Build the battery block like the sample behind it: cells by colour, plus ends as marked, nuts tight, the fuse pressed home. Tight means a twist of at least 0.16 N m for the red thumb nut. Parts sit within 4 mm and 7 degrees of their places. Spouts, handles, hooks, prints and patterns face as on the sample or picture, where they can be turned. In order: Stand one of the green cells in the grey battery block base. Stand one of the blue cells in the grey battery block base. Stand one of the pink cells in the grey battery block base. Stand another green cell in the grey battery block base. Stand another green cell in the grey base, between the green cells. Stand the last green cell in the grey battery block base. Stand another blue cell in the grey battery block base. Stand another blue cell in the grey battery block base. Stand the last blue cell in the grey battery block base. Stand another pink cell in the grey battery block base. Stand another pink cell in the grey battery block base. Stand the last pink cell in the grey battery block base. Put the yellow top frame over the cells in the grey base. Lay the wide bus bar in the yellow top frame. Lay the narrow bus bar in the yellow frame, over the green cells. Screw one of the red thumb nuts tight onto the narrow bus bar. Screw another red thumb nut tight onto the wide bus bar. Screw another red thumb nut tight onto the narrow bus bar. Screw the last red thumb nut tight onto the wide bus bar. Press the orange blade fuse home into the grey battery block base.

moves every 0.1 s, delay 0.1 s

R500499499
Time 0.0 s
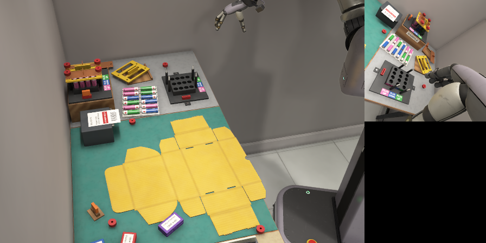C542 R545687586500600500401500517081t513490603i518589604m503590605r489590602e634633618

R500497499
R500490499e500491500
R501480498e500482500
R501471498e501474500
R501468498e501472499
R500470499e501473499
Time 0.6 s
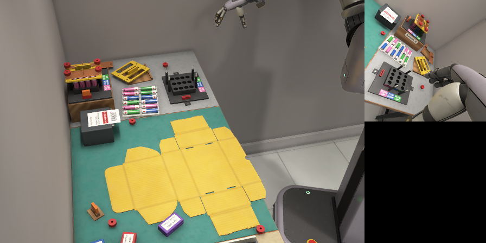C542 R545681586500600500401500517081t513490603i518589604m503590605r489590602e634628618

R500475499e500475500
R500484499e499479501
hold
hold
hold
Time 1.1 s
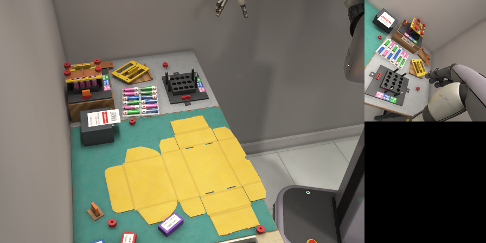C542 R545672586500600500401500517081t513490603i518589604m503590605r489590602e634618618

hold
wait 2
Ri499500500m500492500r500497501
Ri497500500m500471494r500480499
Ri496500500m501453476r501451484
Ri496500500m502458464r502449462
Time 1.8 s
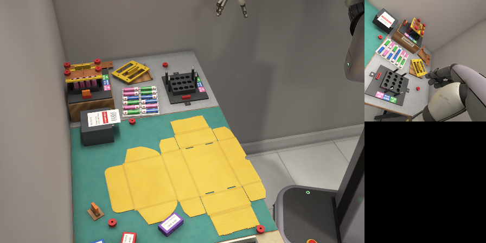C542 R545672586500600500401500517081t513490603i517589604m503579605r489584603e634618618

Rm502477467r502467457
hold
Rm500498493r501500487
Rm500499495r500501495
B501500501
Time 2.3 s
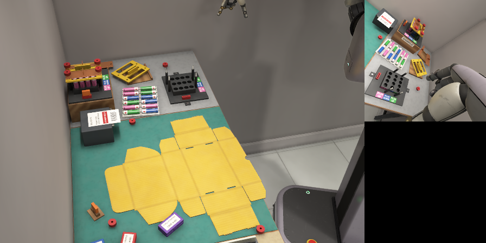C542 R545672586500600500401500517060t513489603i513588604m505537566r492533558e634618618

B506503505
B514507512
B525512520
B534516527
B542520534
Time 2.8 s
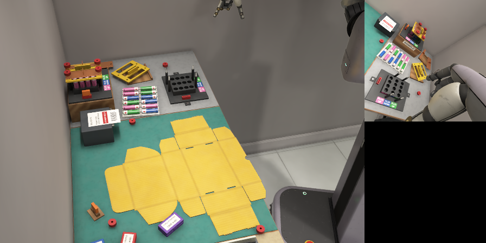C542 R539672581499600500401500514060t513489603i513588604m505536562r491534556e626618615

B549524540
B555528545
B559530549
B562532552
B564533553
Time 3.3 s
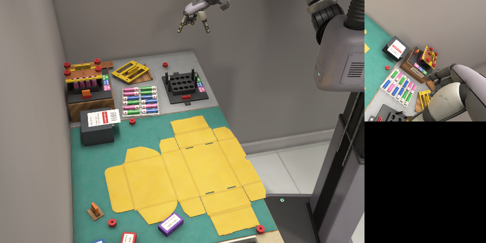C542 R501672548500600500400500497060t513489603i513588604m505536562r491534556e578618593

B564534553
B563533553
B561531551
B558529548
B552526543
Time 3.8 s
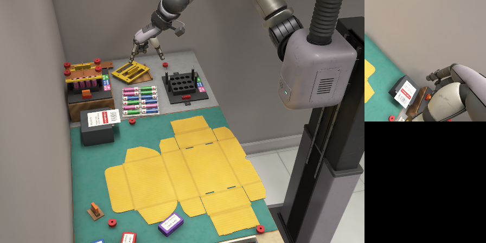C542 R469672508500600500402500481060t513489603i513588604m505536562r491534556e542618569

B546523538
B538519532
B530515525
B521510517
B512505509
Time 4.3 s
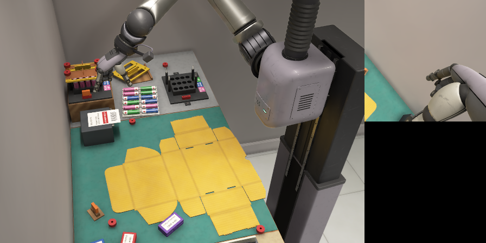C542 R449672474500600500405500468060t513489603i513588604m505536562r491534556e514618545

hold
hold
hold
hold
hold
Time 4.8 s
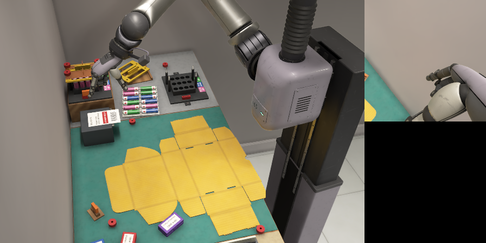C542 R448672471500600500406500467060t513489603i513588604m505536562r491534556e511618542

hold
hold
hold
hold
hold
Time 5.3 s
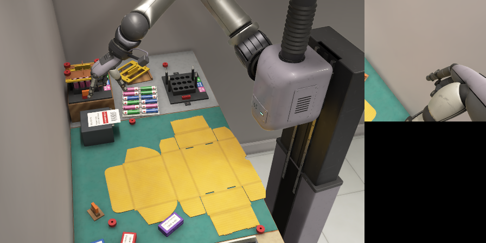C542 R447672470500600500406500467060t513489603i513588604m505536562r491534556e510618541

R501497507500504500500t500504501i500496501
R501494518500508500500t500512501i500488501
R502495534499514500500t500512501i500488501
R503498546499519500500t500513500i500491499
R504504553499522500500t500511500i500492499e516512533
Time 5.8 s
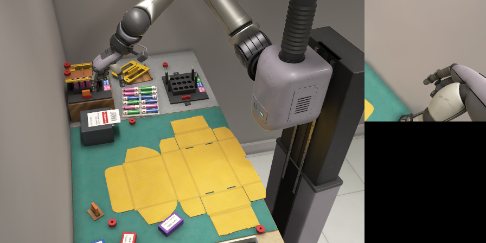C542 R447671477500600499403500476043t513501605i513575606m505536562r491534556e513618544

R503509556499524500500t500512500i500490500e509526538
R503514555499524500500t500512500i500488500e503540542
R502518555499524500500t500510500i500488500e501548540
R502522553499524500500t500509500i500495500e501553537
R502525552499525500500t500508500i500495500e502556532
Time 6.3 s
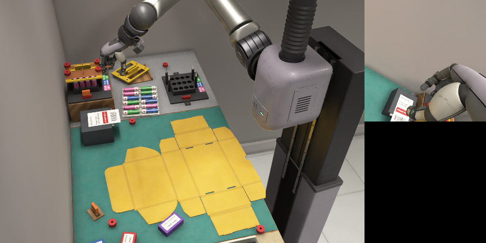C542 R448676501500600497401500510018t513517605i513560605m505536562r491534556e517629560

R503528550499525500500t500503500i500496500e505552527
R503530550500525500500t500500499i500498500e509546523
R502533548500524500500t500507498i501491498m500500499r500500499
R502536546500524501500t500502500i500498500m500501500r500499500
R502539543499524501500t500506499i500493498r500500499
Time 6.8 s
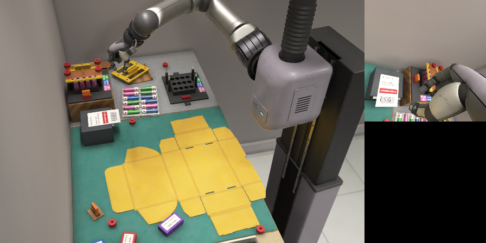C542 R449690524498600495412500548007t513525604i514552605m505536562r491534555e520653573

R502540540499524501500t501512497i502488496m500500498r500500497
R502543538499524501500t500498501i500503501m500500501r501500500
R502545536500524501500i499507502r500500501
R502548533500524501500
R502549530500524501500
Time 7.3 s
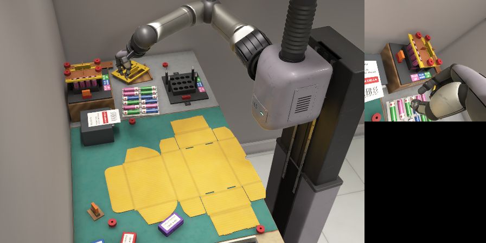C542 R449706539495600495431500573007t513526604i513553605m505537562r492534555e524663576

R502551527500524501500
R502552524500524501500
R501553521500524501500
R501554518499524501500
R501555515499524502500
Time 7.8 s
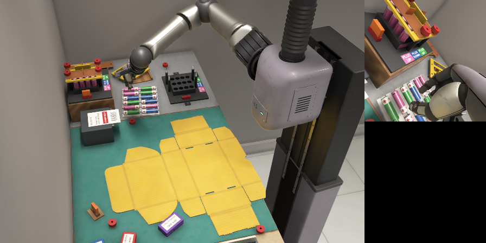C542 R449728550492600497460500592010t513524605i513555605m505537563r491534555e521662574

R501553511500523502500
R501544508500518501500
R501533504500513501500
R501519502
hold
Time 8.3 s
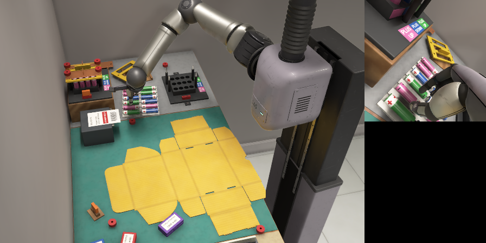C542 R449749555490599499488500599010t513524605i513555605m505537563r491534555e506657563

hold
hold
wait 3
R501498499
hold
hold
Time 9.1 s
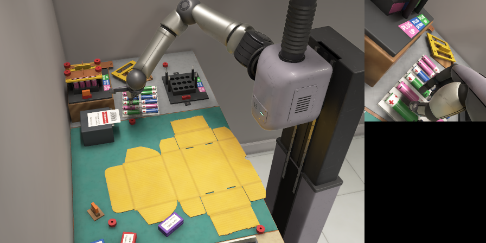C542 R450749555490599499488500599010t513524605i513555605m505537563r491534555e506658563

hold
R496503496
R491506493500501500500
R486511489
R484513488
R488515490e484510483
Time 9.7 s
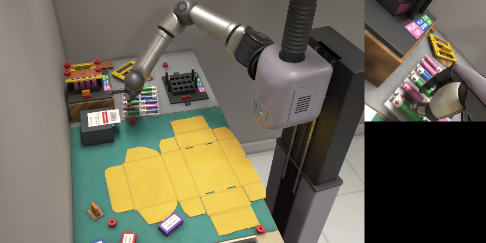C542 R447751553490599499489500599010t513524605i513555605m505537563r491534555e503658560

R493516493
R498515497
R500512499
R500507499
hold
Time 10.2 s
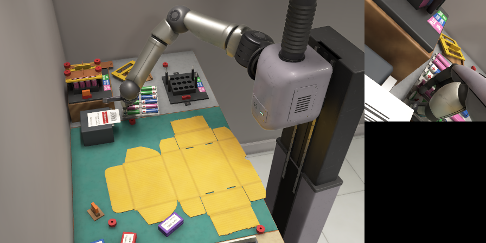C542 R444757551490599499489500599010t513524605i513555605m505537563r491534555e498661554

hold
hold
hold
Rt500507500
hold
Rt500505500
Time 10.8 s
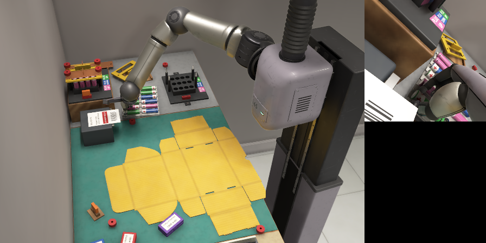C542 R444758551490599499489500599008t513525605i513554605m505537563r491534555e498661554

Rt500506498i500495499m500500499
Rt501510496i501490497m500500497r500500498
Rt501514495i502487496
R501498501m500500497r500500497
R501490501t501515495m500500497
R504483501r500500498
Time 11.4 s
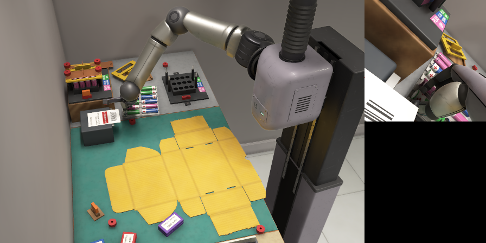C542 R444758551490599499489500599007t513525605i513552605m505537560r491534553e498661554

R512480502m500500497r500500498
R524483504
R538490507i502489497m500500497r500500498
R548495509
R554499510m500500498r500501498e544513538
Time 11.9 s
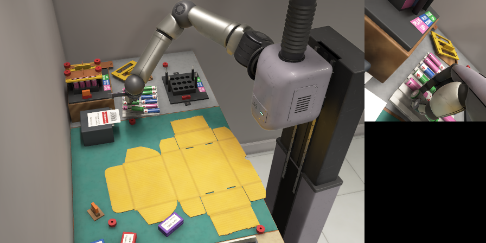C542 R450752552490599499489500599005t513528604i513552605m505537556r491534550e504658561

R555500510e553526540
R555501509t501512496i501487495m500501498r500501498e567544540
R554501508e579558533
R552501508e580557522
R546502507e568543511
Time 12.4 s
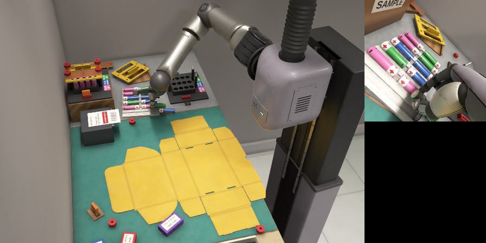C542 R472752557490599498488500599005t512527604i513552605m505538553r491535548e528670577

R533507506
R519513503
R508517501
R502517500
R501513499t502511497i502488497r500501499
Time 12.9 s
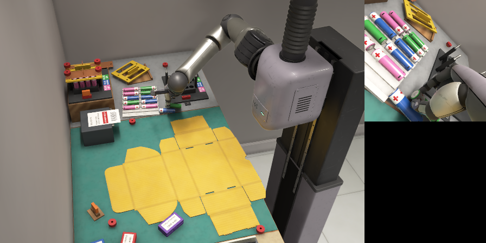C542 R485756559489599499489500599005t512528604i513552605m505538553r491535547e545681580

hold
Rt501504499i503484495
hold
Rt500507498i502483494
Rt501510497i502486495
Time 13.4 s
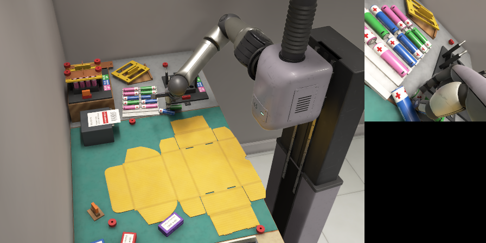C542 R485759559490599499489500599005t513528604i513553605m505538553r491536546e543681580

Rt501512496i502488496
hold
R500500499
hold
hold
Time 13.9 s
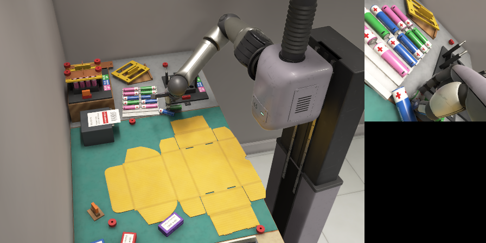C542 R485759559490599499489500599005t513527604i514552605m505538552r491536546e543681580

R500498500t501512497i501490497
R500495500501500499500t500505499i500495499
R499491499501500495500t500499500i500501500
R498489498501500490500t500498500i500501500
R497490498502500485500
R496493498502500481500
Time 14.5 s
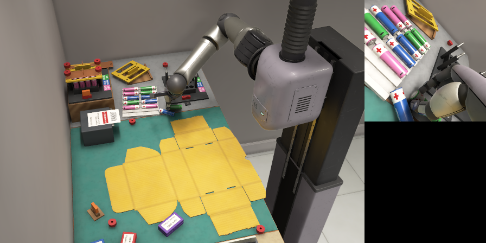C542 R485757559496600500489500599008t513525605i513553605m505538552r491536546e540679580

R497495499502500479500t500498500m500500502r500499504
R496495500502500478500i500501500m500499506r500498505
R497495500503500478500t500499500m500499504r500498506
R496494500503501478500m500499506r500499505
R497495499503501478500i499501500m500501503r500500504
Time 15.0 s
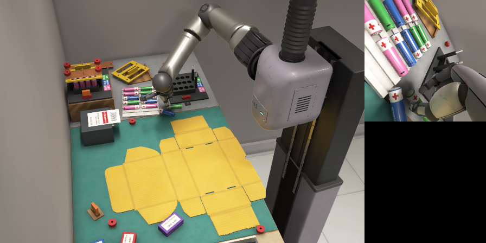C542 R485755560523597503488500599010t513524605i513554605m506537557r491534551e522666575

R497496498502501478500m500501503
R497497498502500478500m500500502
R497497498502500478500
R498497497502500481500
R499498497501500485500m500500501
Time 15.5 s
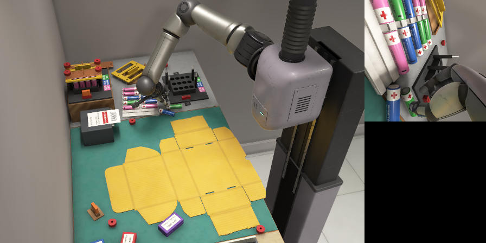C542 R484753560553585506489499599010t513524605i513555605m506537561r491534555e505658562

R499498498501500491500
hold
hold
hold
hold
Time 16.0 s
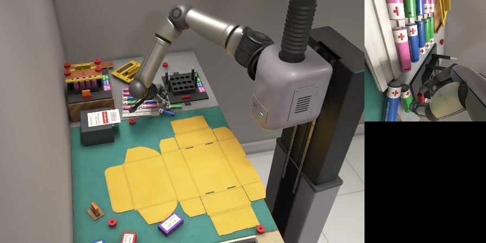C542 R484752559564577507489500599010t513524605i513555605m506537562r491534555e500659556

hold
R502505502500499500500
R503510505
R503515505
R502516503
R501515500
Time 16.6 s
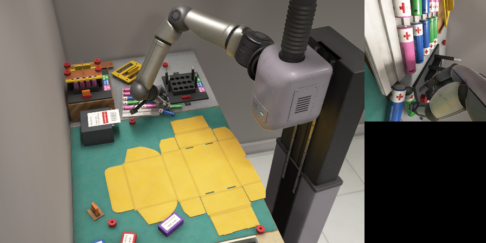C542 R485756561564576508488500599010t513524605i513555605m506537562r491534555e499660556

R501512499
R501507499
R501503500
hold
hold
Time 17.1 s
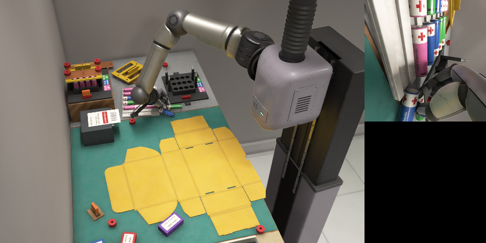C542 R485760561564577508488500599009t512524605i513555605m506537562r491534555e498663554

hold
Rt501504500i500497500
Rt501505500i500496500
Rt501505500
Rt501503499
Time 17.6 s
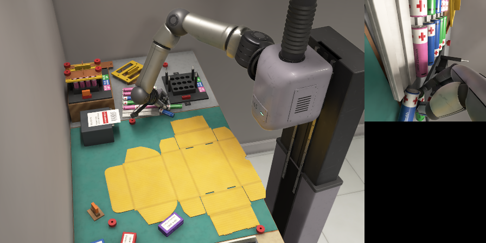C542 R485760561564577508488500599007t512526605i513554605m506537562r491534555e498663554

Rt501508498i501493498m500500499r500500499
Rt501509497i501490497m500500497r500500498
Rt501505498i501494498
Rm500500497r500500498e495494492
R501500499499500500500m500500497r500500498e488488481
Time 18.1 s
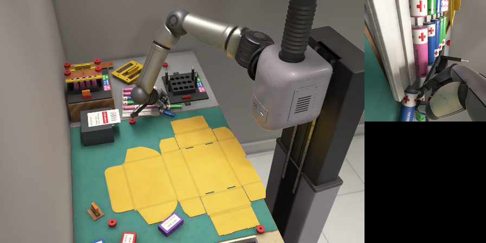C542 R485760561564577508488500599006t512527604i513553605m506537559r491534553e498663554

Rr500500498e482484470
R500499499e480482462
Rm500500498r500500498e481484459
Re482488456
Re484492454
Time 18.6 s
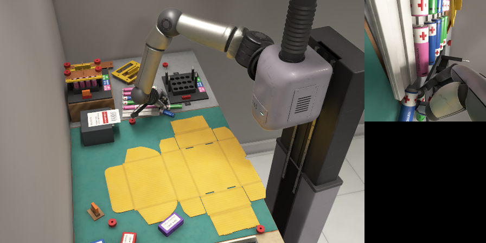C542 R485760561564576507488501599006t512527604i513553605m506537556r491534551e491657542

Rr500501499e486496453
Re489499454
Re491504456
Re494505456
R500497499e496506458
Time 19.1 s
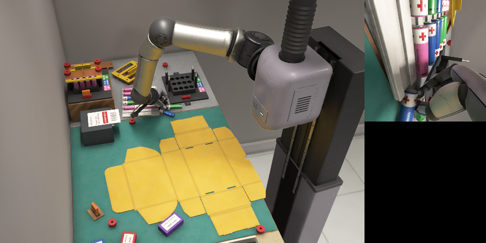C542 R485760561564577507488501599006t512527604i513553605m506537555r491535549e485656519

R500490499
R501481500500500502500
R502471503499502507500
R504464506497504514500
R504461507495506519500t500507498i501494498
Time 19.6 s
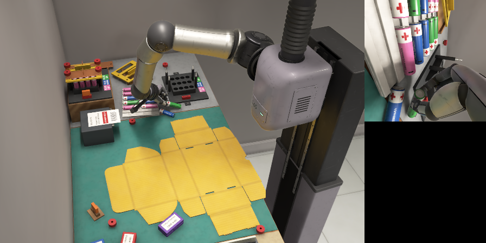C542 R485754561561579506489501599006t513527604i513553605m506537555r491535549e485652512

R505461507494507521500t500508498i501492498m500500499r500501499
R505463508494507522500t500510497i501491497m500501498r500501498
R506464509495507522500t500511497i501490497
R506467510496506523500t501512496i502489496
R506469511496506523500t501513496i502488496
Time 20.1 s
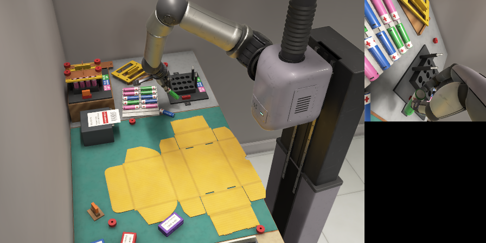C542 R485739565533594494497507600006t512527604i513553605m506538553r491536547e493632514

R506472514497506523500
R506476516499506523500
R507480519500506523500
R507483520502506523500
R507487522503506523500
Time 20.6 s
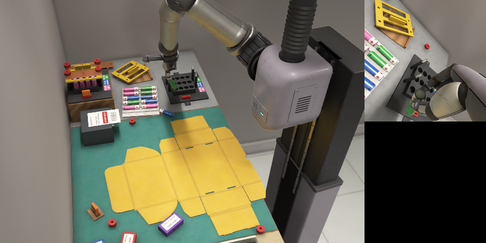C542 R487729571500599490503510599006t512527604i513552605m506538553r491536547e500621513

R507490523504506523500e487518490
R508493525505505523500
R508494526506505523500
R507495527506505523500
R507495527506505523500
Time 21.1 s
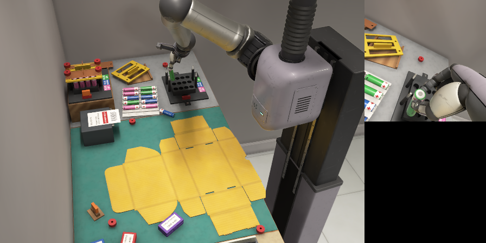C542 R488725583463593498509506599006t512527604i513552605m506538553r491536547e494630511

R507496527506506524500
R508497527506506524500
R508500528507506523500
R508502529507506522500
R507506527506506519500e497527535
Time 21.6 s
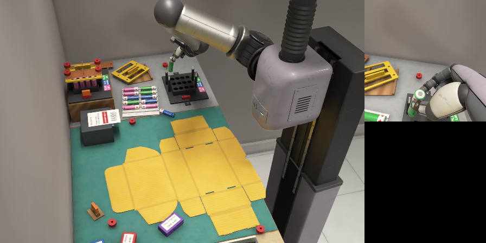C542 R490724594437577508515502599005t512527604i513552605m506538553r491536547e490638521

R506508523505506516500
R504506514503504510500
hold
hold
R501499499
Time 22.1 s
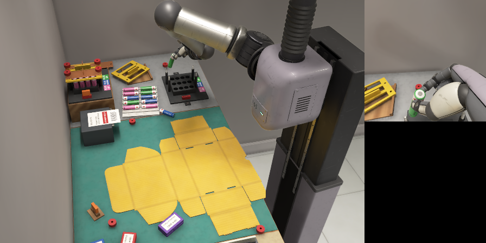C542 R491726602425565516521500598005t511527604i513552605m506538553r491536547e490646532

hold
hold
R499500499499500496500
R498501499498500491500
R496502499497500486500
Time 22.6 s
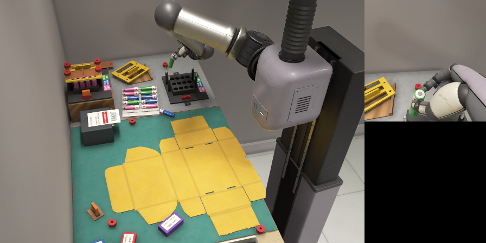C542 R491727602428568515521500598005t511527604i513552605m506538553r491536547e490646531

R495504499497500482500
R495510499497500482500
R496516499498500485500
R498524499499500490500
R499528499
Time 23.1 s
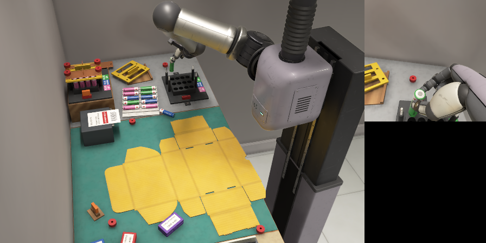C542 R490731602444582513521499598005t511527604i513552605m506538553r491536547e489644526

R500525500e495524504
R501519499e497519505
R501510499e499512504
R501504499t503512496e500506503
Re500503501
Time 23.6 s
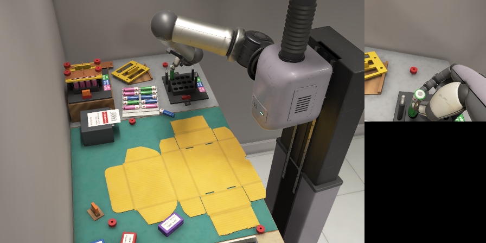C542 R490740602446583512521499598005t512527604i513552605m506538553r491536547e487652527

hold
hold
hold
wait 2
R500498498
hold
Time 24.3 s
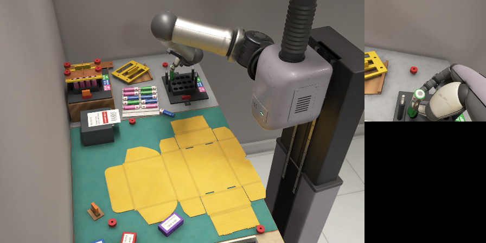C542 R489741602446583512521499598006t513527604i513552605m506538553r491536547e487653527

hold
hold
hold
R501499500500498498500
R501499500501496496500
R501501500501496495500
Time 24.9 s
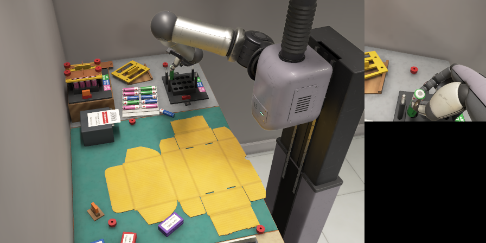C542 R489740602447584512520499598006t513527604i513552605m506538553r491536547e487653527

R501503499501497497500
hold
hold
hold
hold
R501504499t501510497i502490497
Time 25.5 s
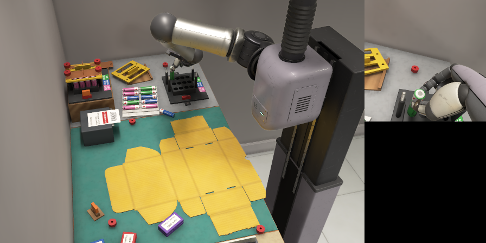C542 R490742602449585511516497599006t513527604i513552605m506538553r491536547e487654527

R501509499500501500500t500508498i501492498
R501512499500502500500t500507498i501493498
R501512499500502500500i501493498
R501508499t501506498i501494498
R501504499500501500500
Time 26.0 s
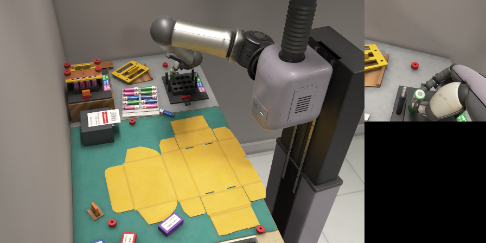C542 R490746602450586512518497598006t512527604i513553605m506538553r491536547e486657527

Rt501505499m500499501r500500501
Ri500495499
Rr500499501
hold
Rt500503499i500497499
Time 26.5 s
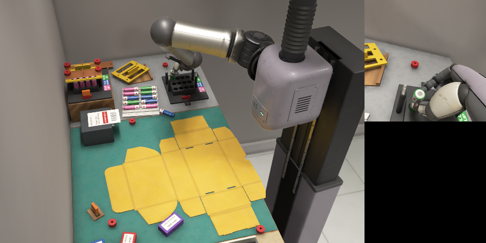C542 R490746602450585512519497598006t512526604i513553605m506537554r491535548e486658527

Rt500499500i500500499r500501500
Rt500498500i500501500
Rt500498500i500502500
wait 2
R500497499t500498500m500500503r500499502
R500492499i500501500m500500505r500499504
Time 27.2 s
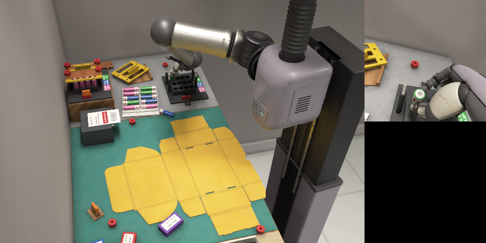C542 R490746602450586512519497598010t512524604i513555605m506537554r491536548e486658527

R500483499500499500500m499499506r500499504e501488497
R500473499500498500500m499500504r500499504e502480495
R498468495500497500500m500499503r500499503
R495467488500495500500t501500500m500500502
R488475476500493499500
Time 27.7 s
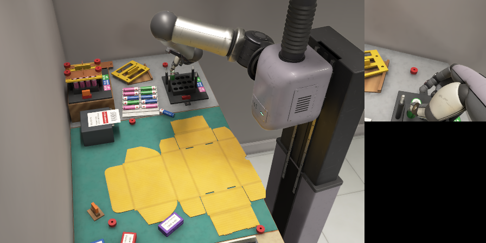C542 R489738601449586511516497599011t512522604i513556605m505536561r491534554e487652526

R481487462499490499500m500501501r500499501
R475499452499488499500
R472506446499488499500e499500458
R473512448499488499500e498507458
R476520452499489500500
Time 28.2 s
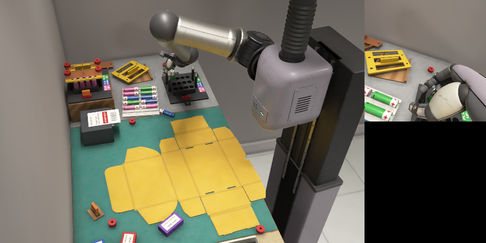C542 R480735584450586503502498600012t513522604i513556605m505537562r491533555e487645513

R481530461499490500500
R486538471499492500500
R491539482499495499500
R495532489499497500500
R498521493499498500500
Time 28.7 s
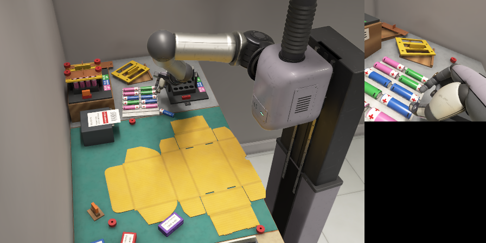C542 R473749570451587495490499599012t513522604i513556605m505537562r491533555e485657502

R500510496
hold
hold
hold
R499504499t500501500i500499500e500507497
R497508499t500504500i500497500r500500499
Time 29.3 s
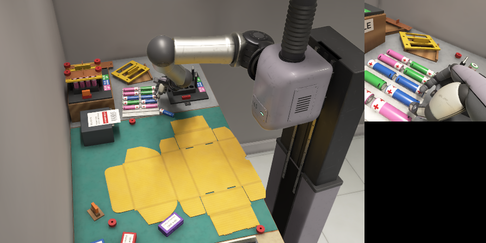C542 R473752569451587494489500599012t513522604i513556605m505537562r491533555e485660503

R497512499t500501500i500499500r500501500
R498512499t500503500i500498500
R500511499t500499500i500500501r500500501
R501509499
R501506499
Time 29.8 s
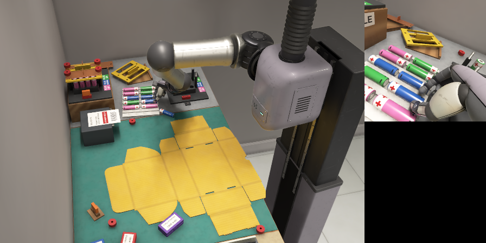C542 R472757569451587494489500599008t513525604i513554605m505537562r491534555e485664502

hold
Ri499501499
hold
Rt499498501
Ri500502500
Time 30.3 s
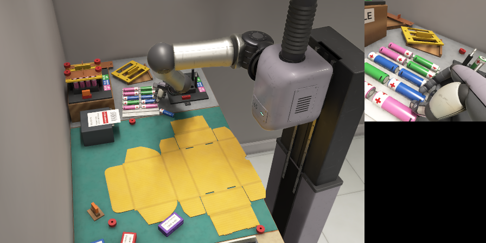C542 R472758569450587494489500599008t513525604i513553605m505537562r491534556e485665502

Ri500501501
Rt499498500i500498501
Ri500497501
Ri500495500
Rt500504499i501497499r500500499
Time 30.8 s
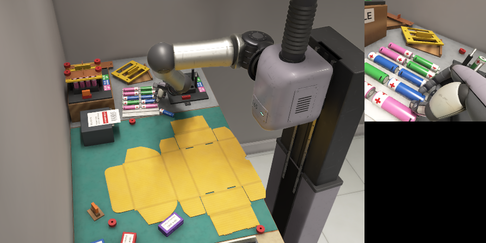C542 R472758569450587494489500599008t513524604i513552606m505537562r491534556e485665502

Rt500507499i501495498m500500497r500500497
hold
R506500499i501494498
R512500501m500500497r500500498
R517499501i500494499r500500498
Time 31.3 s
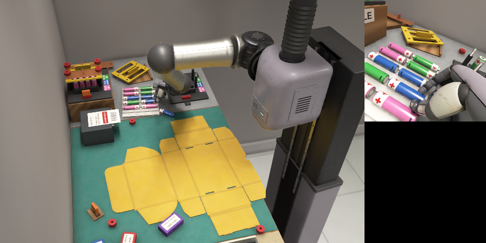C542 R472758569450587494489500599006t513526604i513552605m506537560r491534553e485665502

R519499501m500500497r500500498
R515499500
R509500500t499504499i501496498r500501499
hold
Rm500500501
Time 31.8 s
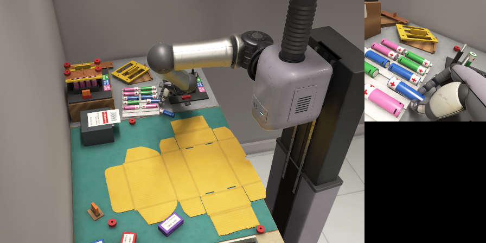C542 R478758570450587494489500599006t513526605i513552606m506537556r491534551e485667504

hold
hold
hold
hold
R501499500
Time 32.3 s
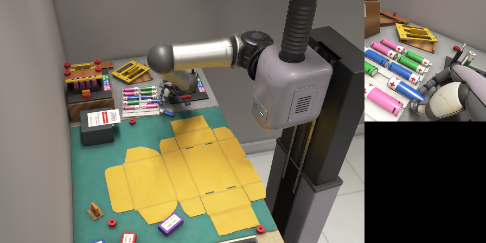C542 R478758570451587494489500599006t513526605i513552605m506537557r491535550e485667504

hold
hold
Rt500502500i500497500
Rt500501500i500499500
Rt500499500i500501500
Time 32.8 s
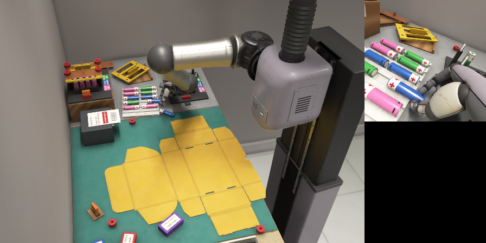C542 R478758570451587494489500599007t513525605i513552605m506537557r491535550e485667504

Rt500498500i500503500
Rt500498500
Ri500502500
Rt500498500m500500501r500500501
Rm500499503r500499503
R501500499r500499504
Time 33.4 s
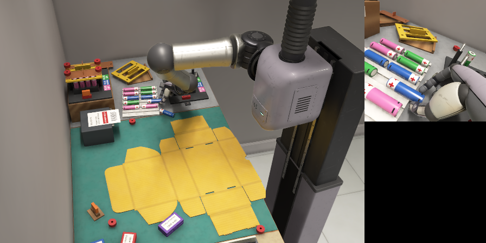C542 R478758570451587494489500599011t513523605i513555605m506537558r491535551e485667504

R502502500i500501500m500499503
R503503500i499501500m500500502r500500502
hold
R502500499m500501501r500500501
hold
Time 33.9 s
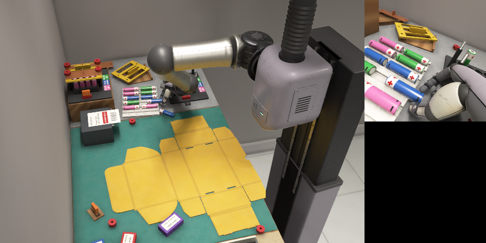C542 R479759570451587494489500599012t513522605i513556605m506536562r492534555e485668504

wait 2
Rt500504500i500498500
Rt500506500i501495500
Rt500506500
Rt500502500i501495500
Rt500504499i500497499
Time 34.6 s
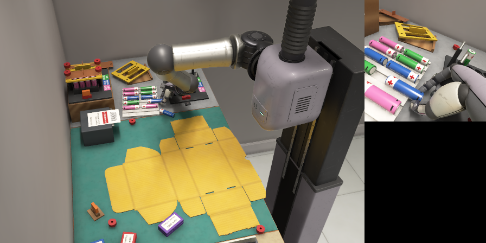C542 R479759570451587494489500599007t513525605i513553606m506537562r492534555e485668504

Rt501511496i501491497m500500499r500500499
Rt501517494i502486495m500500497r500500497
Rt502518493i503484494
Rm500500497
Ri502483494m500500497r500500498
Rt501514495i501485494r500500498
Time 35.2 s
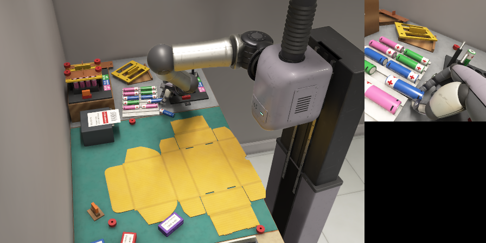C542 R479759570451587494489500599004t513528604i514552605m506537559r492534553e485668504

R500493499t500509498i501490497m500500497r500500498
R500484499t500507498i501493498r500500498e500489495
R501473500501500495500m500500498r500500498
R501466502502500488500t501508498m500501498r500501498
R502463503502500482500t501510497i501491497
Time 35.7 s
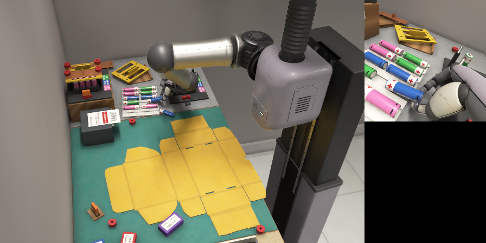C542 R479755570452587494488500599005t512527604i513552605m506537555r492534550e485664503

R503463504503500479500t502512497i502489497r500501499
R504464504503499477500t502514496i502488496m500500499r500501499
R504465505503499477500t502515495i502486495
R505467506503500477500t502516494i502484494r500501499
R506470507503500477500t502517494i503483494
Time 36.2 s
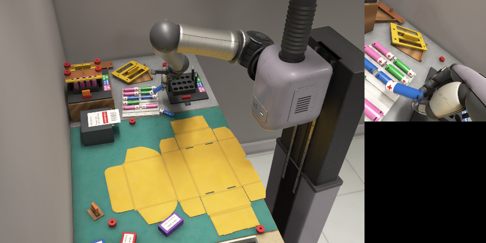C542 R481741572479598498488500599005t512528604i513552605m506538553r491535548e489644500

R507474508503500477500
R509477510503500476500
R510480511503500477500
R512483512503500476500
R513486514503500477500
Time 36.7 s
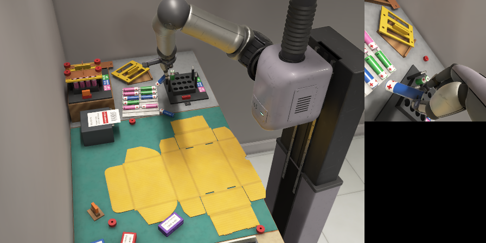C542 R484730576512599502488499599005t512528604i513552605m506538553r491536547e494629505

R514489515503500476500e501497520
R516492516503500477500e498502519
R517494516503499477500e496507518
R517496517503499477500
R517497517503500477500
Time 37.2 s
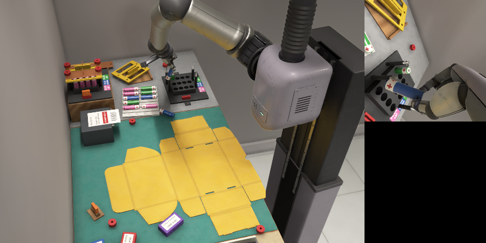C542 R492726583548588507487500599005t513528604i513552605m506538553r491536547e494629514

R518497518503500477500
R518497518503500477500
R519500518503500476500
R520503519503500477500
R519506518503499479500
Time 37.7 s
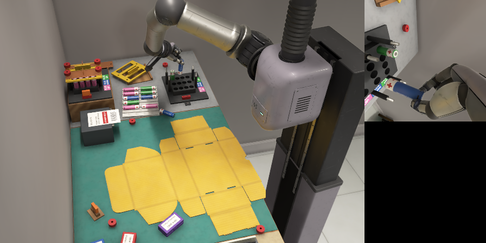C542 R499724591572569510487500599005t513528604i513552605m506538553r491536547e491635518

R518508516503499483500
R513506511502499489500
hold
hold
R501500499500500500500
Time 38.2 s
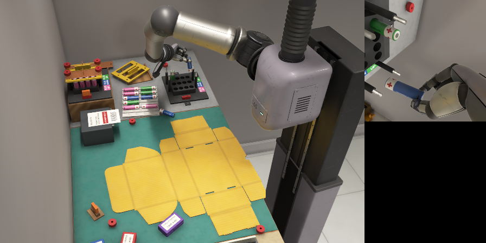C542 R506727597585550512486500599005t513528604i513552605m506538553r491536547e488646522

hold
hold
R501500499500502504500
R502503499501503508500
R503509499501504510500t503516494
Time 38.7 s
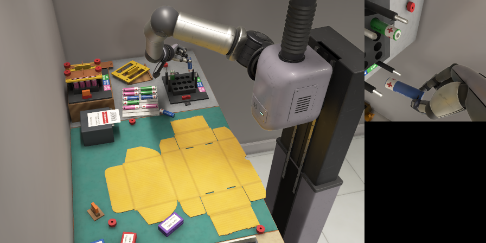C542 R506727597585551512486500599005t513528604i513552605m506538553r491536547e488646522

R504517499501503509500e500505508
R503524499500502506500e498513509
R502528500500501504500
R501524500
R501518499
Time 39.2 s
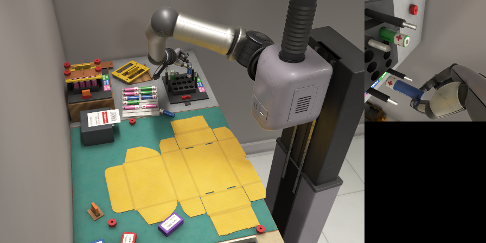C542 R507735597580560509490498599005t514528604i513552605m506538553r491536547e487649524

R501509499
R500504499
hold
hold
R501499499t501516494i503483493
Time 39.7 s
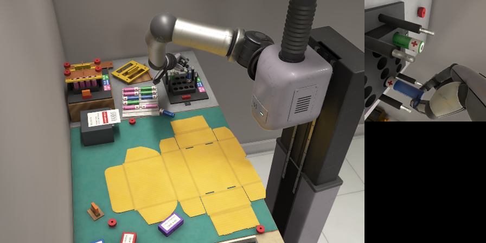C542 R507740597579561509490497600005t514528604i513552605m506538553r491536547e486653525

hold
hold
R501499499499498499500
R502499499498496499500
R502500499497496499500
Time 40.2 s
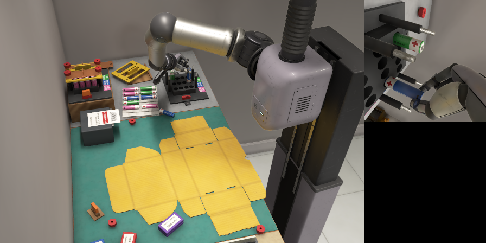C542 R507740597579560509490498599005t514527604i514551605m506538553r491536547e486653525

R501501499498497499500
hold
hold
hold
R501499499
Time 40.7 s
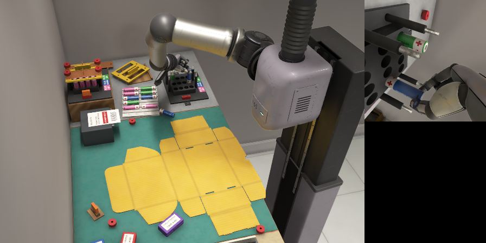C542 R507741597580559511486501599005t514527604i514551605m506538553r491536547e486653525

hold
hold
R501504499t500513496i501487495
R501509499t500511497i501489496
R501512499t500509498i501490497
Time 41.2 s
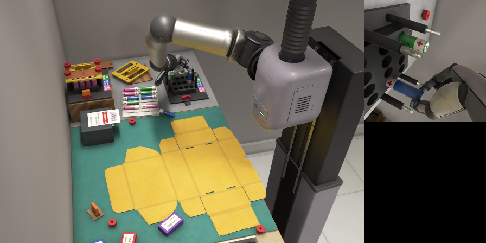C542 R507741597580559511486500599005t514527604i513552605m506538553r491536547e486653525

R501512500t499508498i501492498
R501508499i501493498
Rt500508498
Rt500507498i501493498m500500501
Rr500500501
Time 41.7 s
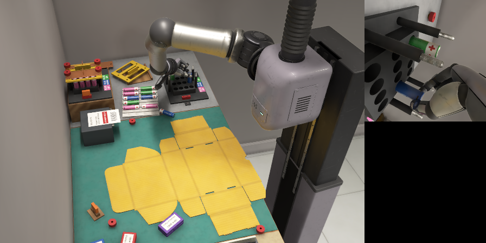C542 R507745597580559511486501599006t513526605i513552605m506538553r491536547e486657525

Ri501494498
Rt500506498m500500501
Rt500503499i500497499
Rt500499500i500499500m500500499r500500499
Rt500498500i500501500m500500499
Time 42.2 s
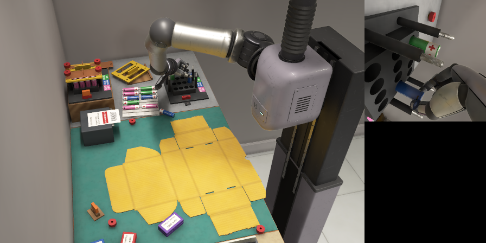C542 R507745597580559511486501599007t513526605i513552605m506537554r491536548e486657525

Rt500497500i500503500
Rt500497500i500503500
Ri500503500
R501500500
Rm500499504r500499504
R501496500500500501500m500500505r500498505
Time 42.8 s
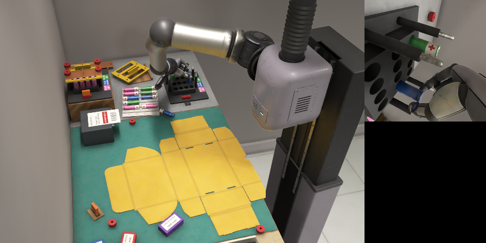C542 R507745597580559511486500599012t513522605i513556605m506537553r491536547e486657525

R501490499500500503500m499500505r500498506
R500479499499500506500m499500505r500499505
R500468499499500510500m499500504
R496464498498500515500m500499503
R488468497498500519500m500500502r500500501
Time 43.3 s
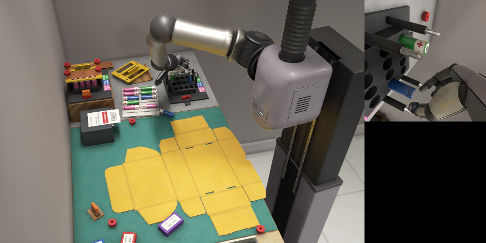C542 R507740597576564510486501599012t513522605i513557605m505537560r492534554e487651524

R479479496497501522500e513463501
R471490496497501524500e511472503
R467497496497501525500e509480504
R465500495497500525500e506487502
R465501494498500524500e505490501
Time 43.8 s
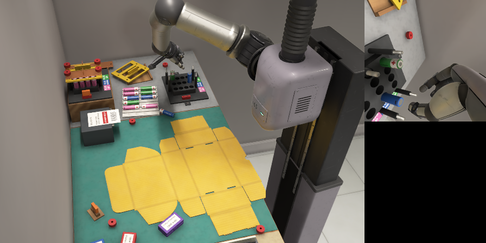C542 R497733596553585507487500599012t513522605i513557605m505536562r492534555e491637524

R465501494498500524500e504493501
R466502495497501525500e502496500
R465502495497501525500e500499499
R465502495497501525500
R465502495497500525500
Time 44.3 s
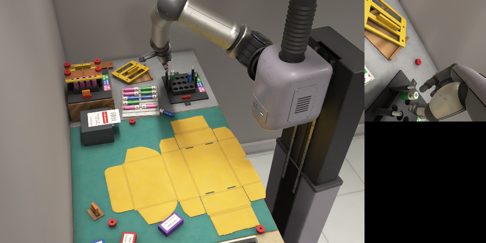C542 R482734594520598502488500599012t513522605i513557605m505536562r492534555e493634524

R466503495497500525500
R466504495497500525500
R467509495498501525500
R468514495497501525500
R471524495497501524500
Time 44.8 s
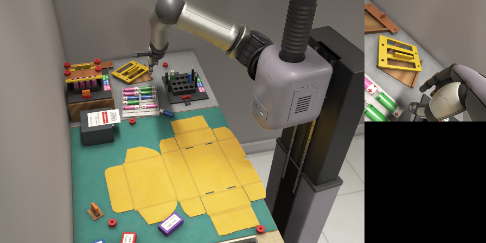C542 R466736592484599498488500599012t513522605i513557605m505536562r492534555e491637522

R474534495497500523500
R479537497498500520500e487552497
R485534497499500516500e491546499
R491524498499500511500e495533499
R497513498
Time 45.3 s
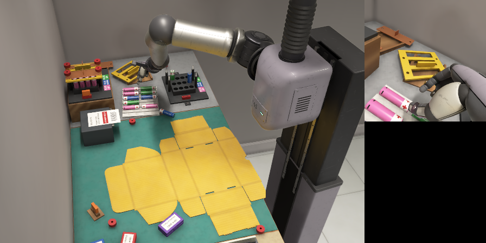C542 R453750590453588495489500599012t513522605i513557605m505536562r492534555e485657521

hold
R501500499500500501500
hold
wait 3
R506501500t500506500i500496500
R510504500501501500500
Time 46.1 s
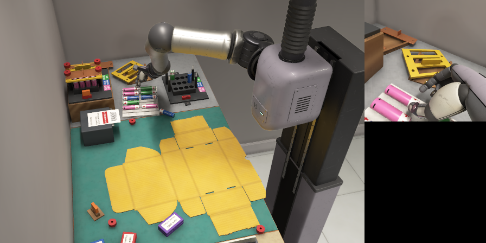C542 R452752590450586494489500599012t513522605i513557605m505536562r492534555e485659521

R511509500i500495500
R508511500t500503499i500497499
R504512499t500506498i501494498m500500498r500500498
R502510499t499500500i500499500m500500501r500500501
R501507499i500500501m500500501r500500501
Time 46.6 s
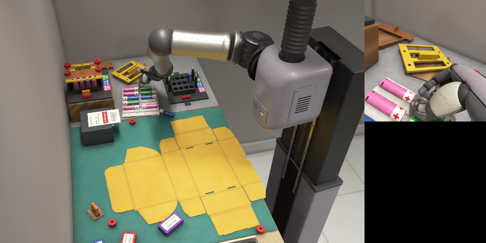C542 R455756590450587495490500599002t513529604i513551604m505537562r492534555e485663521

Rt499497501m500500501r500500501
R498500500t499500500
R495499499t500504499i500497499m500500498r500500498
R488499498t500503499i500498499m500500497
R483499497t500499500i500501500m500500501r500500501
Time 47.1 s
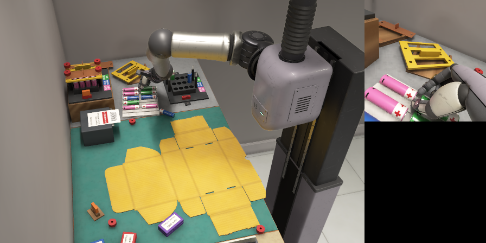C542 R455758590450587495490500599003t513528604i513550605m505536562r492534555e485664521

R479499497m500500501r500500501
R481499497t500498501
R484499497
R488499498t501499500
hold
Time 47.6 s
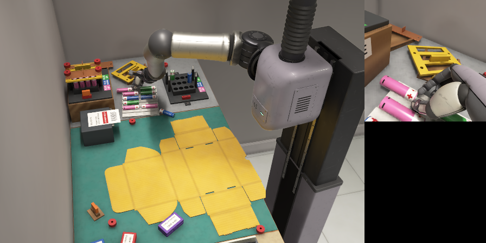C542 R447758589450587495490500599004t512527605i513551605m505537562r492534555e485665521

R497499499
hold
Ri499500500
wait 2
Rt501494500i499506500
Ri499507500
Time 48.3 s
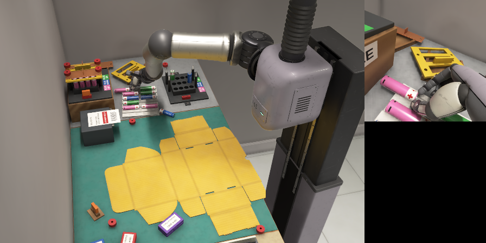C542 R446757589450587495490500599005t512527604i513551605m505537562r492534555e485665521

hold
Rt500498500i500502500
R499499499t499498500
R496499498i500499500
R493500498t499497501i500499500
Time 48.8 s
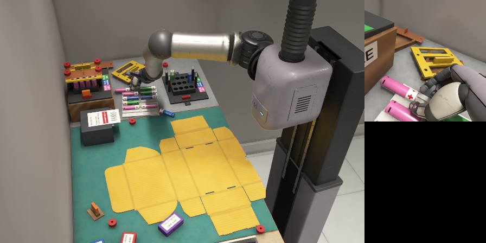C542 R445758589450587495490500599011t513523604i512557605m505537562r492534555e485665521

R492501498
R493501498
Rt500496501
hold
hold
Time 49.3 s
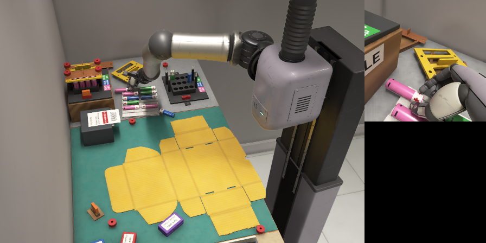C542 R443758589450587495490500599010t512524604i513556605m505537562r492534555e485665521

Rt500495501
hold
hold
Rt500497500
R504500498500499500500t500499500i500498500
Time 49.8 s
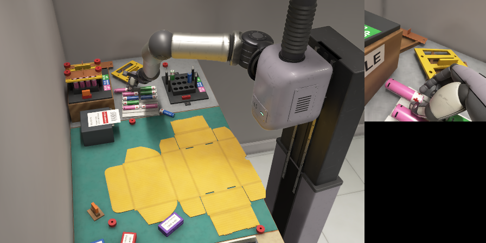C542 R443758589450587495490500599011t512523605i513556605m505537562r492534555e485665521

R508500499
R511499499e499498500
R511498499500499500500e499499500
R508498499t499497501e500499500
Re500500501
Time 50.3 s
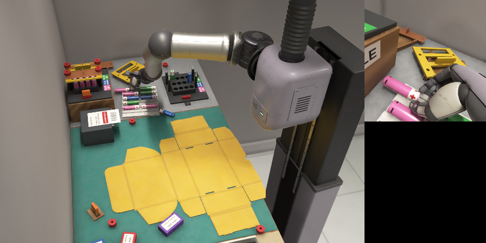C542 R445758588450587494489500599009t514525604i513555605m505536562r492534555e485665521

Rt498496501
hold
hold
Rt498501500i500497500
Rt499503499i500497499
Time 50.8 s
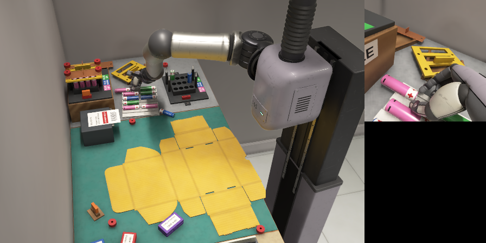C542 R446758588450587494488500599009t514525605i513555605m505536562r492534555e485665521

Rt500506498i501494498m500500498r500500498
Rt501506499m500500497
Rr500500497
Rt500502500i500498500m500500497
Rr500500498
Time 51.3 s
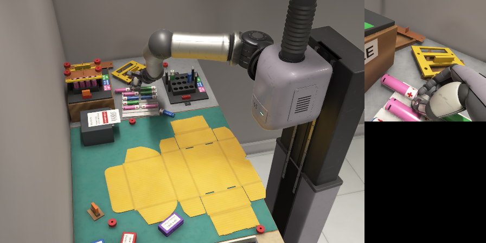C542 R446758588450587494488500599001t513530604i513550604m505537560r492534553e485665521

Rr500501498
Rt500501500
R499499499t499497501i499502501m500500505r500500504
R497499499t500501500i500501500m500500504
Ri500499500m500500501r500500502
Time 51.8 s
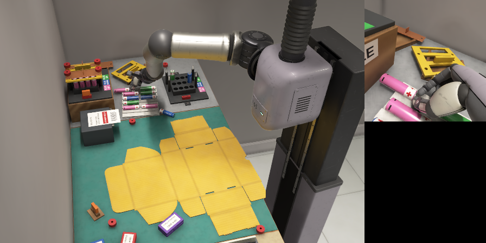C542 R446758588450587494488500599000t513531604i513549604m505536559r492534552e485665521

R498499499m500500498r500500498
Ri500498500
Rm500500498r500500498
Rt499496501i499502501m500500502r500500503
hold
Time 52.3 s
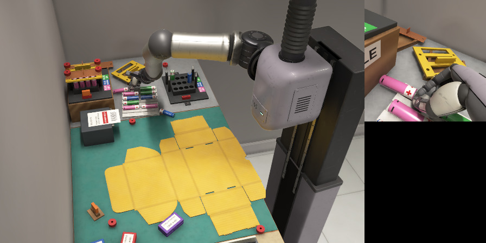C542 R445758588450587494488500599000t513531604i513548605m505536559r492534552e485665521

Rt499491501i499508501
Rt500493500m500500502
Ri500505500
Rt500496500
Rt500496500
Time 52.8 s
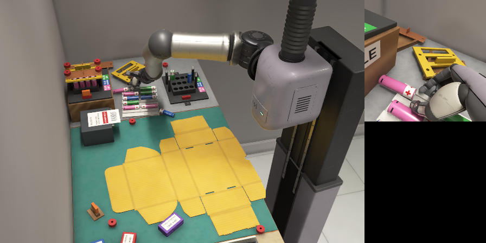C542 R445758588450587494488500599009t513525604i513556606m506536562r492534556e485665521

Rt500496501
R499499499t500495501
R496499498
R493500498t499495501
R492501497t499495501
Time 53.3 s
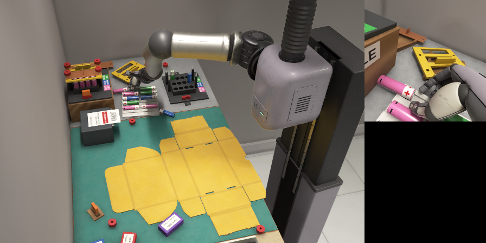C542 R445758588450587494488500599010t513524604i513556606m506536562r492534556e485665521

R493501497
R495501497t500494501
hold
Rt500493501
hold
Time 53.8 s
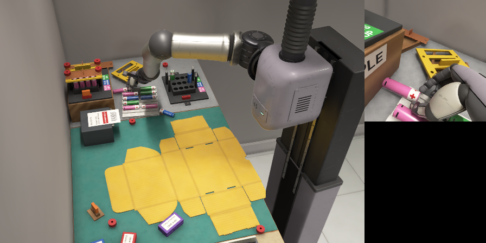C542 R442758588450587494488500599010t512524604i513556606m506536562r492534556e485665521

Rt500492501
hold
R499501498500499500500t500497501i500499500
R496501497500497499500
R495501497
R495501498500497500500
hold
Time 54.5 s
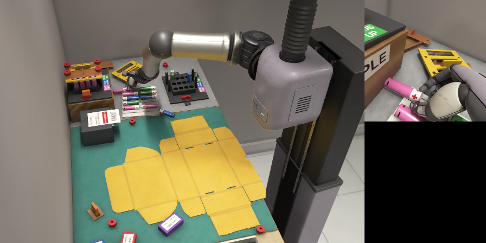C542 R441758588451587493486500599009t513525604i513556606m506536562r492534556e485665522

hold
R499501498500500500500
R500501498t500495501
hold
Rt500499500i500497500
Rt499504500i500494500
Ri500498500
Rt500505500i500499499
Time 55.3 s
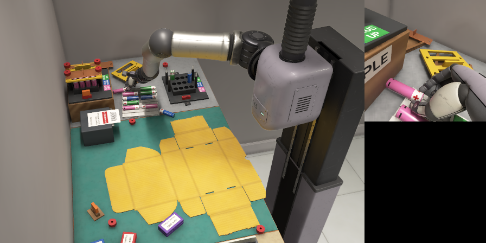C542 R441758588451587492485500599008t513525605i513555606m506536562r492534556e485665523

Rt500503499i501493498
Rt501507498i502488497m500500498r500500499
Rt501507497i502488497m500500497r500500497
R500494499t500509497i501488497
R500485499500500499500t500511497i501488497m500500497
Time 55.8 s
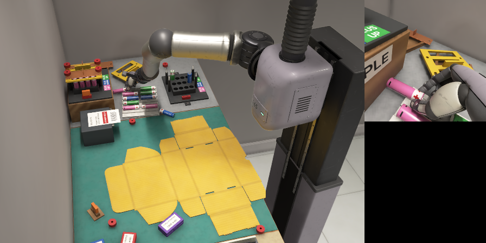C542 R441758588451587492485500599005t513527604i513553606m506536560r492534554e485665523

R502472499501500494500t500512496i502487496m500500497r500500498
R506464498503499487500t501511497i502489497r500500498
R509460498504499481500t501508498i501492498m500500497r500500498
R511460498505499477500t501509497i501491497r500500498
R511461499505499476500t502511496i502489496m500500497r500500498
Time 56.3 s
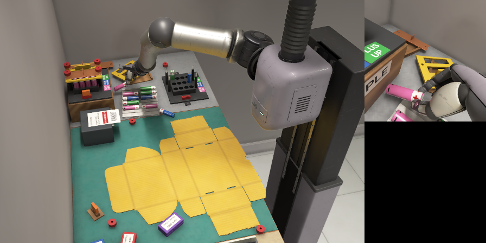C542 R442748587461592494484500599005t512527604i513552606m506537557r492534551e486653522

R512462499505499476500t502513496i502487496r500501498
R514465498504499476500t502514495i502486495m500501498r500501498
R517469498504499476500t502516495i502484494e512473506
R521473498504499476500t502517494i503482493r500501499e510479505
R525478498505499476500r500501499e508484501
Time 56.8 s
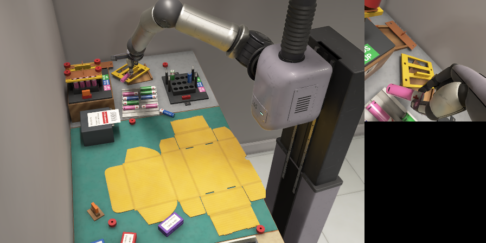C542 R449733587499600501482499598005t513527604i513552606m506538553r492535548e491636523

R529482497505499476500
R534487496505499475500
R538491496505499475500
R541494497504499475500
R542495497504499476500
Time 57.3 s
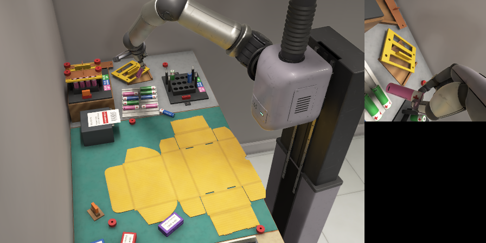C542 R462727587530595507480499598005t513527604i513552606m506538553r492536547e493633522

R542496497504499476500
R542496497505499476500
R543496497505499476500
R544499496505499476500
R546503496504499477500e493514490
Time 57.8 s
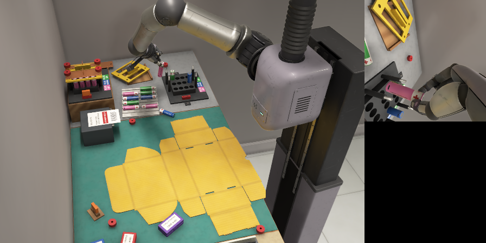C542 R480725586561578514478499598005t513527604i513552605m506538553r492536547e491635516

R541506497504499480500e493515493
R534508498503500485500e494515496
R522506498502500491500
hold
hold
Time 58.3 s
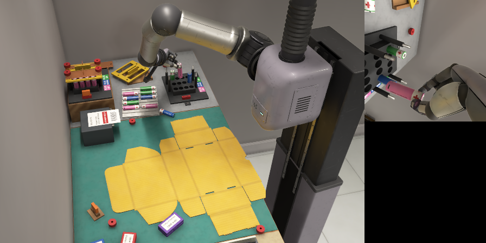C542 R496727586579559518477500597005t513527604i513552605m506538553r492536547e489640513

R501499499
hold
hold
R501501500500500504500
R502504500500500507500
R502511500500500509500
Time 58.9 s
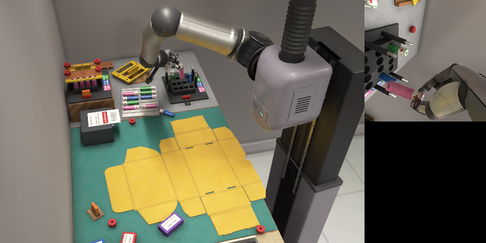C542 R497727586578559518477500597005t513527604i513552605m506538553r492536547e489641513

R502519500500500508500
R502525500
R501527500500500503500
R501523500
R501517499
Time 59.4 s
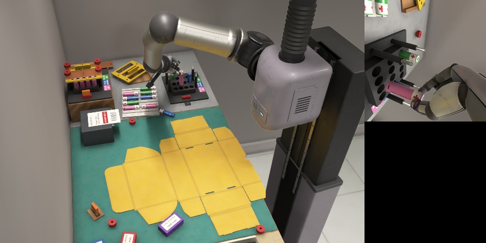C542 R497736586573566518477498597005t513527604i513552605m506538553r492536547e487646512

R501509499
hold
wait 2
R501500499
R502501499500500501500
R502502499
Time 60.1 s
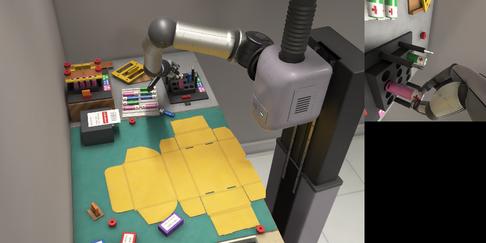C542 R497740586573566518477498597005t513527604i513552605m506538553r492536547e486650513

R501502499
hold
hold
hold
R501504499500499500500t502514495i503484494
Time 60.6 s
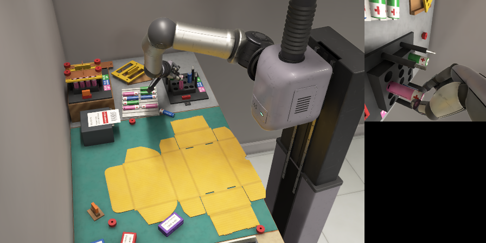C542 R497741586572567518477498597005t513527604i513552605m506538553r492536547e486650513

R501508499t501512497i502487496
R501512499500498500500t501510497i502489496
R501512499t501509498i502490497
R501509499t501508498i502491498
Rt501507498i501492498
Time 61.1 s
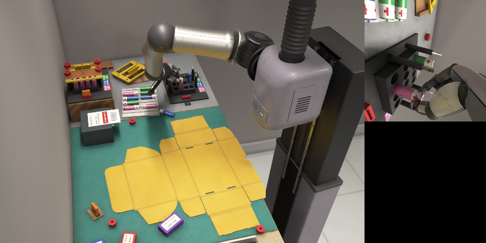C542 R497745586572567519476498597006t513527604i513552605m506538553r492536547e485654512

Rt500507498i500493498
Rm500500501r500500501
Rt501506498
hold
Rt501503499i501497499
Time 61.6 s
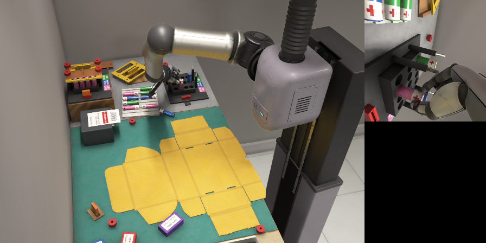C542 R497746586572567520476498597006t513526604i513552606m506537554r492536548e485655512

Rt500501500i500501500m500500499r500500499
Rt500499500i500502500
Rt500497500i499503500
Rt500496500i500503500
Ri500503500
Rt500499500m500500502r500499503
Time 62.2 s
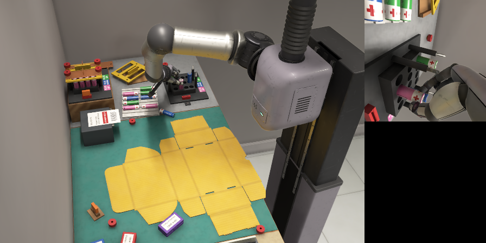C542 R497746586572567520476498597012t513522604i513556606m506537553r492536547e485655512

Rm500500505r500499504
R501496499500500501500r500500505
R501490500500500502500i500499500m499500505r500499505
R501481500500500503500m499501503r500499504
R501471500499500505500m500500502r500499503e506470498
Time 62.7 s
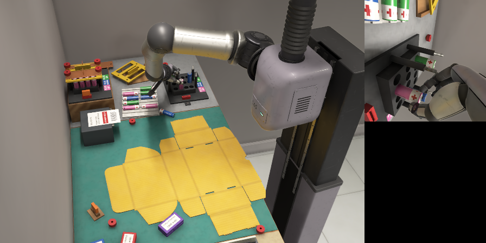C542 R497745586571568519476498597013t513522604i513557606m505537559r492535553e485654512

R499466500499501510500m500500502e509463499
R494468501497502515500e511461502
R488476503497503519500e511467505
R482487505496502521500m500500501e509476508
R479496505496502522500e506486509
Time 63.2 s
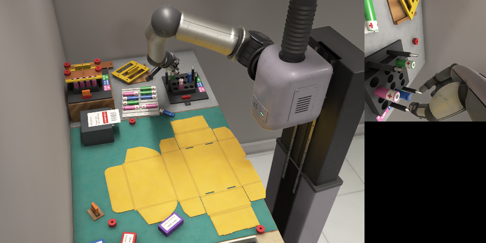C542 R494733586558580516478497598012t513522604i513556606m505537561r492534555e489640512

R478500506495502523500
R477502505495503523500m500499501
R478502506495503523500
R478503505496503523500
R478504506496502523500
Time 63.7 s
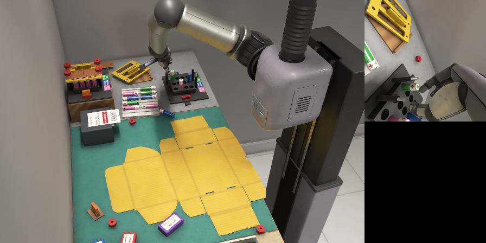C542 R483735589526596507483498599012t513522604i513556606m505536562r492534555e491635517

R478508505496502523500
R479515505496502523500
R481524505496502522500
R484534504496502520500
R488538503497502517500
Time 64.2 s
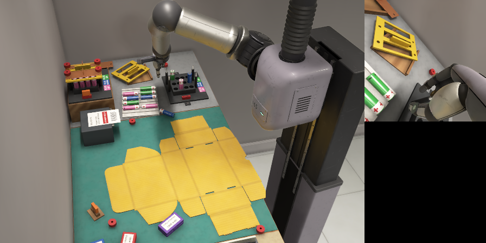C542 R474741591497600501487499599012t513522604i513556606m505536562r492534555e489640519

R492534502498501513500
R496523501499501508500
R499512500
hold
hold
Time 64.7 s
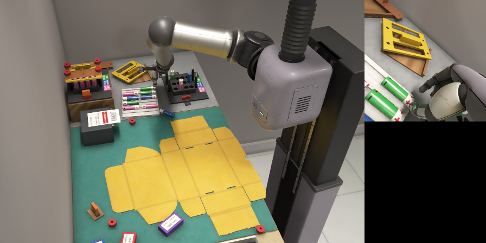C542 R470752592483599498488500599012t513522604i513556606m505536562r492534555e486653520

hold
R505502499499500502500t500504500i500495500
R509505499499500503500t500505500
R511509500499500504500e498514500
R508511500t500504499i501494498
R504512499t500501500i500499499
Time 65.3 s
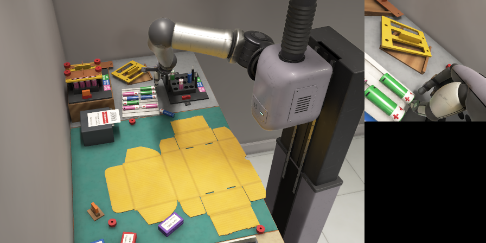C542 R472754592480598497489500599005t513527604i513552606m505536562r492534555e485657520

R501510499
R500506499
hold
R497500499
R492499498
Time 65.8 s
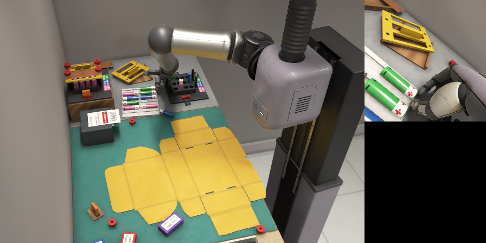C542 R473758592479598497488500599004t513527604i513551605m505536562r492534555e485660520

R484499497
R477499496i500500501
R473499496
R471499496
R471499496
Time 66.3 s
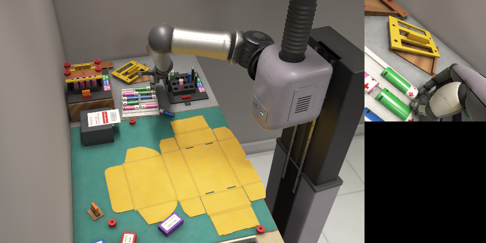C542 R466758591479598497488500599004t513527604i513551606m505536562r492534555e485659520

R470499496
R470499495
R471499495i500500499
R472499496
R475499496
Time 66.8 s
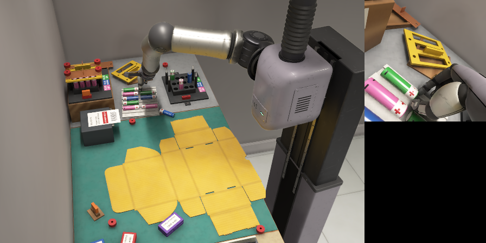C542 R453758589479598497489500599004t513527604i513551606m505536562r492534555e485659522

R479499497
R485499497
Rt500501500i500501500
R497499499t500505499i500497499m500500499r500500499
Rm500500498r500500498
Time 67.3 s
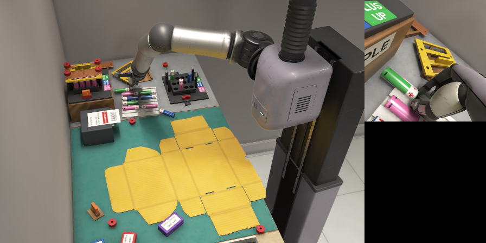C542 R445758588479598497488500599004t513527604i513551605m505536562r492534555e485660523

Rm500500497
Rr500500498
Rm500500497r500500498
Rt501500500m500500499
Rt500497500i499503500m500500501r500500501
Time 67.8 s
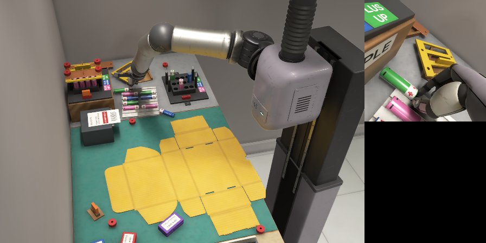C542 R445758588479598497488500599000t513531604i513549604m505537559r492534552e485660524

Rt500493501i499507501m500500503r500500503
Rt500492501i499507501
Rm500500502r500500502
hold
Rt500497500
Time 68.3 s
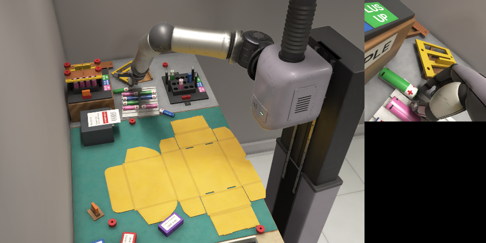C542 R445758588479598497488500599009t513525604i513555605m505537562r492534555e485660524

Rt500497500i500501500
R500499499500500503500t500496500
R499499499499499508500
R498499498498499514500
R497500498498500519500t500496501e497516487
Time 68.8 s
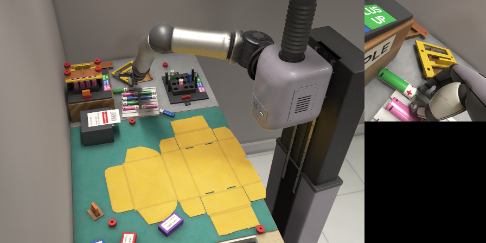C542 R444758588474597497488500599010t513524604i513556605m505537562r492534555e485661523

R496501498498500521500t500496501
R496502498498500519500
R498502498498500514500t500496501
Rt500495501
R499500499500500503500
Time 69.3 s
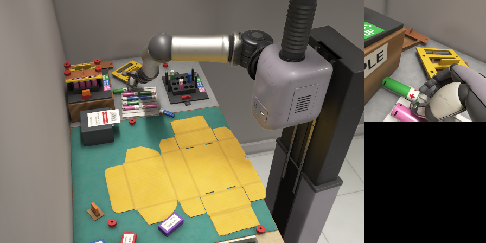C542 R442758588451587493488501599010t513524604i513556605m505537562r492534555e485667519

Rt500494501
R500500498
hold
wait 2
Rt500494500
hold
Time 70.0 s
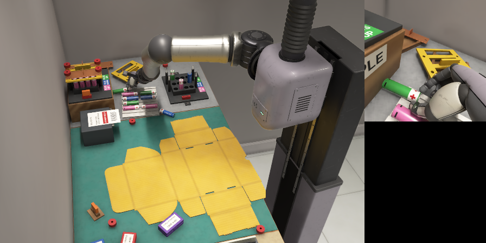C542 R442758588450586493488500599011t513523604i513556605m505537562r492534555e485668519

hold
Rt499493501
hold
R500500498t499498501i500499500
R498500497501498499500t499502500i500497499
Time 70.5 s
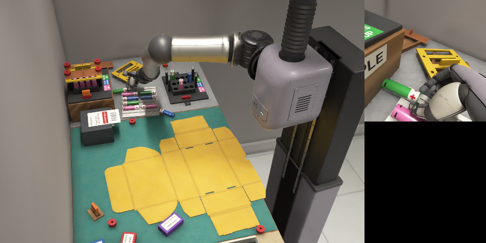C542 R442758588450586493488500599011t513523604i513556605m505537562r492534555e485668519

R496501497501496499500t500504499i501495499m500500497r500500498
R496501498501495499500t500504499i501495499
Rr500500497
Rm500500497
Rr500500498
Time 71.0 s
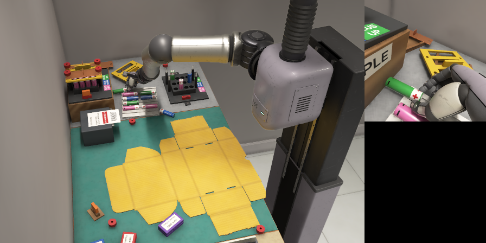C542 R441758588451587492483500599007t513526604i513553605m506537559r492534552e485668519

Rm500500497r500500498
hold
Rt501507498i501492498r500501498
Rt501512496i502487496m500501499
Rt501514496i502486495m500501498r500501498
Rr500501498
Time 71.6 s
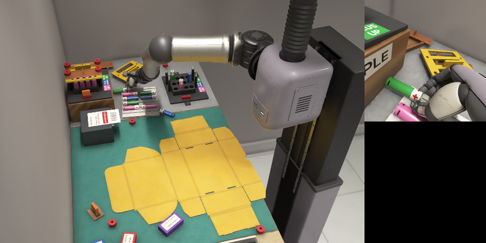C542 R441758588451587492483500599006t513527603i513552604m506537556r492535550e485668520

R499495498m500500498
R499487499
R501475499501500496500r500501499
R504465500502500489500
R508460501504500482500
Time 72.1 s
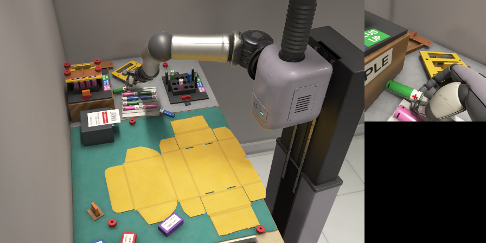C542 R441755588452587492483500599005t513527603i513552604m506537553r492536548e485665519

R510459503505499478500t501508498i501491498
R511461503505499476500t502510497i502490497
R512462503504499476500t502512496i502488496
R514465504504500476500t502514496i503486495
R516467504505499476500i502486495
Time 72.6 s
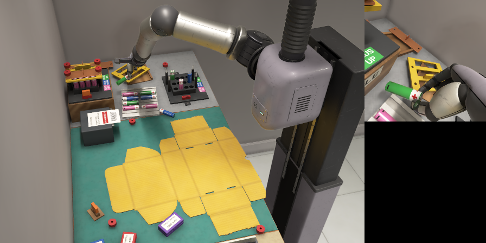C542 R445740589479598497482499598006t513527604i513552605m506537553r492537547e488644524

R520472505505499475500i502485495
R524476506505499475500t502514495
R530481507505500476500e509489510
R535486509504500476500e506493507
R539490510504500476500e504497505
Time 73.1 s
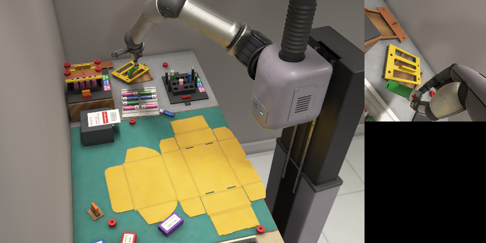C542 R455729592515599504481498598005t513527604i513552605m506537553r492537547e494634529

R541493511505499476500e500501502
R543495511505499476500
R543496511505499476500
R544496511505499476500
R544496511505499476500
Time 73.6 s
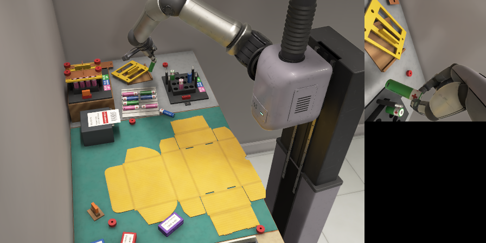C542 R473726597547587511479499598005t513527604i513552605m506537553r492537547e494633530

R545498511505499476500
R546502512504500476500
R544506511504500479500
R537508510503500484500e494518504
R525506506502500490500
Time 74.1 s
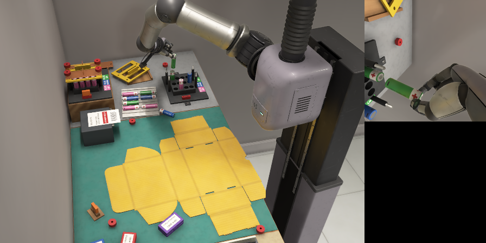C542 R492725602574566517478500598005t514527604i513552605m506537553r492537547e491639528

R514503503501500495500
R506501500
Rt500514495
hold
hold
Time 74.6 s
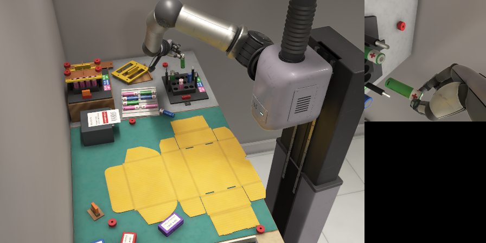C542 R499727604579558518478500597005t514527604i513552605m506537553r492537547e490642529

R501504500498497502500
R502510500497495504500
R502521500497495504500
R501529500498497503500
R501530499
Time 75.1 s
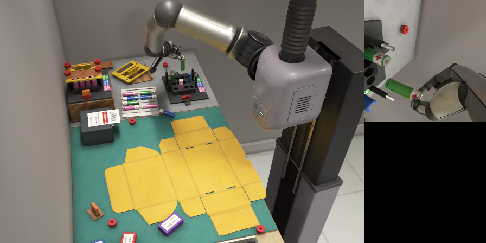C542 R499731604576561520473502596005t513527604i513552605m506537553r492537547e489645529

R501524499
R501513499
R501505499
hold
hold
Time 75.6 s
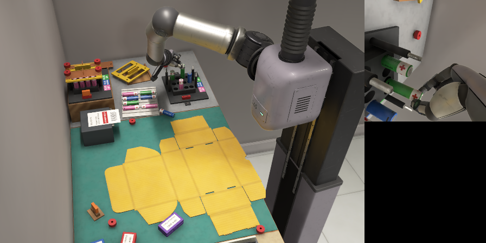C542 R499739604576562520473502596005t513527604i513552605m506537553r492537547e488650530

R500500499502500501500
R500500499503500502500
R500502498503500502500
R500502498
R500502499
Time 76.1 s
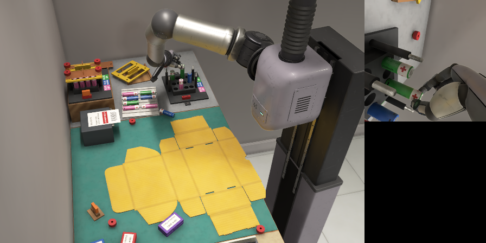C542 R499740604575563522473499596005t513527604i513552605m506537553r492537547e487652529

hold
hold
R501499499
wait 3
R501504499t501512497
R501509499500501500500t500509498i502488496
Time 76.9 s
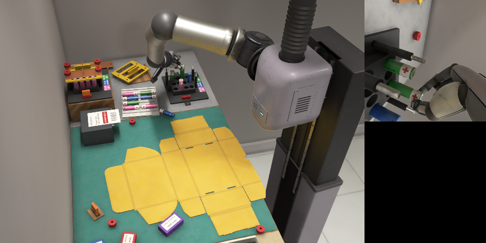C542 R499741604575563522473499596005t513527604i513552605m506537553r492537547e487652528

R501512499t500507498i501490497
R501512500t500507498i501492498
R500508499t500506498i501493498
R501504499i501494498
Rt500505499r500499500
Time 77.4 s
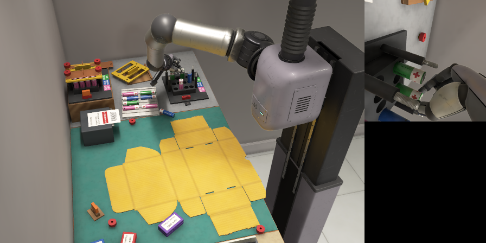C542 R499745604575563521474499596006t513526604i513552605m506537553r492537547e487656529

Ri501495498m500500501r500499501
hold
Rt501505499
Rt500502499i500498499
Rt500499500i500499500m500500499r500500499
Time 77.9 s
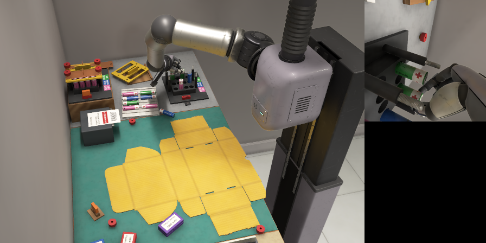C542 R499745604575563521474499596007t512526604i513552605m506537554r492536548e487657529

R501495500i500501500e502494504
R501486500t500499500
R501478499
R501474499
R501478499m500499504r500499504
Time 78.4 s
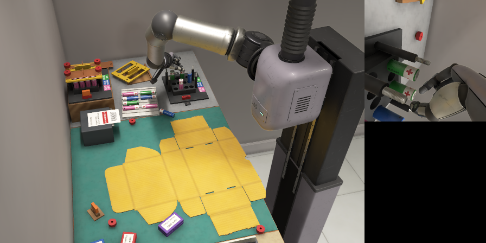C542 R499741604575563521474499596009t512524604i513553605m506537553r492536547e487653530

R501486499i499501500m500499506
Rm500500507r500499505
Rr500499505
Rm499500504
Rm499500502
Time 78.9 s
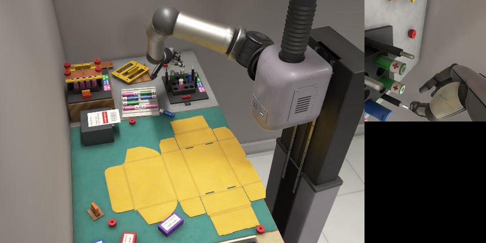C542 R499737604575563521474499596009t512524604i513554605m506537560r492534553e488649529

R500498499t500494500i500506500r500500501
R496493497500497502500t500486500i500514500m500500501r500500501
R492488495499493504500t501479500i500521500
R485486491498487508500t500478500i500522500
R480487488496483510500
R475489486495481511500t500492500i500507500
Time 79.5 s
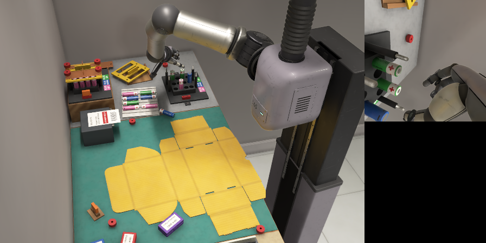C542 R496734603571566525467499594038t513505605i512575605m505536562r492534555e488646525

R473492486494480511500
R473495486494480511500
R474497486493480511500
R474499485492480510500
R473500485491480509500
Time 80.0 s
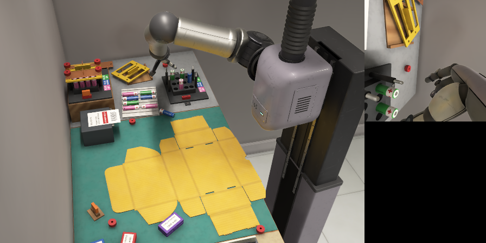C542 R485732598550578537442499581050t513497605i512582605m505536562r492534555e487646509

R472502485491479509500e499542468
R472503486490479509500e499536480
R473504487490479509500
R473504487490479508500
R473507488489479507500
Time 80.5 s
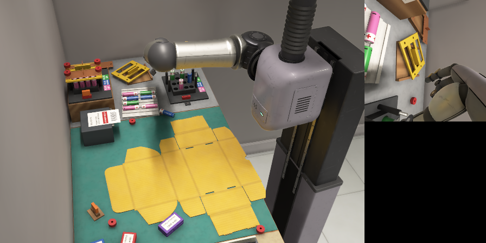C542 R472733592529588537421500561050t513497605i512582605m505536562r492534555e486661497

R474507488489479506500
R474508489488480506500
R475510489488480505500
R475512489488480505500
R475514489488480504500
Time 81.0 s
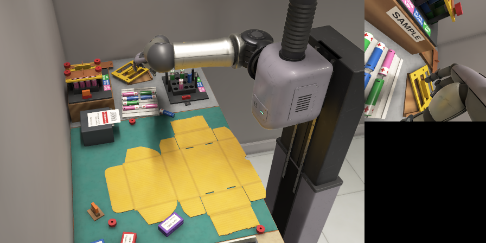C542 R460737587511596528406500535050t513497605i512582605m505536562r492534555e485664502

R477516490487480503500
R478518491487479502500e499512531
R480520492487479501500e501516532
R483523493488480501500
R487522495489483500500
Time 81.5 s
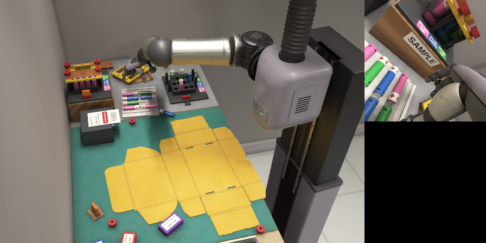C542 R449745583501600510400501503050t513497605i512582605m505536562r492534555e484669517

R492521496492487500500
R496513497
R499506498498497501500
hold
hold
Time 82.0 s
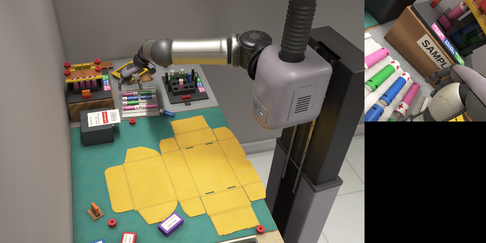C542 R446752581500600501401500488050t513497605i512582605m505536562r492534555e486673523

R501499500500500500500
hold
hold
R499505498500499500500
R498511497
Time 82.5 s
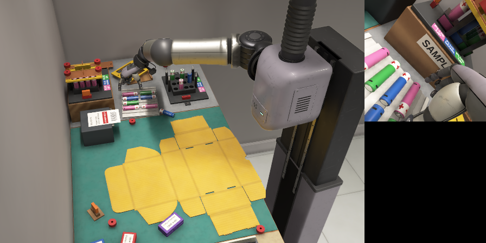C542 R446752581500600500401500488050t513497605i512582605m505536562r492534555e486673524

R498516498
R499516499500499500500
R500511499
hold
hold
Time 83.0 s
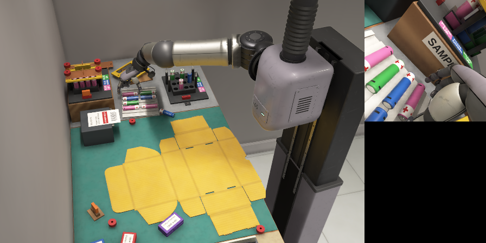C542 R445755580501600500401501486052t511494604i512582605m505536562r492534555e486676525

Rt502504500
Rt502504501
Rt502505501
R502504501
R502497501t502506501
R502489501
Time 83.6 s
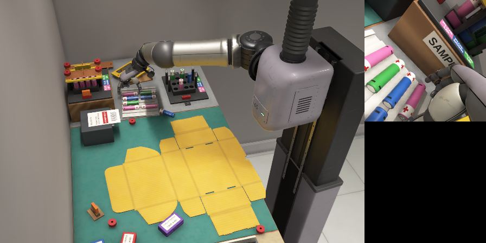C542 R445756580502600501401503487052t512495604i512582605m505536562r492534555e486676525

R501482500
R501480499t500502500
R501485498t499498500
Rt499497500
hold
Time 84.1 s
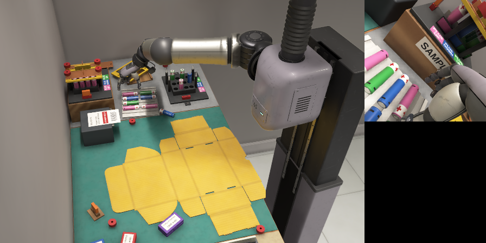C542 R445750581500600500401500487047t513500605i512582605m505536562r492534555e486672524

hold
hold
R502498498501505500500t500504500i500495500
R503497496503511500500t500511500i500487500
R504496495505517500500t500511500i500488500
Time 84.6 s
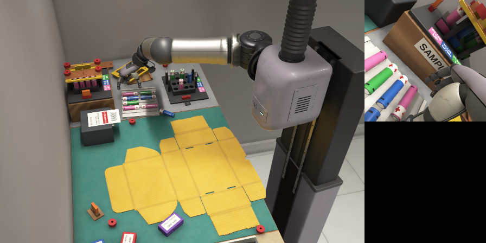C542 R445750581500600500401500487048t513498605i513581605m505536562r492534555e485672523

R505496493506521500500t500510500i500488500
R506496493506523500500t500510500i500488500e498493468
R507497493506524499500t500509500i500488500e499494468
R507498493507524498500t500508500i500492500e500496470
R507498493507524498500t500509500i500495500e501495472
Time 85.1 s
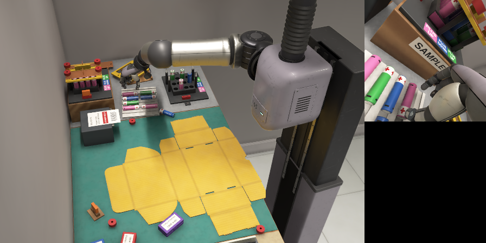C542 R447749579502600508402500520021t513515605i513559605m505536562r492534555e484668509

R506498493506524498500t500501499i500496499e502494474
R506498493506524498500t500504499i501492499m500500498r500500498e502491478
R506499493506523497500t500501500i500499500m500501500r500500501
R507500493506523496500t500506499i500497499m500500499r500500499
R506500493506524496500t500502500i500502500m500500501r500500501
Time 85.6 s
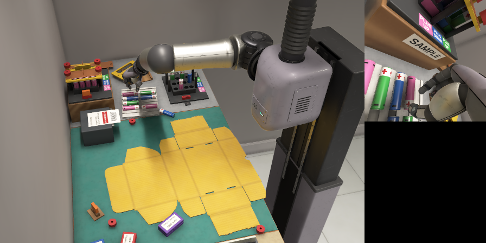C542 R450749576509599514413500549012t513520604i513553605m505536561r492534555e485665501

R507501494505524496500t500502500i500499500
R506501495505524496500t500503500i500496500m500500498r500500498
R505500495505523495500t500501501i500502501m500500501r500500501
R504499494504523495500m500500501r500500501
R504499493504523495500t500499500r500500501
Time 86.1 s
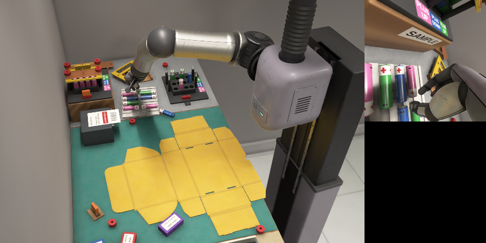C542 R452750574520596517435500576007t513525604i513551605m505536561r492534554e486651508

R506500493503524494500
R506502493503524493500i499500500
R506503494502524493500
R506504496502524494500
R505505497502521495500
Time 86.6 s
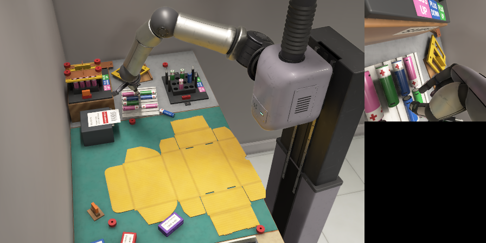C542 R454750572533594512464500593010t513524604i513555606m505536563r492534555e487647523

R504506498501517496500
R503504498501510497500
R502502499
hold
hold
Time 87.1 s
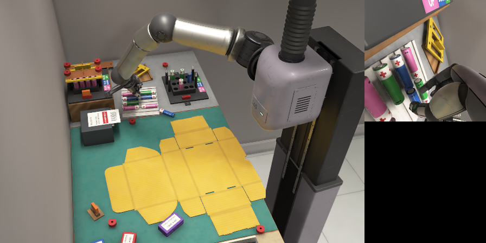C542 R456752571541591506486500599010t513524604i512555606m505536563r492534555e486653525

hold
R494500496
R488501493
R480502488e498515502
R478503487e499516500
R482507489500501501500
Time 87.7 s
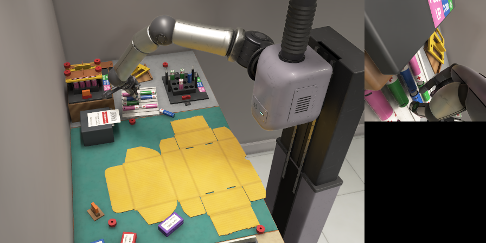C542 R451753568541591506486500599010t513524604i512555606m505536563r492534555e486657525

R488511493
R495513496
R498512498
hold
R501503499i500501500
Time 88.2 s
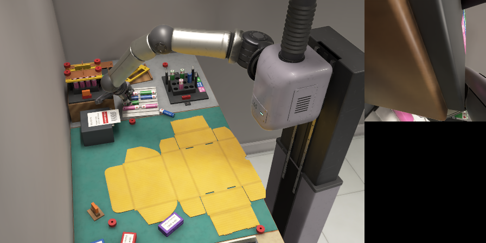C542 R447757566540591505487500599009t513524604i513554605m505536563r492534555e485663525

hold
Ri500502500
hold
Rt500498501i500503500
Rt500500501i500500501
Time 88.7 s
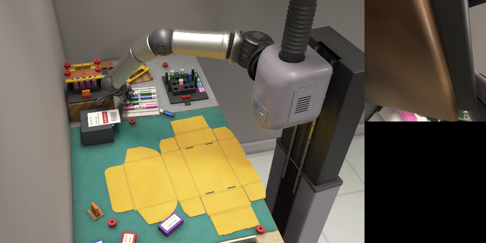C542 R447758566540592505487500599008t513525604i513553605m505536563r492534555e485664525

Rt500503501i500497501
Rt500499500
Rt500502499i500498499
Rt501507498i501494498m500500499r500500499
Rt501512497i502490496m500500497r500500497
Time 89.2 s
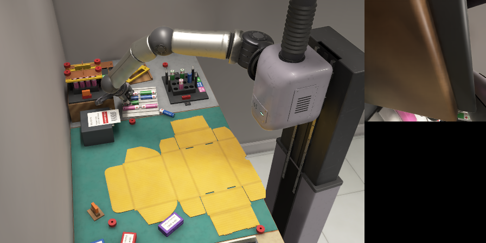C542 R447758566540592506487500599007t513525604i513552606m505536563r492534555e485664525

Rt501513496i502489496
R505498500m500500497
R511496501m500500497r500500498
R523495503t501509497i501491497r500500498
R535496504t501506499i501494499m500500497r500500498
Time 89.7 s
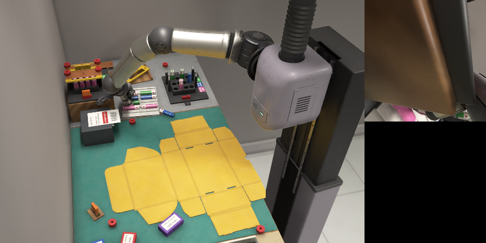C542 R449758566540592505487500599005t513527604i513552605m505537558r492534552e485663525

R545497505t500504499i500495499r500500498
R550497506t500505499i501494499m500500498r500501498
R550498506t500507498i501493498
R547498505t500508498i501492498m500501499e502484495
R537500504t501509497i502491497m500501498r500501499
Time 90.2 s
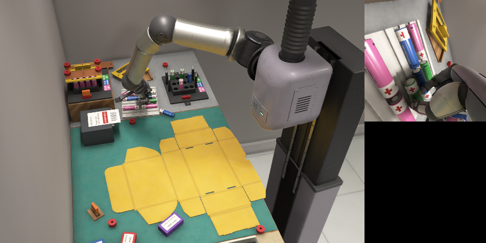C542 R469757569540592505486500599005t513526604i513552606m505537555r492535549e486651522

R525502502t501511497i502490497
R513503501t501512496i502489496m500500498r500501499
R506502500500500499500r500501499
Rt501511497
hold
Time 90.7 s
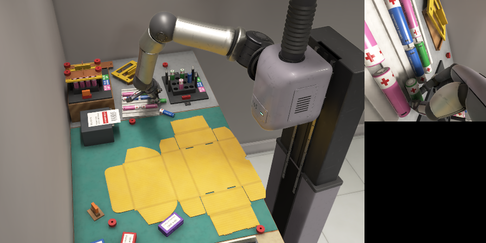C542 R475758570540591505486500599005t513527604i514551605m506538553r492536548e486650521

hold
Rt501507498i501494498
Rt500501500i500499500
Rt500499500i500501500
Rt500497500i500502500
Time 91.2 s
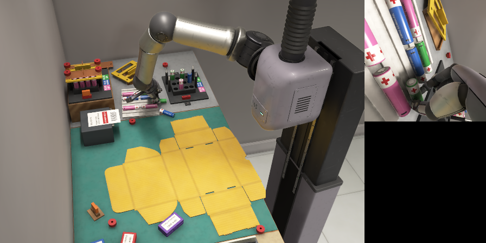C542 R475758570540591505486500599006t512526604i514552606m506537553r492536547e486650521

Ri500503500
Ri500502500
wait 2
R499498499
R497496499500500499500i500501500
R492495498500500498500
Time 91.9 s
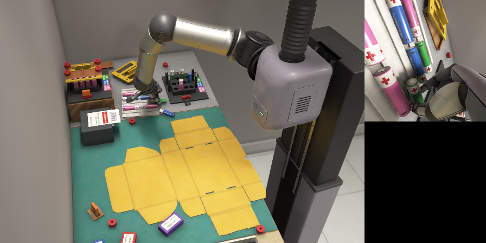C542 R475758570540591505486500599010t512524604i514555605m505537553r492536547e486650521

R486496498501500496500m500500501r500500501
R483499497501500495500m500499505r500499504
R486503497501500495500i499500500
R491504498i499501500r500499503
Rt500499500
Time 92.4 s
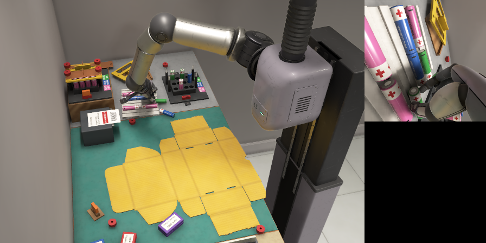C542 R470757569545589506487500599009t512524604i513555605m506536557r492535551e486652523

hold
Rt501497500
Ri500503501
hold
Rt501496501
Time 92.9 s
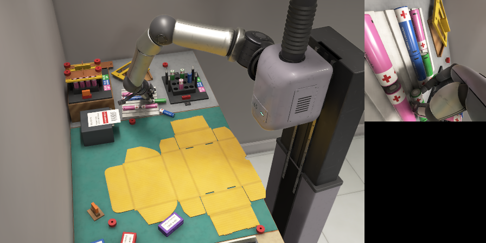C542 R469758569546588506487500599008t512525604i513554605m506536558r492535552e486654523

Rt502496501i501504500
hold
R500501499
R499501499499501502500t501499501i500502501m500500505r500499504
R498502500499501504500t501504500i500496500m500500503r500499503
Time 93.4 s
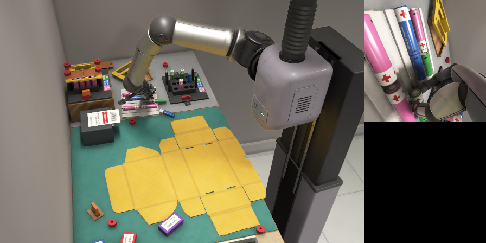C542 R469758569546588506487500599008t513525604i514554604m506536558r492535552e486654523

R498502500t501508498i501492498m500501500r500500499
Rm500500497
Rt501499500i500502500
Rt501498501i500504501m500500498
Rm500500501r500500501
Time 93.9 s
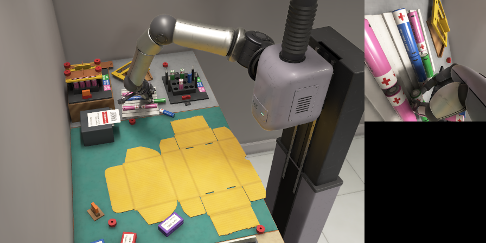C542 R469758569544590505488500599006t512526604i513552604m506536558r492535552e486653523

Rt501501500i500501501
hold
Rt502506498i501496499
Rt502512496i501490496m500500498r500500498
Rt502515495i502487495m500500497
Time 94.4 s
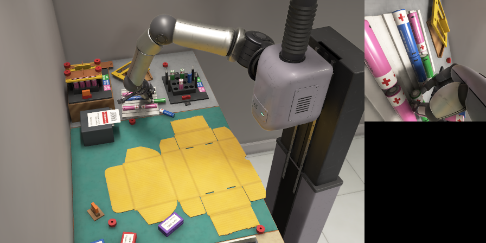C542 R468758569543590505488500599007t512525604i513552605m506536559r492535553e486653523

Rr500500498
R501495500t502515495i502487496m500500497r500500498
R501486500r500500498
R502476502497500505500m500500498r500500498
R505467503494500511500t502515495i502486495m500501498r500501498e513458509
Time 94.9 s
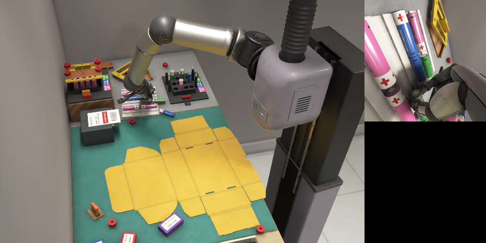C542 R468757569543590505488500599004t512527604i513551605m506537555r492535549e486652523

R507464505491500516500
R509464506490500519500
R510466507489500520500
R510467508489500520500
R510469508490500520500
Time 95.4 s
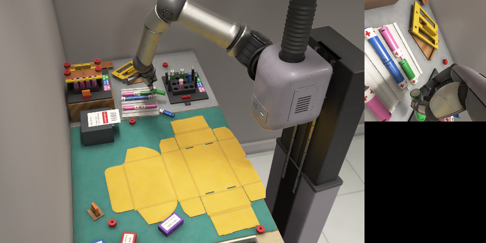C542 R470744571523597494486509599005t513527604i513551605m506538553r492536548e493634526

R511471510491500521500
R513475511492500522500
R514477513492501522500
R515481514493501522500e495502485
R516483516495501523500e492509491
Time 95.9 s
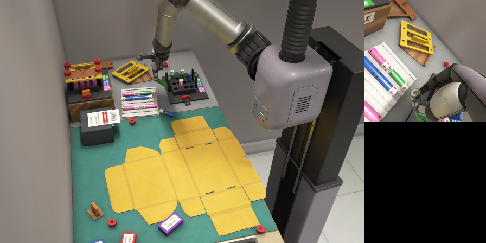C542 R474733575493598481482518597005t513527604i513551605m506538553r492536548e500623525

R518487518497500523500e489515499
R519489520498500524500e493514514
R520491522499501524500
R521493524500501524500
R522495524501501524500
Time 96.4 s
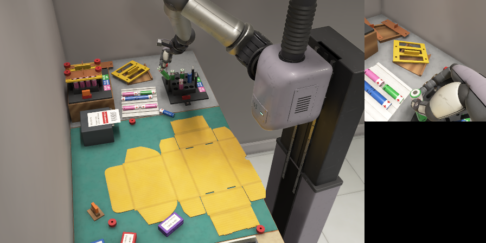C542 R480727583462589475477517596005t513527604i513551605m506538553r492536548e497627526

R522496523501501524500
R522497523501502524500t502515495i503485494r500501499
R522497523500502524500
R522499524500502524500
R523503525500502523500
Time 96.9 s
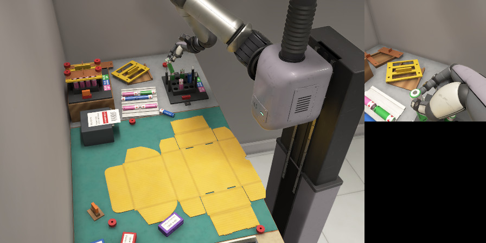C542 R487725594433571477475508596004t513527604i514551605m506538553r492536547e501634546

R522506523501503521500
R519508520501503517500
R513507513501502511500
R507504506500501506500
hold
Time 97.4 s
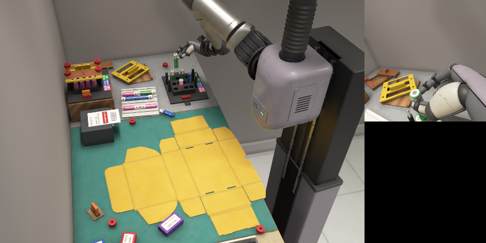C542 R495727603416550480477501597004t513527604i514551605m506538553r492537547e510645563

R500499499
hold
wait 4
R499499499
hold
hold
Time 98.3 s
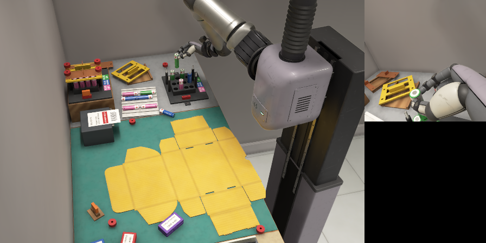C542 R496727604415548480477500597004t512527604i514551605m506538553r492537547e511646565

hold
R502508499499500501500
R503517499497500502500
R503528499
R502532499t503515495
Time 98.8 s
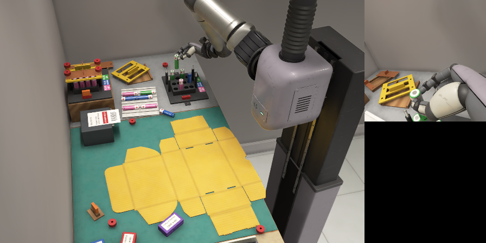C542 R496730604414546479477502597004t512527604i514551605m506538553r492537547e514649567

R501529499
R501522499
R501513499
hold
R500501499
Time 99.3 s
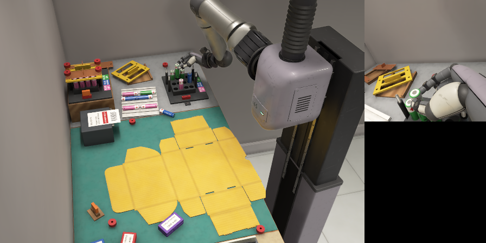C542 R496740604414546478477503597005t513527604i514551605m506538553r492537547e518655572

hold
hold
R500500499
R500501499501501500500
R500503499
R500503499
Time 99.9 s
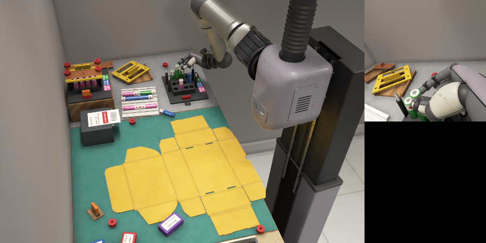C542 R496741604414546479478502597005t513527604i514551605m506538553r492537547e518655572

R500502499501500500500
hold
hold
hold
R500503499500499498500t503512497i501488496m500500499
R500507499501499496500t503510498i500490497
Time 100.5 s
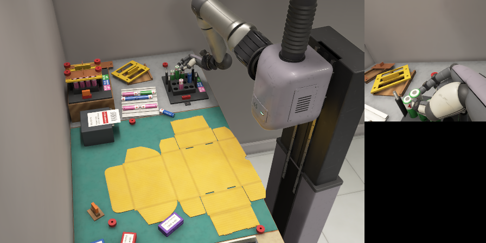C542 R496742604414546480478501598005t513527604i514551605m506538553r492537547e519656572

R499508499502499491500t503508498i500492498
R499506499503499486500t503507498i501493498
R499504500504499481500i501494498
R499502499505499480500t502506498m500500501
R498501499504499482500r499500501
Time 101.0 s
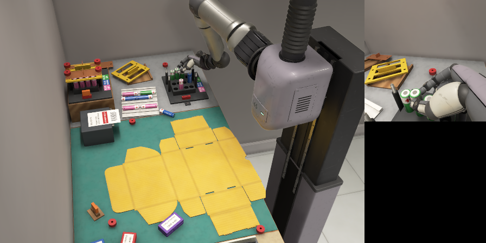C542 R496745604421559480477502597005t514527604i513552605m506538552r492536547e516654570

R498501498503499486500t501505499i501495499
R499501498502499491500m500500501
Rm500500502r500499501
hold
Rt500505498
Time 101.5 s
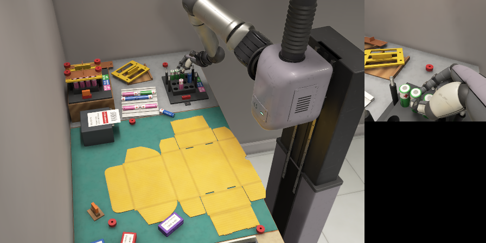C542 R496747604434573483476502597006t514526605i513552605m506537554r491536548e511650565

Rr500500501
hold
Rt500503499i500498499
Rt500500501i500501500r500500499
Rt500499500i500502500r500500499
Rt500497500i500503500
Ri500503500
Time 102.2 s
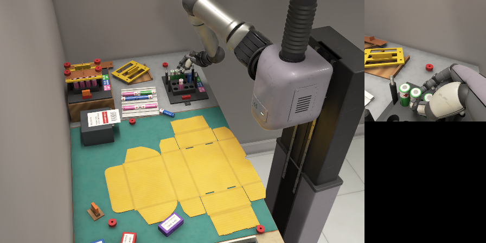C542 R496747604434573482476502597008t514525605i513553605m506537555r491535548e511650565

hold
R500496500500500499500m500499503r500499503
R500490500t499499500i499501500m500499504r500499504
R500480499501500498500m499500505r500499505
R499469499501501497500m499500504r500499504
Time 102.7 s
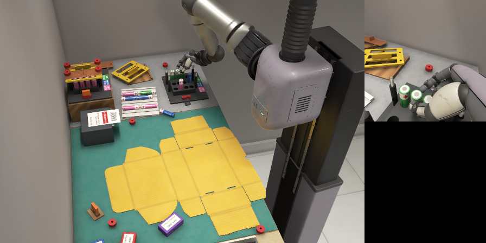C542 R496745604435574482476502597011t514523604i513556605m506536558r491534551e510649565

R492464494502502494500m500500502r500500503
R481468486503503489500m500500502
R468479476504503484500
R456491467504504480500
R451504463505504477500m500500501
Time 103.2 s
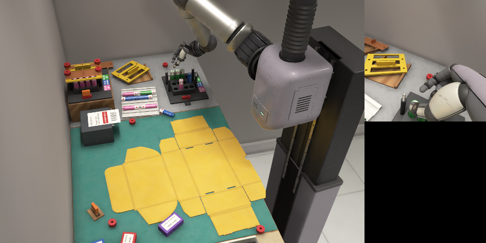C542 R490734600445583487479501598012t513522604i513557605m505536562r491534555e502637551

R450514462505505477500r500500501
R457526465504504479500e470521438
R467538472503503483500e473536452
R479542481502502488500e478544467
R488538489501502493500e485539482
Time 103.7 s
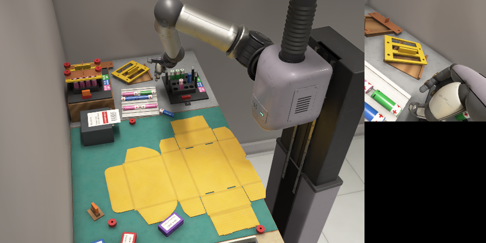C542 R472743586472596495485500599012t513522604i513557605m505536562r491534556e490639525

R494526495501501496500
R498513497
hold
hold
hold
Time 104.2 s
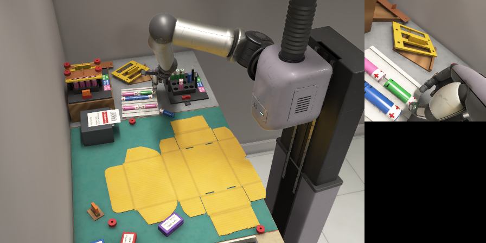C542 R470752584476597497486500599012t513522604i513557605m505536562r491534556e486650519

hold
hold
R501499500
hold
R502498500
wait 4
R501504500t500502500i501498500
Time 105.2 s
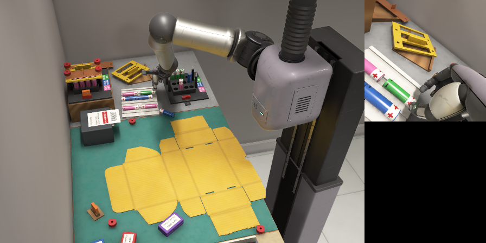C542 R470752584476597497486500599012t513522604i513557605m505536562r491534556e486650519

R501509499t500505499i501494499m500500498r500500498
R501512499t500502500i500498500m500501500r501500500
R501512499t500505499i500495499m500500499r500500498
R501511499t499498501i499502501m500500501r500500501
R500509499
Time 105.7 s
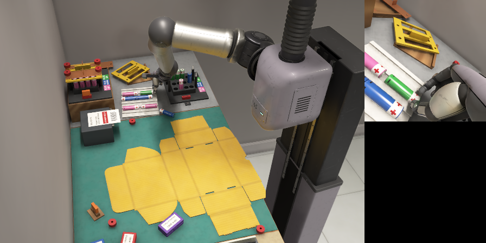C542 R470756584477597497486500599006t513526604i513552605m505537561r492534554e486653519

R500506499
Rt500499500i500501500
hold
hold
hold
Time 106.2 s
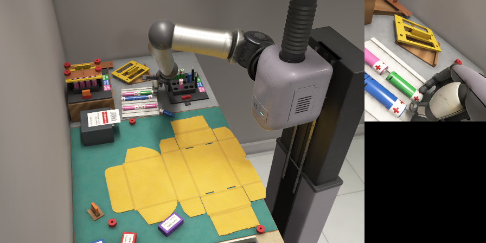C542 R470758584476597497486500599009t513524604i513555606m505537562r491534556e485656520

hold
Rt500505500i500494500
hold
Rt500505500i501494500
Rt500504499i501495499
Rt501510497i502489496m500500499r500500498
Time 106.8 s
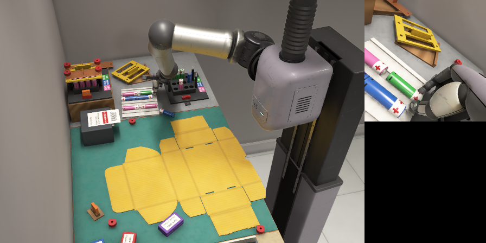C542 R470758584476597497486500599007t513525605i513552606m505537562r491534556e485656520

Rt501517494i502483493m500500497
Rt502518494i503482493r500500497
Ri503483493m500500497
R501496499m500500497r500500498
R501488499t501517494r500500498
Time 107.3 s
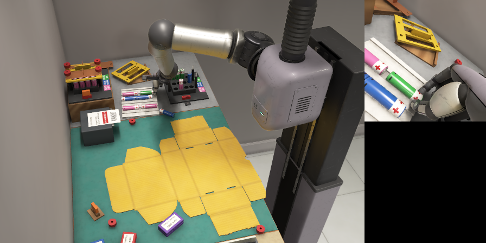C542 R470758584476597497486500599005t513526605i513550605m506537558r491534552e485656520

R501477500501500496500t501515495i502486495m500500497r500500498
R502468501502500490500t501510497i502492497r500500498
R503464502503499484500m500500498r500500498
R504464502503499480500t502512496i502489496m500500498r500501498
R504466503504499478500t502514496i502487496m500500498r500501498
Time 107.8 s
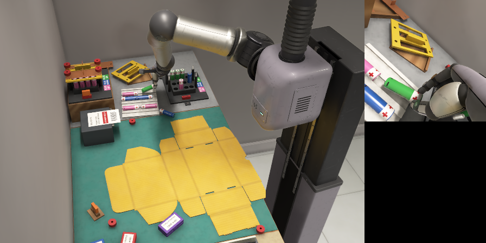C542 R471748585488599499486500599005t513526605i514551605m506537555r491534549e487647518

R504467504504499477500t502515495i502485495r500501498
R505469504505499476500t502516494i502483494m500501498
R507471504504499477500t502517494i502483493r500501499
R509475505504499477500
R511478506504499477500
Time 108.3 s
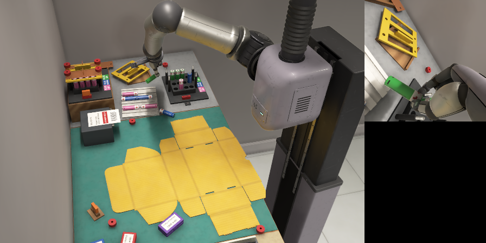C542 R475734587524597505484499599005t513527604i513550605m506538552r491536547e490637514

R512481508504499477500
R514484509505499477500
R516487510504499477500e497508504
R517490511504499477500e496511505
R519492512504499477500e495514507
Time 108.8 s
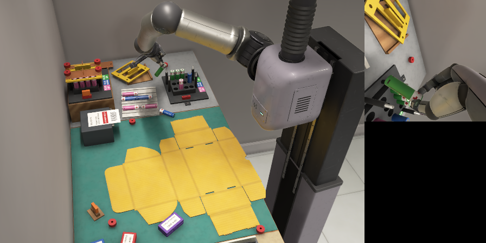C542 R481728591552585511482498598005t513527604i513550605m506538552r491536547e489639514

R521495513504499477500
R522496513505499477500
R522497513504499477500
R522497513504499477500
R523498514504499477500
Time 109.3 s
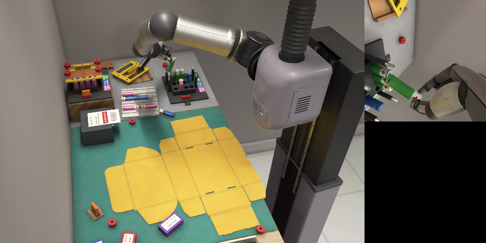C542 R490726597577562516480499598005t513527604i513550605m506538552r491536547e487646516

R523500514505499477500
R525502515505499477500
R525505514504499479500
R523508513503499482500
R517508509502499487500
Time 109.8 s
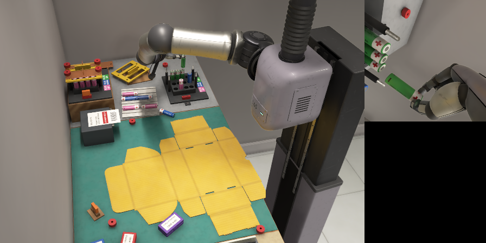C542 R501726604593530521478500598005t513527604i513550605m506538552r491536547e485661519

R510505505
hold
hold
hold
hold
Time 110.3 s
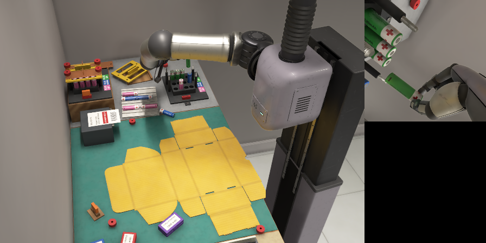C542 R503727606595524522478500597005t513527604i513550605m506538552r491536547e485665520

hold
R501501499500497501500
R501504498500494503500
R501511498500492504500
R500519498500493504500
R500525499
R500527499
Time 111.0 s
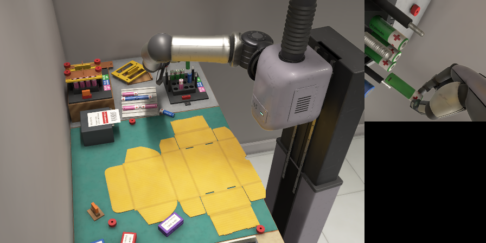C542 R503731605592528528471499596005t513527604i513550605m506538552r491536547e484666517

R501522500
R502516499
R502509499
hold
hold
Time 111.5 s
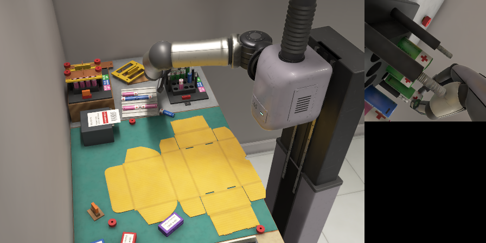C542 R503740606591528530469499595005t513527604i513550605m506538552r491536547e485673518

hold
hold
R500499499499499500500
R499500498
R499502498
R500503498
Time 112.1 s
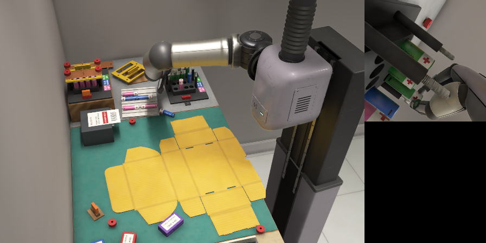C542 R503740605591529530469500595005t513527604i513550605m506538552r491536547e485673518

hold
hold
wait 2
R501502500500501503500t501514495i502487495
R501505500499503505500t501512496i502489496
R501508500498505509500t501510497i501491497
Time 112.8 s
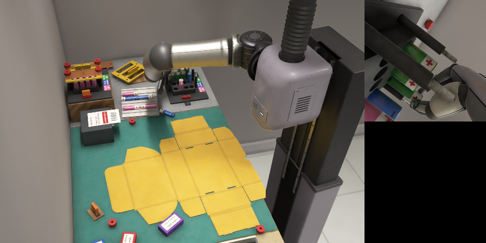C542 R503741605591529530469500595005t513527604i513551605m506538552r491536547e485674518

R501508501497506511500t501509497i501492497e501488514
R501506501497505512500t501508498i501492498
R501505500497504510500i501493498m500500501
R501503499498503506500t500507498r500500501
hold
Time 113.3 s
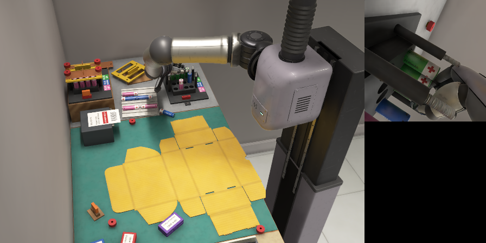C542 R503745606588543522475499597006t513527604i513552606m506538552r491536547e485671523

Ri501493498m500500501
Rt500506498m500499502r500499501
hold
Ri501494498
Rt500503499i500497499
Rt500501500i500500501m500501499r500501500
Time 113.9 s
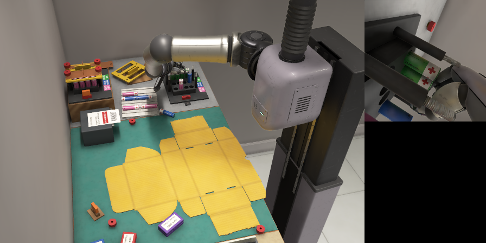C542 R503746605587545521477500597005t513526604i513552606m506537555r491535548e485670523

Rt500499500i500501500
Rt500497500i500502499
Rt500496500i500503499
hold
Rt500499500i500503500m500500502r500499502
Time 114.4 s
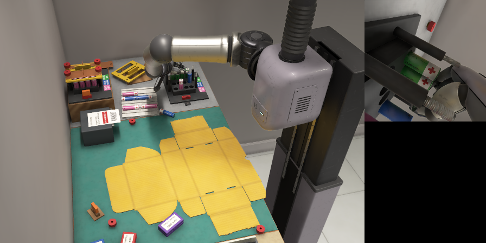C542 R503746605587545521477500597011t513523604i513555605m506538554r491536548e485670523

Rm500499505r500499504
R501496500500500501500r500499504
R501490500m499501503r500499504
R501479500500500503500m499501503r500499503
R500468499499500504500i500499500m500500502
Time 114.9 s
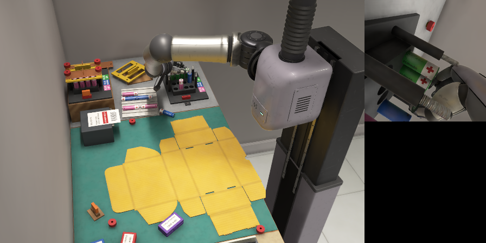C542 R503745605587546521477500597012t513522604i513557605m506537558r491535553e485669523

R493464493499501508500m500500502
R480469483497502514500r500500501
R466480472497503519500m500500501
R455491464496503522500
R449499460496503523500
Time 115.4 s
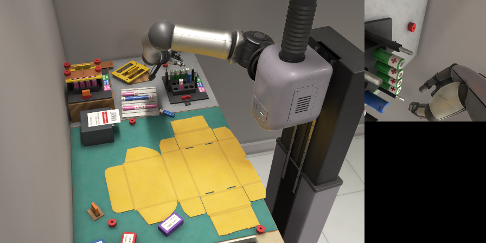C542 R497734601579558518479499598012t513522604i513557605m505537561r491534555e485655519

R447503458495503523500m500500501
R448508459495503523500
R451514461496503522500m500499501
R458524466496503520500
R467535473497503517500e496517498
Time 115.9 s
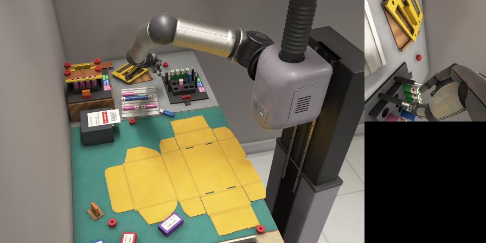C542 R475736584557582510483499599012t513522604i513556605m505537562r491534555e487647513

R478539481497502513500
R487535488498501509500
R493524493499501506500
R497513496
hold
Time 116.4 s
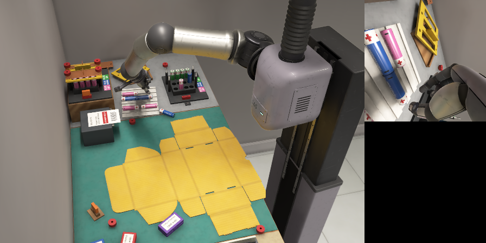C542 R464751576541591506486500599011t513522604i513556605m505536562r491534555e485655512

hold
hold
hold
R497500499499500505500t500503500i500497500
R492502499499500508500t500505499i500495499m500500498r500500498
R491507499499500509500t500502500i500498500m500501500r500499500
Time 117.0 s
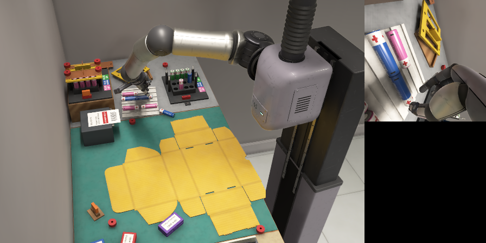C542 R463752576538592505486500599009t513524604i513555605m505536562r491534555e485656512

R493512499499500507500t500499500i500501500
R497514499m500500501r500500501
R499512499
R501507499500500501500
hold
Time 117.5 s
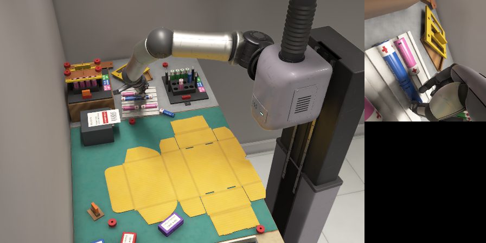C542 R461757575531595504487500599009t513524604i513555605m505537562r491534555e485659512

R500500499
hold
hold
hold
Rt500502500i500498500
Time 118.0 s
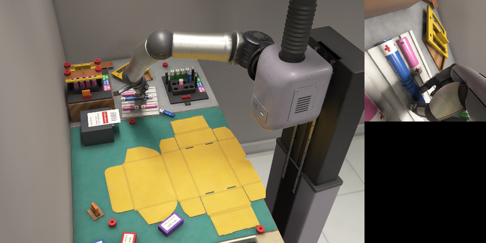C542 R461758575531595504487500599009t513524604i513555605m505536562r491534555e484660512

Rt500504500i500496500
Rt500504500
Rt500499500i500495500
Rt500501500i500499500
Rt501506498i501495498m500500499r500500499
Rt501512497i501492497m500500497r500500497
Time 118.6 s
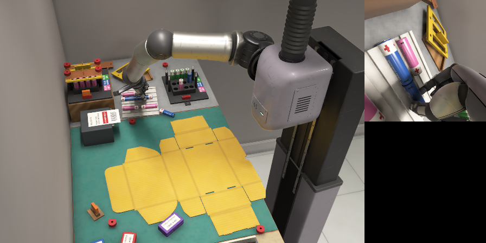C542 R461758575531595504486500599008t512524605i513552606m505536562r491534555e484660512

Rt501513496i502490496
Rm500500497
R506497500t501511497m500500497r500500498
R514495501r500500498
R526495503m500500497r500500498
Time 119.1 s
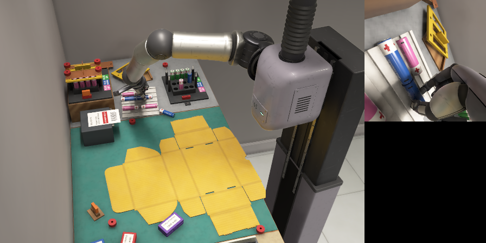C542 R461758575530595504487500599005t513526604i513551605m506537558r491534552e484659512

R537496504
R537499504m500500497r500501498
R528501503
R516502501
Rm500501498r500501498
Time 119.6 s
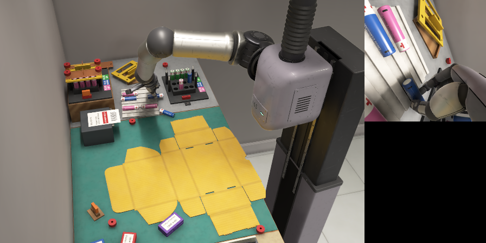C542 R473757577530595504486500599005t513527604i514551605m506537554r491535549e485657510

hold
hold
hold
hold
hold
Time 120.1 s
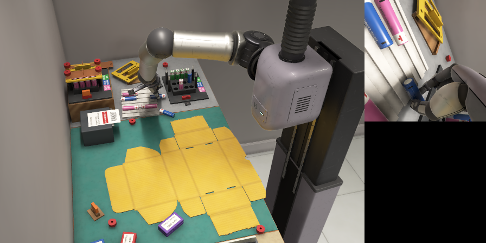C542 R474758577531595504487500599005t513527604i514551605m506538552r491536547e485657510

R501500499
hold
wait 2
Rt501506498i501494498
Rt500501500i500499500
Rt500499500i500501500
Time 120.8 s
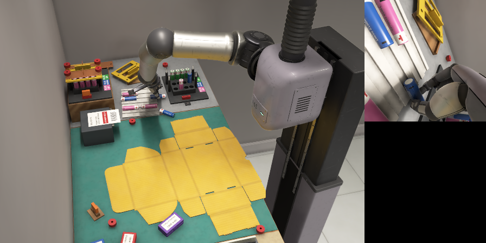C542 R475758577530595504487500599006t513526604i513552605m506538552r491536547e485657510

Rt500498500i500502500
hold
hold
R499498499
R497496499501500497500
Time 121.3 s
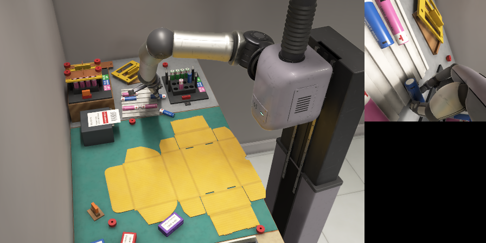C542 R474758577531595504487500599009t512525604i513554605m506538552r491536547e485657510

R492495498501500494500
R485497498502499488500t500499500m500499504r500499503
R481500497502499486500t500498500i499501500m500498506r500499504
R484503498502500488500m500498506r500499505
R490504498501500493500m500500504r500499505
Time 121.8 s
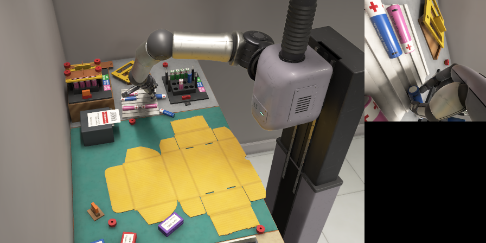C542 R470757577542590506486500599010t512523604i513555605m506536557r491535550e485659511

Ri500501500m500501503
Rm500501503r500500503
R501500499
Ri500501500m500500502
Rt501504499i501497499
Rt501508498i501493498m500500498r500500497
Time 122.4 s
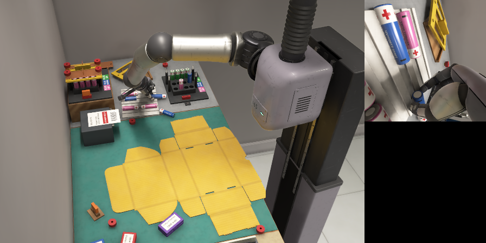C542 R468758576546588507486500599011t512523604i513556605m506536562r491534555e484662512

Rt501511498i501490498
Rt502513497i502488497m500500497
Rt502511497m500500497r500500498
Rt502512496i502487496r500500498
Rm500500497r500500498
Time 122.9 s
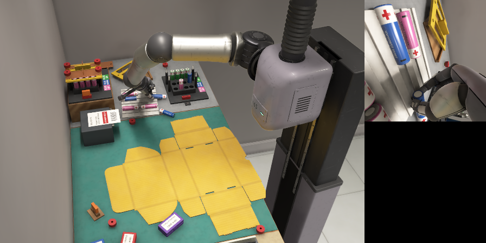C542 R468758576546588507486500599005t513527604i514553604m506536559r491534552e484662512

R501496500t501514495i502486495r500500498
R502488500m500500497r500500498
R503477500499500504500t501512496i502489496r500501498
R505467501499499510500t500507498i500494498m500500498r500501498
R508462502498500517500t500505499i500495499m500501498
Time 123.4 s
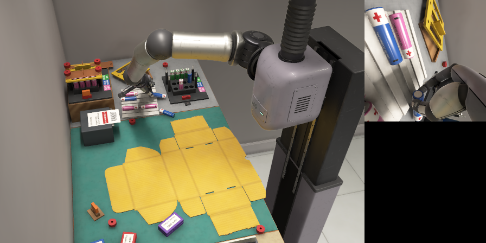C542 R468754576544589506486500599005t513527604i514552605m506536554r491535549e484659511

R509461503497500521500t500507498i500493498r500501499
R509462504497500523500t501509498i501491498r500501499
R509464504497500523500t501511497i502489497
R511466505497500523500t501512496i502488496
R512470505497500523500t501514495i502486495
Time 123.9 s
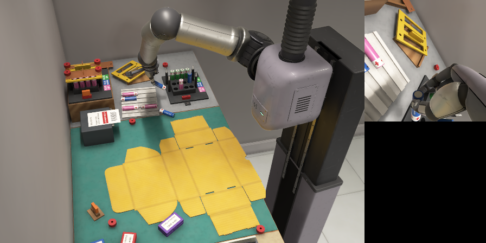C542 R471739578515599502485500599005t513527604i513552605m506537553r491536547e489641509

R514473507497500523500
R515478508497500524500i502486495
R516481509497500524500e512480520
R517485509496500524500e511485525
R518487510496500523500e510490529
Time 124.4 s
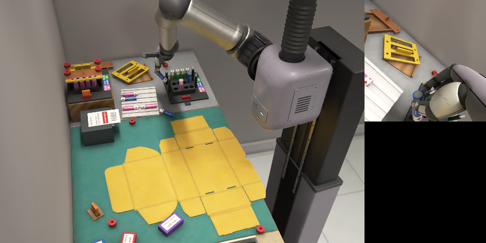C542 R475729581481598498485500599005t512527604i513552605m506537553r491536547e495628514

R519490510496500523500e511492537
R520493511497501524500
R521495512497501524500
R521496512497500524500
R521496512497500524500
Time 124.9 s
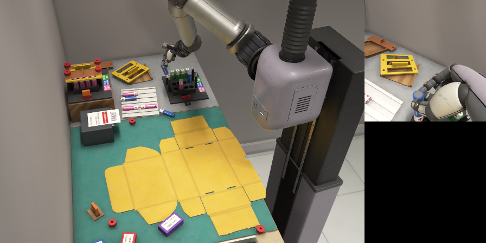C542 R482726586449586493486500599005t512527604i513552605m506537553r491536547e499625529

R521498513497500524500
R522501513497500524500
R521504513497500522500
R519507511498500520500
R515507508498500515500
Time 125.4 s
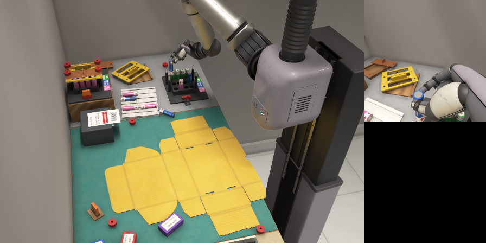C542 R490725592424564489486500599005t512527604i513552605m506537553r491536547e506631550

R510505504
hold
hold
hold
hold
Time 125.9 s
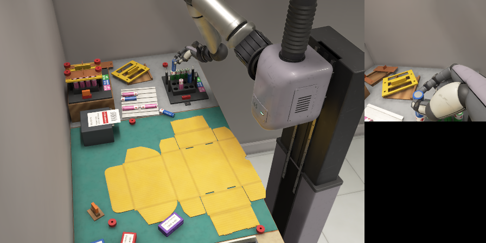C542 R493727594418556488486500599005t512527604i513552605m506537553r491536547e509638559

hold
hold
R499499499
hold
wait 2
R499500499502497498500
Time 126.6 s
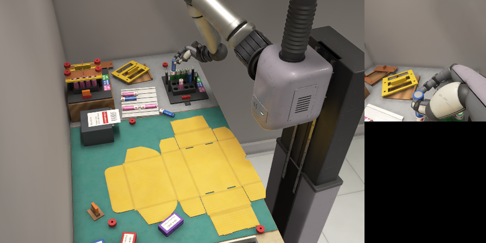C542 R492727594418556488486500599005t512527604i513552605m506537553r491536547e509637559

R498502499504495496500
R498509499505493494500
R498517499504494494500
R499524499503496495500
R500527499
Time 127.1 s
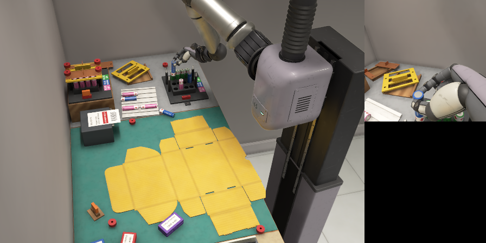C542 R492730594422561485479497598005t512527604i513552605m506537553r491536547e508639559

R501524499
R501518499500500500500
hold
R500504499
hold
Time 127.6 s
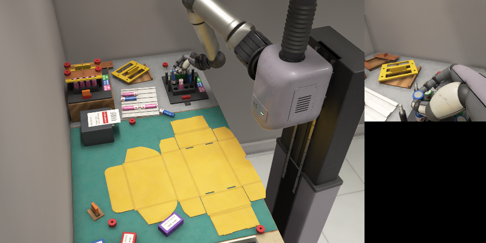C542 R492739594424563485478496597005t512527604i513552605m506537553r491536547e511646564

hold
hold
hold
R501500498500500499500
R501502498
hold
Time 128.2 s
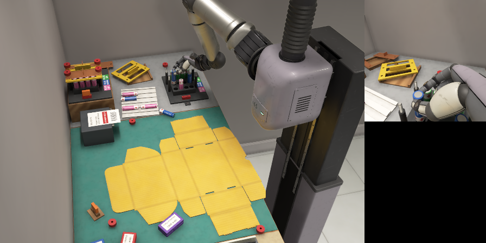C542 R492740593424563485478497597005t512527604i513552605m506537553r491536547e511646564

R500502499
hold
hold
hold
R500503499501500498500t502512496i502487495
R500507499501501495500t502509497i502489496
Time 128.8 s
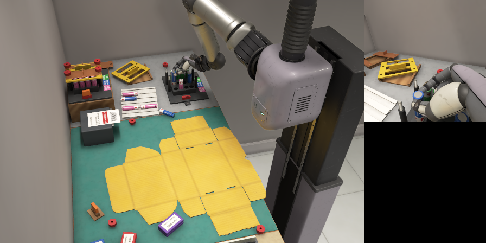C542 R492741594424563485478497597005t512527604i513552605m506537553r491536547e511647565

R499509498503502488500t502507498i502491497
R499508498504503483500t501506498i501493498
R498506498504503481500t501506499i501495499
R498504498503503484500t501505499
R499502498502502489500i501495499m500500501
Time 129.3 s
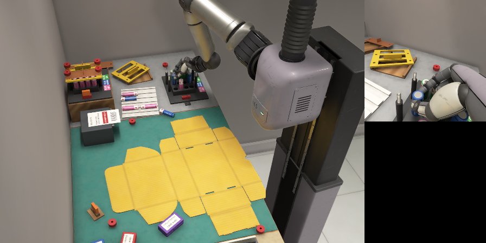C542 R492745593437577490480496598006t513526604i513552605m506537553r491536547e508645561

R500500499
Ri500496499r500500501
Rt501504499m500500501
Rr500499501
Rm500500501
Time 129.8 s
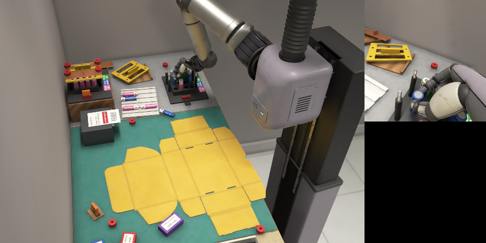C542 R492745593442581492481497598007t513526604i513553605m506537554r491536548e505643558

Rt500502499i500498499
Rt499500500i501500500m500500499r500501500
Rt500499500i500502500m500500499
Rt500498500i500502500
R500496499
R500491499
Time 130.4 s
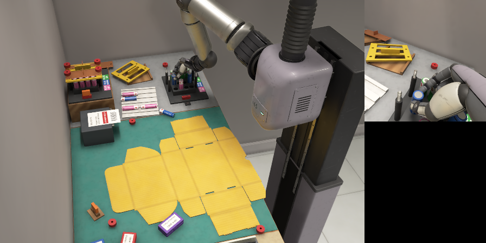C542 R492745593442581492481496598009t513524604i513554605m506537553r491536548e505643558

R500481499500502500500t500499500i500501500m500499503r500499502
R500471498500504500500t500499500m500500505r500499504
R500467494502508499500r500499504
R499470488506513499500m499500505r500499504
R499480482510517499500i499501500m499500504r500499503
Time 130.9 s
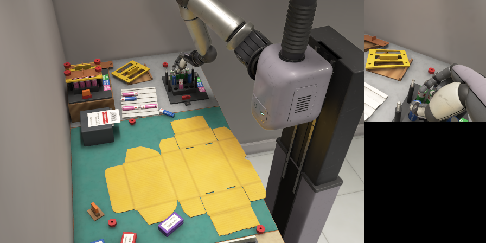C542 R492736593443582496487496599011t512523604i513556605m506537558r491535552e503634549

R499490478513518499500m500499503r500499503
R499497477515518499500m500500502
R499501476515518499500
R500502476515519499500
R500502475515519499500
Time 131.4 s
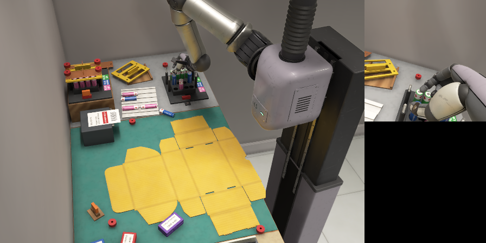C542 R491733586445581523509479597011t512523604i512557605m505536562r491534555e498634540

R500502473515519499500
R499503470514520499500
R499504465511521499500
R499505458507521499500
R499506452499519499500
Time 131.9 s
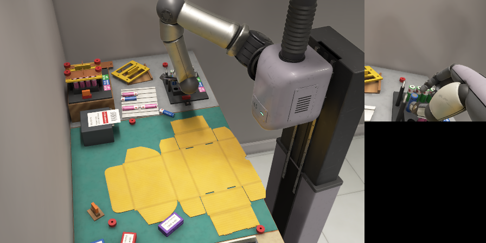C542 R491734576457573552535460585011t512523604i512557605m505536562r491534556e491640530

R499508448491516500500
R500514452484511502500
R501521459480506505500
R501529470478501507500
R501535478478497508500
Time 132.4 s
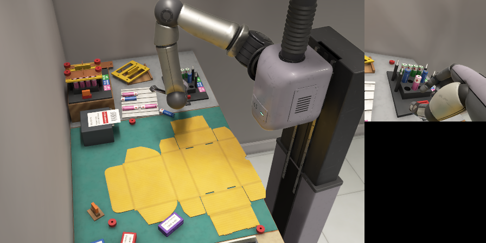C542 R491739556467579551552470580011t512523604i512557605m505536562r491534556e490641528

R502536485480496508500
R502531490483496507500
R502522493488497505500
hold
R501504498
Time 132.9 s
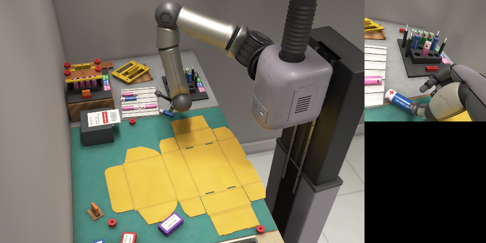C542 R491753548457586526550499587011t512523604i512557605m505536562r491534556e490647534

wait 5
R501499500
hold
hold
R501504499t500501500i500499500
R501509499500499500500t501505499i501495499m500500498r500500498
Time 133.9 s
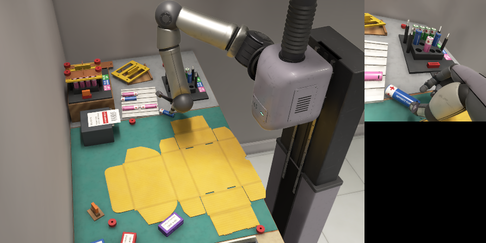C542 R491754548456586525550500587011t512523604i512557605m505536562r491534556e490647534

R501512499t500501500i500499500m500500501r501500500
R501512499t501504499i501496499m500500499r500500499
R500511499t500498501i500501501m500500501r500500501
R501510499t500501500i500498500
Rt500503500i500497500m500500498r500500498
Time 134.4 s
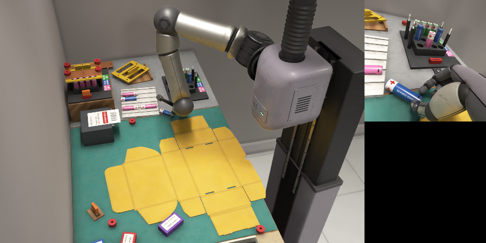C542 R491758548456587525549500587007t513526604i513554605m505536561r492534555e489652533

Rt500499500i500501500m500500501r500500501
Rr500500501
Rt499497500i499502500
Rt499499500
hold
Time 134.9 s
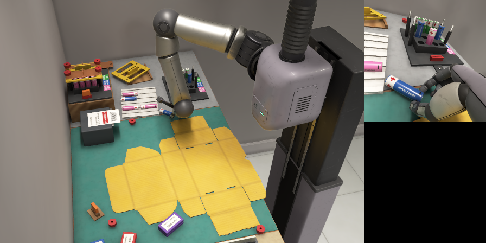C542 R491760548456587524549500587010t512523604i512556605m505536563r492534556e488653533

Rt500504500i500496500
hold
Rt500504500i500495500
Rt500501500i500498500
Rt501508498i502492497m500500498r500500498
Rt502514495i503486494m500500497
Rt502517494i503484494r500500497
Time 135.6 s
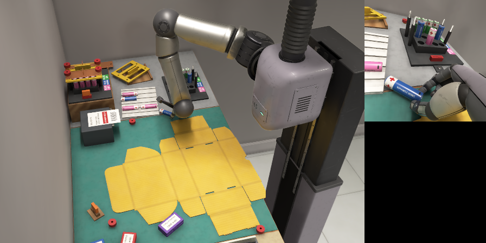C542 R491760548456587524549500587006t512526604i513552605m505536562r492534555e488653533

Rm500500497
R500495500m500500497r500500498
R500486500r500500498
R500477501502498496500m500500497r500500498
R500471502505495490500
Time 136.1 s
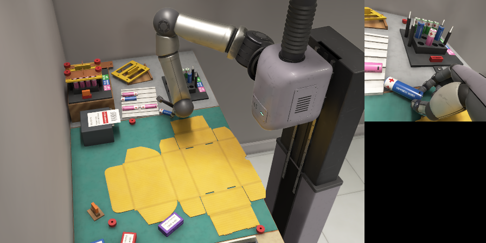C542 R491759548456587524549500587005t513527604i514552605m505536558r492534552e489652533

R500469504507492485500m500500497r500500498
R500470505509490482500
R500472505509490481500
R500473505510489481500t503515495m500501499r500501498
R500474505510489481500
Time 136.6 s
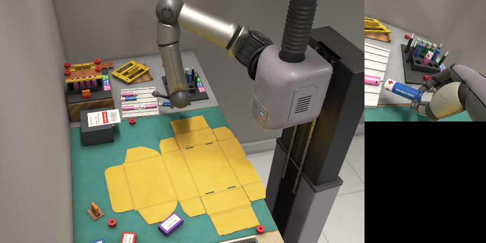C542 R491747550471591529538483591005t512527604i514552605m506536554r492534549e491641530

R501474505510489481500
R501475506509489481500
R501476507509489480500m500501499r500501499
R501478509508489480500
R502480511507489480500
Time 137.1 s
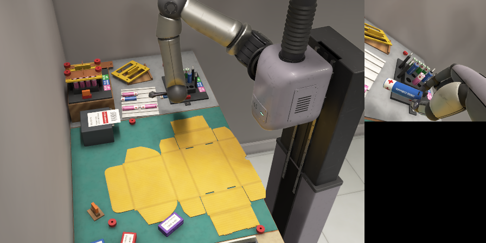C542 R492737553492592538515463592005t513527604i514552605m506538553r492535547e493633525

R502482513506489480500
R503484514506488480500
R503486516506488480500
R503488518505488480500
R504490520503488480500
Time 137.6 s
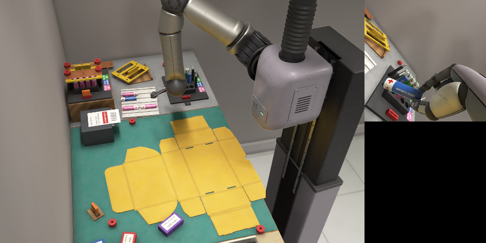C542 R493729560513587548485454588006t513527604i514552605m505538552r492536547e496627523

R505492522502488479500
R505494523502488479500
R505495524502489479500
R505496524501489479500
R505497525501489479500
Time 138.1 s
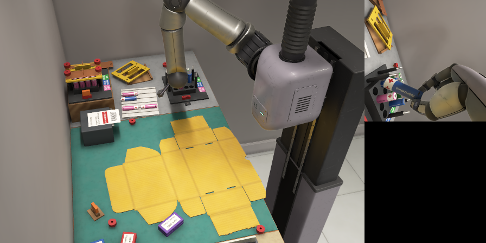C542 R495726569528580554459459582006t513527604i514552605m505538552r492536547e497626523

R506497525501488479500
R506497525501488479500
R506497525501489479500t503516494
R506497525501489479500
R506499526501489479500e498506505
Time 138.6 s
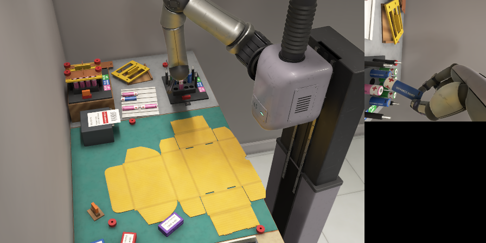C542 R498725580541568560436475573006t513527604i514552605m505538552r492536547e497627523

R507502527501489479500
R507505527501491480500
R506507525501493483500
R504506518501495487500
R502504510
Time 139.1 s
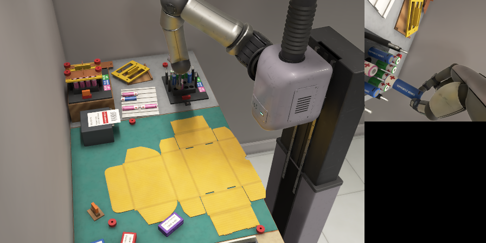C542 R501726593551552568421497562005t514528604i514552605m505538552r492536547e494632526

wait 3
R501499499
hold
hold
R501499498
hold
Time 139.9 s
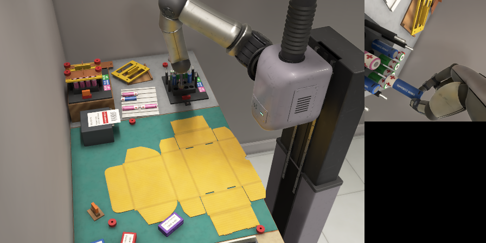C542 R501727595552550569420500560005t515528604i514552605m505538552r492536547e494633526

hold
Rt501515495
hold
hold
R502500501500496500500
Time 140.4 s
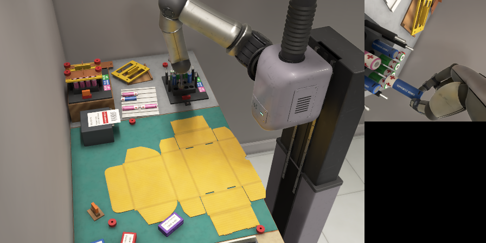C542 R501727594552550569420500560005t514527604i514552605m505538552r492536547e494633526

R503503501500493500500
R503511502499492500500
R502520501499493500500
R501526500
R501526500
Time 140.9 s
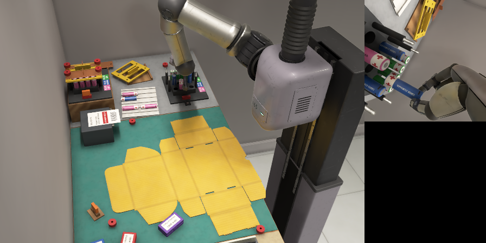C542 R502731595546551573415500553005t514527604i514552605m505538552r492536547e493636529

R501522499
R501515499
R501508499
R500503499
hold
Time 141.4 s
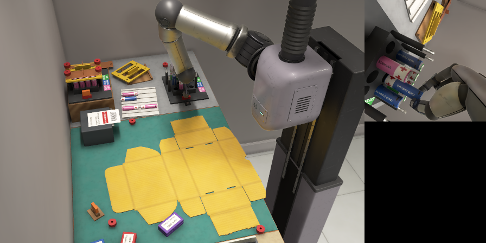C542 R502739595545551573415500552005t514527604i514552605m505538552r492536547e490644532

hold
R501499499
hold
hold
R500500499501500500500
R500502499
R500503499
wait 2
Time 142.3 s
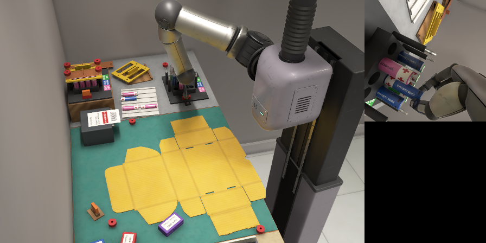C542 R501740595545550574415500552005t514527604i514552605m505538552r492536547e490646532

hold
hold
R501504499500501500500t500512496i501487495
R501509499t500509497i501489496
R501513499t500508498i501491497e499512508
R500513499t500507498i501492498
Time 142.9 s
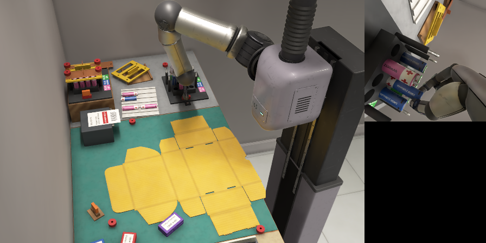C542 R502742595546550573415500553006t514527604i514552605m506538552r492536547e490647532

Rt500507498i500493498
Rt500506498i500494498m500499501
R501500499r500500501
Ri501494499
Rt500505499i501495499m500500501
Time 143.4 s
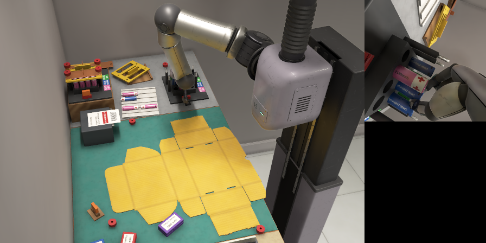C542 R502745595546550573415500553006t514526604i513552605m506537553r492536547e489650534

Rt499505499r500500501
Rt499502500i500497499
Rt500500499i500500499m500500499r500500499
Rt501499500i500502500r500500499
Rt501498500i500502500
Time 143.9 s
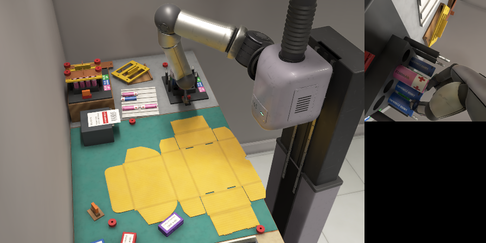C542 R502745595546550573415500553007t514525604i513553605m506537554r492536548e489650534

Rt500498500
hold
R500496499500501501500
R500490499499502502500
R500480500497503505500
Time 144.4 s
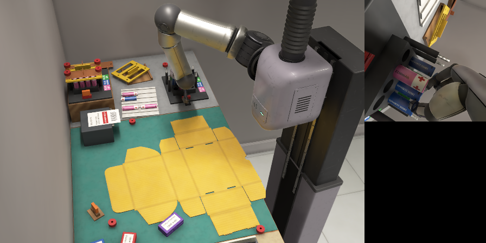C542 R502745595546550573415500553011t514523604i513555605m506537553r492536547e489650534

R500469500494504509500t500501500
R497465499492506513500t499500500i500501500m500499504r500499503
R492469496490508516500m500499506r500499504
R485479493489509518500t499499500m500499507r500499504
R478489491488510519500r500499505
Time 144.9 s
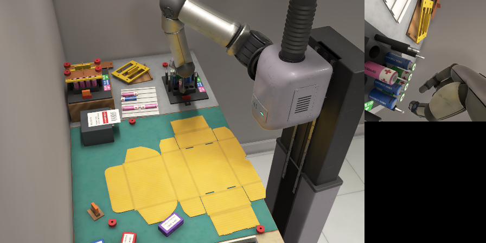C542 R500735595543562565420494559010t514523604i513556605m506536556r492535550e495635535

R475496490488510519500m500501504r500499504
R473499490488510519500m500500502
R473500489489509519500m500500502
R473501489489509519500r500500501e514492516
R474501488488509519500e515494518
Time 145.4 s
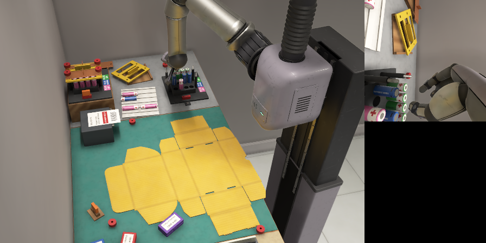C542 R489733590530584545433484573011t513523604i513556605m506536562r492534555e502626539

R474501489488509519500e515496519
R474501489488509519500e513498518
R474501489488510519500e512500518
R474501489488510519500e512502519
R474501488488509519500
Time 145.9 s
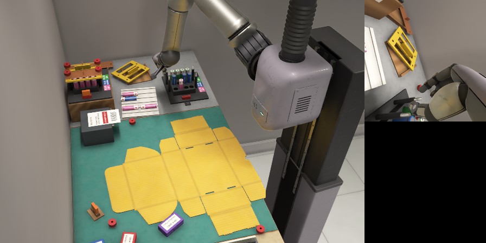C542 R478734585512595529447482583011t513523604i513556605m506536562r492534555e507625545

R474502489488509519500
R475502489488509519500
R474504489488509519500
R475506489488509519500
R476510489488509519500
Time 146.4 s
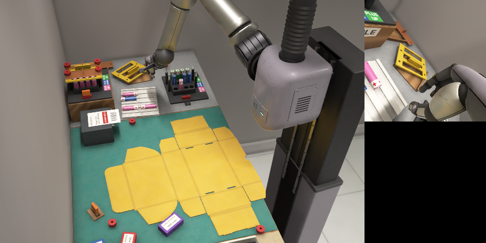C542 R466735580488599511464485592011t513523604i513556605m506536562r492534555e511628554

R477516489488510519500
R479523490488510519500
R480532491489509518500
R484535492490508517500e510555530
R488532494492506514500e514552527
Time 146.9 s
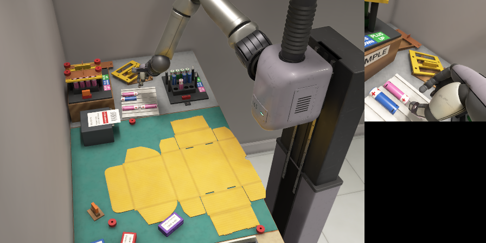C542 R455745575460592496481496598011t513523604i513556605m506536562r492534555e515645567

R493523496494505510500
hold
hold
hold
hold
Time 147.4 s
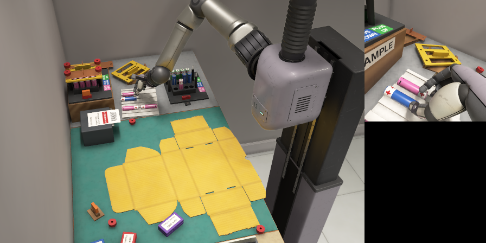C542 R452752574450587493487500599011t513523604i513556605m506536562r492534555e518655572

hold
R500504498500499500500t500501500i500498500
R499508497t500505500i501495499m500500498r500500498
R499512497t500501500i500498500m500501500r499500500
R500513499t500504499i500495499m500501498r500500499
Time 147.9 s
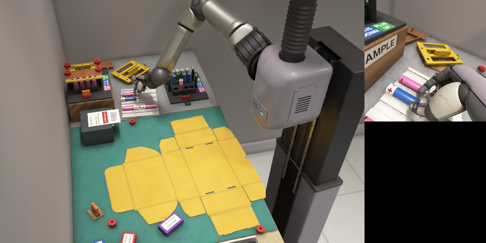C542 R452754574450587493486501599007t513525604i514553605m506536561r492534555e518657572

R501512500t499498500i499502500m499500501r500500501e505519505
R501509500e501512502
R500505499t499498501e499506500
Ri500502501
hold
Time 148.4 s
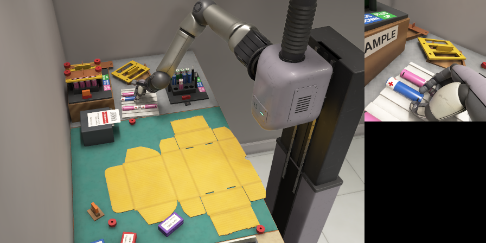C542 R451758574450587493486500599008t513524604i513554605m505536562r492534555e520664574

hold
Rt500499500
Rt500498500i499501500
Rt500504500i500495500
hold
Ri501494500
R501501499t500503499i501495498
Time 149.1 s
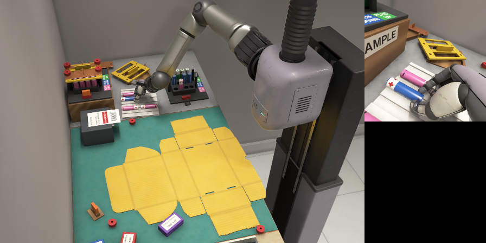C542 R451758574450586493486500599006t513526605i513553606m505536562r492534555e520664574

Rt501509497i502489496m500500498r500500498
Rt501515494i502483493m501500497
Rt501517494r500500497
Ri503483494m500500497
R501496499m500500497r500500498
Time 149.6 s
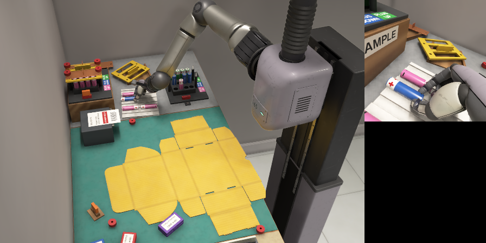C542 R451758574450586493486500599004t513527604i513551605m506536560r492534553e520664574

R501488498r500500498
R501477499501499496500m500500497r500500498
R503468500503499489500t500510497i500488496r500500498e484453484
R505463503504499483500t501506498i499493497m500500497r500500498
R506462503504500479500t502508498i500491497r500501498
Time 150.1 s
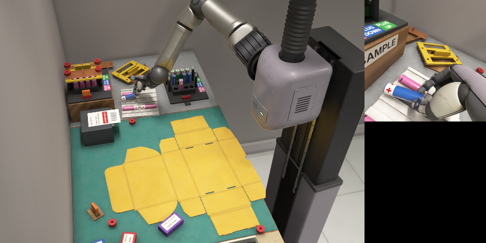C542 R452751574456590494485500599004t512527604i514551606m505537555r492534550e518656572

R506464504504500477500t502511497i501489496m500501498r500501498
R506465503505499477500t502513496i502488496
R507467503505499477500t502514495i502486495m500501499r500501499
R509469504504499477500t503516494i503485494
R512473505504499476500i503484494r500501499
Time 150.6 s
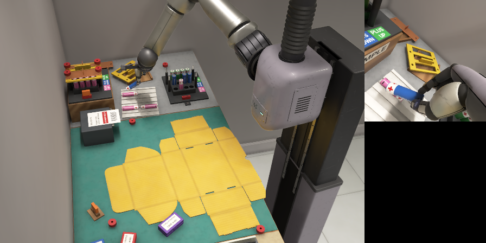C542 R456737576487599500484498599005t513527604i513551605m505538553r492535548e512636560

R514476506504499476500t502516495
R516480507504499476500i502483494
R518483508504499476500
R522487509504499476500
R524490510504499477500
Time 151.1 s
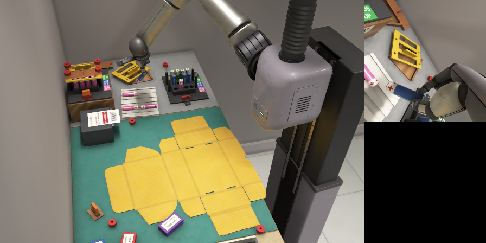C542 R464728580524597506482498598004t513527604i513550606m505538553r491536547e510630554

R527493511504499477500
R528494512504499477500
R529496513505499476500
R529496513505499476500
R529497513505499477500
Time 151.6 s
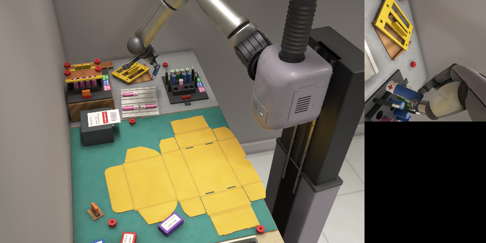C542 R476725585555582513479498598004t513527604i513550606m505538553r491536547e507632553

R529497513504499477500
R530499514504499477500
R532502515504499477500
R531506514504499479500
R528508512504499482500
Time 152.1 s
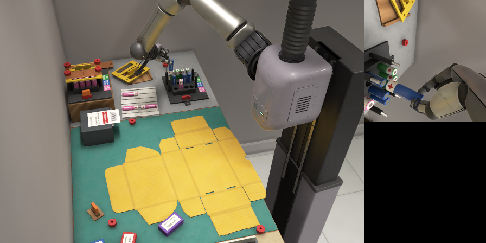C542 R488725591577562518478500598004t513527604i513550606m505538553r491536547e505635552

R520507508503500488500
hold
hold
hold
hold
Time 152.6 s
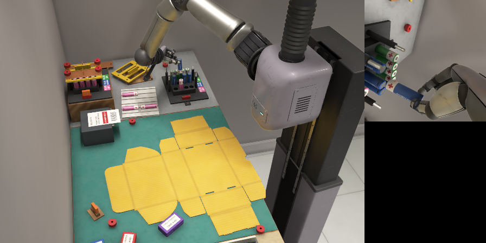C542 R495727594584550520478500597004t513527604i513550606m505538553r491536547e502639552

R500505500499499504500
R500513500498499507500
R501523500498499507500
R501530499
R501529499
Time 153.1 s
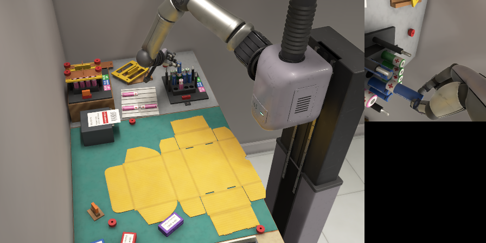C542 R495732594581556519477500597004t513527604i513550606m505538553r491536547e503640553

R500524499
R500514499
hold
hold
hold
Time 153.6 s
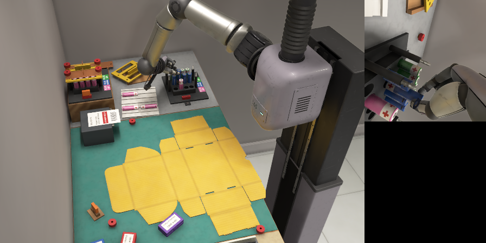C542 R494740594581556519477500597004t513527604i513550606m505538553r491536547e500648554

R501500499499501501500
R501501499
R501502499
R501502499
hold
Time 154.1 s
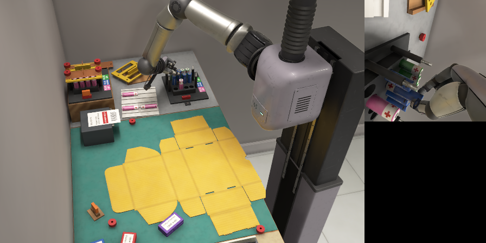C542 R494741594580557518477501597004t513527604i513550606m505538553r491536547e501648554

hold
hold
R500504499t501515495i503486495
R501509500500500502500t501512496i502488496
R501510500499500507500t500510497i501490497
R502507500498500512500t500509497i500491497
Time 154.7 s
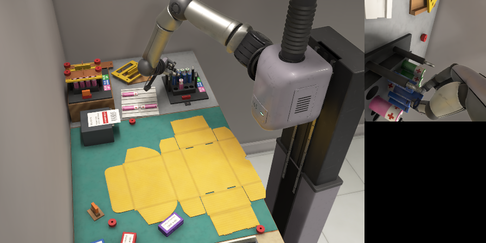C542 R494742594580557518477501597005t513527604i514551606m505538553r491536547e500649554

R502504499497500513500t500508497i501492497
R502503499497500512500t500507498
R501502499498500508500i501493498r500500501
Rt500507498i501494498m500500501
R500500499t500507498
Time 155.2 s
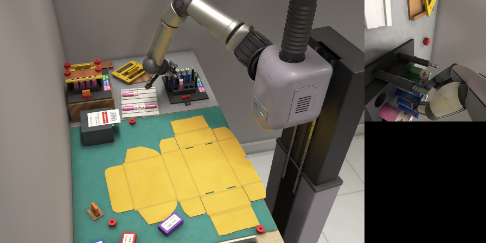C542 R495746594570570516478500597006t513527604i513551606m506538553r491536547e504646557

Rm500500502r500500501
Rt501506498
Rr500499501
Rt500503499i500497499
Rt499500500i500500501m500500499r500500499
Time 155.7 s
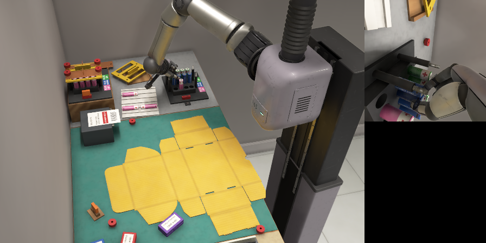C542 R495746594569570516477500597006t513527604i513551605m506538555r491536548e504646557

Rt500499500i500502500r500501499
Rt500497500i500502500
Rt500496500i500503499
Rt500497500
Rt500499500i500503500m500500501r500500501
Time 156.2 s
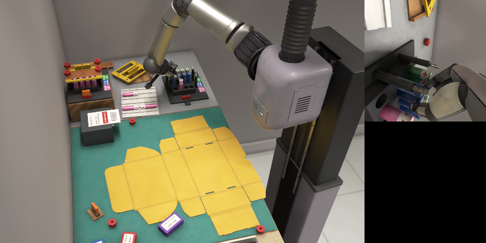C542 R494746594569570516477500597010t513524604i513554606m506538554r491536548e504646557

hold
R500496499
R500490499
R501480499500500501500m500500501r500499501
R501470499500501502500m500499504r500498503
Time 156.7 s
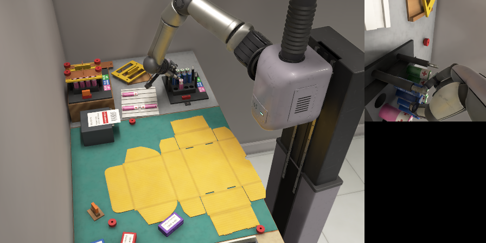C542 R494744594569570516477500597012t513523604i513557605m506538555r491536549e504644557

R495466493499501505500m500499506r500499504
R484469483499502507500r500499504
R472479470498502509500m500500504r500499504
R462491460498503511500
R455500455498503512500
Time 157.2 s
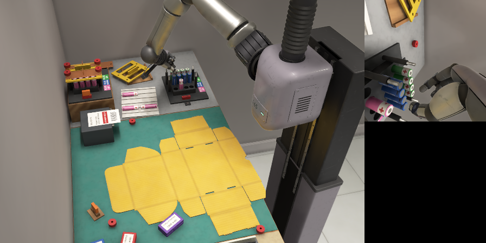C542 R488733588563577513479500598012t513523604i513557606m506536561r492534554e506635554

R453505453498503512500r500500501
R453508453498503512500
R455511454498503512500
R460519458498503512500
R467529465498502510500
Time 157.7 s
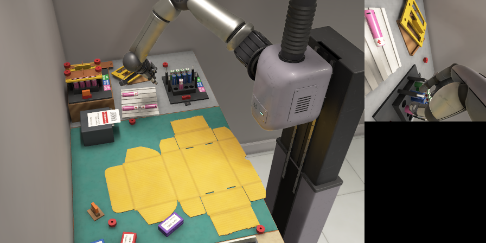C542 R470736571551586509483500599012t513523604i513557606m506536562r492534555e500639549

R476533473498502508500
R484531482498501506500
R491522490499501504500
R497512495
hold
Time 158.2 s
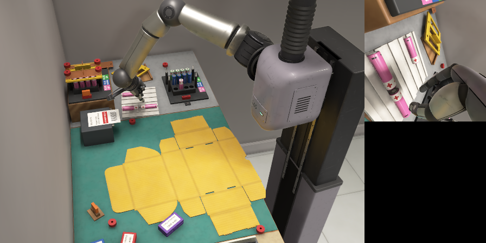C542 R460748560541591506486500599012t513523604i513557606m506536562r492534555e493648542

hold
hold
R501506500500499501500i500499500
R501513500t500504500i500495499r500500499
R501519500t500501500i500498500r500501500
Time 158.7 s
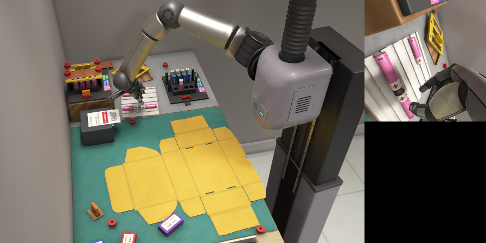C542 R460751560540591506485500599010t513523604i513556605m506536562r492534555e492651541

R501519500t500503499i500496499r500500499
R501517500t500499500i500501500r500500501
R501513499
R501508499
hold
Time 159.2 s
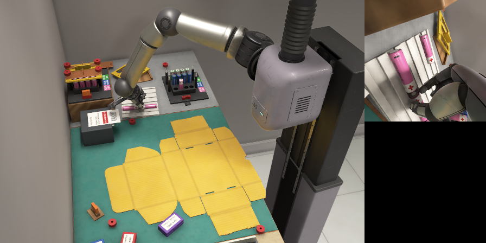C542 R459758560540591506485500599009t513524604i513555605m506537562r492534556e490655540

hold
hold
Rt500505499i500496499r500500499
Rt501511497i501490497m500500497r500500497
Rt502516495i503485495
hold
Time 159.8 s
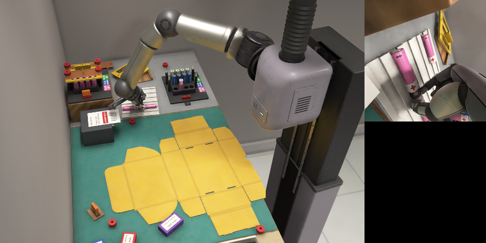C542 R459758560540591506485500599005t512527604i513552604m506537560r492534554e490656539

Ri502487496m500500497r500500498
Rr500500498
R500495500t501514496m500500497r500500498
R501487500501500501500m500500497r500500498
R502478500504500504500t502511496i502489496r500500498
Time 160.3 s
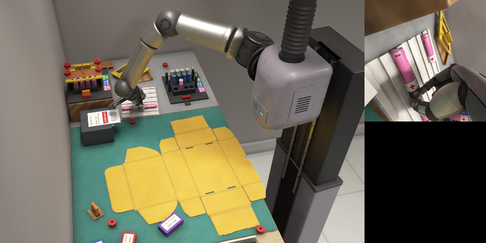C542 R459757560540592506485500599004t513528604i513552605m506537556r492534551e490655540

R505473500510499508500t501506498i501494498m500500498r500500498
R506472500515499512500t501504499i501496499m500501498r500501498
R507474499518499515500t500506498i500494498e498476479
R506476499519499516500t500508498i501492498r500501499e496480474
R507478500519499516500t500510497i501490497r500501499
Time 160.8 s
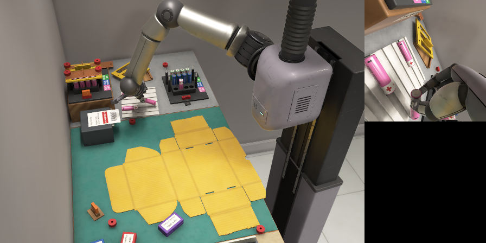C542 R461748560526594522485482597005t513527604i513552605m506538553r492535548e491647537

R507479500519500516500t501511496i502489496
R507480500519500516500t501513496i502488496r500501499
R508480500519500517500i502487495
R509480501519499517500t501514495i502486495
R510480502517499518500
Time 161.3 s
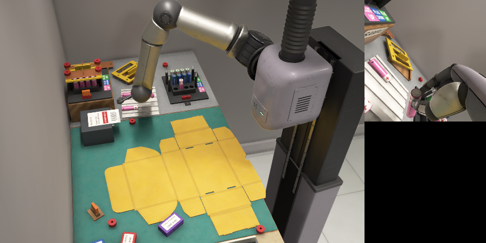C542 R463738562502587549494451587004t513528604i513551604m506538553r492536547e489642524

R511480504515499519500t501514495
R514481506512498521500
R516482508510498522500
R519483509506497523500
R521485511501496524500
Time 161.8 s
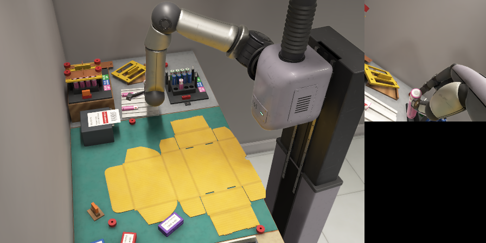C542 R467731565479575562507437578004t513528604i513551605m506538553r492536547e489641519

R523487513496495524500
R524490515492494522500
R524492516490494521500
R524494516488493520500
R524495516486493519500
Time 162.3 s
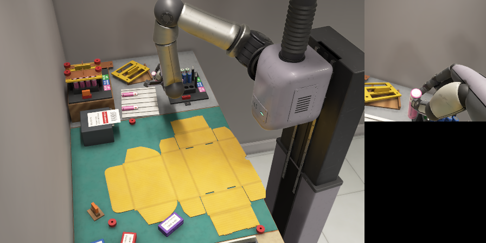C542 R475726570451568554519448583004t513528604i513551605m506538553r492536547e490637522

R524496515485492518500
R524496515485492518500
R523497515486492519500
R523498515486492519500
R523499516486491518500
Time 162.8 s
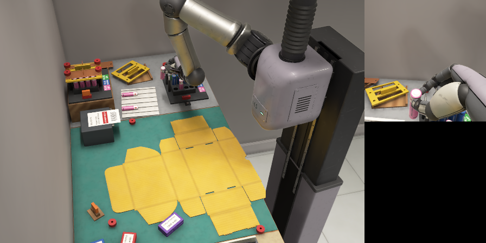C542 R484725577428561533520472594003t512528603i513551605m506538553r492536547e494635533

R523501516486490518500
R524503516486489517500
R522506515488488516500
R519507513490488513500
R514506509494491509500
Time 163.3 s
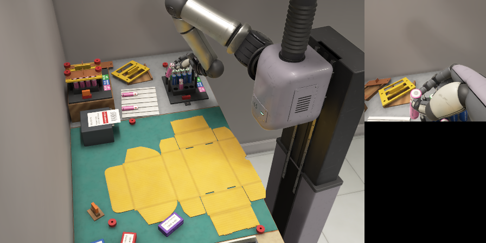C542 R493726584411544508507497600003t512528603i513551605m506538553r492536547e498645549

R509503504497494505500
hold
Rt502509498i502490497
R500499499500500500500t501505499i501494498
hold
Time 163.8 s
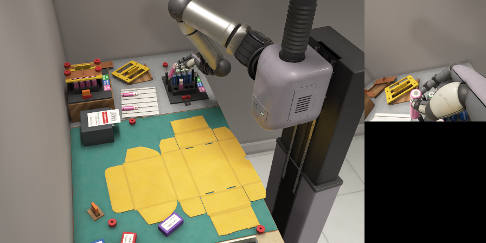C542 R495727585408540502502500600004t512528604i513551605m506538553r492536547e499649553

R500500500500500499500
R500500500500499496500
R499500499501498491500
R499499499501496486500
R499500499502495482500
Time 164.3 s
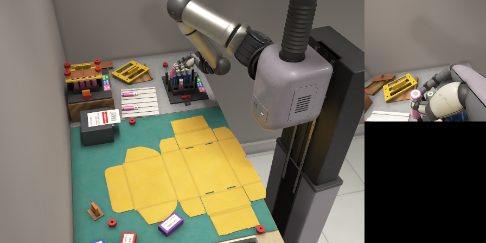C542 R495727585411546501501500600005t512527604i513551605m506538553r492536547e498648551

R499500500502494480500
R499502500502494479500
R498507500501495482500
R499513500501496485500
R499522500501498490500
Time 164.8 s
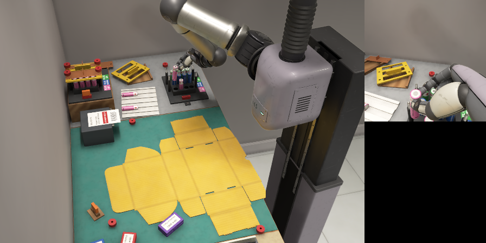C542 R495730585427568496492498600005t512527604i513551605m506538553r492536547e493644540

R500527499
R501525499t502509497i501493498
R501519499500500500500t502510497i501491498
R500510499t502508498i501493498
Rt501506498i501494498
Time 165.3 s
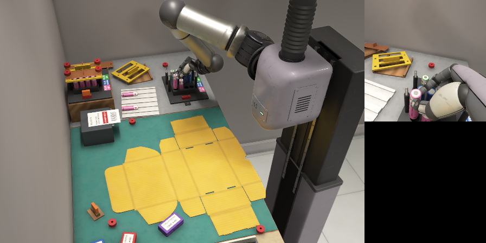C542 R495739585432573495491498600004t513528604i513551605m506538553r492536547e493649542

hold
hold
hold
R501499500501496499500
R501499500501492499500
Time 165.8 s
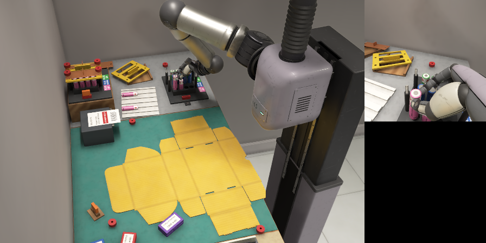C542 R495740585432573495491498600005t513528604i513551605m506538553r492536547e493650543

R502500501502489498500
R502500501502489498500
R501501500
R500502500501496500500
R500502499
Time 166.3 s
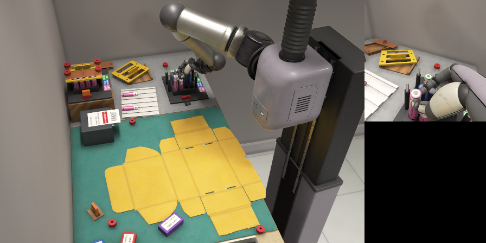C542 R495741585434575488478496597005t513528604i513551605m506538553r492536547e493653544

hold
hold
hold
R500504499t501505499i501495499r500500501
R500508499500500498500t501504499i501496499m500500501
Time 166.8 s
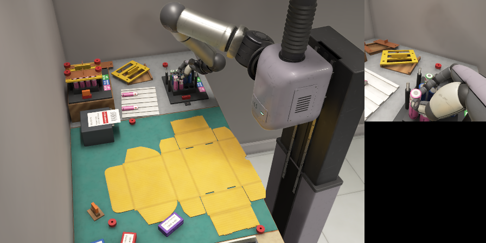C542 R495741585434574488477496597005t513528604i513551605m506538553r492536547e493654545

R500510499501500494500t500503499i500497499m500500502r500499502
R499508499503500489500m500499503r500499502
R499505498503501487500r500499502
R499504498503501487500
Rt501503500m500500501
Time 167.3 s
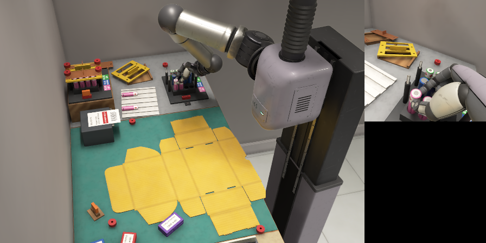C542 R495745585444583490477496597005t513527604i513552605m506537556r492535550e491653540

hold
R500500500501500498500
Rt500504499
R500499499t500505499i501496499
R500499499500500500500i501495499m500500499
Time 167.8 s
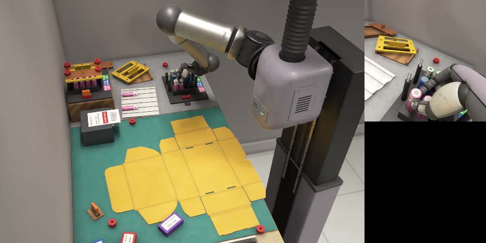C542 R495746585448585491477496597005t513527604i513552605m506537556r492535550e490653539

Rt500502499i500498499
R501500499t500499500i499500500m500500501
Rt500498500i500502500m500500501
Rt500497500i500503500
hold
R500499499t500497500m500500501r500500501
R500496499m500500502r500499503
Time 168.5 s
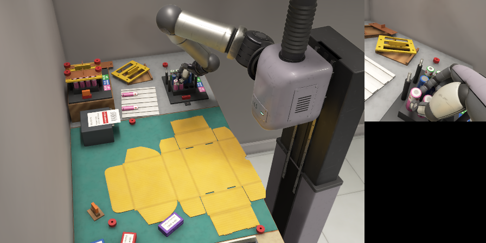C542 R495746585448585491477496597009t513524604i513555605m506537557r492535550e490653539

R500491499i500501500m499501503r500499504
R500482499m499501503r500499504
R500472499m500500502
R492467499500501500500m500500502e499475478
R480469498499502500500e499472471
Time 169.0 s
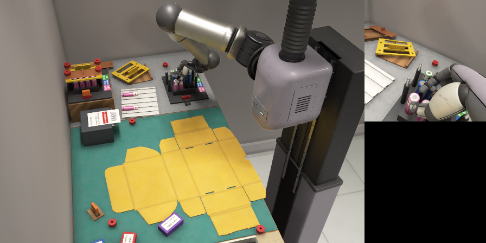C542 R495741585448585491477496597011t513523604i513556605m505537560r492534555e490649536

R463479496499503499500
R448491494499503499500m500500501
R439501494499503498500
R435506493499503499500
R437510493499503499500e495506479
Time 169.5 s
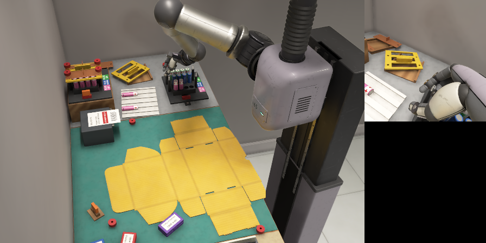C542 R480734584449586492481498598011t513523604i513556605m505537562r492534555e490640524

R441517493499503499500
R451527494499503499500
R463537496
R476539497500502499500
R485534498
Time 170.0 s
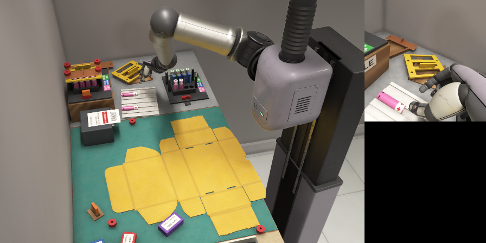C542 R456743582450586492485500599011t513523604i513556605m505537562r492534555e487646518

R492522498
R497511499
hold
hold
hold
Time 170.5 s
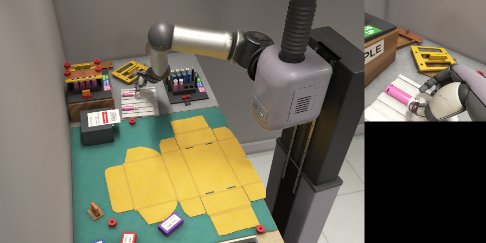C542 R452752581451587493486500599011t513523604i513556605m505537562r492534555e485656518

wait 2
R500506499t500502500
R500512499t500505499i500496500m500500499r500500499
R500516499499500500500t500501500i500501500m500500501r500500501
R500514499t500505499i500496499m500500499r500500499e499515501
R501509499t499500500i499500500m500500501r500500501
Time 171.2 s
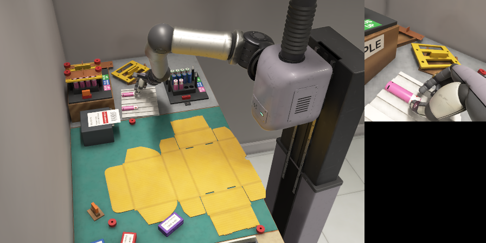C542 R452755581451587493486500599008t513526604i513554605m505537561r492534555e485659518

R501504499t500504499i500496499m500500499r500500499
Rm500500497r500500498
Rt500501500i501498500
Rr500500498
Rm500500498r500501498
Rt500505499i501494499
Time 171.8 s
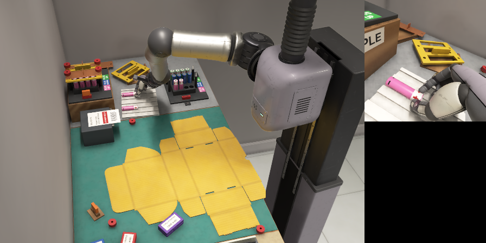C542 R452758581450587492486501599005t514527604i514553605m506537558r492534552e485661518

Rt500511497i501489497m500500498r500501498
Rt501514495i502486495m500500497r500500498
Rr500500498
Rt501515495i502486495m500500498r500500498
Rm500500498r500501498
R500495499m500501498
R501487500
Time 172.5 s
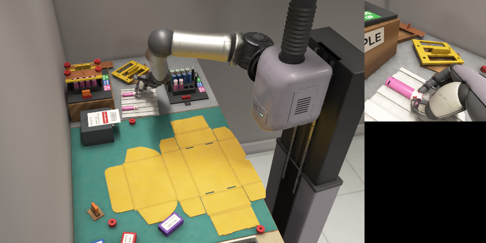C542 R452758581450587492486501599003t514529604i514551605m506537554r492535549e485661518

R502477500501500496500
R504468500502500490500
R506463499504499483500i502485494r500501499
R508462499504499479500
R509464500504499477500
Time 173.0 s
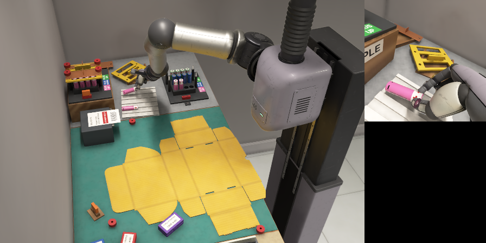C542 R453749581459591494485500599003t513529604i514552605m506538553r492536548e486652517

R509465501504499477500
R511467501505499477500
R512469501505499477500
R516472501505499476500
R518475501504499476500
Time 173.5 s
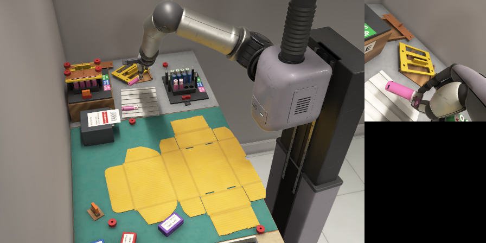C542 R458736582491600500484499599003t513529604i514552605m506538553r492537547e490637514

R522479502504499476500
R525483502504499477500
R529487502504499477500e501495498
R533491502504499477500e499499498
R536494503504499476500e497502497
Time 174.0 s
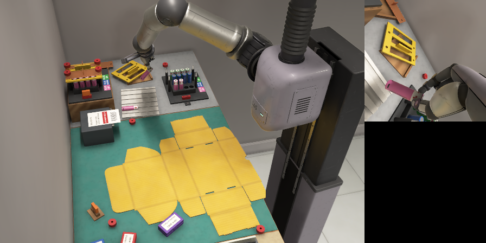C542 R470727583528596507482498598003t513529604i514552605m506538553r492537547e493632513

R538496504505499476500e496507495
R538496504505499476500
R538496503505499477500
R538496503504499476500
R538497503504499477500
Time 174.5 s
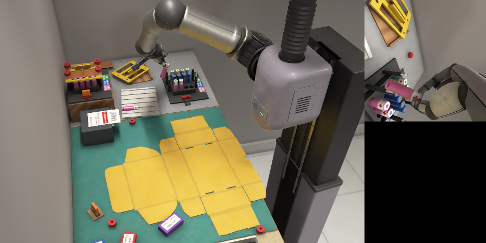C542 R484725585556582513480498598003t513529604i514552605m506538553r492537547e491634511

R540499504504499477500
R542503504504499477500
R540506504504499479500t503514495i502485495
R533508502503500483500
R523507501502500489500
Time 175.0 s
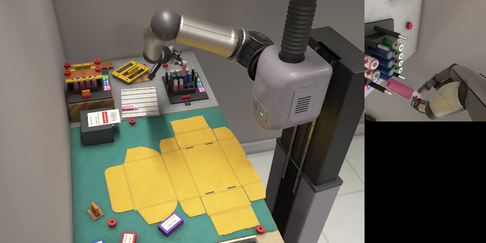C542 R503725588581556519478500597003t514529604i513551605m506538553r492537547e487645508

R513504500
R506501500
hold
hold
R500505500497500499500
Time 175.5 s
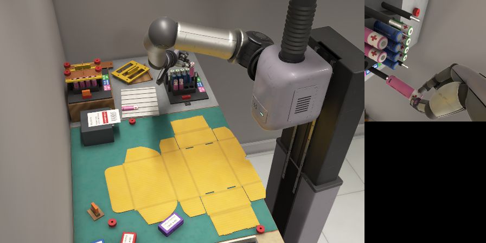C542 R508727588584550519478500598004t515529604i513551605m506538553r492537547e487647507

R499513500494499498500
R500524500493499498500t500515495
R500531500
R501530499e495523510
R501523499e497517507
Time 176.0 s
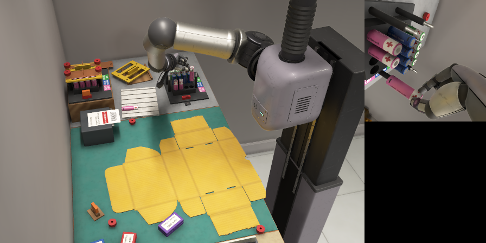C542 R507733588585549517477507597003t515529604i513551605m506538553r492537547e486651511

R501513499
hold
hold
hold
R500499498501500500500
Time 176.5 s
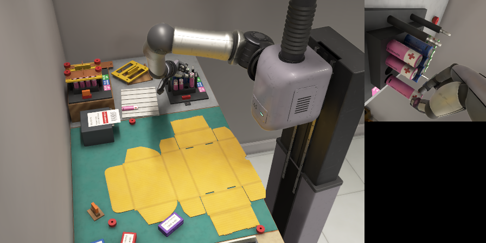C542 R507740588585549516477507597003t515529604i513551605m506538553r492537547e485655513

R499500498
R499502498
R500503499501500500500t499514495
hold
hold
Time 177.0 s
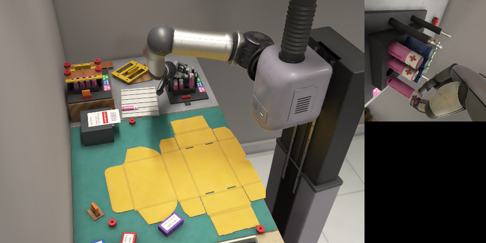C542 R507740588585549517477506597003t515529604i513551605m506538553r492537547e485656513

hold
hold
R501504499500499501500t500511496i502488495
R501509499499499502500t499509497i501490496
R501510499498499508500t499507498i501491497
R502507499497499514500t499506498i501493498
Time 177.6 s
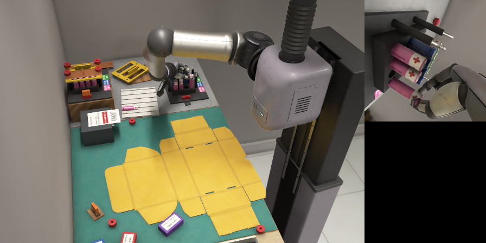C542 R507742588585550518476506597004t514529604i513552605m506538553r492537547e485658512

R503502499496500519500t499506498
R503500499495500521500t500505498i501494498
R502499500495500520500m500500501r500499501
R502500500496500516500i501495499
R501500499497500510500m500499501
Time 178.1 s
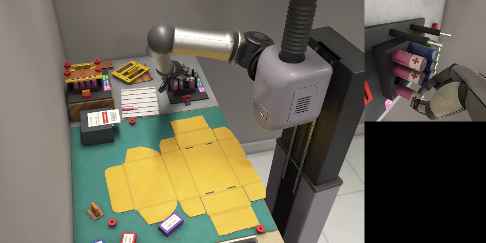C542 R507745588570570514475506597005t513528604i513552605m506538553r492536547e485654512

R501499499t499505499m500499501r500500501
Rt499504499
Rm500500501
R501499499
hold
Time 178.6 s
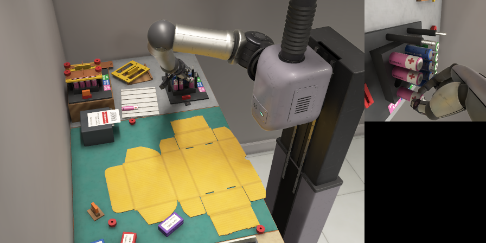C542 R507745588564576512474506596004t513528604i513552605m506537555r492536549e485652512

Rt500502499i500497499
Rt501500500i500500501
Rt500499500i500502500
Rt500497500i500503500
hold
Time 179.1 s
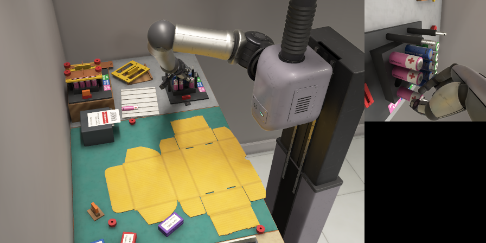C542 R507745588564576512474506596006t514527604i513553606m506537555r492536549e485652512

hold
Rt500498500i500501500m500500502r500499502
Rm500501503r500499504
R501496499500500501500t499498500m500499505r500499504
R501490500500500502500r500499504
R501480500500500505500m500499503r500499503
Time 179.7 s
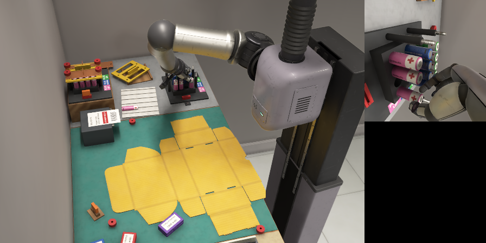C542 R507745588564576512474506596011t513523604i513556605m506537559r492535552e486652512

R501469499499501508500i500501500
R496466496498502513500m500500502
R487470491497502517500r500500501
R476480485497502521500
R468490481497503523500
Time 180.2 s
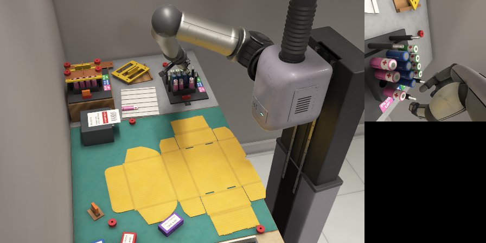C542 R504734586551586509475504597012t513522604i513557605m506536562r492534555e489640511

R463497478496503524500
R461501477496503524500
R461503477496503524500
R462503477496503524500
R462503477496503524500
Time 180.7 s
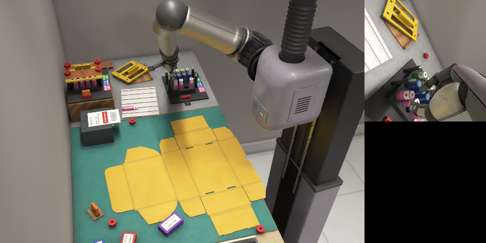C542 R486734576516599502478501598012t513522604i513557605m506536562r492534556e493632506

R462503477496502524500
R462503477497502524500e498508483
R462504477496503524500e496513481
R462508477496503524500e494520480
R464516478496503523500e492528482
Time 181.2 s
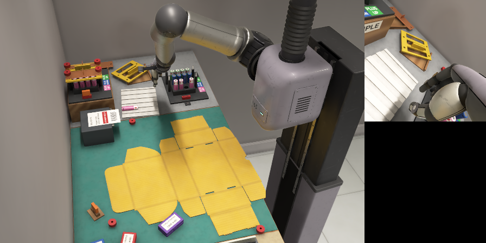C542 R469736567481598496482500598012t513522604i513557605m506536562r492534556e492636499

R467526480497502523500
R472536483497502521500
R478538487497502518500
R485534490498502514500
R492524493499501509500
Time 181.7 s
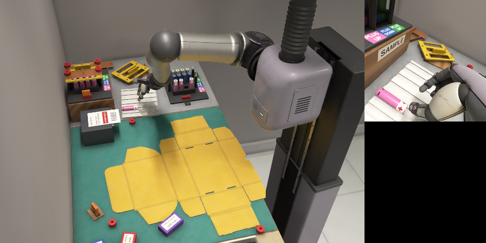C542 R457748560456590493485500599012t513522604i513557605m506536562r492534556e488650494

R497512496499500505500
R500504498
hold
hold
hold
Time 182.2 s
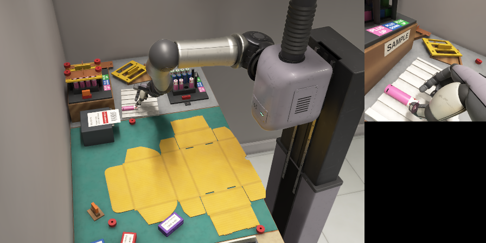C542 R455752559450587492485501599012t513522604i513557605m506536562r492534556e487658494

R500503498501501500500
R499508498t500504500i500495499r500500499
R499511498t500501501i500498500r500501500
R500512499t500503500i500496499r500500499
R500511500t500499500i500501500r500500501
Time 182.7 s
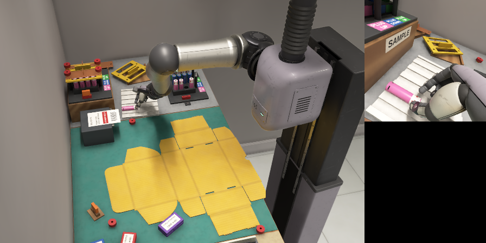C542 R454756559451587493486500599009t513524605i513554605m506536562r492534555e487661493

R501509500
Rt500499500
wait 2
Rt500503500i500498500
Rt500504500i500497500
Rt500504500
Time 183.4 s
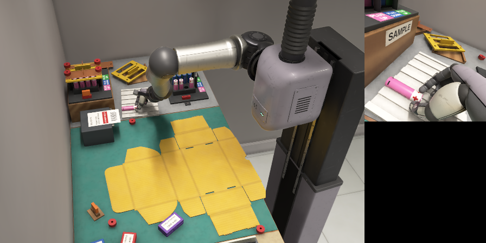C542 R454758559450587493486500599009t513524604i513555605m506536562r492534556e487663493

Rt499504500i499500500
Rt500505499i501495499r500500499
Rt501511496i502489496m500500498r500500497
Rt501515494i503483494m500500497
Rt501512496i502487496
R500498499t500507498i501492498m500500497r500500498
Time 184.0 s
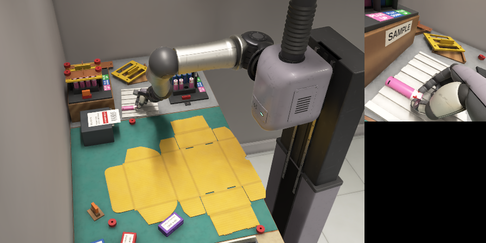C542 R454758559450587493486500599004t513528604i514552605m506536560r492534553e487663493

R500491499t500505499i500494499r500500498e501494497
R501482499501500498500i500494498m500500497r500500498e502485496
R503471501502499493500t500506498r500500498e503471498
R505465502503499486500t500508498i501493498m500500497r500500498e505460500
R506463504503499481500t501509498i501492498r500500498
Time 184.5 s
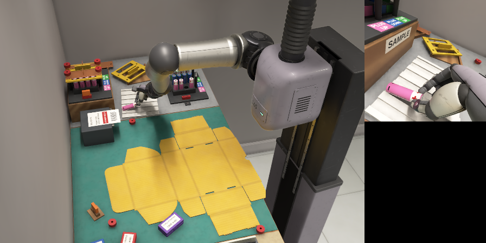C542 R455752559454589494486499599005t513527604i513552605m506536556r492534550e488659492

R507464504504500478500t501510497i501491497r500501498
R508465505504499477500t502511496i502489496m500501498
R509466505504499476500t502513496i502487496r500501499
R510468506504499476500t502514495i502486495r500501499
R512470507505499477500t502516494i503485494
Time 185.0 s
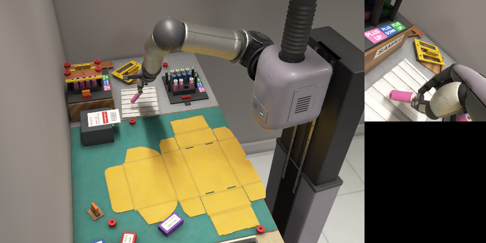C542 R459737562488599500484498599003t513529604i513551605m506537553r492535548e492638495

R514473508505499477500r500501499
R517477509505499477500i503485494
R520481511504500476500
R523485513504500476500
R526489516504499476500
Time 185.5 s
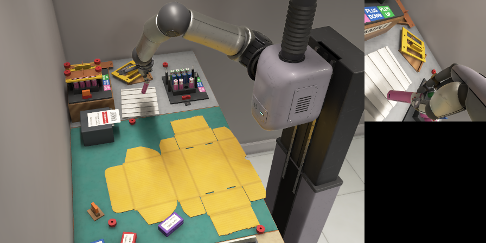C542 R466728566519598506482497598003t513529604i515551605m506537553r492536547e494632498

R529492517504499477500
R531495518504499477500e495506510
R532496518504499477500e494509510
R533496518505499476500e493511509
R533496518505499476500e492514507
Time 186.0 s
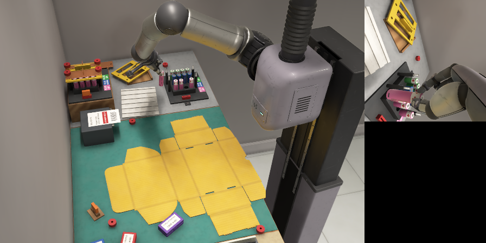C542 R479726573550586512480498598003t513529604i515551605m506537553r492536547e493633502

R533497518505499477500
R533498519504499477500
R535501520504499477500t503516494i501485494
R536504520504499478500
R532507517504500481500
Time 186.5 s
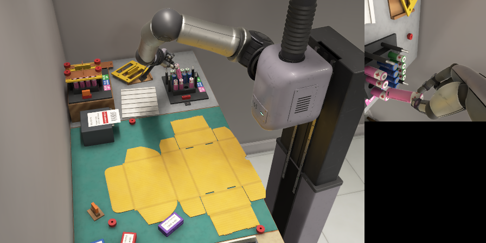C542 R494724582575563518478499598003t513529604i514551605m506537553r492536547e489640505

R526508513503500486500
R516505508502500492500
hold
hold
hold
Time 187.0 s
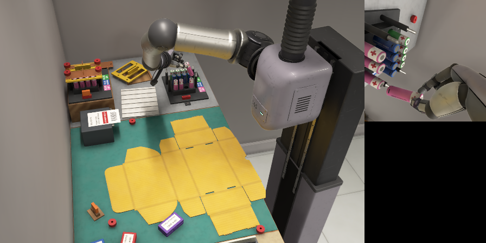C542 R502727587584550520478499597003t514529604i514551605m506537553r492536547e487648506

hold
R501500499499500504500
R501500499498500509500
R501499499497500514500
R502499499496500518500
R502499499496499520500
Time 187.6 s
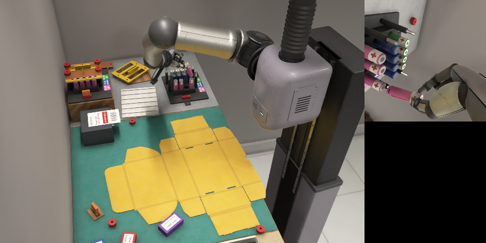C542 R502727587579559519478499597003t514529604i514551605m506537553r492536547e488644506

R502500499496499520500
R502506499496499518500
R502514499497500514500
R501523499498500509500
R501527500
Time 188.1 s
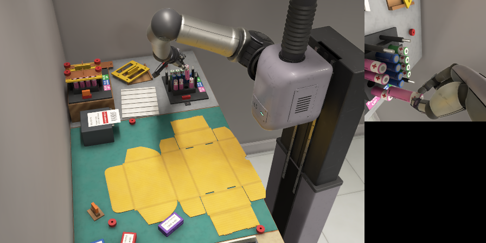C542 R502730587562577515477499597003t514529604i514551605m506537553r492536547e489641506

R500524499
R501518499
R501510499
hold
hold
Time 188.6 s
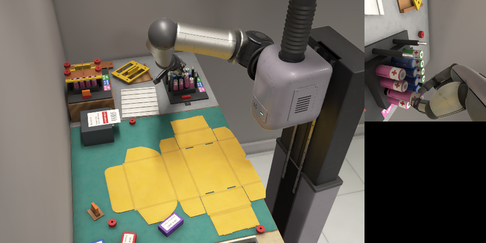C542 R502739587560579515477499597003t514529604i514551605m506537553r492536547e486648507

hold
hold
R501499499500500502500
R501499499499500504500
R501500500
R501501500
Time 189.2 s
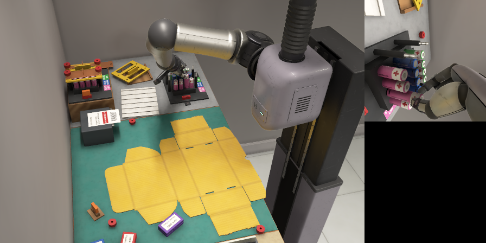C542 R502740587557581514477499597003t514529604i514551605m506537553r492536547e486649507

hold
R501501499
hold
hold
hold
R501504499t502514495i502487495
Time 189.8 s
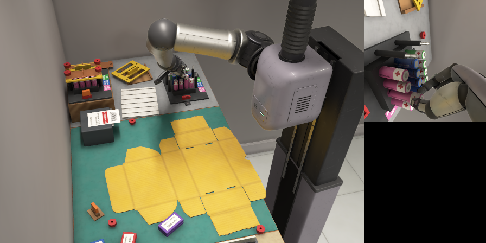C542 R502740587557581514477499597003t514529604i514551605m506537553r492536547e486649507

R501508499t501512496i501489496
R501512499t501510497i501491497
R500512500t500508498i500492498
R500509500i501493498
Rt500507498i501494498
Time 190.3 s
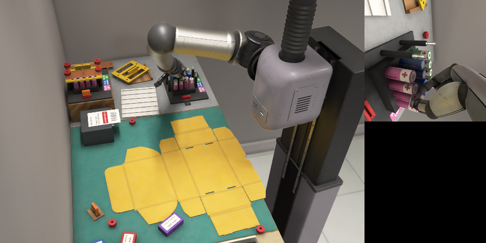C542 R502744587557581514477499597003t514528604i513551605m506537553r492536547e486652508

Rt500506498
R501499499m500500501r500500501
R501499499
Rt501505499i501494499r500499501
Rt500503499i500497499
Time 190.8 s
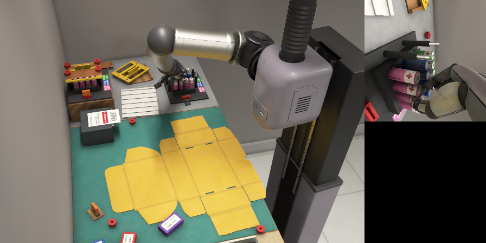C542 R502745587557581514477499597004t514528604i513551605m506537553r492536548e485653508

Rt500501500i500499500m500500499r500500499
Rt500499500i500501500
Rt500497500i500503500
Rt500497500i500503500
hold
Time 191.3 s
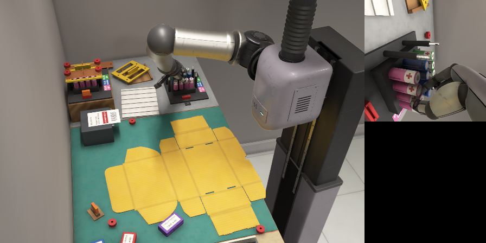C542 R502745587557581514477499597006t514527604i513553605m506537553r492536547e485653508

Rt500497500m500499504r500499503
Rm500499506r500499504
R501496499t499498500m499499506r500499504
R501490499i499501500m499500505r500499505
R501480499m499500504r500499504
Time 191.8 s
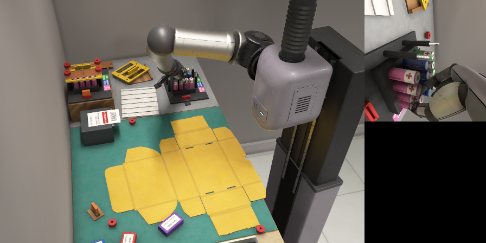C542 R502745587557581514477499597011t513523604i513556605m506536558r492535551e485653508

R501472499m500500502r500499503
R501469499m500500502r500500502e508470501
R501473499m500501501
R501480500
hold
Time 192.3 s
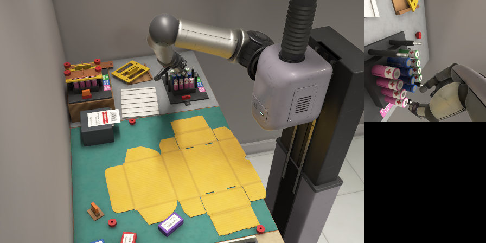C542 R502735587556581514477499597012t513522604i512557605m505536562r492534555e488644507

hold
hold
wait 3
Rt500496501i501505501m500500504
Rt500487502i500515502m499501517
Rt500476501i504525501m499519536
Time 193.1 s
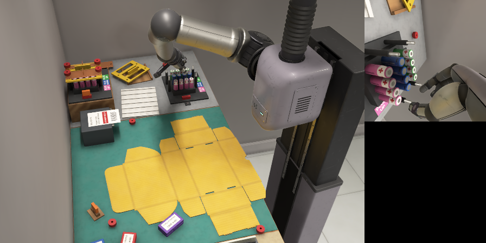C542 R502733587557581514477499597013t513522605i512558606m505537563r492534555e489641507

Rt500472498i504525498m499546538
Rt500479497i504517497m501546525
Ri505508497m501535507
Rm501517500
hold
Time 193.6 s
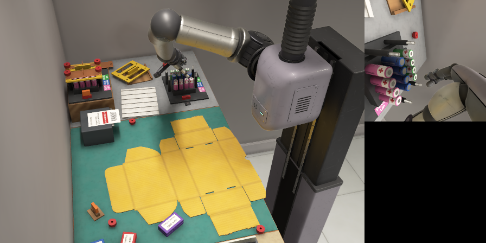C542 R502733587557581514477499597081t512491604i519587605m505585606r492534555e489641507

hold
B499498502
B497490511
B493476524
Ri500504499 B490462539
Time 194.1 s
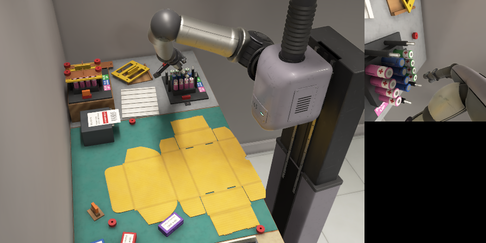C542 R501732587557581515476499597081t512490603i520585605m505590605r492534555e488641508

B487450550
B485442558
B484438563
B484438564
B485441560
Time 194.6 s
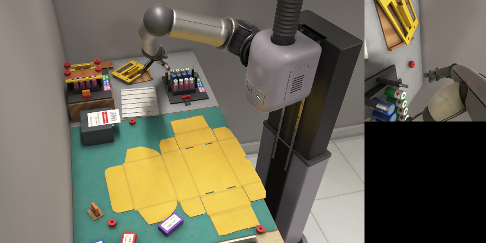C542 R480733597553581524459499591081t512490603i520588605m505590605r492534555e482641516

B487448552
B490459542
B493472529
B496487515
hold
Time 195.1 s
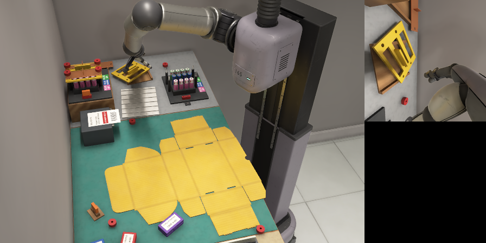C542 R459733603548581533444499583081t512490603i520589605m505590605r492534555e474641523

hold
hold
hold
hold
hold
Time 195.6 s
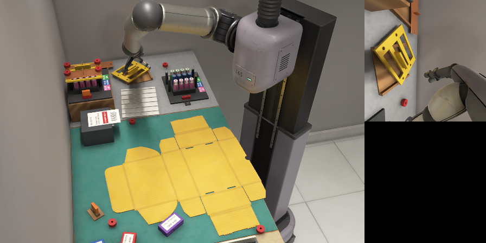C542 R458733602548581533444499583081t512490603i520589605m505590605r492534555e474641523

hold
R500492501499499502500t500505501i500497501m500497500
R498486505496498505500t500515501i500489501m500489500
R493485512492495510500t500515501i500488501m500488500
R490490518489493515500t500512500i500490500m500489500
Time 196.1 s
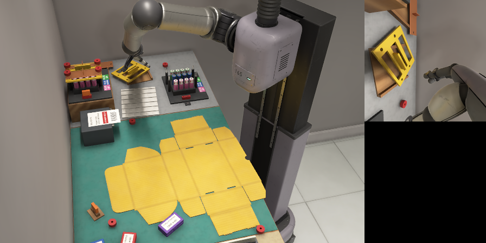C542 R457730603545583532443499582071t513499605i520581606m505583606r492534555e475638525

R487497523487492517500t500512500i500492499m500488500
R487503524486492518500t500513500i500491500m500488500
R487508523485492518500t500515500i500490500m500488500
R487512522485491518500t500512500i500488500m500488500
R489516520484491518500t500509500i500488500m500488500
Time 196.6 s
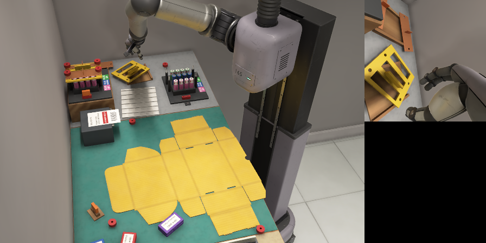C542 R451731612520596518434500575035t513518605i520566606m505565606r492534555e471635539

R490519519484491517500t500503500i500494500m500494500
R492522516483492517500t500502500i500494500m500494500e495512558
R495524513483492516500t500503499i500497499m500498499
R497524509485493514500t500501500i500496500m500497500
R499521506489494511500i500498500
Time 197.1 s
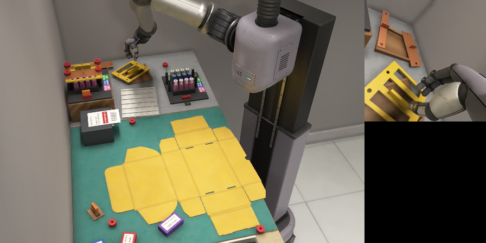C542 R446740618496600495425500566017t513525604i520555605m505555605r492534555e469639563

R499514503493496506500
R500507500497498503500
hold
hold
hold
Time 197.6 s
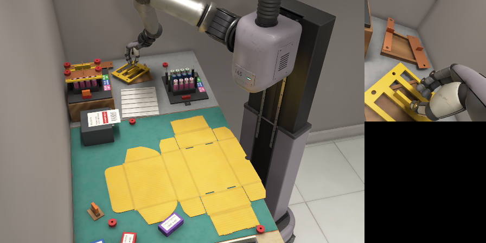C542 R445745619489598486422500563016t512525605i520554606m505553606r492534555e470642569

hold
R500506500
R499513500
R499519500
R500520499
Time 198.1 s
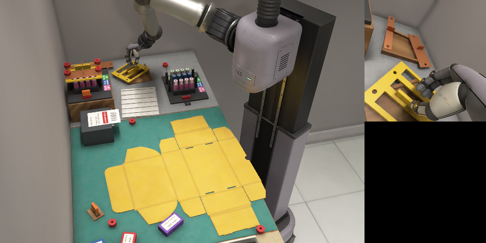C542 R445748619489598486422500563016t512525605i520554606m505553606r492534555e469644570

R501518499
R501515499
R501509499
hold
hold
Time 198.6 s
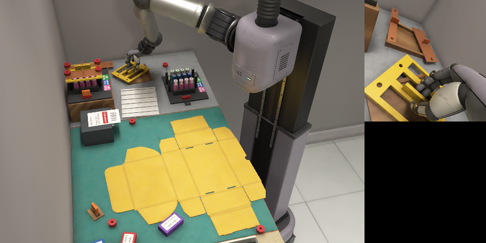C542 R445754619489598486422500563016t512525605i520554606m505553606r492534555e469649573

hold
Rt500505500i500495500m500495500
Ri500494500m500494500
Rt500506500i500494500m500494500
Rt500505500i500494500m500494500
Rt500505500i500494500m500494500
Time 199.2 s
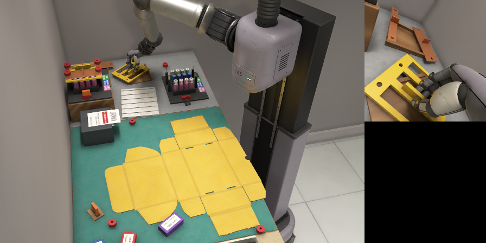C542 R445755619489598486422500563004t513530605i520547606m505547606r492534555e469649573

Rt500502499i500498499m500498499
Rt501507497i499497498m500497497r500500499
Rt501511496i498496497m500497497r500500497
R500498500i499498498
R501491499
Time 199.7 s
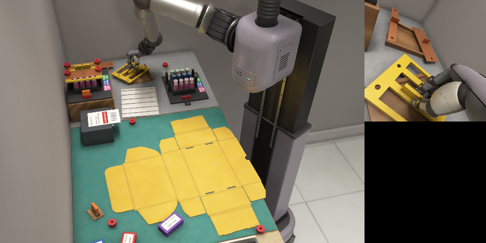C542 R445755619489598486422500563002t512531605i520545606m505546605r492534554e469649573

R501482499500497500500t502509497r500500498
R504476498500491500500i499495498m500496498r500500498
R506473497500483500500
R509475496500479500500t501507498r500500498
R510478496500476500500
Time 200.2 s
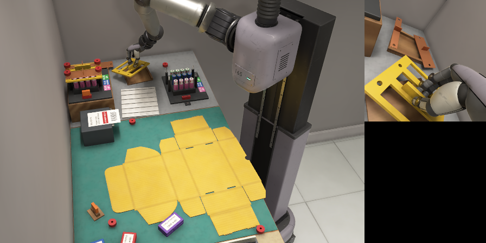C542 R447746618491598485414500550002t513532604i520546606m506546605r492534551e470644571

R512481495500476500500
R513483494500476500500r500501498
R514484493500476500500
R515484493500476500500
R517485493500476500500
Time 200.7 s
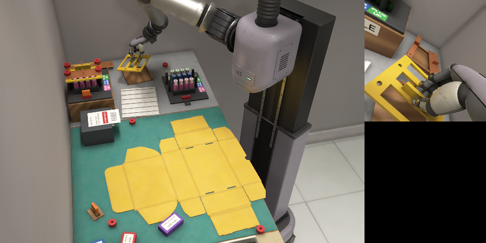C542 R451740617496599483402500521002t513532604i520546606m506546605r492535548e470643572

R517487493500476500500r500501499
R518488493499476500500
R518489493499476500500
R519489493500476500500
R519490492500476500500
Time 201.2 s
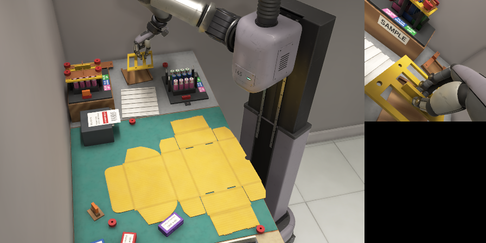C542 R459734614502598482401500486002t513532604i520546606m506546605r492536547e470644573

R519491492500476500500
R519492492500476500500
R520492492500476500500
R520493491500475500500
R520493491500476500500
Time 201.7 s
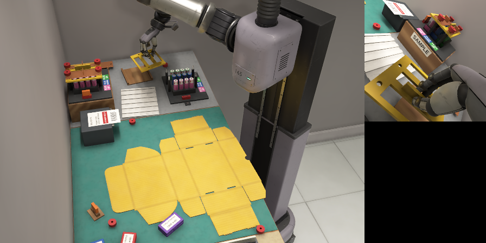C542 R467731611508598485412500453002t513532604i520546606m506546605r492536547e470645573

R520494491500476500500
R520495491499476500500
R520495491499476500500
R520496491500476500500
R520496491500476500500
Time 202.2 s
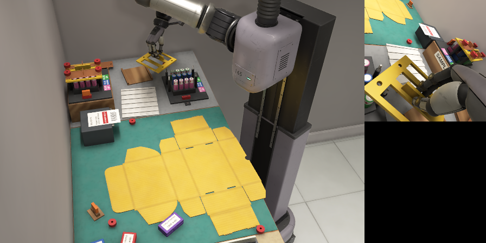C542 R475729608513598488433499425002t513532604i520546606m506546605r492536547e469646573

R521497491500476500500
R521498491500476499500
R521498490500476499500e498499493
R521499490500476500500
R521499490500476500500
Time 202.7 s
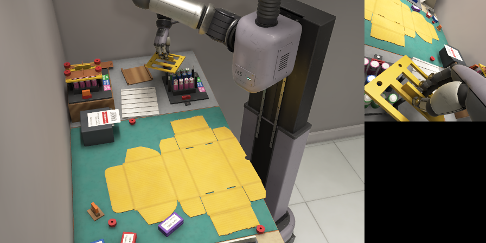C542 R484728605517598494463500407002t513532604i520546606m506546605r492536547e468647570

R521500491500476500500
R521501491500476500500
R520503491500475500500
R520505491500476500500
R519506492500476500500
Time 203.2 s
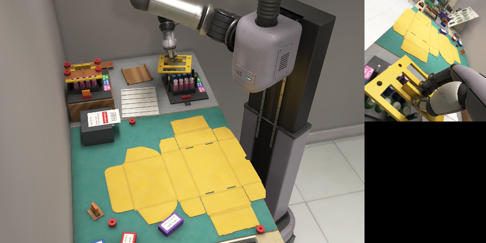C542 R493730601517599500501500400002t513532604i520546606m506546605r492536547e467647565

R516508493500480499500
R512510494500484500500
R507508496
R504504498500496500500
hold
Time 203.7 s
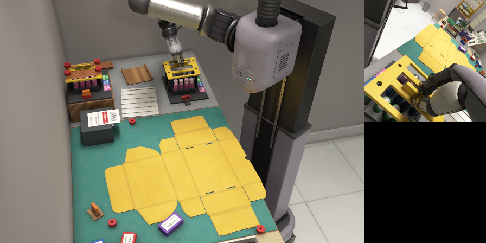C542 R498733599517599504522500402002t513532604i520546606m506546605r492536547e466648562

hold
hold
R500502499496500500500
R500506500492499501500t500508497i500496498
R500509500490499501500
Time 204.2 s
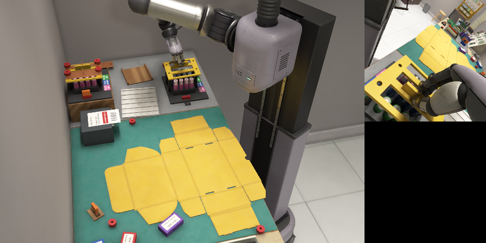C542 R498734599517598502522498403002t513532604i520546606m506546605r492536547e466648563

R500509500492500501500
R501508499
R501508498
hold
hold
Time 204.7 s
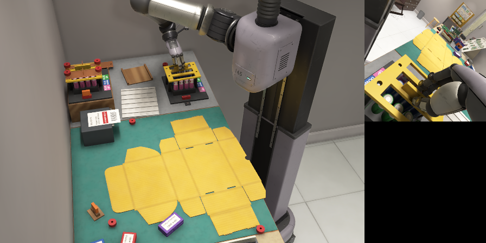C542 R498738599516598493523490403002t513532604i521547605m506546605r492536547e467651569

hold
hold
R501502500
R501506499
R500509499
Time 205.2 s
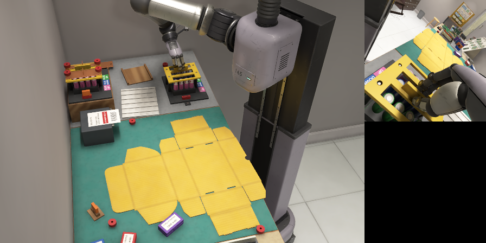C542 R498738599516598493523490403002t513532604i521547605m506546605r492536547e467651569

R500509499
hold
Rt501508498m499495498
hold
hold
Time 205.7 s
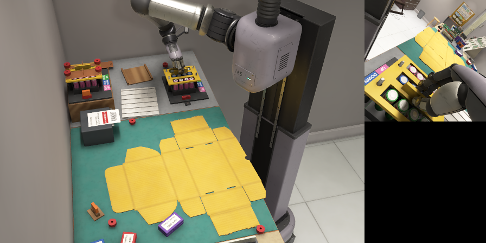C542 R498741599516598493523490403002t513532604i521547605m505546605r492536547e467653571

R501500499t501504499i499498500m500498499
Rt500500499i500499500m501500500
Rt500498500i500501500m500502500
Rt500497500i500503500m500503500
Rt500496500i500504500m500504500
hold
Rt500498500i500503500m500503500r500499503
Rr500499504
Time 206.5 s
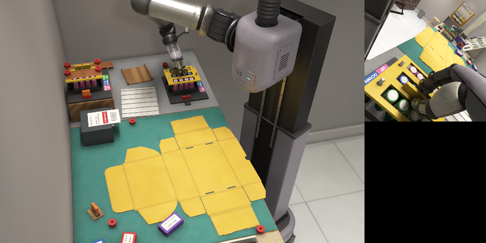C542 R498742599516598493523490403011t513528604i521550606m506551606r492536547e467653571

R498495500500501501500i499501500r500499504
R495487501500503501500r500499505e501492498
R486480505500508503500r500499504e502490500
R474477509500514505500r500499503e504487504
R463478514501519506500e504490506
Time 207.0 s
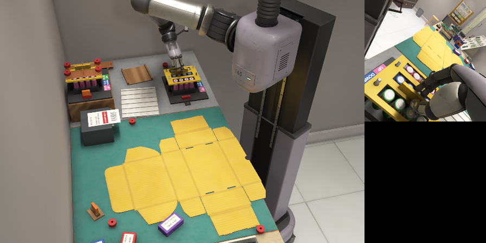C542 R496738600515599493520490402013t513527604i520552606m506552606r492534554e467651570

R456482516501522507500r500500501
R453486517501523507500
R452490517502524508500
R451493517502524508500
R451495518503524508500
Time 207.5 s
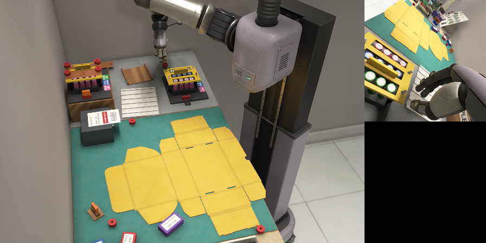C542 R478731606503600492490492401013t513527604i520552606m506552606r492534555e469648573

R451497517503523507500
R450498517504523507500
R450499516505524507500
R450501517505524506500
R450503517505524506500
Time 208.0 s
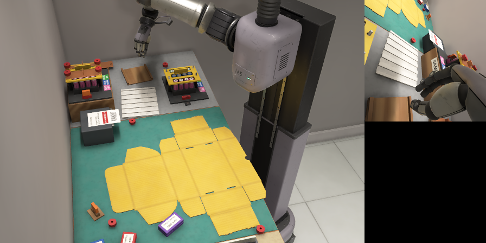C542 R457730614491600497458494409013t513527604i520552606m506552606r492534555e470647576

R450504517506524506500e501501503
R450506516506524505500e501501503
R451507516507523505500
R451509516507523504500
R451511516507523504500
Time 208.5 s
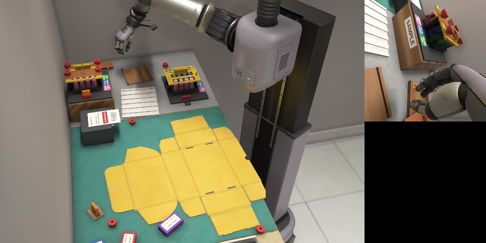C542 R433733622485598510428496431013t513527604i520552606m506552606r492534555e470649577

R451514516508524503500
R452518516508524503500
R454522514508524502500
R457527513508523502500
R465528511507521502500
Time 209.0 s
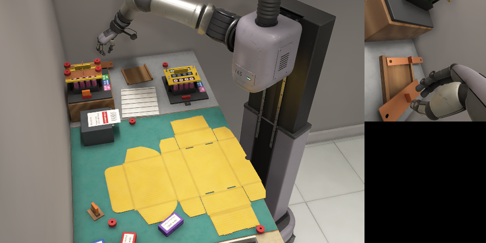C542 R412740629487596525409498459013t513527604i520552606m506552606r492534555e469657578

R475526509506516501500
R486520505504510501500
R494511502503505500500
R499504500
hold
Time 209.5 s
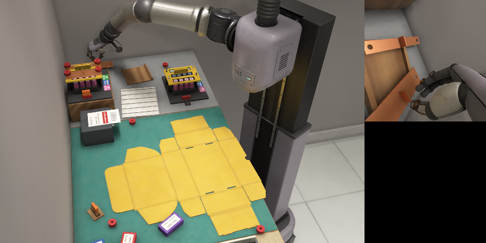C542 R404749632491594533403499476013t513527604i520552606m506552606r492534555e469665579

hold
R502506499
R502513499
R502518500
R501517500
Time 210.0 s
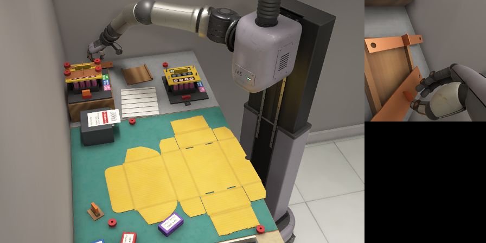C542 R404752632492594533403500476013t513527604i520552606m506552606r492534555e469668580

R501511499
hold
R501500499
hold
hold
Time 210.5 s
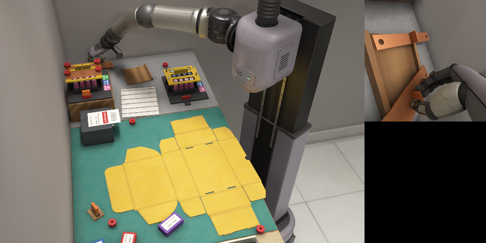C542 R404755633491594533403499476013t513527604i520551605m506552606r492534555e470671581

hold
Rt500505500i500495500m500494500
hold
Ri500494500m500494500
Rt500504500i500494500m500494499
Rt500504500i500494500m500495500
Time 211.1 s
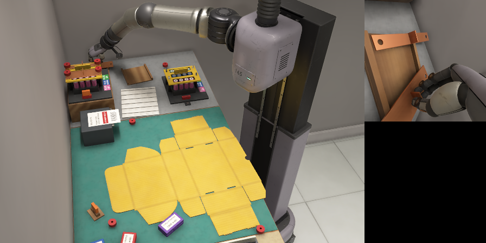C542 R404755632491594533403499476003t513531604i520547606m506546606r492534555e470671581

Rt500505500
Rt500504499i500497499m499498499
Rt501508497i499496498m499496497r500500498
R502495499500499500500t501509496i499497498
R503486499500498500500r500500497
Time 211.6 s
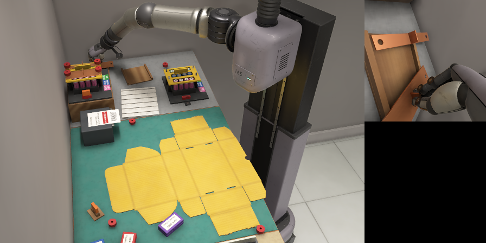C542 R404755632491594533403499476000t513532605i520542606m505543605r492534554e470671581

R506477497500494500500t501508497i499499499m500498499
R511471495500487500500t501506498i500501500r500500498
R517471492500480500500t501507498r500500498
R521474491500476500500t501508497i500500499r500500498
R523478491500475500500t502509497r500500498
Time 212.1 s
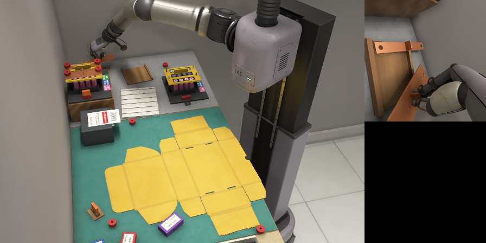C542 R407746631486594531408500461000t512531605i519542605m505544605r492534551e469663580

R525481490500475500500t502510497i500499499m500497498r500501498
R526483490500475500500i500499499
R527485489500475500500i500499499r500501498e503489503
R527486489500476500500m499496498e503490504
R527487489500476500500
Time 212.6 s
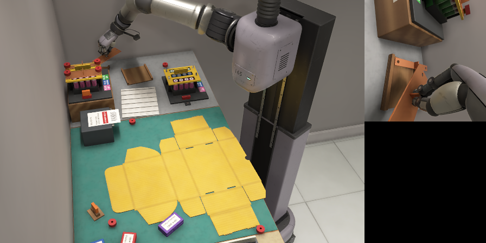C542 R417739627476594525428500431000t512532604i520542605m506544605r492535548e470656580

R527488488500475500500
R528489488500475499500r500501499
R528490488500475499500
R528490488500475499500
R528491488500475500500
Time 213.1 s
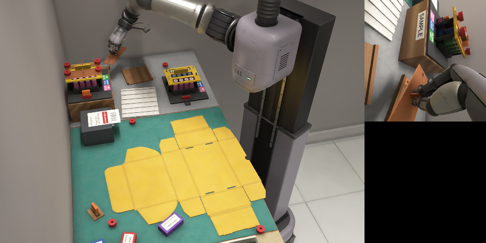C542 R429734622468594514460500408000t512532605i520542605m505544605r492536547e471653580

R528492488499475500500
R528493488499476500500
R529493489500476499500
R528493489500475500500
R528493488500475500500
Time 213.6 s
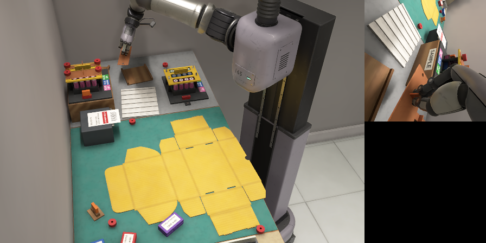C542 R440732617466594503491500400000t512532605i520542605m505544605r492536547e470652579

R528494488500475500500
R528494488500475500500e498498493
R529495488500475499500e498498494
R528495488500475499500e498497492
R528496488500475499500
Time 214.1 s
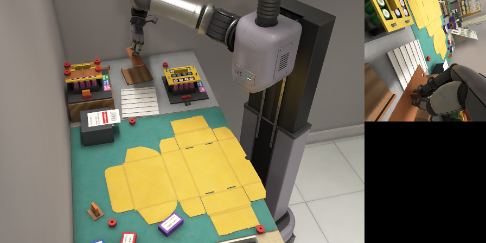C542 R453730612468594489531500405000t512532605i520542605m505544605r492536547e469651575

R528496488500475500500
R528496488500475500500
R528496487500476500500
R528497487500476500500
R528497487500475500500
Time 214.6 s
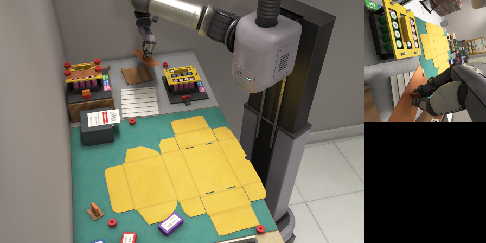C542 R463729607473594479560500420000t512532604i520542605m505544605r492536547e468650571

R528497488500475500500
R527498488500475499500
R527498488500475499500
R527499487500475500500
R528499487500475500500
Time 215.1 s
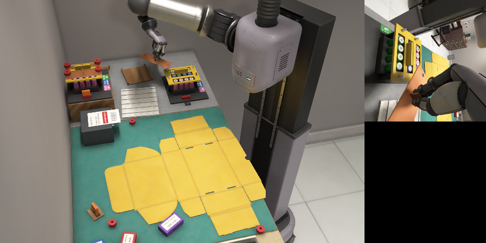C542 R476728602483594470586500449000t512532604i520542605m505544605r492536547e466649560

R528499487500475500500
R528500487500475500500
R527500487500475500500
R527501487500475500500
R527502487500476499500e502493476
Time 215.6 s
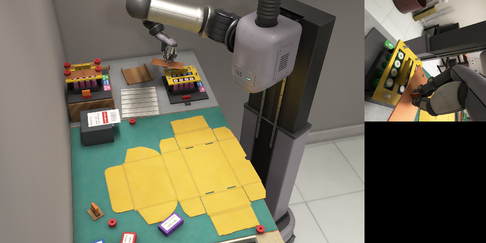C542 R488729596494594466599500484000t512532604i520542606m505544605r492536547e466647550

R527503487501476499500
R527504488500475500500
R525506489500477500500
R521509490500481500500
R514509493500487500500i499498499m500497499
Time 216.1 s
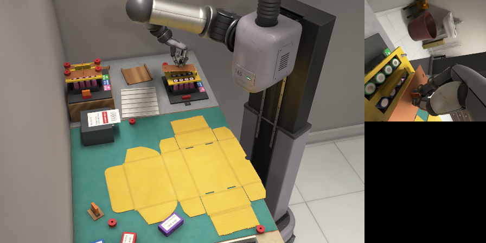C542 R498731592506594466599500517000t513532604i520542606m505544605r492536547e467645540

hold
hold
hold
R501499499
hold
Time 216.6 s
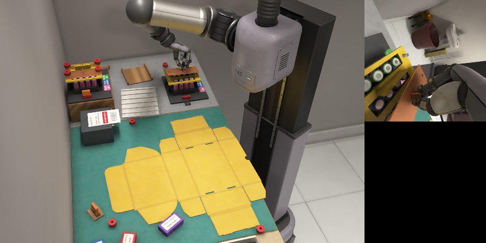C542 R500733591508594467597500523000t513532604i519542605m505544606r492536547e467645539

R501500499501501499500
R501504500501504496500
R501508501502507493500
R501510501502507492500
R501511501502506493500
R501510500501504496500
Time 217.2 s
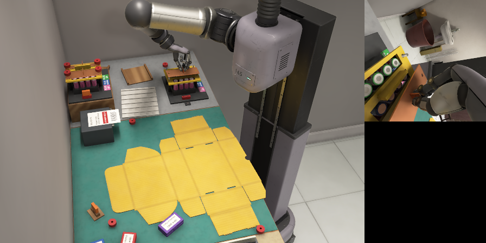C542 R500735591512594468598494517000t512532604i519542605m505544606r492536547e466649540

R501509499
R501506499
R500503500
hold
hold
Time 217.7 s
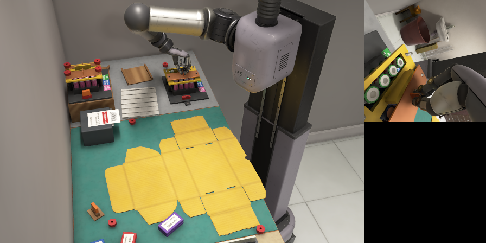C542 R501739591514594468599490514000t512532604i519542605m505544606r492536547e465653542

hold
R501503499
R501506499
hold
hold
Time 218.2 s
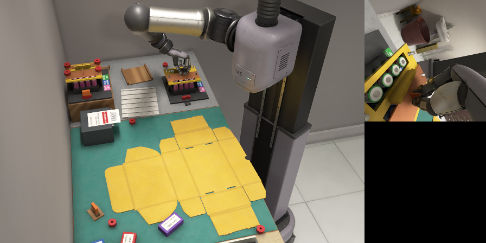C542 R500740591514594468599490514000t512532604i519542605m505544606r492536547e465654542

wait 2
R501500499t501505498i500499500m500498499
Rt500501500i500501500m500500501
Rt500499500i500502500m500502500
Rt500497500i500503501m500503500
Rt500496500i500505501m500504500
Rt501494500i500511500m500507500r500499502
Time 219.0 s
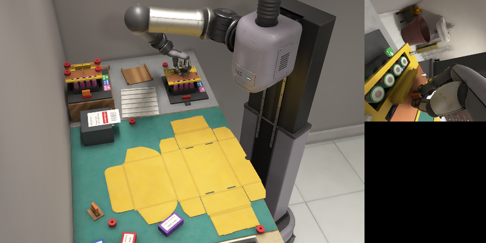C542 R500741591514594468599490514003t512529605i519543606m506546606r492536547e465654542

Rt501496500i500511501r500498505
Rt500499500i500507499r500498506
Rt500501500i501503499r500499505
Rr500500504
R499495500500502500500i501500500
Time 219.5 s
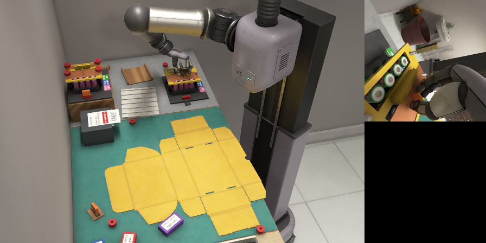C542 R500741591514594468599490514014t513526605i520553605m505553606r492534554e465654542

R496488500501505500500
R491483501502510500500i500499500
R485482503503516500500
R480484504503521500500
R476487504503523500500
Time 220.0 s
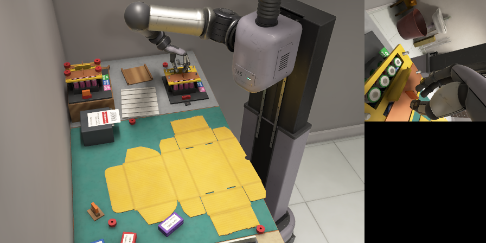C542 R497736592510594469599490501014t513526605i520552606m505553606r492534555e465652543

R474489504503524500500
R474491504504524499500
R474492503504524499500
R473493504504524498500
R473494504503524499500
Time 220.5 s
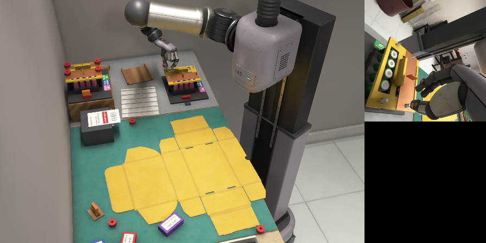C542 R485732594501596472594489466014t513526605i520552606m505553606r492534555e465652549

R473495504503524498500
R473496504503524498500
R472496504503524498500
R472496503503524498500
R472497503502525498500
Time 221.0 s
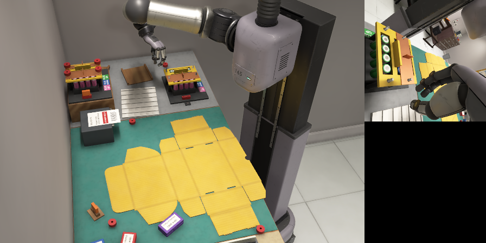C542 R473730596495597477576489436014t513526605i520552606m505553606r492534555e465653555

R472498503502524498500e503496519
R472498504502524497500e505491523
R472498504502524497500
R472499504502524497500
R472500504501525497500
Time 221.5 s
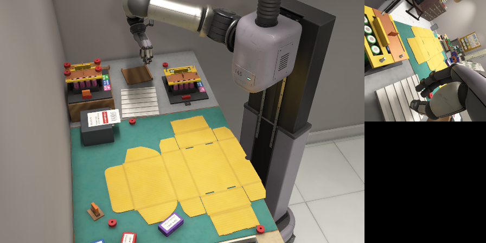C542 R461729598492598483549489413014t513526605i520552606m505553606r492534555e466651563

R472500504501525497500
R472500504501524497500
R472500504501524496500
R471500503501524496500
R471501504500524496500
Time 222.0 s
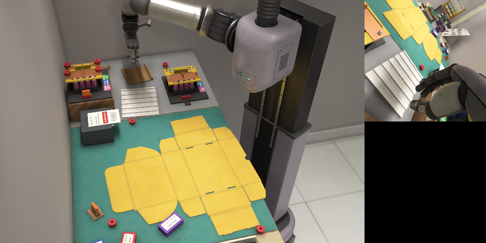C542 R449730600492599487515488402014t513526605i520552606m505553606r492534555e467652568

R472502504500524497500
R472502504500524497500
R472502504500525497500
R472502504499524497500
R472503504499524497500
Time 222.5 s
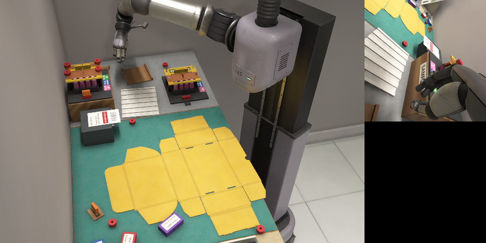C542 R435731602494599490476488404014t513526605i520552606m505553606r492534555e467654572

R472504504498524497500
R472504504498524497500
R472504504498525497500
R473505505498524497500
R472506505498524497500
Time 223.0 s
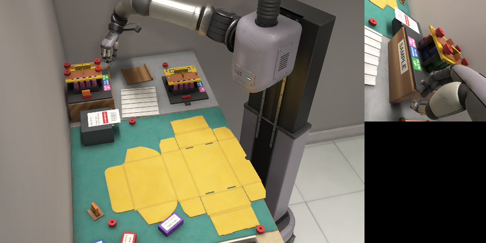C542 R423733604495599489444488418014t513526605i520552606m505553606r492534555e468656574

R473506504498524497500
R473507504498524498500
R473508504497524498500
R474509504497524498500
R474509504497525498500
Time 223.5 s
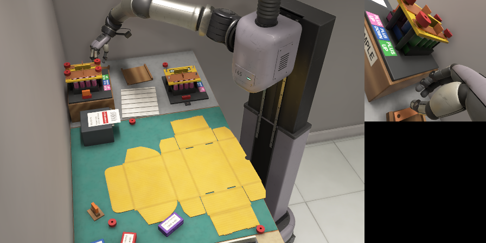C542 R413736606495599487421488440014t513526605i520552606m505553606r492534555e468658575

R474510504497525499500
R475511504497524499500
R476513504497524499500
R478515504497524499500e501511502
R479517503497524500500
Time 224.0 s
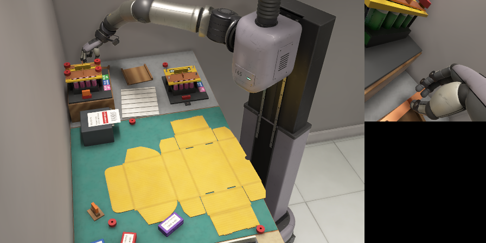C542 R402741608493598484405488472014t513526605i520552606m505553606r492534555e468663576

R483518503497522500500
R486518502497518500500
R492515501498513500500
R496509500
hold
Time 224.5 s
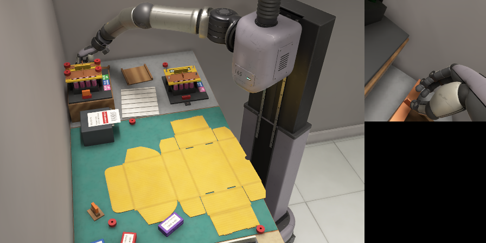C542 R395749609488598483401488500014t513526605i520552606m505553606r492534555e468669576

hold
hold
R501505499501500501500
R502512500
R502517500501500501500
R501516500
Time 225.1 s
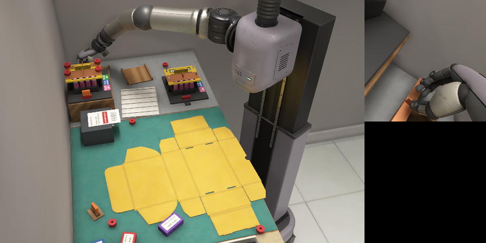C542 R395751609488598483401488501014t513526605i520552606m505553606r492534555e468671576

R501511499
hold
hold
hold
Rt500505500i500495500m500495500
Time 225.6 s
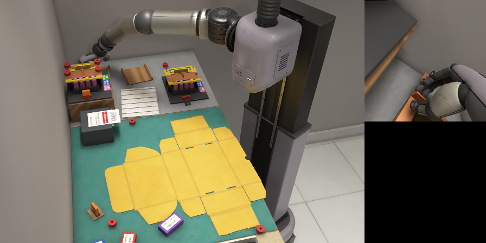C542 R395756609487598484401487500014t513526605i520552606m505553606r492534555e469675577

Rt500506500i500494500m500494500
Rt500506500i500494500m500494500
Rt500506500i500494500m500494500
R501497499t500506500i500495500m500494500
R502490499t500504499i499497499m500498499
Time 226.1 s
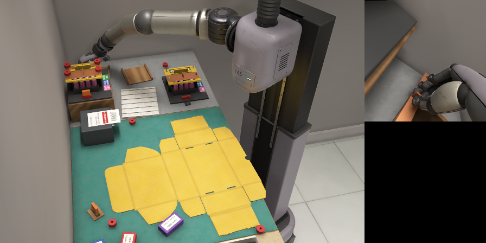C542 R395756609487598484401487500000t513533605i521545606m506545606r492534555e469675577

R504480499t501508496i498496497m499497497r500500498
R515467498500498499500t501510496
R530459497500497499500t501513496i499495498m499493498r500500498
R546457496500496498500t501511497r500500498
R557460497500496498500i499493498m500493498r500500498
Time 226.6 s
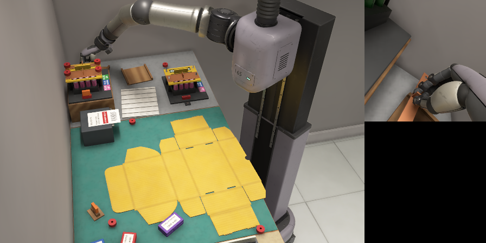C542 R400746609488598483401488498000t512534605i520545606m505545606r492534553e467664575

R564466497500496498500
R567472496500496497500r500500498
R569478495500496497500
R570482495500495497500
R571485495500495497500r500500498
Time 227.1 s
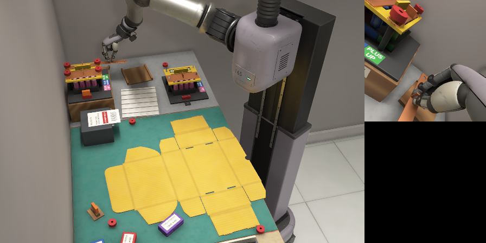C542 R427733608492598483401491493000t512533605i520543606m506544606r492534550e469644568

R571487495500495497500
R571489495500495497500
R571492495500495497500t502512496i499495498r500501499
R572494495499495497500
R572496495499495497500
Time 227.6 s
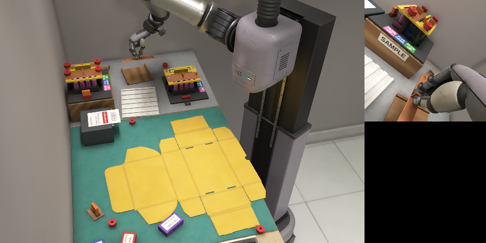C542 R459728606497599483401495486000t513533605i520544606m506544606r492535548e471638566

R572499495500495497500m499494496r500501499
R571501495500495497500
R569504495500496497500
R563507495500496497500
R549510496
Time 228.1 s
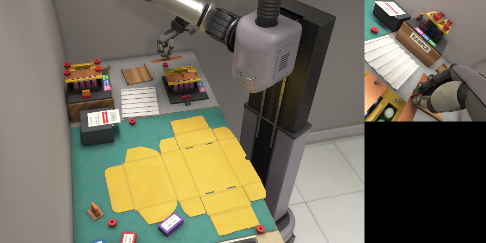C542 R488729604502599483402498479000t513533605i521544606m505544606r492536547e471643575

R533512497
R518509498500499499500
hold
hold
hold
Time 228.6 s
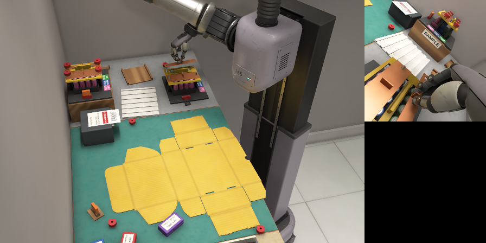C542 R497732604503599483403500478000t513533605i521544606m505544606r492536547e473647581

hold
hold
hold
hold
R499499499
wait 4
R501506499500501503500
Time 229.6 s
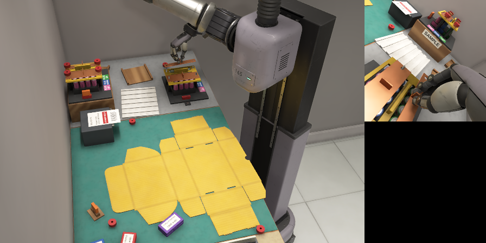C542 R497732604504598483403500478000t513533605i521544606m505544606r492536547e473647581

R501512499500502505500
R501515499500502505500
R500513499500501504500
R500510499
R500508499
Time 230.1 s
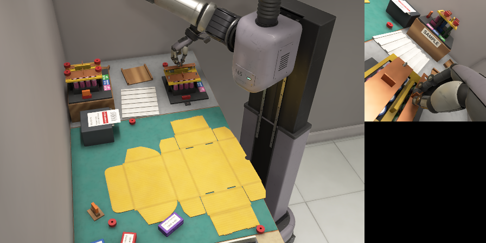C542 R497737604498598483402494479000t513533605i521544606m505544606r492536547e474649585

hold
R501502499
hold
hold
hold
R500503499
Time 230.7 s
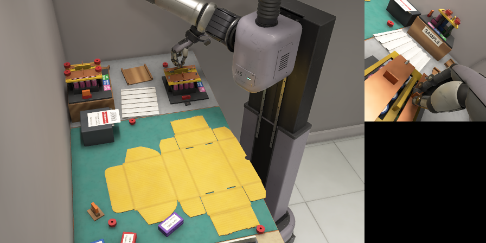C542 R497739604498598483402494479000t513533605i521544606m505544606r492536547e475650587

R500506499
hold
hold
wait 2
Rt501506498i499497499m500497499
Rt501500500i500499500m500499500
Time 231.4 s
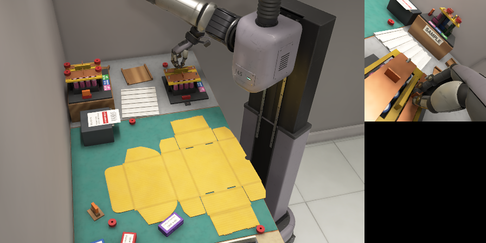C542 R497741604498598483402494479000t513533605i521544606m505544606r492536547e475651588

Rt500498500i500502500m500502500
Rt500497500i500503500m500503500
Rt500497499i500505500m500504499
Rt500493500i500508500m500507500r500499502
Rt500487500i500514500m500514500r500499504
Rt500488500i499513500m500513500r500499504
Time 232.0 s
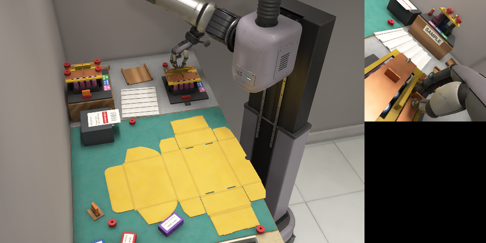C542 R497741604498599483402494479011t513527605i521551606m505551605r492535548e475651588

Rr500499505
Rr500499504
Rr500499504
hold
hold
hold
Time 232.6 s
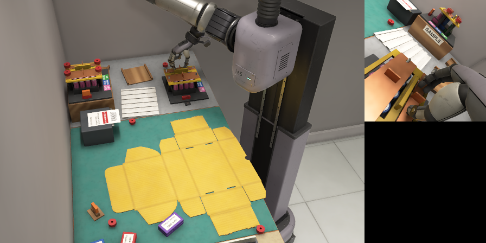C542 R497741604498598483402494479033t513517605i520562606m505562605r492534555e475651588

R500496500501499500500
R499489502501498500500
R495485509503494500500
R490485518505488500500
R485490527507483501500
R483495532507480501500
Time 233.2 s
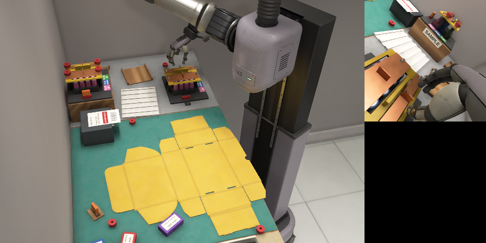C542 R495737608499599486404495471033t513517605i520562606m505562605r492534555e474650585

R482500534508479502500e503504507
R483504533508479502500
R483508532508479503500
R484512532508479503500
R484516531507480504500
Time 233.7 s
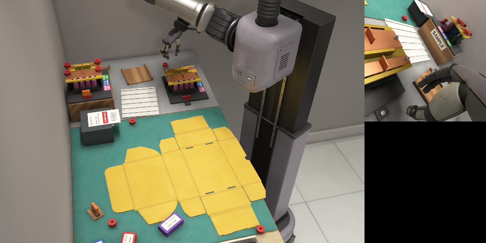C542 R487738622499600497418497443033t513517605i520562606m505562605r492534555e475652588

R485519529507480504500
R487524526507480505500
R489527522507479505500
R492528517506482505500
R495526511505486504500
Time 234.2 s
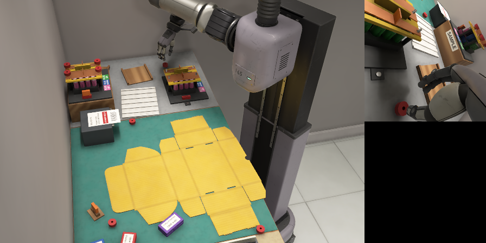C542 R481747634492600505439499421033t513517605i520562606m505562605r492534555e479658596

R498519505503491503500
R499511501
hold
hold
hold
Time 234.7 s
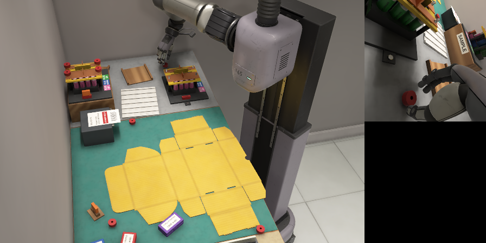C542 R480754637488599507447500415033t513517605i520562606m505562605r492534555e483663600

R500504498
R500510498
R500514498
R500514499501500499500
R500509499
hold
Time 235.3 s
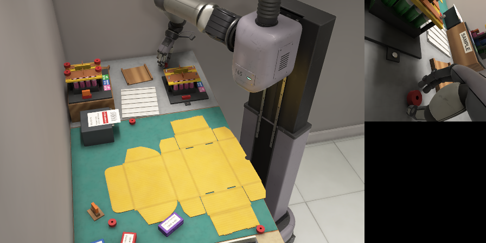C542 R480758637488599507447500415033t513517605i520562606m505562605r492534555e485664602

hold
hold
Rt500506500i500494500m500495500
Ri500493500
Rt500506500i500493500m500495500
Rt500506500i500493500m500495500
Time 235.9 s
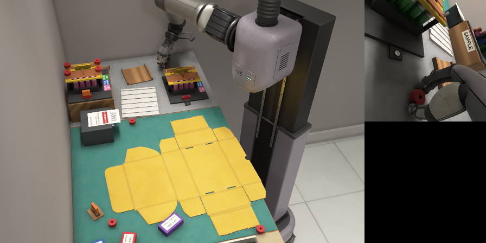C542 R480759637489599508447501415025t513521605i520558606m505558605r492534555e485665602

Ri500493500m500495500
Rt500500499i500498499m500494500
Rt500505498i500496498m500499499
Rt501511497i499495498m500498498r500501498
R500498499t501514497i499494499r500500497
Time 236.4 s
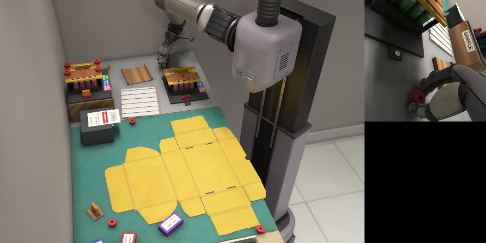C542 R480759637489599508447501415019t512521605i520553606m505553606r492534555e485665602

R500490498t501512498m500497499
R501480497500499500500m500496498r500500498
R501467493500495500500t501509498i499493498r500500498
R501459488500489500500r500500498
R501460484500483500500
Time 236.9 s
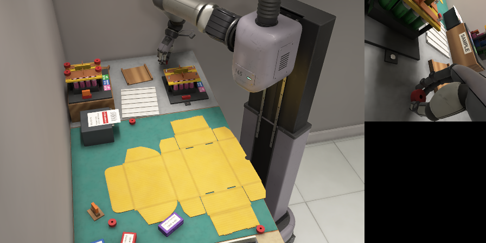C542 R480754636489599508449501414018t512524605i520553606m506555605r492534552e483662600

R501467482500479500500t502510497m499496499r500500498e487484482
R501475482499477500500
R501481483499476500500
R502485485499475500500r500501498
R502487485500475500500
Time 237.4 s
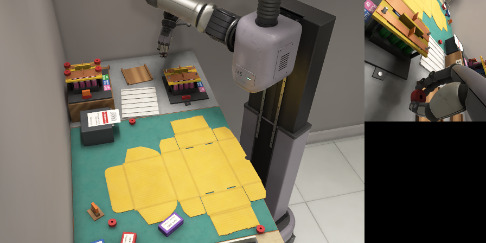C542 R481740629487599503478500402018t513524605i521553606m505554605r492534549e476655590

R501489485500476500500
R501490485500476500500
R501492486500476500500r500501499
R501492487500476499500
R501493488500476499500
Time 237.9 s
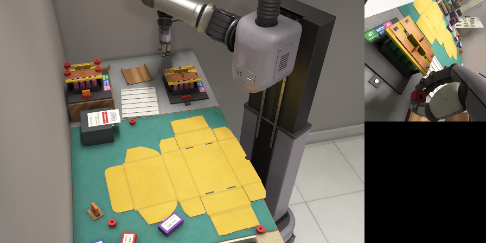C542 R481736624486599499510500401018t513524605i521553606m505554605r492535548e473653585

R501494488500475500500
R501495488500475500500e495493487
R501495488500475500500e495492485
R501495488500476499500
R501496488500476499500
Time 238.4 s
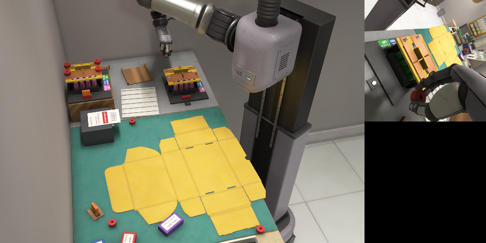C542 R481734619488599494545500411018t513524605i521553606m505554605r492536547e471651579

R501496489500476499500
R501496489499476500500
R501497490499476500500
R501497490500476500500
R501498490500476500500
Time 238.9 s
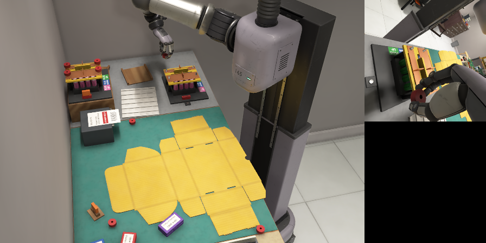C542 R482733614492599490575500434018t513524605i521553606m505554605r492536547e468648569

R500498490500475500500
R500498490500475500500
R500498490500475500500
R501499490500476500500
R501499490500476500500
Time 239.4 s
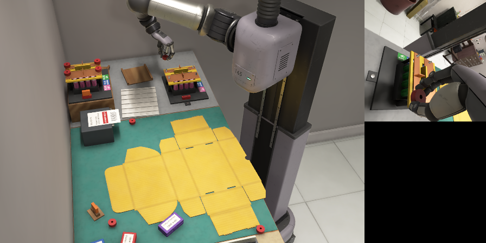C542 R482732610495599488592500462018t513524605i521553606m505554605r492536547e466647561

R501499490500476499500
R501499491500476500500
R501499491500476500500e499502473
R501500491500476500500e500503472
R501501492500476499500
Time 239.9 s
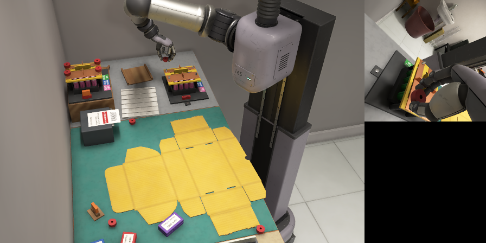C542 R482732606500599486600500499018t513524605i521553606m505554605r492536547e466646548

R501501492500476500500
R501501492500476500500e503503471
R501501492500476500500e503506470
R501502492500475500500
R501502492500475500500i498493497m501497499
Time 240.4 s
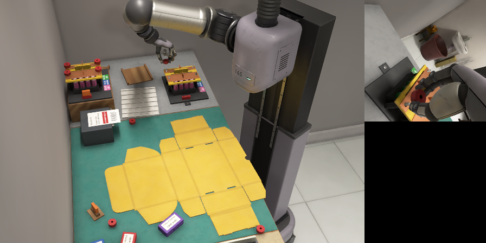C542 R482733604505599487595499531018t513524605i521553606m505554605r492536547e467647539

R501503493500476500500
R501504494500477500500
R501506495500480500500e505501482
R500507496500484500500e503508484
R500505497500490500500
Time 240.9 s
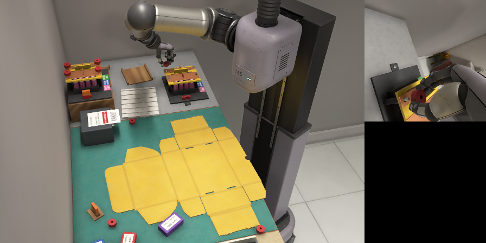C542 R483735601509599490579499561018t513523605i520553605m506554605r492536547e469646530

R500502498500495500500
R501500499
hold
hold
hold
R502503501500500501500
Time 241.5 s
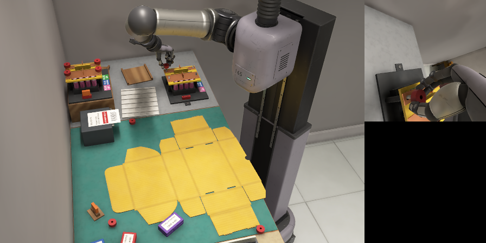C542 R482736600510599490573499568018t513523605i520553605m506554605r492536547e470648527

R503506502
R503509502
R502508501500500501500
R501506500
hold
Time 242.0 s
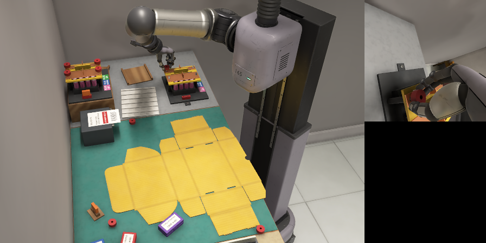C542 R483739601509599490573500568018t513523605i520553605m506554605r492536547e469649529

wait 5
R502499499
hold
hold
Rt501508498i499495499
Rt500503500i500498500m500499500
Rt500499500i500501500m500501500
Rt500498500i500502500m500502500
hold
hold
hold
R501499499503500503500
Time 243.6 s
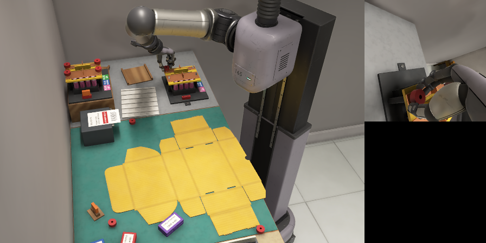C542 R483739601509599490573500568023t513521605i520555606m506556605r492536547e469649529

R504499497506499506500
R514498492508499507500
R521498491507500507500
R506498506505500504500
R484499524t499501500i500501500r500499502
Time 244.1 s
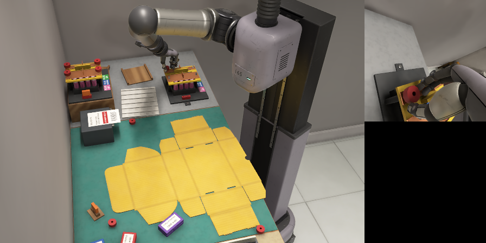C542 R487739599501600498573500568023t513520605i520555606m506556605r492536547e471647526

R470500521t500502500r500499504
R472500506r500499504
R497500480t506507499
R522499464t502502499r500499503
R534498472t500501500m499500500r500499503
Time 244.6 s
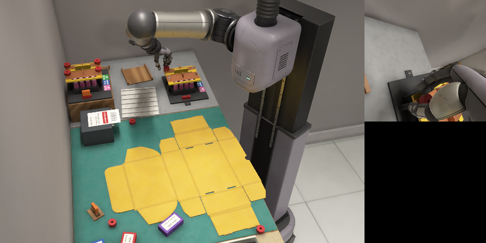C542 R481739600500600500573500569025t513523604i520557606m507562606r492534552e471649523

R529499492m498494498
R503499520i499496499m499498500
R483500535
R471499526
R474499506
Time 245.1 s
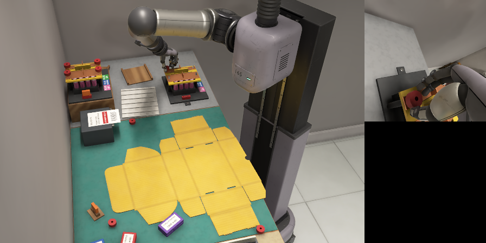C542 R484739603501600499573500569027t506516605i520556605m505556605r492534554e470648526

R497500480t507507499
R521499464t502502499i500501500r500500501
R534498472
R529499492t499499500
R504500520i499496499
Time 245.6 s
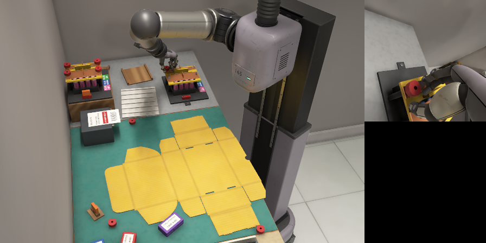C542 R486739597500600500573500569022t513523604i520558606m506557606r492534555e472648521

R483501535e485509530
R472499526
R474498506t506504500
R497500480t507507500
R521499464t502503500
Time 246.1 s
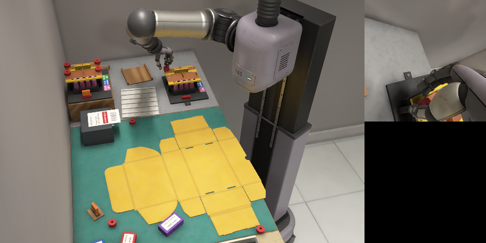C542 R479739604501600499573500569023t512521604i520556605m505556605r492534555e469650528

R533499472t500501500r500500501
R529499492
R504499520
R483500535i500499500
R472499526
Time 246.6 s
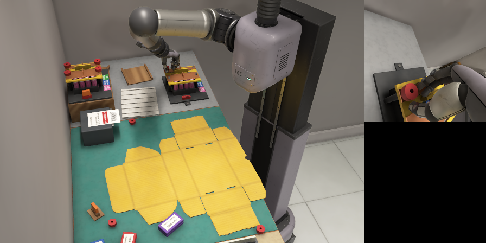C542 R486740600501600499573500569021t511522605i520556605m505555605r492534556e471647524

R474499506m500501500
R498500480t506506499
R521499464t502502500
R534499472
R528499492m499495499
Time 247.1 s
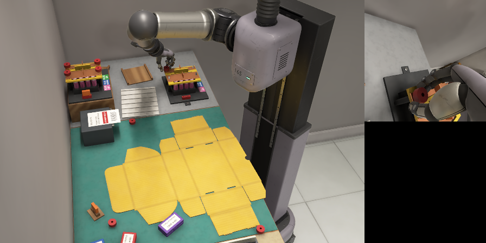C542 R483740599500600500573500569025t513523604i521561606m506559606r492534556e471650523

R503499520t499500500
R483500535
R472499526
R474499506t506503500m500501500
R497500480t508507499
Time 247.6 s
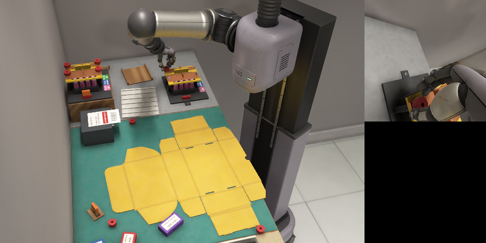C542 R481740604500600499573500569025t509519605i520556605m505556605r492534556e469650527

R521499464t503502500
R534498472t500501500
R529499492m499494499
R504499520t499500500e490498525
R483500535
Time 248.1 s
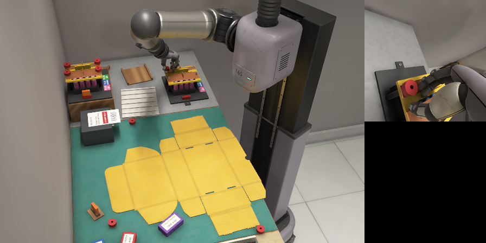C542 R487740597500600500572500569020t513523605i520557605m506553605r492534556e472648521

R472499526m500503500
R474499506t506504500
R498500480t506507499m500501500
R521499464t502502499
R534499473
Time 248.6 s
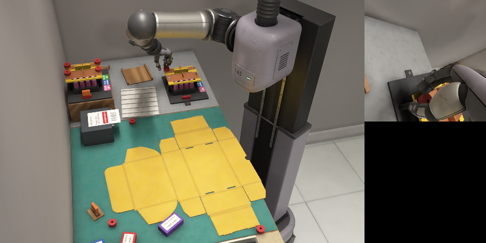C542 R480740602501600500573500569023t513523604i520556605m506560606r492534556e470651526

R528499492t499499501m499495499
R503499520
R483500534
R472499526
R474499506t506504499m500501500
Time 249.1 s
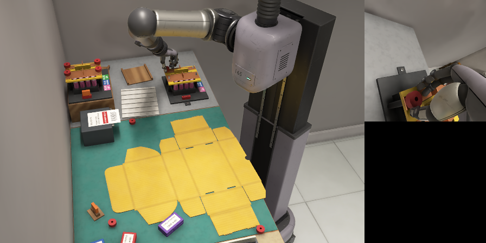C542 R484740603501600499573500569027t506516605i520556605m505556605r492534556e470649526

R498500480t507507499
R521499464t502502499
R534498472
R529499492m500494499
R504499520m500498499
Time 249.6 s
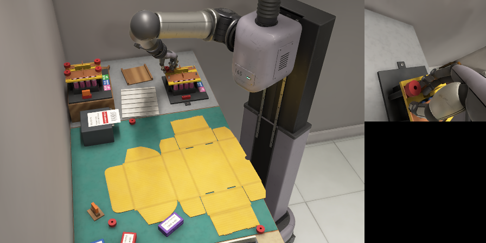C542 R486740597499600500572500569021t513523604i520557605m506555605r492534556e472648521

R483500534m499501500
R471499526
R473499506
R497500481t507507500
R521499464t502502500
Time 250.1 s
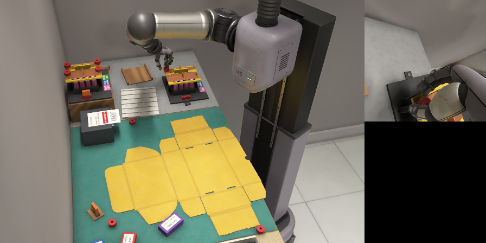C542 R479740604501600499573500569022t512521604i520556605m505556605r492534556e469652527

R534499472
R529499492t499499500
R504499520e490498524
R483500535t499500500
R472499526
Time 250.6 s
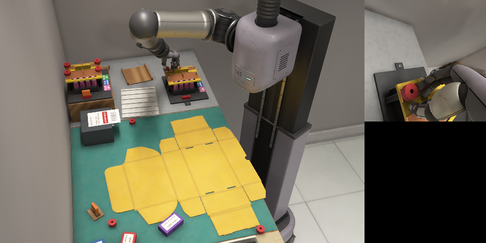C542 R486740600501600499573500569022t511521604i520556605m505555605r492534556e471649523

R474499506
R498500480t507507500
R519499465t502502500
R522498478
R510499499
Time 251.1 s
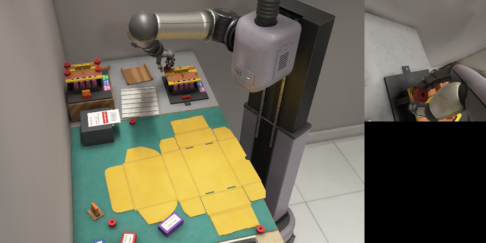C542 R483740599500600500573500569025t513523605i521560606m505560606r492534556e471651523

R500500511i498494499
R497500511i499495499
hold
Ri500499500
Ri500501500
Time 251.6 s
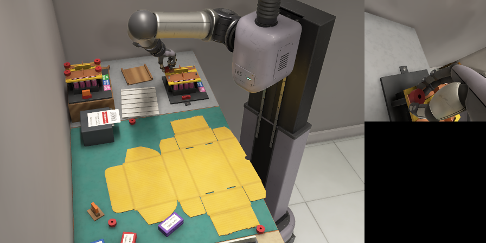C542 R483740601501600499573500569022t512522605i520555605m505556605r492534556e471650524

hold
R506500497
R517500492
R513500499501501501500
R495500517t500502499
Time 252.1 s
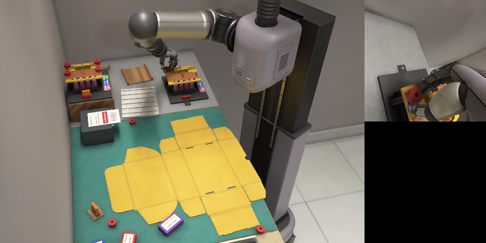C542 R486740599500600500573500569023t513521605i520556605m505556605r492534556e471650524

R476500524
R469500515
R481499494
R508500471t509505500
R529499467t502501500
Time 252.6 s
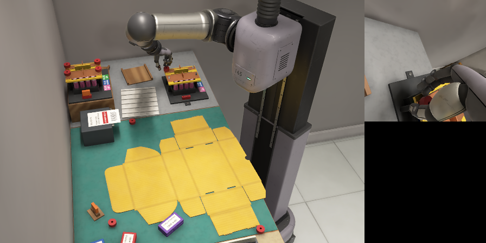C542 R479741603500600500573500568022t512522604i520556605m505557605r492534556e469653526

R536499479499500500500
R522499502t499500501m499493499
R492498529m500498500
R475500532
R469499517t501500500
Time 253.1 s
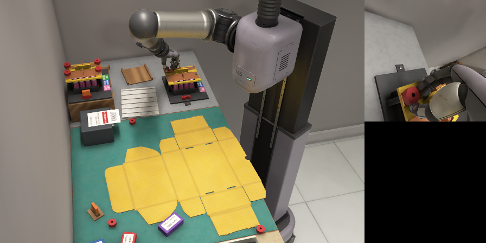C542 R485740601500600499573501568023t506520605i520556605m505556605r492534556e471649524

R482499494t511505500
R510500470m500501500e512492476
R523499469t501501500e512487479
R518499488m499496499e503492497
R508499504t499500500m499492498e496499509
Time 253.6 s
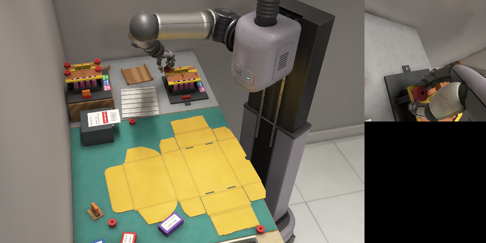C542 R483740599499600500573500569026t513522605i522561606m506560606r492534556e472651522

R499499510i498494500m500498500e494502512
Ri499495500e496502508
Ri500498500m500501500
hold
Ri500501500
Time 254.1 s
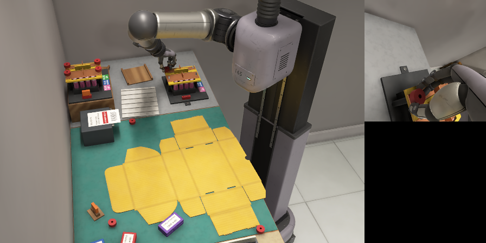C542 R483740601500600500573500568022t512522605i520555606m505556605r492534556e471650524

Ri500495500m500495500
R500500500
R500501499i500494500m500495500
Rt501505499i500497499m500499499
Rt502513497i499494498m500496498r500500498
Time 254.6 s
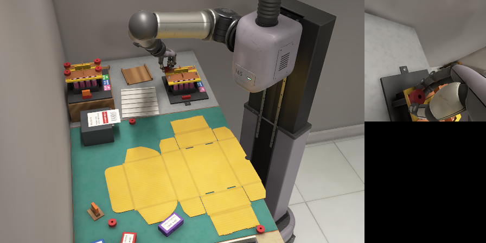C542 R483740601500600500573500568019t512521605i520553606m506553606r492534556e470650524

Rt503521493i498490496m499492496
R500500499500504500500t503522493i498488496m499490496r500500497
R500500500500523500500i498487496
R500500500500545500500t504520493r500500498
R500500500500562500500m500490496r500500498
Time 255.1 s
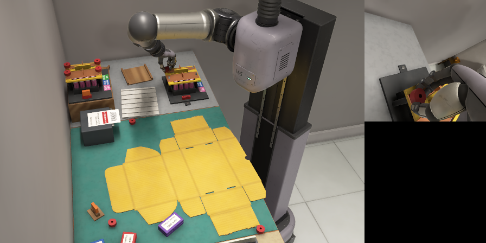C542 R483740601499600500581500558016t509525604i521553606m505553605r492534553e470652524

R500500499500569499500t508520493r500500498
R501500499500571500500e486510554
R501499499500571500500t514519494m499488495r500500498
R501499498500572500500t515520494m499487494r500500498
R500499498499568500500t517520493i497491496
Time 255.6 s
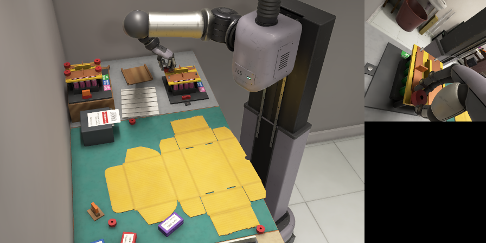C542 R483741601500600501594500465014t503526603i521550605m506554605r492534550e464658541

R500499498499549500500
Rt519520493r500501499
hold
hold
Rt520519493i496490496m498487494r500501499
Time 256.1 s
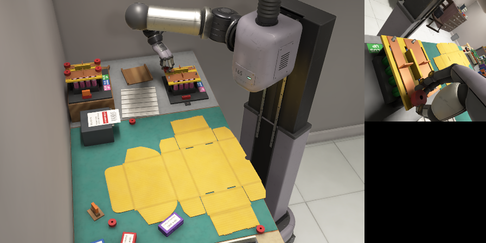C542 R483741601501600500564499423012t502527603i521550605m506553605r492534548e464658554

R500499499
hold
hold
Rt511510498i499494498m500493497
Rt500501500i501500500m501500500
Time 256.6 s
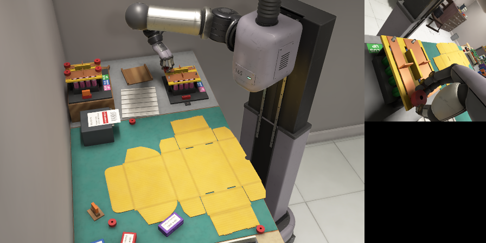C542 R483741601501600500564499423013t502527603i520550605m505553605r492535547e464658555

Rt500499500i500501500m500502500
Rt501497500i499503500m500503500
Rt502496500i499504500m499504500
Rt504491501i500509500m500507500r500499502
Rt507493502i500510500m500505500r500499504
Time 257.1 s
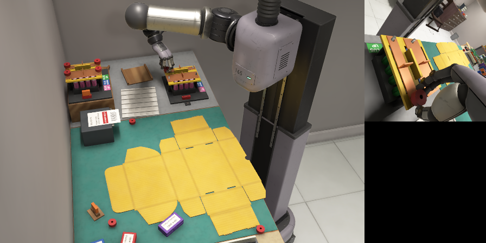C542 R483741601501600500563499423020t502523602i520555605m505557605r492535547e464658555

Rt508495502i500507500r500499505
Rt506498501i499502500m500501500r500499505
Rt504500500r500500504
hold
Rt502500500r500500502
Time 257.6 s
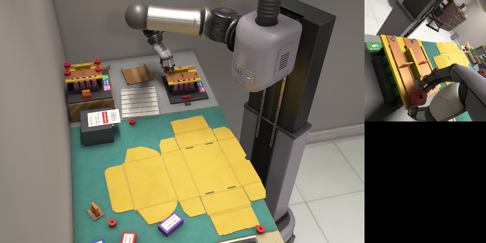C542 R483741601501600500563499423032t511517604i520562605m506562605r492534554e464658555

R501495499
R501488499
R501481499
R500479499
R500482500
R500489500500501500500
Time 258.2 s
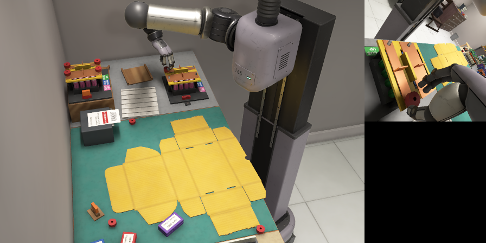C542 R483735601500600500563500423033t513517604i520562605m506562605r492534555e464656552

R501495500
hold
R501499499
hold
hold
hold
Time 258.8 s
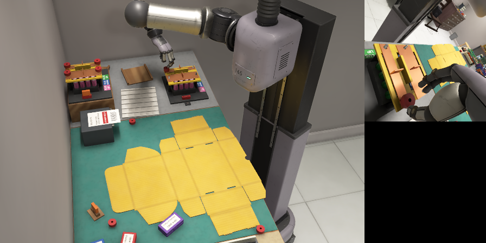C542 R483733601501600500563499422033t513517604i520562605m506562605r492534555e464655552

B502504505
B508514519
B515529538
B521541553
B523545558
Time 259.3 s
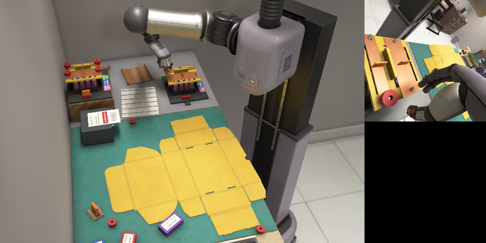C542 R480733582501600499570499428033t513517604i520562605m506562605r492534555e465655531

B521541553
B515530539
B507514520
hold
hold
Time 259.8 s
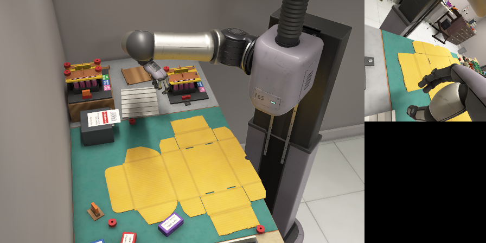C542 R479733556500600500578500437033t513517604i520562605m506562605r492534555e470655505

hold
hold
hold
hold
hold
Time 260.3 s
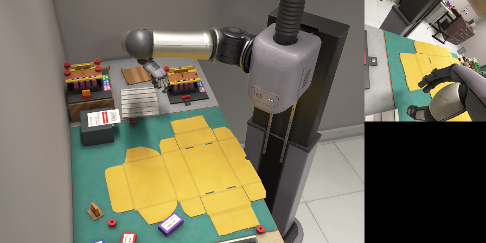C542 R478733557500600500577500437033t513517604i520562605m506562605r492534555e470655506

hold
hold
hold
R500493495500501500500
R498487488500502500500
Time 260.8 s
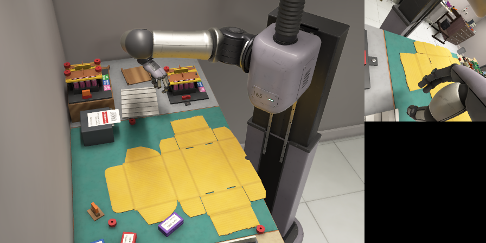C542 R478733557501600500577499437033t513517604i520562605m506562605r492534555e470655506

R494484472500504500500
R490486456500506500500
R487490442500508500500
R486493435500509500500
R485496433500509500500
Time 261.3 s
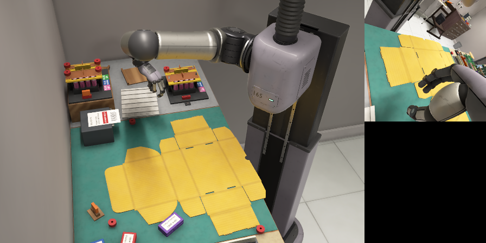C542 R474728539501600500571500430033t513517604i520562605m506562605r492534555e475649492

R485498433500509500500
R485499433500509500500
R485500433499509500500
R485502433499509500500
R485503433499509501500
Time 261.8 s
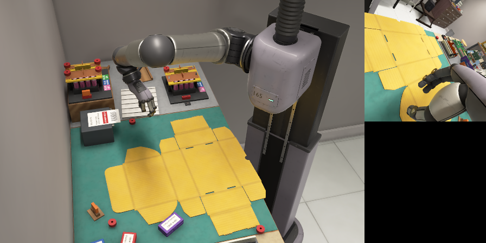C542 R468728514501600500563500422033t513517604i520562605m506562605r492534555e483645479

R485504433500509501500
R485505433500510501500
R486506433500510500500
R486508433499509500500
R485509433499509500500
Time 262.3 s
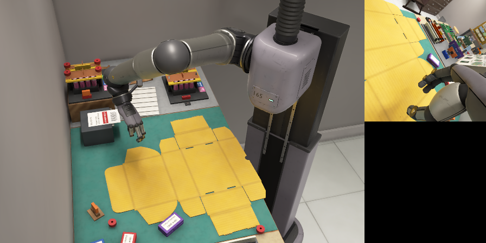C542 R462730486501600501552500414033t513517604i520562605m506562605r492534555e493643469

R485510434499509501500
R485512434500510501500
R486513435500510501500
R486516435500509500500
R486518436499509500500
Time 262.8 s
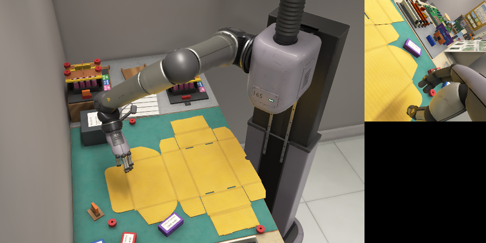C542 R455735458500600501540500408033t513517604i520562605m506562605r492534555e499646463

R486522437499509500500
R486525439500510501500
R487529444500509501500
R489532451500508501500
R492530465499506501500
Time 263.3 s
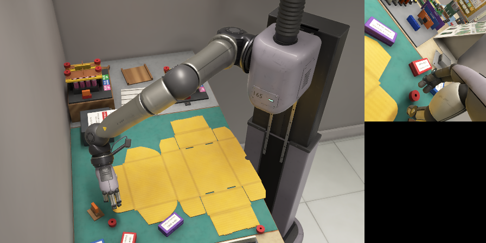C542 R449745432501600501528500404033t513517604i520562605m506562605r492534555e499657461

R495525479499505501500
R498515491
R500507497
hold
hold
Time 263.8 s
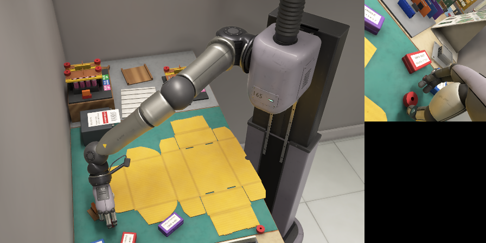C542 R447754424500600500522500402033t513517604i520562605m506562605r492534555e497667462

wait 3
R500499501
hold
hold
R501499501
hold
hold
R502504499
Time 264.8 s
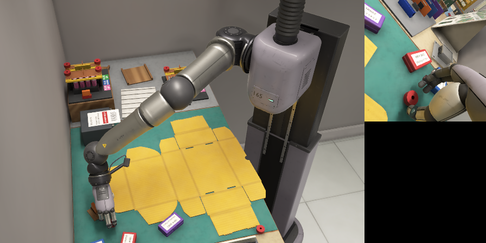C542 R447754425500600500522500403033t513517604i520562605m506562605r492534555e497667462

R503509498
R503514498
R502514499
R501509500
hold
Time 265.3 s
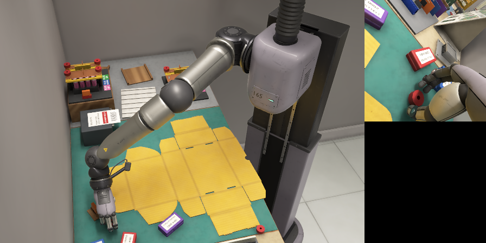C542 R447759424500600500522500403033t513517604i520562605m506562605r492534555e496671463

R501500500
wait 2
Rt500505500i500495500m500495500
hold
Ri500495500m500495500
Rt500504500i500495500m500495500
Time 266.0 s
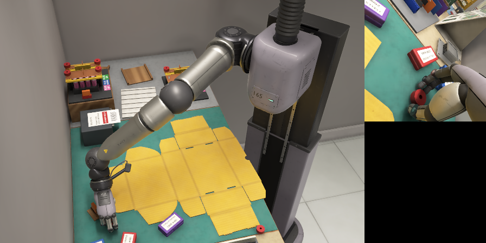C542 R447759424500600500522500403026t513520604i520558605m505558605r492534555e496671463

Rt500504500i500495500m500495500
Rt500504500i500495500m500495500
Rt500499500m500500499
Rt500505499i500498500m500498499
Rt501510498i500497499m500496498r500500498
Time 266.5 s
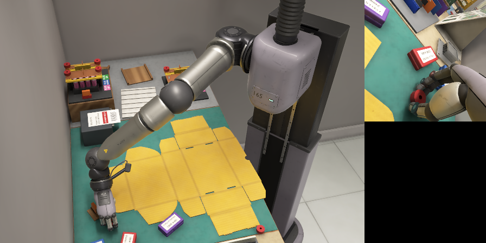C542 R447759424500600500522500403019t513522605i520553606m506554606r492534555e496671463

Rt501509498i500498499
R501494501i499497499r500500497
R501485502
R503474511500497501500m499495499r500500498
R508466526500493501500r500500498
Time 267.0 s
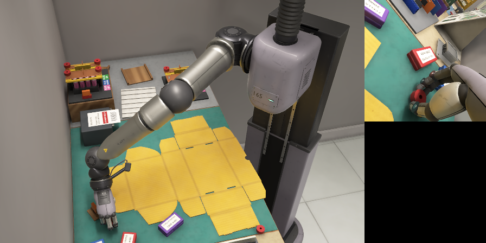C542 R447758424500600500522500403018t513523605i520553606m506554605r492534553e496670463

R512464543501489500500i500496499r500500498
R515466556501486500500t500508498r500500498
R517471564500485499500t500509498i500495499m500495498
R518476567500485500500r500501498
R519480569500485499500e498482505
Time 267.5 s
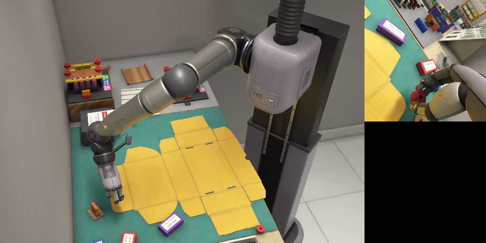C542 R452743444499600500538500408018t513523605i520553606m505554606r492534550e498653462

R519483569501485500500
R518485570501485499500r499501499
R518487571501485499500
R518488571500485499500
R519490571500485500500
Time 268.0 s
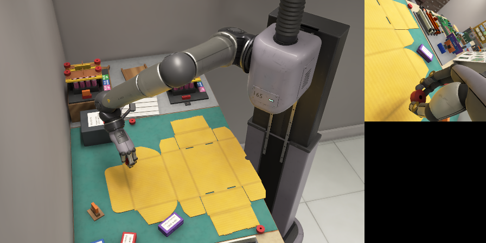C542 R459737473500600500557500418018t513523605i520552606m505554606r491535548e495649465

R519491571500485500500
R519492571501485500500
R519492571501485500500
R519493571501485500500
R519494571501485499500
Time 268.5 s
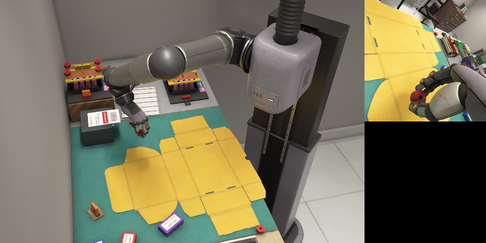C542 R466733502499600500573500432018t513523605i520552606m505554606r491536548e487649473

R518495571501485499500
R518496571501485500500
R518496571500485500500
R518497570500485500500
R519497570500485500500
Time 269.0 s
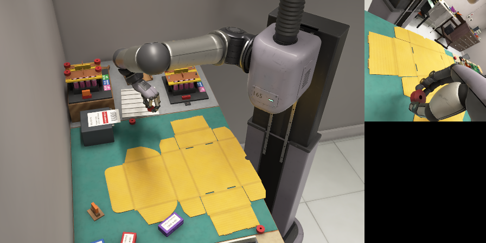C542 R472732529500600500585500447018t513523605i520552606m505554606r491536548e479652482

R518499570501484500500
R519499570501485500500
R518501570501485500500
R518502570501485500500
R518504569501485500500
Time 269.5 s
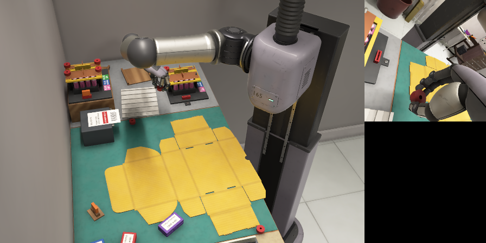C542 R479732559500600500594500467018t513523605i520552606m505554606r491536548e471658499

R518506566501486500500
R515507556501488500500
R511510541500491500500
R507509525500494500500
hold
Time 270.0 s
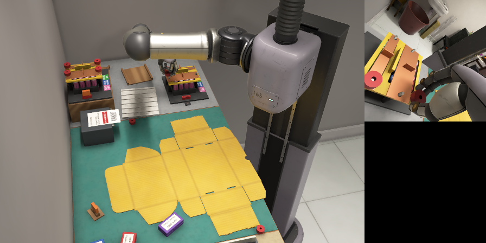C542 R486735586500600500599500486018t513523605i520552606m505554606r491536548e468664519

hold
R501500500501500501500
R500499499
hold
R500499499
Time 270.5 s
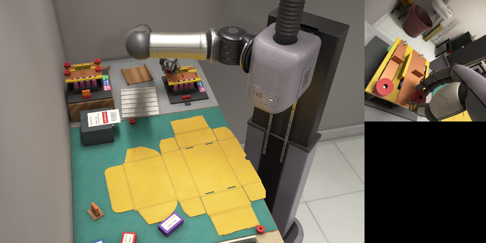C542 R486736588500600500599500488018t513523605i520552606m505554606r491536548e468665520

R500502498500500499500
R500505498t501510497i498495498r500501499
R500508498
R500508499
hold
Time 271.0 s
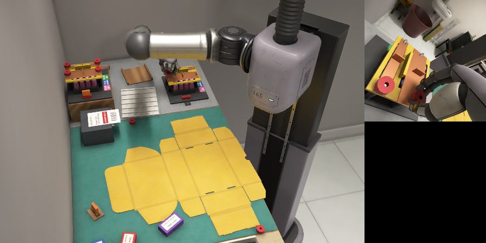C542 R486738588501600500599500488017t513523604i519552605m505554606r491536547e468665520

hold
hold
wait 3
R500500498
hold
hold
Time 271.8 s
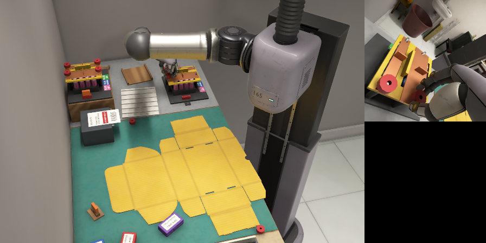C542 R486739588501600500599499488017t513523604i519553605m505554606r491536547e468666520

hold
Rt500507499i500496499m500496499
R500499498t500502500i500499500m500499500
Rt500499500i500501500m500501500
Rt500498500i499502500m500502500
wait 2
R501499496t500501500
R505499486
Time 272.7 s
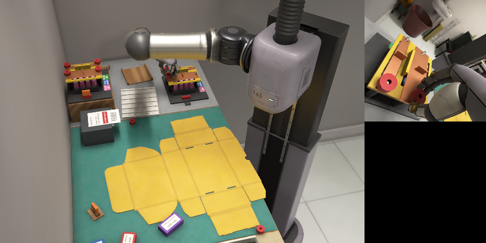C542 R486739588500600500599500488022t513521605i519556606m505556606r491536547e468666520

R508499479
R510499499i500499500
R508499526t499502500
R498499537
R488499526500500500500t505504499
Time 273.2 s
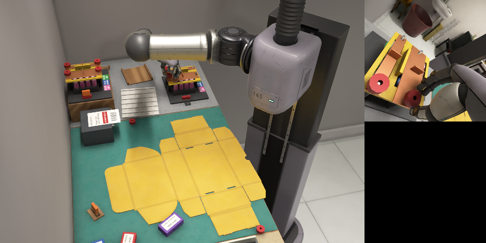C542 R488739589500600500599500488026t508518605i519555606m505556606r491536547e468666522

R484499491t507507499
R487499460t502502500i501501500m500501500r500499503
R501499456m500500499r500499504
R512500472t499499500m499495498r500499504
R517500510r500499502
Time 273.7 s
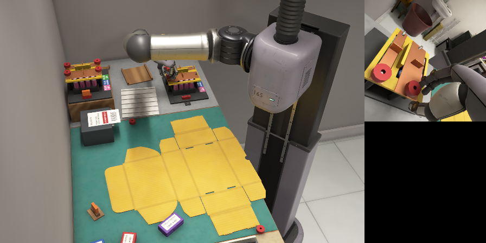C542 R485739582500600500599500488022t514523605i520558606m505558606r491535550e468666516

R514500539r500499503
R500499542r501499503
R488499525
R484499489t505505500
R488499460t501502500r500500501
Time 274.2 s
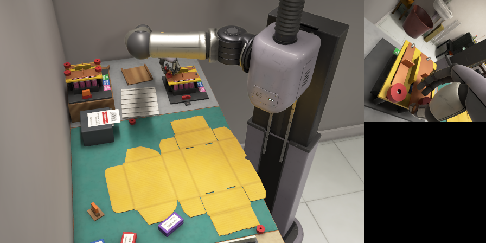C542 R486739593500600499599500488022t512522604i520556606m505557605r492534554e468667524

R501499456
R512500472m500494498
R517500509i499496499m500498500
R514500538t500499500r500500501
R500499542
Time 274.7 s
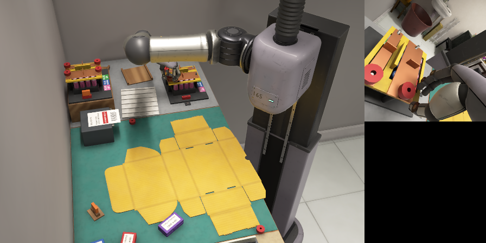C542 R488739584500600500599500488021t512523604i520556606m505556605r492534555e468666515

R488499525t505502500i500501500
R484499489t506506500
R487499460t501502500e499491467
R501499456m500499499
R512500472m499494498
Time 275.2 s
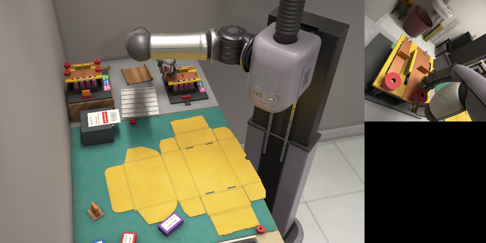C542 R484739586500600500599500488025t513523605i521561606m506559606r492534555e468667520

R518500509i499496499m500499499
R514500539
R500499542
R488498525
R484499489t506505499
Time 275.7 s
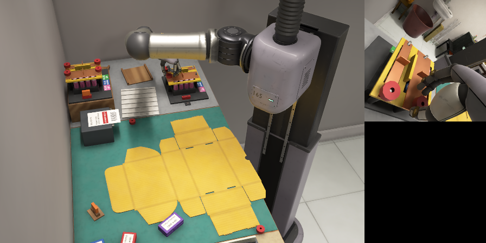C542 R487739592500600500599500488024t510520605i520556605m505556605r492534555e468667522

R488499460t502502499
R501499456t500501500
R512500472t499500500m499494499
R517500509
R514500539i500499500m500499500
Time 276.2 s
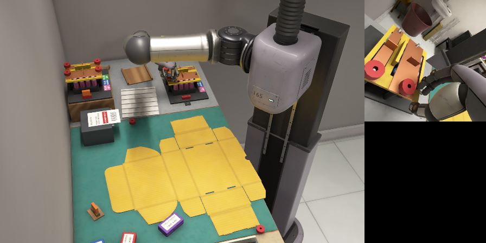C542 R486739581500600500599500488021t513523604i520557605m505556605r492534555e468665514

R500500542
R488499525t505502500m500501500
R484499489t506505500
R487498460t502502500
R501499456m500499500e499489465
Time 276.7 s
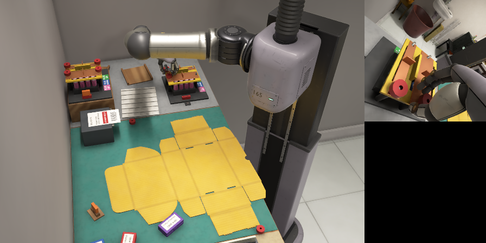C542 R485739591501600500599499488024t513522604i520556605m506561606r492534555e468668523

R512500472m499494499e500491480
R517500509
R514500539t500499500
R501499541
R489499525t504502500
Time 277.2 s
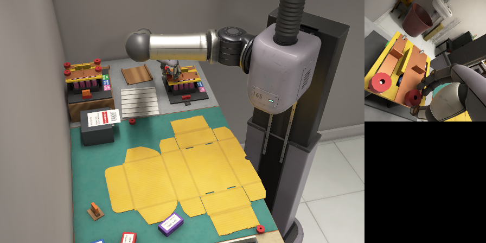C542 R488740588500600500599500488026t508518604i520556605m505556605r492534555e468666519

R484499488t504505500
R487499460t501502500
R500499456
R512500472
R517500509
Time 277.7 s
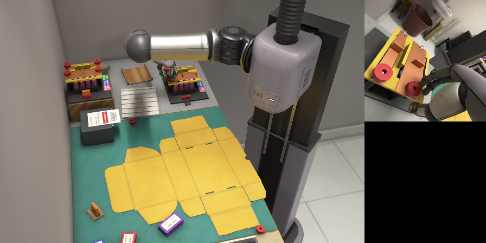C542 R485739582500600500599500488022t513522604i520557605m505556605r492534555e468665515

R514500539
R500500542
R488499525
R484499489t506505500
R488498460t501502500
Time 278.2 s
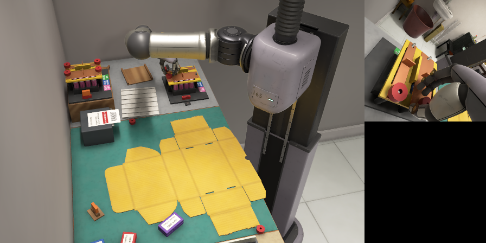C542 R486740593500600499599500488022t512522605i520556605m505556605r492534555e468667524

R501499456
R512500472t499500500
R517500509
R514500538
R501499542
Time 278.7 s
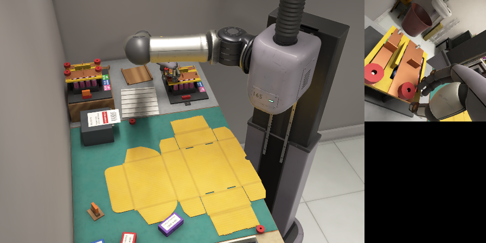C542 R488740584500600500599500488021t512522605i520556605m505556605r492534555e468666515

R488499525t505502500
R484499489t506505500e500496493
R487499460t502502500
R501499456
R512500472
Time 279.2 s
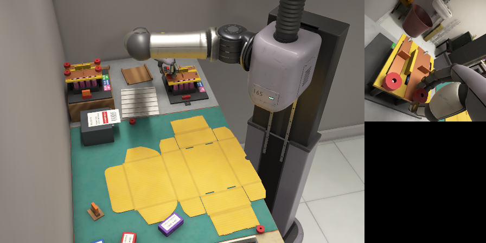C542 R484740587500600500599500488025t513523605i521560606m505559606r492534555e468666520

R517500508
R514500538
R501500541
R488499525t505501500
R484499492t513505500
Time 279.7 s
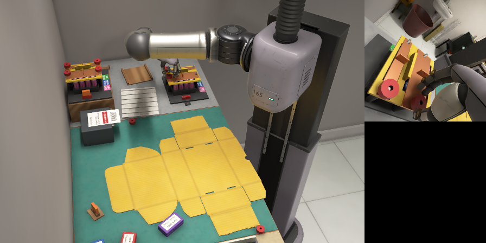C542 R487740592500600500599500488023t509520605i520556605m505556605r492534555e468667524

R487499464t504502500
R497499469
R505500487t499500500
R507500504
Ri499496500
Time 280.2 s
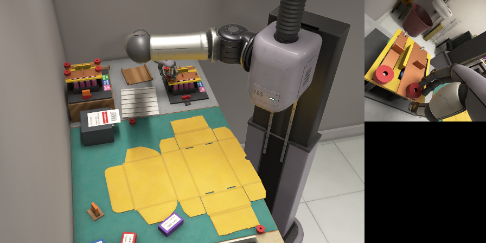C542 R485740585500600500599500488022t513523605i520558606m505556605r492534555e468666517

Ri500497500
hold
Ri500498499
hold
R501497500m500495500
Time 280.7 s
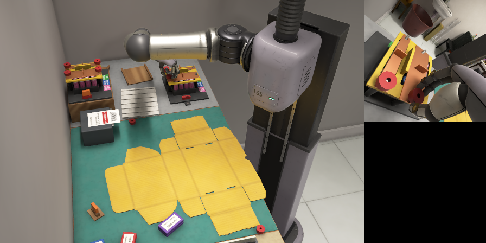C542 R486740587500600500599500488021t512522605i520556605m505556605r492534555e468667519

R501498500i500499500
R501499500500501501500i500501500m500495500
Rt501504499i500499500m500499499
Rt501511498i499496499m500496498r500500499
R501500500500500500500t502517495i499492498m500493496r500500497
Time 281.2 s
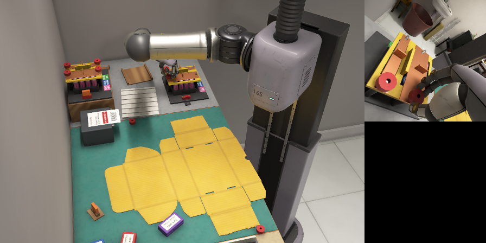C542 R486740587500600500599500487019t512522604i520555605m505553606r492534555e468666520

R501499500500512500500t503519494i499492498m500491496
R501499500500534500500t503519494i499491498m500490496
R501499500500555500500i499491497r500500498
R501499501500566500500t505520493i498491497m499489496r500500498
R501499500500570500500t508520493m499489495r500500498
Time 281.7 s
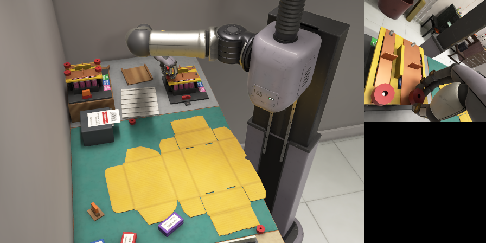C542 R486740587500600500581500442015t506525603i521553605m506553605r492534551e469667531

R501499499500571500500t512520494m499488495r500500498
R501499499500571500500t514520494r500500498
R502499499500571501500
R502499500500560501500t516520493r500501498
R502498500500538501500
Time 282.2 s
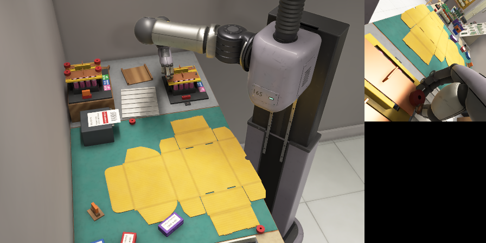C542 R486740587500600501504501400012t502527603i520551604m506552605r492534549e472665544

R501498500t520519493m499488494
hold
R501499500500502500500t521519493m498487494r499501499
hold
hold
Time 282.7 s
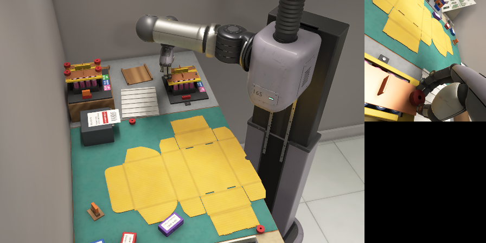C542 R486740587500600500481500402012t502528602i520551604m506552605r491536547e473665546

hold
R503498499501520500500i498491497m500489495
R503498499501536500500
R503498499501536500500
hold
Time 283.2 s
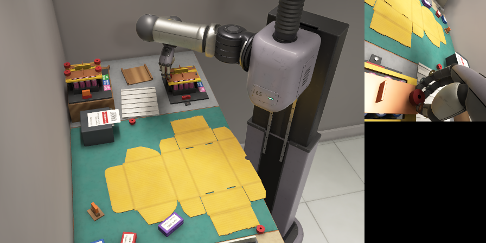C542 R486740587500600500460500409010t503528602i521551604m504550605r491536547e473665547

R503498499500509500500
hold
Ri496491497
hold
R503498499501501500500
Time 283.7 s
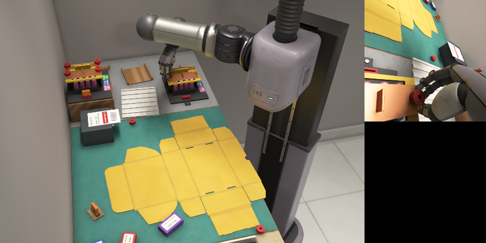C542 R486740588500600499449499414010t502529602i521551604m504550605r491536547e474664547

hold
Rt511509498i498495498m500495497
Rt500501500i501500500m501500500
Rt500498500i500501500m500501500
Rt502497500i500503500m500502500
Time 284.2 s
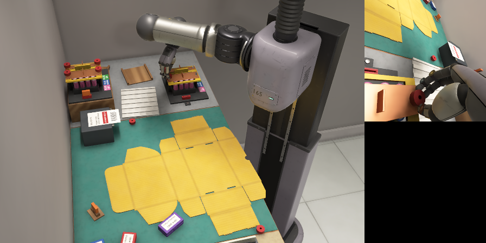C542 R486740587500600500449500414011t500528602i521552605m504552605r491536547e474664547

Rt502496500i500504500m500503499
Rt505491501i500509500m500507499r500499502
Rt509489502i500510500m501509499r501498505
Rt509493502i499506500m501508500r501498506
Ri499501501m501503501r500499505
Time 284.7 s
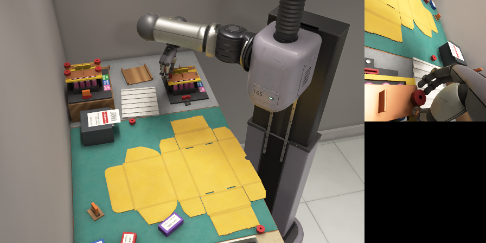C542 R486740588500600500448500414033t508517604i521563605m504562604r492534551e474664547

Rt504500501m501500501r500500504
hold
hold
R498496497m500499500
R494491493500498500500
R484488484500495500500e492493480
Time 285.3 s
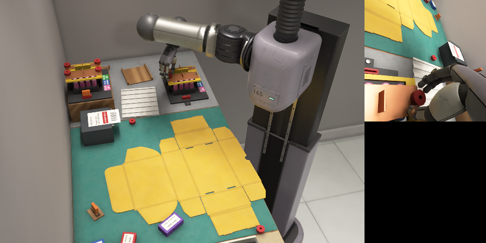C542 R486740588500600500448500414033t512517605i520562606m505562605r492534555e473664547

R471488472501492501500
R462490459501489501500
R459492448501487501500
R464493440500486501500
R471494435500485502500
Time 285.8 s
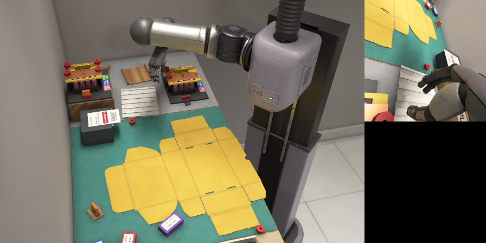C542 R473735573499600501460501408033t512517605i520562606m505562605r492534555e468660527

R479495432500485502500
R486496430500485502500
R493497429500486501500
R498498428500486501500
R503498429500486501500
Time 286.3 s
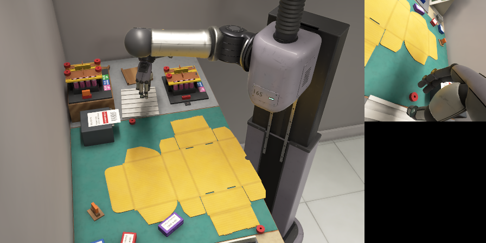C542 R466734548497600501479500402033t512517605i520562606m505562605r492534555e469655506

R507499429500485501500
R511499429500485501500
R515500430500485501500
R518501431499486501500
R521501432499486502500
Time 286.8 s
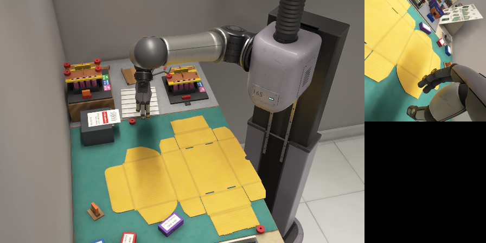C542 R468734518495600501500501400033t512517605i520562606m505562605r492534555e480649482

R524502433499486502500
R526502433500485502500
R529503434500485501500
R531503435499485501500e545478478
R533504437499486501500e536469491
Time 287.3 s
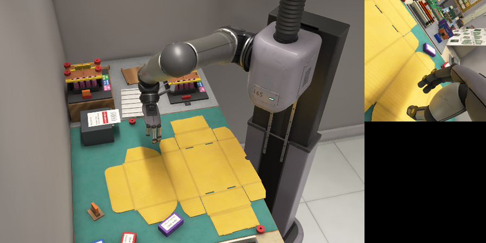C542 R478735489493600499521501402033t512517605i520562606m505562605r492534555e499642464

R535505439499486501500e527463502
R537505440499486501500e521465508
R540505441499485501500e514469511
R542506442499485501500e508475512
R544506444499485501500e501481512
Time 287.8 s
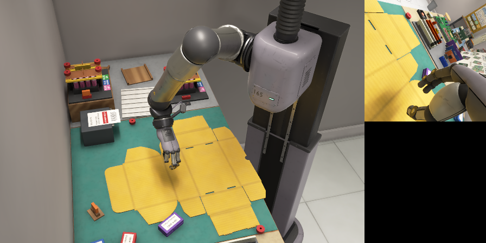C542 R492737464492600497540500409033t512517605i520562606m505562605r492534555e512629463

R546507446499486501500e496488510
R549508448499485501500e494496506
R552509450499485501500e495502501
R554510453499485501500e498508495
R556511457499486501500e500513491
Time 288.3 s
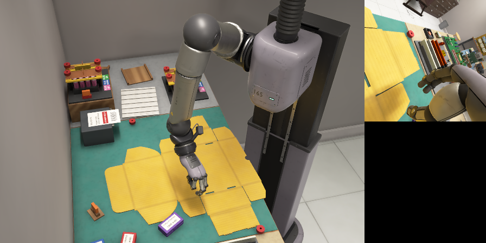C542 R512741441491599494559501419033t512517605i520562606m505562605r492534555e512624466

R558511460498486500500e502517488
R561513464498486500500e506520485
R563514469498485500500e507523483
R564515475499486501500e508525483
R563515481499486501500e509526483
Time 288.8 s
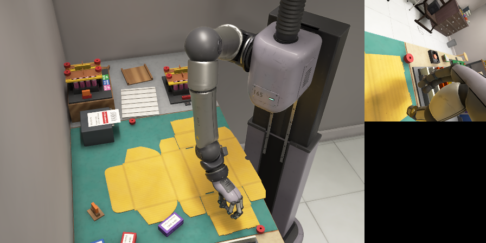C542 R539747423491599490576500435033t512517605i520562606m505562605r492534555e514634460

R555514487499488500500e510525485
R541513492499491500500e508522488
R525510496499495500500e505516492
R512506498
R505502500
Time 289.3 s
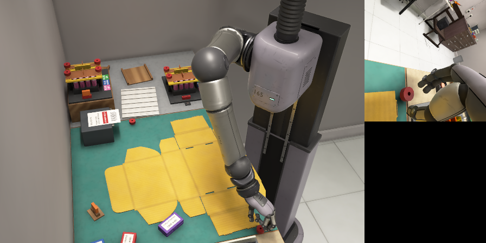C542 R557752419492599488584500446033t512517605i520562606m505562605r492534555e517641456

hold
hold
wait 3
R500501501
R500502501
hold
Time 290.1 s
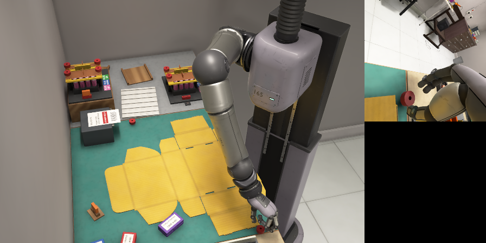C542 R558753419492599488584500446033t512517605i520562606m505562605r492534555e517642455

R500501501
hold
hold
R501508500500499500500
R501514499
R501518499501499500500
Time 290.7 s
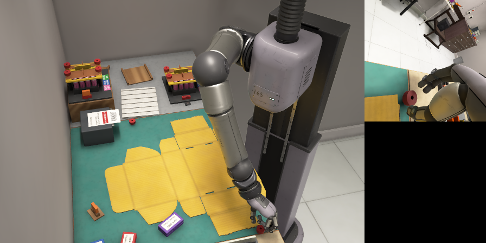C542 R558756419492599488585500447033t512517605i520562606m505562605r492534555e517644454

R501516499e495518499
R500510500
R500505500
hold
hold
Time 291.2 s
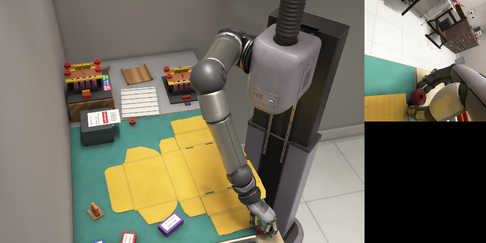C542 R558759419492599489585501447032t512517604i520562606m505562605r492534555e516649454

Rt501504500i500494500m500496500
Rm500495500
Rt500505500i500493500m500495500
R501502500i500493500m500495500
Rt500505500i500493500m500495500
Rt501506500i500493500m500495500
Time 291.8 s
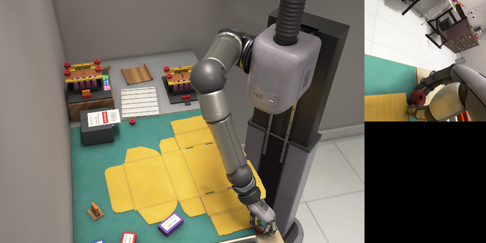C542 R558759419492599489585501447023t512518605i520553606m505555605r492534555e516649454

Ri500493500m500495500
Rt501502500i500498499m500495500
Rm500494500
Rt501507499i499494498m500499499
Rt501512498i498492498m500498498r500500499
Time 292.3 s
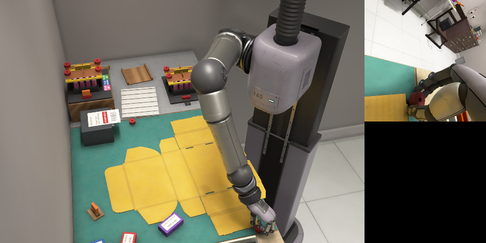C542 R558759419492599489585501447019t512517605i521549606m505549606r492534555e516648454

Rt501514497r500500497
Rm500497498
Re501502499
Rr500500498e506500498
R500500499e509496498
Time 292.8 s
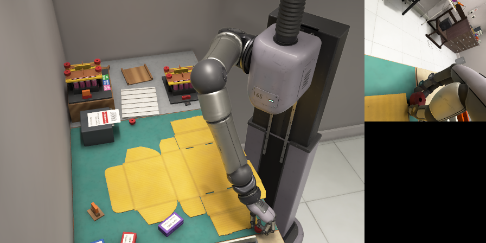C542 R558759419492599489585501447018t511518605i520547606m506550605r492534552e516648454

R499492499e506489501
R494483501r500500498
R479475508t502511498i499494498
R462473517t502510498m500497499r500501498
R450474527
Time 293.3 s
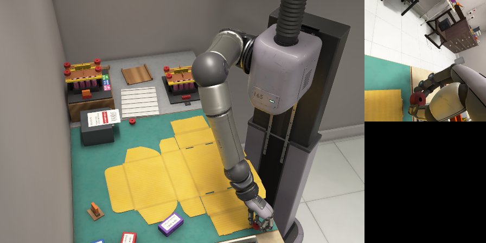C542 R554754420492599489585501447017t511519605i520548606m506550605r492534549e517644455

R446476535500499499500
R447478543t502511498
R451480548500499500500t503512498m499496499
R455483553500499500500t503513498i498493498r500501499e448491566
R459485556m499495498e459490567
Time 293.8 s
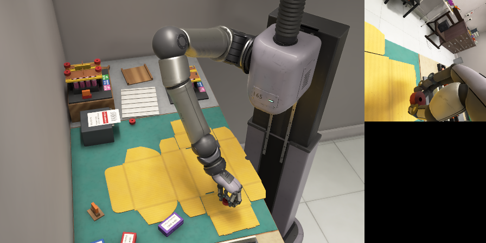C542 R530744438493599488586500448017t512520605i521548606m505550606r492535548e488635479

R463486558500499500500r500501499e476482557
R466487560e494472544
R469488562e506468533
R470489563501499500500e510469529
R472490564
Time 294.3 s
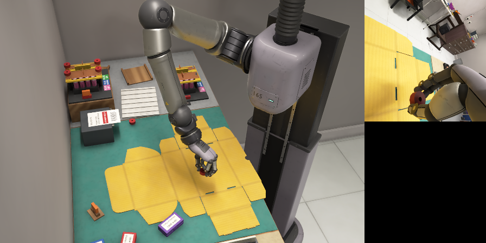C542 R516739460493599487586499449017t512520605i520548607m505550605r492536547e482628497

R473491566
R474492567501499501500
R476492567
R478492568501499501500t501512497m500496498r500500499
R479493568
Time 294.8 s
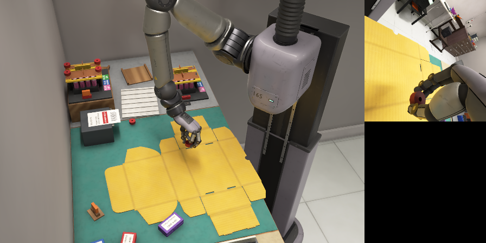C542 R505736488494599487587499450017t512520605i520548607m505550605r492536547e486619508

R480494569501499501500
R481495570
R484495571
R485495571501499501500
R487496572
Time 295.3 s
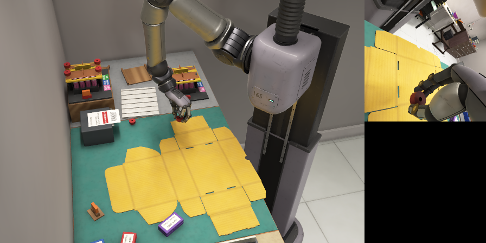C542 R498734517494599487587499451017t512520605i520548607m505550605r492536547e486618514

R489497572e485518513
R492497572501499500500e485521517
R494497572e486522522
R497498571501498500500e485526524
R500499572e485529526
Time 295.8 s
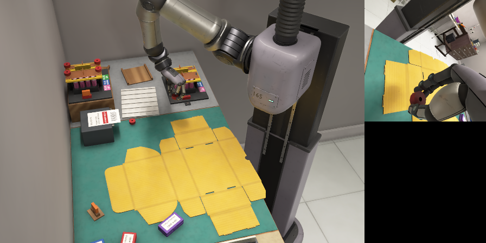C542 R494732550494599487588499452017t512520605i520548607m505550605r492536547e479627524

R503500572
R506500571
R511501570501499500500
R515502569
R521504568
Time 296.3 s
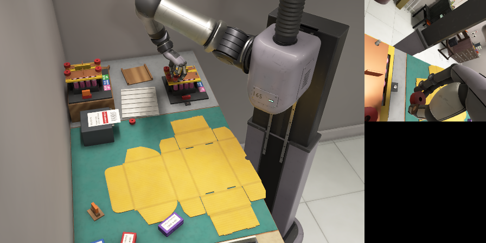C542 R495733577494599487589499454017t512520605i520548607m505550605r492536547e475637535

R526505565501499501500
R532506559e510533542
R535506551
R530507537501499500500
R523507524
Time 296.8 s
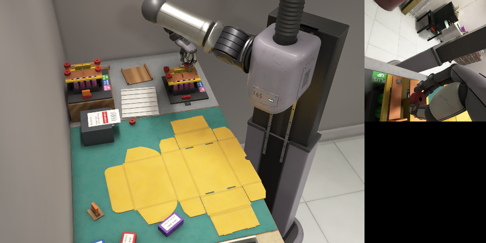C542 R508736604494599487589500454017t512520605i520548607m505550605r492536547e479654555

R512505512
Rt501510498
Rt501509498i499493498m500497499r500500501
Rr500499502
hold
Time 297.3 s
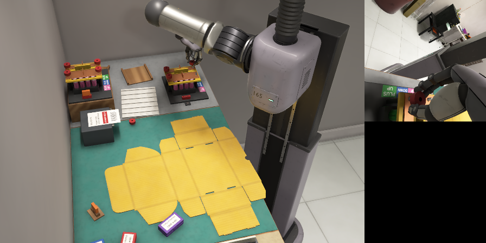C542 R511737608494599488589500455017t511519605i521548607m505550605r492536547e480657558

Ri499494498
hold
R500499498
R500498497
R500497497
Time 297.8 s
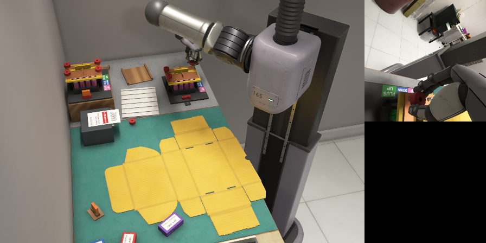C542 R511737608494599488589500455017t511519605i521547606m505551605r492535548e480657558

hold
hold
hold
R502499498502500498500t503510499i498494498r500500501
R503500498504500497500
R503502498504500496500
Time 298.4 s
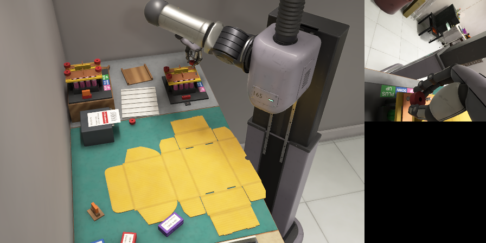C542 R511737607495599489589500455017t511519605i521547606m505551605r492535549e480656557

R502504498503500497500
R502506498
R501506499
R501504499501500500500
hold
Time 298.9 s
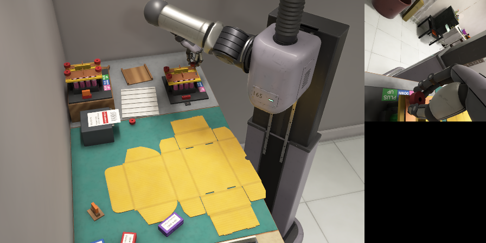C542 R512739607498600492589498455017t512519605i521548607m505551605r492535549e479656557

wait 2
Rt502507498i499495498m500498499
Rt501503500i500498500m500499500
Rt500499500i500501500m500501500
Rt500498500i499502500m500502500
Rt500497500i500504500m500504500
Rt500496500i500505500m500505500
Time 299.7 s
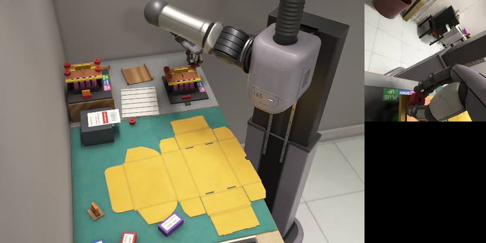C542 R512739607498600493589499455021t511517605i521549607m505552606r492535549e479656557

Rt500498500i500505500r500500501
Rt501503500i499507499r500499503
Rt501506500i499504499r500499504
Rt501506499r500499504
R500499496t501505499
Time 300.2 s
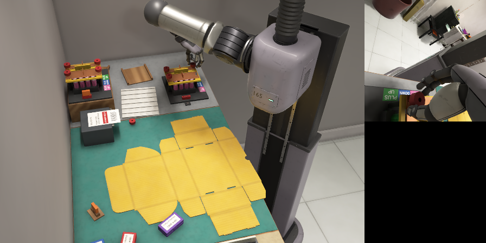C542 R512739607498600493589499455027t512518605i520557606m505556606r492534553e479656557

R498499485504500499500t501505499
R497499477507500498500r500500501
R506499495507500498500t499506499
R516499519
R510499533t498506499
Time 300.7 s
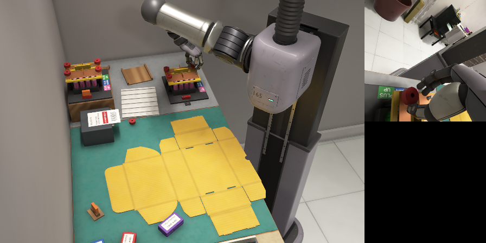C542 R512739604499600499589500455026t512519605i520557606m505556606r492534555e478652553

R497498528t504508499
R482499497t507510499e499495497
R475499468t503502500i500499500e493477482
R486499458t501498501
R502499470m499495499
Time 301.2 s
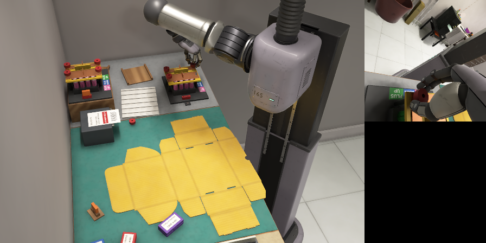C542 R509739607500600500589500455022t513525604i521560606m505559606r492534555e479655555

R520499503t500498500m500498499
R527500532t500499500
R515500539
R498499527
R481499495t506506499
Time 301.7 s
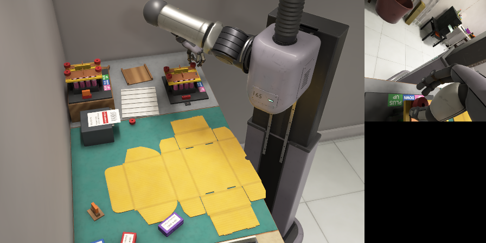C542 R514739611500600499589500455024t510519605i520556606m505556605r492534555e479655557

R474499467
R486499459t500501500
R502499469e496483487
R520499502t499499500i499496499e504502507
R527500531
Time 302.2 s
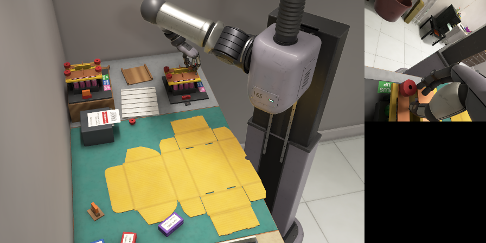C542 R509739602500600500589500455021t513523605i520557606m505556605r492534555e477651552

R515500539
R497499528t506503500
R481499495t507507500i500501500
R474499467t502502500
R487499459
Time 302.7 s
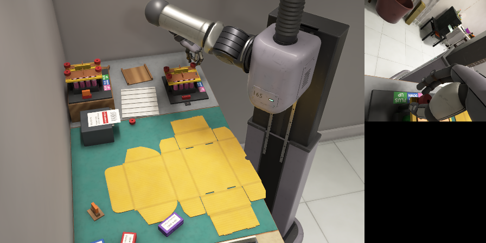C542 R510739609500600500589500455024t513523604i520557605m506561606r492534555e479654556

R502499470
R520500502i499496499
R526500531
R515500538
R498499528
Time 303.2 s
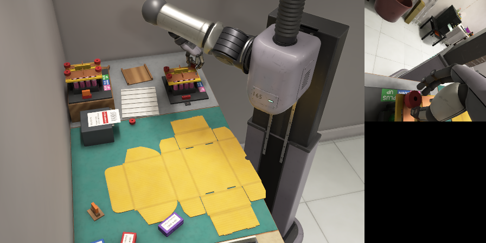C542 R514739609500600500589500455027t507517605i520556605m505556605r492534555e479656556

R482499495t507506500e499494497
R474499467t502502500e494476484
R486498459t500501500e493473480
R502499470
R520500503
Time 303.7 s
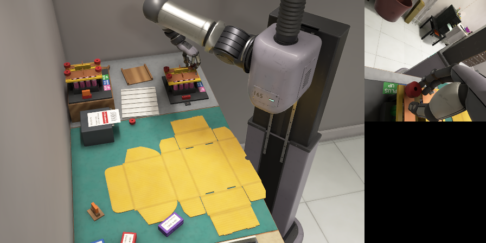C542 R509739603500600500589500455022t513522605i520558605m505557605r492534555e478651554

R526500531
R515500538
R498499527t506503500
R482499495t507506499
R474499467t502502499
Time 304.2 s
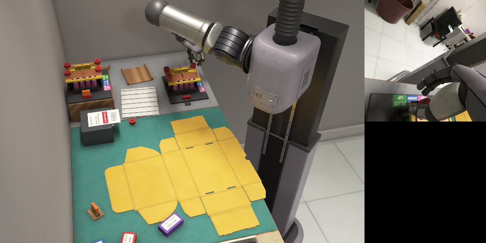C542 R512740612500600499589500455022t513522604i520556605m505556605r492534555e480656558

R486498459t500501500
R502499470t499499500e497482489
R519500503
R527500531
R515500538
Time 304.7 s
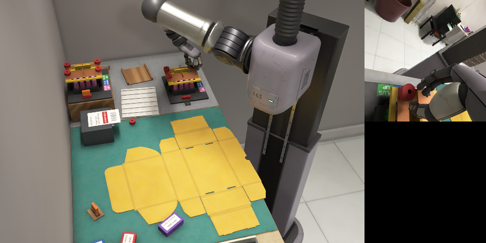C542 R512740604500600500589500455022t511522604i520556605m505556605r492534555e478650553

R498499527
R481500495t506507500
R474499467t502502500
R486499459t500501500
R502499470
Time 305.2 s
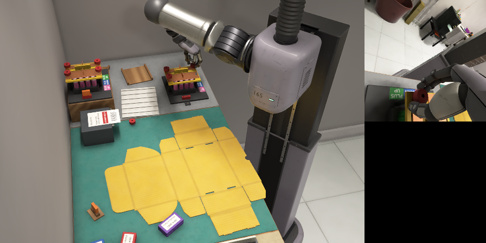C542 R509740607500600500589500455024t513523604i521560606m506559606r492534555e479654556

R520499503
R527499531
R514500538
R497499527t506503500
R481500495t507507500e500493498
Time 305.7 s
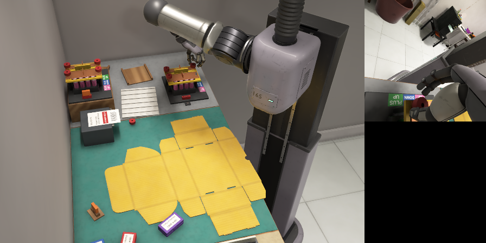C542 R514740611500600499589500455024t510519604i520556605m505556605r492534555e479655557

R475498467t502502500e493478483
R486499459e491477478
R502499470e493488484
R520500503
R527500531
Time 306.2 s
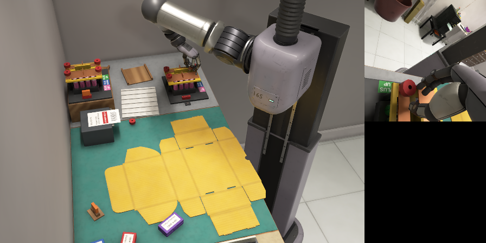C542 R510740602500600500589500455021t513523604i520556605m505556605r492534555e478650553

R515500538
R498499528
R481499495t506506499
R474499467t502502500
R486498459t500501500
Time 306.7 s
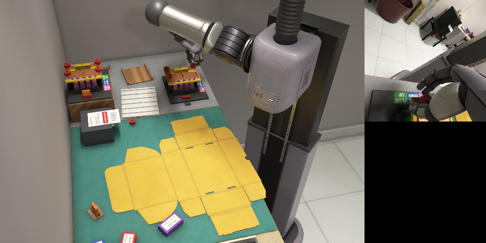C542 R511740611500600500589500455023t513523604i520556605m506559606r492534555e480657558

R502499470t499500500
R520500503
R527500531
R515500538
R497499527t506502500
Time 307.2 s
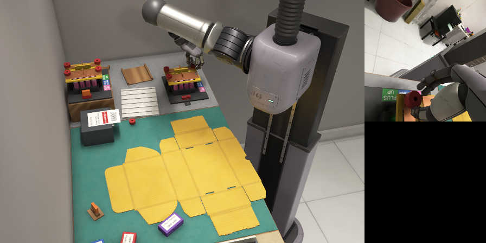C542 R514740609500600500589500455027t507517604i520556605m505556605r492534555e479656556

R481500495t508506500e500493498
R475499469t503502500
R487499471t500501500
R502499488
R508500501
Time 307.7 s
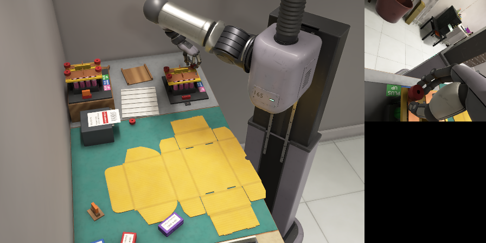C542 R509740605500600500589500455024t513522604i521559606m506557605r492534555e479653554

Ri499497500
R505499503
Ri500498500
hold
Rt502501500i501500500
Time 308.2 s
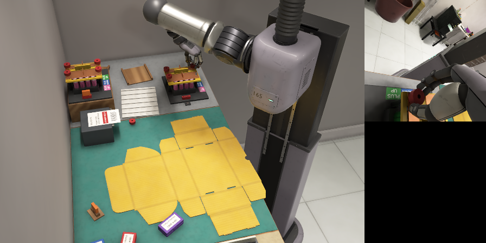C542 R511740607500600500589500455022t511521604i520555605m505556605r492534555e479654555

R501500499t502501500i500495500m500495500
R501501500
R501502500i500494500
Rt501502500i500498500m499500500
Rt502511498i499496499m500497499
Rt503519495i498492497m500494497r500500497
R500501500501513500500t504523493i498489496m500491496
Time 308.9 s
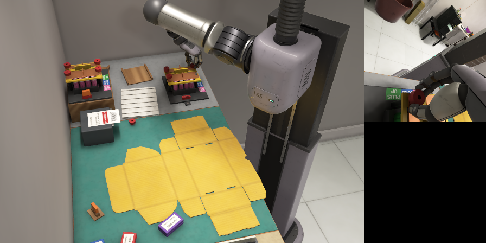C542 R511740607500600500589500455019t511521605i520552606m505552605r492534555e479654556

R501500500501534500500
R501500500500555500500t505522493i498488496m499490496r500500498
R501500500500567500500r500500498
R500500499499571500500t508522493r500500498
R500500499500572500500t512521493m500489495r500500498
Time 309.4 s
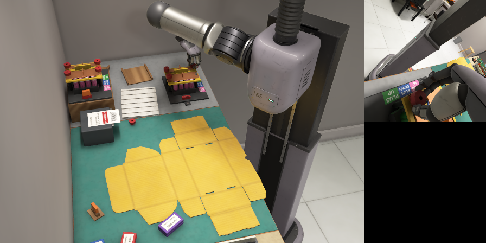C542 R512740607501600501548500413015t504524603i520550605m505553605r492534551e484664564

R499500499500572501500
R499500500500571501500t516521493m500488495r500501498
R500500500500559501500
R500499500500538501500t519520494
hold
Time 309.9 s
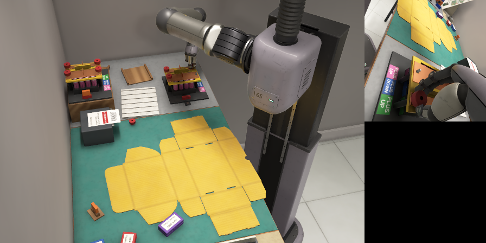C542 R512740607501600500463500407012t502526602i520549605m506553605r492535548e488670569

Rt521519494m498486494r500501499
hold
hold
Rt512510498i498495498m499493497
Rt500501500i500499500m501500500r500499501
Rt500498500i500502500m500501500
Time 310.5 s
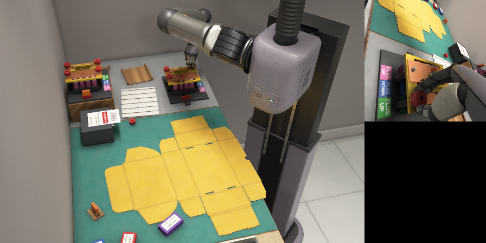C542 R512740607500600499450499414012t501527602i521549605m506553605r492536547e489670569

Rt501497500i500503500m500502500
Rt502496501i500504500m500503500
Rt505492501i500510500m500507499r500500502
Rt508492501i500512499m499508499r500499504
Rt509495502i499509500m499508500r500499505
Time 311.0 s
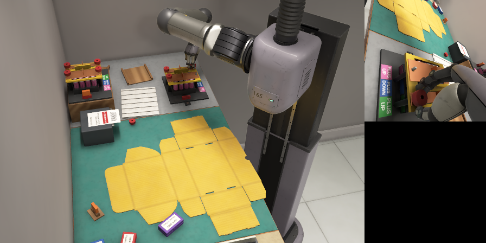C542 R512740607500600500449500414022t502522603i521555605m507558605r492535548e489670569

Rt507498501i499503500m498508500r500499505
R498500498
Rt503500500m498507501r500500502
Ri500499500
R497498498m498506502
R497493498
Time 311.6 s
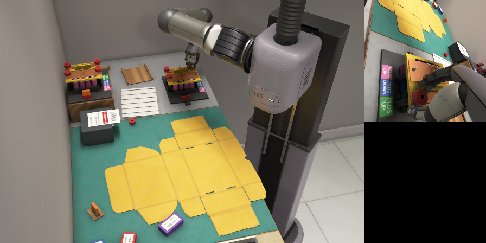C542 R512740607500600500449500414033t512517604i520562605m506562604r492534555e489670569

R498486498
R498478498
R500476498m500500501
R501478499m501496500
R501484499m501495499
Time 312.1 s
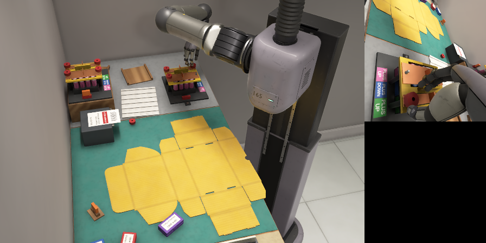C542 R511734607500600500449500414035t512517604i520562605m504567606r492534555e488668568

Rm501496499
hold
hold
hold
B503503500
B511512499
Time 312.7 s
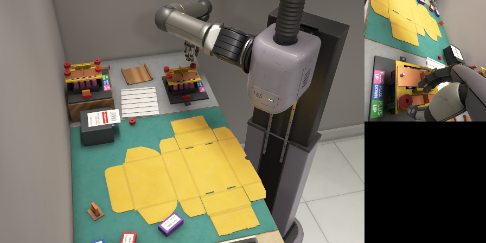C542 R512731607500600500449500414033t512517604i520562605m505562605r492534555e487667567

B521522498
B527528497
B524526497
B514516498
hold
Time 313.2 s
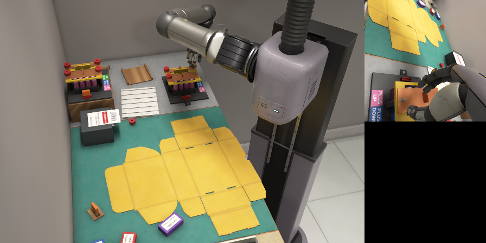C542 R514730593500600500448500415033t512517604i520562605m505562605r492534555e489667554

hold
hold
hold
hold
hold
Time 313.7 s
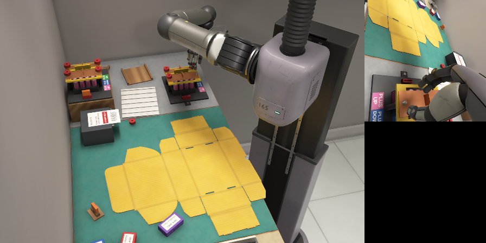C542 R515731594500600499448499415033t512517604i520562605m505562605r492534555e490667553

hold
hold
hold
hold
R497492495500503500500
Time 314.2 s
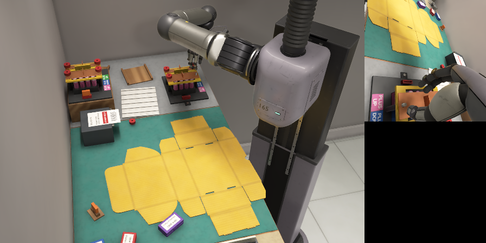C542 R515731593500600500448500415033t512517604i520562605m505562605r492534555e490667553

R492486492500507500500
R483483485500513500500
R476486478500519500500
R470490472500522500500
R468494470500524500500
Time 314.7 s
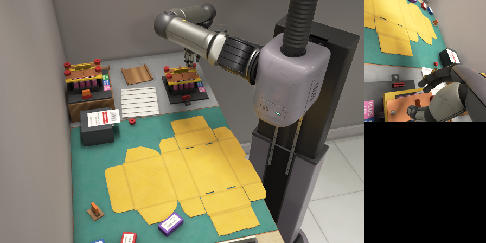C542 R510726589500600500438500422033t512517604i520562605m505562605r492534555e486663549

R467497470500524500500
R467499471500525500500
R468501471500525500500
R468502471500525500500e491471468
R468503470500525500500
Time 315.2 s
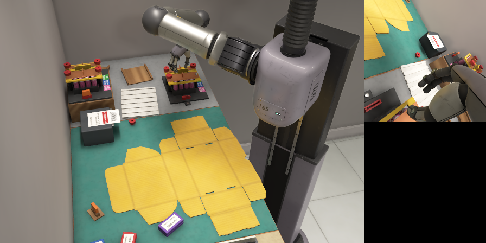C542 R497725577500600500414500448033t512517604i520562605m505562605r492534555e479652536

R467504470500524500500
R468505471500524500500
R468506471500524500500
R468508472500525500500
R468509472500525500500
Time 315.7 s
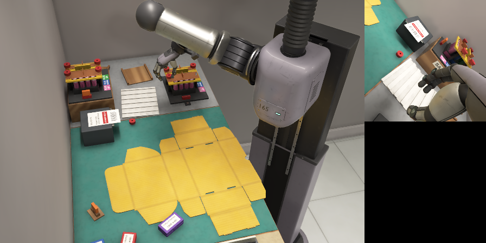C542 R483728565500600500402500482033t512517604i520562605m505562605r492534555e477640521

R469511472500525500500
R469512472500524501500
R470513472500524501500
R470515473500524500500
R471517474500525500500
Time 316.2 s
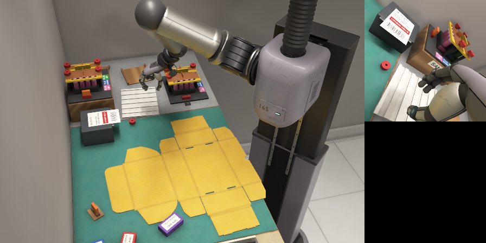C542 R470732554500600500402500518033t512517604i520562605m505562605r492534555e478633508

R472519475500525500500
R474522476500525500500
R475525477500524500500
R477528479500524500500
R480531481500524500500
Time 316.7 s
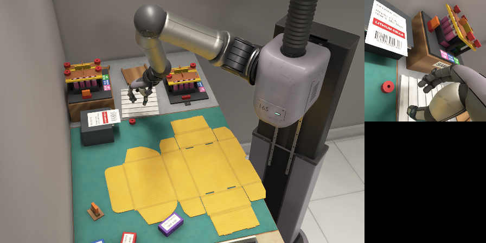C542 R458741544500600500414500551033t512517604i520562605m505562605r492534555e478633497

R486530485500521500500
R491526490500516500500
R496517495
hold
hold
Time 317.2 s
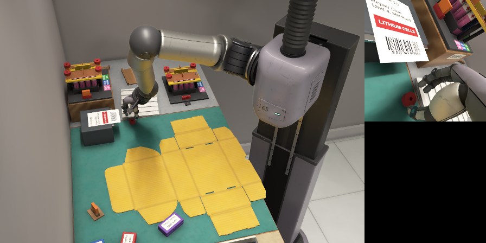C542 R452753538500600500431501573033t512517604i520562605m505562605r492534555e475644488

R501499500
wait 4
R501499501
hold
hold
hold
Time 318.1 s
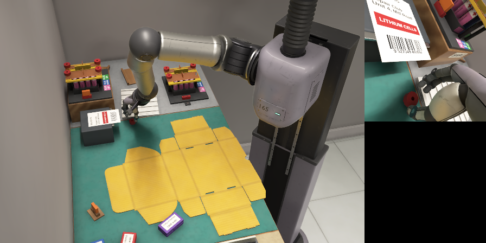C542 R452754538500600500431500573033t512517604i520562605m505562605r492534555e475645488

hold
R501505500
R502511500
R502515500
R501514500500501501500
R501510500
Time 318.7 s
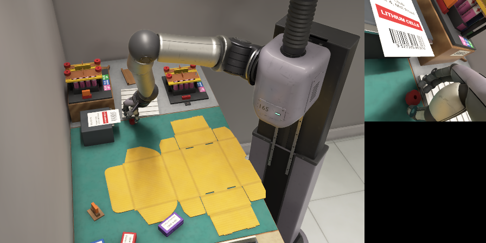C542 R452756538500600500431500573033t512517604i520562605m505562605r492534555e474648488

hold
R501501499500500500500
hold
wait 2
Rt500504500i500496500m500495500
hold
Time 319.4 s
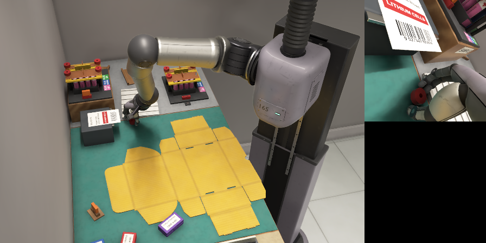C542 R452759538500600500432500573033t512517604i520562605m505562605r492534555e474650488

Rt500504500i500496500m500495500
Rt500504500i500496500m500495500
Ri500496500m500495500
Rt500504500i500496500m500495500
Rt500499500i500495500m500499500
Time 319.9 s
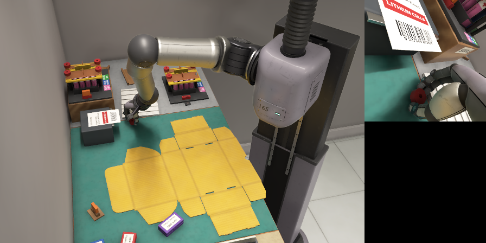C542 R452759538500600500432500573021t513522604i520556605m505555605r492534555e474650488

Rt500501500i500499500m500499500
Rt500505499i499499500m500497499
Rt501510498i499499499m500496498r500500498
R501495500t501507498
R501486500t500507499i500497499r500500497
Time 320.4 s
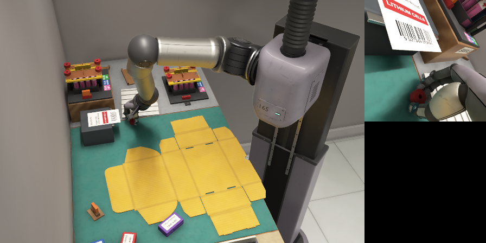C542 R452759538500600500432500573019t513522604i520554605m505553605r492534555e474650488

R505474504500502500500i500496499m500496499
R514463511500504500500t500507499r500500498
R524458520500508500500r500500498
R534458529500510500500r500500498
R541463535500511500500t500508498r500501498
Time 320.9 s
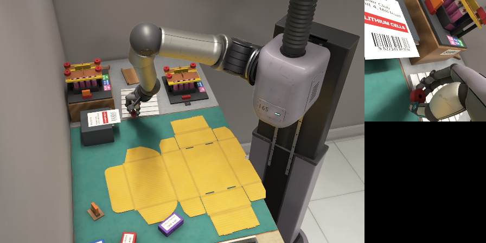C542 R455749541500600500435500576019t513522605i520554605m505553605r492534551e476640490

R546469539500511500500t500509498m500495498
R549475541500511500500i499496499r500501498
R550480542500511500500
R551484543501511500500r500501498e504493534
R551487543501512500500
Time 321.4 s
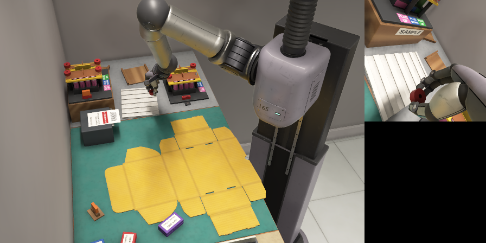C542 R473736558499600499448500585018t513523605i520554605m505553605r492535548e481628503

R551490543501512500500
R551492543500512500500
R551495544500511499500
R552497544500511499500
R550501543500511500500
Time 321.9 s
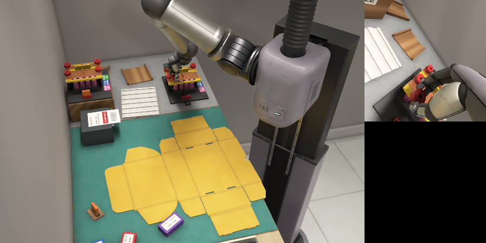C542 R494732576499600500463500593018t513523605i520554605m505553605r492536547e482629519

R548505540500511500500
R540509533501509500500
R529512523501506500500e496531523
R517511513501504500500e494526512
hold
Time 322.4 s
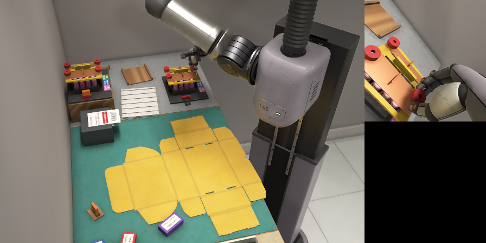C542 R512734592499600499476500597018t513523605i520554605m505553605r492536547e483639535

hold
hold
hold
hold
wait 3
R500503499500499499500
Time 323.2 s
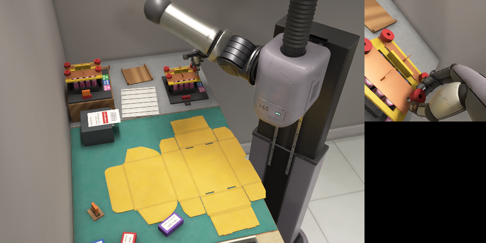C542 R514736594499600500478500598018t513523605i520554605m505553605r492536547e482643536

R500506499499499499500
R500508499
R500507500
hold
hold
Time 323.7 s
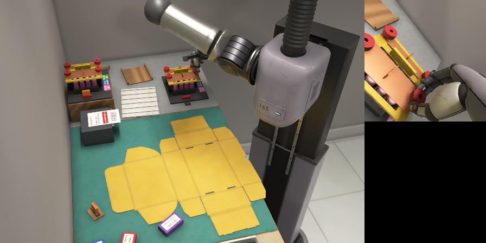C542 R514739594500600499477501597018t512523605i520554605m505553605r492536547e482644537

R500500498
hold
Rt502509497
hold
Rt501505499i500498499m500498499
Rt500500501i500499500m500499500
R505499502t500498500i500501500m500501500
R515499509501500500500i500502500m500502500
R507499509m500501500
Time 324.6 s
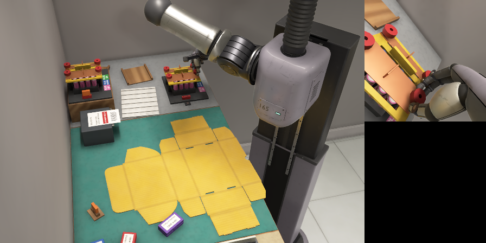C542 R515739595500600499477501597021t512521605i520555605m505554606r492536547e482645537

R482499502
R466498489501500500500t500501500m500501500r500499502
R471498478
R497499480t506507500m500501500
R532500492r500499503
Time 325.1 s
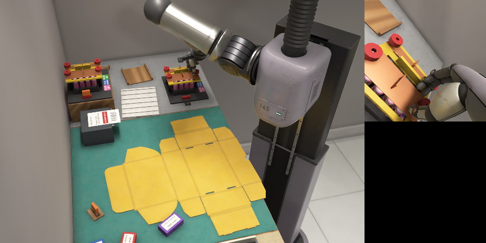C542 R509739592500600500477500597023t512521604i520556605m506556606r492535549e481642534

R543500508t501501500r500499504
R535500519m499497499
R506500515m499494498r500500502
R470499505i499496500r500500501
R458499490i499499500m500499500r500500502
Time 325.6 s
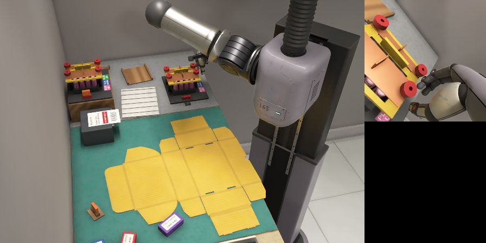C542 R518739597500600500477500597022t513522604i520557605m505556605r492534553e482648539

R468499479m500501500
R497499481t506506500m500501500
R533500492r500500501
R544499507
R535499518m499496499
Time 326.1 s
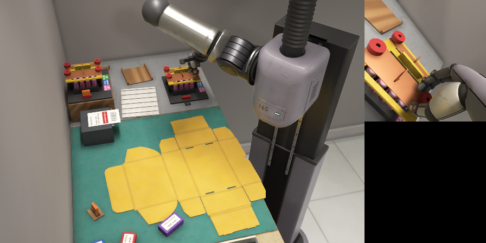C542 R515739593500600501476499597026t513523605i520560606m506561606r492534555e481646537

R505500516m499494499
R469499505i500497500m500498500e500484491
R458499490
R468499478t501500500m500501500
R498499481t506506500
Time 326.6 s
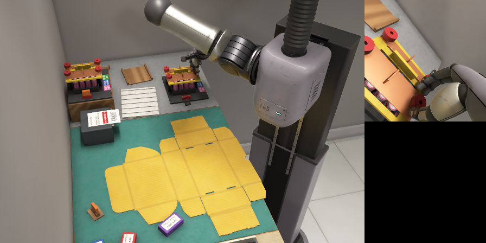C542 R511739595500600500477500597025t509519605i520556606m505556605r492534555e481645536

R532500493
R544499508t501501500
R535500518m499496499
R506500515i499496499m499494499
R470499505m500498500
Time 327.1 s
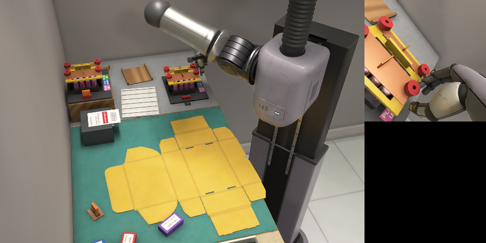C542 R519739596500600500477500597021t513523605i520557606m505557605r492534555e482649539

R457499490
R468499479
R497499481
R533500492
R544499507
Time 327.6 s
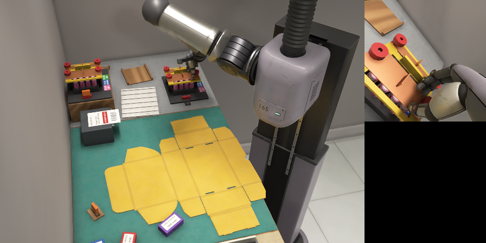C542 R510739591500600500477500597022t513522605i520556605m506557606r492534555e481643534

R535500518
R505500516
R470499505
R458499491
R468499478
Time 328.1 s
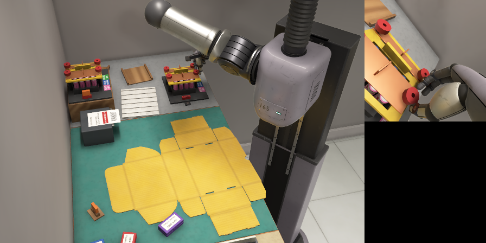C542 R515740596501600500477500597024t508519605i520556605m505556605r492534555e481648538

R497499481t506506499
R533500492
R544499507t500501500
R535500518
R505500515m499494498
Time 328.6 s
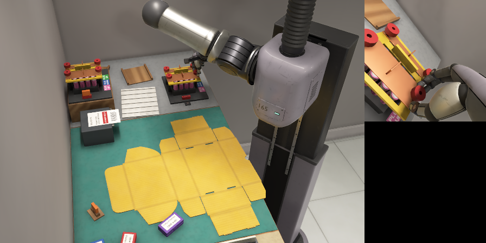C542 R517740594500600501477500597024t513523604i521561606m506559606r492534555e481647536

R470499505m500499499e500485491
R458499491
R469499479t501500500
R497500481t508506499
R532500492t503502499
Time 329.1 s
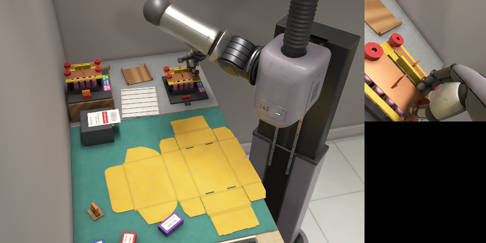C542 R509740593500600500477500597023t511521605i520556605m506556605r492534555e481644534

R543499507t501501500
R535499518
R506500515m499494499
R470499505m499498500
R458499491
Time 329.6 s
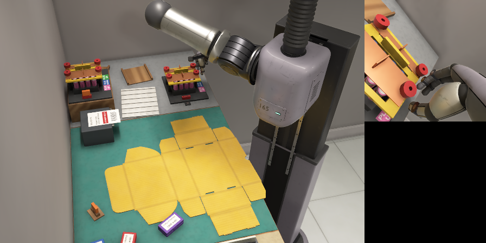C542 R517740597500600500477500597022t512522605i520556605m505556605r492534555e481648538

R468499479m500501500
R497500481
R532500492
R543499507
R535500518
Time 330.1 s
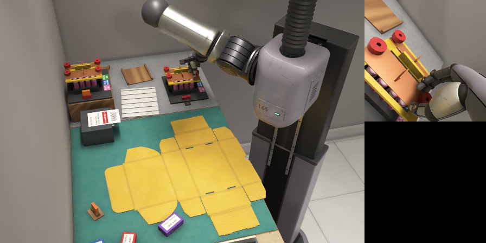C542 R515740593500600501477499597026t513522605i521560606m506562606r492534555e481647536

R506500515m499493499
R470499505m500498500
R457499491
R468499479t501500500
R497499481t507506499
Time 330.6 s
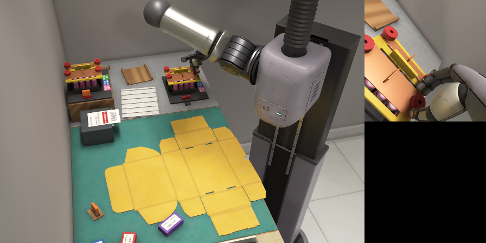C542 R511740595500600500477500597025t509518605i520556605m505556605r492534555e481646536

R533500492t502503499
R544499507t500501500
R536500519
R508500516m498493498
R472499506m499498499e499485491
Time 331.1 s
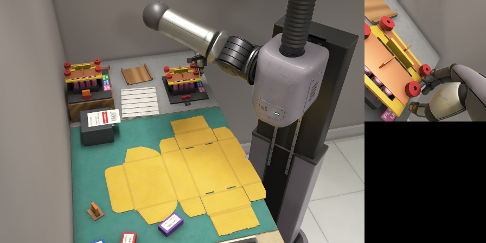C542 R519740596500600500477500597022t513522605i520557605m505556605r492534555e481650539

R458499490
R468499478m500501500
R495499480t510504500
R531500492
R538499504t501501500
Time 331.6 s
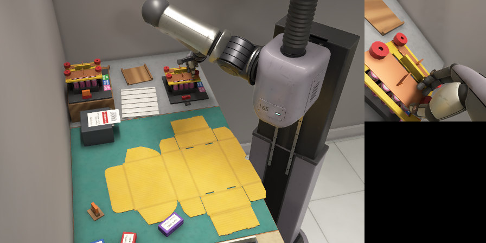C542 R510740591500600500477500597023t513522605i520556605m505558605r492534555e480644533

R520500507
R502499505i499499500m499492499
R494499502
Ri498496499m500499500
hold
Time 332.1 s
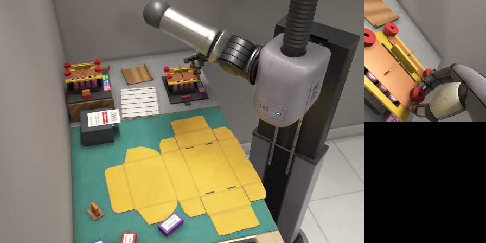C542 R515740594500600500477500597022t513522605i520558606m505556606r492534555e481647536

R498499499i499497499
hold
R502499500
R510499506
R515499512
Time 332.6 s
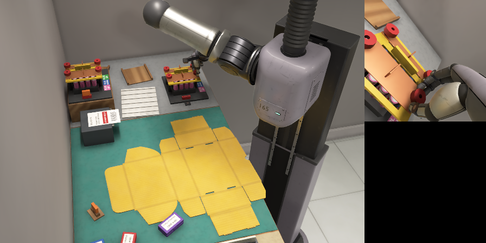C542 R514740594500600500477500597022t512522605i519556605m505556605r492534555e481647536

R496499508i500499500
R471499497500500501500i501500500
R466499483t500502499i501501500
R480499477t506505499
R513500485t509507499i500501500
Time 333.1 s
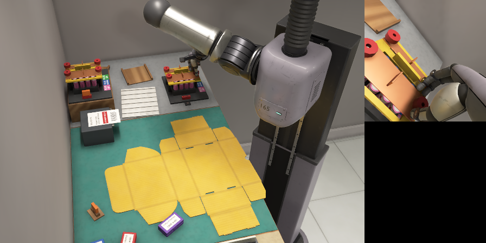C542 R510740594499600500477500597024t509519605i520555605m505556605r492534555e480646535

R541500499t502502500
R540499514
R525499520
R493499512i498497500m499495499
R462499499i499498500m500499500
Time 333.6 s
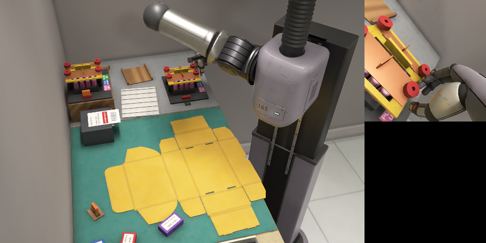C542 R519740596499600500477500597022t513523604i520557605m505557605r492534555e481650539

R460499483
R478499477
R510500484t515504501
R537500498t506502500
R530499507t501500500
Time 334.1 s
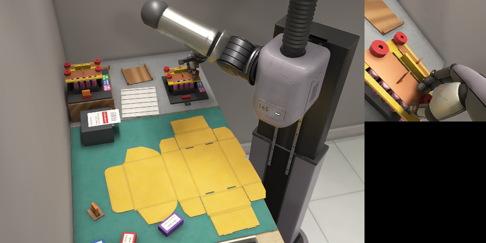C542 R511740591499600500476499597022t513522604i520556605m506558606r492534555e480645533

R512499508e503502507
R498499504t499500500m498493498
Rm499495498
R497499500
hold
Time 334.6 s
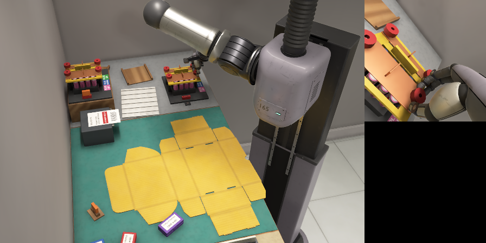C542 R514740594499600500477500597022t513522604i520557605m505556605r492534555e481647537

Ri499499500
hold
Ri501500500
Rt500504500i501496500m500499500
R500500498t500505500i500499500m500501500
Rt500501500
R501500498t501508498i499496499m500496499r500500499
Rt502515495i499492497m500491497r500500497
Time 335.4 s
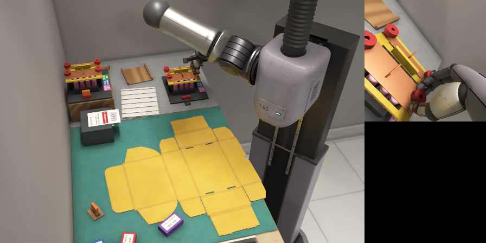C542 R514740594500600500477500597020t513524605i520556606m505557605r492534555e481647536

Rt501514495
R500500499500504499500i499492498m500491497
R500499499500523499500m500492497r500500498
R500499499500545499500r500500498
R501499499501562500500t502514496r500500498
R501499498501569500500
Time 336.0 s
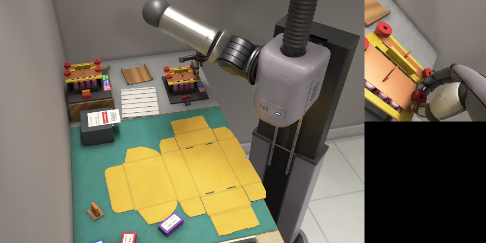C542 R514740594500600500497500600017t511524604i520553605m505555605r492534551e480644534

R502499498500571500500t508517495i498493498m500491497r500500498
R501499498500571500500t511519494i498492497m499490496
R502499498499572500500t514520493r500501498
R501499497499568499500m499489495e501517515
R501499496499549500500t518520493
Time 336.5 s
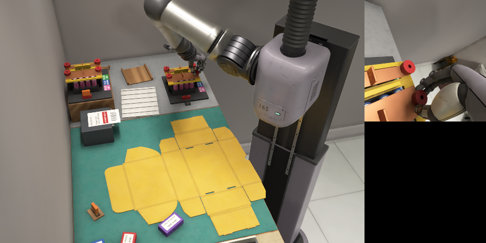C542 R514741595500600501583500556014t503526603i520551604m505555605r492534549e482639534

Rt519520493m499488495r500501499
R501499496499510500500t520520493
R502499495
hold
hold
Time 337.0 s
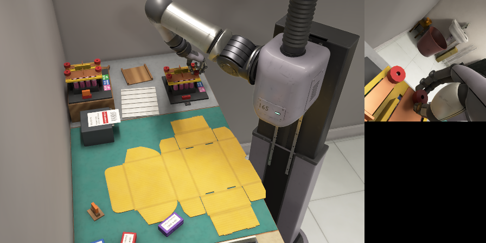C542 R514741595500600500599500516015t507526603i520551604m505556605r492536547e482643537

hold
R502499496500519499500e498512504
R502499496500536500500e499521510
R502499496500535500500t515519493i497492497m500486494
R502499495499522500500
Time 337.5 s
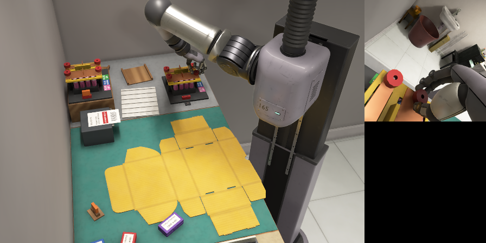C542 R514741595500600501600500493014t507527603i521550604m505556605r492536547e482646538

hold
Rt517519493i497494498m499484493
R501499494
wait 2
Rt512515496i498495498m498487495
Rt505505499i499498499m499496498
Rt500499500i500501500m500501500
Rt501498500i500503500m501502500
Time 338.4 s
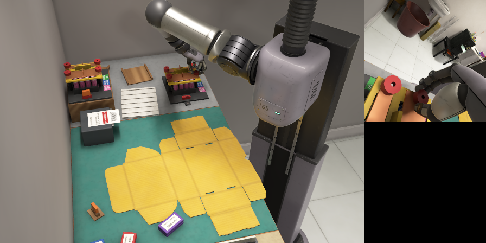C542 R514741595500600500598500482014t504527603i521549604m505557605r492536547e482649540

Rt502496500i500504500m501503500
Rt501495500i500505500m500503500
Rt504492501i500511501m500505500r500499504
Rt505494501i499512501m499504499r500498505
Rt506496501i497514501m499501499r500498505
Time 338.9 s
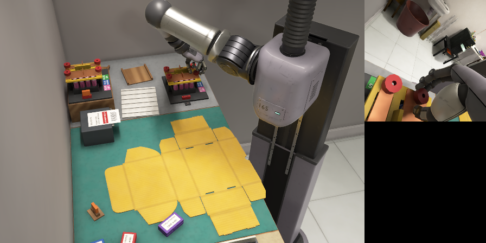C542 R513741595500600500598500481027t507520603i522556604m506563606r492535549e482649540

Rt504498501i497506501m499498500r500499505
Ri499500501
Ri500497500
R501498499t501500500m500499500
R501494499i500498500
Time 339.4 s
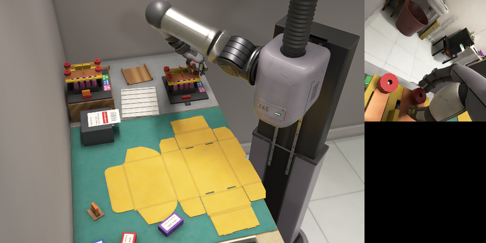C542 R514741594500600500598500481034t512517604i520563605m505562605r492533555e482649540

R501489499
R501486499
R500485499
R500489499
hold
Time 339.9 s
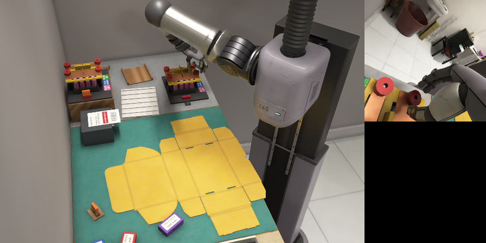C542 R514737594500600500598500481033t512517604i520562606m505562605r492534555e482647538

hold
hold
hold
Rt500497501i500504501m500496498
Rt500489501i498513501m499486489
Rt500480501i496522500m499476473
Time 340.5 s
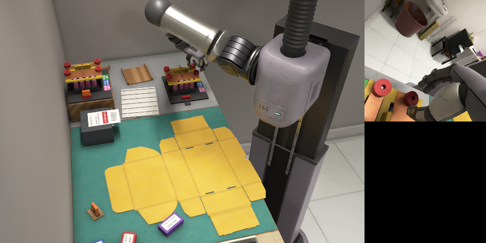C542 R514735594500600500598500481034t512515605i520564606m505560604r492534555e482646538

Rt500477498i494522497m500480465
Rt500483498m501490470
Rm501498487
Rt500496499i498504499m501499495
Rm500500497
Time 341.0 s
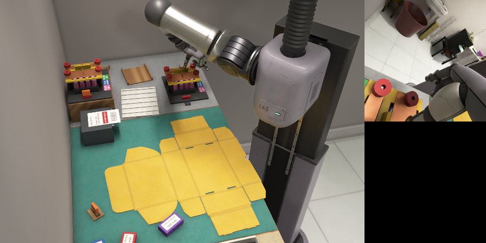C542 R514735594500600500598500481058t512491604i514585605m505537566r492534555e482646538

hold
R500498498t500508501i500497501
R498493494500498500500t500512501i500487501
R495487488500495500500t500513501i500484501
R488485474500489500500t500512500i500488500
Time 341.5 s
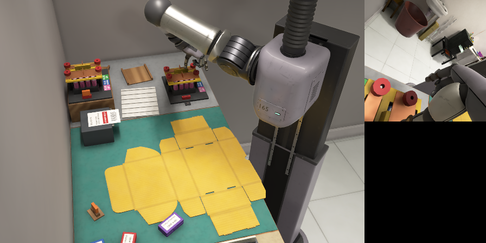C542 R514735594500600500598500482048t513498604i513580606m505537563r492534555e482646538

R481487460500483500500t500512500i500489500
R475490450500479500500t500512500i500494500
R473492445500477500500t500505500i500495500e497470450
R472494444500476500500t500503500i500495500e500474449
R472496444500476500500t500502500i500496500e502478448
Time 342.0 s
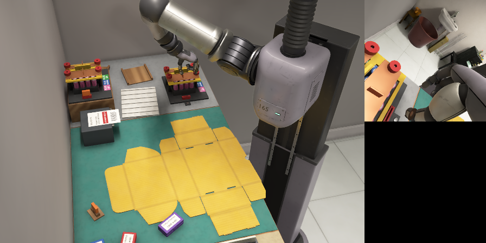C542 R505730576500600500600500508027t513513605i513567605m505537562r492534555e480634522

R473497444500476500500t501500500i500498500e504483447
R473498444500476500500t501508499i501491499m500500499r500500499e506486446
R473498444500476500500t500503500i500496500m500499500r500500501e509489447
R472499444500476500500t500501500i500501500m500499500
R472499445500477500500m500500501r500500501
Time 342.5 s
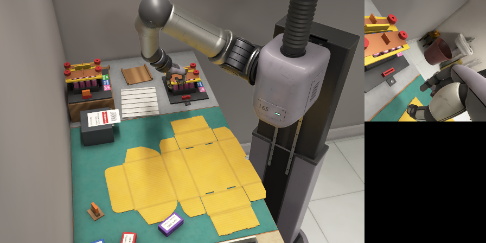C542 R493729553500600501591499542018t513518604i513559605m505536562r492533555e482626499

R473500445500477500500
R473500445499476500500t500499500
R473501444499476500500
R472501444499476500500e521498462
R472501444500476500500e521500466
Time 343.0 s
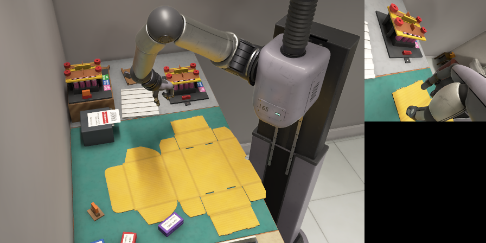C542 R481729530500600501571499570022t513516604i513563605m505537563r492533556e489625478

R473502445500477500500e520502469
R473502445499476500500
R473503445499477500500
R472503445499476500500
R472504445500476500500
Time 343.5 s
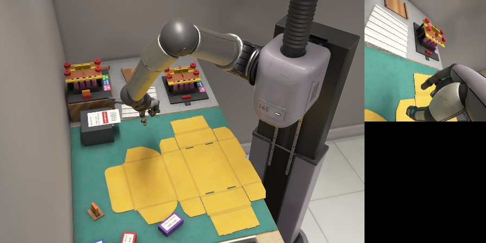C542 R470731507501600501543499590022t513516604i513563605m505537563r492533556e498626464

R473504445500476500500
R473505445499476500500
R474505445499476500500
R473506445499476501500e507514486
R473506445500476501500e505515487
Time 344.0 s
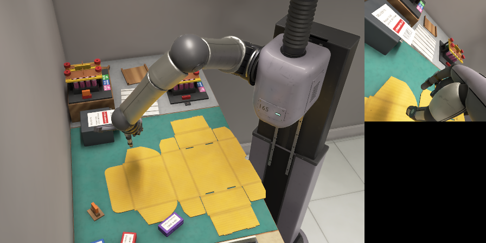C542 R458733484501600501509499600022t513516604i513563605m505537563r492533556e504631454

R473507445500476501500
R473508445500476500500
R473510446499476500500
R474511446499476500500
R474513447499476500500
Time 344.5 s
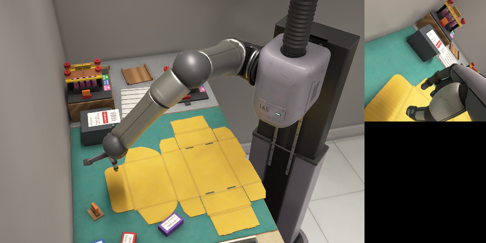C542 R445737458501600501471499596022t513516604i513563605m505537563r492533556e505641448

R474514447499477500500
R475517450500477500500
R477520454499478501500
R483520464499482501500
R489518475499488501500
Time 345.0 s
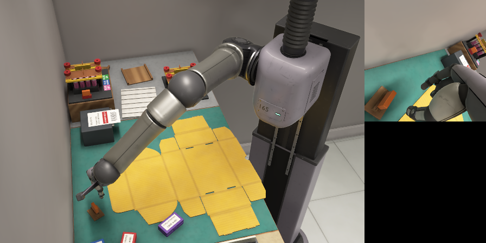C542 R435744439501600501444500583022t513516604i513563605m505537563r492533556e502652447

R495511487500493500500
hold
R500501500
hold
hold
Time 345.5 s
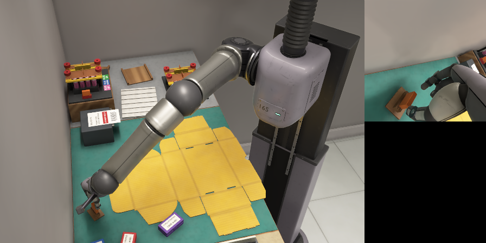C542 R433748434501600501437500578022t513516604i513563605m505537563r492533556e501659447

hold
hold
hold
R502498501
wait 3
R501505500499501501500
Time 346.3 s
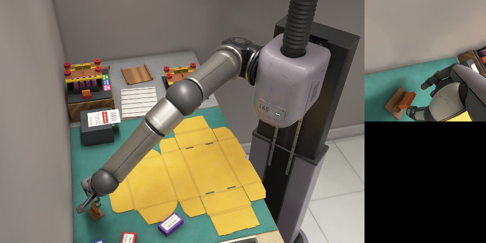C542 R433748435501600501437500578022t513516604i513563605m505537563r492533556e501658446

R501511499499502501500
R501516499
R501516500
R502511500
hold
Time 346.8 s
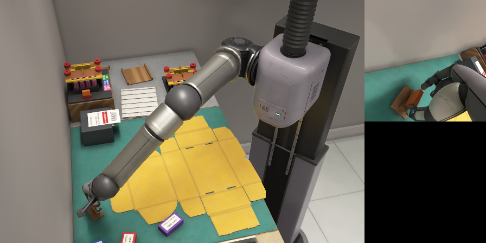C542 R433753435500600500439500579022t513516604i513563605m505537563r492533556e500662447

hold
R501499500
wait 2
Rt500505500i500495500
hold
Rt500505500
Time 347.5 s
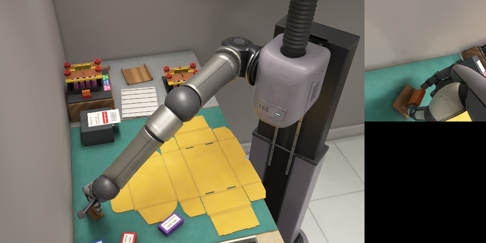C542 R433754434500600500439500579019t513518604i513561605m505537563r492533556e500664447

Rt500504500i500495500
Rt500502500i500498500m500500499
Rt500506499i500493499m500500498r500500498
Rt500508498i501492498m500500497
Rm500500497r500500497
R502495502500501500500t500510498i501490498m500500497
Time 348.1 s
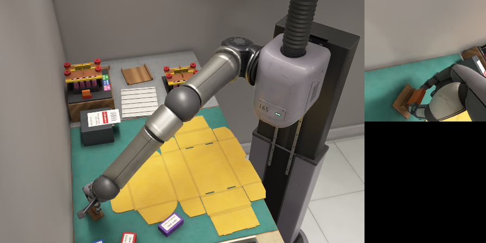C542 R433754434500600500439500579014t513521605i513558606m505537561r492534554e500664447

R504487504500502500500m500500497r500500498
R509481514500506500500r500500498
R516479529500512500500t501509498m500500497r500500498
R523482544500518500500
R528485554500522500500m500500498r500500498e505466503
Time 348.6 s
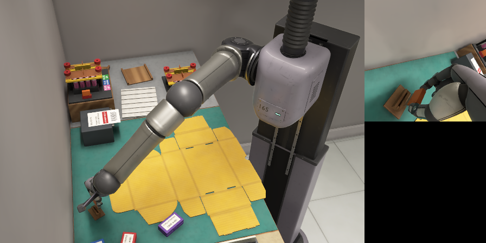C542 R435749438500600500444500583014t512521605i512558606m505537557r492534551e502658446

R531488558500524500500m500500498r500500498
R531491559500525499500
R532492559501525499500
R531494559501524499500m500501499r500501499
R531494559501524499500
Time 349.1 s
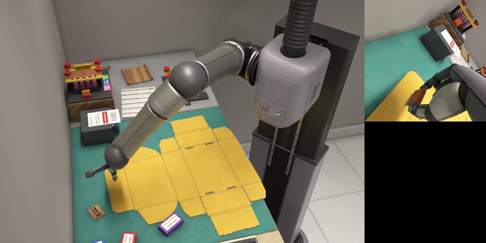C542 R448744464500600499477501597014t513521605i512558606m505537554r492534549e503643449

R531495559500524499500
R531496559500524499500
R531497559500524499500r500501499e485486519
R531497559500524499500e483487521
R532497558500524500500e481489524
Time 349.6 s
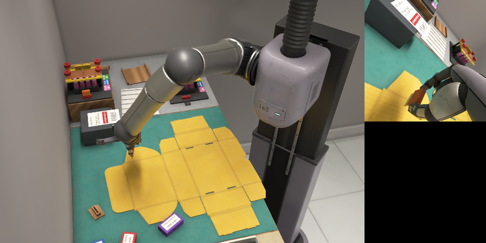C542 R459743487501600499508501600015t513521605i512558606m505538553r492535548e500638453

R531497558500524500500e479491527
R532498558500524499500
R531499558500524499500
R532499559500524499500
R531499559500524499500
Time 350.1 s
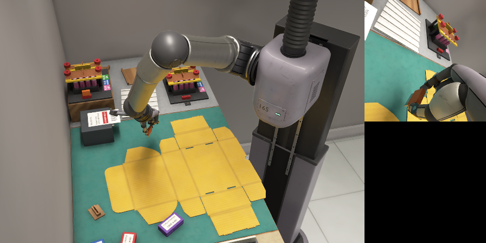C542 R472742511501600498542501591015t513521605i512558606m505538553r492535547e491634465

R531500558500524500500
R531501559500524500500
R532501559500524500500e478503555
R532501558500524499500e481505559
R532502558500523499500e485507561
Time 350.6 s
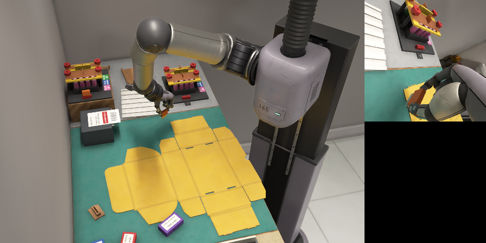C542 R484743536501600497571502570015t513521605i512558606m505538553r492535547e481634484

R531503558500523499500e489510561
R531504558500523500500e493512562
R530506557500524500500e497514562
R530508555500523500500
R526509547500520500500
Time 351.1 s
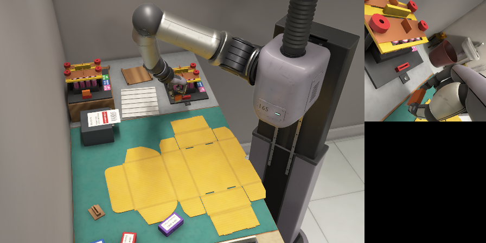C542 R496744561501600496591501542015t513521605i512558606m505538553r492535547e476638510

R520510535501514500500
R512508521501509500500
hold
hold
hold
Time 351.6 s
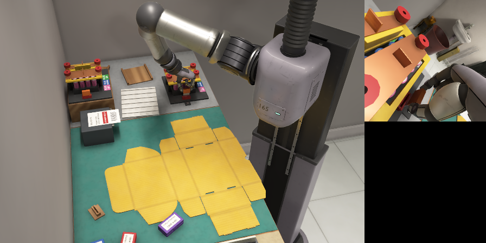C542 R504748575500600496597501523015t513521605i512558606m505538553r492535547e477644525

hold
hold
R500500499
R500500498
hold
R500500498
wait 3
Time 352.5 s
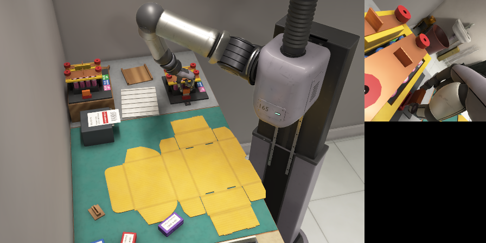C542 R504749575500600496597501523015t513521605i512558606m505538553r492535547e476645525

R500502500499501499500t500513497i502487496
R500505500498501498500t502525491i504475490m500500501r500500501
R500507500498501497500t504537482i507464481
R499507500t505540480i508463479
Rm500500499r500501499
R500502499i508462479
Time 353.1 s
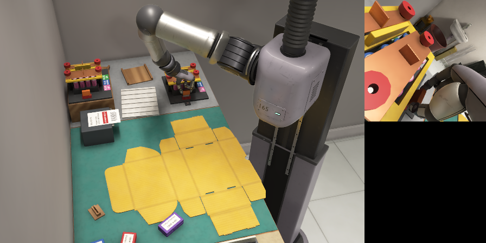C542 R504751575503600494598499521013t512522604i512557605m505538554r492536548e476647527

hold
hold
R500505499
R501509499
R501513499
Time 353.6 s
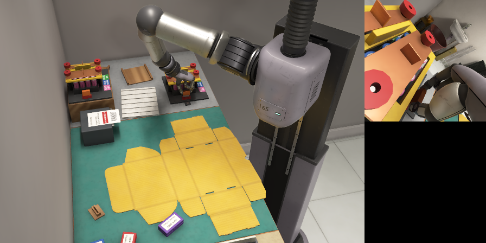C542 R504752575503600494598498521012t512522604i512557605m505538553r492536547e476648527

R500513499
R500512499
hold
hold
hold
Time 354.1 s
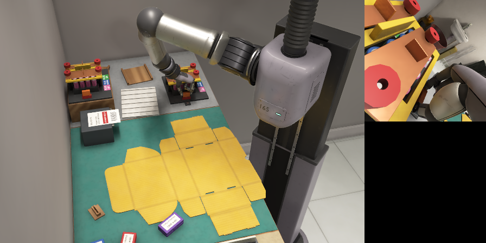C542 R504754575503600494598498521012t511523604i512557605m505538553r492536547e476650528

R500504499
R500501499
R500499499
R501497499
R501497499500500501500
hold
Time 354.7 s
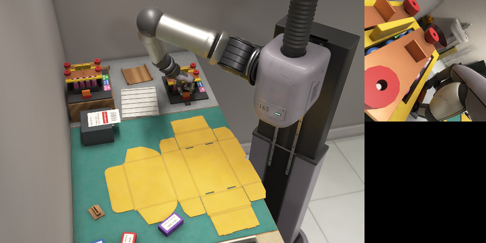C542 R504753575503600494598499521012t512523604i512557605m505538553r492536547e476649527

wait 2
Rt504531487i506470486
Rt501511497i502489497
Rt500499500i500501500
Rt500498500i500502500
Rt500497500i500503500
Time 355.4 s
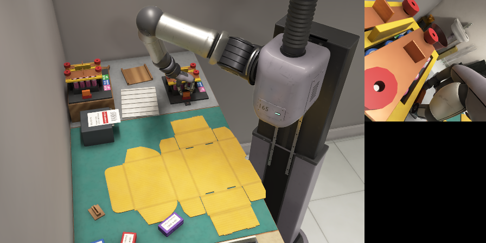C542 R504753575502600494598499521016t512520605i512559605m505538553r492536547e476649527

Rt500497500i500503500
Rt500488500i500511500m500499504r500499504
Rt501488500m500498506
Rt501491500i500507500m500499507r500499504
Rt501497500m500500505r500499504
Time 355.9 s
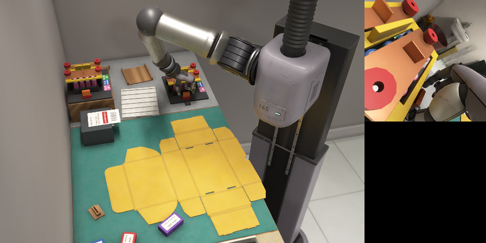C542 R504753575502600494598499521031t512509605i512570605m505536557r492535550e476648527

Rm500501504r500499504
hold
Rr500499502
hold
R500498499
R500492499
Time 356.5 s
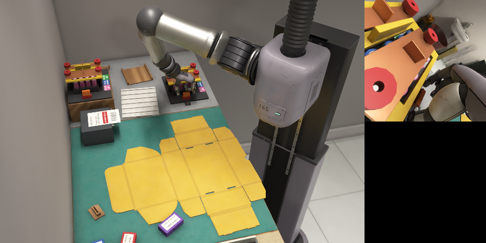C542 R504753575502600494598499521033t513508605i512571605m505537562r492534555e476649527

R501483498
R506470496
R511458493e505469482
R517448489e508461477
R521443485e512457473
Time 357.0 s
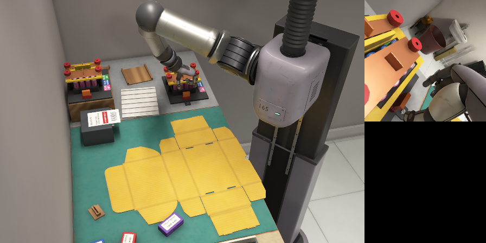C542 R505743574502600494598499522033t513508605i512571605m505537562r492534555e477643523

R524443484
R523447485
R519457488
R514468491
R508482494
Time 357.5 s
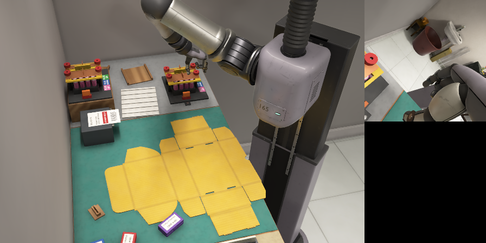C542 R514721569502600494598500521033t513508605i512571605m505537562r492534555e482626512

R504491497
hold
hold
hold
hold
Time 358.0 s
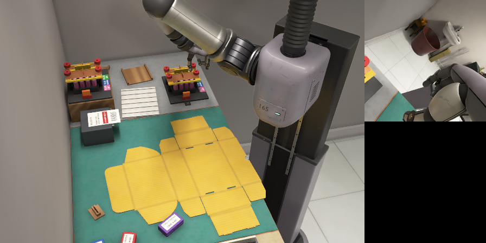C542 R516718568502600494598499521033t513508605i512571605m505537562r492534555e484624509

hold
hold
hold
hold
hold
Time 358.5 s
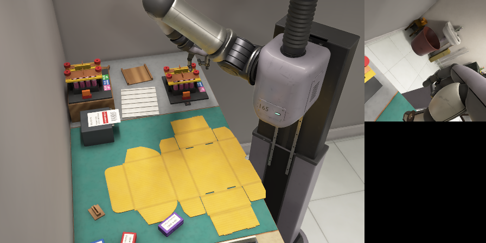C542 R516718568502600494598499521033t513508605i512571605m505537562r492534555e484624509

done
